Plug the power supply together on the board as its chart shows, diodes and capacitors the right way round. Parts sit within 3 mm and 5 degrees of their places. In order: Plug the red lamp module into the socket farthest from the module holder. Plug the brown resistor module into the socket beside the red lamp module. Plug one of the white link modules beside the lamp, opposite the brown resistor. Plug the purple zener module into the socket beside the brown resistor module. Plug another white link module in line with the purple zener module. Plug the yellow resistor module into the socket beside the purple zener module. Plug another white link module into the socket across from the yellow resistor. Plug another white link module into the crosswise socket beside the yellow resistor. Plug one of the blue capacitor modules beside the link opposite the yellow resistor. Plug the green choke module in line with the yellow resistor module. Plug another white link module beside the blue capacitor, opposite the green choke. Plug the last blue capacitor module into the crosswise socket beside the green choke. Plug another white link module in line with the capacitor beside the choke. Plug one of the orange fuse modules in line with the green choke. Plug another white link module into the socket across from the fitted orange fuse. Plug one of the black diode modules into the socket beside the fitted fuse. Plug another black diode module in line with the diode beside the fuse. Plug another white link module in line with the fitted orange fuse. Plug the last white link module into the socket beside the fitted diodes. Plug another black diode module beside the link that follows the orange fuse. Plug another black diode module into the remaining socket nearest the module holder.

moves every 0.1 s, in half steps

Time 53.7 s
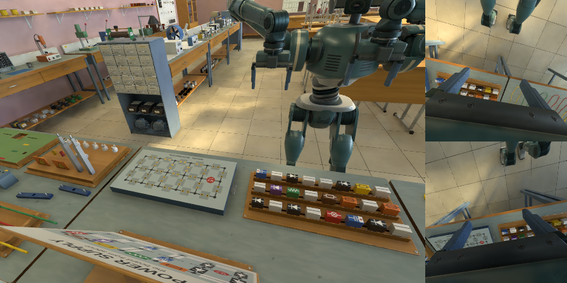C536 R550572430500600500596500473110e531508501 L628566411500600500597500474110e700523398

hold
hold
B502497499
B504494497
B505491496
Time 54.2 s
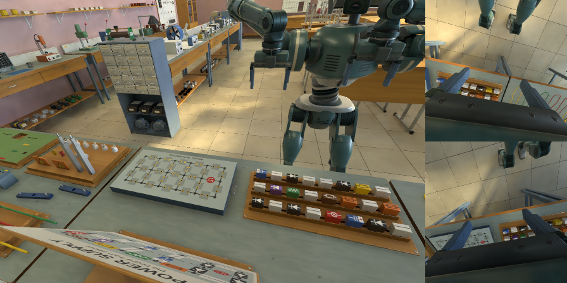C536 R548572430500600500596500473110e529508501 L625566411500600500596500473110e699523398

B507489495
B509486493
B510483492
B511480491
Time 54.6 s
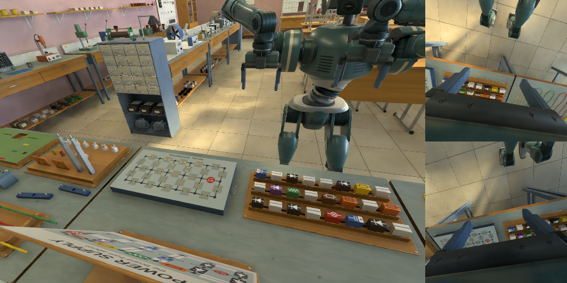C536 R539572430500600500596500471110e523508502 L616566409500600500596500471110e690523395

B513478490
B515476489
B516474488
B517472487
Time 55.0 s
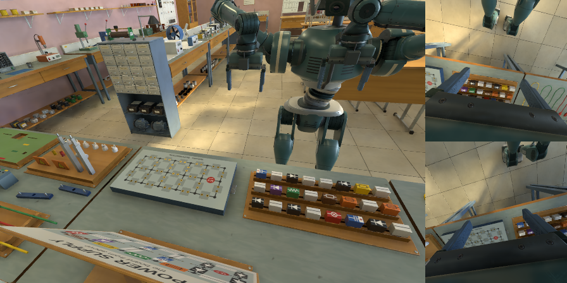C536 R525572430500600500594500467110e511508503 L601566407500600500595500468110e675523390

B518469485
B519468484
B520466484
B521465484
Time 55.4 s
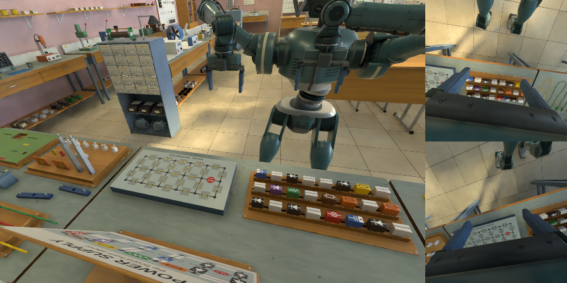C536 R506572432500600500593500463110e496508505 L581566406500600500593500464110e655523385

B522463483
B522462482
B523461482
B524461482
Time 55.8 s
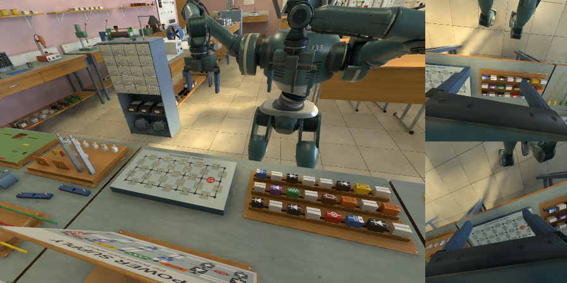C536 R484572435500600500591500458110e478508509 L557566405500600500591500459110e630523380

B524460482
B523460481
B523460481
B524460481
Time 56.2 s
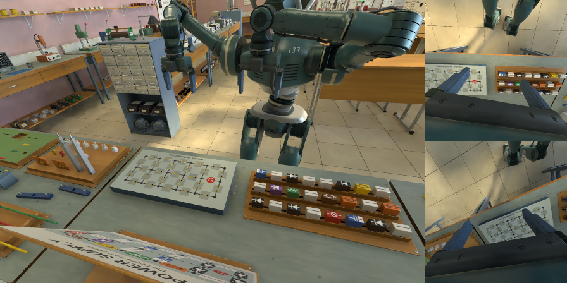C536 R461572440500600500588500453110e460508513 L533566405500600500589500454110e604523376

B524460482
B523461482
B523461482
B522463483
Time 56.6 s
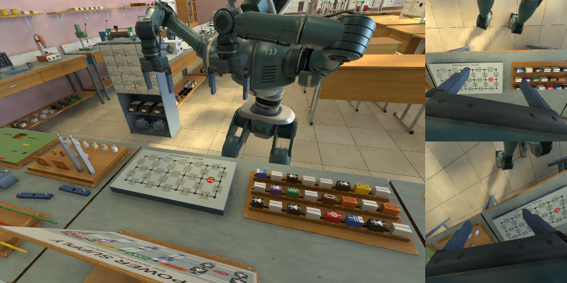C536 R439572445500600500585500448110e441508519 L508566407500600500586500449110e578523374

B521464483
B520466484
B520467484
B519468485
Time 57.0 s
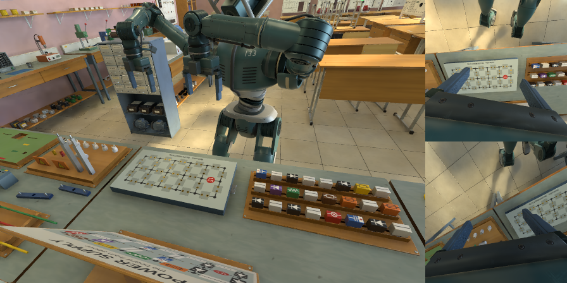C536 R420572451500600500583500444110e426508525 L487566409500600500583500445110e555523373

B518470486
B517472487
B516474488
B514477489
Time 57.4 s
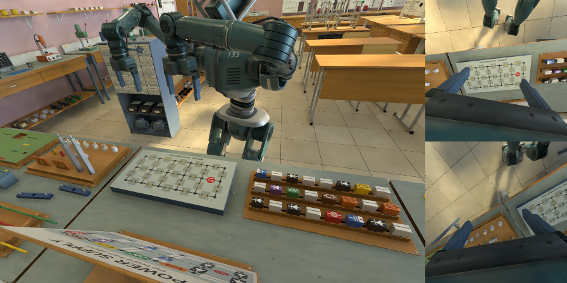C536 R405572456500600500580500441110e413508530 L471566412500600500581500441110e536523374

B512479490
B511482491
B510484493
B508487494
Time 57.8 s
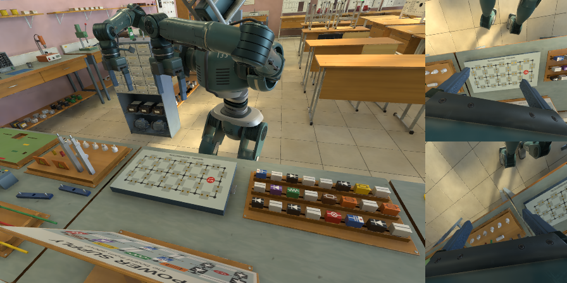C536 R395572460500600500579500439110e405508534 L460566414500600500580500439110e523523374

B506489495
B505492496
B503495498
hold
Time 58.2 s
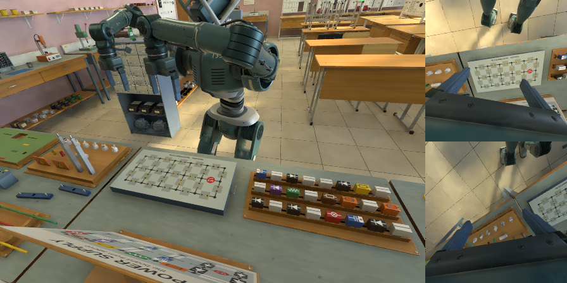C536 R391572462500600500578500438110e401508536 L456566415500600500579500439110e518523374

hold
hold
hold
hold
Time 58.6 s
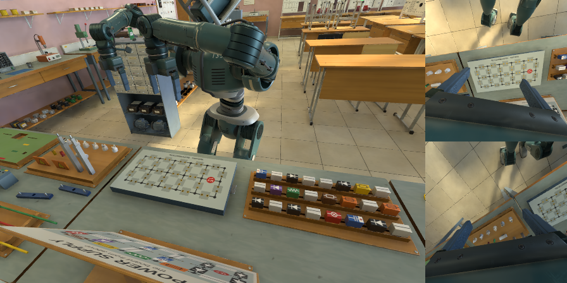C536 R392572462500600500578500438110e401508535 L456566415500600500579500439110e518523375

E506501
E527502
E558505
E592507
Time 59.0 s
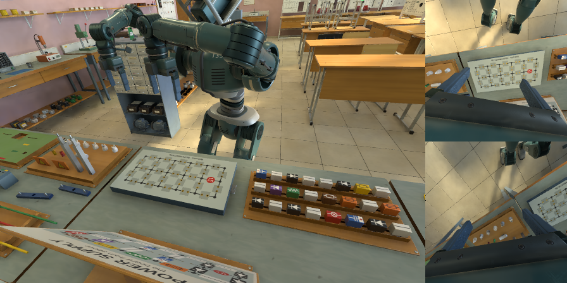C536 R392572462500600500578500438110e401508535 L456566415500600500579500439110e518523375

E620510
E636511
E637511
E624510
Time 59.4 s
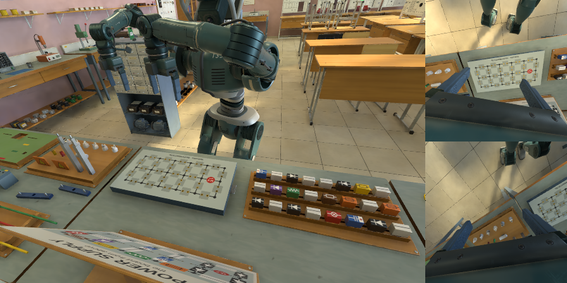C536 R392572462500600500578500438110e401508535 L456566415500600500579500439110e518523375

E598508
E562505
hold
hold
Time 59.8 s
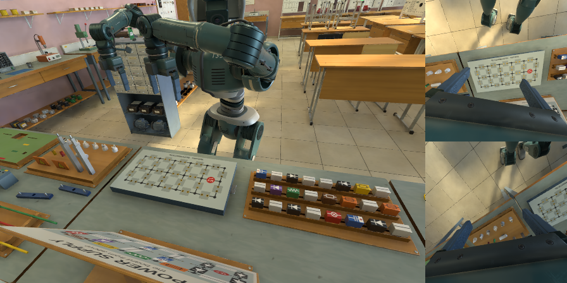C536 R392572462500600500578500438110e401508535 L456566415500600500579500439110e518523375

hold
hold
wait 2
L520508487500490500460
L545518470500480500460
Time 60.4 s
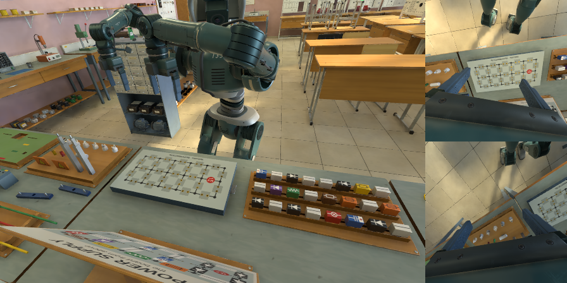C536 R392572462500600500578500438110e401508535 L457567414500600500581500441104e520523374

L570528453500470500460
L588536443500462500460
L596538438500456500460e615524469
L598538436500456500460e619526481
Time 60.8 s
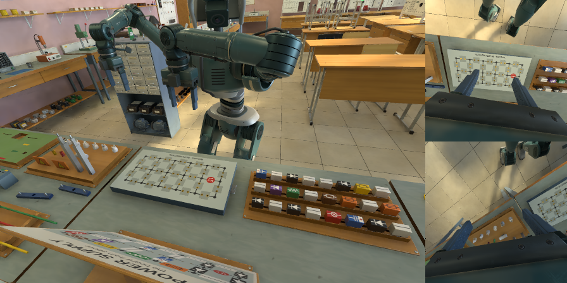C536 R392572461500600500578500438110e401508536 L475574402499600500594501465068e540528366

L598538436500456498464e622532489
L596540436500456498500e620538499
L596540436500456498500e619540511
L598540438500458498500
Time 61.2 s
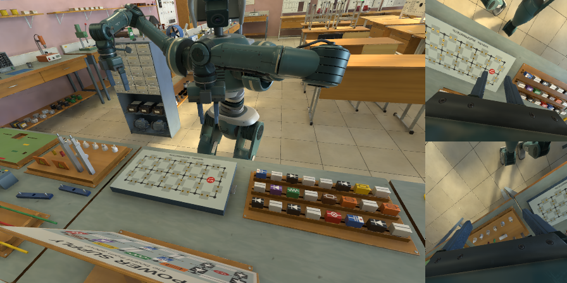C536 R392572462500600500578500438110e401508536 L496583389499600500600501498032e567536366

L598538438500458500500
L596538436500458500500
L596538436500458498500
L596538438498456498500
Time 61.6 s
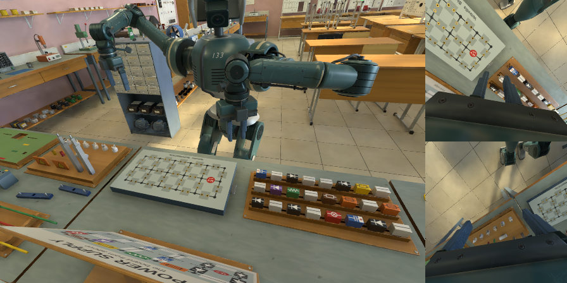C536 R392572462500600500578500438110e401508536 L517591375499600501596501529032e591547375

L598540436498456498500
L598540436500458498500
L600540436500456498500
L598538438498456498500
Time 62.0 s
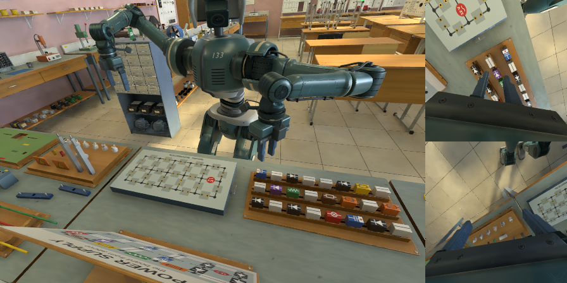C536 R392572462500600500578500438110e401508536 L538600361500600501581500559032e607554389

L596538436498456500500
L596540436500456500500e528516543
L598540436500458498500e521516535
L596538436498458498500e515512525
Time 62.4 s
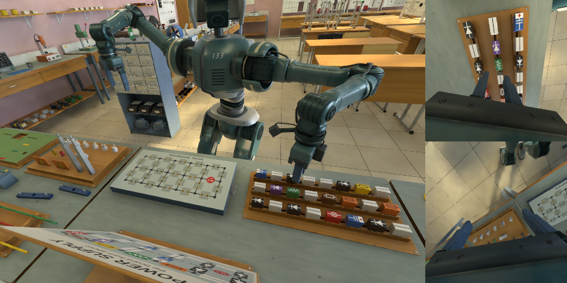C536 R392572462500600500578500438110e401508536 L559609348500600501558500582032e614558398

L598538436498456498500
L592538440498458500500
L572528453498468500500
L545518468500480500500
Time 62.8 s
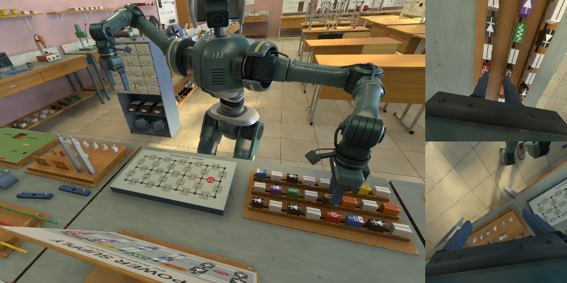C536 R392572461500600500578500438110e401508536 L579616336499600500531500595032e615558401

L519508483500490498500
hold
hold
hold
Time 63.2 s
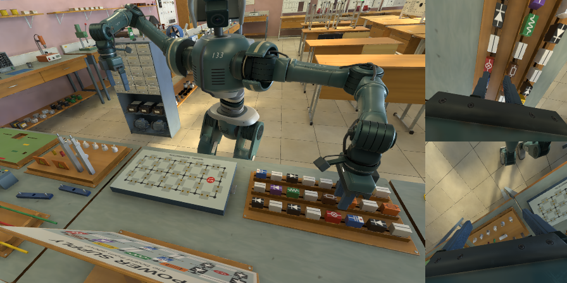C536 R392572462500600500578500438110e401508536 L581617333500600500526500596032e615558400

L490512488
L483524479498502502500
L483526479
L487522484
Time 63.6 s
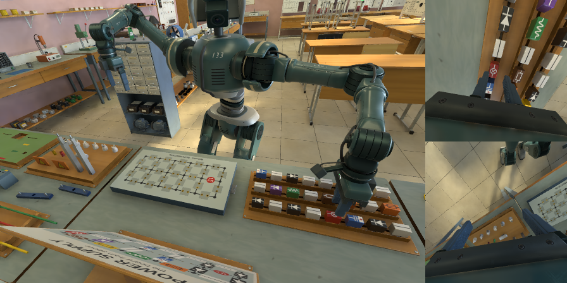C536 R392572461500600500578500438110e401508535 L578621330499600500527501596032e613557396

L492526492
L496534496
L500532500
L502526502
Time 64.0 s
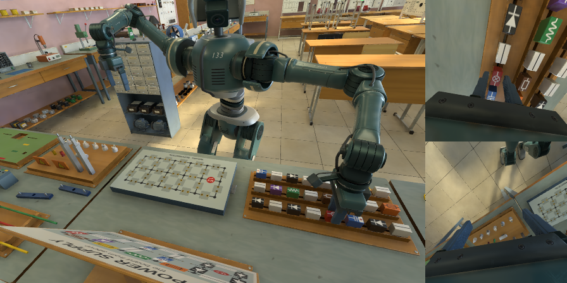C536 R392572462500600500578500438110e401508536 L577628329499600500527501596032e611557394

L500518500
L500512500500502500468
hold
L500500500500500500500
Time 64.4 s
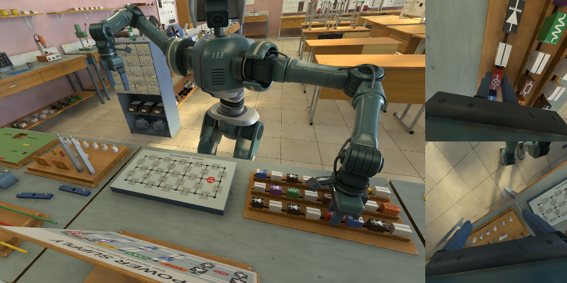C536 R392572462500600500578500438110e401508535 L578631329499600500528501596019e611557394

hold
L500496500
L500476500
L498454500
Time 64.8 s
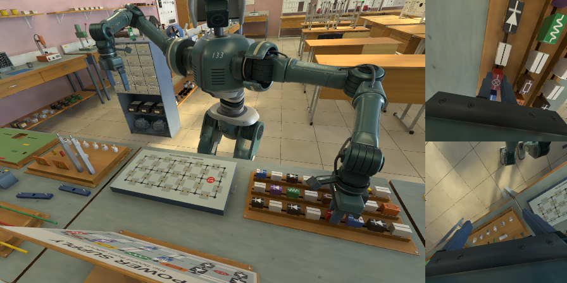C536 R392572461500600500578500438110e401508535 L577628329499600500528501596018e611557394

L486438505500504500500
L468438509500508500500
L439454520500516500500
L409474530502524500500
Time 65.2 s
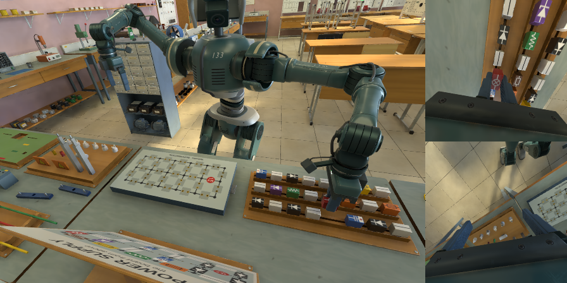C536 R392572462500600500578500438110e401508535 L570616331499600499534501594018e611556394

L389490536502530500500
L378498541500534500500
L374500543500534502500
Re500500502 L374500543502534502500e448486446
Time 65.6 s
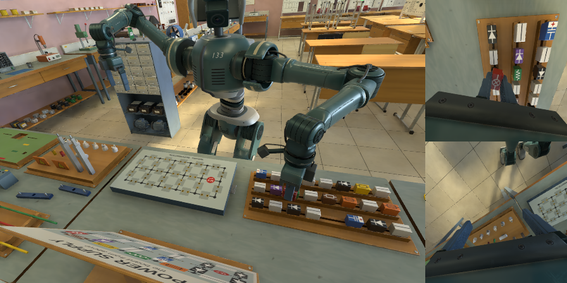C536 R392572462500600500578500438110e401508535 L545615340500600499556501583018e604555386

L374502543500534502500e436480442
L374500541500534500500
L376500543500534500500
L374500543500534502500
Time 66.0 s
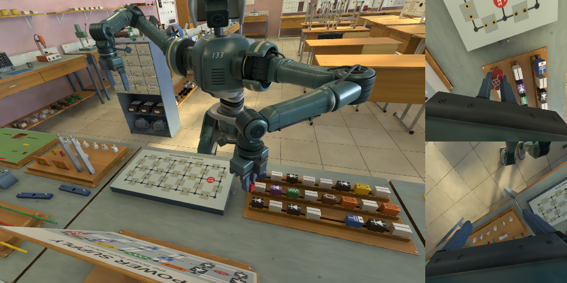C536 R392572462500600500578500438110e401508535 L517615349500600500575500566018e588551372

L376500543500534502500
L376500543500534502500e388488458
L376500543500534502500e381488467
L376500543500534500500e379490477
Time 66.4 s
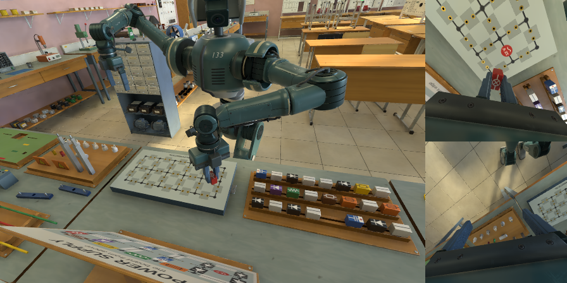C536 R392572462500600500578500438110e401507535 L490615359500600500590500544018e564548363

L376500543500534500500e377498487
L376500543500536502500e376498499
L372500543500536502500
L376500541500534502500
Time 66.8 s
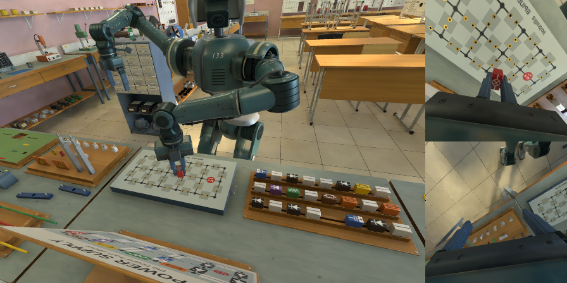C536 R392572462500600500578500438110e401508535 L462615368500600500598500519018e536548363

L374498543500534502500
L374500543500534502500
L376500543500534500500
L378500541500534500500
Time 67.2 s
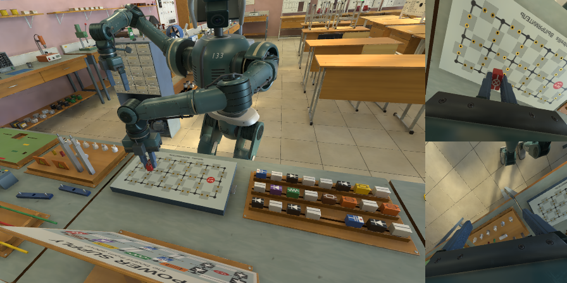C536 R392572462500600500578500438110e401508535 L435615377500600501600500493018e509551372

L389504538498532502500
L407510532498526502500
L435520521500518502500
L460528510500510502500
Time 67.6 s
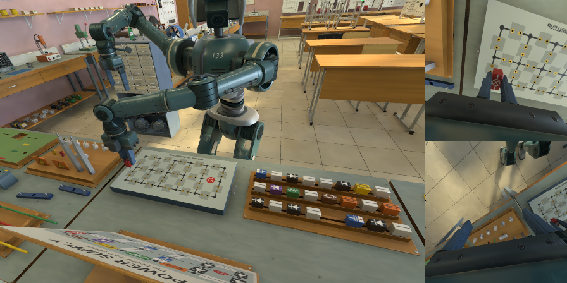C536 R392572462500600500578500438110e401508535 L415617385500600501597500474018e489555388

L482522501
L496506498498502500500
L502500498
hold
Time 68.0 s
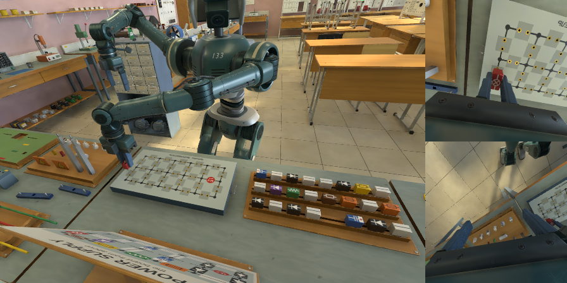C536 R392572462500600500578500438110e401508535 L412620385499600500596501472018e487557390

hold
L500504496
L502510492500498500500
L502516494
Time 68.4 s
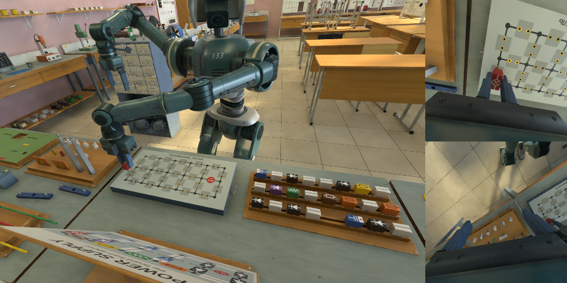C536 R392572462500600500578500438110e401508536 L413621384499600500596501472018e487558390

L502520498
L500518500
L498516500
L500520500
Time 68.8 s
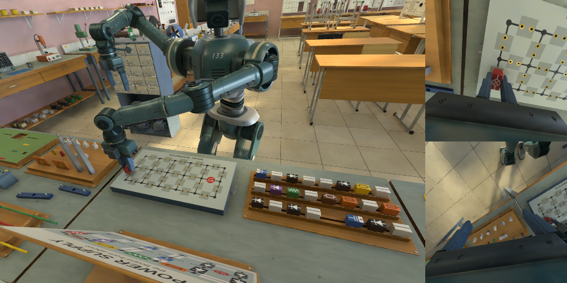C536 R392572462500600500578500438110e401508536 L413625384499600500596501473018e487560391

L500526500
L500530502
L500538502
L500538502
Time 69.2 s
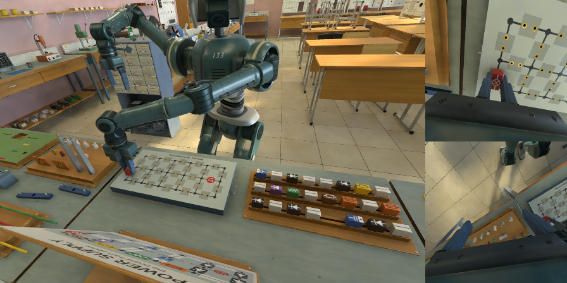C536 R392571462500600500578500438110e401508535 L413627384499600500596501473018e486561392

L500538502
L500522502
L500500502
L500494502
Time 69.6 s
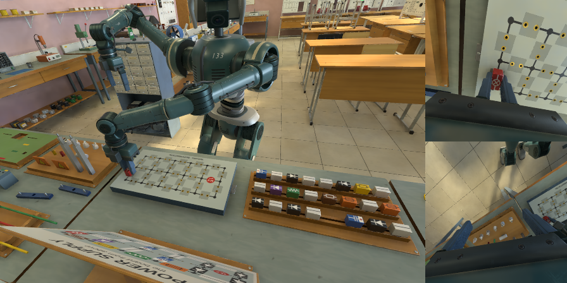C536 R392572462500600500578500438110e401508536 L413628384499600500596500473018e487562391

hold
hold
hold
L500500500500500500500
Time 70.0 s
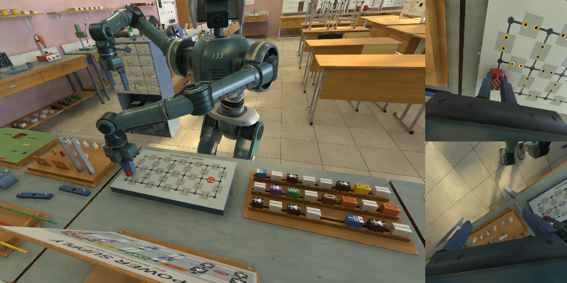C536 R392572461500600500578500438110e401508536 L413628384499600500596501473018e487562391

hold
hold
hold
L500500500500500500513
hold
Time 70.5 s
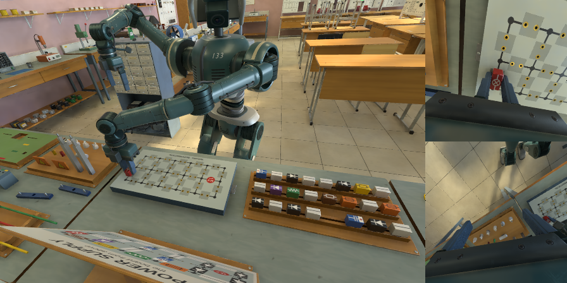C536 R392572462500600500578500438110e401508535 L413628384499600500596501473026e486562392

hold
hold
L500498500
L502482500
L502460500502500500500
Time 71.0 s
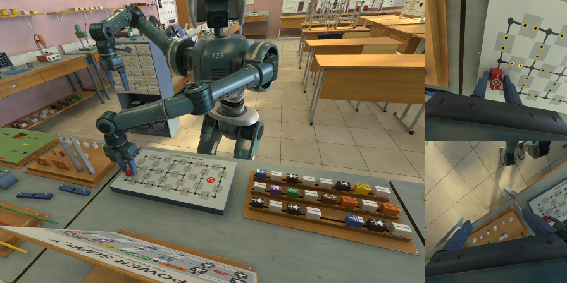C536 R392572462500600500578500438110e401508536 L413627384499600500596501473031e487561391

L512452498502496500500
L528458495500492500500
L551470486500486500500
L579480479500480500500
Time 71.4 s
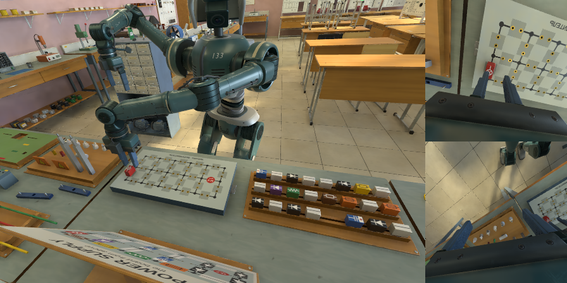C536 R392572462500600500578500438110e401508536 L419618383499600500598501478031e494555383

L605492474502474500500
L623498471502468500500
L631502469502464498500
L631500469500464498500
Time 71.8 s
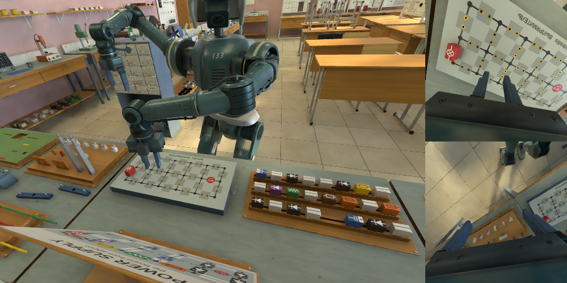C536 R392572462500600500578500438110e401508536 L444617377499600500600501501031e518551367

L633500469500466498500
L631502469502466498500
L631502467502466498500e630494487
L633500467500464498500e632494499
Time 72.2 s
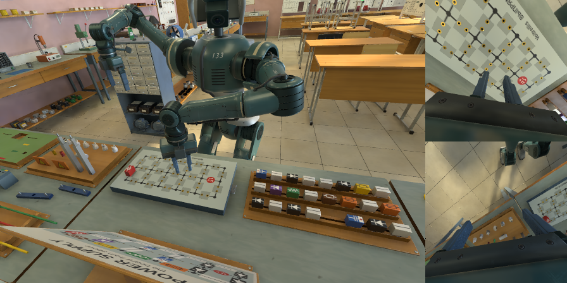C536 R392572462500600500578500438110e401508536 L472616370499600500597501526031e546550361

L633500469500464498500e637496513
L633502469500466498500e635504525
L633500467502466498500e634510537
L631500467500466500500e626510549
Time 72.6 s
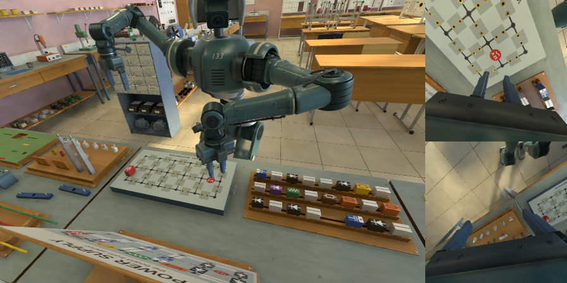C536 R392571461500600500578500438110e401508536 L501616363499600500586501550031e575550367

L631502469500466498500
L631500469500466498500
L631500469500466498500
L633500469500464498500
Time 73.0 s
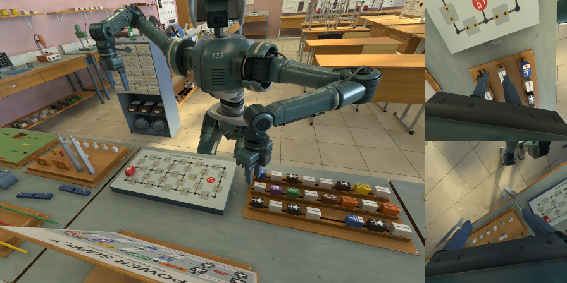C536 R392572462500600500578500438110e401508536 L529617357499600500571501571031e600554382

L631500469500466498500
L631500467500466498500
L631500469500466500500e549520576
L631500469500466500500e539524569
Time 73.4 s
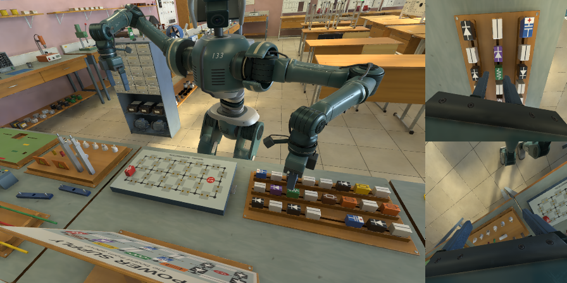C536 R392572462500600500578500438110e401508536 L558617350499600500550501587031e614558399

L617504473500470498500
L601512476500474498500
L573520481500480498500
L548526488500486498500
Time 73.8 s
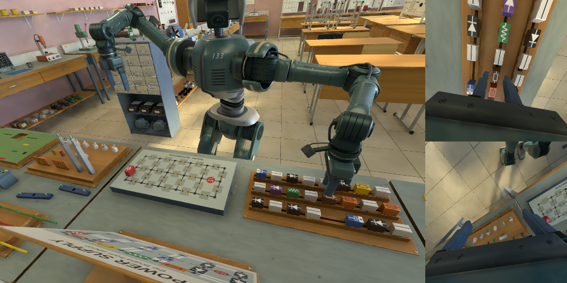C536 R392572462500600500578500438110e401508536 L579619345499600500532500595031e619560409

L526520495
hold
hold
hold
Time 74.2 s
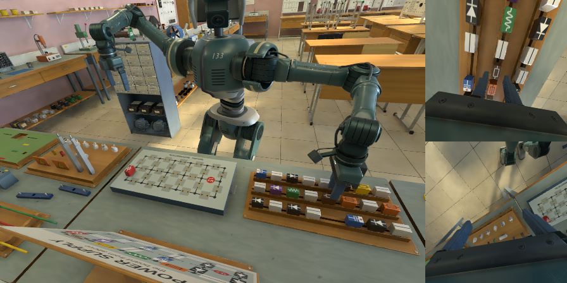C536 R392572462500600500578500438110e401508536 L583622344499600500529500596031e619560409

hold
hold
L498500498
hold
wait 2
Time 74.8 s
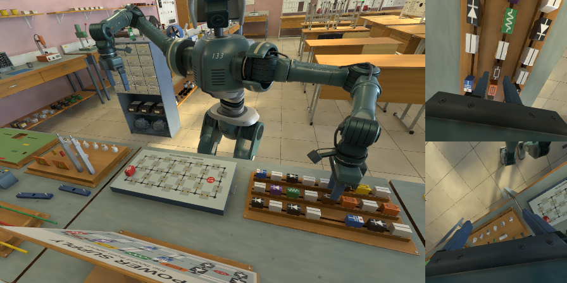C536 R392572462500600500578500438110e401508536 L582622344499600500529500596031e619560409

L498516500500498500500
L498534500e500504500
L498540502500498500500e500504500
L498534500e500504500
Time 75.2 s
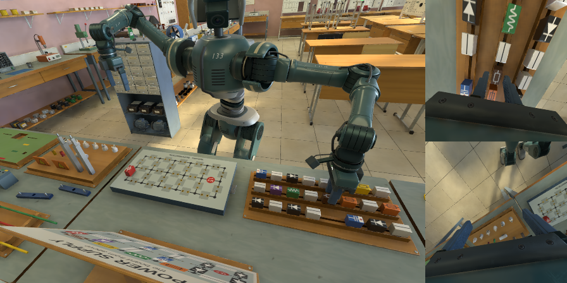C536 R392572462500600500578500438110e401508536 L582627344499600500528500596031e619560408

L500522500e500502500
L500512500498500500468
hold
hold
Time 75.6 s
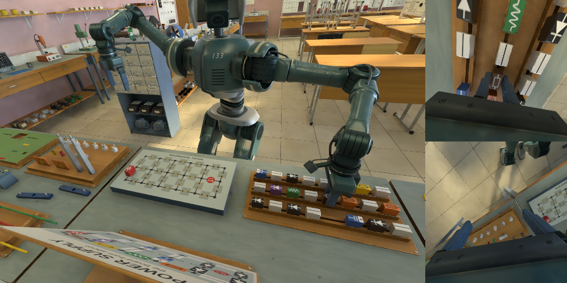C536 R392572462500600500578500438110e401508535 L582631344499600499528501596020e619561408

hold
L500496500
L500476500
L498452500
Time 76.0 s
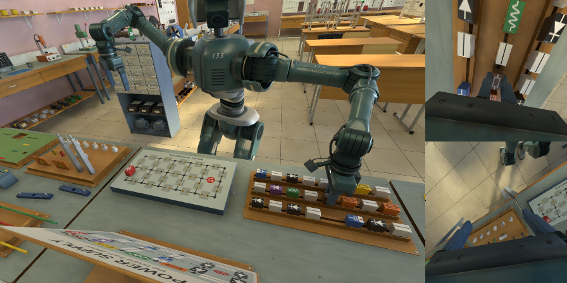C536 R392572462500600500578500438110e401508535 L582629344499600499528501596018e619561409

L486438503
L470438505
L438454508502500500500
L410474514
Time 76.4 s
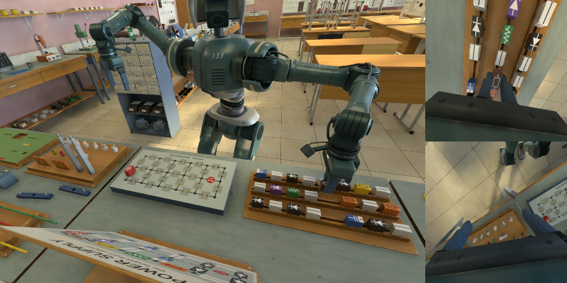C536 R392572462500600500578500438110e401508535 L575616345499600499528501596018e618560407

L391490518
L379498521
L375500523500500502500
L377502523
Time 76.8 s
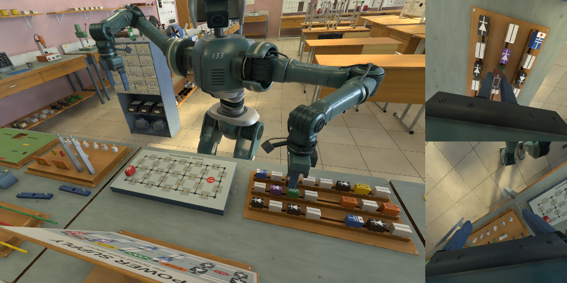C536 R392572462500600500578500438110e401508535 L550615350500600500528500596018e610556393

L375502523
L373500521
Re500500498 L375500521e413478425
L377500521e403474432
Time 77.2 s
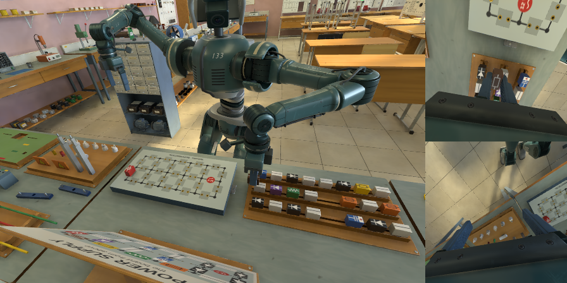C536 R392572462500600500578500438110e401508535 L522615355500600500528500596018e594553376

L377498521
L373500523
L377500523
L377500523
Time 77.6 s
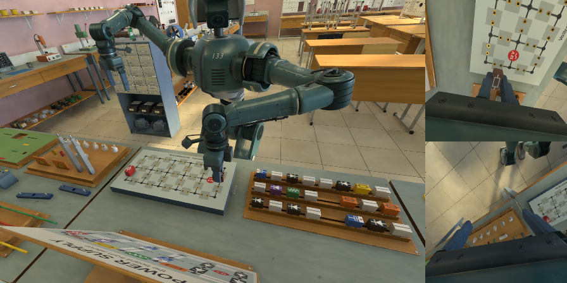C536 R392572462500600500578500438110e401508535 L495615359500600500528500596018e569550365

L375500523e381488479
L375500523
L375500521
L375500523
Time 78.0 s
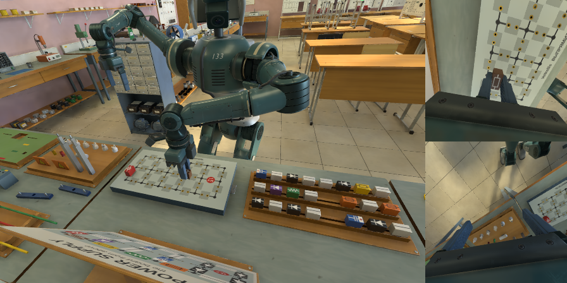C536 R392572462500600500578500438110e401508536 L468615364500600500527500596018e542548362

L375500523
L377500523
L379500521
L379500519
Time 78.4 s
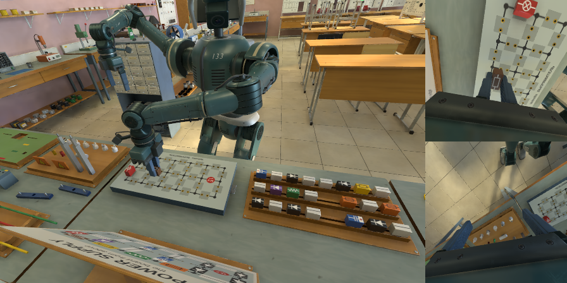C536 R392572462500600500578500438110e401508536 L441615369500600501527499596018e515551369

L389504518
L409512516
L436524511
L462534505
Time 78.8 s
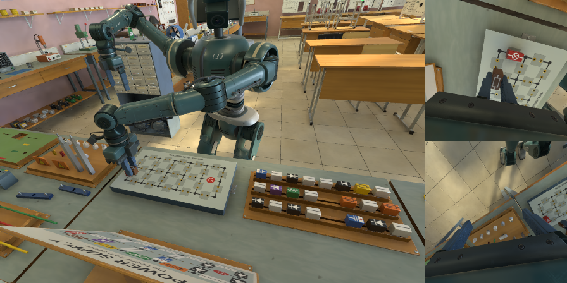C536 R392572462500600500578500438110e401508536 L421618373500600501527499596018e495555382

L484524499
hold
hold
hold
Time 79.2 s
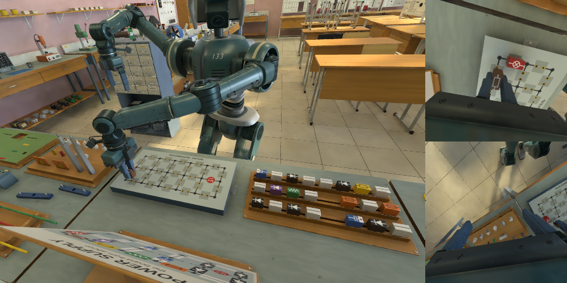C536 R392572462500600500578500438110e401508536 L419621373499600500528500596018e492557384

hold
L500510500
L500520500
L500522500
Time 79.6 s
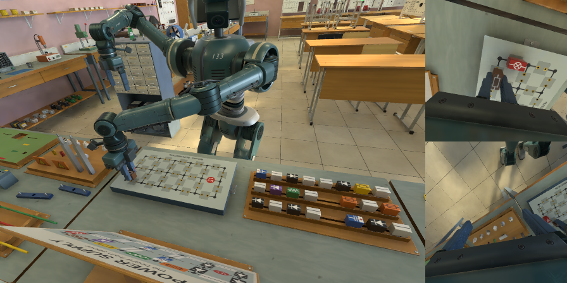C536 R392572462500600500578500438110e401508536 L419624373499600500527500596018e492558385

L500516500
L500520500
L500526500
L500536500
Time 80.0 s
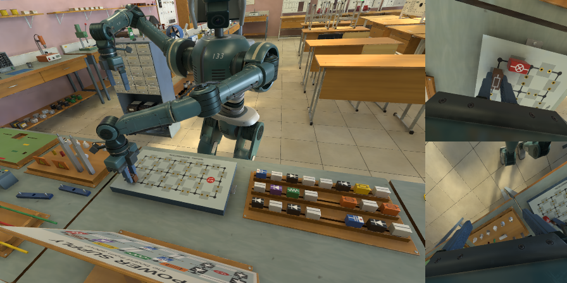C536 R392571462500600500578500438110e401508536 L419627373500600500528500596018e492561385

L500536500
L500538498
L500534498
L500514500
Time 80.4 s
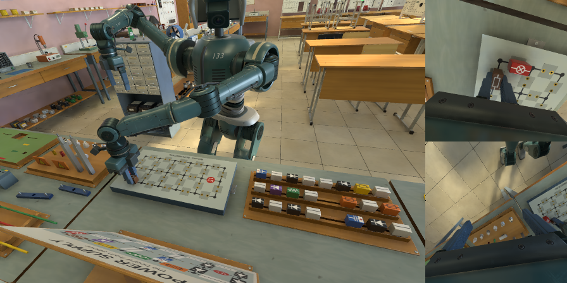C536 R392571462500600500578500438110e401508536 L419628373499600500528500596018e491562386

L500500500
L500496500
hold
hold
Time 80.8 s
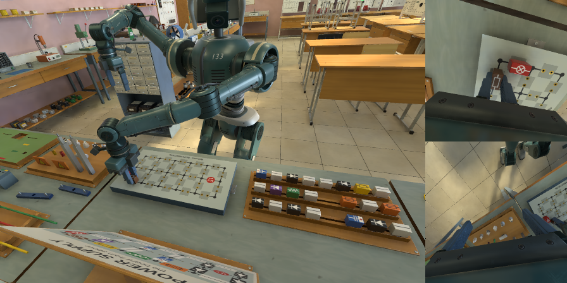C536 R392572462500600500578500438110e401508536 L419628373500600500528500596018e492561385

hold
L498494500500500500513
hold
L500496500
hold
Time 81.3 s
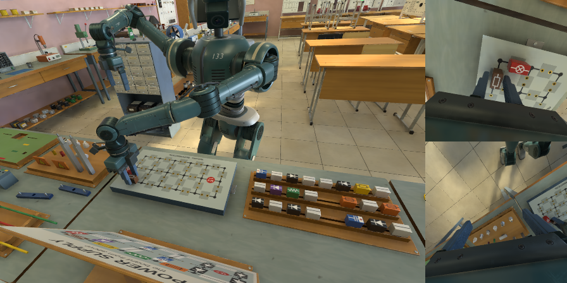C536 R392571462500600500578500438110e401508536 L419627373499600500528500596031e492561385

L500498498
L500480498
L502462500
L514456499
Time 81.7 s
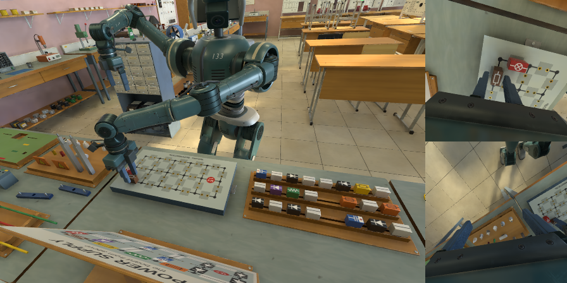C536 R392572462500600500578500438110e401508536 L419623373499600500527500596031e492559384

L532460497
L560472492
L586484487
L607494484e608472436
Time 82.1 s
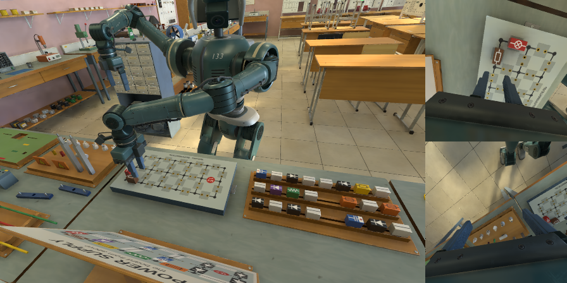C536 R392572462500600500578500438110e401508536 L431617371499600500528500596031e506553374

L623498483e622476441
L631500483
L635502483
L633502483
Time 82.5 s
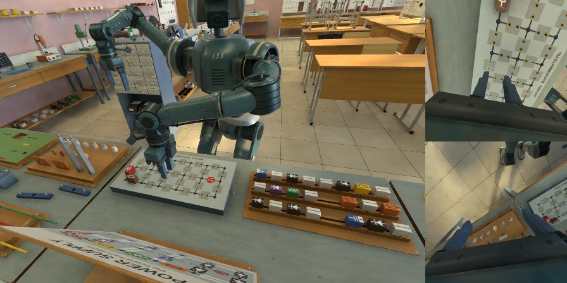C536 R392572462500600500578500438110e401508536 L458616368499600500528501596031e532549363

L633502483
L633500483
L633500483
L633502483
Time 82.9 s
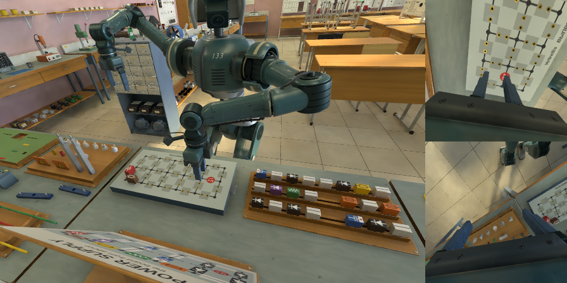C536 R392572462500600500578500438110e401508536 L487616364499600500527501596031e562549363

L633502483
L633500483
L629500483
L613506484
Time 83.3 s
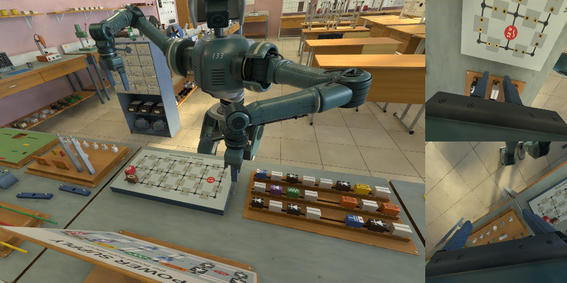C536 R392572462500600500578500438110e401508536 L516617361499600500528501596031e590553374

L596512486
L570520491
L544526494
L522518497
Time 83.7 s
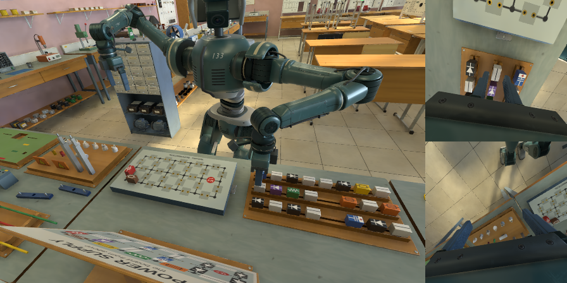C536 R392572462500600500578500438110e401508536 L532621359499600500528500596031e602555383

hold
hold
hold
L498518500
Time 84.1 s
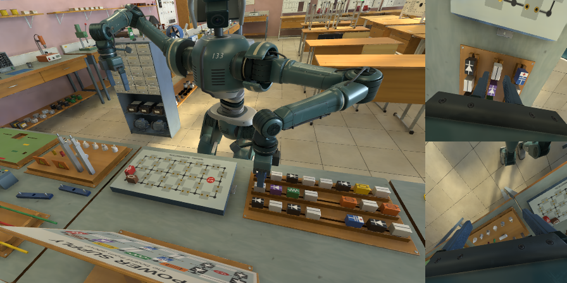C536 R392572462500600500578500438110e401508536 L532622359499600500528501596031e602555384

L498534500
L500538500
L500532500
L500522502
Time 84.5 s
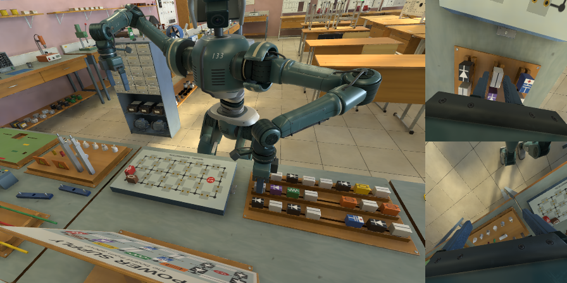C536 R392572462500600500578500438110e401508536 L532629359499600500527500596031e601556383

L500514500500500500468
hold
hold
hold
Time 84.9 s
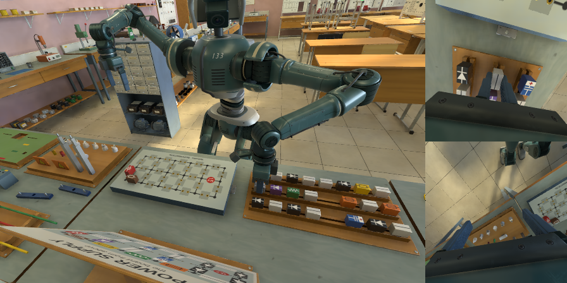C536 R392572462500600500578500438110e401508536 L532630359499600500527500596019e601556382

hold
hold
L500496500
L500476500
L498454502
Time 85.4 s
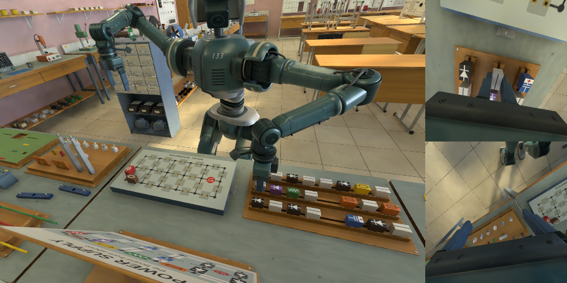C536 R392572462500600500578500438110e401508536 L532627359499600500527500596018e601556383

L486440505
L468436507
Re500500498 L439452516e459480464
L411474526500500500500e434472447
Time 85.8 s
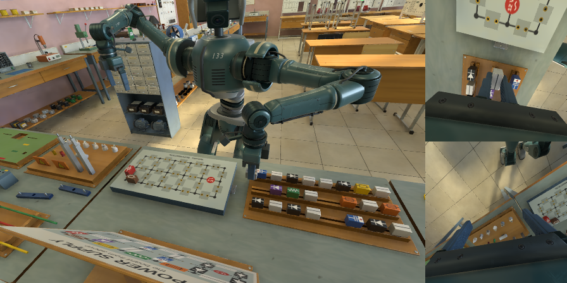C536 R392572462500600500578500438110e401508535 L523615361499600500528500596018e597554379

L391490530
L379500535
L375502535
L375500537
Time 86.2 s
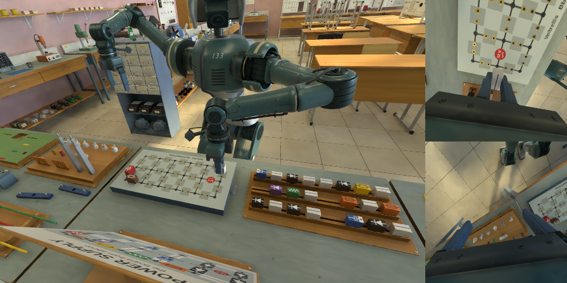C536 R392572461500600500578500438110e401508535 L497615369500600500527500596018e574549366

L375500537e373490469
L375500537e373490481
L375500535e370492495
L375502537
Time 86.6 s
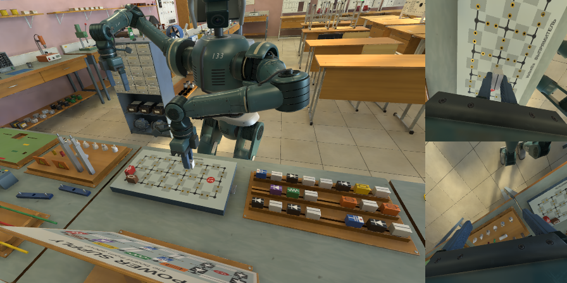C536 R392572462500600500578500438110e401508535 L470615377500600500527500596018e545547362

L375500535
L375498535
L375500537
L379500535
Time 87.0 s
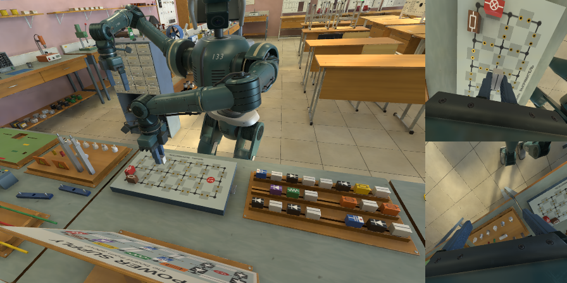C536 R392572462500600500578500438110e402508536 L442615385500600501527499596018e518549368

L391504530
L409512526
L435526517
L460536510
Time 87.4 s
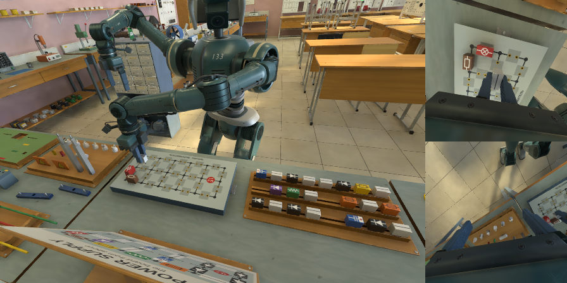C536 R392572462500600500578500438110e402508536 L425619390500600500527500596018e499553379

L484526501
hold
hold
L500500500
L500502500
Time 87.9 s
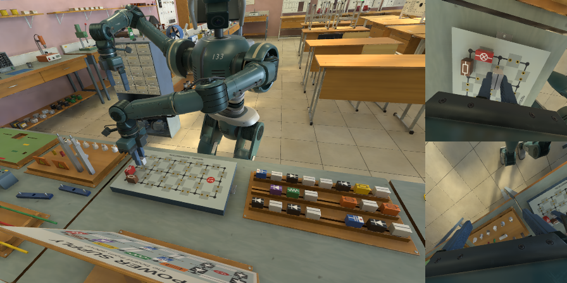C536 R392572462500600500578500438110e402509536 L424621390499600500527500596018e497555380

L500510500
L502518500
L500518500
L500518500
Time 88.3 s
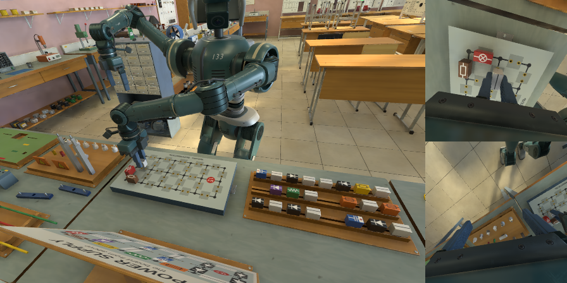C536 R392572462500600500578500438110e401509536 L424624390500600500527500596018e497556380

L500520500
L500526500
L500532498
L500536498
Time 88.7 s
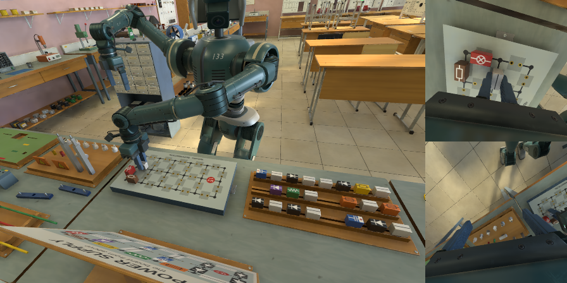C536 R392571462500600500578500438110e401508536 L424627390499600500527500596018e497558381

L500538498
L500536498
L500514498
L500498498
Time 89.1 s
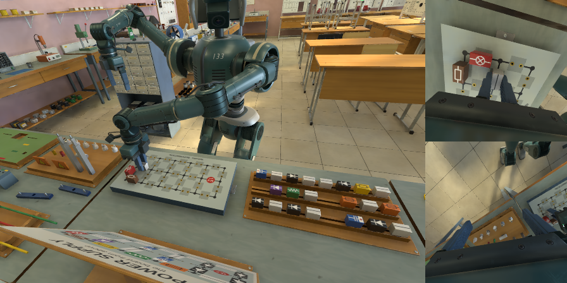C536 R392572462500600500578500438110e401509536 L424628390499600500527500596018e497559381

L500496498
L500494498
hold
hold
L500500500500500500500
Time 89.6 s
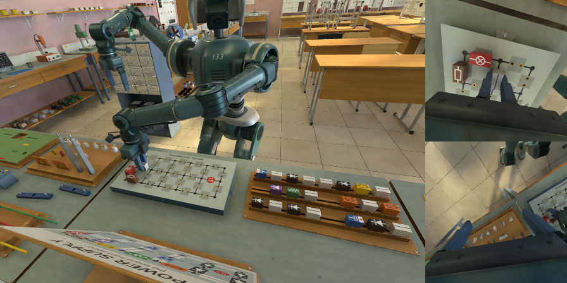C536 R392571462500600500578500438110e402509536 L424628390499600501527500596018e497559380

hold
hold
hold
L500500500500500500513
hold
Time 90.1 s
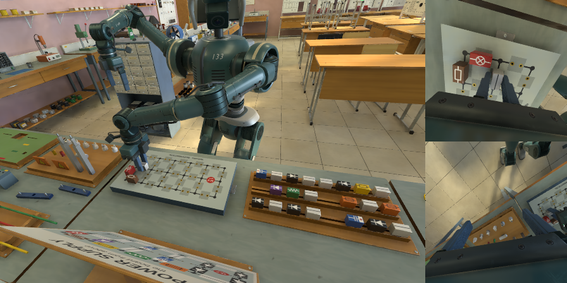C536 R392572462500600500578500438110e402509536 L424628390499600501527500596028e497559380

hold
hold
L500498500
L500482500
L500460498
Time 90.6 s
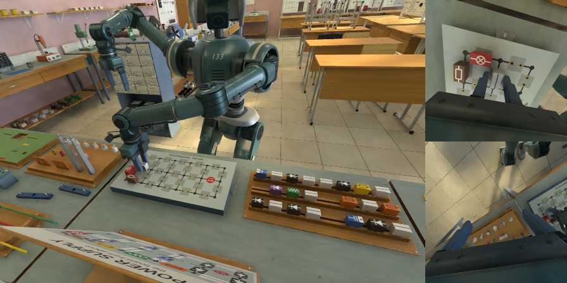C536 R392572462500600500578500438110e402509536 L424627390499600501527500596031e497558380

L510452496
L526456491
L549470484
L575482477
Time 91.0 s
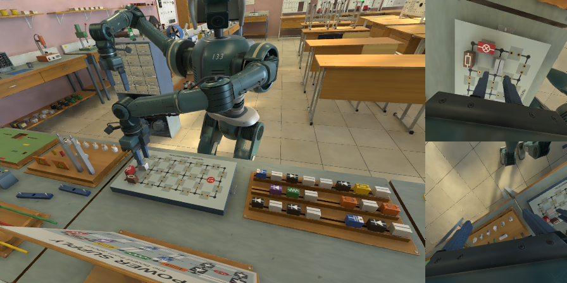C536 R392572462500600500578500438110e401509536 L429618388499600500527500596031e503553376

L599492472
L615498467
L623500465
L627500463
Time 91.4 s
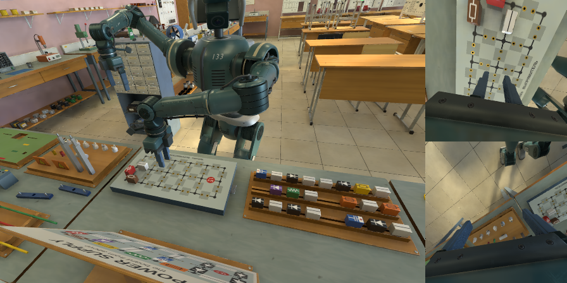C536 R392572462500600500578500438110e401509536 L453617381499600500527500596031e526550365

L627500463
L625502463
L625502463e626494501
L625502465
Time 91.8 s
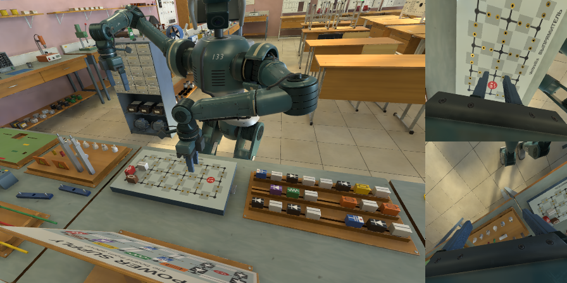C536 R392572462500600500578500438110e402509536 L480617374498600500527500596031e554549362

L627500463
L627500463
L627500463
L625500465
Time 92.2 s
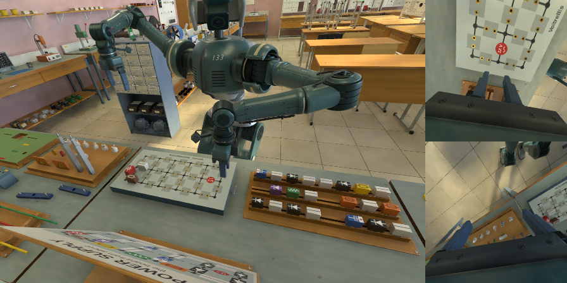C536 R392571462500600500578500438110e402509536 L507617366498600500528500596031e582552370

L627500463
L625500463
L613504468
L595510472
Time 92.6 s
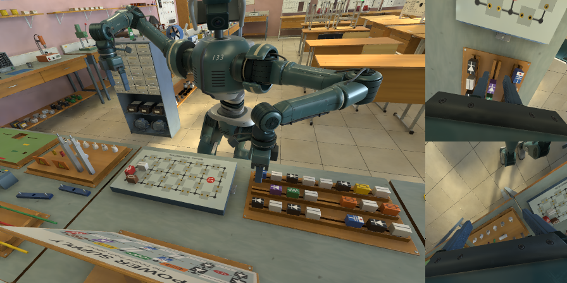C536 R392572462500600500578500438110e402509536 L533617359498600500528500596031e604557385

L571520479
L545528486
L524522493
L508508498
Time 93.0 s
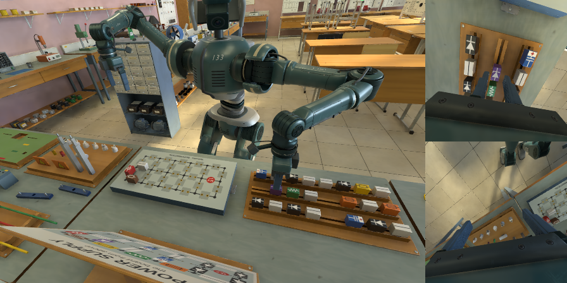C536 R392572462500600500578500438110e402509536 L544622355499600500528500596031e610558392

hold
hold
L500516500
L498532500
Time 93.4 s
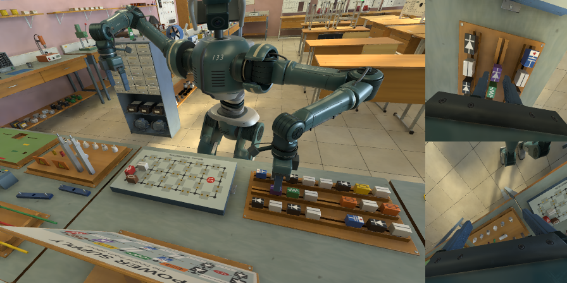C536 R392572462500600500578500438110e402509536 L545624355499600500527500596031e610558392

L500536500
L500532500
L500522500
L500512500500500500468
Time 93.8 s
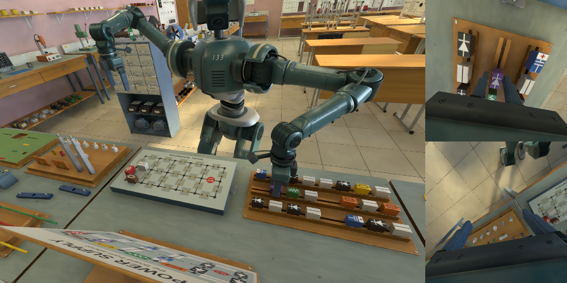C536 R392572462500600500578500438110e402509536 L545630355499600500527500596030e609558391

L500506500
hold
hold
L500496500
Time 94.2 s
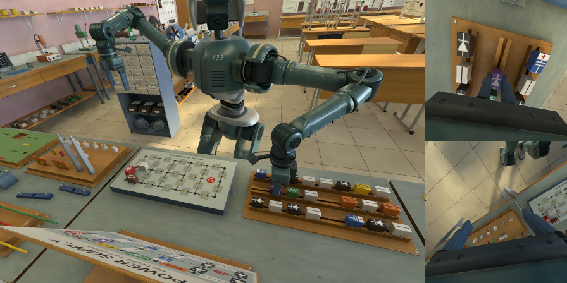C536 R392572462500600500578500438110e402509536 L545630355499600500527500596018e609558391

L500476500
L496454500
L484438503500494500500
L468436505500488500500
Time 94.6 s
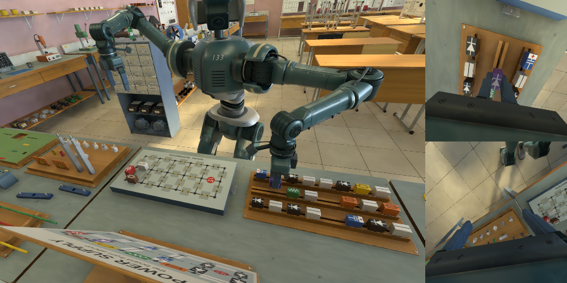C536 R392572462500600500578500438110e402509536 L543620356499600500524500597018e609558391

L436454513500476500500
L407476520500464500500e441480436
Re500492500 L385490523500454500500e417472423
L371498527500450500500e399470420
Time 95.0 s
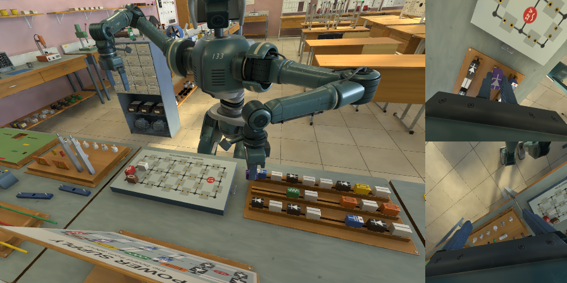C536 R392572462500600500578500438110e402508535 L521615360499600500496500600018e597554379

L369500527500448500500
L369500527500448500500
L367500527500446502500
L369500527498448502500e370486463
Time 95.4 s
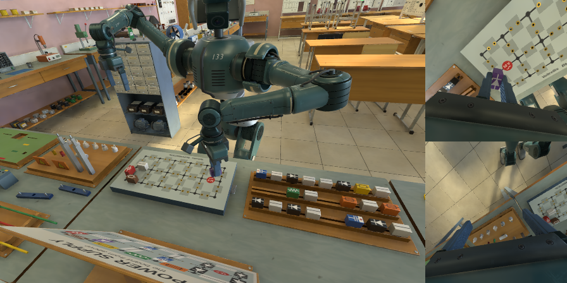C536 R392572462500600500578500438110e402508535 L493615366500600500459500591018e570550365

L367500529498448502500e369490475
L367502529500448502500e361490489
L371502527500448502500e370500501
L369498527500448502500e370504513
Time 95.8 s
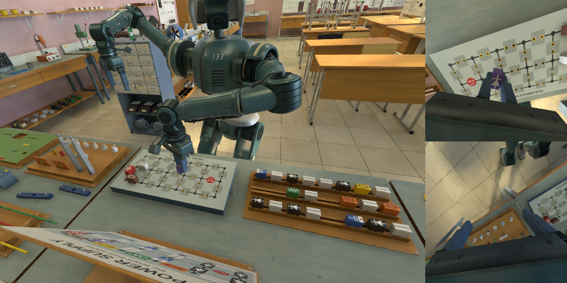C536 R392571462500600500578500438110e402508535 L464615372500600500427500568018e541548362

L369500527500448502500e371502525
L371502527498448502500
L385504523498454502500
L405510520500462502500
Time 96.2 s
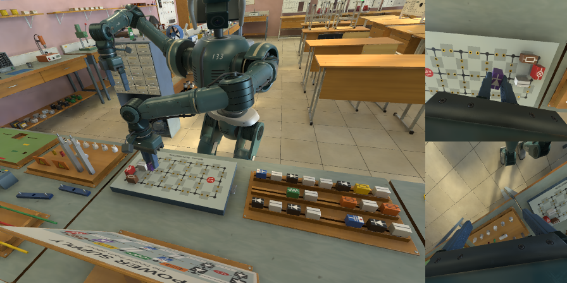C536 R392572462500600500578500438110e402508535 L438615377500600500408500538018e514549369

L432526513500472502500
L458536508498484500500
L482526501500492500500
L496508498
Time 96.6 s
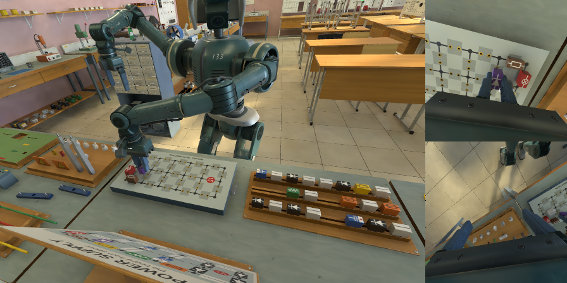C536 R392572462500600500578500438110e402508535 L429621379500600500404500527018e503554375

hold
hold
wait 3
L502500500
hold
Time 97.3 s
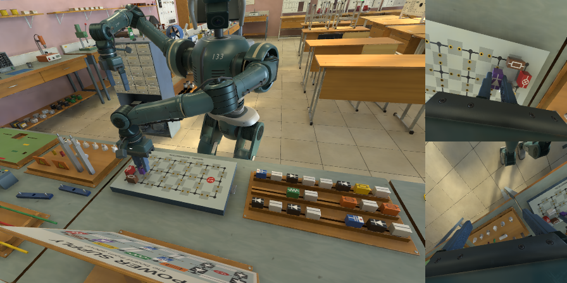C536 R392572462500600500578500438110e402508535 L430621379500600500404500527018e504554375

hold
hold
L500510502
L498520502
L498522502
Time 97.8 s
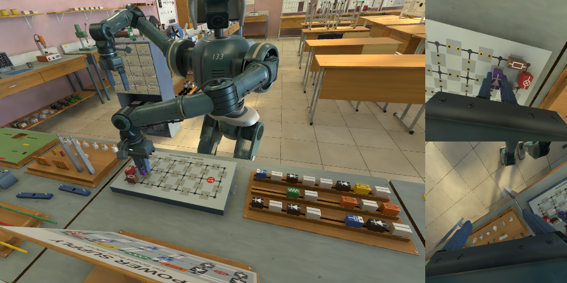C536 R392572462500600500578500438110e402508535 L430623379500600500404500527018e503555375

L500516500
L500518500
L500526500
L502534500
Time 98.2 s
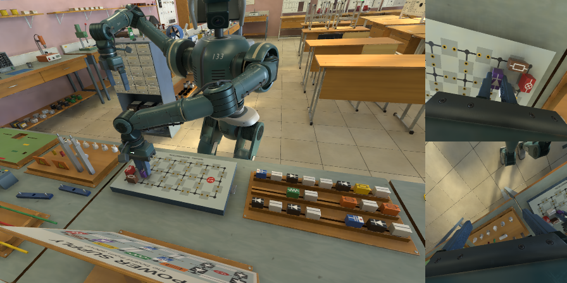C536 R392571462500600500578500438110e402508535 L430626379499600500404499527018e503557376

L502540500
L502542500
hold
L502520500
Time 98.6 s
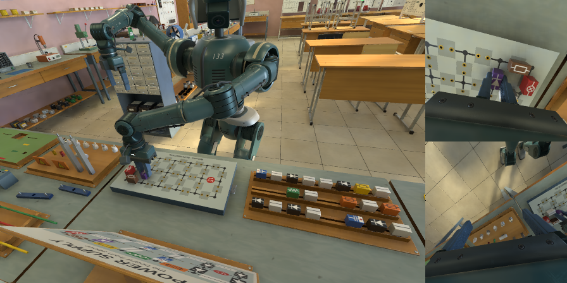C536 R392571462500600500578500438110e402508535 L430628379499600500404499527018e503558376

L502502500
L502498500
hold
hold
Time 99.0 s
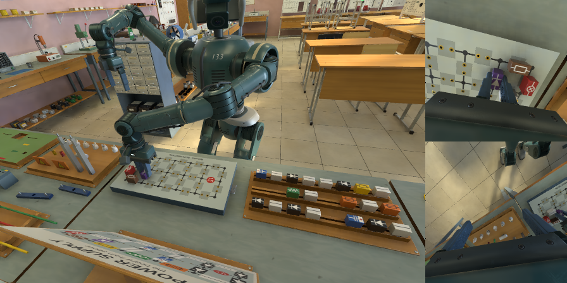C536 R392572462500600500578500438110e402508536 L430628379499600500404499527018e503558375

hold
L502498500500500500513
hold
hold
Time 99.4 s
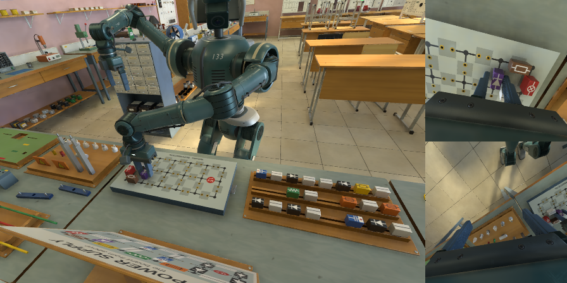C536 R392571462500600500578500438110e402508535 L430628379499600500404499527031e503557375

hold
L498496500
L498478500
L502462500
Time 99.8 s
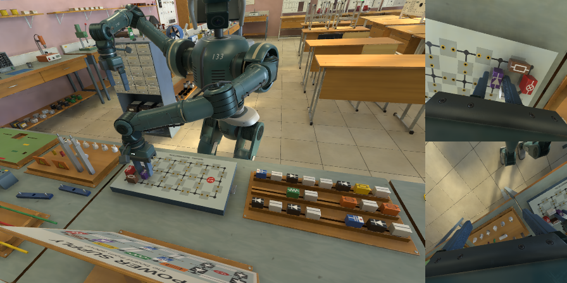C536 R392572462500600500578500438110e402508535 L430626379499600500404499527031e503556375

L514456499500504500500
L528460497500512500500
L556472494500522498500
L580484493500530498500
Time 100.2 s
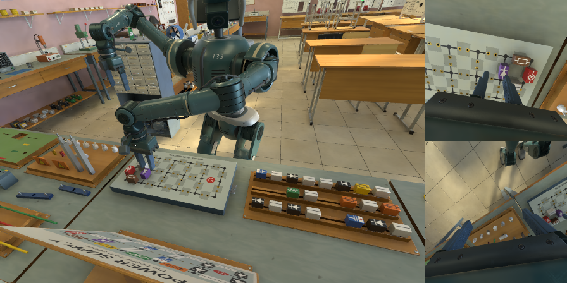C536 R392572462500600500578500438110e402508536 L436618379499600499407500536031e510551371

L602494492502538500500
L618498491502544500500
L622500491500546498500
L622500489500546498500
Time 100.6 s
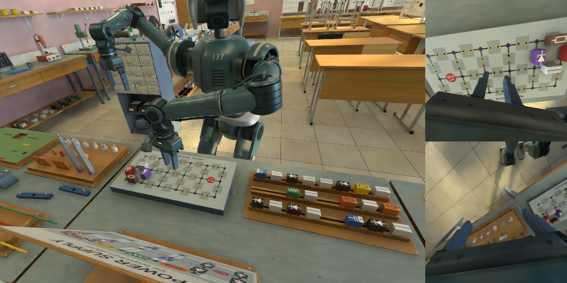C536 R392572462500600500578500438110e402508536 L460616377499600499422500563031e533549363

L626502489500546498500e622494489
L624500489500546498500e624496499
L624500491502548498500e625500511
L622500491502546498500
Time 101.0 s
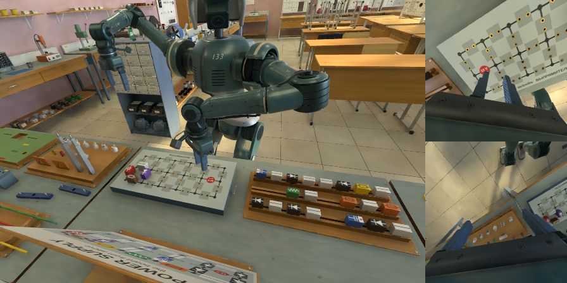C536 R392572462500600500578500438110e402509536 L487617375499600499449500586031e560549363

L624500491500546498500
L624500489500546498500
L626502489500548498500
L626502489500548500500
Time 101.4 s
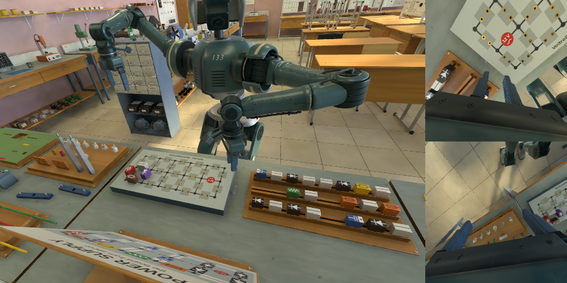C536 R392572462500600500578500438110e402509536 L514617373499600499481501598031e589553373

L624500489502546498500
L622500489502544498500
L610506492500540498500
L592512494500536498500
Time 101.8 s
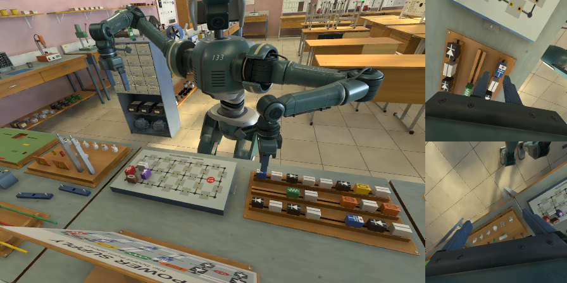C536 R392572462500600500578500438110e402509536 L539617371499600500514500599031e611559394

L566522495500526498500
L542528496500516500500
L520520497500508500500
hold
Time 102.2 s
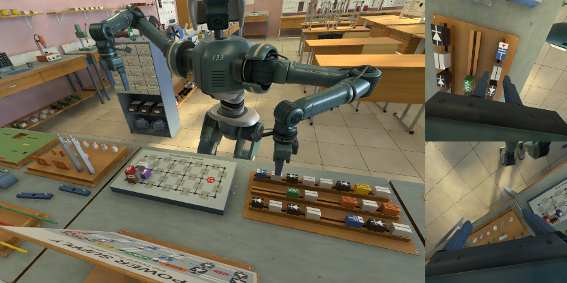C536 R392572462500600500578500438110e402509536 L549622371499600500527501596031e617560404

hold
hold
hold
hold
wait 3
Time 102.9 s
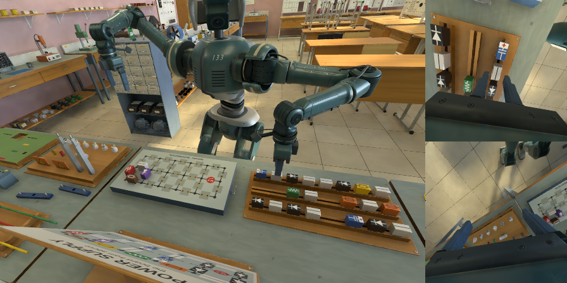C536 R392572462500600500578500438110e402509536 L549622370499600500527501596031e617560404

L498516500
L498532500
L500536500
L500532500
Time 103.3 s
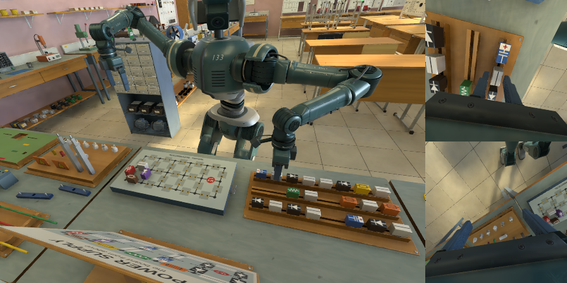C536 R392572462500600500578500438110e402509536 L549628370499600500527500596031e616560402

L500522502
L500512500500500500468
L500504500
hold
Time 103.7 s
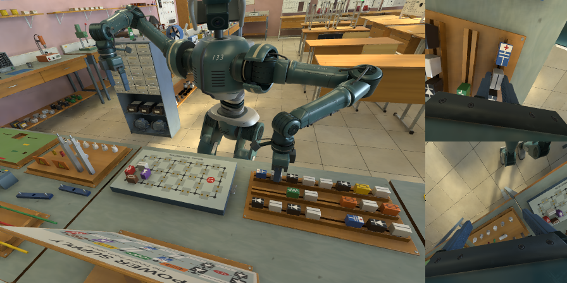C536 R392572462500600500578500438110e402509536 L549630370499600500527500596019e616559402

hold
hold
hold
L500496500
L500476500
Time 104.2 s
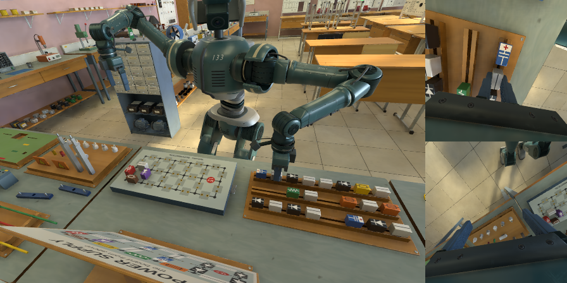C536 R392572462500600500578500438110e402509536 L549629371499600500527500596018e616559402

L496454500
L486438503500494500500
L468438505500486500500
L436454511500476500500
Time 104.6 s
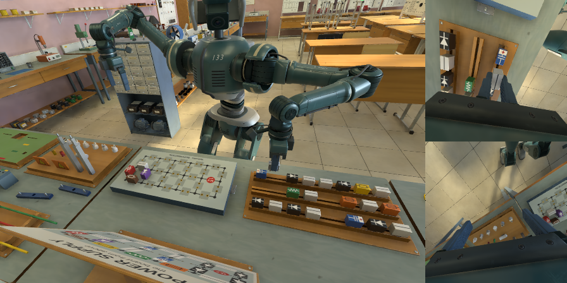C536 R392572462500600500578500438110e402509536 L544617371499600499520501598018e615559401

L407474516500464498500
L385490521500456500500e412472393
Re500494500 L371498525500450502500e388462390
L367502527500448502500
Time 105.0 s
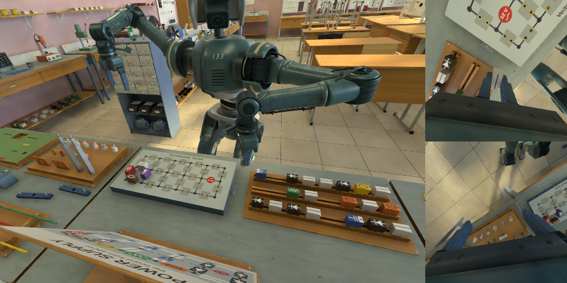C536 R392572462500600500578500438110e402508535 L518615376500600499487500599018e597553379

L369502525500446500500
L369502529500448502500
L367500529500448502500e356480452
Re496506500 L367500529500446502500e353482470
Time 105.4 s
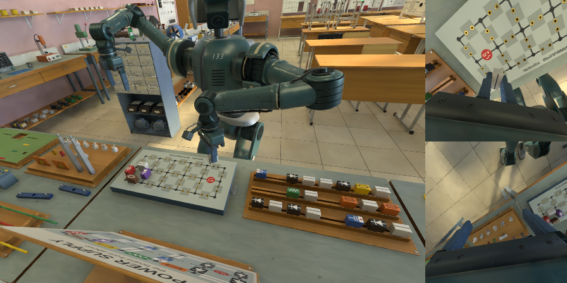C536 R392571461500600500578500438110e402508535 L490615382500600500450500587018e565548364

L367502529500446502500e355490486
L367502529500448502500e362496499
L367500531500448502500
L367500531500446502500
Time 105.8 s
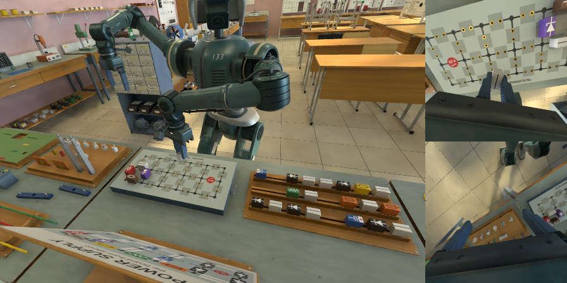C536 R392572462500600500578500438110e401509536 L462615389500600500421500561018e534547363

L369502531498448502500
L385506527498454502500
L405512522500460502500
L431526515500472502500
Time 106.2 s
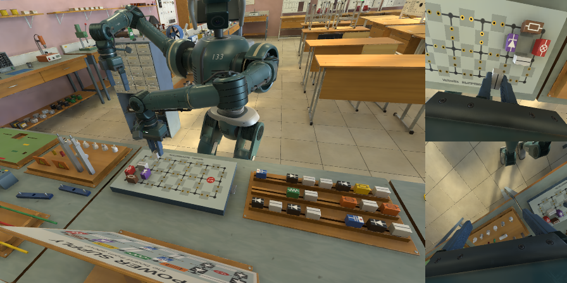C536 R392572462500600500578500438110e401509536 L438617395500600500406500533018e510549371

L456536508500482502500
L480526501
hold
hold
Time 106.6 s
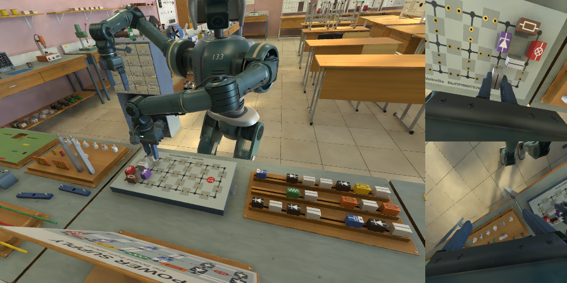C536 R392572462500600500578500438110e401509536 L434621396500600500404500528018e505552374

hold
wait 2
L500510500
L500520500
L500520500
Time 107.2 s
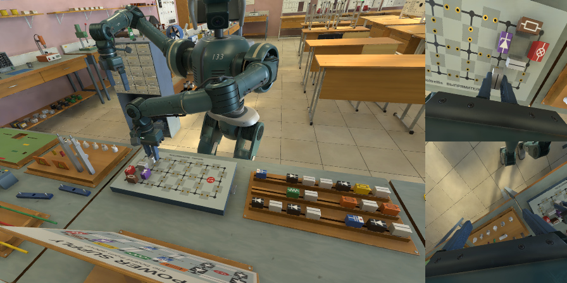C536 R392572462500600500578500438110e401509536 L434623396500600500404500528018e504553374

L500516500
L500520500
L500526500
L500534498
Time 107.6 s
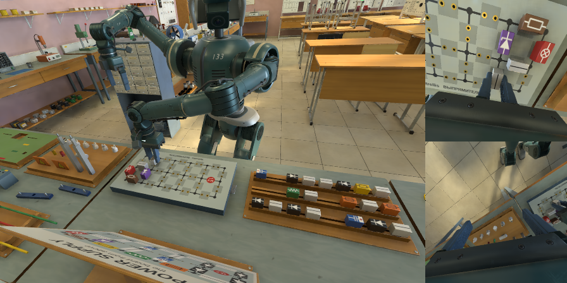C536 R392571462500600500578500438110e401509536 L434626396500600500404500528018e504555375

L500538500
L500542500
hold
L500516498
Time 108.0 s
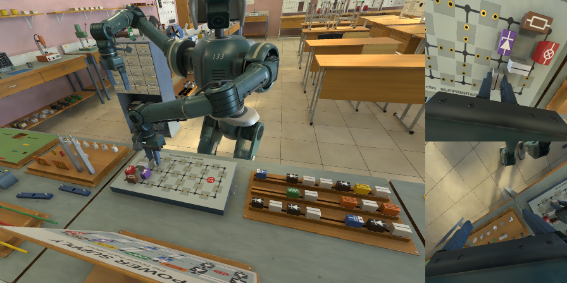C536 R392571462500600500578500438110e401509536 L434628396499600500404499528018e504556375

L500502498
L500498498
hold
hold
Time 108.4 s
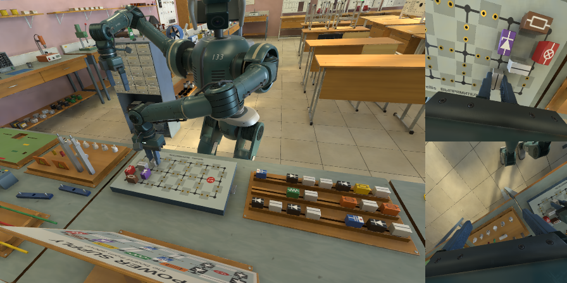C536 R392572462500600500578500438110e401509536 L434628396499600500404499528018e504556375

hold
L500496500500500500513
hold
hold
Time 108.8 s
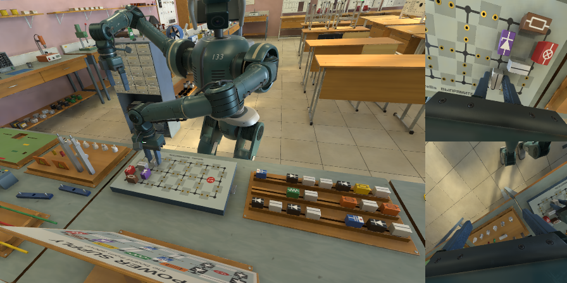C536 R392571462500600500578500438110e401509536 L434628396499600500404499528031e504556375

L500500500
L500498500
L500482500
L502462500
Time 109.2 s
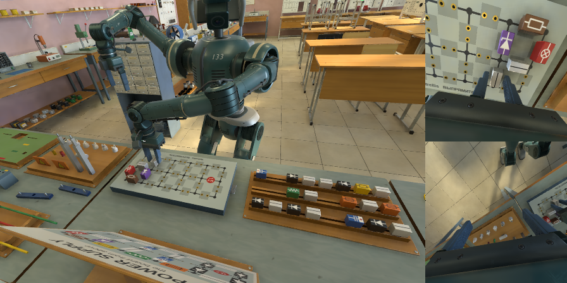C536 R392572462500600500578500438110e401509536 L434625396499600500404499528031e504555374

L512456496500504500500
L530460491500508498500
L555472486500514500500e549470474
L581484479500520500500e577476463
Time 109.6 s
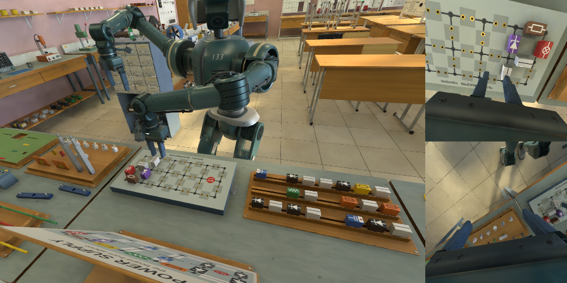C536 R392572462500600500578500438110e401509536 L443617394499600499406499535031e511549371

L605492474500526498500
L619498469502530498500
L625500469502532500500
L627500469500532500500
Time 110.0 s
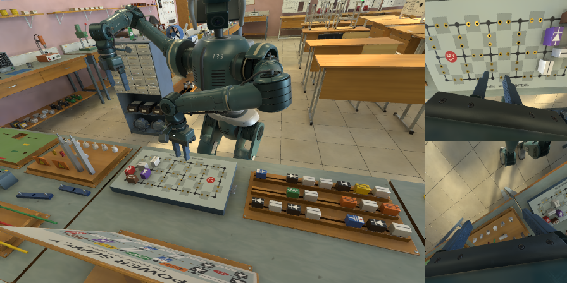C536 R392572462500600500578500438110e401509536 L469617387499600500417499555031e535547363

L627500467500532498500
L625502467500532498500
L627502467500532498500
L629500469500532498500e641504534
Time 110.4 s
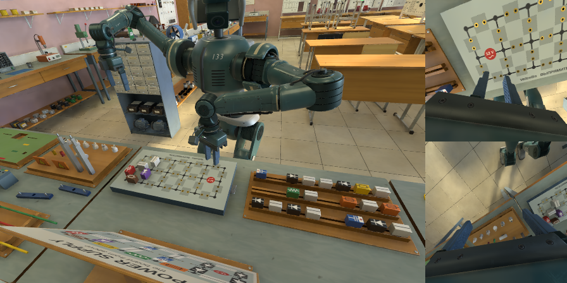C536 R392572462500600500578500438110e401509536 L497617380499600500432500574031e565549364

L627500469500532498500
L625500469500532498500
L625500467500532498500
L627500467500532498500
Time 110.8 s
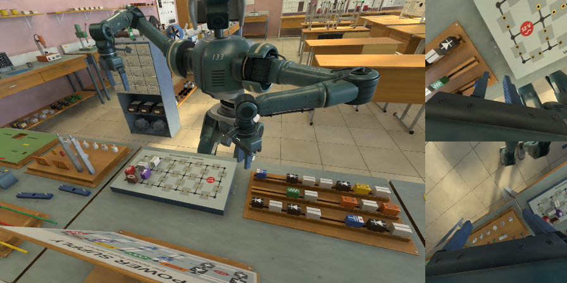C536 R392572462500600500578500438110e401509536 L524617374499600500452500588031e595553378

L627500467500532498500
L629500467500532498500
L627500467500532498500
L629500467500532498500e554532604
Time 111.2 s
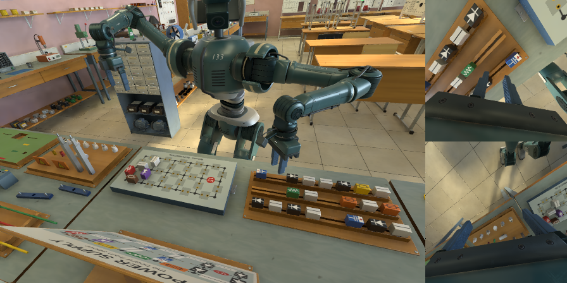C536 R392572462500600500578500438110e401509536 L551617367499600500475500597031e615560401

L627500467500532498500e540526593
L627502467500532498500e527518579
L629500467500532498500e521516571
L627500469500532500500e512508554
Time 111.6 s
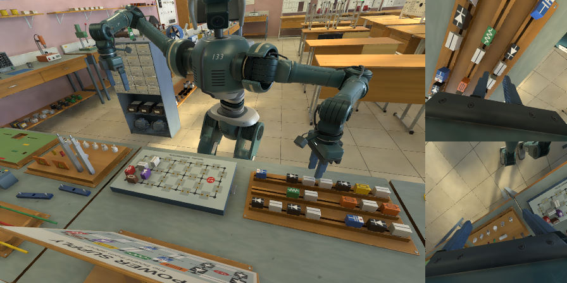C536 R392571462500600500578500438110e401509536 L578617360499600500498500600031e622565420

L625500467500534500500e507504538
L625500467500532498500e505502526
L609506472500528498500e503500514
L593514476500524498500e500500502
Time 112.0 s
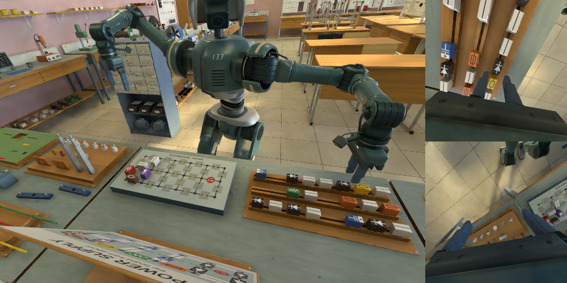C536 R392572462500600500578500438110e401509536 L604618354499600500520500598031e624566426

L567522481500518498500
L542528488500512500500
L520520495
L504506498498502498500
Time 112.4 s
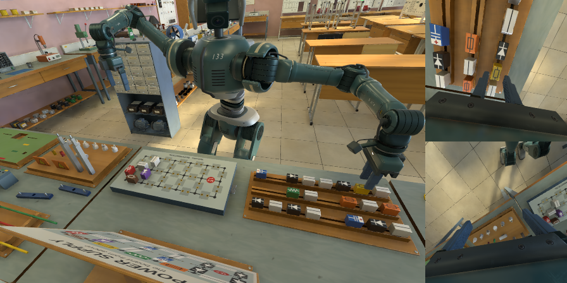C536 R392572462500600500578500438110e401509536 L612622352498600500527500596031e624566426

hold
hold
L500516500
L498532500
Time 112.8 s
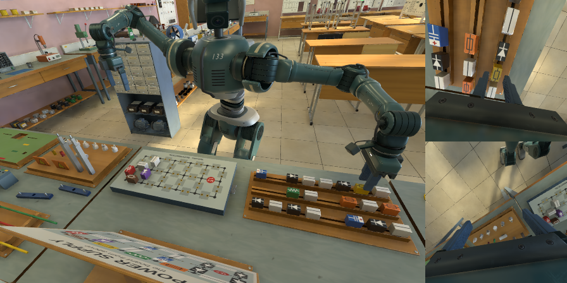C536 R392572462500600500578500438110e401509536 L611624352499600499527501596031e624566426

L498536500
L500532500
L500522500e498510498
L500510500500500500468
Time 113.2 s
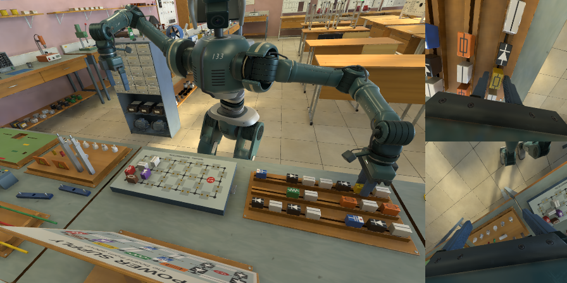C536 R392571462500600500578500438110e401508536 L611630352499600500527501596031e623567426

L500504500
hold
hold
hold
hold
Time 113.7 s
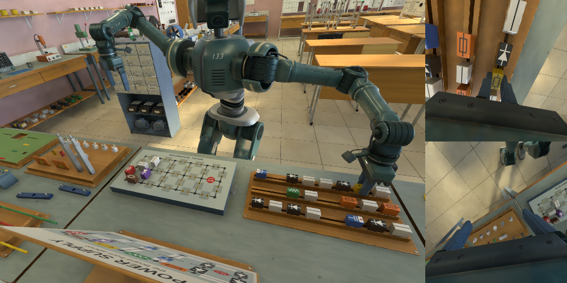C536 R392572462500600500578500438110e401508536 L611631352499600499527501596018e623567426

L500496500
L500476500
L496454500
L486440503
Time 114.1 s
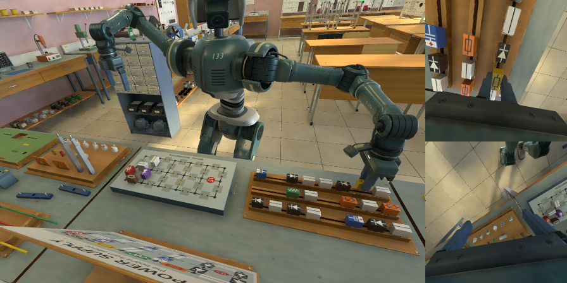C536 R392572462500600500578500438110e401508536 L611624352499600499527501596018e624566426

L470436503e500498494
L440452504
L412474505
L392490508
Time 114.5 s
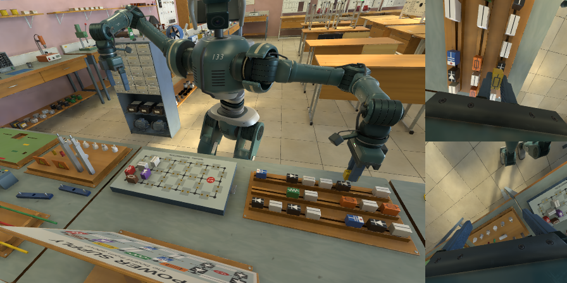C536 R392572462500600500578500438110e402509536 L596615354500600499527501596018e623565424

L382498511e490496458
L374502511e488498450
L374502511500500502500e482494439
L374500511
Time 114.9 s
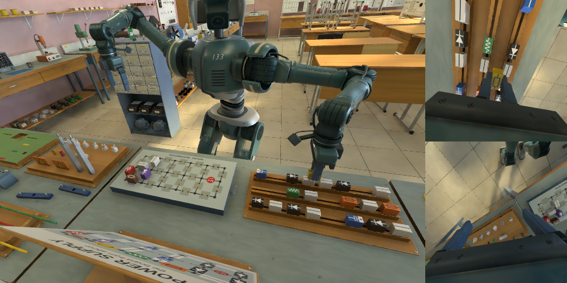C536 R392572462500600500578500438110e401509536 L569615356500600500527500596018e620563413

L376500511
L376500511
L376500511
L376500513
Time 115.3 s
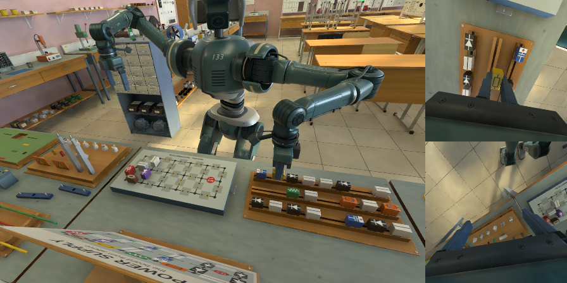C536 R392572462500600500578500438110e401509536 L542615359500600500527500596018e611558394

L376500513
L376500511e411472415
L374500511e403472420
L376500509e395476430
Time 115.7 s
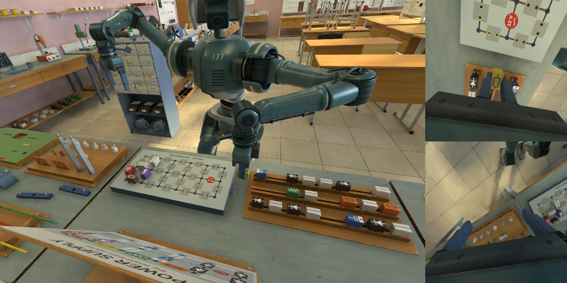C536 R392572462500600500578500438110e401509536 L515615361500600500527500596018e591552375

L378500511e386478440
L376500511
L376500511
L376500513
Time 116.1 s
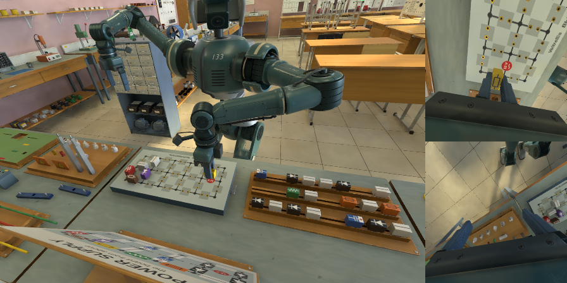C536 R392572462500600500578500438110e401509536 L488615364500600501527500596018e565549364

L376500513
L376500511e382498495
L376500511e378494507
L376500511498500502500
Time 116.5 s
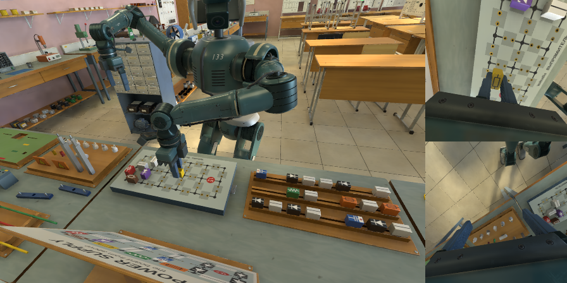C536 R392572462500600500578500438110e401509536 L461615366500600501527499596018e538548362

L378500511
L392504510
L408510508
L436524505
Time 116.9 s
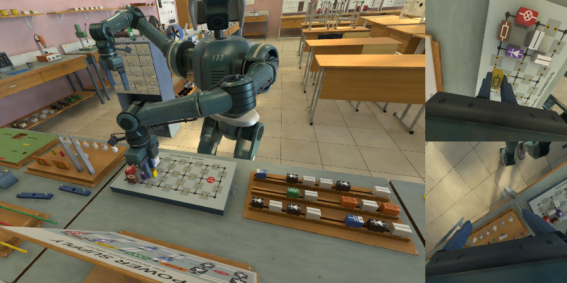C536 R392572462500600500578500438110e402509536 L439617368500600500527500596018e515551369

L464534501
L484526499
hold
hold
hold
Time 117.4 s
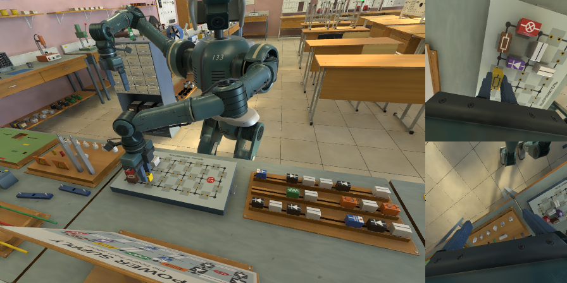C536 R392572462500600500578500438110e402509536 L435621369499600500527500596018e510554371

hold
hold
L502500500
hold
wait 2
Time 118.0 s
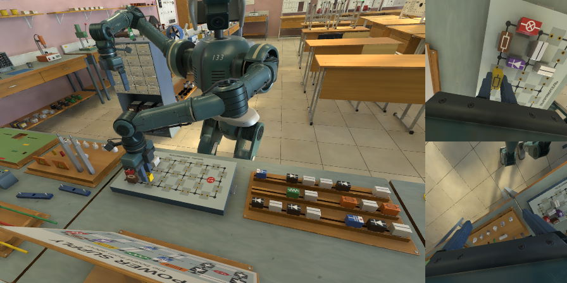C536 R392572462500600500578500438110e402509536 L436621368499600500527500596018e510554371

Re496488500 L500508500e498496500
L500518500
L500520500
L500518500
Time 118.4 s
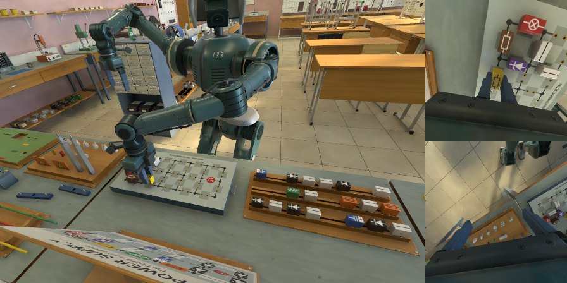C536 R392572462500600500578500438110e401508535 L436624368499600500527500596018e509554371

L500518500
L502526500
L502534500
L502540500
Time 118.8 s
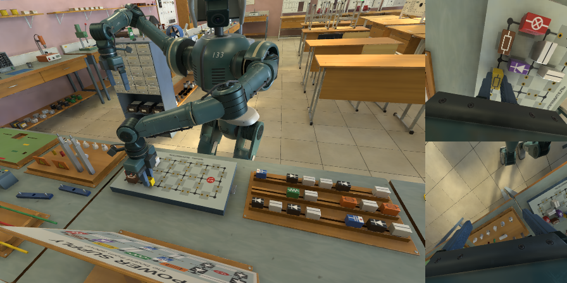C536 R392571462500600500578500438110e401508535 L436627368499600500527501596018e509556372

L502540500
L502540500
L502524500
L502500500
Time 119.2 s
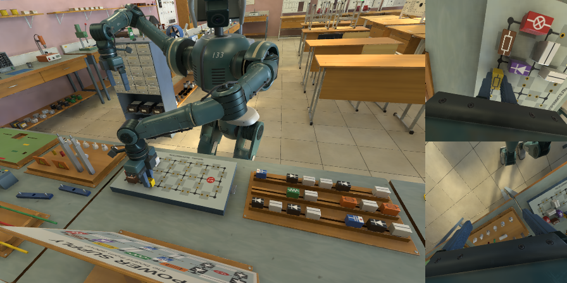C536 R392572462500600500578500438110e401508535 L436628368499600500527501596018e509557372

L502496500
hold
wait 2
L500500500500500500500
hold
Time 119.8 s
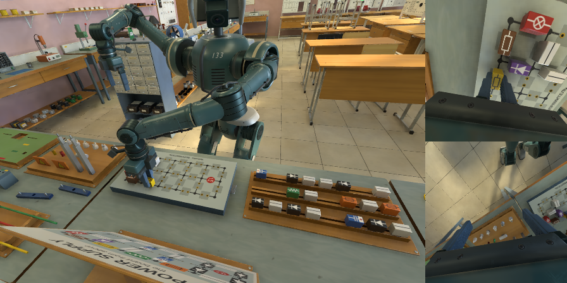C536 R392571462500600500578500438110e401508536 L436628368499600500527500596018e509557372

hold
hold
L502500500500500500513
hold
hold
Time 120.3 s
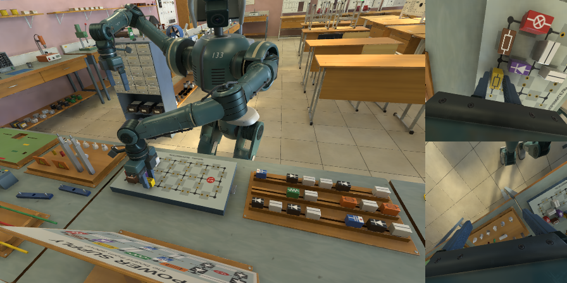C536 R392572462500600500578500438110e401508535 L436628368499600500527500596031e509557372

hold
L498498500
L500482500
L502462500
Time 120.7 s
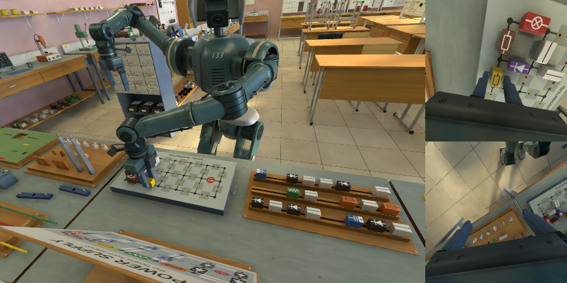C536 R392572462500600500578500438110e401508535 L436625368499600500527500596031e509556371

L510452496
L524456493
L547470486
L573482479
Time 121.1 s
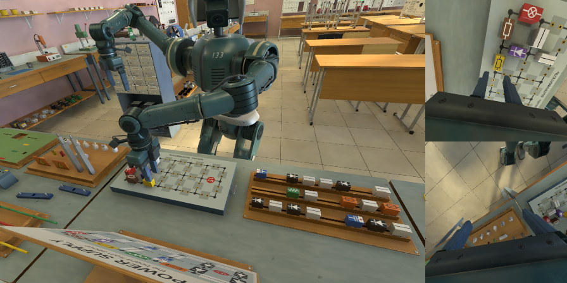C536 R392572462500600500578500438110e401508536 L444617366499600500527501596031e516551368

L597492472
L613498470
L621500467
L621500467
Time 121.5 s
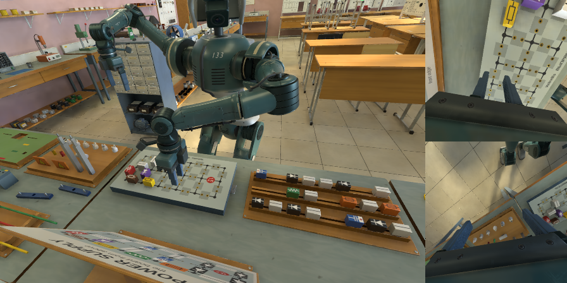C536 R392572462500600500578500438110e401508536 L468616359498600500527501596031e539549362

L621500467
L621500467502500498500
L621500467e611498518
L623500465e607496526
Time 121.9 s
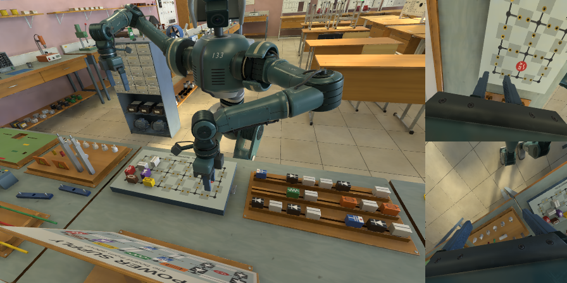C536 R392572462500600500578500438110e401508536 L495616352498600500527500596031e565549363

L619500467
L619500467
L621500467
L619500467
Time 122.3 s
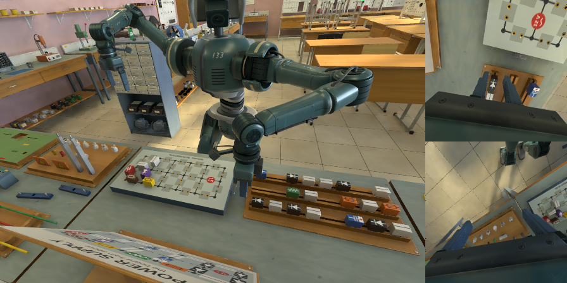C536 R392572462500600500578500438110e401508536 L521616345498600500527500596031e587551372

L611504470
L591510474
L567520481
L545528486
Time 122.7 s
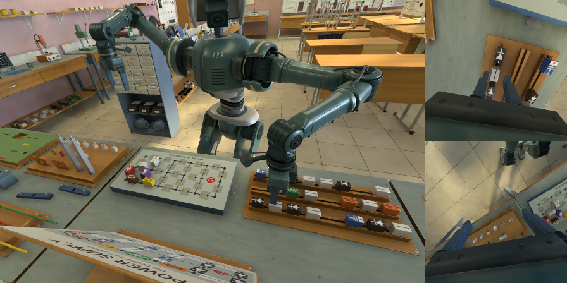C536 R392572462500600500578500438110e401508536 L539620340498600500527500596031e600554382

L524522493
hold
hold
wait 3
L498500500
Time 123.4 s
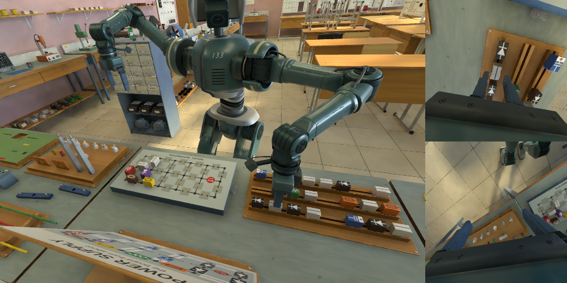C536 R392572462500600500578500438110e401508535 L541622340499600500527500596031e601554383

hold
hold
L498516500
L498532502
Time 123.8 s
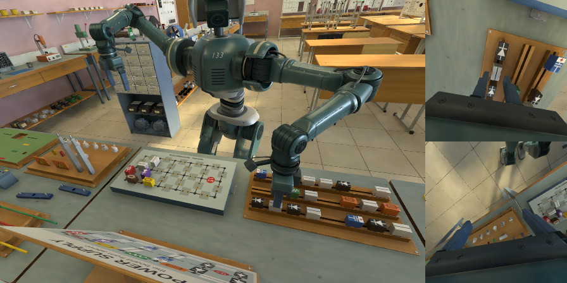C536 R392572462500600500578500438110e401508535 L540623340499600500527500596031e601555382

L500538502
L500534500
L500522500
L500512500500500500468
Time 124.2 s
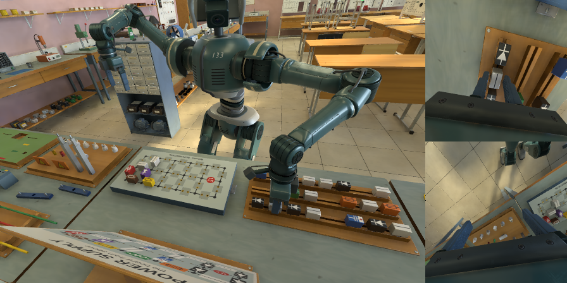C536 R392572462500600500578500438110e401508536 L540630340499600500527500596031e600555381

hold
hold
hold
hold
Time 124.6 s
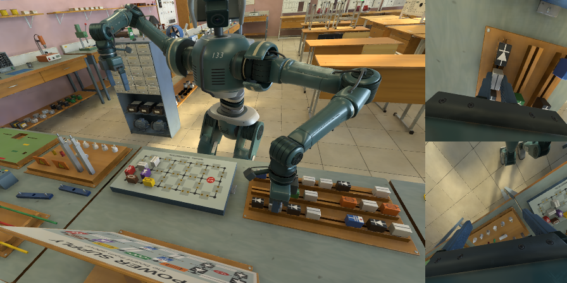C536 R392572462500600500578500438110e401508536 L540630340499600500527500596018e600555381

hold
L500496500
L500476500
L498454500
L488438506
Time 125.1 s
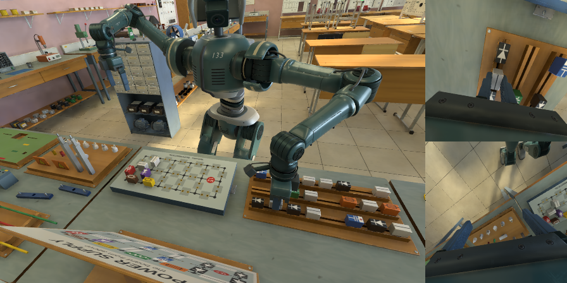C536 R392572462500600500578500438110e401508535 L540625340499600500527500596018e601555382

L473436517
L447454534
Re500500498 L422474551e467484471
L404490562
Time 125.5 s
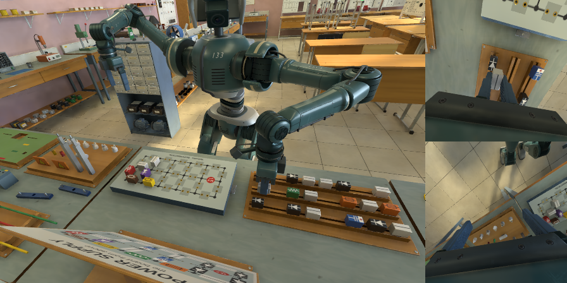C536 R392572462500600500578500438110e401508535 L529615347499600500527500596018e597553379

L395496566
L391502572
L391502572
L391500572e398484456
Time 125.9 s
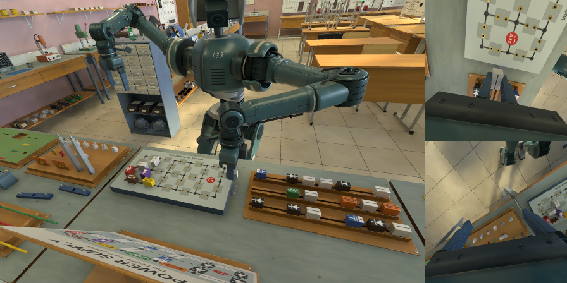C536 R392572462500600500578500438110e401508535 L506615362500600500527500596018e580550369

L391500572500500502500e388484462
L393500570e383484473
L391500570
L393498568
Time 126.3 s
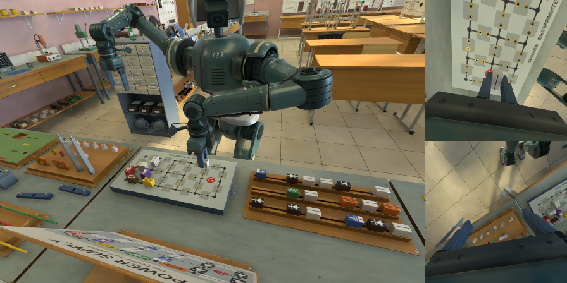C536 R392572462500600500578500438110e401508535 L482615378499600500527500596018e555547362

L391500572
L393500570
L393500570
L406506562e393500530
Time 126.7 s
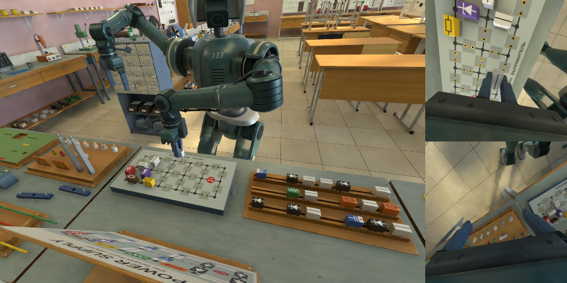C536 R392572462500600500578500438110e401508535 L459615393500600500527500596018e527547364

L420512553
L443526536
L465538523
L486526509
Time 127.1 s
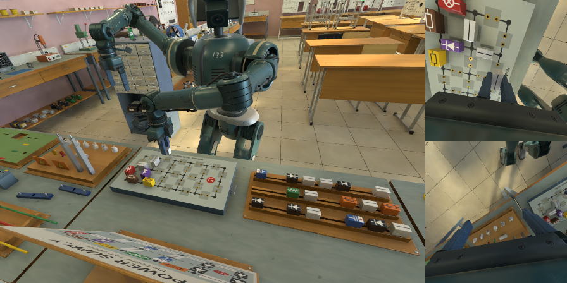C536 R392572462500600500578500438110e401508535 L446620402500600500527500596018e512550370

L496508502
hold
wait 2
L502500498
L500506498
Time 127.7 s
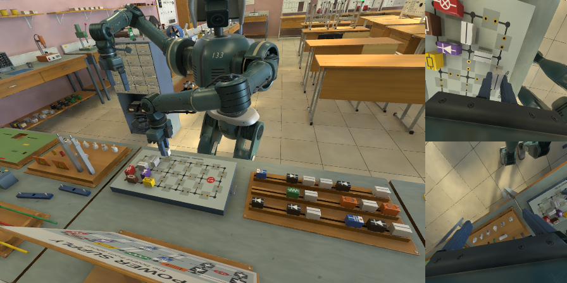C536 R392572462500600500578500438110e401508535 L445621402499600500527500596018e512551370

L500514500
L500518500
L500516500
L500518500
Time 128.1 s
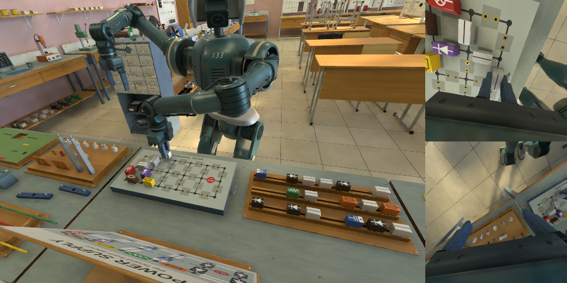C536 R392572462500600500578500438110e401508536 L445624402499600500527500596018e511553370

L500524500
L500528500
L500538500
L500538500
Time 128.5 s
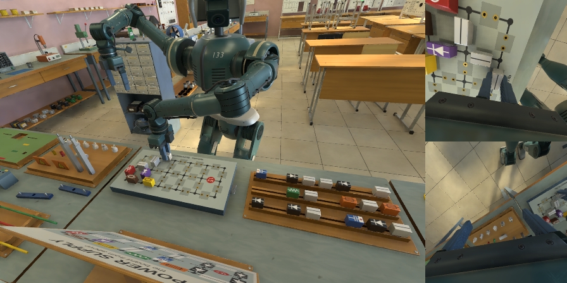C536 R392571462500600500578500438110e401508535 L445627402499600500527501596018e511554371

L500542500
L500532500
L500508500
L500498500
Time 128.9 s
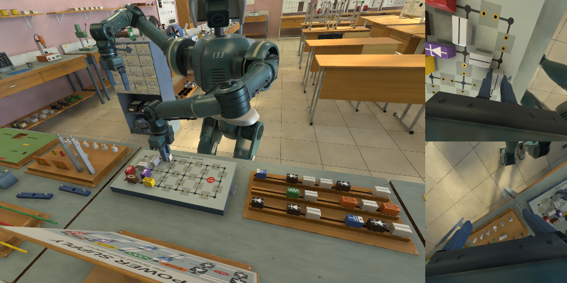C536 R392572462500600500578500438110e401508536 L445628402499600500527500596018e511555371

L500496500
hold
hold
hold
L500500500
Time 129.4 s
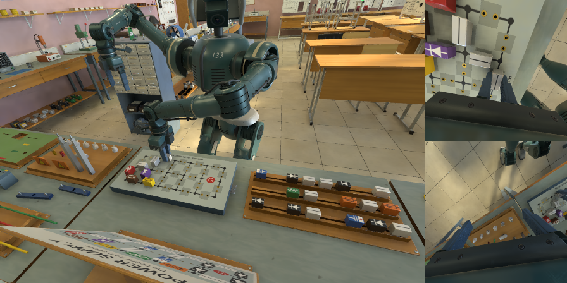C536 R392571462500600500578500438110e401508536 L445628402499600500527500596018e511555371

hold
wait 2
L500500500500500500513
hold
hold
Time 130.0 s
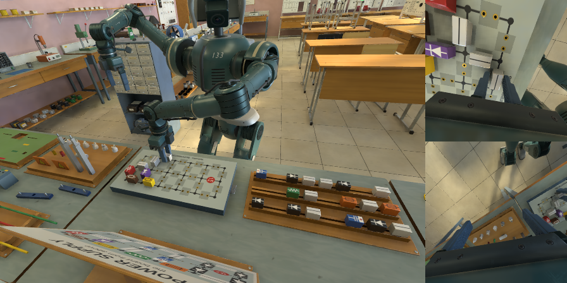C536 R392572462500600500578500438110e401508535 L445628402499600500527500596031e511555371

hold
L500492500
L500472500
L504456498
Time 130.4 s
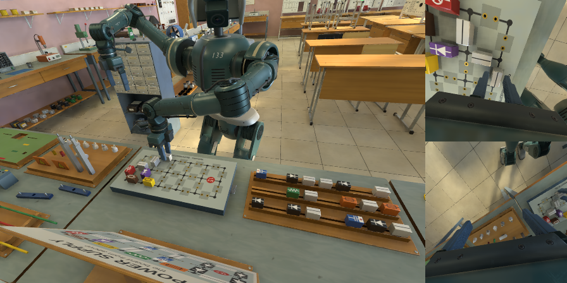C536 R392572462500600500578500438110e401508535 L445624402499600500527500596031e511553370

L516454491
L533462481
L557476466
L578488453
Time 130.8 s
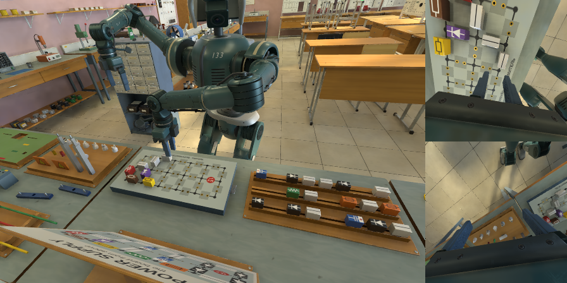C536 R392572462500600500578500438110e401508536 L455617397499600500527500596031e519549367

L596494442
L606498438500500498500
L612502438
L612502436e628496497
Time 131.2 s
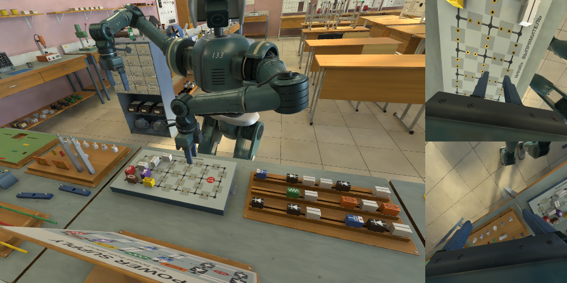C536 R392572462500600500578500438110e401508536 L478617383499600500527500596031e545548362

L612500436
L610498436
L610500436
L611500434
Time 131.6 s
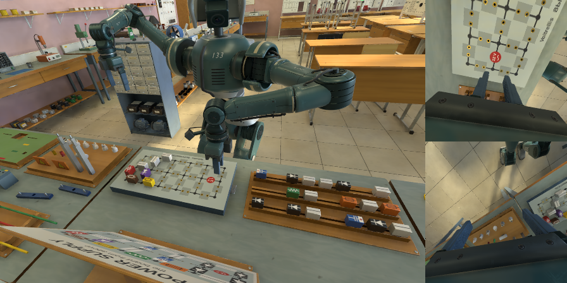C536 R392572462500600500578500438110e401508536 L502617369499600500528500596031e573549366

L610500436
L610500436
L610500436
L612500436
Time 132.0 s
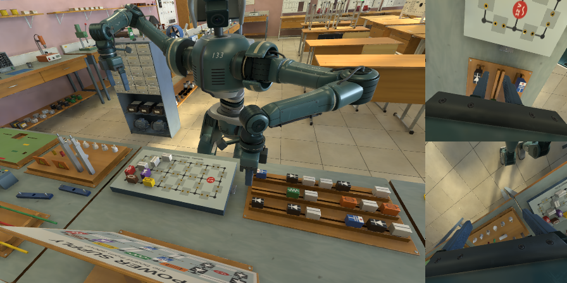C536 R392572462500600500578500438110e401508536 L526617355499600500527500596031e595553377

L612500436
L610500436
L610500436
L604502440
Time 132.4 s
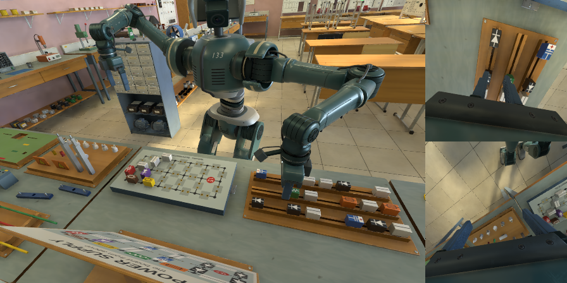C536 R392572462500600500578500438110e401508536 L550617341498600500527501596031e607555388

L592508446
L574516457
L551522470
L531524481
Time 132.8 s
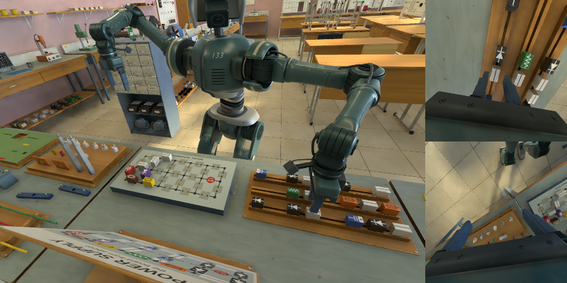C536 R392572462500600500578500438110e401508536 L564620333499600500527500596031e610556392

hold
L502504498
hold
hold
L500516502
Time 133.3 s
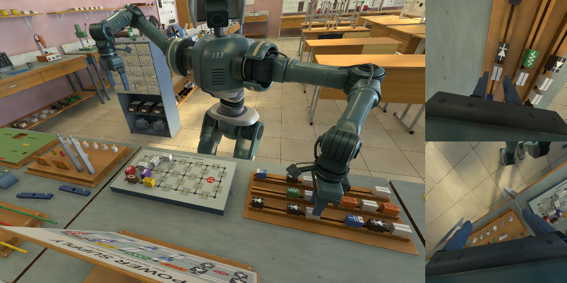C536 R392572462500600500578500438110e401508536 L565622332499600500527501596031e609556392

L500532502
L500536500
L500532500
L500524502
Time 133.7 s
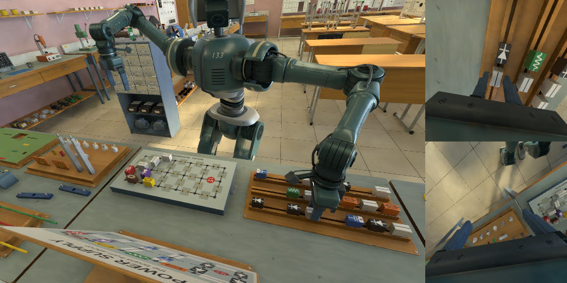C536 R392572462500600500578500438110e401508535 L565629333499600500527501596031e609556391

L498512500500500500468
hold
hold
hold
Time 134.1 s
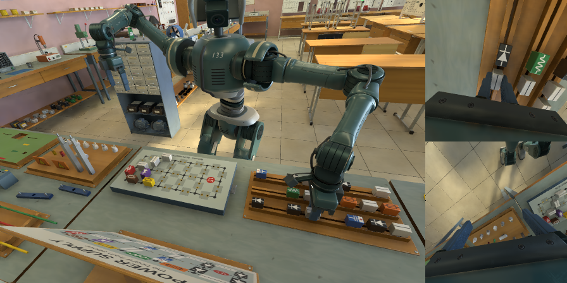C536 R392572462500600500578500438110e401508536 L565630333499600500527500596019e608556391

L502496500
L500476500
L498454500
L486438505500494500500
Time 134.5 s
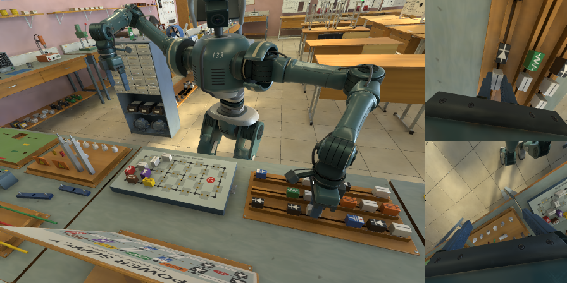C536 R392572462500600500578500438110e401508535 L565625333499600500527501596018e609556392

L470436509500488500500
L443454520500478500500
L413476529500468500500
L393490536500460500500
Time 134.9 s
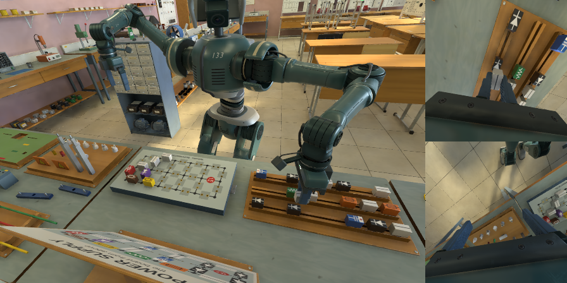C536 R392572462500600500578500438110e401508535 L553615337499600499511501599018e607555389

L384498541500456500500
L380500543500454500500
Re500500500 L380500543500454502500e434490445
L380500543500454502500
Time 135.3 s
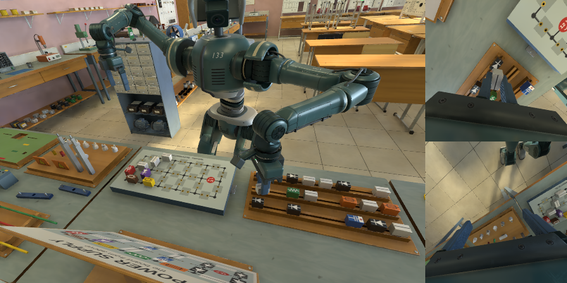C536 R392572462500600500578500438110e401508535 L527615346500600499478501598018e595554377

L380500543500454502500
L378502543500452500500
L380500541500452500500
L382500543500454502500e392494462
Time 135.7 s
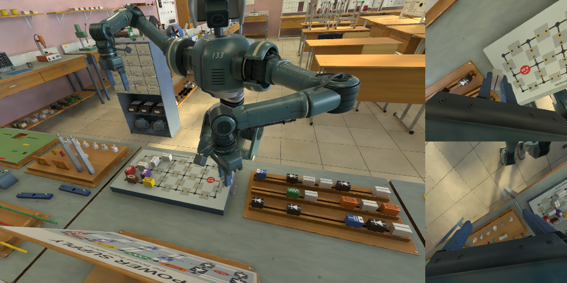C536 R392572462500600500578500438110e401508535 L501615355500600500446501584018e574553366

Re500500500 L382500543500454502500e389490472
L378500543500452502500e383496479
Re500506500 L378500543500452502500e382500491
L380500543500454502500e378496501
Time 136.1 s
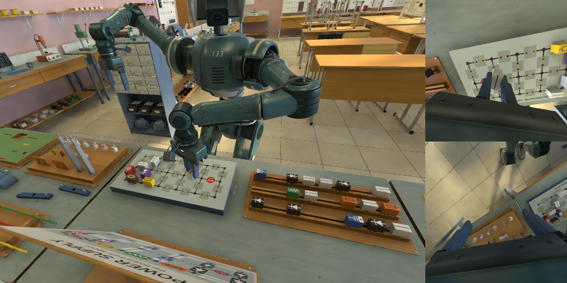C536 R392572461500600500578500438110e401507535 L474615364500600500420500560018e548552361

Re502506500 L384502543500456500500e382502511
L395502538500460502500
L409512534498464502500
L439528520498476502500
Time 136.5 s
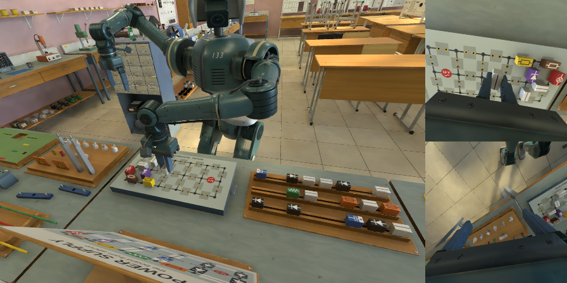C536 R392572462500600500578500438110e401508535 L451616373500600500406500534018e525553365

L463536513500486500500
L484526505
L496510500500498502500
hold
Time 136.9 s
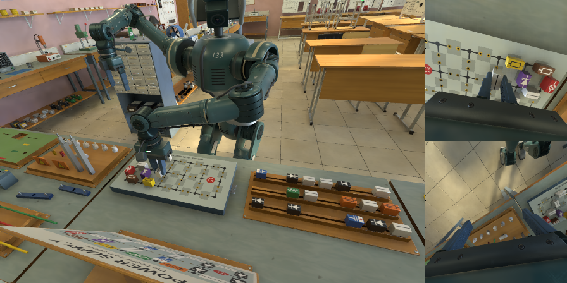C536 R392572462500600500578500438110e401508535 L446621374499600500404499527018e520556366

L502498500
hold
hold
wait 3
L500508500
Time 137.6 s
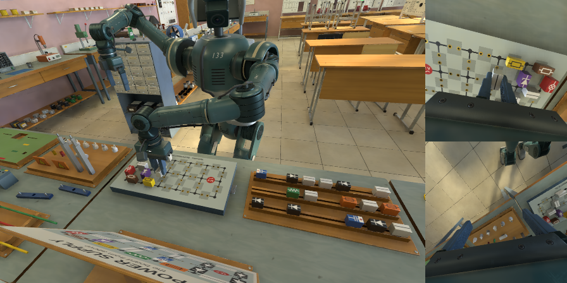C536 R392572462500600500578500438110e401508536 L446621374499600500404499527018e520556366

L500518498
L500520500
L500518500
L500522500
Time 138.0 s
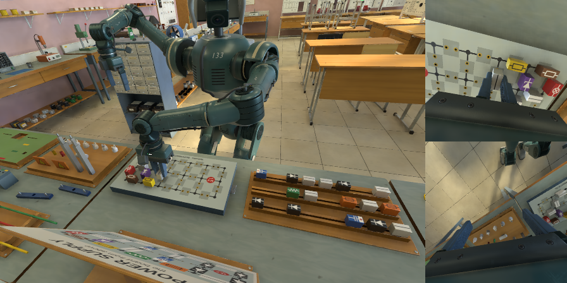C536 R392572462500600500578500438110e401508536 L446625374499600500404499527018e520557366

L500526500
L500532500
L500536500
L500538500
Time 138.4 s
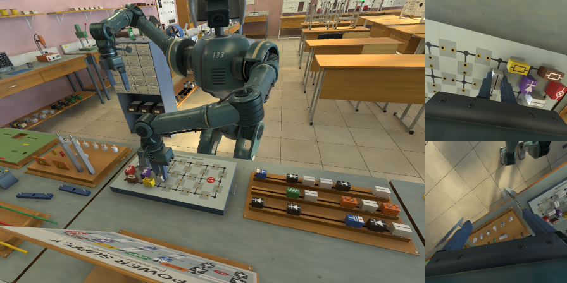C536 R392571462500600500578500438110e401508535 L446627374499600499404499527018e520559367

L500538500
L502516500
L502500500
L500496500
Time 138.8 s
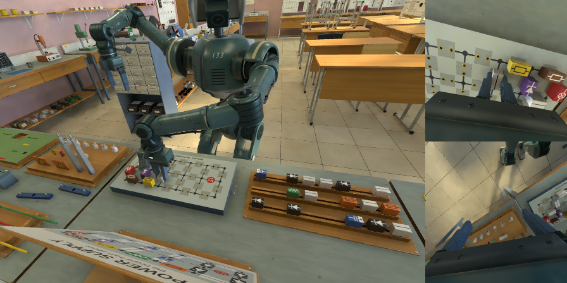C536 R392572462500600500578500438110e401508536 L446628374499600500404499527018e520559367

hold
hold
hold
L500496500500500500513
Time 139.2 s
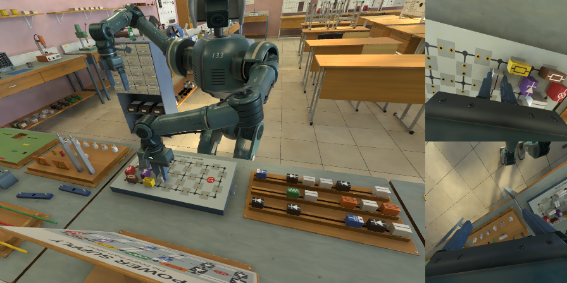C536 R392572461500600500578500438110e401508536 L446628374499600500404499527018e520559367

hold
hold
hold
L500498500
L500480500
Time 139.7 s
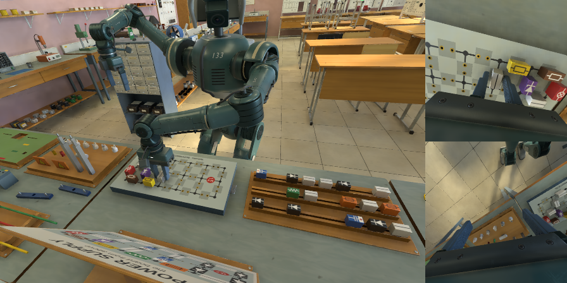C536 R392572462500600500578500438110e401508536 L446627374499600500404499527031e520559367

L502462500
L514456499500506498500
L528460499500514498500
L552472500500526500500
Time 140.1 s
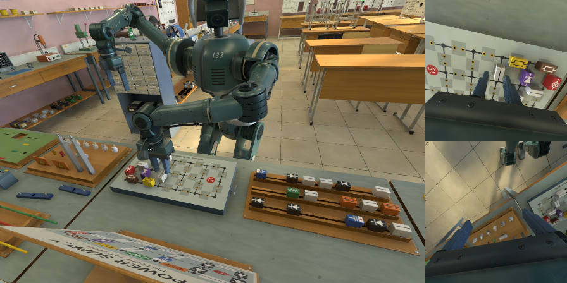C536 R392572462500600500578500438110e401508536 L449619374500600500405500532031e523555365

L578484501500538500500
L600492500500550500500
L614496500502556500500
L620500499502560498500
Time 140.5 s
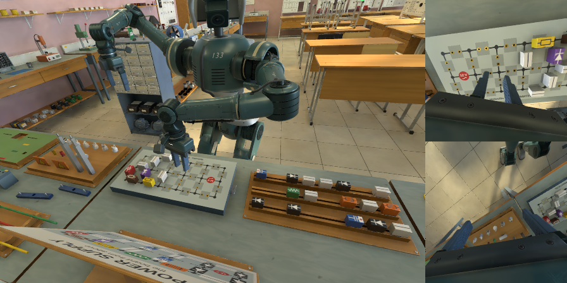C536 R392572462500600500578500438110e401508536 L470616374499600500422499563031e543553361

L620502499500560498500e612492506
L620502499500560498500
L620500499500560498500
L620500499502560498500
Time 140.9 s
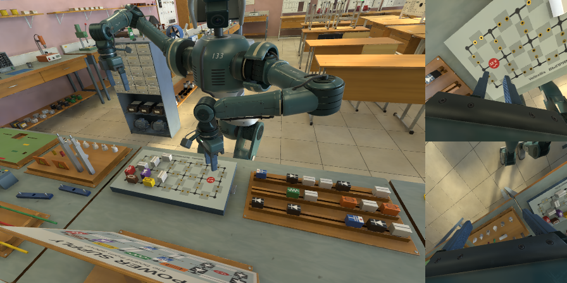C536 R392572462500600500578500438110e401508536 L496616374499600499457500591031e570552365

L620500499502560498500
L620500499500560500500
L618500499500560500500
L604506500500552498500
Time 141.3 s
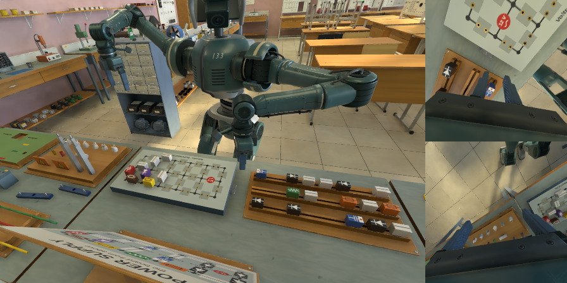C536 R392572462500600500578500438110e401508536 L522616374499600500501500600031e597555379

L588512501500544498500
L562522502502532498500
L540528500500520500500
L520520499500510500500
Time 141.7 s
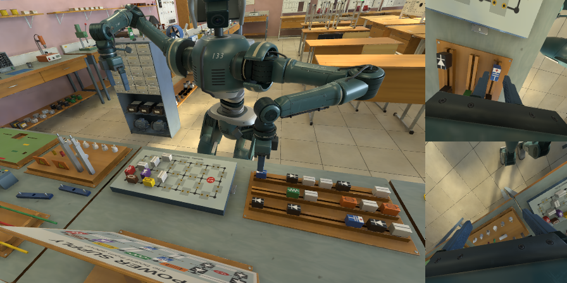C536 R392572462500600500578500438110e401508536 L536621375499600500526501597031e609556391

hold
L500500498
hold
hold
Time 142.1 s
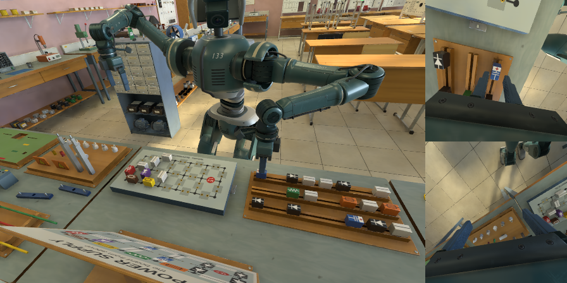C536 R392572462500600500578500438110e401508536 L537622374499600500527500596031e609556392

hold
L498516500
L498532498
L500536498
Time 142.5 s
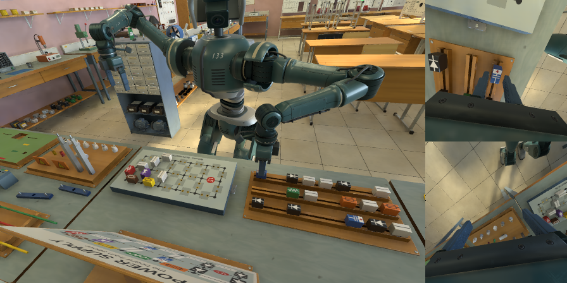C536 R392572462500600500578500438110e401508536 L537626374499600500527500596031e609556391

L500532500
L500522500
L500512500500500500468
L500506500
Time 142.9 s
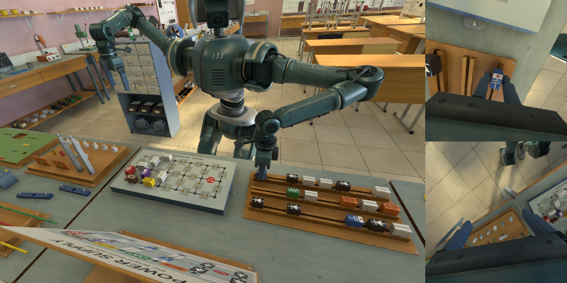C536 R392572462500600500578500438110e401508536 L537630374499600500527500596023e608556390

hold
hold
L500496500
L500476500
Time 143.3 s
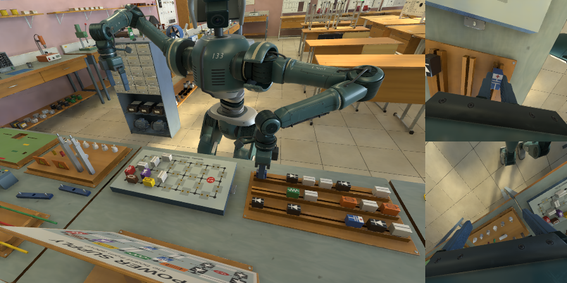C536 R392572462500600500578500438110e401508536 L537629374499600500527500596018e608556390

L498452500
L486438503500494500500
L468436507500484500500
L436454513500466500500
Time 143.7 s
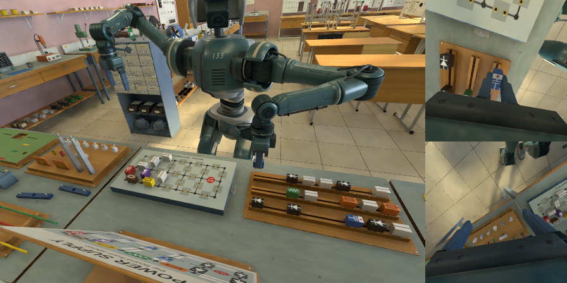C536 R392572462500600500578500438110e401508536 L532617375499600500519501598018e607556389

Re498500500 L407476518500450500500e419484419
L385490521500440500500
L375498523500434500500
L369502527500430500500
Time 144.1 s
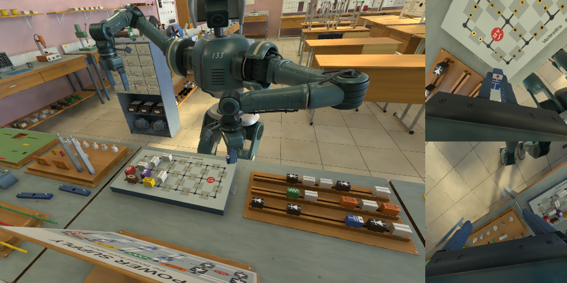C536 R392572462500600500578500438110e401508536 L507615380500600500473500596018e584552371

L367500527500430502500e354490444
L367500527500430502500e356490462
L369500527500430502500e353496480
L371502527500430502500e364500493
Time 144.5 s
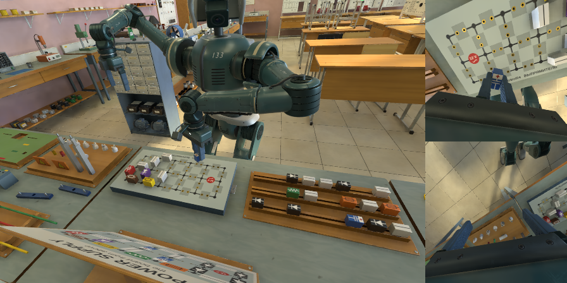C536 R392572462500600500578500438110e401508535 L478615386500600500429500570018e552551362

L371502527498432502500
L383506525498438502500
L403512520500446502500
L432526511500462502500
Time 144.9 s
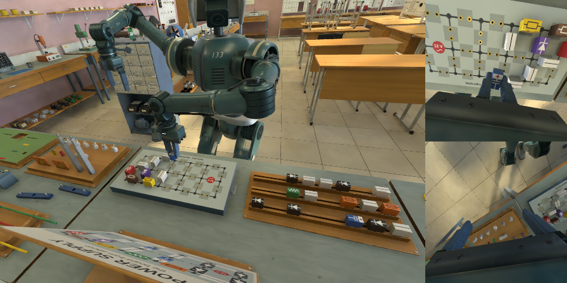C536 R392572462500600500578500438110e401508536 L455617391500600500406500534018e526552364

L458536506500478502500
L482526501500490502500
L496510500
hold
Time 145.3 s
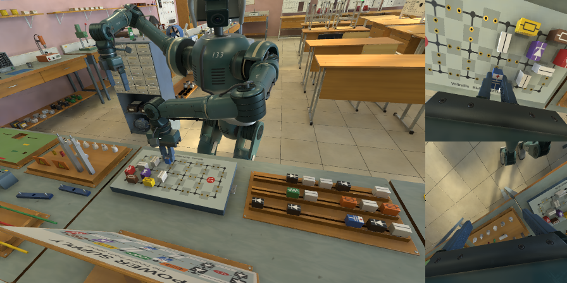C536 R392572462500600500578500438110e401508536 L451621391499600500404499527018e521555366

hold
L502510500
L502518500
L500518500
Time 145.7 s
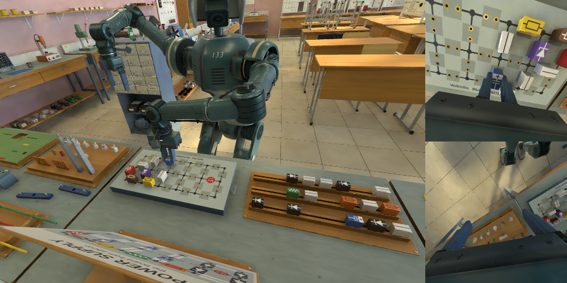C536 R392572462500600500578500438110e401508536 L452624391499600500404499527018e521556366

L498516500
L500520500
L500526500
L502532500
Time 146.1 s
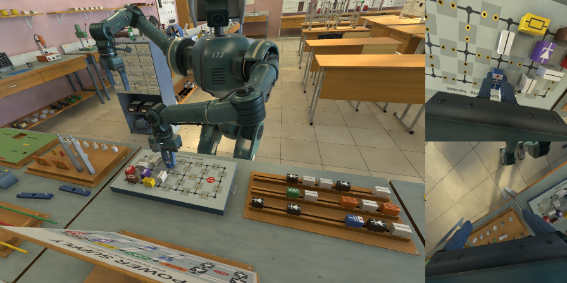C536 R392571462500600500578500438110e401508536 L451627391499600500404499527018e521558366

L502536500
L502540500
L502538500
L502516500
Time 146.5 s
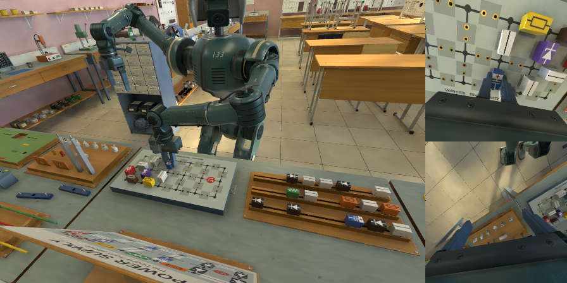C536 R392572462500600500578500438110e401508535 L451628391499600500404499527018e520559366

L502500500
L502498500
hold
L500496500
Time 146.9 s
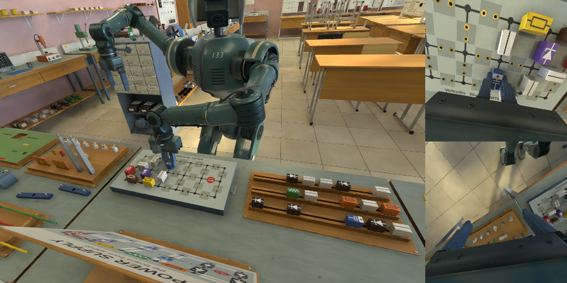C536 R392572462500600500578500438110e401508536 L451628391499600500404499527018e521559366

hold
L500496500500500498513
hold
hold
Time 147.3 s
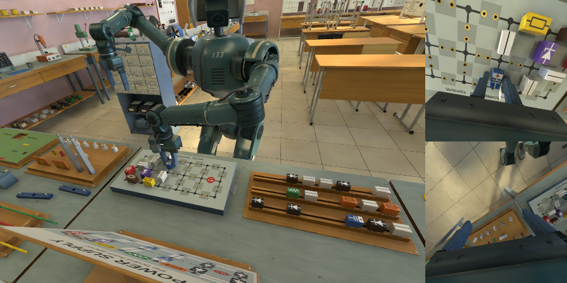C536 R392571462500600500578500438110e401508536 L451628391500600500404500527031e520559366

hold
L500498500
L500480500
L502462500
L514456495500506500500
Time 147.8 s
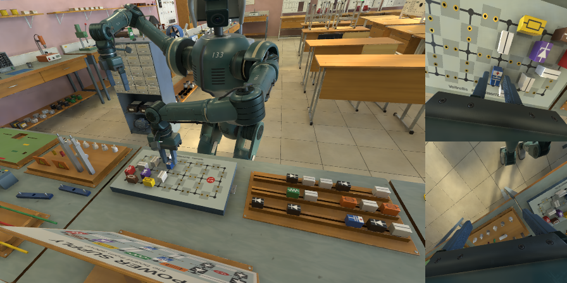C536 R392572462500600500578500438110e401508536 L451623391500600500404500528031e521557366

L530460489500512500500
L553472478500522500500e555478484
L579484471502534500500e581482481
L603494462502544500500
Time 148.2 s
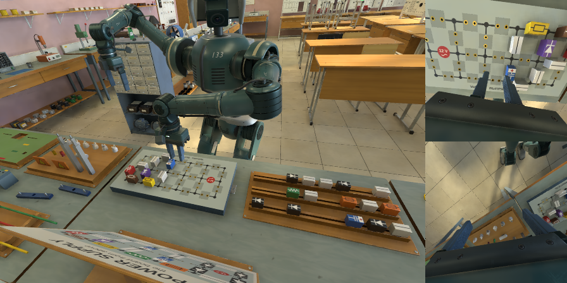C536 R392572462500600500578500438110e401508536 L463617387499600500410500543031e533552363

L616498455500548498500
L622498453500552498500
L622500453500552500500
L624500453500552500500
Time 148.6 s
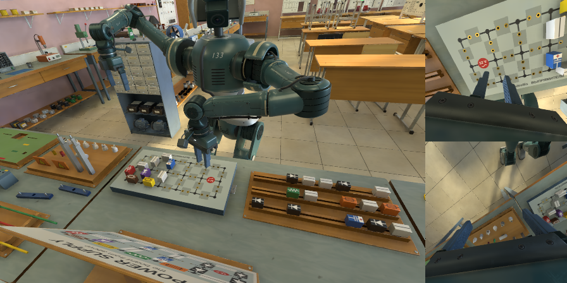C536 R392572462500600500578500438110e401508536 L489617377499600500432500574031e562552363

L620500455500552498500
L622500453500554498500
L624502453500554498500
L622500455500552498500
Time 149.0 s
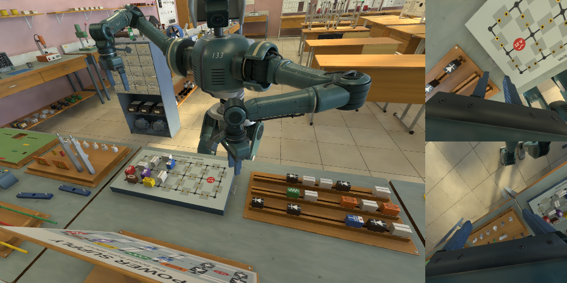C536 R392572462500600500578500438110e401508536 L515617367499600500466500594031e590554374

L622500453500552498500
L622500453500552500500
L620502455500552500500
L606506460500548498500
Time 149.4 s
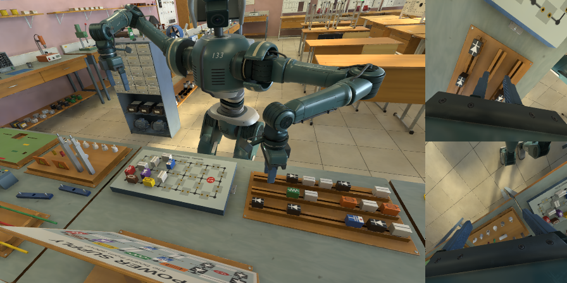C536 R392572462500600500578500438110e401508536 L542617357498600500504500600031e609555391

L589512466500540498500e534508551
L565520475500530500500e521510535
L541526484500520500500
L520518491
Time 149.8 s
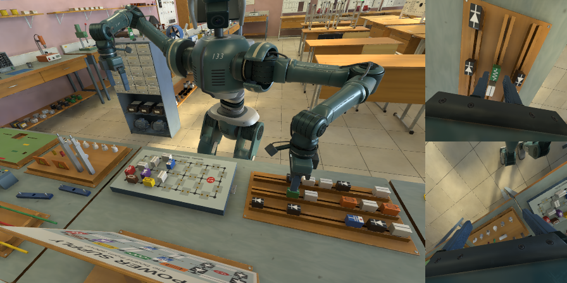C536 R392571462500600500578500438110e401509536 L557621352498600500526500596031e614557399

hold
hold
hold
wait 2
L498502500
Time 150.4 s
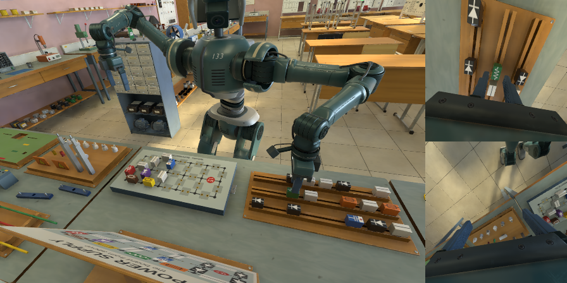C536 R392572462500600500578500438110e401509536 L557622352499600500527500596031e614557399

hold
hold
hold
L500516500
L500532500
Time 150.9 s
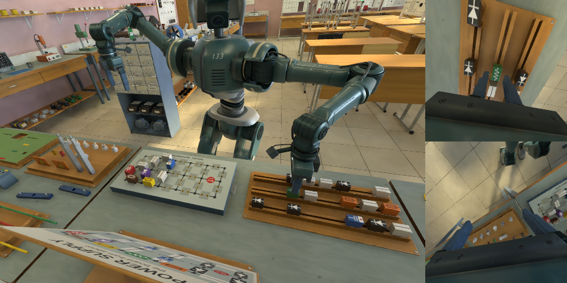C536 R392572462500600500578500438110e401509536 L557623352499600500527501596031e614557399

L500536500
L500532500
L500522500
L500510500500500500468
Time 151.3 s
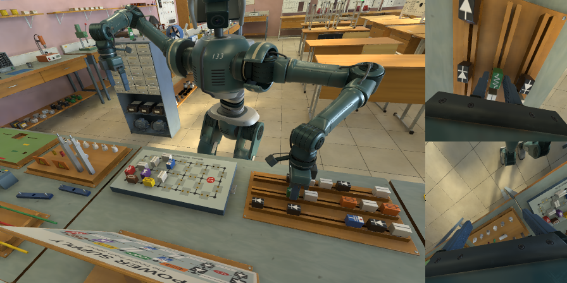C536 R392572462500600500578500438110e401509536 L557630351499600500527500596031e613556398

L500504500
L500502500
hold
L500496500
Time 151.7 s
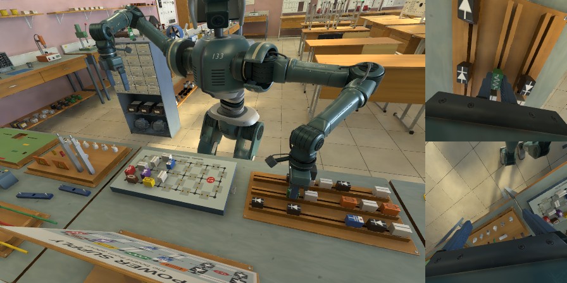C536 R392572462500600500578500438110e401509536 L557630351499600500527500596018e613556397

L500476500
L498454500
L486440503
L470436503
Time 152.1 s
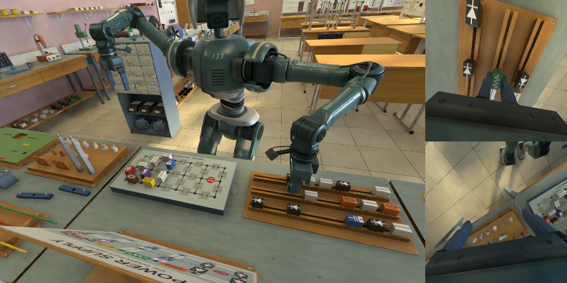C536 R392572462500600500578500438110e401509536 L556622352499600500527500596018e614556398

L442452504
L414474509
L394490512
L384498515e429488423
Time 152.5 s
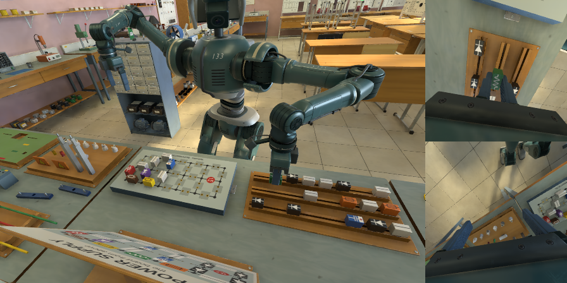C536 R392572462500600500578500438110e401509536 L539615354499600500527500596018e606556387

Re500492500 L380502515e419482423
L378502513e409482428
L378500513
L380500515
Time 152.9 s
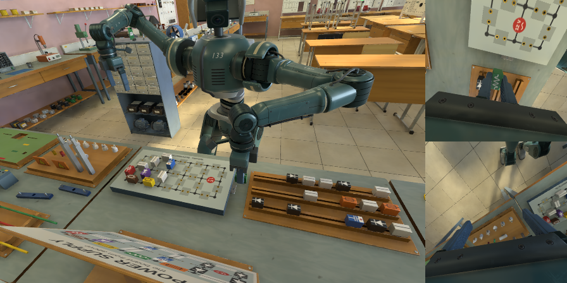C536 R392572462500600500578500438110e401508535 L513615357500600500527500596018e586552371

L382500515
L378500515
L380500515
L380500515e381494481
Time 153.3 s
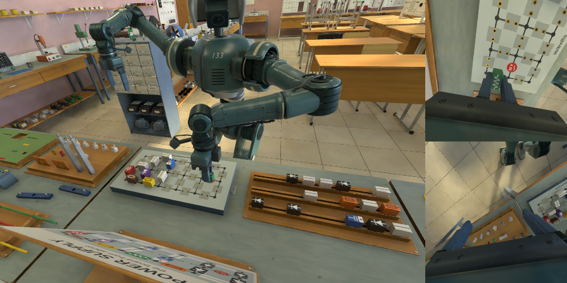C536 R392572462500600500578500438110e401508535 L487615360500600501527499596018e561552363

L380500515e380494491
L382502515e386496500
L394506512e396506508
L410510510
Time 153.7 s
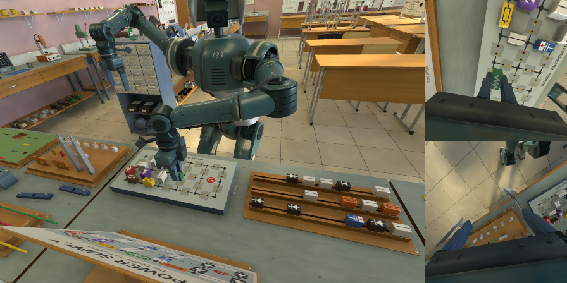C536 R392572462500600500578500438110e401508535 L462615363500600501527499596018e536551362

L438526506
L464536503498502502500
L484528501
hold
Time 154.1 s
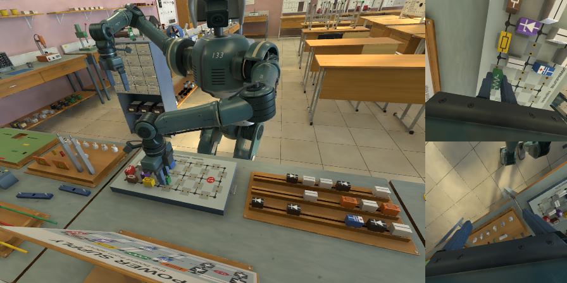C536 R392572461500600500578500438110e401508535 L452621364499600500528500596018e527555364

hold
hold
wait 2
L502498500
hold
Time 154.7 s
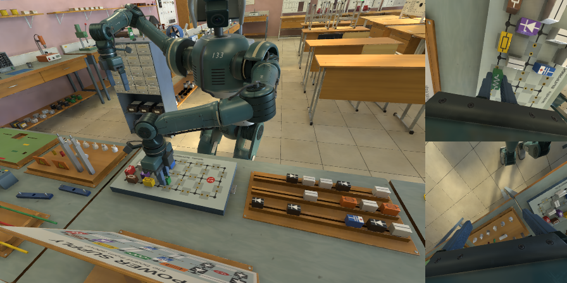C536 R392572462500600500578500438110e401508535 L452621364499600500528500596018e527555364

hold
hold
L500510500
L500518500
L500520500
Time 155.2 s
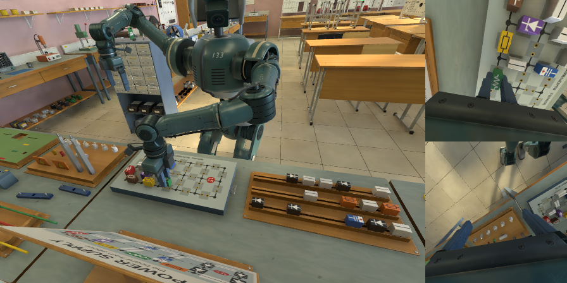C536 R392572462500600500578500438110e401508535 L453623364499600500528500596018e527556364

L500516500
L500520500
L500526500
L502532500
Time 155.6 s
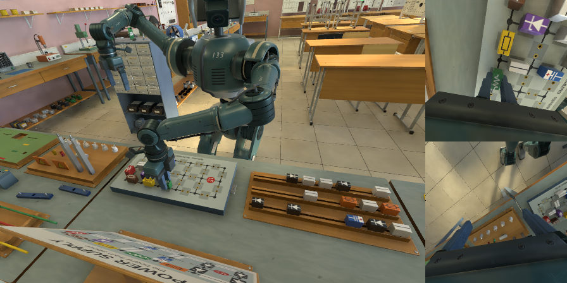C536 R392571462500600500578500438110e401508535 L452627364499600500528501596018e526558364

L502536500
L502540500
L502538500
L502518500
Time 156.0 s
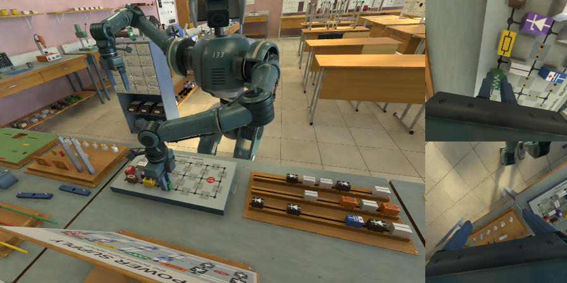C536 R392571462500600500578500438110e401508535 L452628364499600500528501596018e526559365

L502502500
L502498500
hold
hold
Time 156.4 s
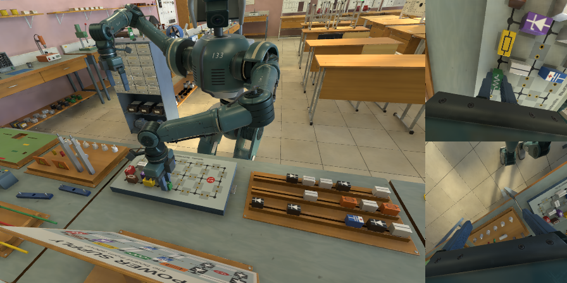C536 R392572462500600500578500438110e401508535 L452628364499600500528500596018e526558364

hold
L502498500500500498513
hold
hold
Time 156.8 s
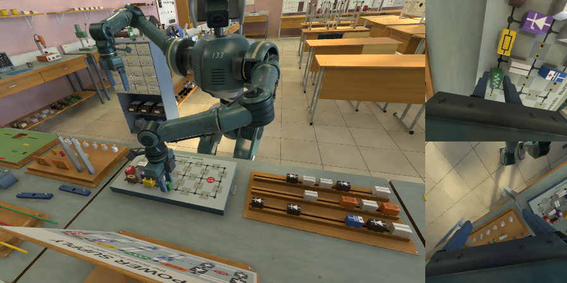C536 R392572462500600500578500438110e401508535 L453628364500600500528500596031e526558364

hold
L500496500
L500478500
L502460500
L512456500
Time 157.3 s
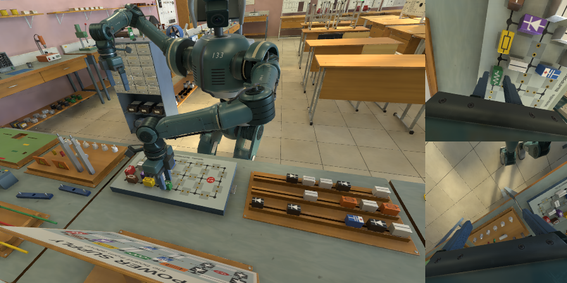C536 R392572462500600500578500438110e401508535 L453623364500600500528500596031e527556364

L528460499
L556472498
L582484499
L604492500
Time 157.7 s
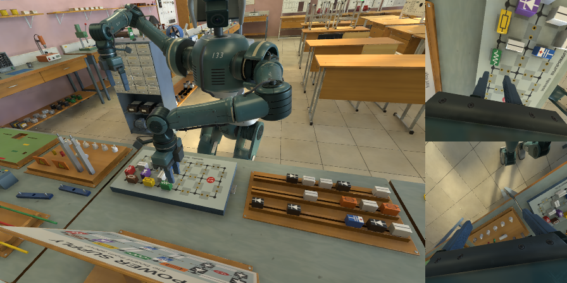C536 R392572462500600500578500438110e401508536 L464617363499600500528500596031e538553362

L618498499
L624500499e620494507
L626500499e627492519
L626500499
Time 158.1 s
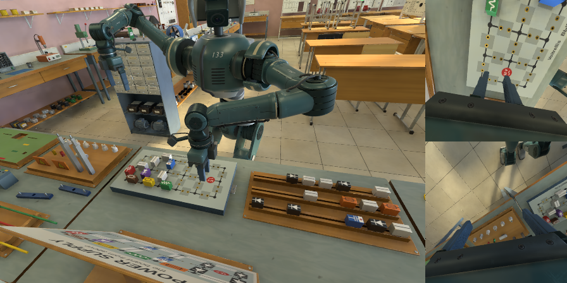C536 R392572462500600500578500438110e401508535 L490616363499600499528501596031e565551363

L624502501
L626500499
L626500499
L626500499
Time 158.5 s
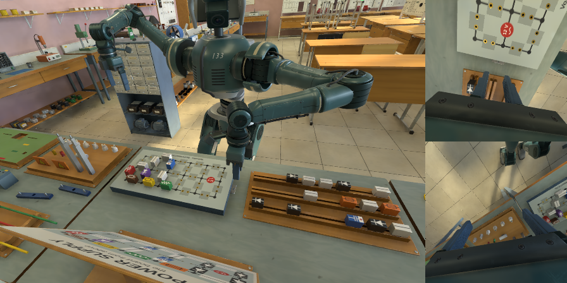C536 R392572462500600500578500438110e401508536 L517616363499600500528501596031e591554375

L626500499
L624500499
L624500499
L624500499
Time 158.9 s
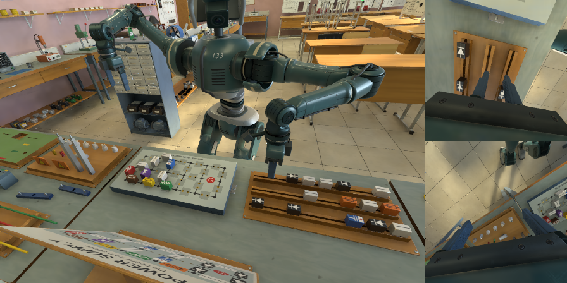C536 R392572462500600500578500438110e401508536 L545616363499600500528501596031e613556396

L620502499e554514604
L610506500
L592514500
L564522499
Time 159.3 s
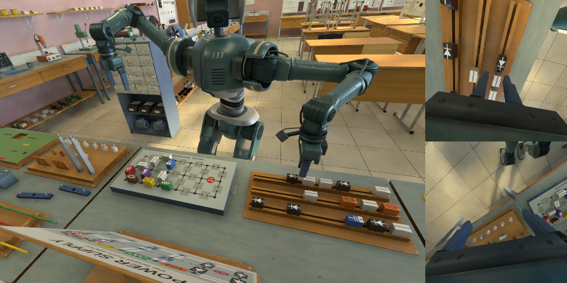C536 R392572462500600500578500438110e401508535 L568618364499600499528501596031e622558416

L542526500
L520518499
hold
hold
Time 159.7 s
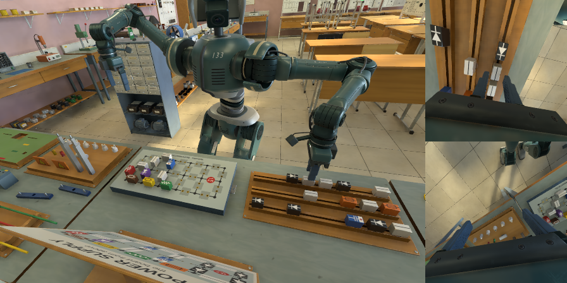C536 R392572462500600500578500438110e401508535 L574622363499600499528501596031e623558420

hold
hold
L500516500
L500532500e500506498
L502538500
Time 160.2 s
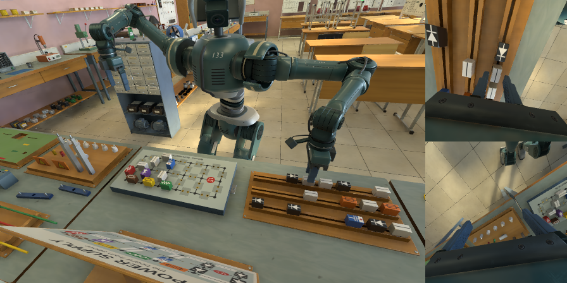C536 R392572462500600500578500438110e401508535 L574625363499600500528501596031e623558419

L500532500
L500522500
L500512500500500500468
L500506500
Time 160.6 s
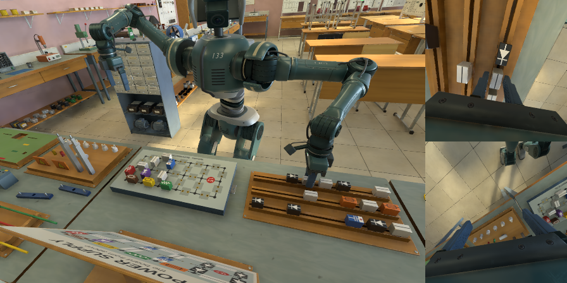C536 R392572462500600500578500438110e401508535 L574630363499600499528501596031e622558418

hold
hold
hold
hold
L500496500
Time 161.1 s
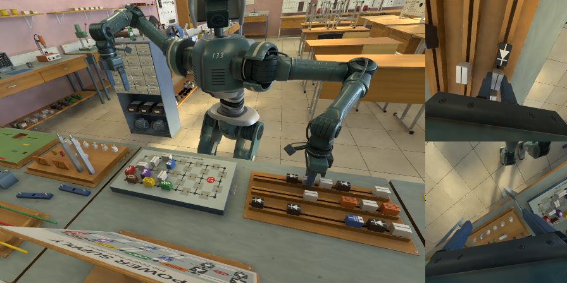C536 R392572462500600500578500438110e401508535 L574631363499600499528501596018e622558418

L500474500
L498452500
L486438503
L468438507e496504488
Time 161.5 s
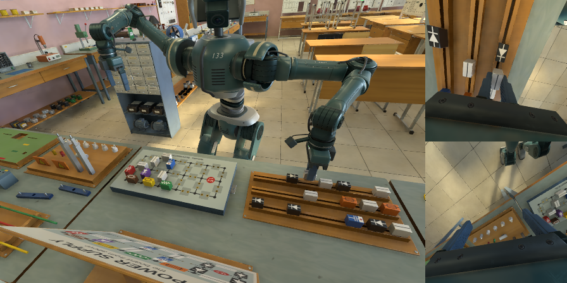C536 R392572462500600500578500438110e401508535 L573622364499600499528501596018e623558419

L436454513e491506466
L407474520e480502439
L385492527
L373498531
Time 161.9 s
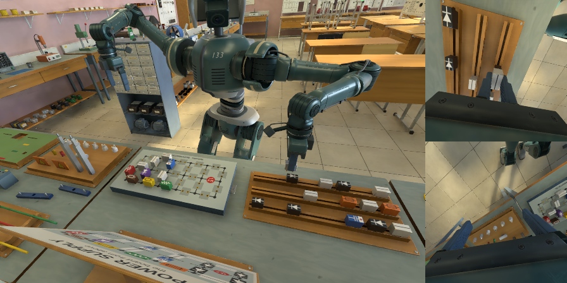C536 R392572462500600500578500438110e401508535 L554615368500600499528501596018e618558407

L369500533
L369500535
L369502537
L369502537
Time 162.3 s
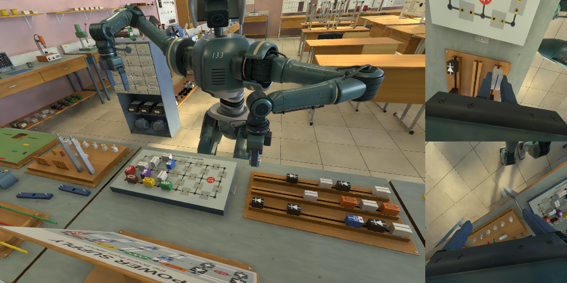C536 R392572462500600500578500438110e401508535 L527615375500600500528500596018e601554382

L369500539e370482407
L371500539e359482423
L372500541e354486440
L372500543e354492456
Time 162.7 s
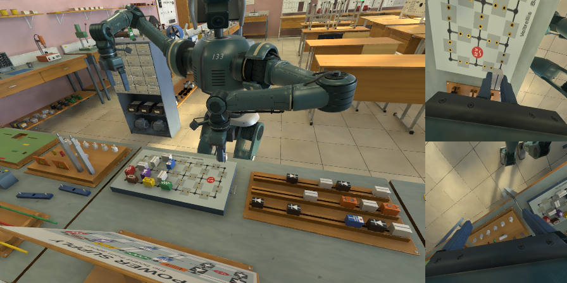C536 R392572462500600500578500438110e401509536 L499615384500600500528500596018e570551365

L374498545e355494474
L374500545e355500490
L389506540e376502503
L405512536
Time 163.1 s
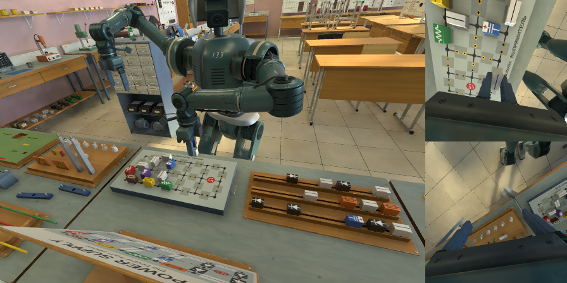C536 R392572462500600500578500438110e401508535 L472615393500600500528500596018e539551362

L433526525
L461536514
L482526505
L496508500500500502500
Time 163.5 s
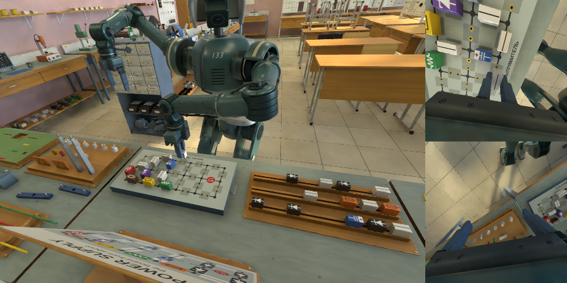C536 R392572462500600500578500438110e401508535 L462621397500600500528500596018e528554364

hold
hold
L500510500
L500518500
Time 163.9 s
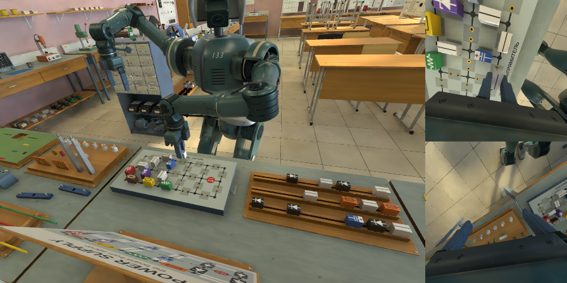C536 R392572462500600500578500438110e401508535 L462622397499600500528500596018e528554364

L500520500
L500518498
L500520498
L500524500
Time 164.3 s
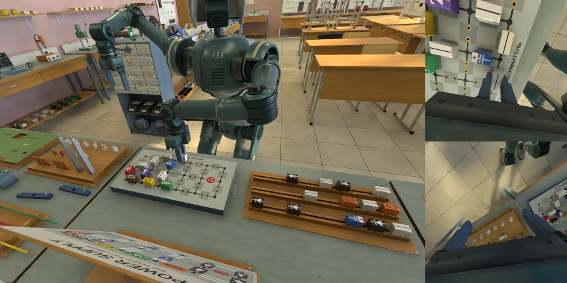C536 R392572462500600500578500438110e401508535 L462626397499600500528500596018e528557364

L500532500
L500534500
L500538500
hold
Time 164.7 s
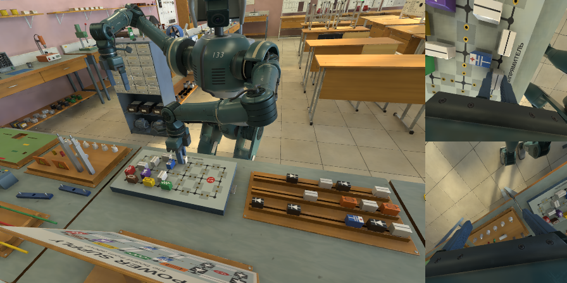C536 R392571462500600500578500438110e401508535 L462628397499600500528500596018e527558364

L500516500
L500500500
L500496500
hold
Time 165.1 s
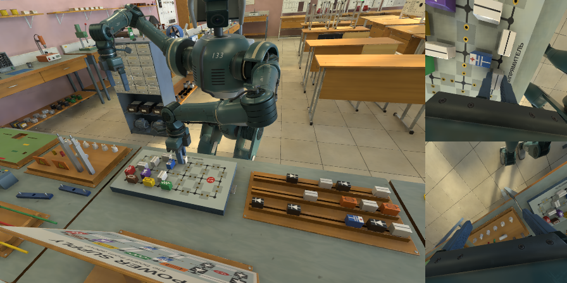C536 R392572461500600500578500438110e401508536 L462628397499600500528500596018e528558364

hold
hold
L500500500
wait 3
L500500500500500500513
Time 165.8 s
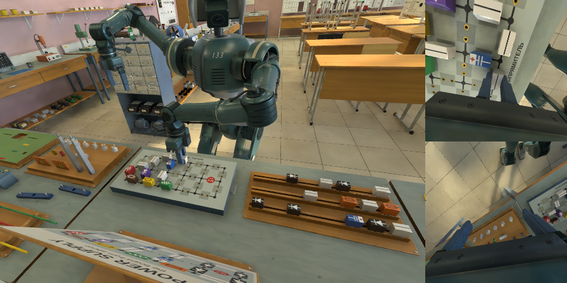C536 R392572462500600500578500438110e401508535 L462628397499600500528500596018e528558364

hold
hold
hold
L500498500
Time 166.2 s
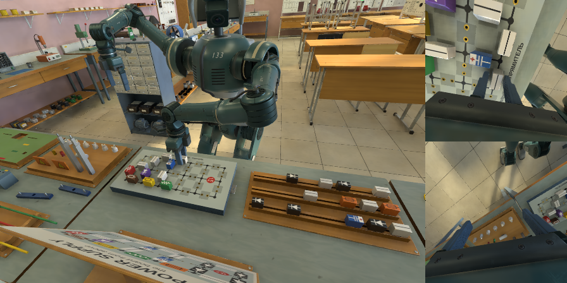C536 R392572462500600500578500438110e401508535 L462628397499600500528500596031e528558364

L500482500
L502462500
L510454494
L522456487
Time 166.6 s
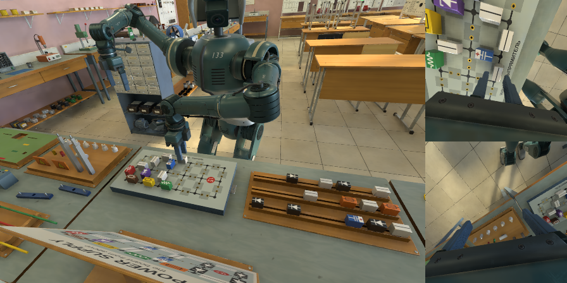C536 R392572462500600500578500438110e401508535 L464620396499600500528500596031e529555364

L543468476
L565482463
L586492451
L600498442
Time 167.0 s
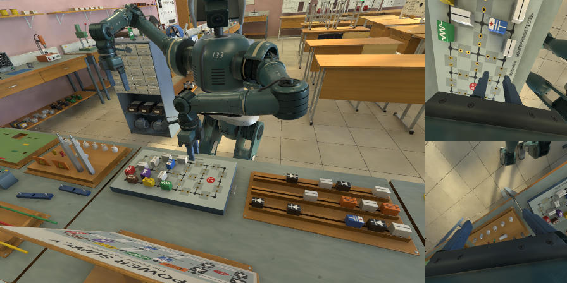C536 R392572462500600500578500438110e401508536 L479617388499600500528500596031e545552361

L608500440
L608500440
L606500440e623496533
L606500440
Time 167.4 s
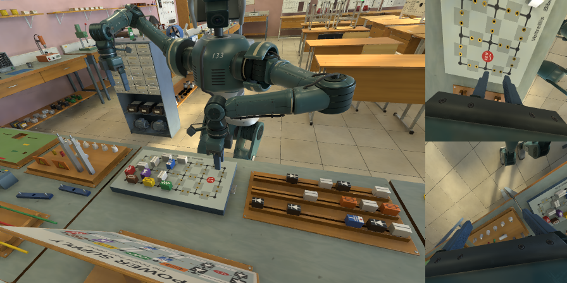C536 R392572462500600500578500438110e401508536 L502617374498600500528500596031e574552366

L608500440
L608500440
L608500440
L606500440
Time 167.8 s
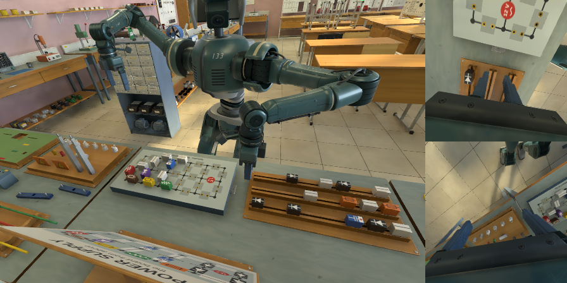C536 R392572462500600500578500438110e401508536 L526617361498600500528500596031e597555379

L606500440500500498500
L608500438
L608500438
L608500440
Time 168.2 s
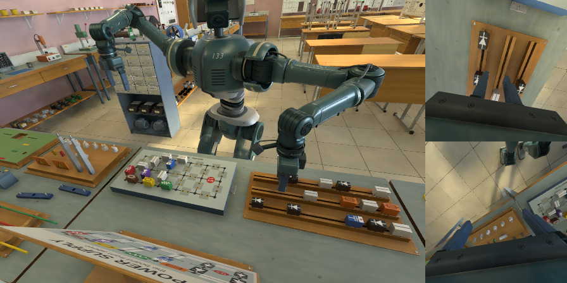C536 R392572462500600500578500438110e401508536 L549617348499600500527500596031e609556391

L608502440
L606500440
L606500440
L608500440
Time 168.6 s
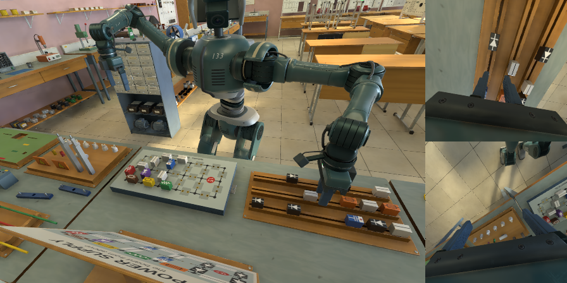C536 R392572462500600500578500438110e401508536 L573617335499600500527500596031e613556397

Re498500500 L594504446e500506502
L582510455
L557518466
L539528476
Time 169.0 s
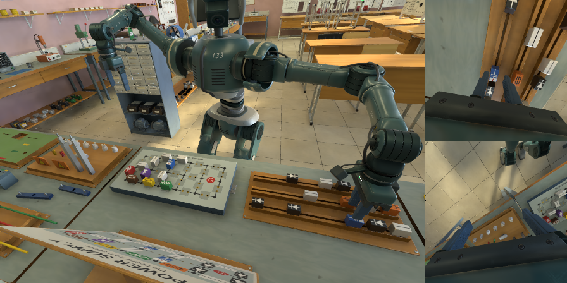C536 R392572462500600500578500438110e401508536 L589620326499600500527500596031e613556397

L518520487
L506508496
L500500500
hold
L500502500
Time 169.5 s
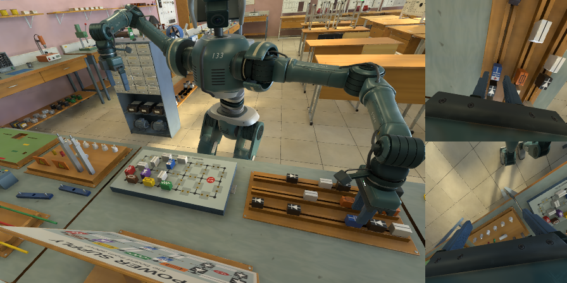C536 R392572462500600500578500438110e401508536 L590622325499600500528501596031e612556396

L500514500
L500528502
L500534502
L500534500
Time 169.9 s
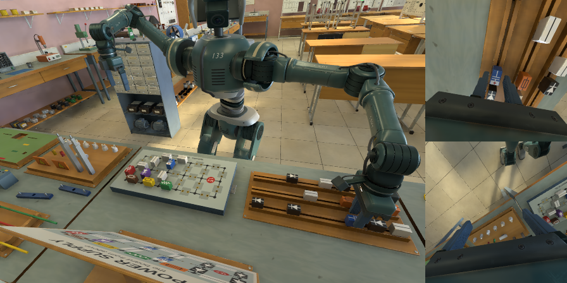C536 R392572462500600500578500438110e401508536 L590628325499600500528501596031e612556396

L500524500
L498514500500500500468
hold
L500502500
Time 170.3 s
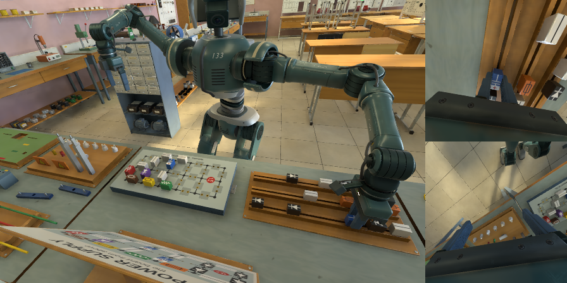C536 R392572462500600500578500438110e401508536 L590630325499600500527500596019e611556395

hold
L502498500
L500480500
L500458500
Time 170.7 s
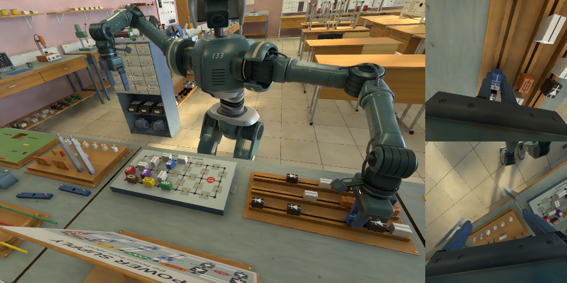C536 R392572461500600500578500438110e401508536 L590627325499600500528501596018e612556395

L490442502500504500500
L474436507500508500500
L449448516500518500500
L423470527502528500500
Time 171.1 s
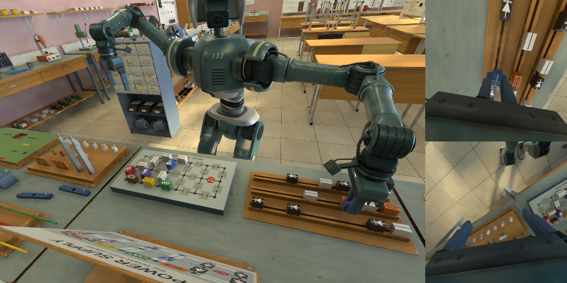C536 R392572462500600500578500438110e401508536 L582616328499600499537501593018e613556397

L401488534502534500500
L387498538500538500500
L382500541500542500500
L382500541502542502500
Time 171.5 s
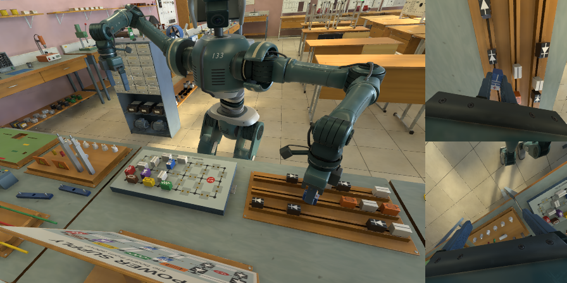C536 R392572462500600500578500438110e401508536 L558615336500600500563500578018e610555392

L384500541502542502500
L386500541500542500500
Re500498500 L386500541500540500500e450490450
L382500543500540502500
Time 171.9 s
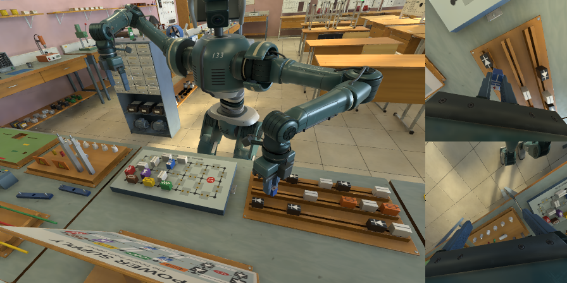C536 R392572462500600500578500438110e401508536 L533615345500600500583500555018e600555382

L384498541500540502500
L384502541502542500500
L385502539500542500500
L384500541500542502500e404488454
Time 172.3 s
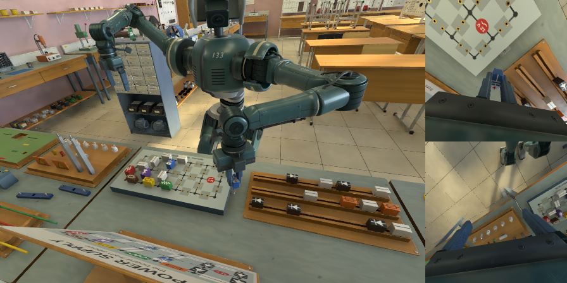C536 R392572461500600500578500438110e401508535 L508615354500600500596500526018e583553370

L384500541500540502500
L384498541500540500500
L386500541500540500500
L386500541500542502500
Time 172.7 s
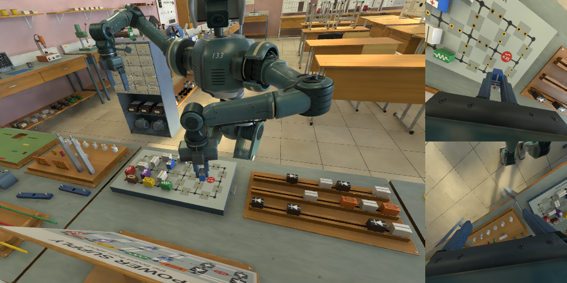C536 R392572462500600500578500438110e401508536 L482615363500600500600500496018e559551362

L393504538500538502500
L409510532500532502500
L435524523500524502500
L461536514500514500500
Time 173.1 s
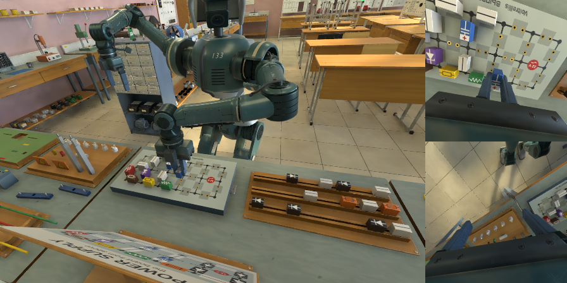C536 R392572462500600500578500438110e401508536 L465618369500600500597500474018e540553362

L482530507500506500500e476508501
L494512502
hold
hold
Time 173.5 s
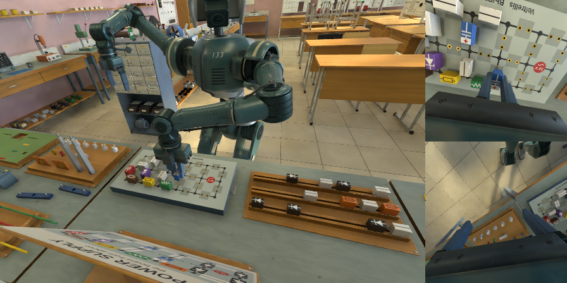C536 R392572462500600500578500438110e401508535 L463621370500600500596500473018e537554362

L500508500
L500518500
L500520500
L500516500
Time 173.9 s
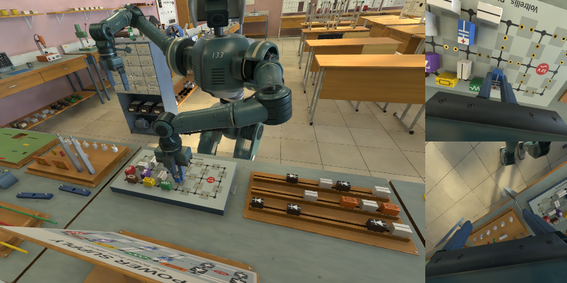C536 R392572462500600500578500438110e401508536 L463625370500600500596500473018e536556362

L500520500
L500526500
L500532500
L500534500
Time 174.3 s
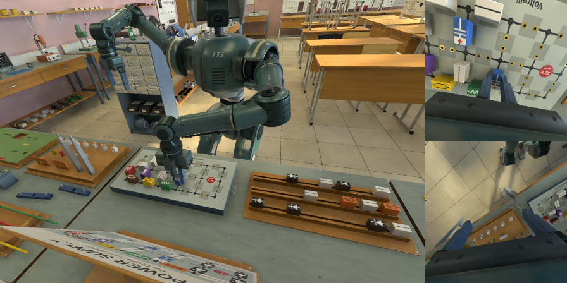C536 R392571462500600500578500438110e401508535 L463628370500600500596500473018e536557362

L500536500
L502532500
L502516500500500500500
L502502500
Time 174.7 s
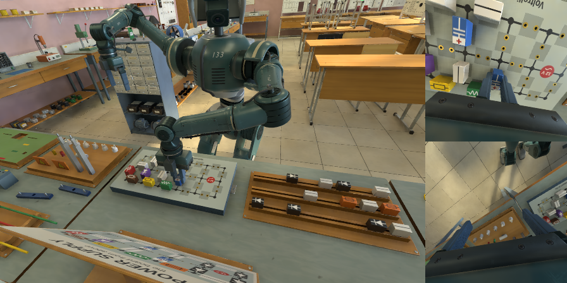C536 R392572462500600500578500438110e401508536 L463628370500600500596500473018e536558362

L500498500
hold
L500496500
hold
L500496500500500500513
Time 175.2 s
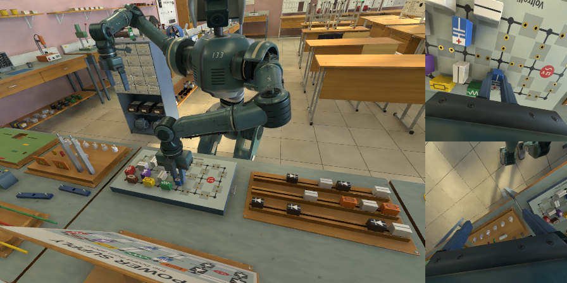C536 R392572461500600500578500438110e401508536 L463628370500600500596500473018e536558362

hold
hold
hold
L500498500
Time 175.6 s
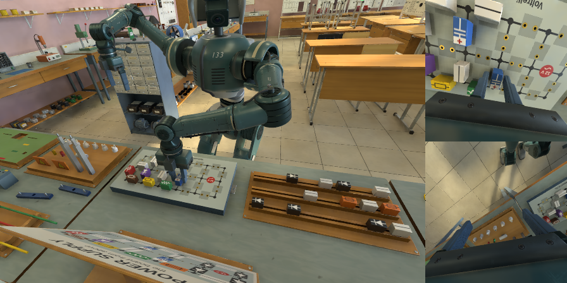C536 R392572462500600500578500438110e401508535 L463627370499600500596500473031e536558362

L500482500
L502462500
L514456497500494500500
L530460495500488500500
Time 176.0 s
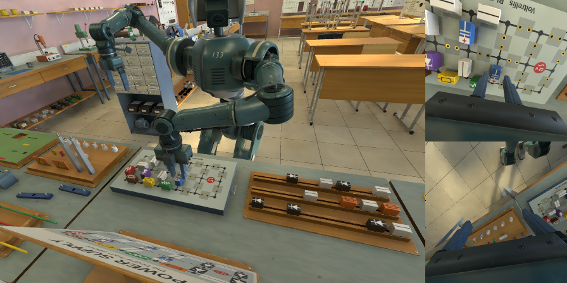C536 R392572462500600500578500438110e401508535 L464621369499600500597500475031e538555362

L554472490500478500500
L579484483500466500500
L601492478502456500500
L617498475502452500500e615494514
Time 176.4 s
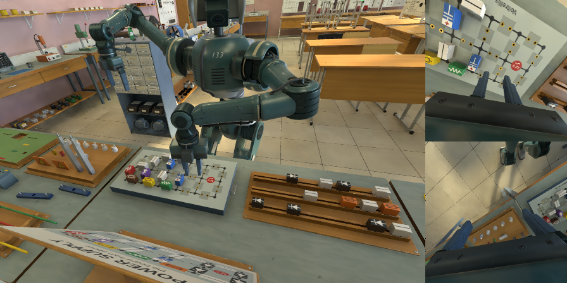C536 R392572462500600500578500438110e401508536 L481617366499600500600501498031e555553362

L623500475500448498500
L623500475500448498500
L623500475500448500500
L623500475502448500500
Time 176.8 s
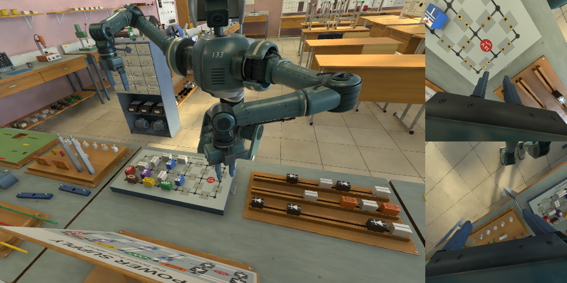C536 R392572462500600500578500438110e401508536 L507617361499600500593501536031e582553369

L623500473502448498500
L625500473500448498500
L623500475500448500500
L623500475500448500500
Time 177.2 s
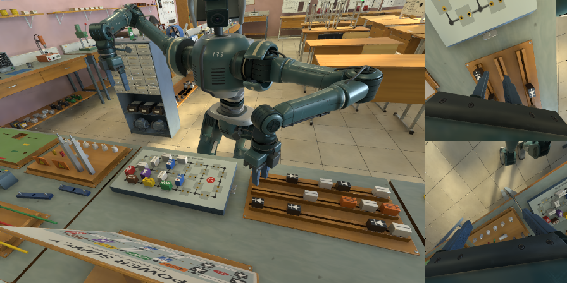C536 R392572462500600500578500438110e401508536 L534617355499600500572501570031e603555385

L623500473500448498500e563512578
L619502475500450498500e549516574
L607506478500456498500
L589512482500462500500
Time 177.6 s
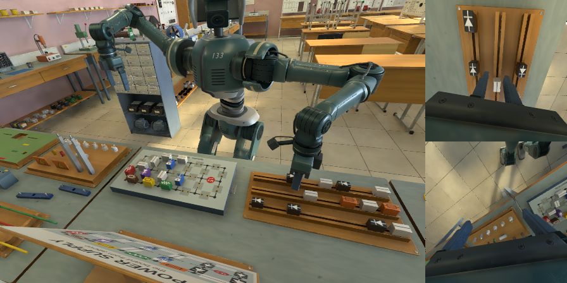C536 R392571462500600500578500438110e401508536 L560617350499600500541501591031e615557401

L564522487500472500500
L542526490500482498500
L520518495500492498500
hold
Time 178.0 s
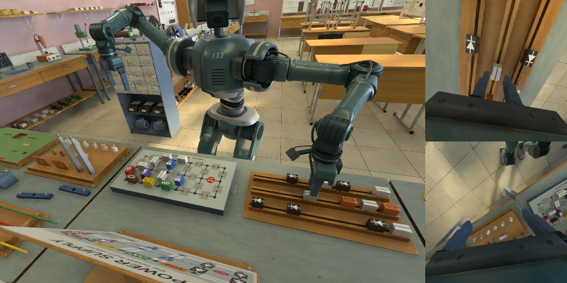C536 R392572462500600500578500438110e401508536 L569622348499600500527500596031e617557405

hold
L500500500
L500502500
L500516500
L500532500
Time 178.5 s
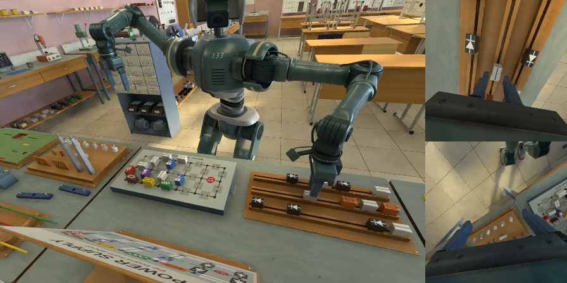C536 R392572462500600500578500438110e401508536 L570623348499600500527500596031e617557405

L500536500
L498532500
L498522502
L500512500500500500468
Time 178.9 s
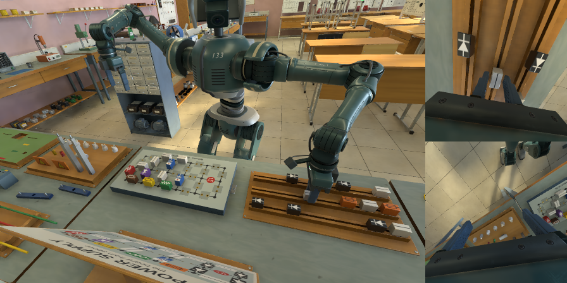C536 R392572462500600500578500438110e401508536 L569630348499600500527500596031e617556403

hold
L500502500
hold
L500496500
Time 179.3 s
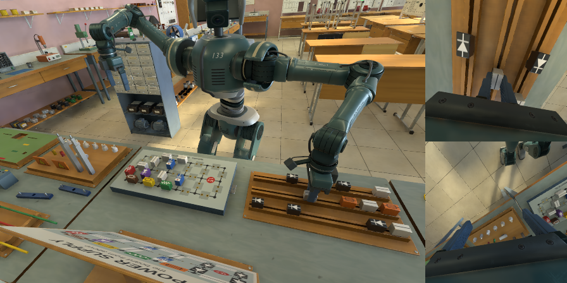C536 R392572462500600500578500438110e401508536 L569630348499600500527500596018e617556403

L500476500
L498452500e507508514
L486438505500494500500
L470438511500488500500
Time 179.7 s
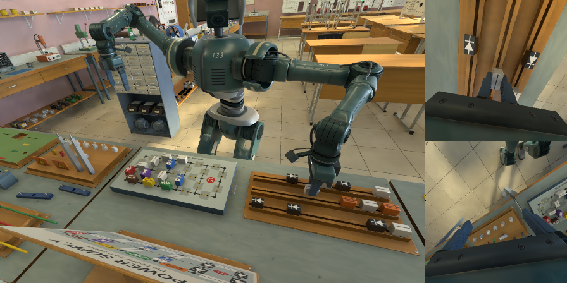C536 R392572462500600500578500438110e401508536 L568622348499600500526500597018e617557405

L445454520500476500500
L417474531500464500500
L397490538500454500500
L388498540500450500500
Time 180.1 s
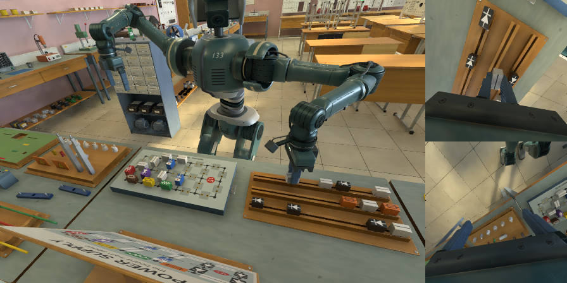C536 R392572462500600500578500438110e401508536 L552615355500600499501501600018e613556398

L384500543500448502500
L382500545500448502500
L384500545500448500500
Re500500502 L386500545500446500500e411486423
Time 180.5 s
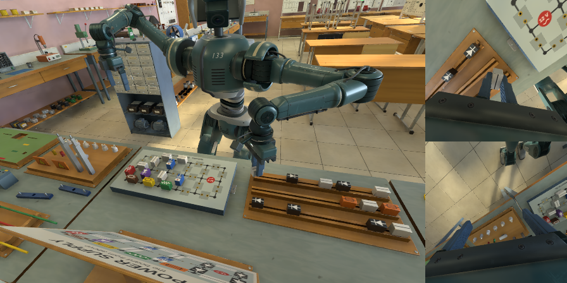C536 R392572462500600500578500438110e401508535 L527615364500600499464501593018e599555381

L384502545500446502500e401482428
L382500543500446502500e391482434
L384500545500446502500e380492443
Re500496500 L384498545500446502500e376494455
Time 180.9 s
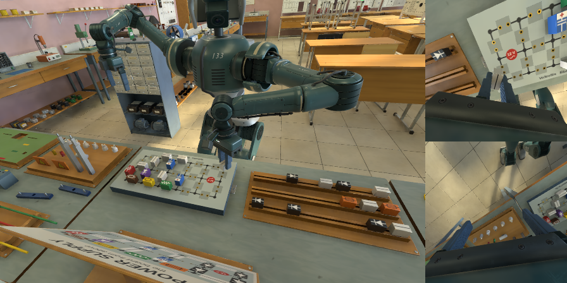C536 R392571462500600500578500438110e401507535 L501615374500600499430500572018e575552366

L384502545500448502500e371494467
L388502542500450502500
L395502540500454502500
L415512533500460500500
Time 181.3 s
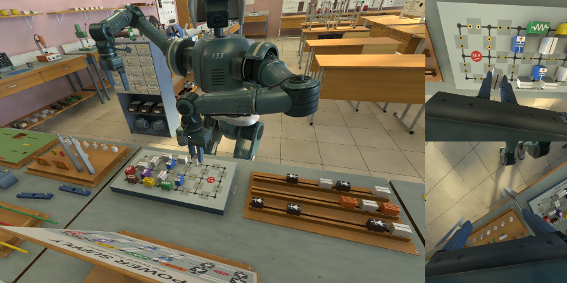C536 R392572462500600500578500438110e401508535 L477615383500600500409500542018e548551361

L439526524500472500500
L464536513500484502500
L484526505500492502500
L496510502
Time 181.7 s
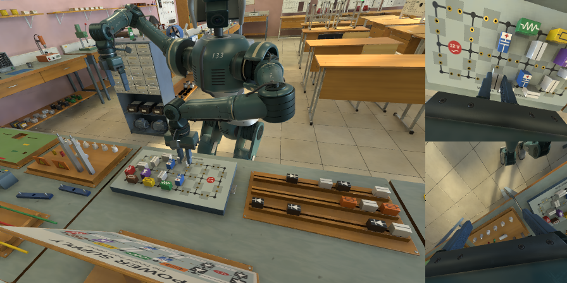C536 R392572462500600500578500438110e401508535 L468621386500600500404500528018e538554362

hold
hold
L500508498
L500518500
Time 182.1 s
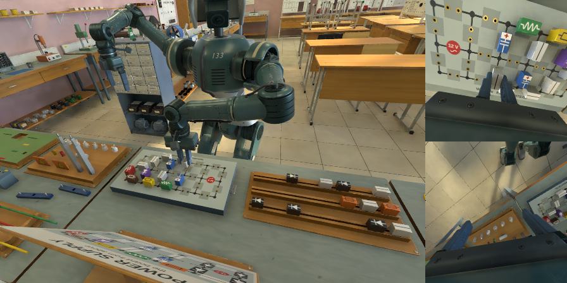C536 R392572462500600500578500438110e401508535 L468622386500600500404500528018e538555362

L500520500
L500518500
L500520500
L500526500
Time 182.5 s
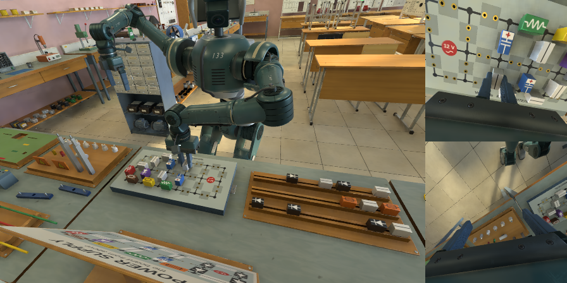C536 R392571462500600500578500438110e401508535 L468626386500600500404500528018e537557362

L500532500
L500536500
L500540500
hold
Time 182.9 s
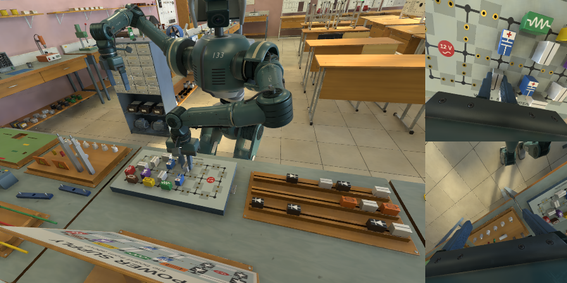C536 R392571462500600500578500438110e401508535 L468628386499600499404500527018e537558362

L500516500
L500500500
L500498500
hold
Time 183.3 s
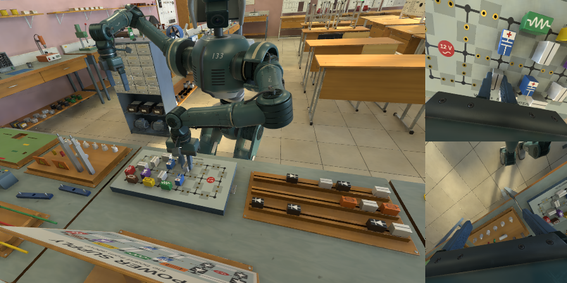C536 R392572462500600500578500438110e401508536 L468628386500600499404500527018e537558362

hold
hold
L500496500500500500513
hold
hold
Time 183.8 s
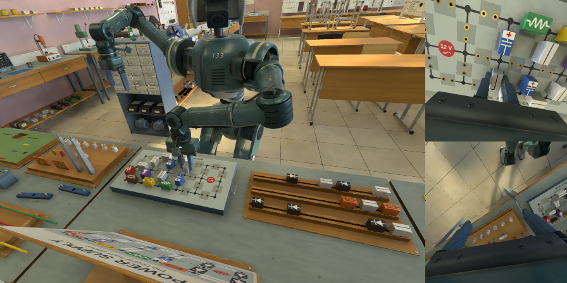C536 R392571462500600500578500438110e401508536 L468628386499600499404500527028e537558362

L500500500
L500498500
L500480500
L502462500e506474498
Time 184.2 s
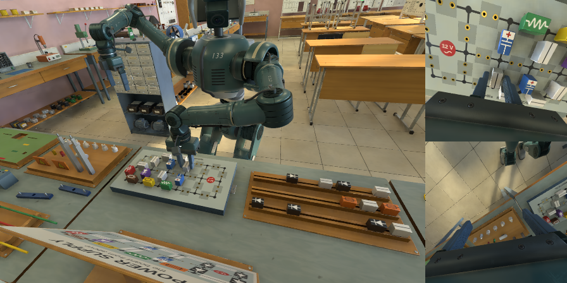C536 R392572462500600500578500438110e401508535 L468626386499600499404500527031e537557362

L512456496502504500500
L528462489500510500500
L553472480500518500500
L575484473500526498500
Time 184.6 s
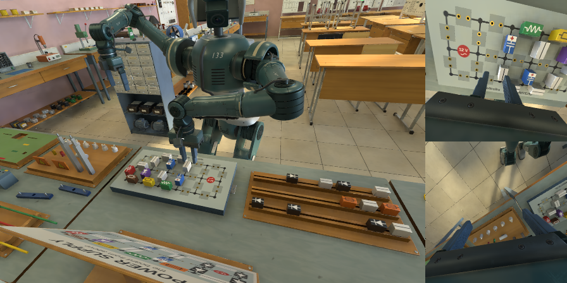C536 R392572462500600500578500438110e401508535 L474618384499600500406499535031e545552361

L597492464500534498500
L611498460500540500500
L616500457500542500500
L616500457500542498500
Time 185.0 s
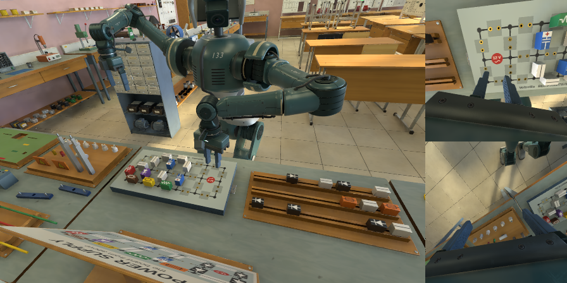C536 R392572462500600500578500438110e401508535 L497617376499600499420499560031e571553365

L616500457500542498500
L616500457500542498500
L618500457500542498500
L616500459500542498500
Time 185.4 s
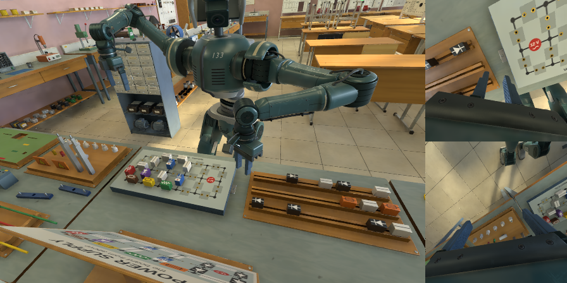C536 R392572462500600500578500438110e401508536 L522617367499600499442500581031e596554378

L618500457500544500500
L616500457500542500500
L616500457500542498500e557510578
L618502457500544498500e545514572
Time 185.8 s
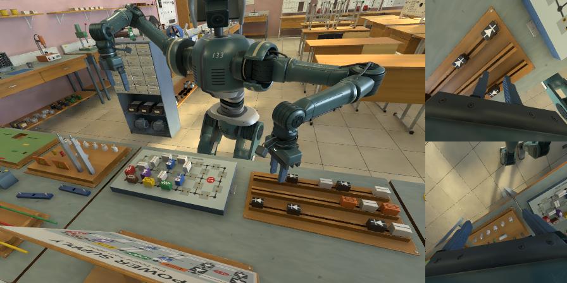C536 R392572462500600500578500438110e401508536 L548617357499600499470500595031e613556396

L614500457500544500500e534512561
L616500457500542500500e524506549
L616500457500542498500e520504541
L612500460500542498500e513504532
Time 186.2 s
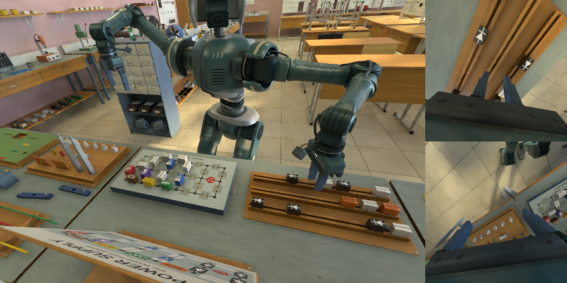C536 R392572462500600500578500438110e401508536 L573617348498600500501500600031e619558408

L601506464500538498500e509504522
L585512469500532500500
L561522478500524500500
L539526484498516498500
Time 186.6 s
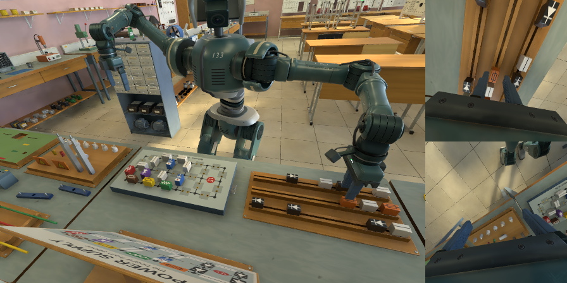C536 R392572462500600500578500438110e401508535 L592620342498600500524500597031e620558411

L518518493
hold
L500500500500500500500
hold
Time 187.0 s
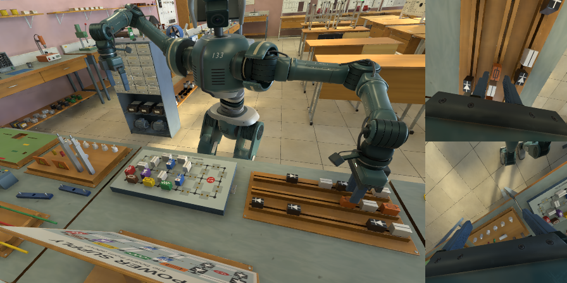C536 R392572462500600500578500438110e401508535 L595622341499600499528501596031e620558411

hold
L498516500
L498532500
L500536500
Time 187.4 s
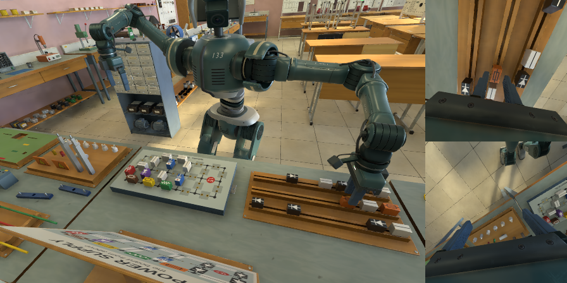C536 R392572462500600500578500438110e401508535 L594625341499600499527501596031e620558410

L500532500
L500522500
L500512500500500500468
hold
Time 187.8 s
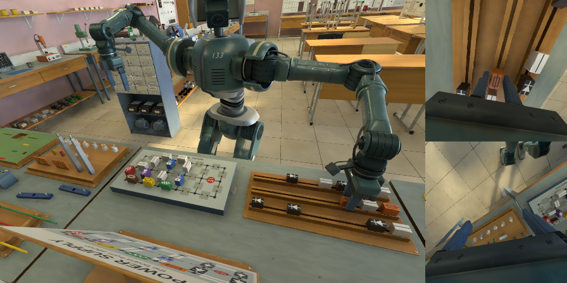C536 R392572462500600500578500438110e401508535 L594630341499600499527501596027e619558409

hold
L500500500
L500496500
L500476500e502510508
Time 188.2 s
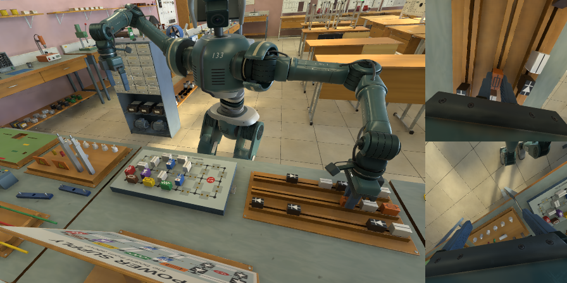C536 R392572462500600500578500438110e401508535 L594630341499600499527501596018e619557409

L498454500e502510506
L486440501
L468438505
L438454508
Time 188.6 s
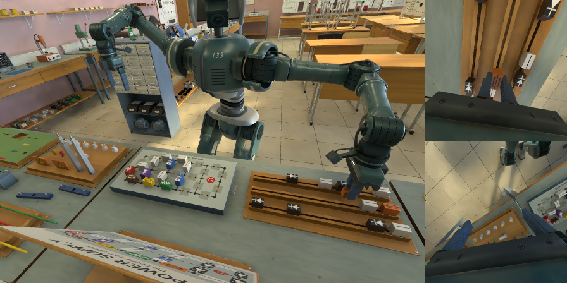C536 R392572462500600500578500438110e401508535 L591618341499600499527501596018e620558411

L408474512
L386490514
L377498517
L373500519
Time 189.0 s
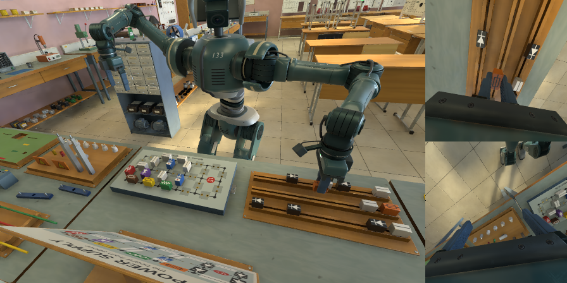C536 R392572462500600500578500438110e401508535 L568615344500600500528501596018e616556402

L373500519
L373500519
L375502519
L373502519
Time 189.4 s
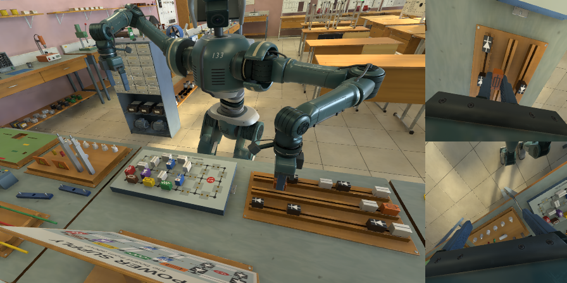C536 R392572462500600500578500438110e401508535 L541615348500600500528500596018e605555387

Re500500502 L373500519e417488425
L371498517e407486428
L373498517e399484436
L375502519
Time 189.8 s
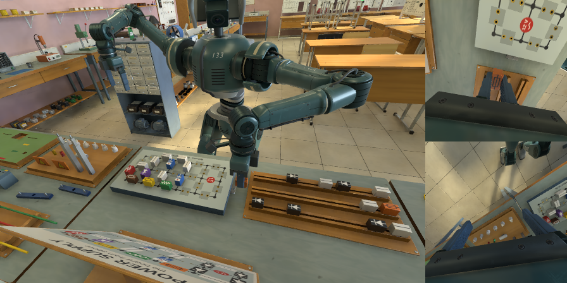C536 R392572462500600500578500438110e401508535 L512615353500600500528500596018e585552371

L375500517
L373500519
L373502519
L389504516
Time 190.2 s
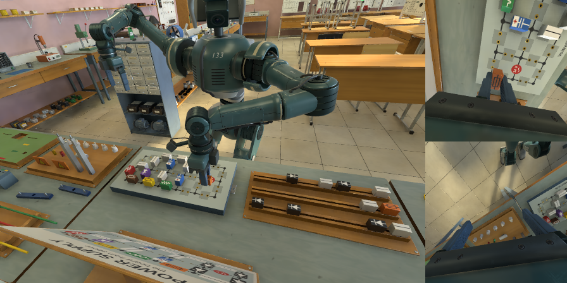C536 R392572462500600500578500438110e401508535 L485615356500600500527500596018e559552362

L407510516
L434526511
L460536506e460512500
L484526501e482506499
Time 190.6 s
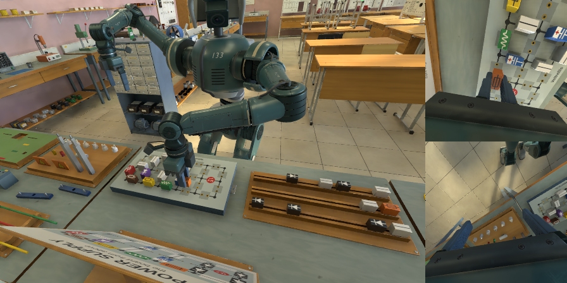C536 R392572462500600500578500438110e401507535 L470620359500600500527500596018e544554361

L496508500e496502500
Le502502500
hold
L500500498
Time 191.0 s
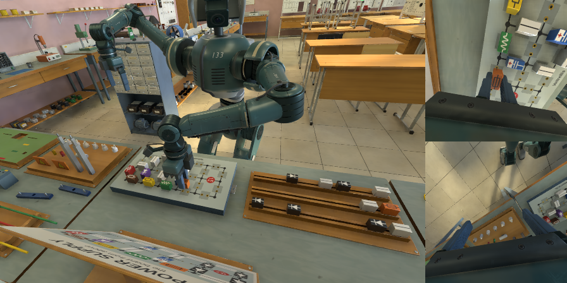C536 R392572462500600500578500438110e401507535 L469621359499600500527500596018e543554361

L500508500
L500518500
L500520500
L500516500
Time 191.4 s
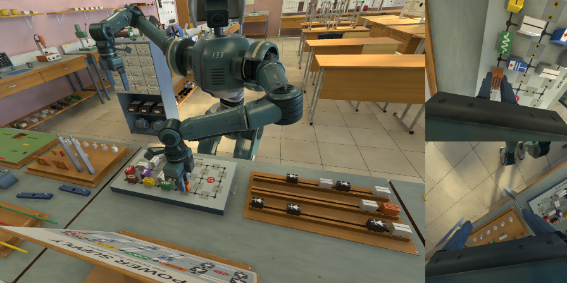C536 R392572462500600500578500438110e401507535 L469624359499600500528500596018e543556361

L500520500
L500526500
L500532500
L500536500
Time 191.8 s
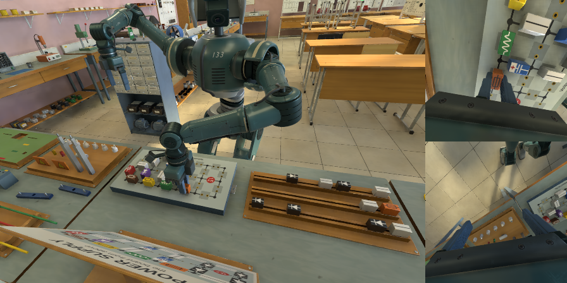C536 R392571462500600500578500438110e401507535 L469627359499600500527501596018e542557362

L500538500
L500532500
L500516500
L500500500
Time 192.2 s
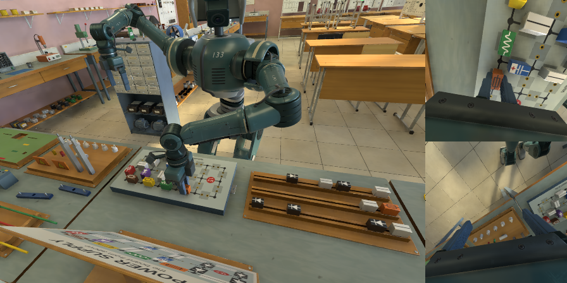C536 R392572462500600500578500438110e401507535 L469628359499600500527500596018e542558362

L500498500
L500496500
hold
hold
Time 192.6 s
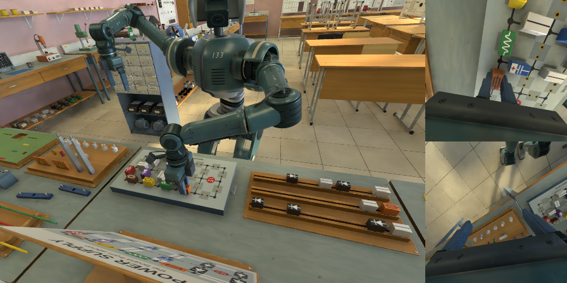C536 R392572462500600500578500438110e401508535 L469628359499600500527500596018e542558362

L500496500500500500513
hold
hold
hold
L500498500
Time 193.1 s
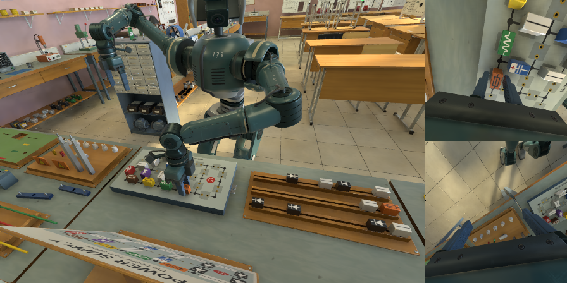C536 R392572462500600500578500438110e401507535 L469627359499600500527500596031e543558362

L500480500
L502462500
L514456499
L532460501
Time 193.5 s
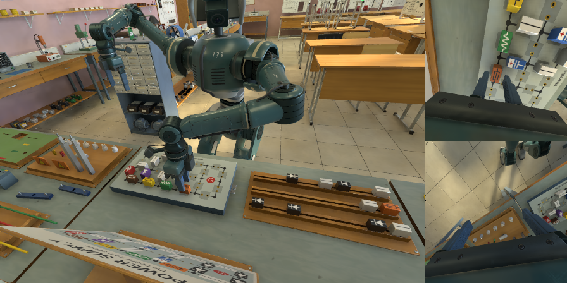C536 R392572462500600500578500438110e401507535 L470621359499600500528500596031e544555361

Re502500500 L560472500e560478502
L588484501
L614492502
L628498501
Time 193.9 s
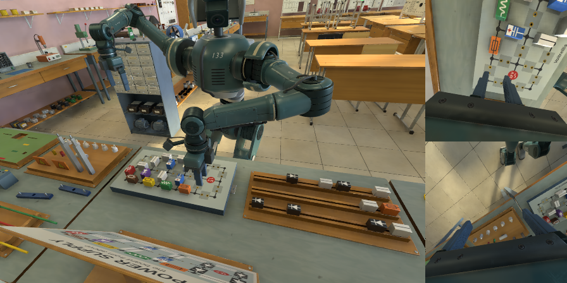C536 R392572462500600500578500438110e401507535 L488616359499600500528501596031e563552363

L634500501
L636500501
L636500501
L636500501
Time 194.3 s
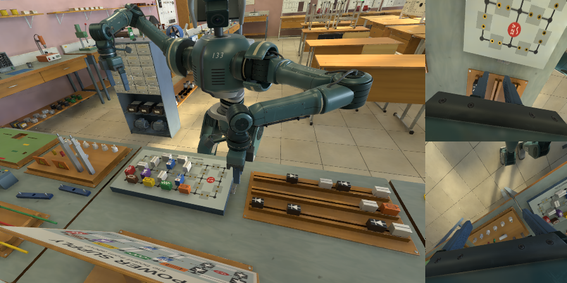C536 R392572462500600500578500438110e401507535 L518616359499600500528501596031e591554375

L636500501
L634500501
L638500501
L636500501e568514609
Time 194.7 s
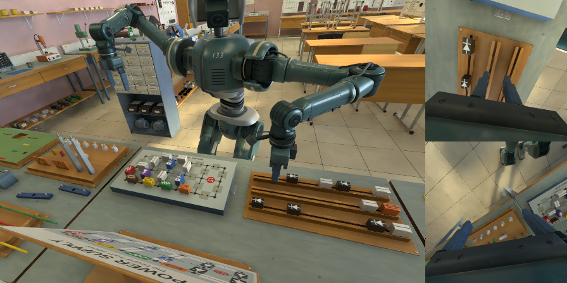C536 R392572462500600500578500438110e401507535 L547616359499600500528501596031e613556397

L634500501e554516606
L632502501e538516597
L620506499e527510583
L598514500e516504561
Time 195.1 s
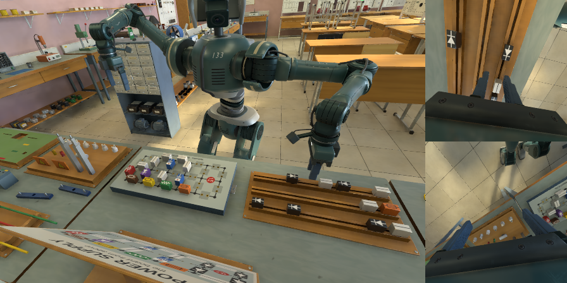C536 R392571462500600500578500438110e401507535 L575617360498600500528501596031e622559418

L572522501e510502542
L546526500
L522518499
L506508500
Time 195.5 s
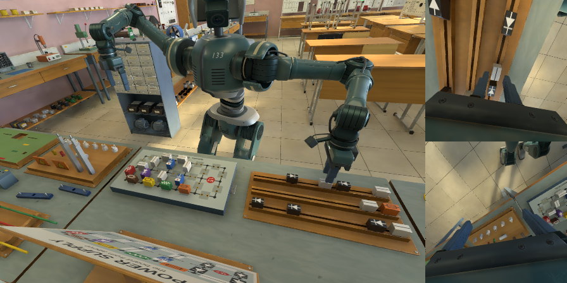C536 R392572462500600500578500438110e401507535 L586622360499600499528501596031e624559425

hold
hold
L500516500
L500532500
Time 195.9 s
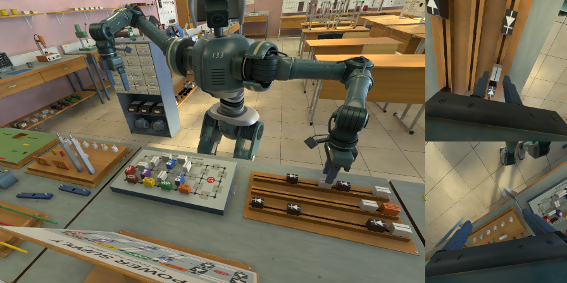C536 R392572462500600500578500438110e401507535 L586623360499600499528501596031e624559425

L500536498
L500532500
L500522500
L500512500500500500468
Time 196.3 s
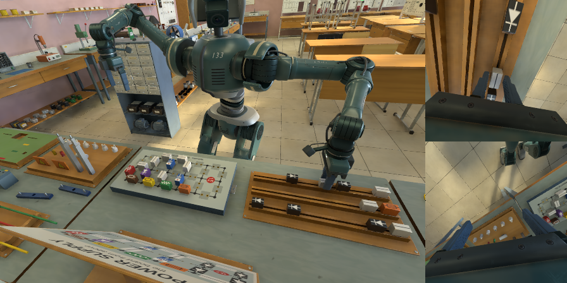C536 R392572462500600500578500438110e401507535 L586630360499600499528501596031e624559423

hold
hold
hold
L500496500e500510504
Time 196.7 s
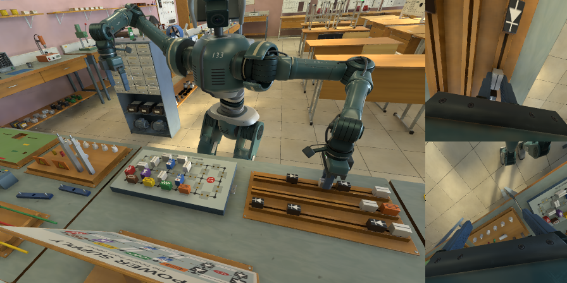C536 R392572462500600500578500438110e401507535 L586631360499600500528501596018e623559423

L500476500
L498452500
L486438503
L468438507
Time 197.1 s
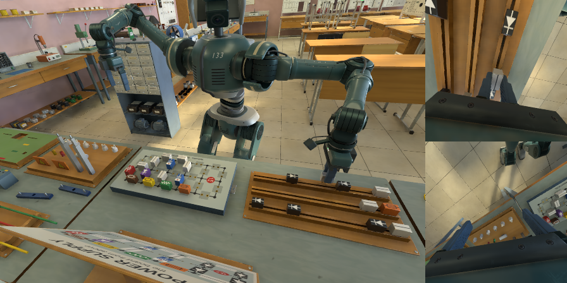C536 R392572462500600500578500438110e401507535 L585622360499600499528501596018e624559424

L438456512e495504478
L411476520
L389490524
L379498529
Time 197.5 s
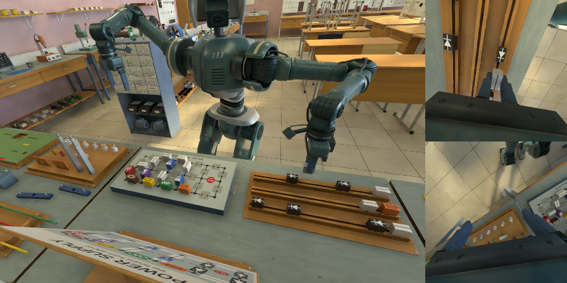C536 R392572462500600500578500438110e401507535 L568615364500600500528501596018e622558416

L373500533
L375500533
L377500533
L375500535
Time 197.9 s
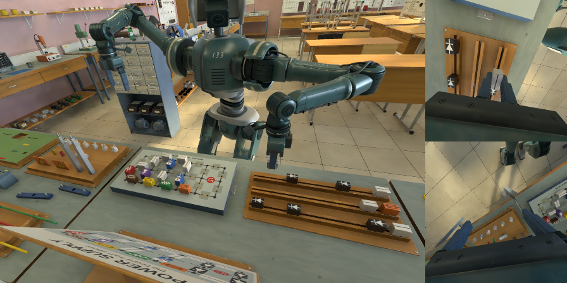C536 R392572462500600500578500438110e401507535 L540615371500600500528500596018e611555395

L375500539
Re500502500 L377500539e394486402
L378500541
L378500541
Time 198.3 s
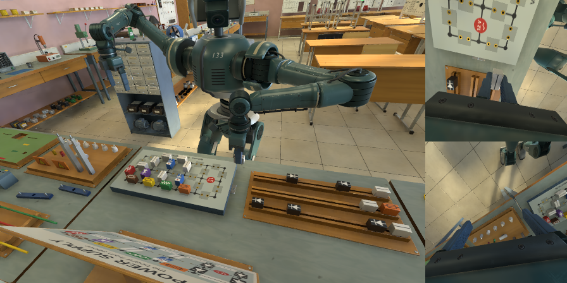C536 R392572462500600500578500438110e401508535 L514615380500600500528500596018e588553373

L378500545
L382500543e360490455
L391504540
L409512534
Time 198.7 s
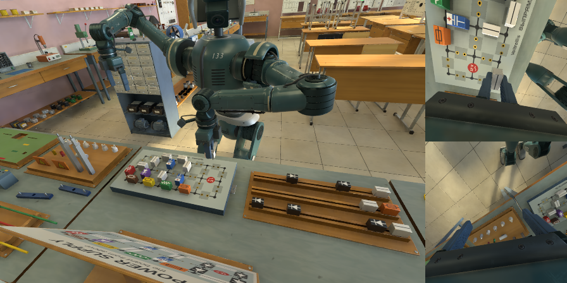C536 R392572462500600500578500438110e402508535 L489615389500600500528500596018e558551362

L437526524
L463536513
L484528507
hold
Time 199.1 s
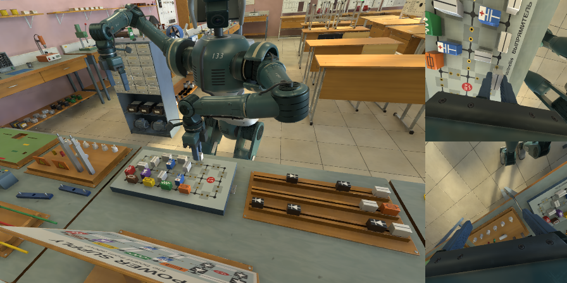C536 R392572462500600500578500438110e402508535 L479621393500600500528500596018e546554361

hold
hold
L500508498
L498518498
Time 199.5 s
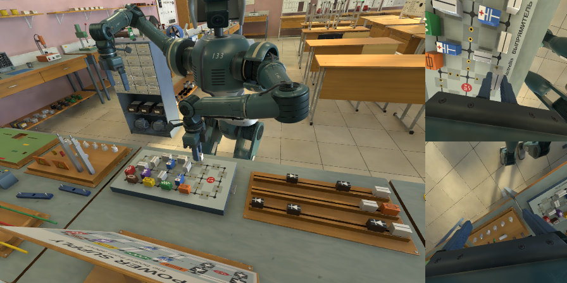C536 R392572462500600500578500438110e401508535 L479622392499600500528500596018e546555361

L498520500
L500516500
L500520500
L500526500
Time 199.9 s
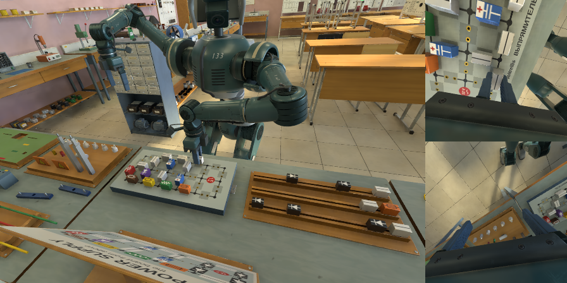C536 R392572462500600500578500438110e401508535 L479626392500600500528500596018e546557361

L500530500
L500534500
L500538500
L500530500
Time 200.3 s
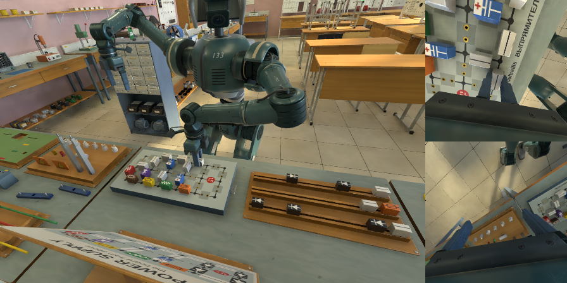C536 R392571462500600500578500438110e401508535 L479628392499600500527500596018e545558361

L500516500
L500500500
L500496500
hold
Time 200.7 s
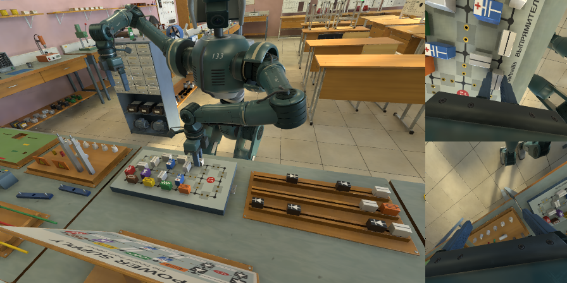C536 R392572461500600500578500438110e401508535 L479628392499600500528500596018e545559361

hold
hold
L500500500
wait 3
L500500500500500500513
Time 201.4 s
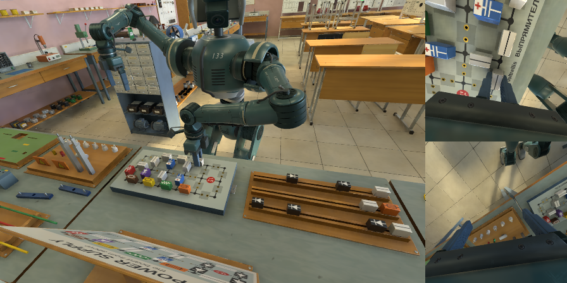C536 R392572462500600500578500438110e401508535 L479628392499600500527500596018e545558361

hold
hold
hold
L500498500
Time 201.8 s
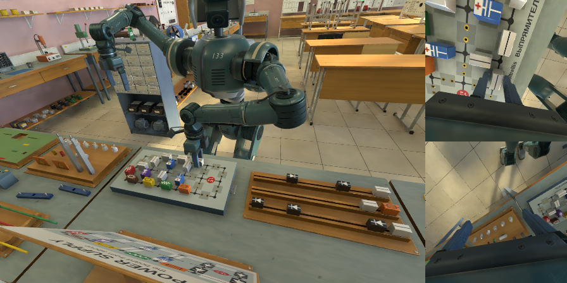C536 R392572462500600500578500438110e401508535 L479628392499600500527500596031e545558361

L500482500
L500462500
L508452492
L519456481
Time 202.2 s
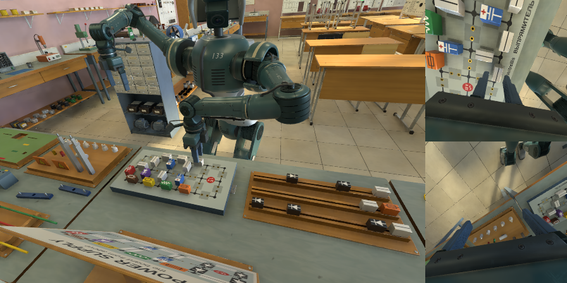C536 R392572462500600500578500438110e401508535 L480620391499600500527500596031e547555361

L539470462
L554482444
L573492427
L587498415
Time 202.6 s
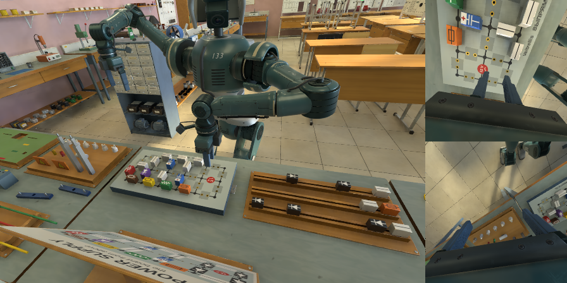C536 R392572462500600500578500438110e401508535 L493617378499600500528500596031e563553363

L591500410
L592500408
L589500410
L589502410
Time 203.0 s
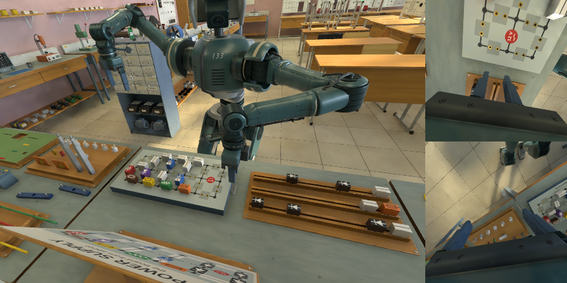C536 R392572462500600500578500438110e401508535 L513617358499600500527500596031e585555371

L581506419
L571510429
L550518450
L533524467
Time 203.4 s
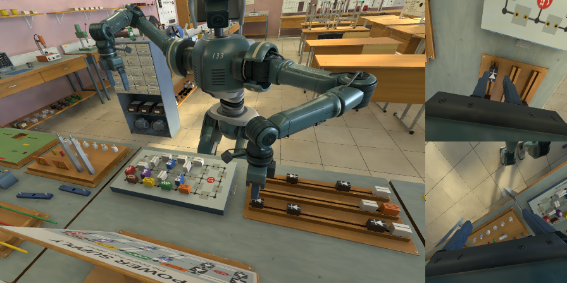C536 R392572462500600500578500438110e401508535 L526620345499600500528500596031e594556376

L517520483
hold
hold
hold
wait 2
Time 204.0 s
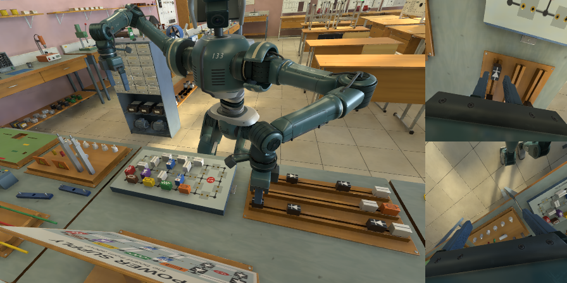C536 R392572462500600500578500438110e401508535 L528621344499600500528500596031e594556377

L498500500
hold
hold
L500516500
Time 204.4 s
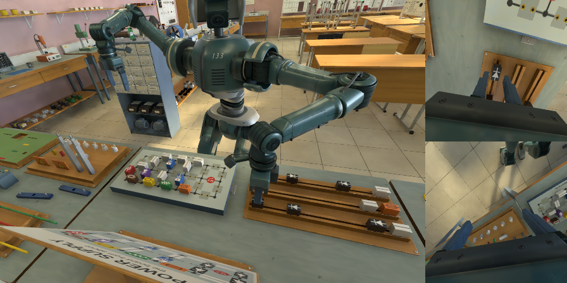C536 R392572462500600500578500438110e401508535 L528622343499600500528500596031e594556377

L500532500e496500494
L500538500e496500496
L500532500e494504496
L500522502e496502496
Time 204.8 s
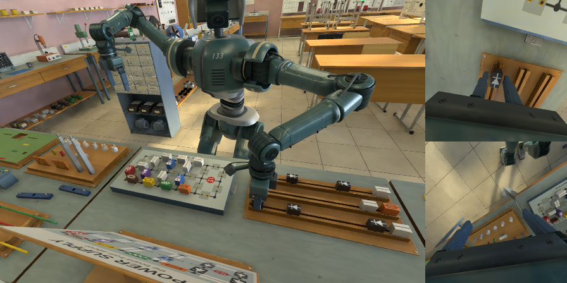C536 R392572462500600500578500438110e401508535 L528629344499600500527500596031e593557376

L500512500500500500468
hold
L500502500
hold
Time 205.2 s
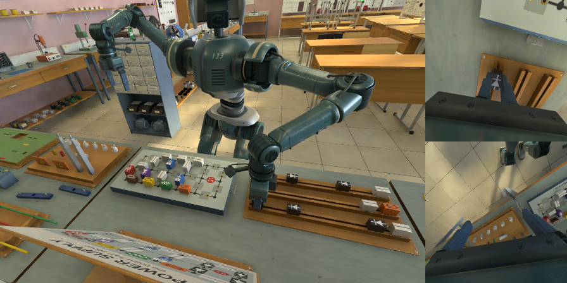C536 R392572462500600500578500438110e402508535 L527630344499600500527500596018e593557376

L500496500
L500476500
L498454500500498500500
L492440504500492500500
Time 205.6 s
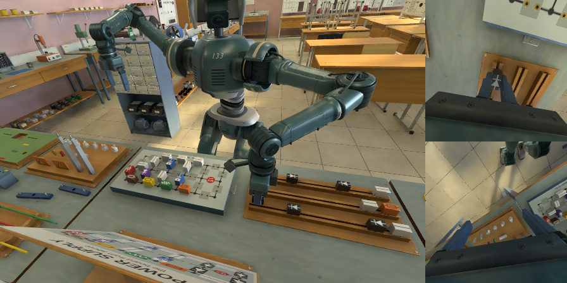C536 R392572462500600500578500438110e402508535 L527623344499600500526500597018e593556376

L482436507500484500500
L464452513500468500500
L447474524500452500500
L435490529500440500500
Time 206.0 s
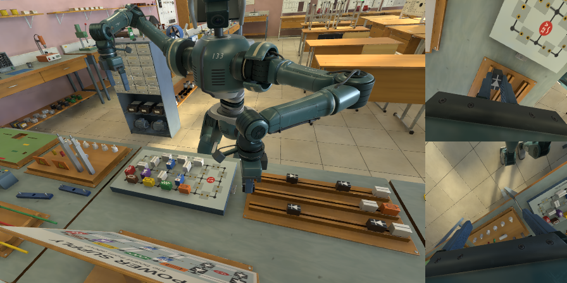C536 R392572462500600500578500438110e402508535 L518615348499600500498500600018e590554374

L429498531500434500500
L427502533500432500500e443494470
L427500533500430502500e439492472
L427500533500430502500e437494474
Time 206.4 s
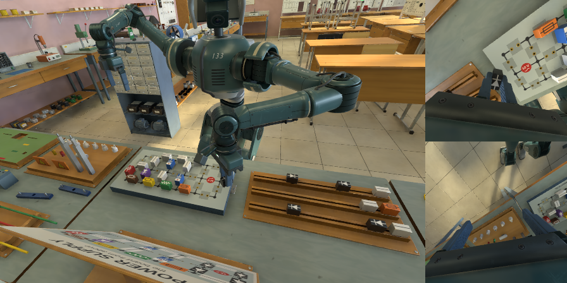C536 R392572462500600500578500438110e402508535 L503615355499600500449500586018e578553368

L427500533500430500500e435496477
L427500533500430500500e431498479
L429502531500432502500e437498484
L437506528500438502500
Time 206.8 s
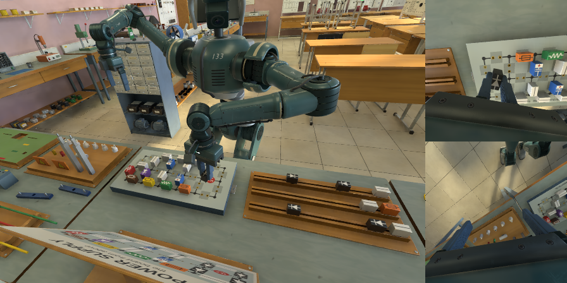C536 R392572462500600500578500438110e402508535 L487615362499600500414499550018e563552363

L447510524500448500500
L463524517500464500500
L478538511500478502500
L490528504500488502500
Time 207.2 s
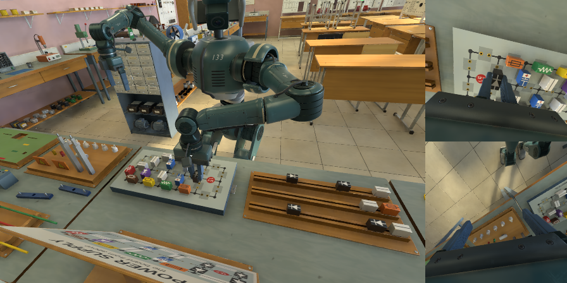C536 R392572462500600500578500438110e402509536 L480621365499600500404499528018e554554362

L498510500
hold
hold
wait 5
Re496488500 L500510500e496494500
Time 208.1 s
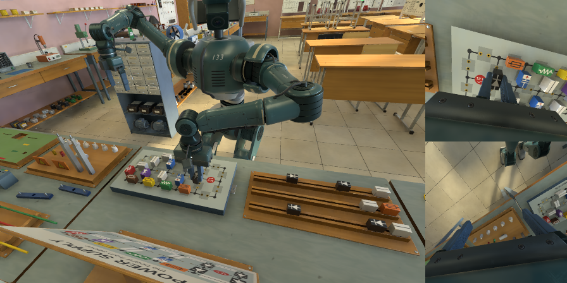C536 R392572462500600500578500438110e402509536 L480621365499600500404499527018e554555362

L500518500
L500520500
L500518498
L500520500
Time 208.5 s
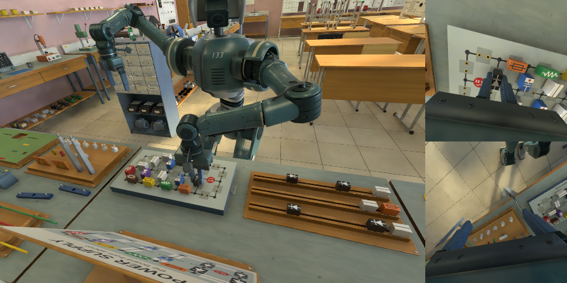C536 R392572462500600500578500438110e401507535 L480625365499600500404499527018e554555362

L500526500
L500530500
L500534500
L500538500
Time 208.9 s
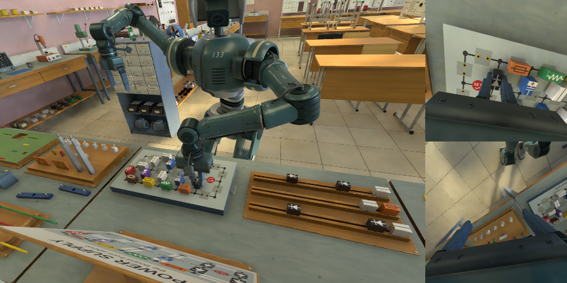C536 R392571462500600500578500438110e401507535 L480628365499600499404499527018e553557362

hold
L500518500
L500502500
L500498500
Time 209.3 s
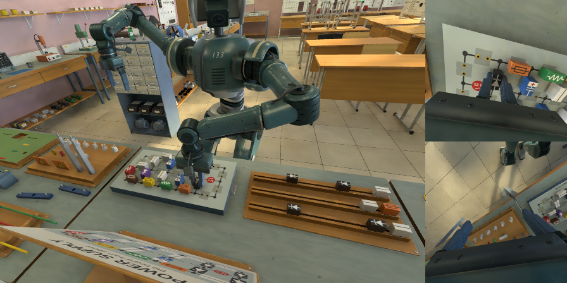C536 R392572462500600500578500438110e401507535 L480628365499600500404499527018e553557362

hold
hold
hold
L500498500500500500513
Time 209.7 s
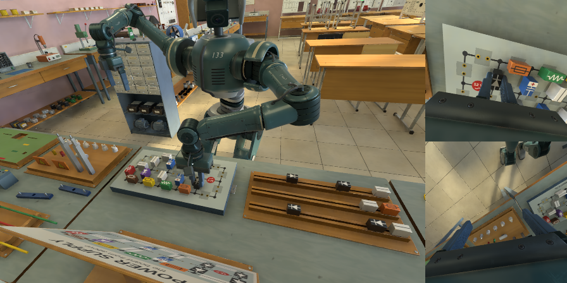C536 R392572462500600500578500438110e401507535 L480628365499600500404499527018e553557362

hold
hold
hold
L500496500
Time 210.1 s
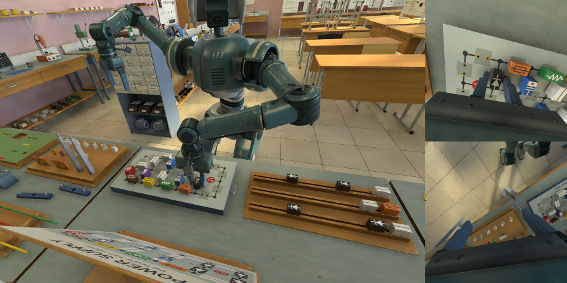C536 R392572462500600500578500438110e401507535 L480628365499600500404499527031e553557362

L500480500
L502462500500502500500
L514456501500508500500
L530460501500516498500
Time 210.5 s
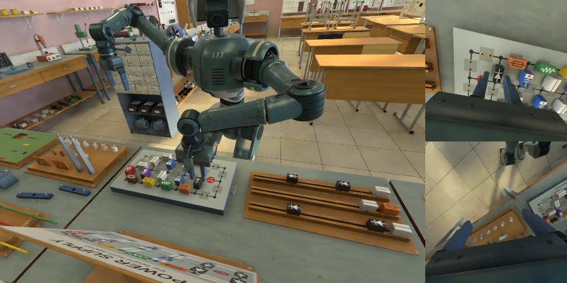C536 R392572462500600500578500438110e401507535 L482620365499600499405499531031e555554362

L556470500500530498500
L580482503502544500500
L604492504502558500500
L620498503500566500500
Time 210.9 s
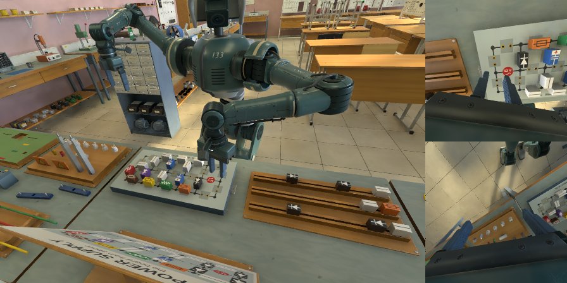C536 R392572462500600500578500438110e401507535 L501616365499600500422499563031e572553365

L626500503500570500500
L628500503500572498500
L626500503500570498500
L626502503500570498500
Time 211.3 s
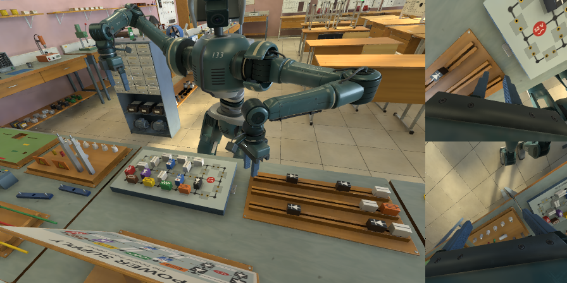C536 R392572462500600500578500438110e401507535 L529617366499600500464500593031e599554380

L626500503500572498500
L624500503502570500500e580516613
L612506504502562500500
L592514504500552500500
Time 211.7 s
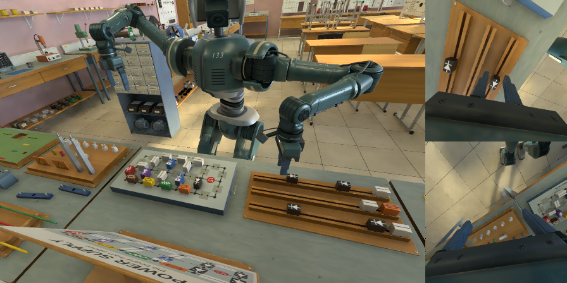C536 R392572462500600500578500438110e401508535 L554618367498600500512500599031e617557404

L566522501500538498500
L542526500500526498500
L522518499
hold
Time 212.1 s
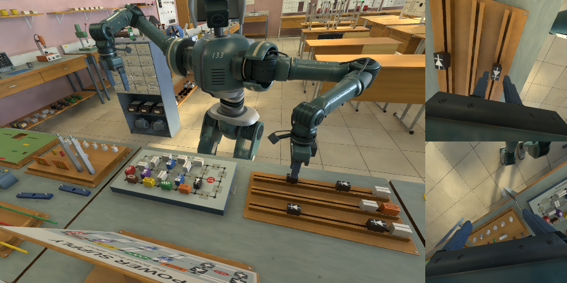C536 R392572462500600500578500438110e401507535 L562622367499600500527500596031e621557413

L500500500
hold
L498502500
L500516500
L500532500
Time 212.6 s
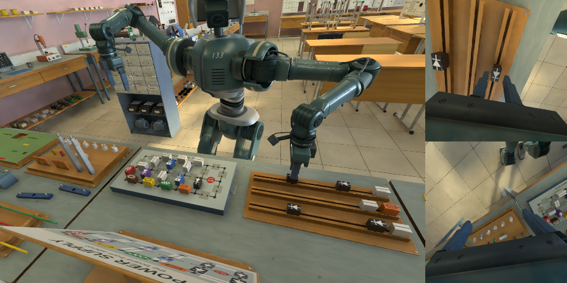C536 R392572462500600500578500438110e401507535 L562624367499600500527500596031e621557412

L500536498
L498532500e498504494
L500522500
L500512500500500500468
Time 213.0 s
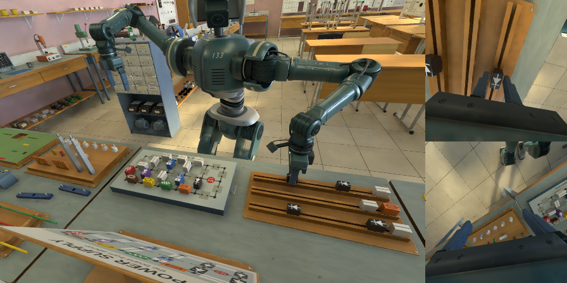C536 R392572462500600500578500438110e401507535 L561630367499600500527500596031e620557411

hold
hold
hold
L500496500
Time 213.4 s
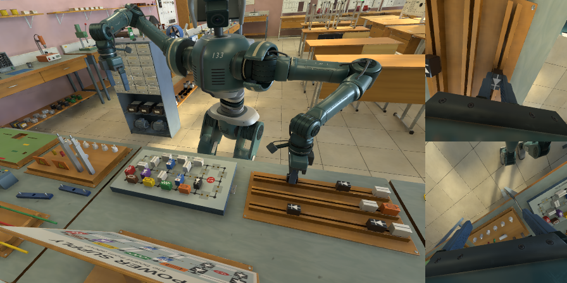C536 R392572462500600500578500438110e401507535 L561630367499600500527500596018e620557410

L500476500
L498454500500502500500
L486438503500508500500
L470436505500516500500
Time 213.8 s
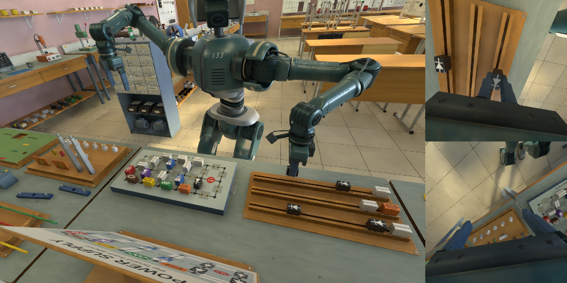C536 R392572462500600500578500438110e401507535 L559620367499600500531501595018e620557412

L442454510500532500500
L417476515500548500500
L399490518502560500500
L387498520502568500500
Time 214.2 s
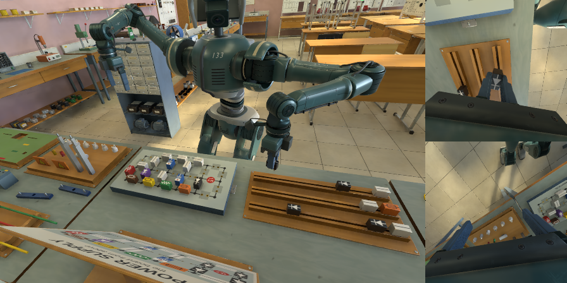C536 R392572462500600500578500438110e401507535 L541615371500600500564500577018e613556398

L385500523500568500500
L381500525500568502500
Re500500502 L383500523500568502500e394484410
L385500523500568502500
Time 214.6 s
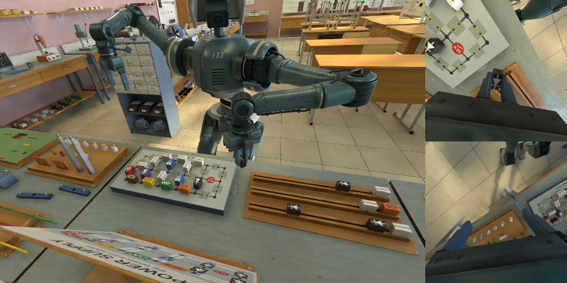C536 R392572462500600500578500438110e401507535 L515615376500600500594500534018e593554376

L383500521500570500500
L385502523500568500500
L397506520500560502500
L413512517500550502500
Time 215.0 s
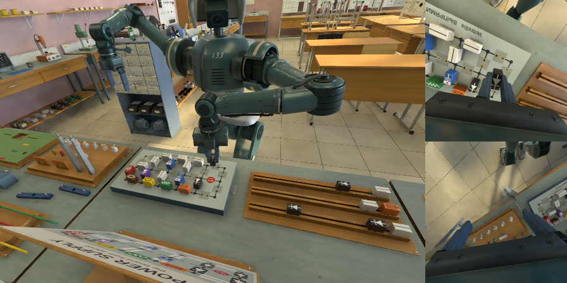C536 R392572462500600500578500438110e401507535 L492616380500600500599500486018e567552364

L440526512500536502500
L464536507500522502500e462508493
L484526503
L496508500500502500500
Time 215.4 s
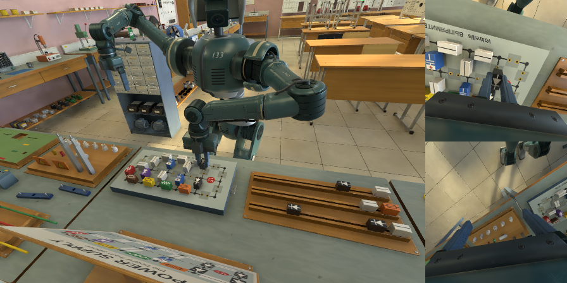C536 R392572462500600500578500438110e401507535 L485621382500600500596500473018e556554362

hold
L502500500
L500502500
L500510500
L500516500498500500500
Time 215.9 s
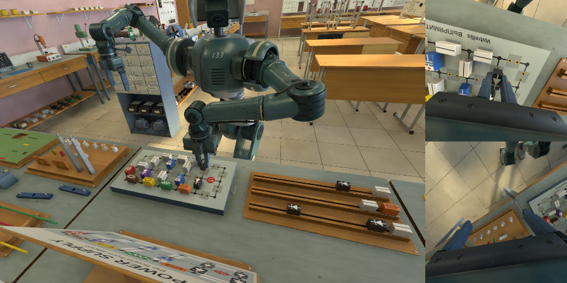C536 R392572462500600500578500438110e401507535 L485623382500600500596500472018e556554362

L500518500
L500516500
L500520500
L500526500
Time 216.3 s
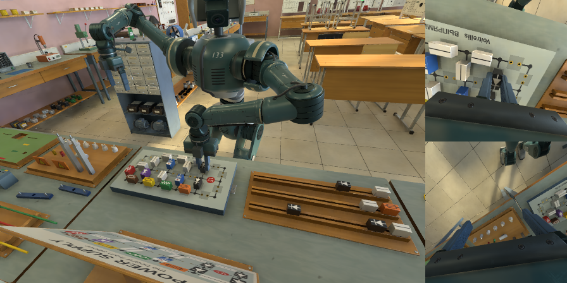C536 R392571462500600500578500438110e401507535 L485626382500600499596500473018e555556362

L500532500
L500536500
L500540500
hold
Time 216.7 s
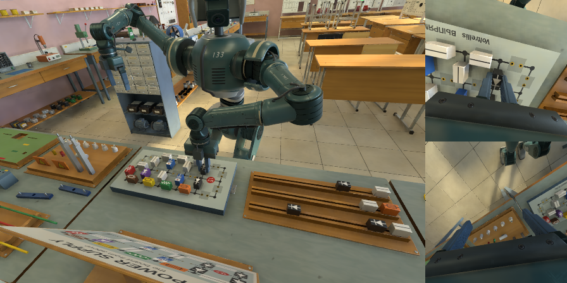C536 R392571462500600500578500438110e401507535 L485628382499600499596500473018e555557362

L502516500
L502500500
L500496500
L500496500
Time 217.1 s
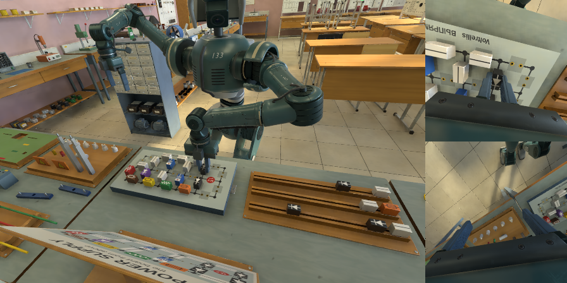C536 R392572462500600500578500438110e401508535 L485628382499600499596500473018e555557362

hold
hold
L500500500500500500500
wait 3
L500500500500500500513
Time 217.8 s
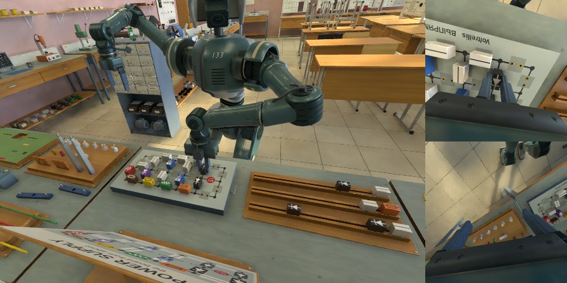C536 R392572462500600500578500438110e401507535 L485628382499600499596500473019e555557362

hold
hold
hold
L500498500
L500482500
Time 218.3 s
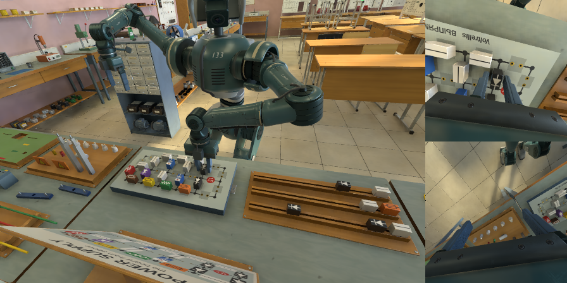C536 R392572462500600500578500438110e401507535 L485628381499600499596500473031e555557362

L502462500502500500500
L510454496502496500500
L526456491500490500500
L551468482500482500500
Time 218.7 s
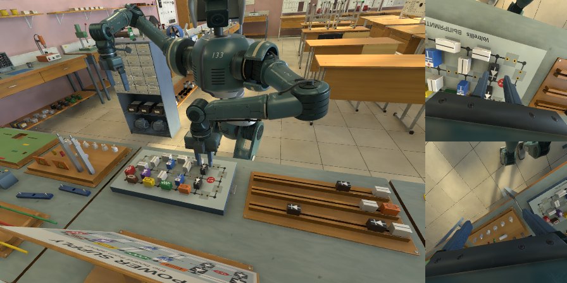C536 R392572462500600500578500438110e401507535 L487619381499600500597501476031e559554362

L577482471500472500500
L601492462500462500500
L616498455500456498500
L622500455502456498500
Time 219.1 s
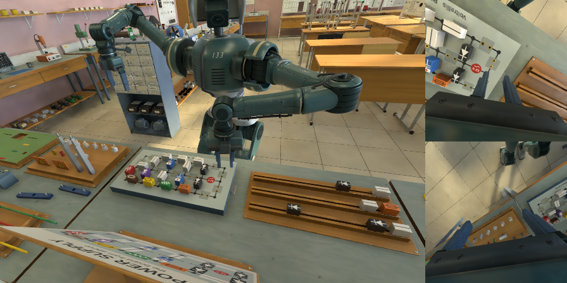C536 R392572462500600500578500438110e401507535 L508617373499600500600501502031e582554370

L626500455500454500500
L626500455500454500500
L626500455500454498500
L626500453500454498500
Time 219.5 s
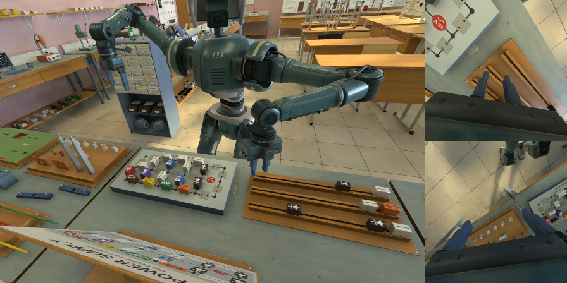C536 R392572462500600500578500438110e401507535 L535617363499600500593501536031e606555388

L626500453500454498500e561508584
L626500455500454498500e547512576
L624500455500454500500e535510565
L622500453500454500500e528508557
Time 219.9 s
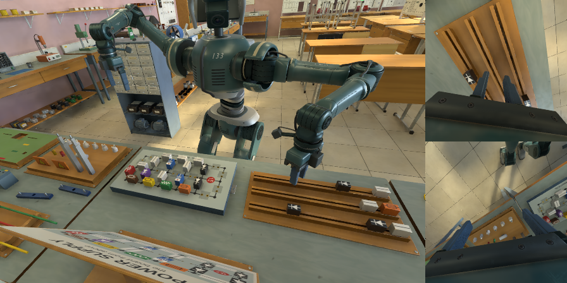C536 R392571462500600500578500438110e401508535 L563617353499600500575501566031e617557405

L624502455500454498500e518504539
L626500455500454498500e511504528
L624500455500454498500e507502518
L612504458498458500500e502502506
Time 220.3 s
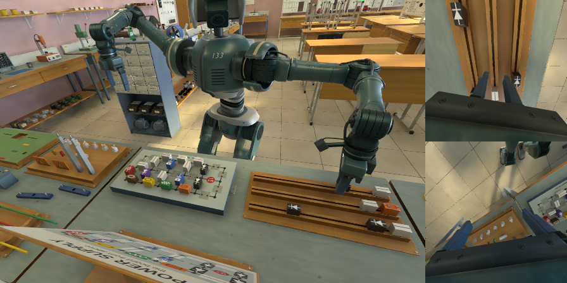C536 R392572462500600500578500438110e401508535 L590617343499600500548500588031e620558412

L595510464498466500500e500500500
L569520473500474498500e496502490
L545526480500482498500
L522520489498492498500
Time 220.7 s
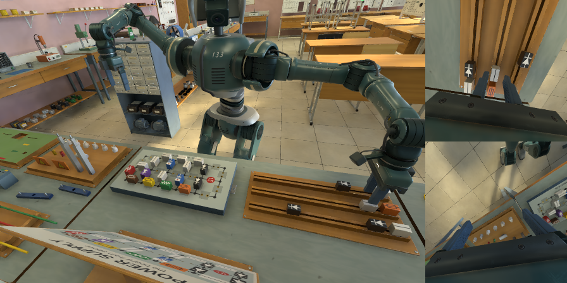C536 R392571462500600500578500438110e401507535 L606621337498600500528500596031e620558411

L508508498
hold
L498500498
hold
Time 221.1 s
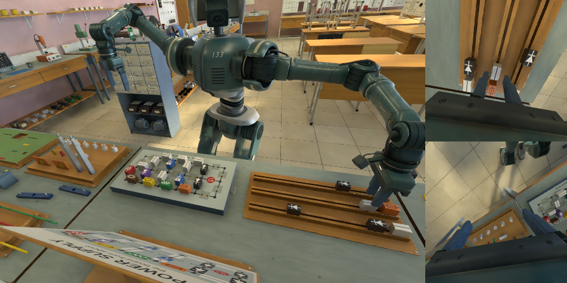C536 R392572462500600500578500438110e401507535 L607622337499600499528501596031e620558411

L500514500
L500528500
L500536500
L498534500
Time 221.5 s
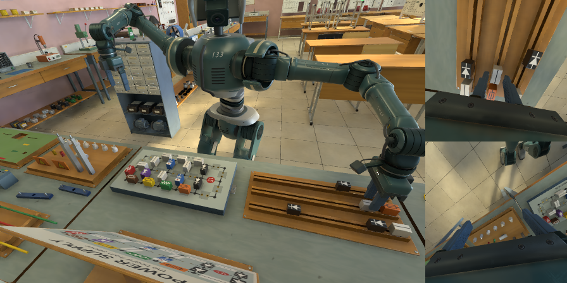C536 R392572462500600500578500438110e401507535 L607627337499600500528501596031e619558410

L498524500
L500514500500500500468
L502506500
hold
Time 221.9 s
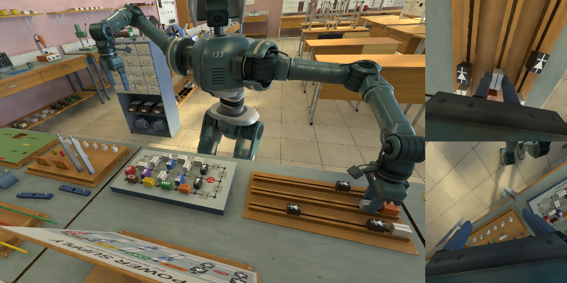C536 R392572462500600500578500438110e401507535 L607630337499600500528501596022e619558409

hold
L500498500
L500480500
L498458500
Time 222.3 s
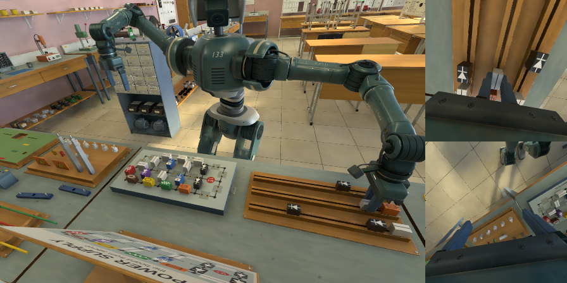C536 R392572461500600500578500438110e401507535 L607629337499600500528501596018e619558409

L488442502e504502510
L474436505e502506504
L446450506
L418472509
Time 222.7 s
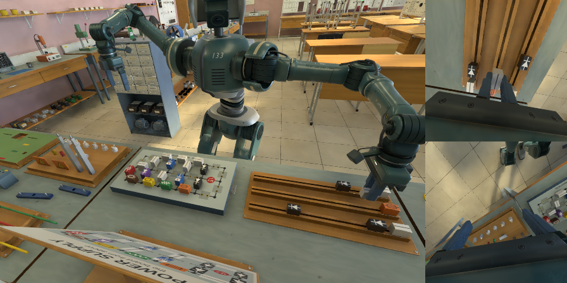C536 R392572462500600500578500438110e401508535 L601616338499600499528501596018e620558410

L394488514
L383496517
L379500517
L377502517
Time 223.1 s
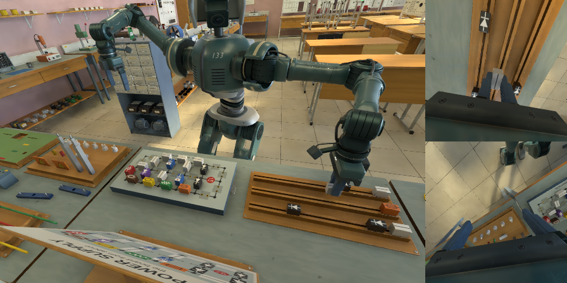C536 R392572462500600500578500438110e401507535 L576615341500600500528500596018e617556404

L377502517
L377500517
L377500517
L379500517
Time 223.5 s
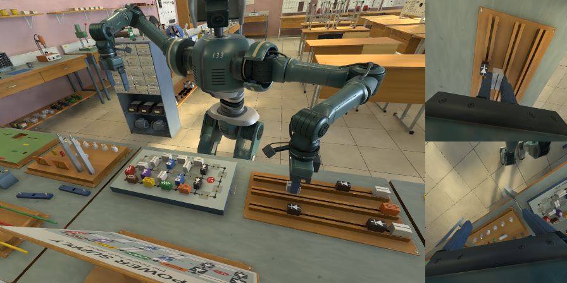C536 R392572462500600500578500438110e401507535 L550615345500600500528500596018e609555391

L377500519
Re500500502 L377500519e425490431
L379500517e417486433
L376498515e409486438
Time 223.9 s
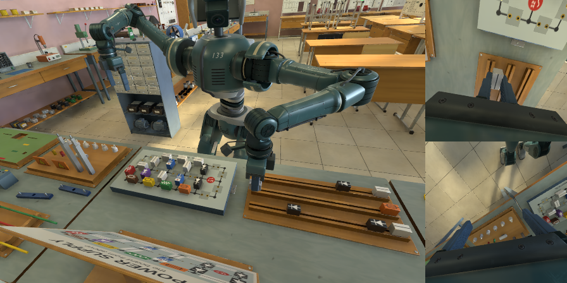C536 R392572462500600500578500438110e401507535 L522615349500600500528500596018e592553375

L379502517
L377500517
L387504516
L404510514
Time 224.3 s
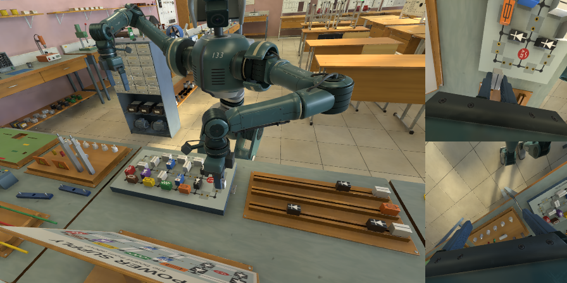C536 R392572462500600500578500438110e401507535 L497615352500600500528500596018e570552365

L432522511
L458534508
L480530503
hold
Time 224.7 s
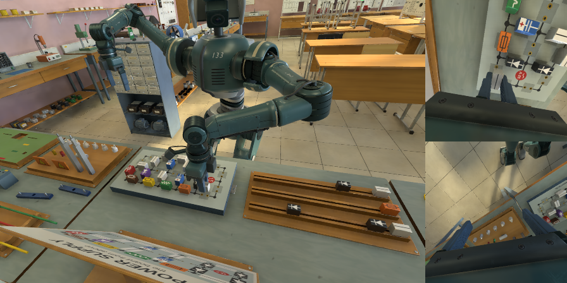C536 R392572462500600500578500438110e401507535 L486621354500600500528500596018e559555362

hold
hold
L500510500
L500518500e498498498
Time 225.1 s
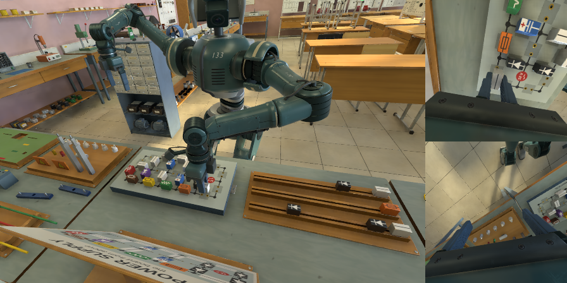C536 R392572462500600500578500438110e401507535 L486622354499600500528500596018e559555362

L500520500
L500514500
L500520500
L500526500
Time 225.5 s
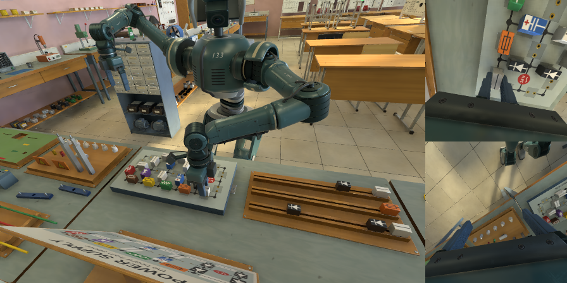C536 R392572462500600500578500438110e401508535 L486626354499600500528500596018e559556362

L500532500
L500536500
L500538500500500500500
L500532500
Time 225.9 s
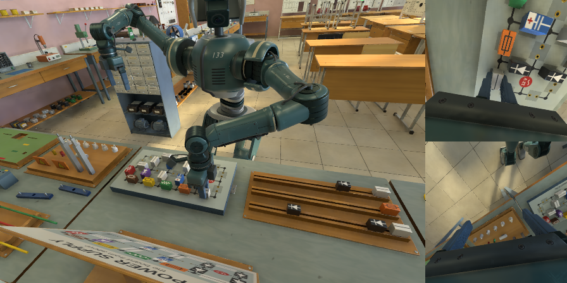C536 R392571462500600500578500438110e401507535 L486628354499600500528500596018e558557362

L500516500
L500502500
L500498500
hold
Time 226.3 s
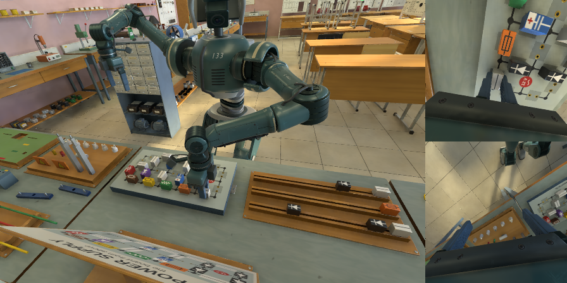C536 R392572461500600500578500438110e401508535 L486628354499600500528500596018e559557362

L500496500
hold
L500496500500500500513
hold
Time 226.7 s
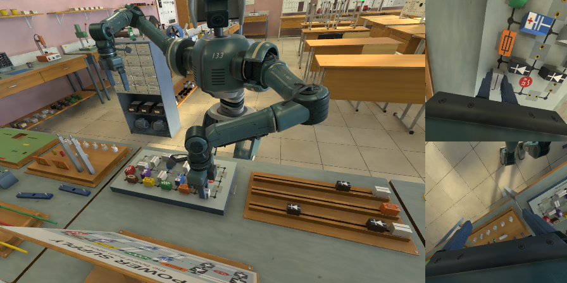C536 R392571462500600500578500438110e401508535 L486628354499600500527500596025e559557362

hold
hold
L500498500
L500482500
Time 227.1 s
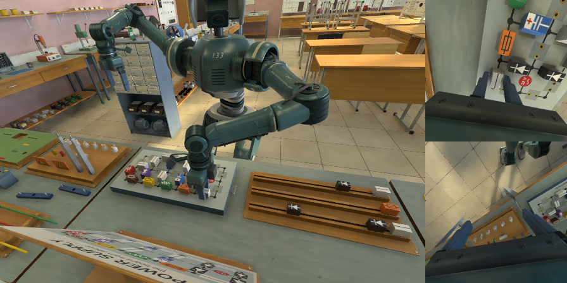C536 R392572462500600500578500438110e401508535 L486627354499600500528500596031e559557362

L502462500
L512454500
L530460501
L558472498
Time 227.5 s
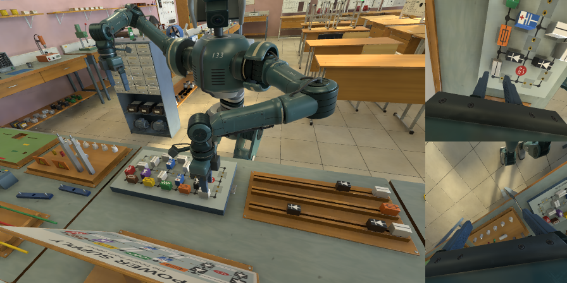C536 R392572462500600500578500438110e401508535 L491618354499600500528500596031e563554363

L584484497
L606492494
L620498493
L628500495
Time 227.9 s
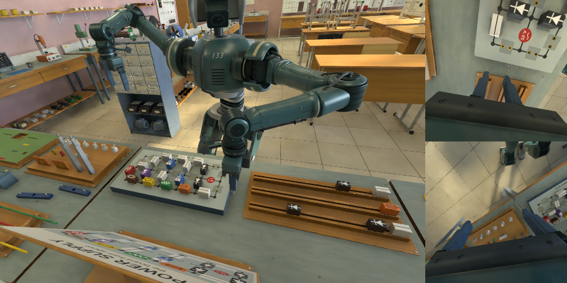C536 R392572462500600500578500438110e401508535 L514617353499600500528501596031e583554370

L628500497
L626500495
L628500495
L628500495
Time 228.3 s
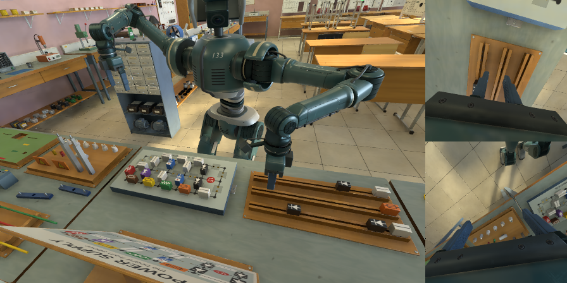C536 R392572462500600500578500438110e401508535 L542616352499600499528501596031e605555387

L628500495
L626500495e553510586
L628500495e545514584
L626500495e535514577
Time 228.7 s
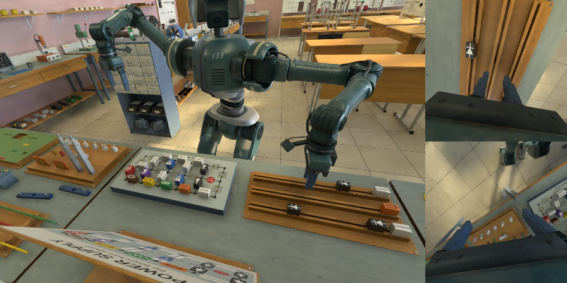C536 R392571462500600500578500438110e401508535 L570616351499600499528501596031e618557406

L628500497
L626502497
L628500495
L628500495e509506538
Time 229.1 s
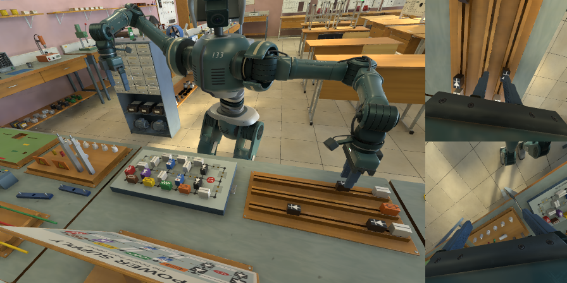C536 R392572462500600500578500438110e401507535 L597617350499600500527501596031e623558420

L622500495e507506530
L610506496e503506514
L594512496
L566522495
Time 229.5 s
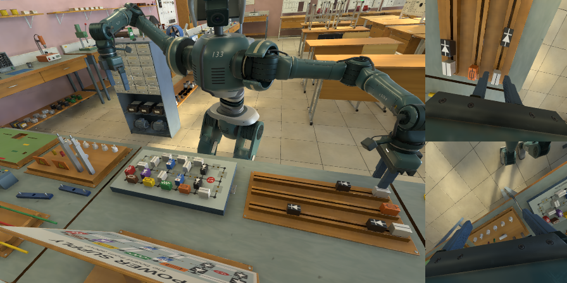C536 R392572462500600500578500438110e401507535 L620619349498600499527501596031e624559424

L542528498
L518518497
L506506500
hold
hold
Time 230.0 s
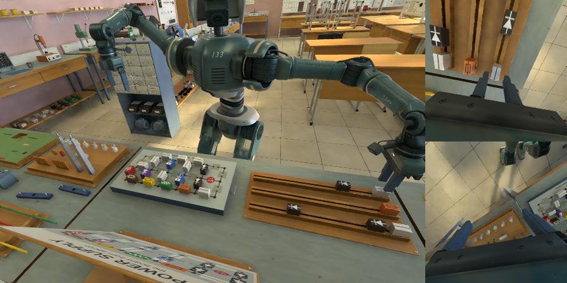C536 R392572462500600500578500438110e401507535 L624622349499600499528501596031e624559424

L500516498
L500532498
L500538500
L500534500e498512494
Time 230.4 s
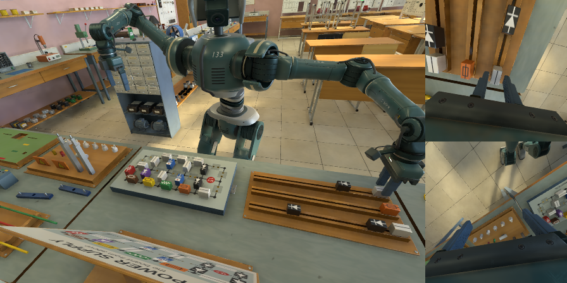C536 R392572462500600500578500438110e401507535 L624627349499600499528501596031e623559423

Re502504500 L500522500
L500512500500500500468e500504496
hold
hold
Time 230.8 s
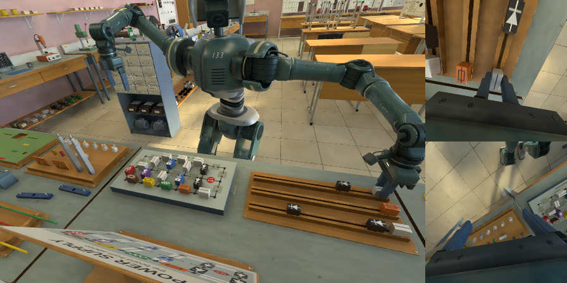C536 R392571461500600500578500438110e401507535 L624630349499600499528501596019e623561422

hold
L500496500
L500476500
L498454500
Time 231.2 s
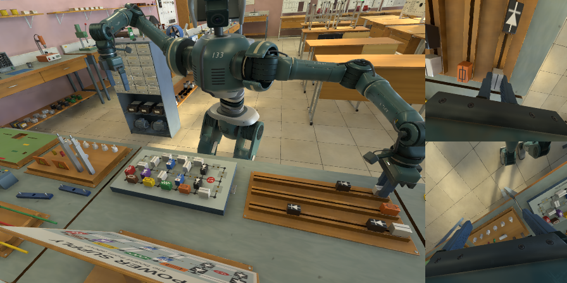C536 R392572461500600500578500438110e401507535 L624628349499600499528501596018e623560423

L486440503
L470438505
L442454512e502498512
L415474517e500506506
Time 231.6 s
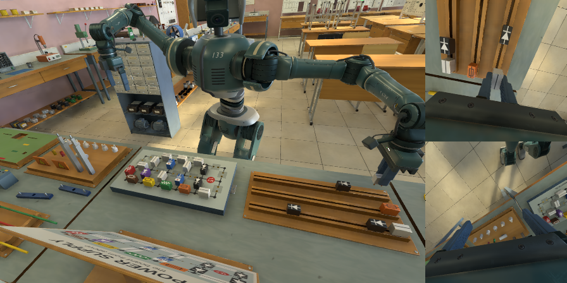C536 R392572462500600500578500438110e401507535 L617616350499600499528501596018e624558425

Re500502500 L395490522e500502502
L385498525e500496494
L381502527e497504486
L381500527
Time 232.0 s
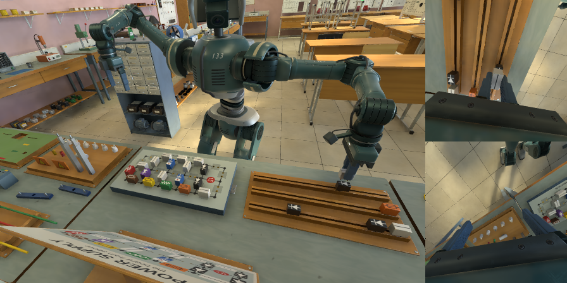C536 R392571462500600500578500438110e401507535 L593615356500600499528501596018e624559424

L379500529
L379502531e488498452
L381500533e484500445
L383500533e477500435
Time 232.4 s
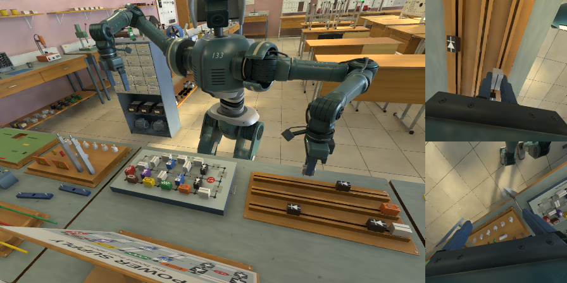C536 R392572462500600500578500438110e401508535 L567615362500600500528501596018e621558414

L383500535
L383500537
L381500539
L383500539
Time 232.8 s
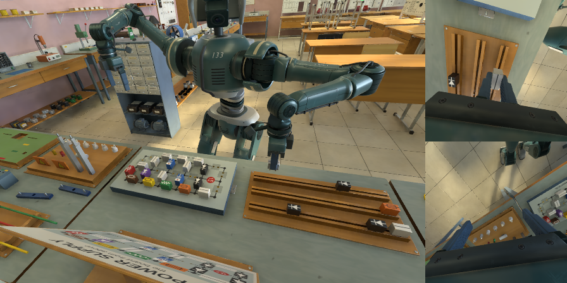C536 R392572462500600500578500438110e401507535 L541615370500600500528500596018e612556395

L384500541
L384500543
L384500545
L388500544e381488425
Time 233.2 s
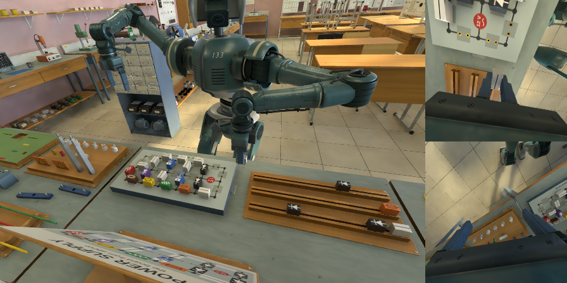C536 R392572462500600500578500438110e401507535 L516615380500600500528500596018e590554374

L399504540e390488440
L415512533e398498458
L441528524e427510475
Re500504500 L463536515e455512488
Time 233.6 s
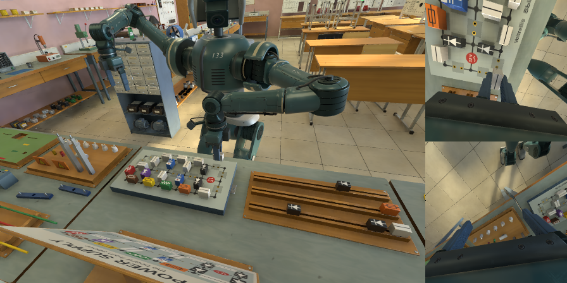C536 R392572462500600500578500438110e401508535 L498618387500600500528500596018e568554364

L484524507500500502500
L496508502
hold
hold
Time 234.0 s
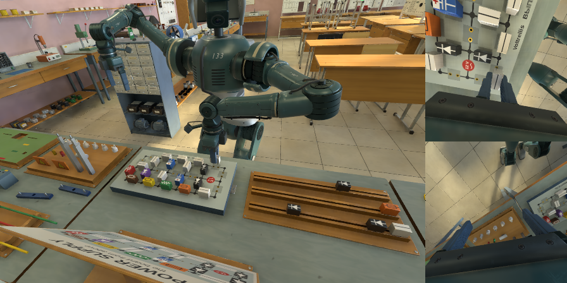C536 R392572462500600500578500438110e401508535 L496621388499600500528500596018e566555363

L500508498
L500518498
L500520500
L500516500
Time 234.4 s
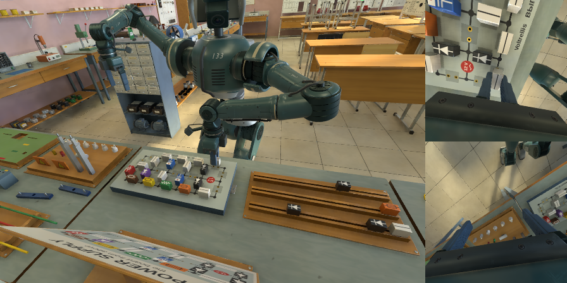C536 R392572462500600500578500438110e401508535 L496624388499600500528500596018e565556363

L500520500
L500526500
L500532500
L500536500
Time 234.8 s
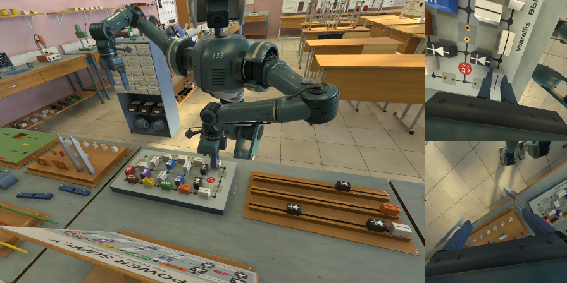C536 R392571462500600500578500438110e401508535 L496627388499600500528501596018e565557363

L500540500
hold
L500518500
L500502500
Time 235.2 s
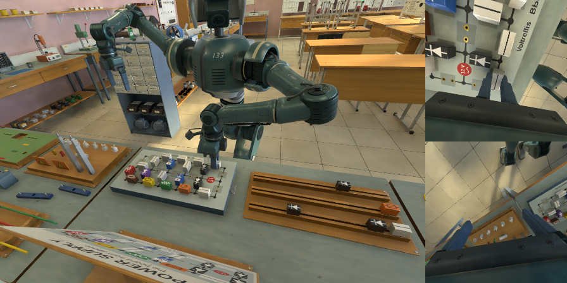C536 R392572462500600500578500438110e401508535 L496628388499600500528500596018e565558363

L500498500
hold
hold
hold
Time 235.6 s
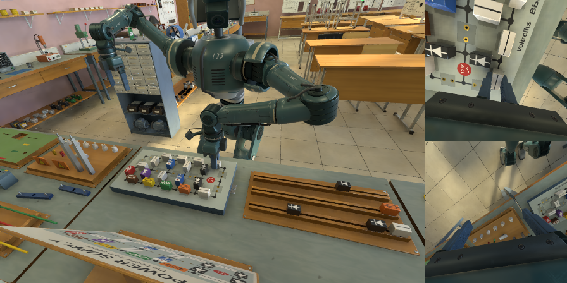C536 R392572462500600500578500438110e401508536 L496628388499600500528500596018e565558363

L500498500500500500513
hold
hold
hold
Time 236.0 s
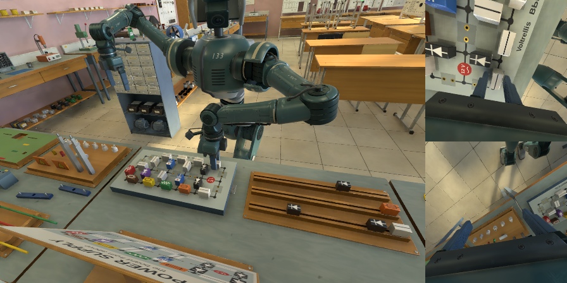C536 R392571462500600500578500438110e401508536 L496628388499600500528500596031e565558363

L500496500
L500478500
L502462500
L510456492
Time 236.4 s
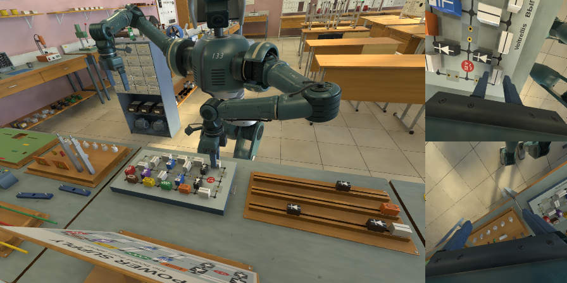C536 R392572462500600500578500438110e401508535 L496622387499600500528500596031e566556363

L521460481
L539472464
L556484448e573488527
L573494433
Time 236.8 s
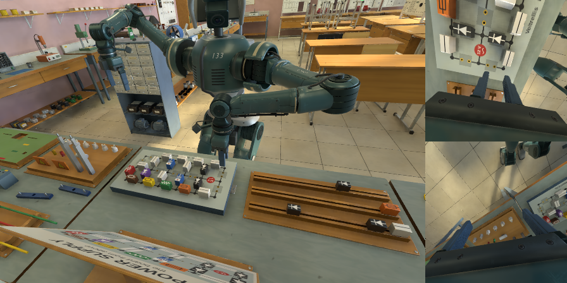C536 R392571462500600500578500438110e401508536 L506617378499600500528501596031e577553367

L585498425
L589502422
L589502420
L587500421
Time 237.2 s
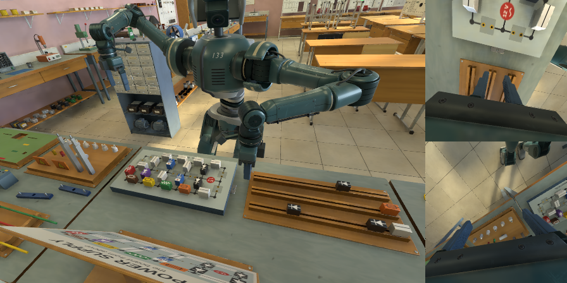C536 R392572462500600500578500438110e401508535 L525617361499600500528500596031e596554378

L587500421
L589500420
L587502423
L577506429
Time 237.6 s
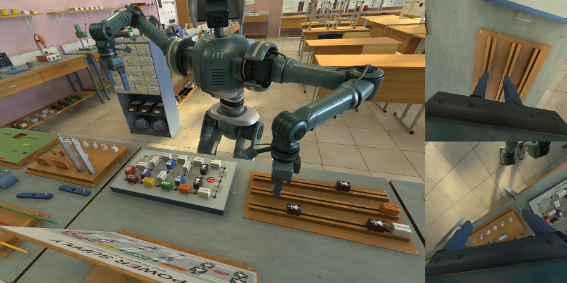C536 R392572462500600500578500438110e401508535 L544617344498600500527500596031e605555387

L564512441
L546520458
L529524475
L514516487
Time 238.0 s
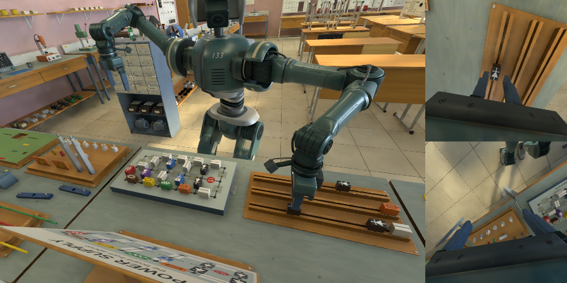C536 R392572462500600500578500438110e401508535 L553621336499600500528500596031e606555388

hold
L500500500
hold
L500504500
L498516500
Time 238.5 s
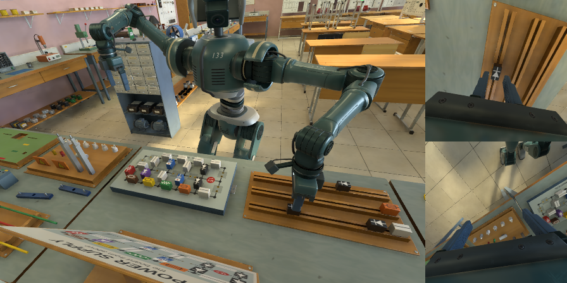C536 R392572462500600500578500438110e401508535 L553622336499600500528501596031e606555388

L498530500
L500536500
L500534500
L500524502
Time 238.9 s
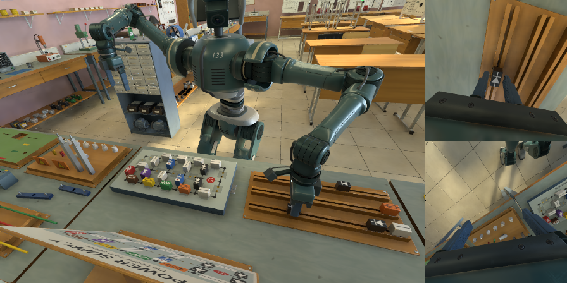C536 R392572462500600500578500438110e401508535 L553629336499600500528500596031e605556387

L500512500500500500468
L500504500
hold
hold
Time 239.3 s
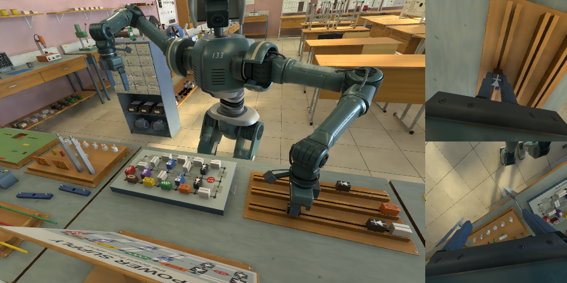C536 R392572462500600500578500438110e401508535 L553630336499600500528500596019e605556387

L500496500
L500476500
L498452500500498500500
L490438504500492500500
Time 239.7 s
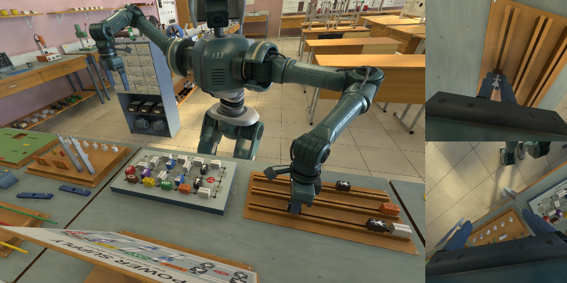C536 R392572462500600500578500438110e401508535 L552625336499600500527501596018e606556387

L478438509500484500500
L459454518500468500500
L439474524500452500500
L425490531500440500500
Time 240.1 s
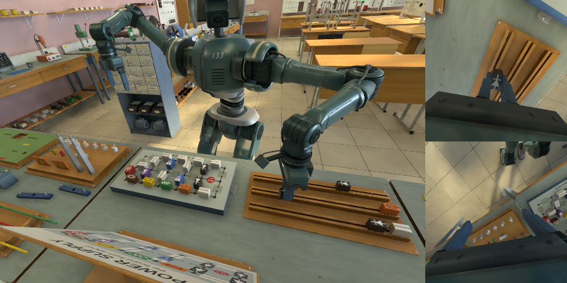C536 R392572462500600500578500438110e401508535 L544615340499600499504501600018e604555385

Re500500502 L417498535500434500500e463492463
L415502535502432500500
L413500535500428500500
L415502537500430500500
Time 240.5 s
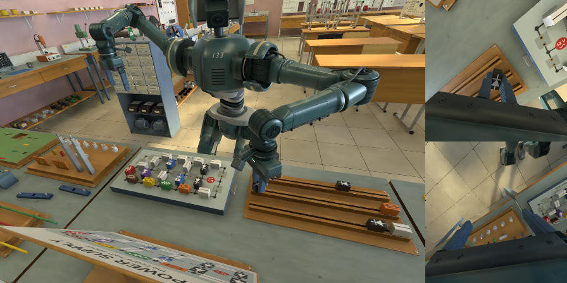C536 R392572462500600500578500438110e401508535 L526615348500600500455500589018e594554377

L413500537500430502500
L413500537500430502500
L415500535500430502500e431492465
L427504531500438500500e437492470
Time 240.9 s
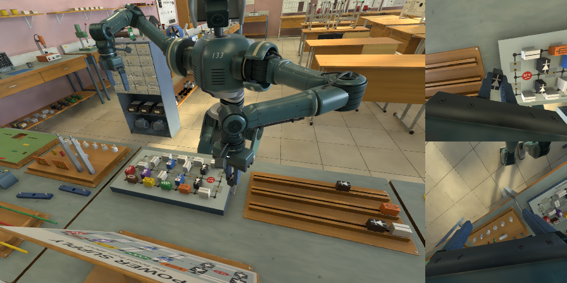C536 R392572462500600500578500438110e401508535 L507615356499600500417500556018e581553369

L437512526500446500500e443498476
L457528520500462502500
L474538511500478502500
L490526504500490500500
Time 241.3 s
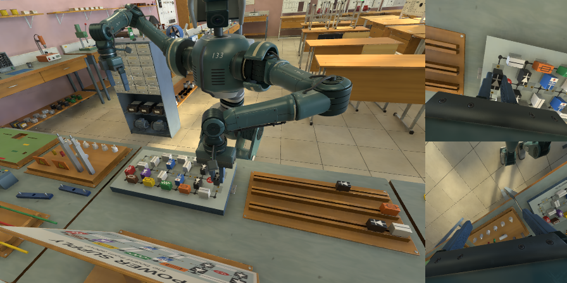C536 R392572462500600500578500438110e401508535 L497620360499600500404499529018e571554365

L496510500
L500500500
hold
L500500500
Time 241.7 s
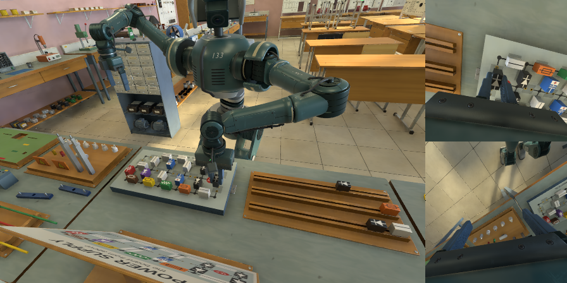C536 R392572462500600500578500438110e401508535 L497621360499600500404500527018e571554365

L500510500
L500518500
L500518500
L500516500
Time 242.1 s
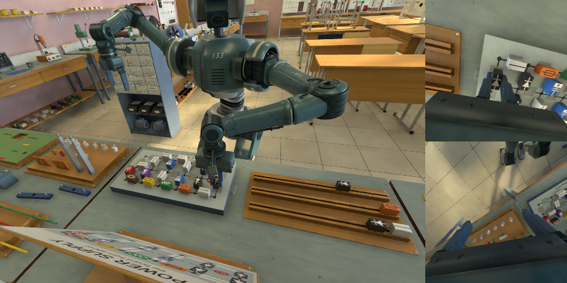C536 R392572462500600500578500438110e401508535 L497624360499600500404499527018e570555365

L500520500
L500526500
L500532500
L500536500
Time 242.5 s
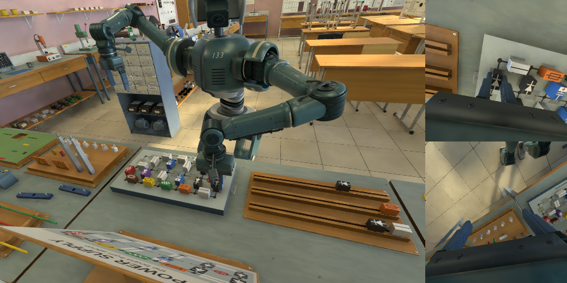C536 R392571462500600500578500438110e401508535 L497627360499600499404500527018e570557365

L500540502
hold
L500516502
L500500502
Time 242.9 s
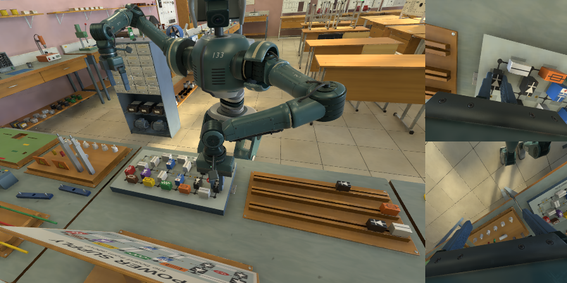C536 R392572462500600500578500438110e401508535 L497628360499600499404499527018e570557365

L500498502
hold
hold
hold
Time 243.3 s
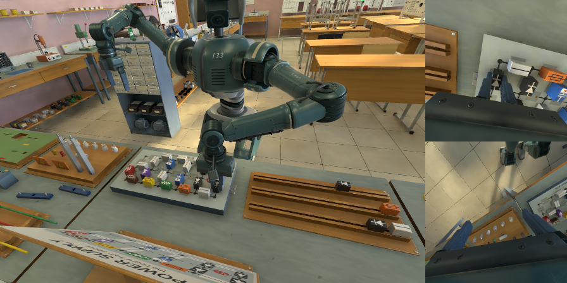C536 R392572462500600500578500438110e401508536 L497628360499600499404499527018e570557365

L498496502502500500513
hold
hold
L500500498500500500500
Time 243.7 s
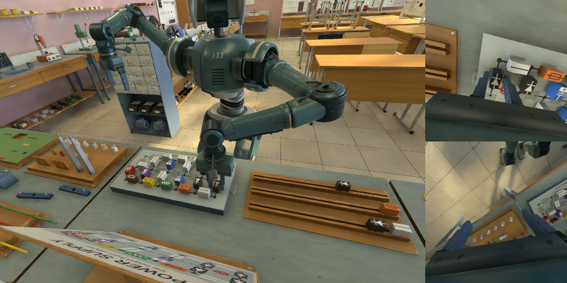C536 R392572462500600500578500438110e401508536 L496628360499600500404499527031e570557365

L502498498
L502480500
L502462500
L514456499500506500500
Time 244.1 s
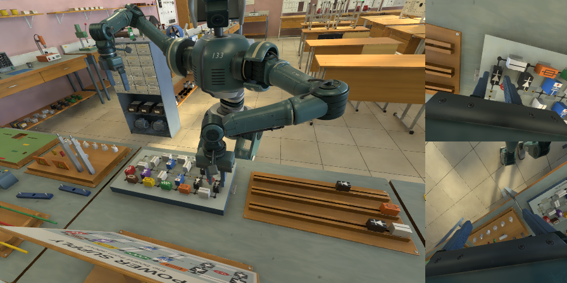C536 R392572462500600500578500438110e401508535 L497622360499600500404499528031e571556365

L532460499500514500500
L560470498500526500500
L588482495500538500500
L614494496500550498500
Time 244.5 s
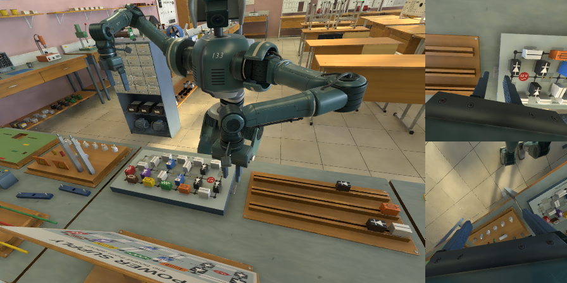C536 R392572462500600500578500438110e401508535 L512617359499600500413499549031e583554370

L628500495500558498500
L634500495502560498500
L638500495502560500500
L636500495500560500500
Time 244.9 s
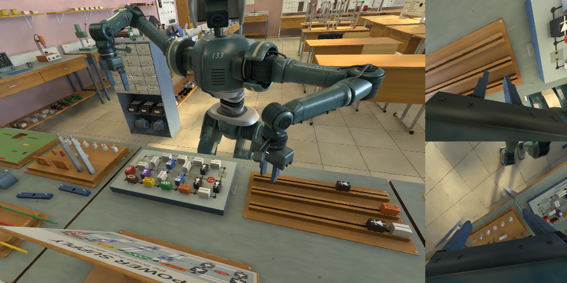C536 R392572462500600500578500438110e401508535 L542617358499600500443499582031e607555388

L634500495500560498500e570510603
L636500495500562498500e558516604
L636500495500562500500
L636500497500560500500
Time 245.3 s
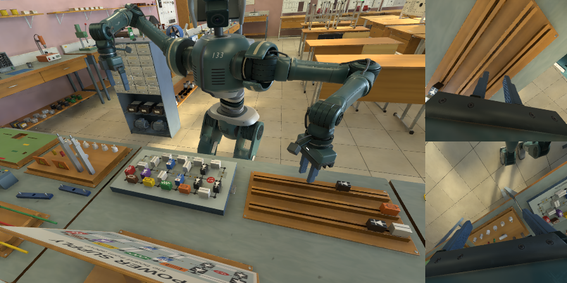C536 R392571462500600500578500438110e401507535 L571617357498600500484500599031e620558411

L634502497500560498500e523506577
L618506495500554498500
L598512496500546498500
L570520497500532498500
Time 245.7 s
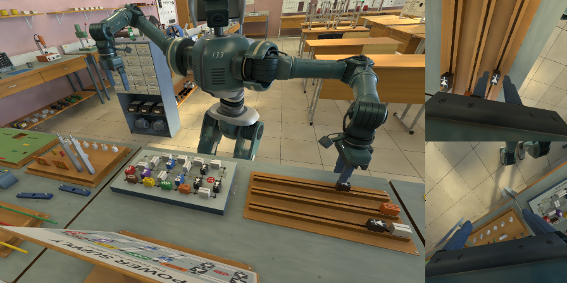C536 R392572462500600500578500438110e401507535 L595619357499600499521501598031e624558425

L544526498500520500500
L522518499500510500500
hold
hold
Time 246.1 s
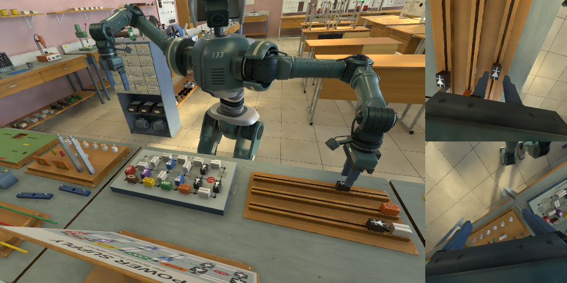C536 R392572462500600500578500438110e401507535 L599622356499600500527501596031e624558427

hold
hold
L498518498e500506498
L498534498e498508490
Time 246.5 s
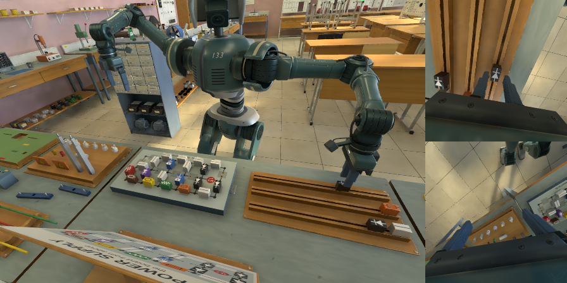C536 R392572462500600500578500438110e401508535 L599624356499600500527501596031e624558426

L500536498e498504490
L500532500e498504492
L500522502
L500512500500500500468
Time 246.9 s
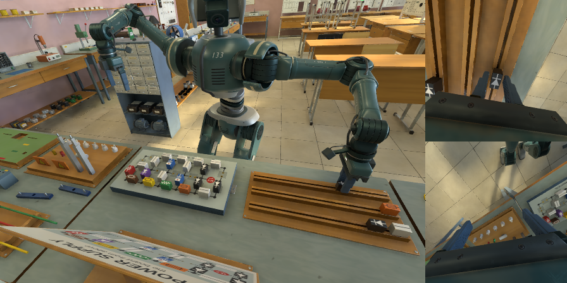C536 R392572462500600500578500438110e401507535 L599630356499600500527501596031e624559425

hold
L500502500
hold
L500496500
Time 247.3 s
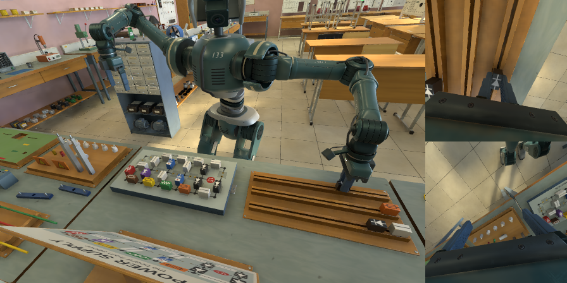C536 R392572462500600500578500438110e401507535 L599630356499600500527501596018e624559425

L500476500
L498454500
L486438503500494500500
L468436507500486500500e500502502
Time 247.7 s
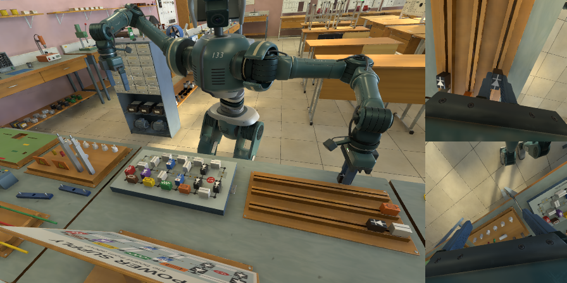C536 R392572462500600500578500438110e401507535 L597620357499600500524501597018e624558426

L438454512500472500500
L411476518500458500500
L389490522500450500500
L375498527500444500500e486502445
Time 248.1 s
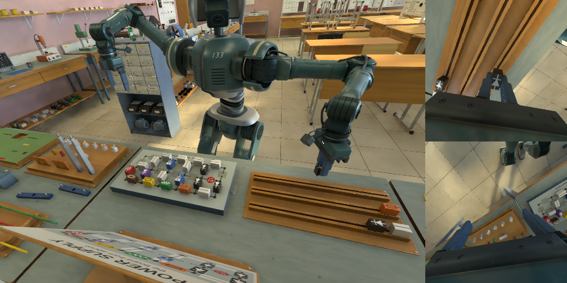C536 R392572462500600500578500438110e401507535 L576615361500600499492501600018e623557421

L373500527500440500500e481504433
L375500527500440502500e471496419
L373502527500440502500e458492408
L371502527500438502500
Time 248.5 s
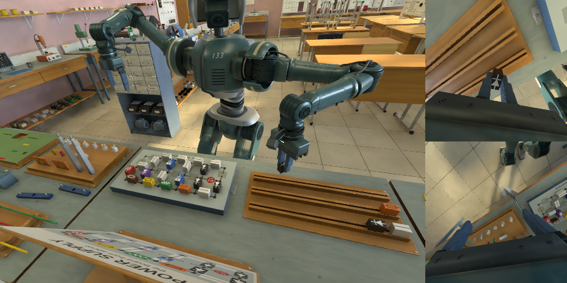C536 R392571462500600500578500438110e401508535 L549615367500600499450501587018e617557404

L373498525500440502500
L373500527500440502500
L371500527500438502500
L375502527500440502500
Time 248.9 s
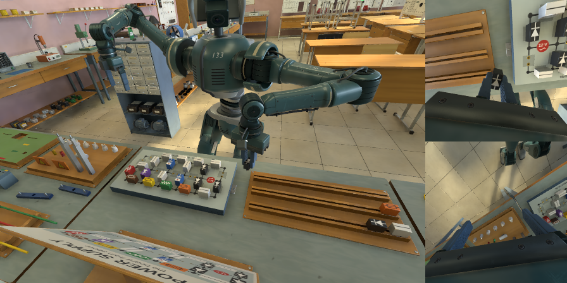C536 R392572462500600500578500438110e401508535 L521615373500600499417500556018e599554380

L389506524500446502500e391490426
L405512522500454502500e400494444
L435526515500468502500e429504465
L460536508500480502500e455510480
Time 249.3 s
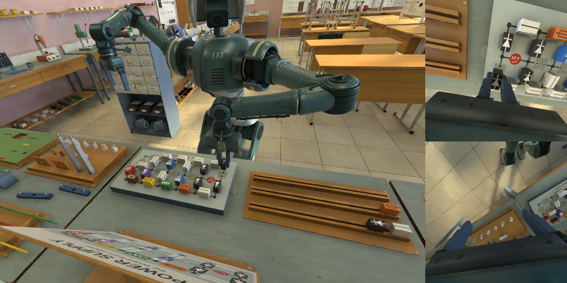C536 R392572462500600500578500438110e401507535 L503619377499600500405499530018e578554367

L482526503
L496508502500498500500
hold
hold
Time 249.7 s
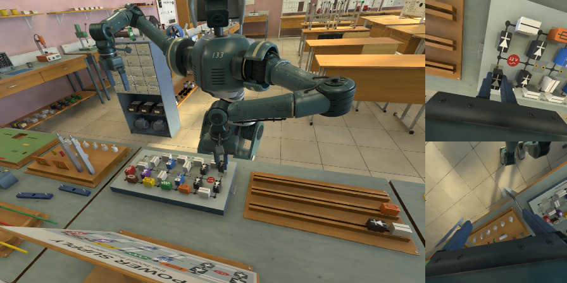C536 R392572462500600500578500438110e401507535 L502621377499600500404499528018e575555366

L500510498
L500518498
L500520500
L500516500
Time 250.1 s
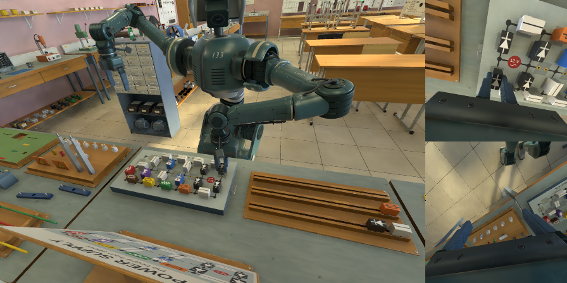C536 R392572462500600500578500438110e401507535 L502625377499600500404499528018e575556366

L500520500500498500500
L500526500
L500532502
L500536502
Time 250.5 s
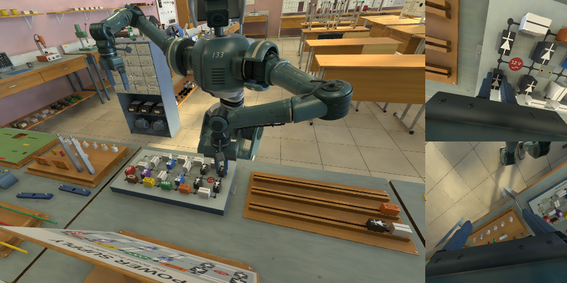C536 R392571462500600500578500438110e401507535 L502628377499600499404500527018e574557366

L500538502
hold
L500518502
L500502502
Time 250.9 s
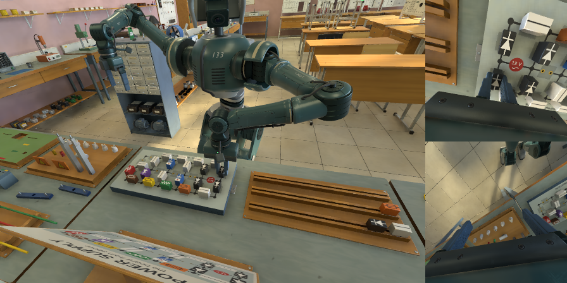C536 R392572462500600500578500438110e401507535 L502628377499600499404499527018e574557366

L500498502
hold
hold
hold
L500498502502500500513
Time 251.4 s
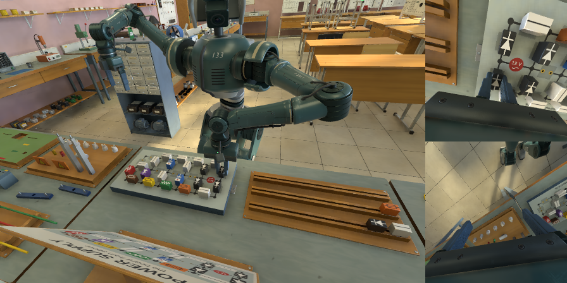C536 R392572461500600500578500438110e401507535 L502628377499600499404499527018e574558366

hold
L500498500
hold
L500496498
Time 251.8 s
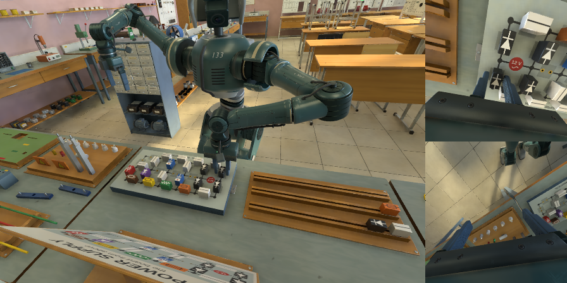C536 R392572462500600500578500438110e401507535 L502628377499600500404499527031e574557366

L500474500
L502452500500500500538
L518440495
L538436491
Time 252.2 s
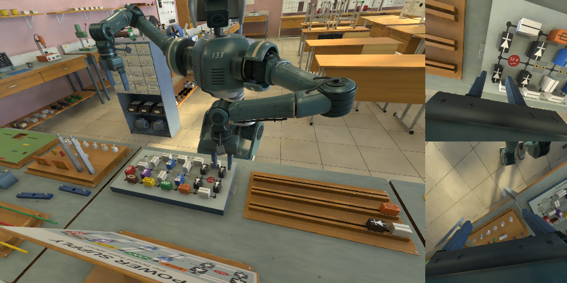C536 R392572462500600500578500438110e401507535 L503619376499600500404499527046e577555367

L563436483
L587438477
L605442474
L611448474
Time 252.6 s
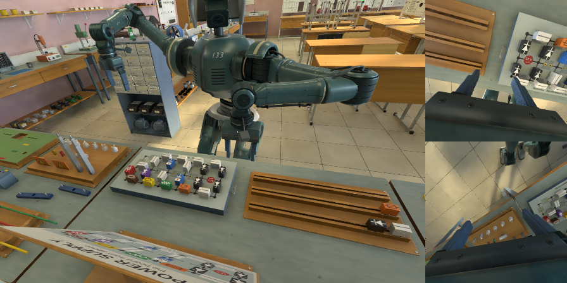C536 R392572462500600500578500438110e401507535 L521606372499600500404499527069e596553378

L609454474
L597462476
L575474481
L550484488e523512533
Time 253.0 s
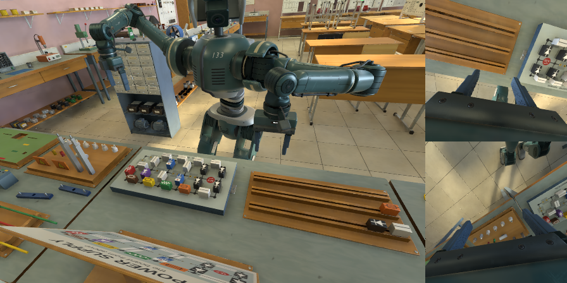C536 R392572462500600500578500438110e401507535 L541597367498600500404499527069e611555394

L524492493e509510516
L508498498e500504504
Le498500500
hold
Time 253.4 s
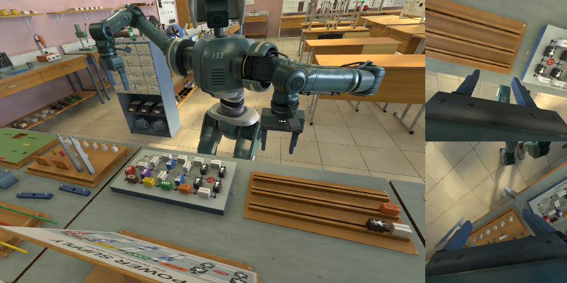C536 R392571462500600500578500438110e401508535 L544596367499600500404499527069e612556396

hold
hold
hold
hold
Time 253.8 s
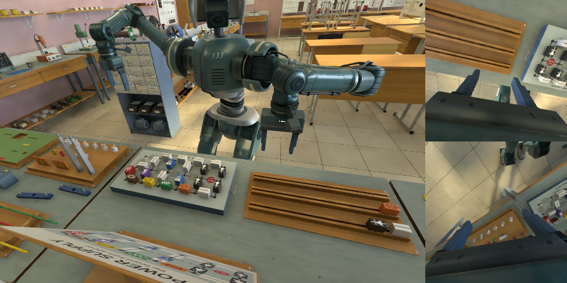C536 R392572462500600500578500438110e401508535 L544596367499600500404499527069e612556396

hold
hold
hold
hold
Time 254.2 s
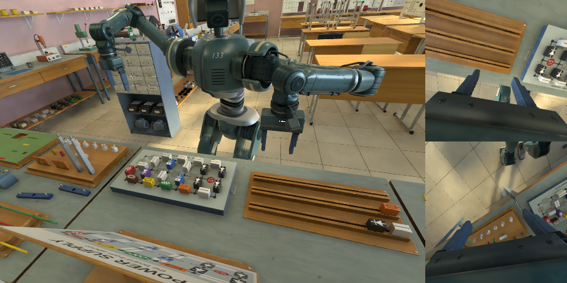C536 R392572462500600500578500438110e401508535 L544596367499600500404499527069e612556396

done
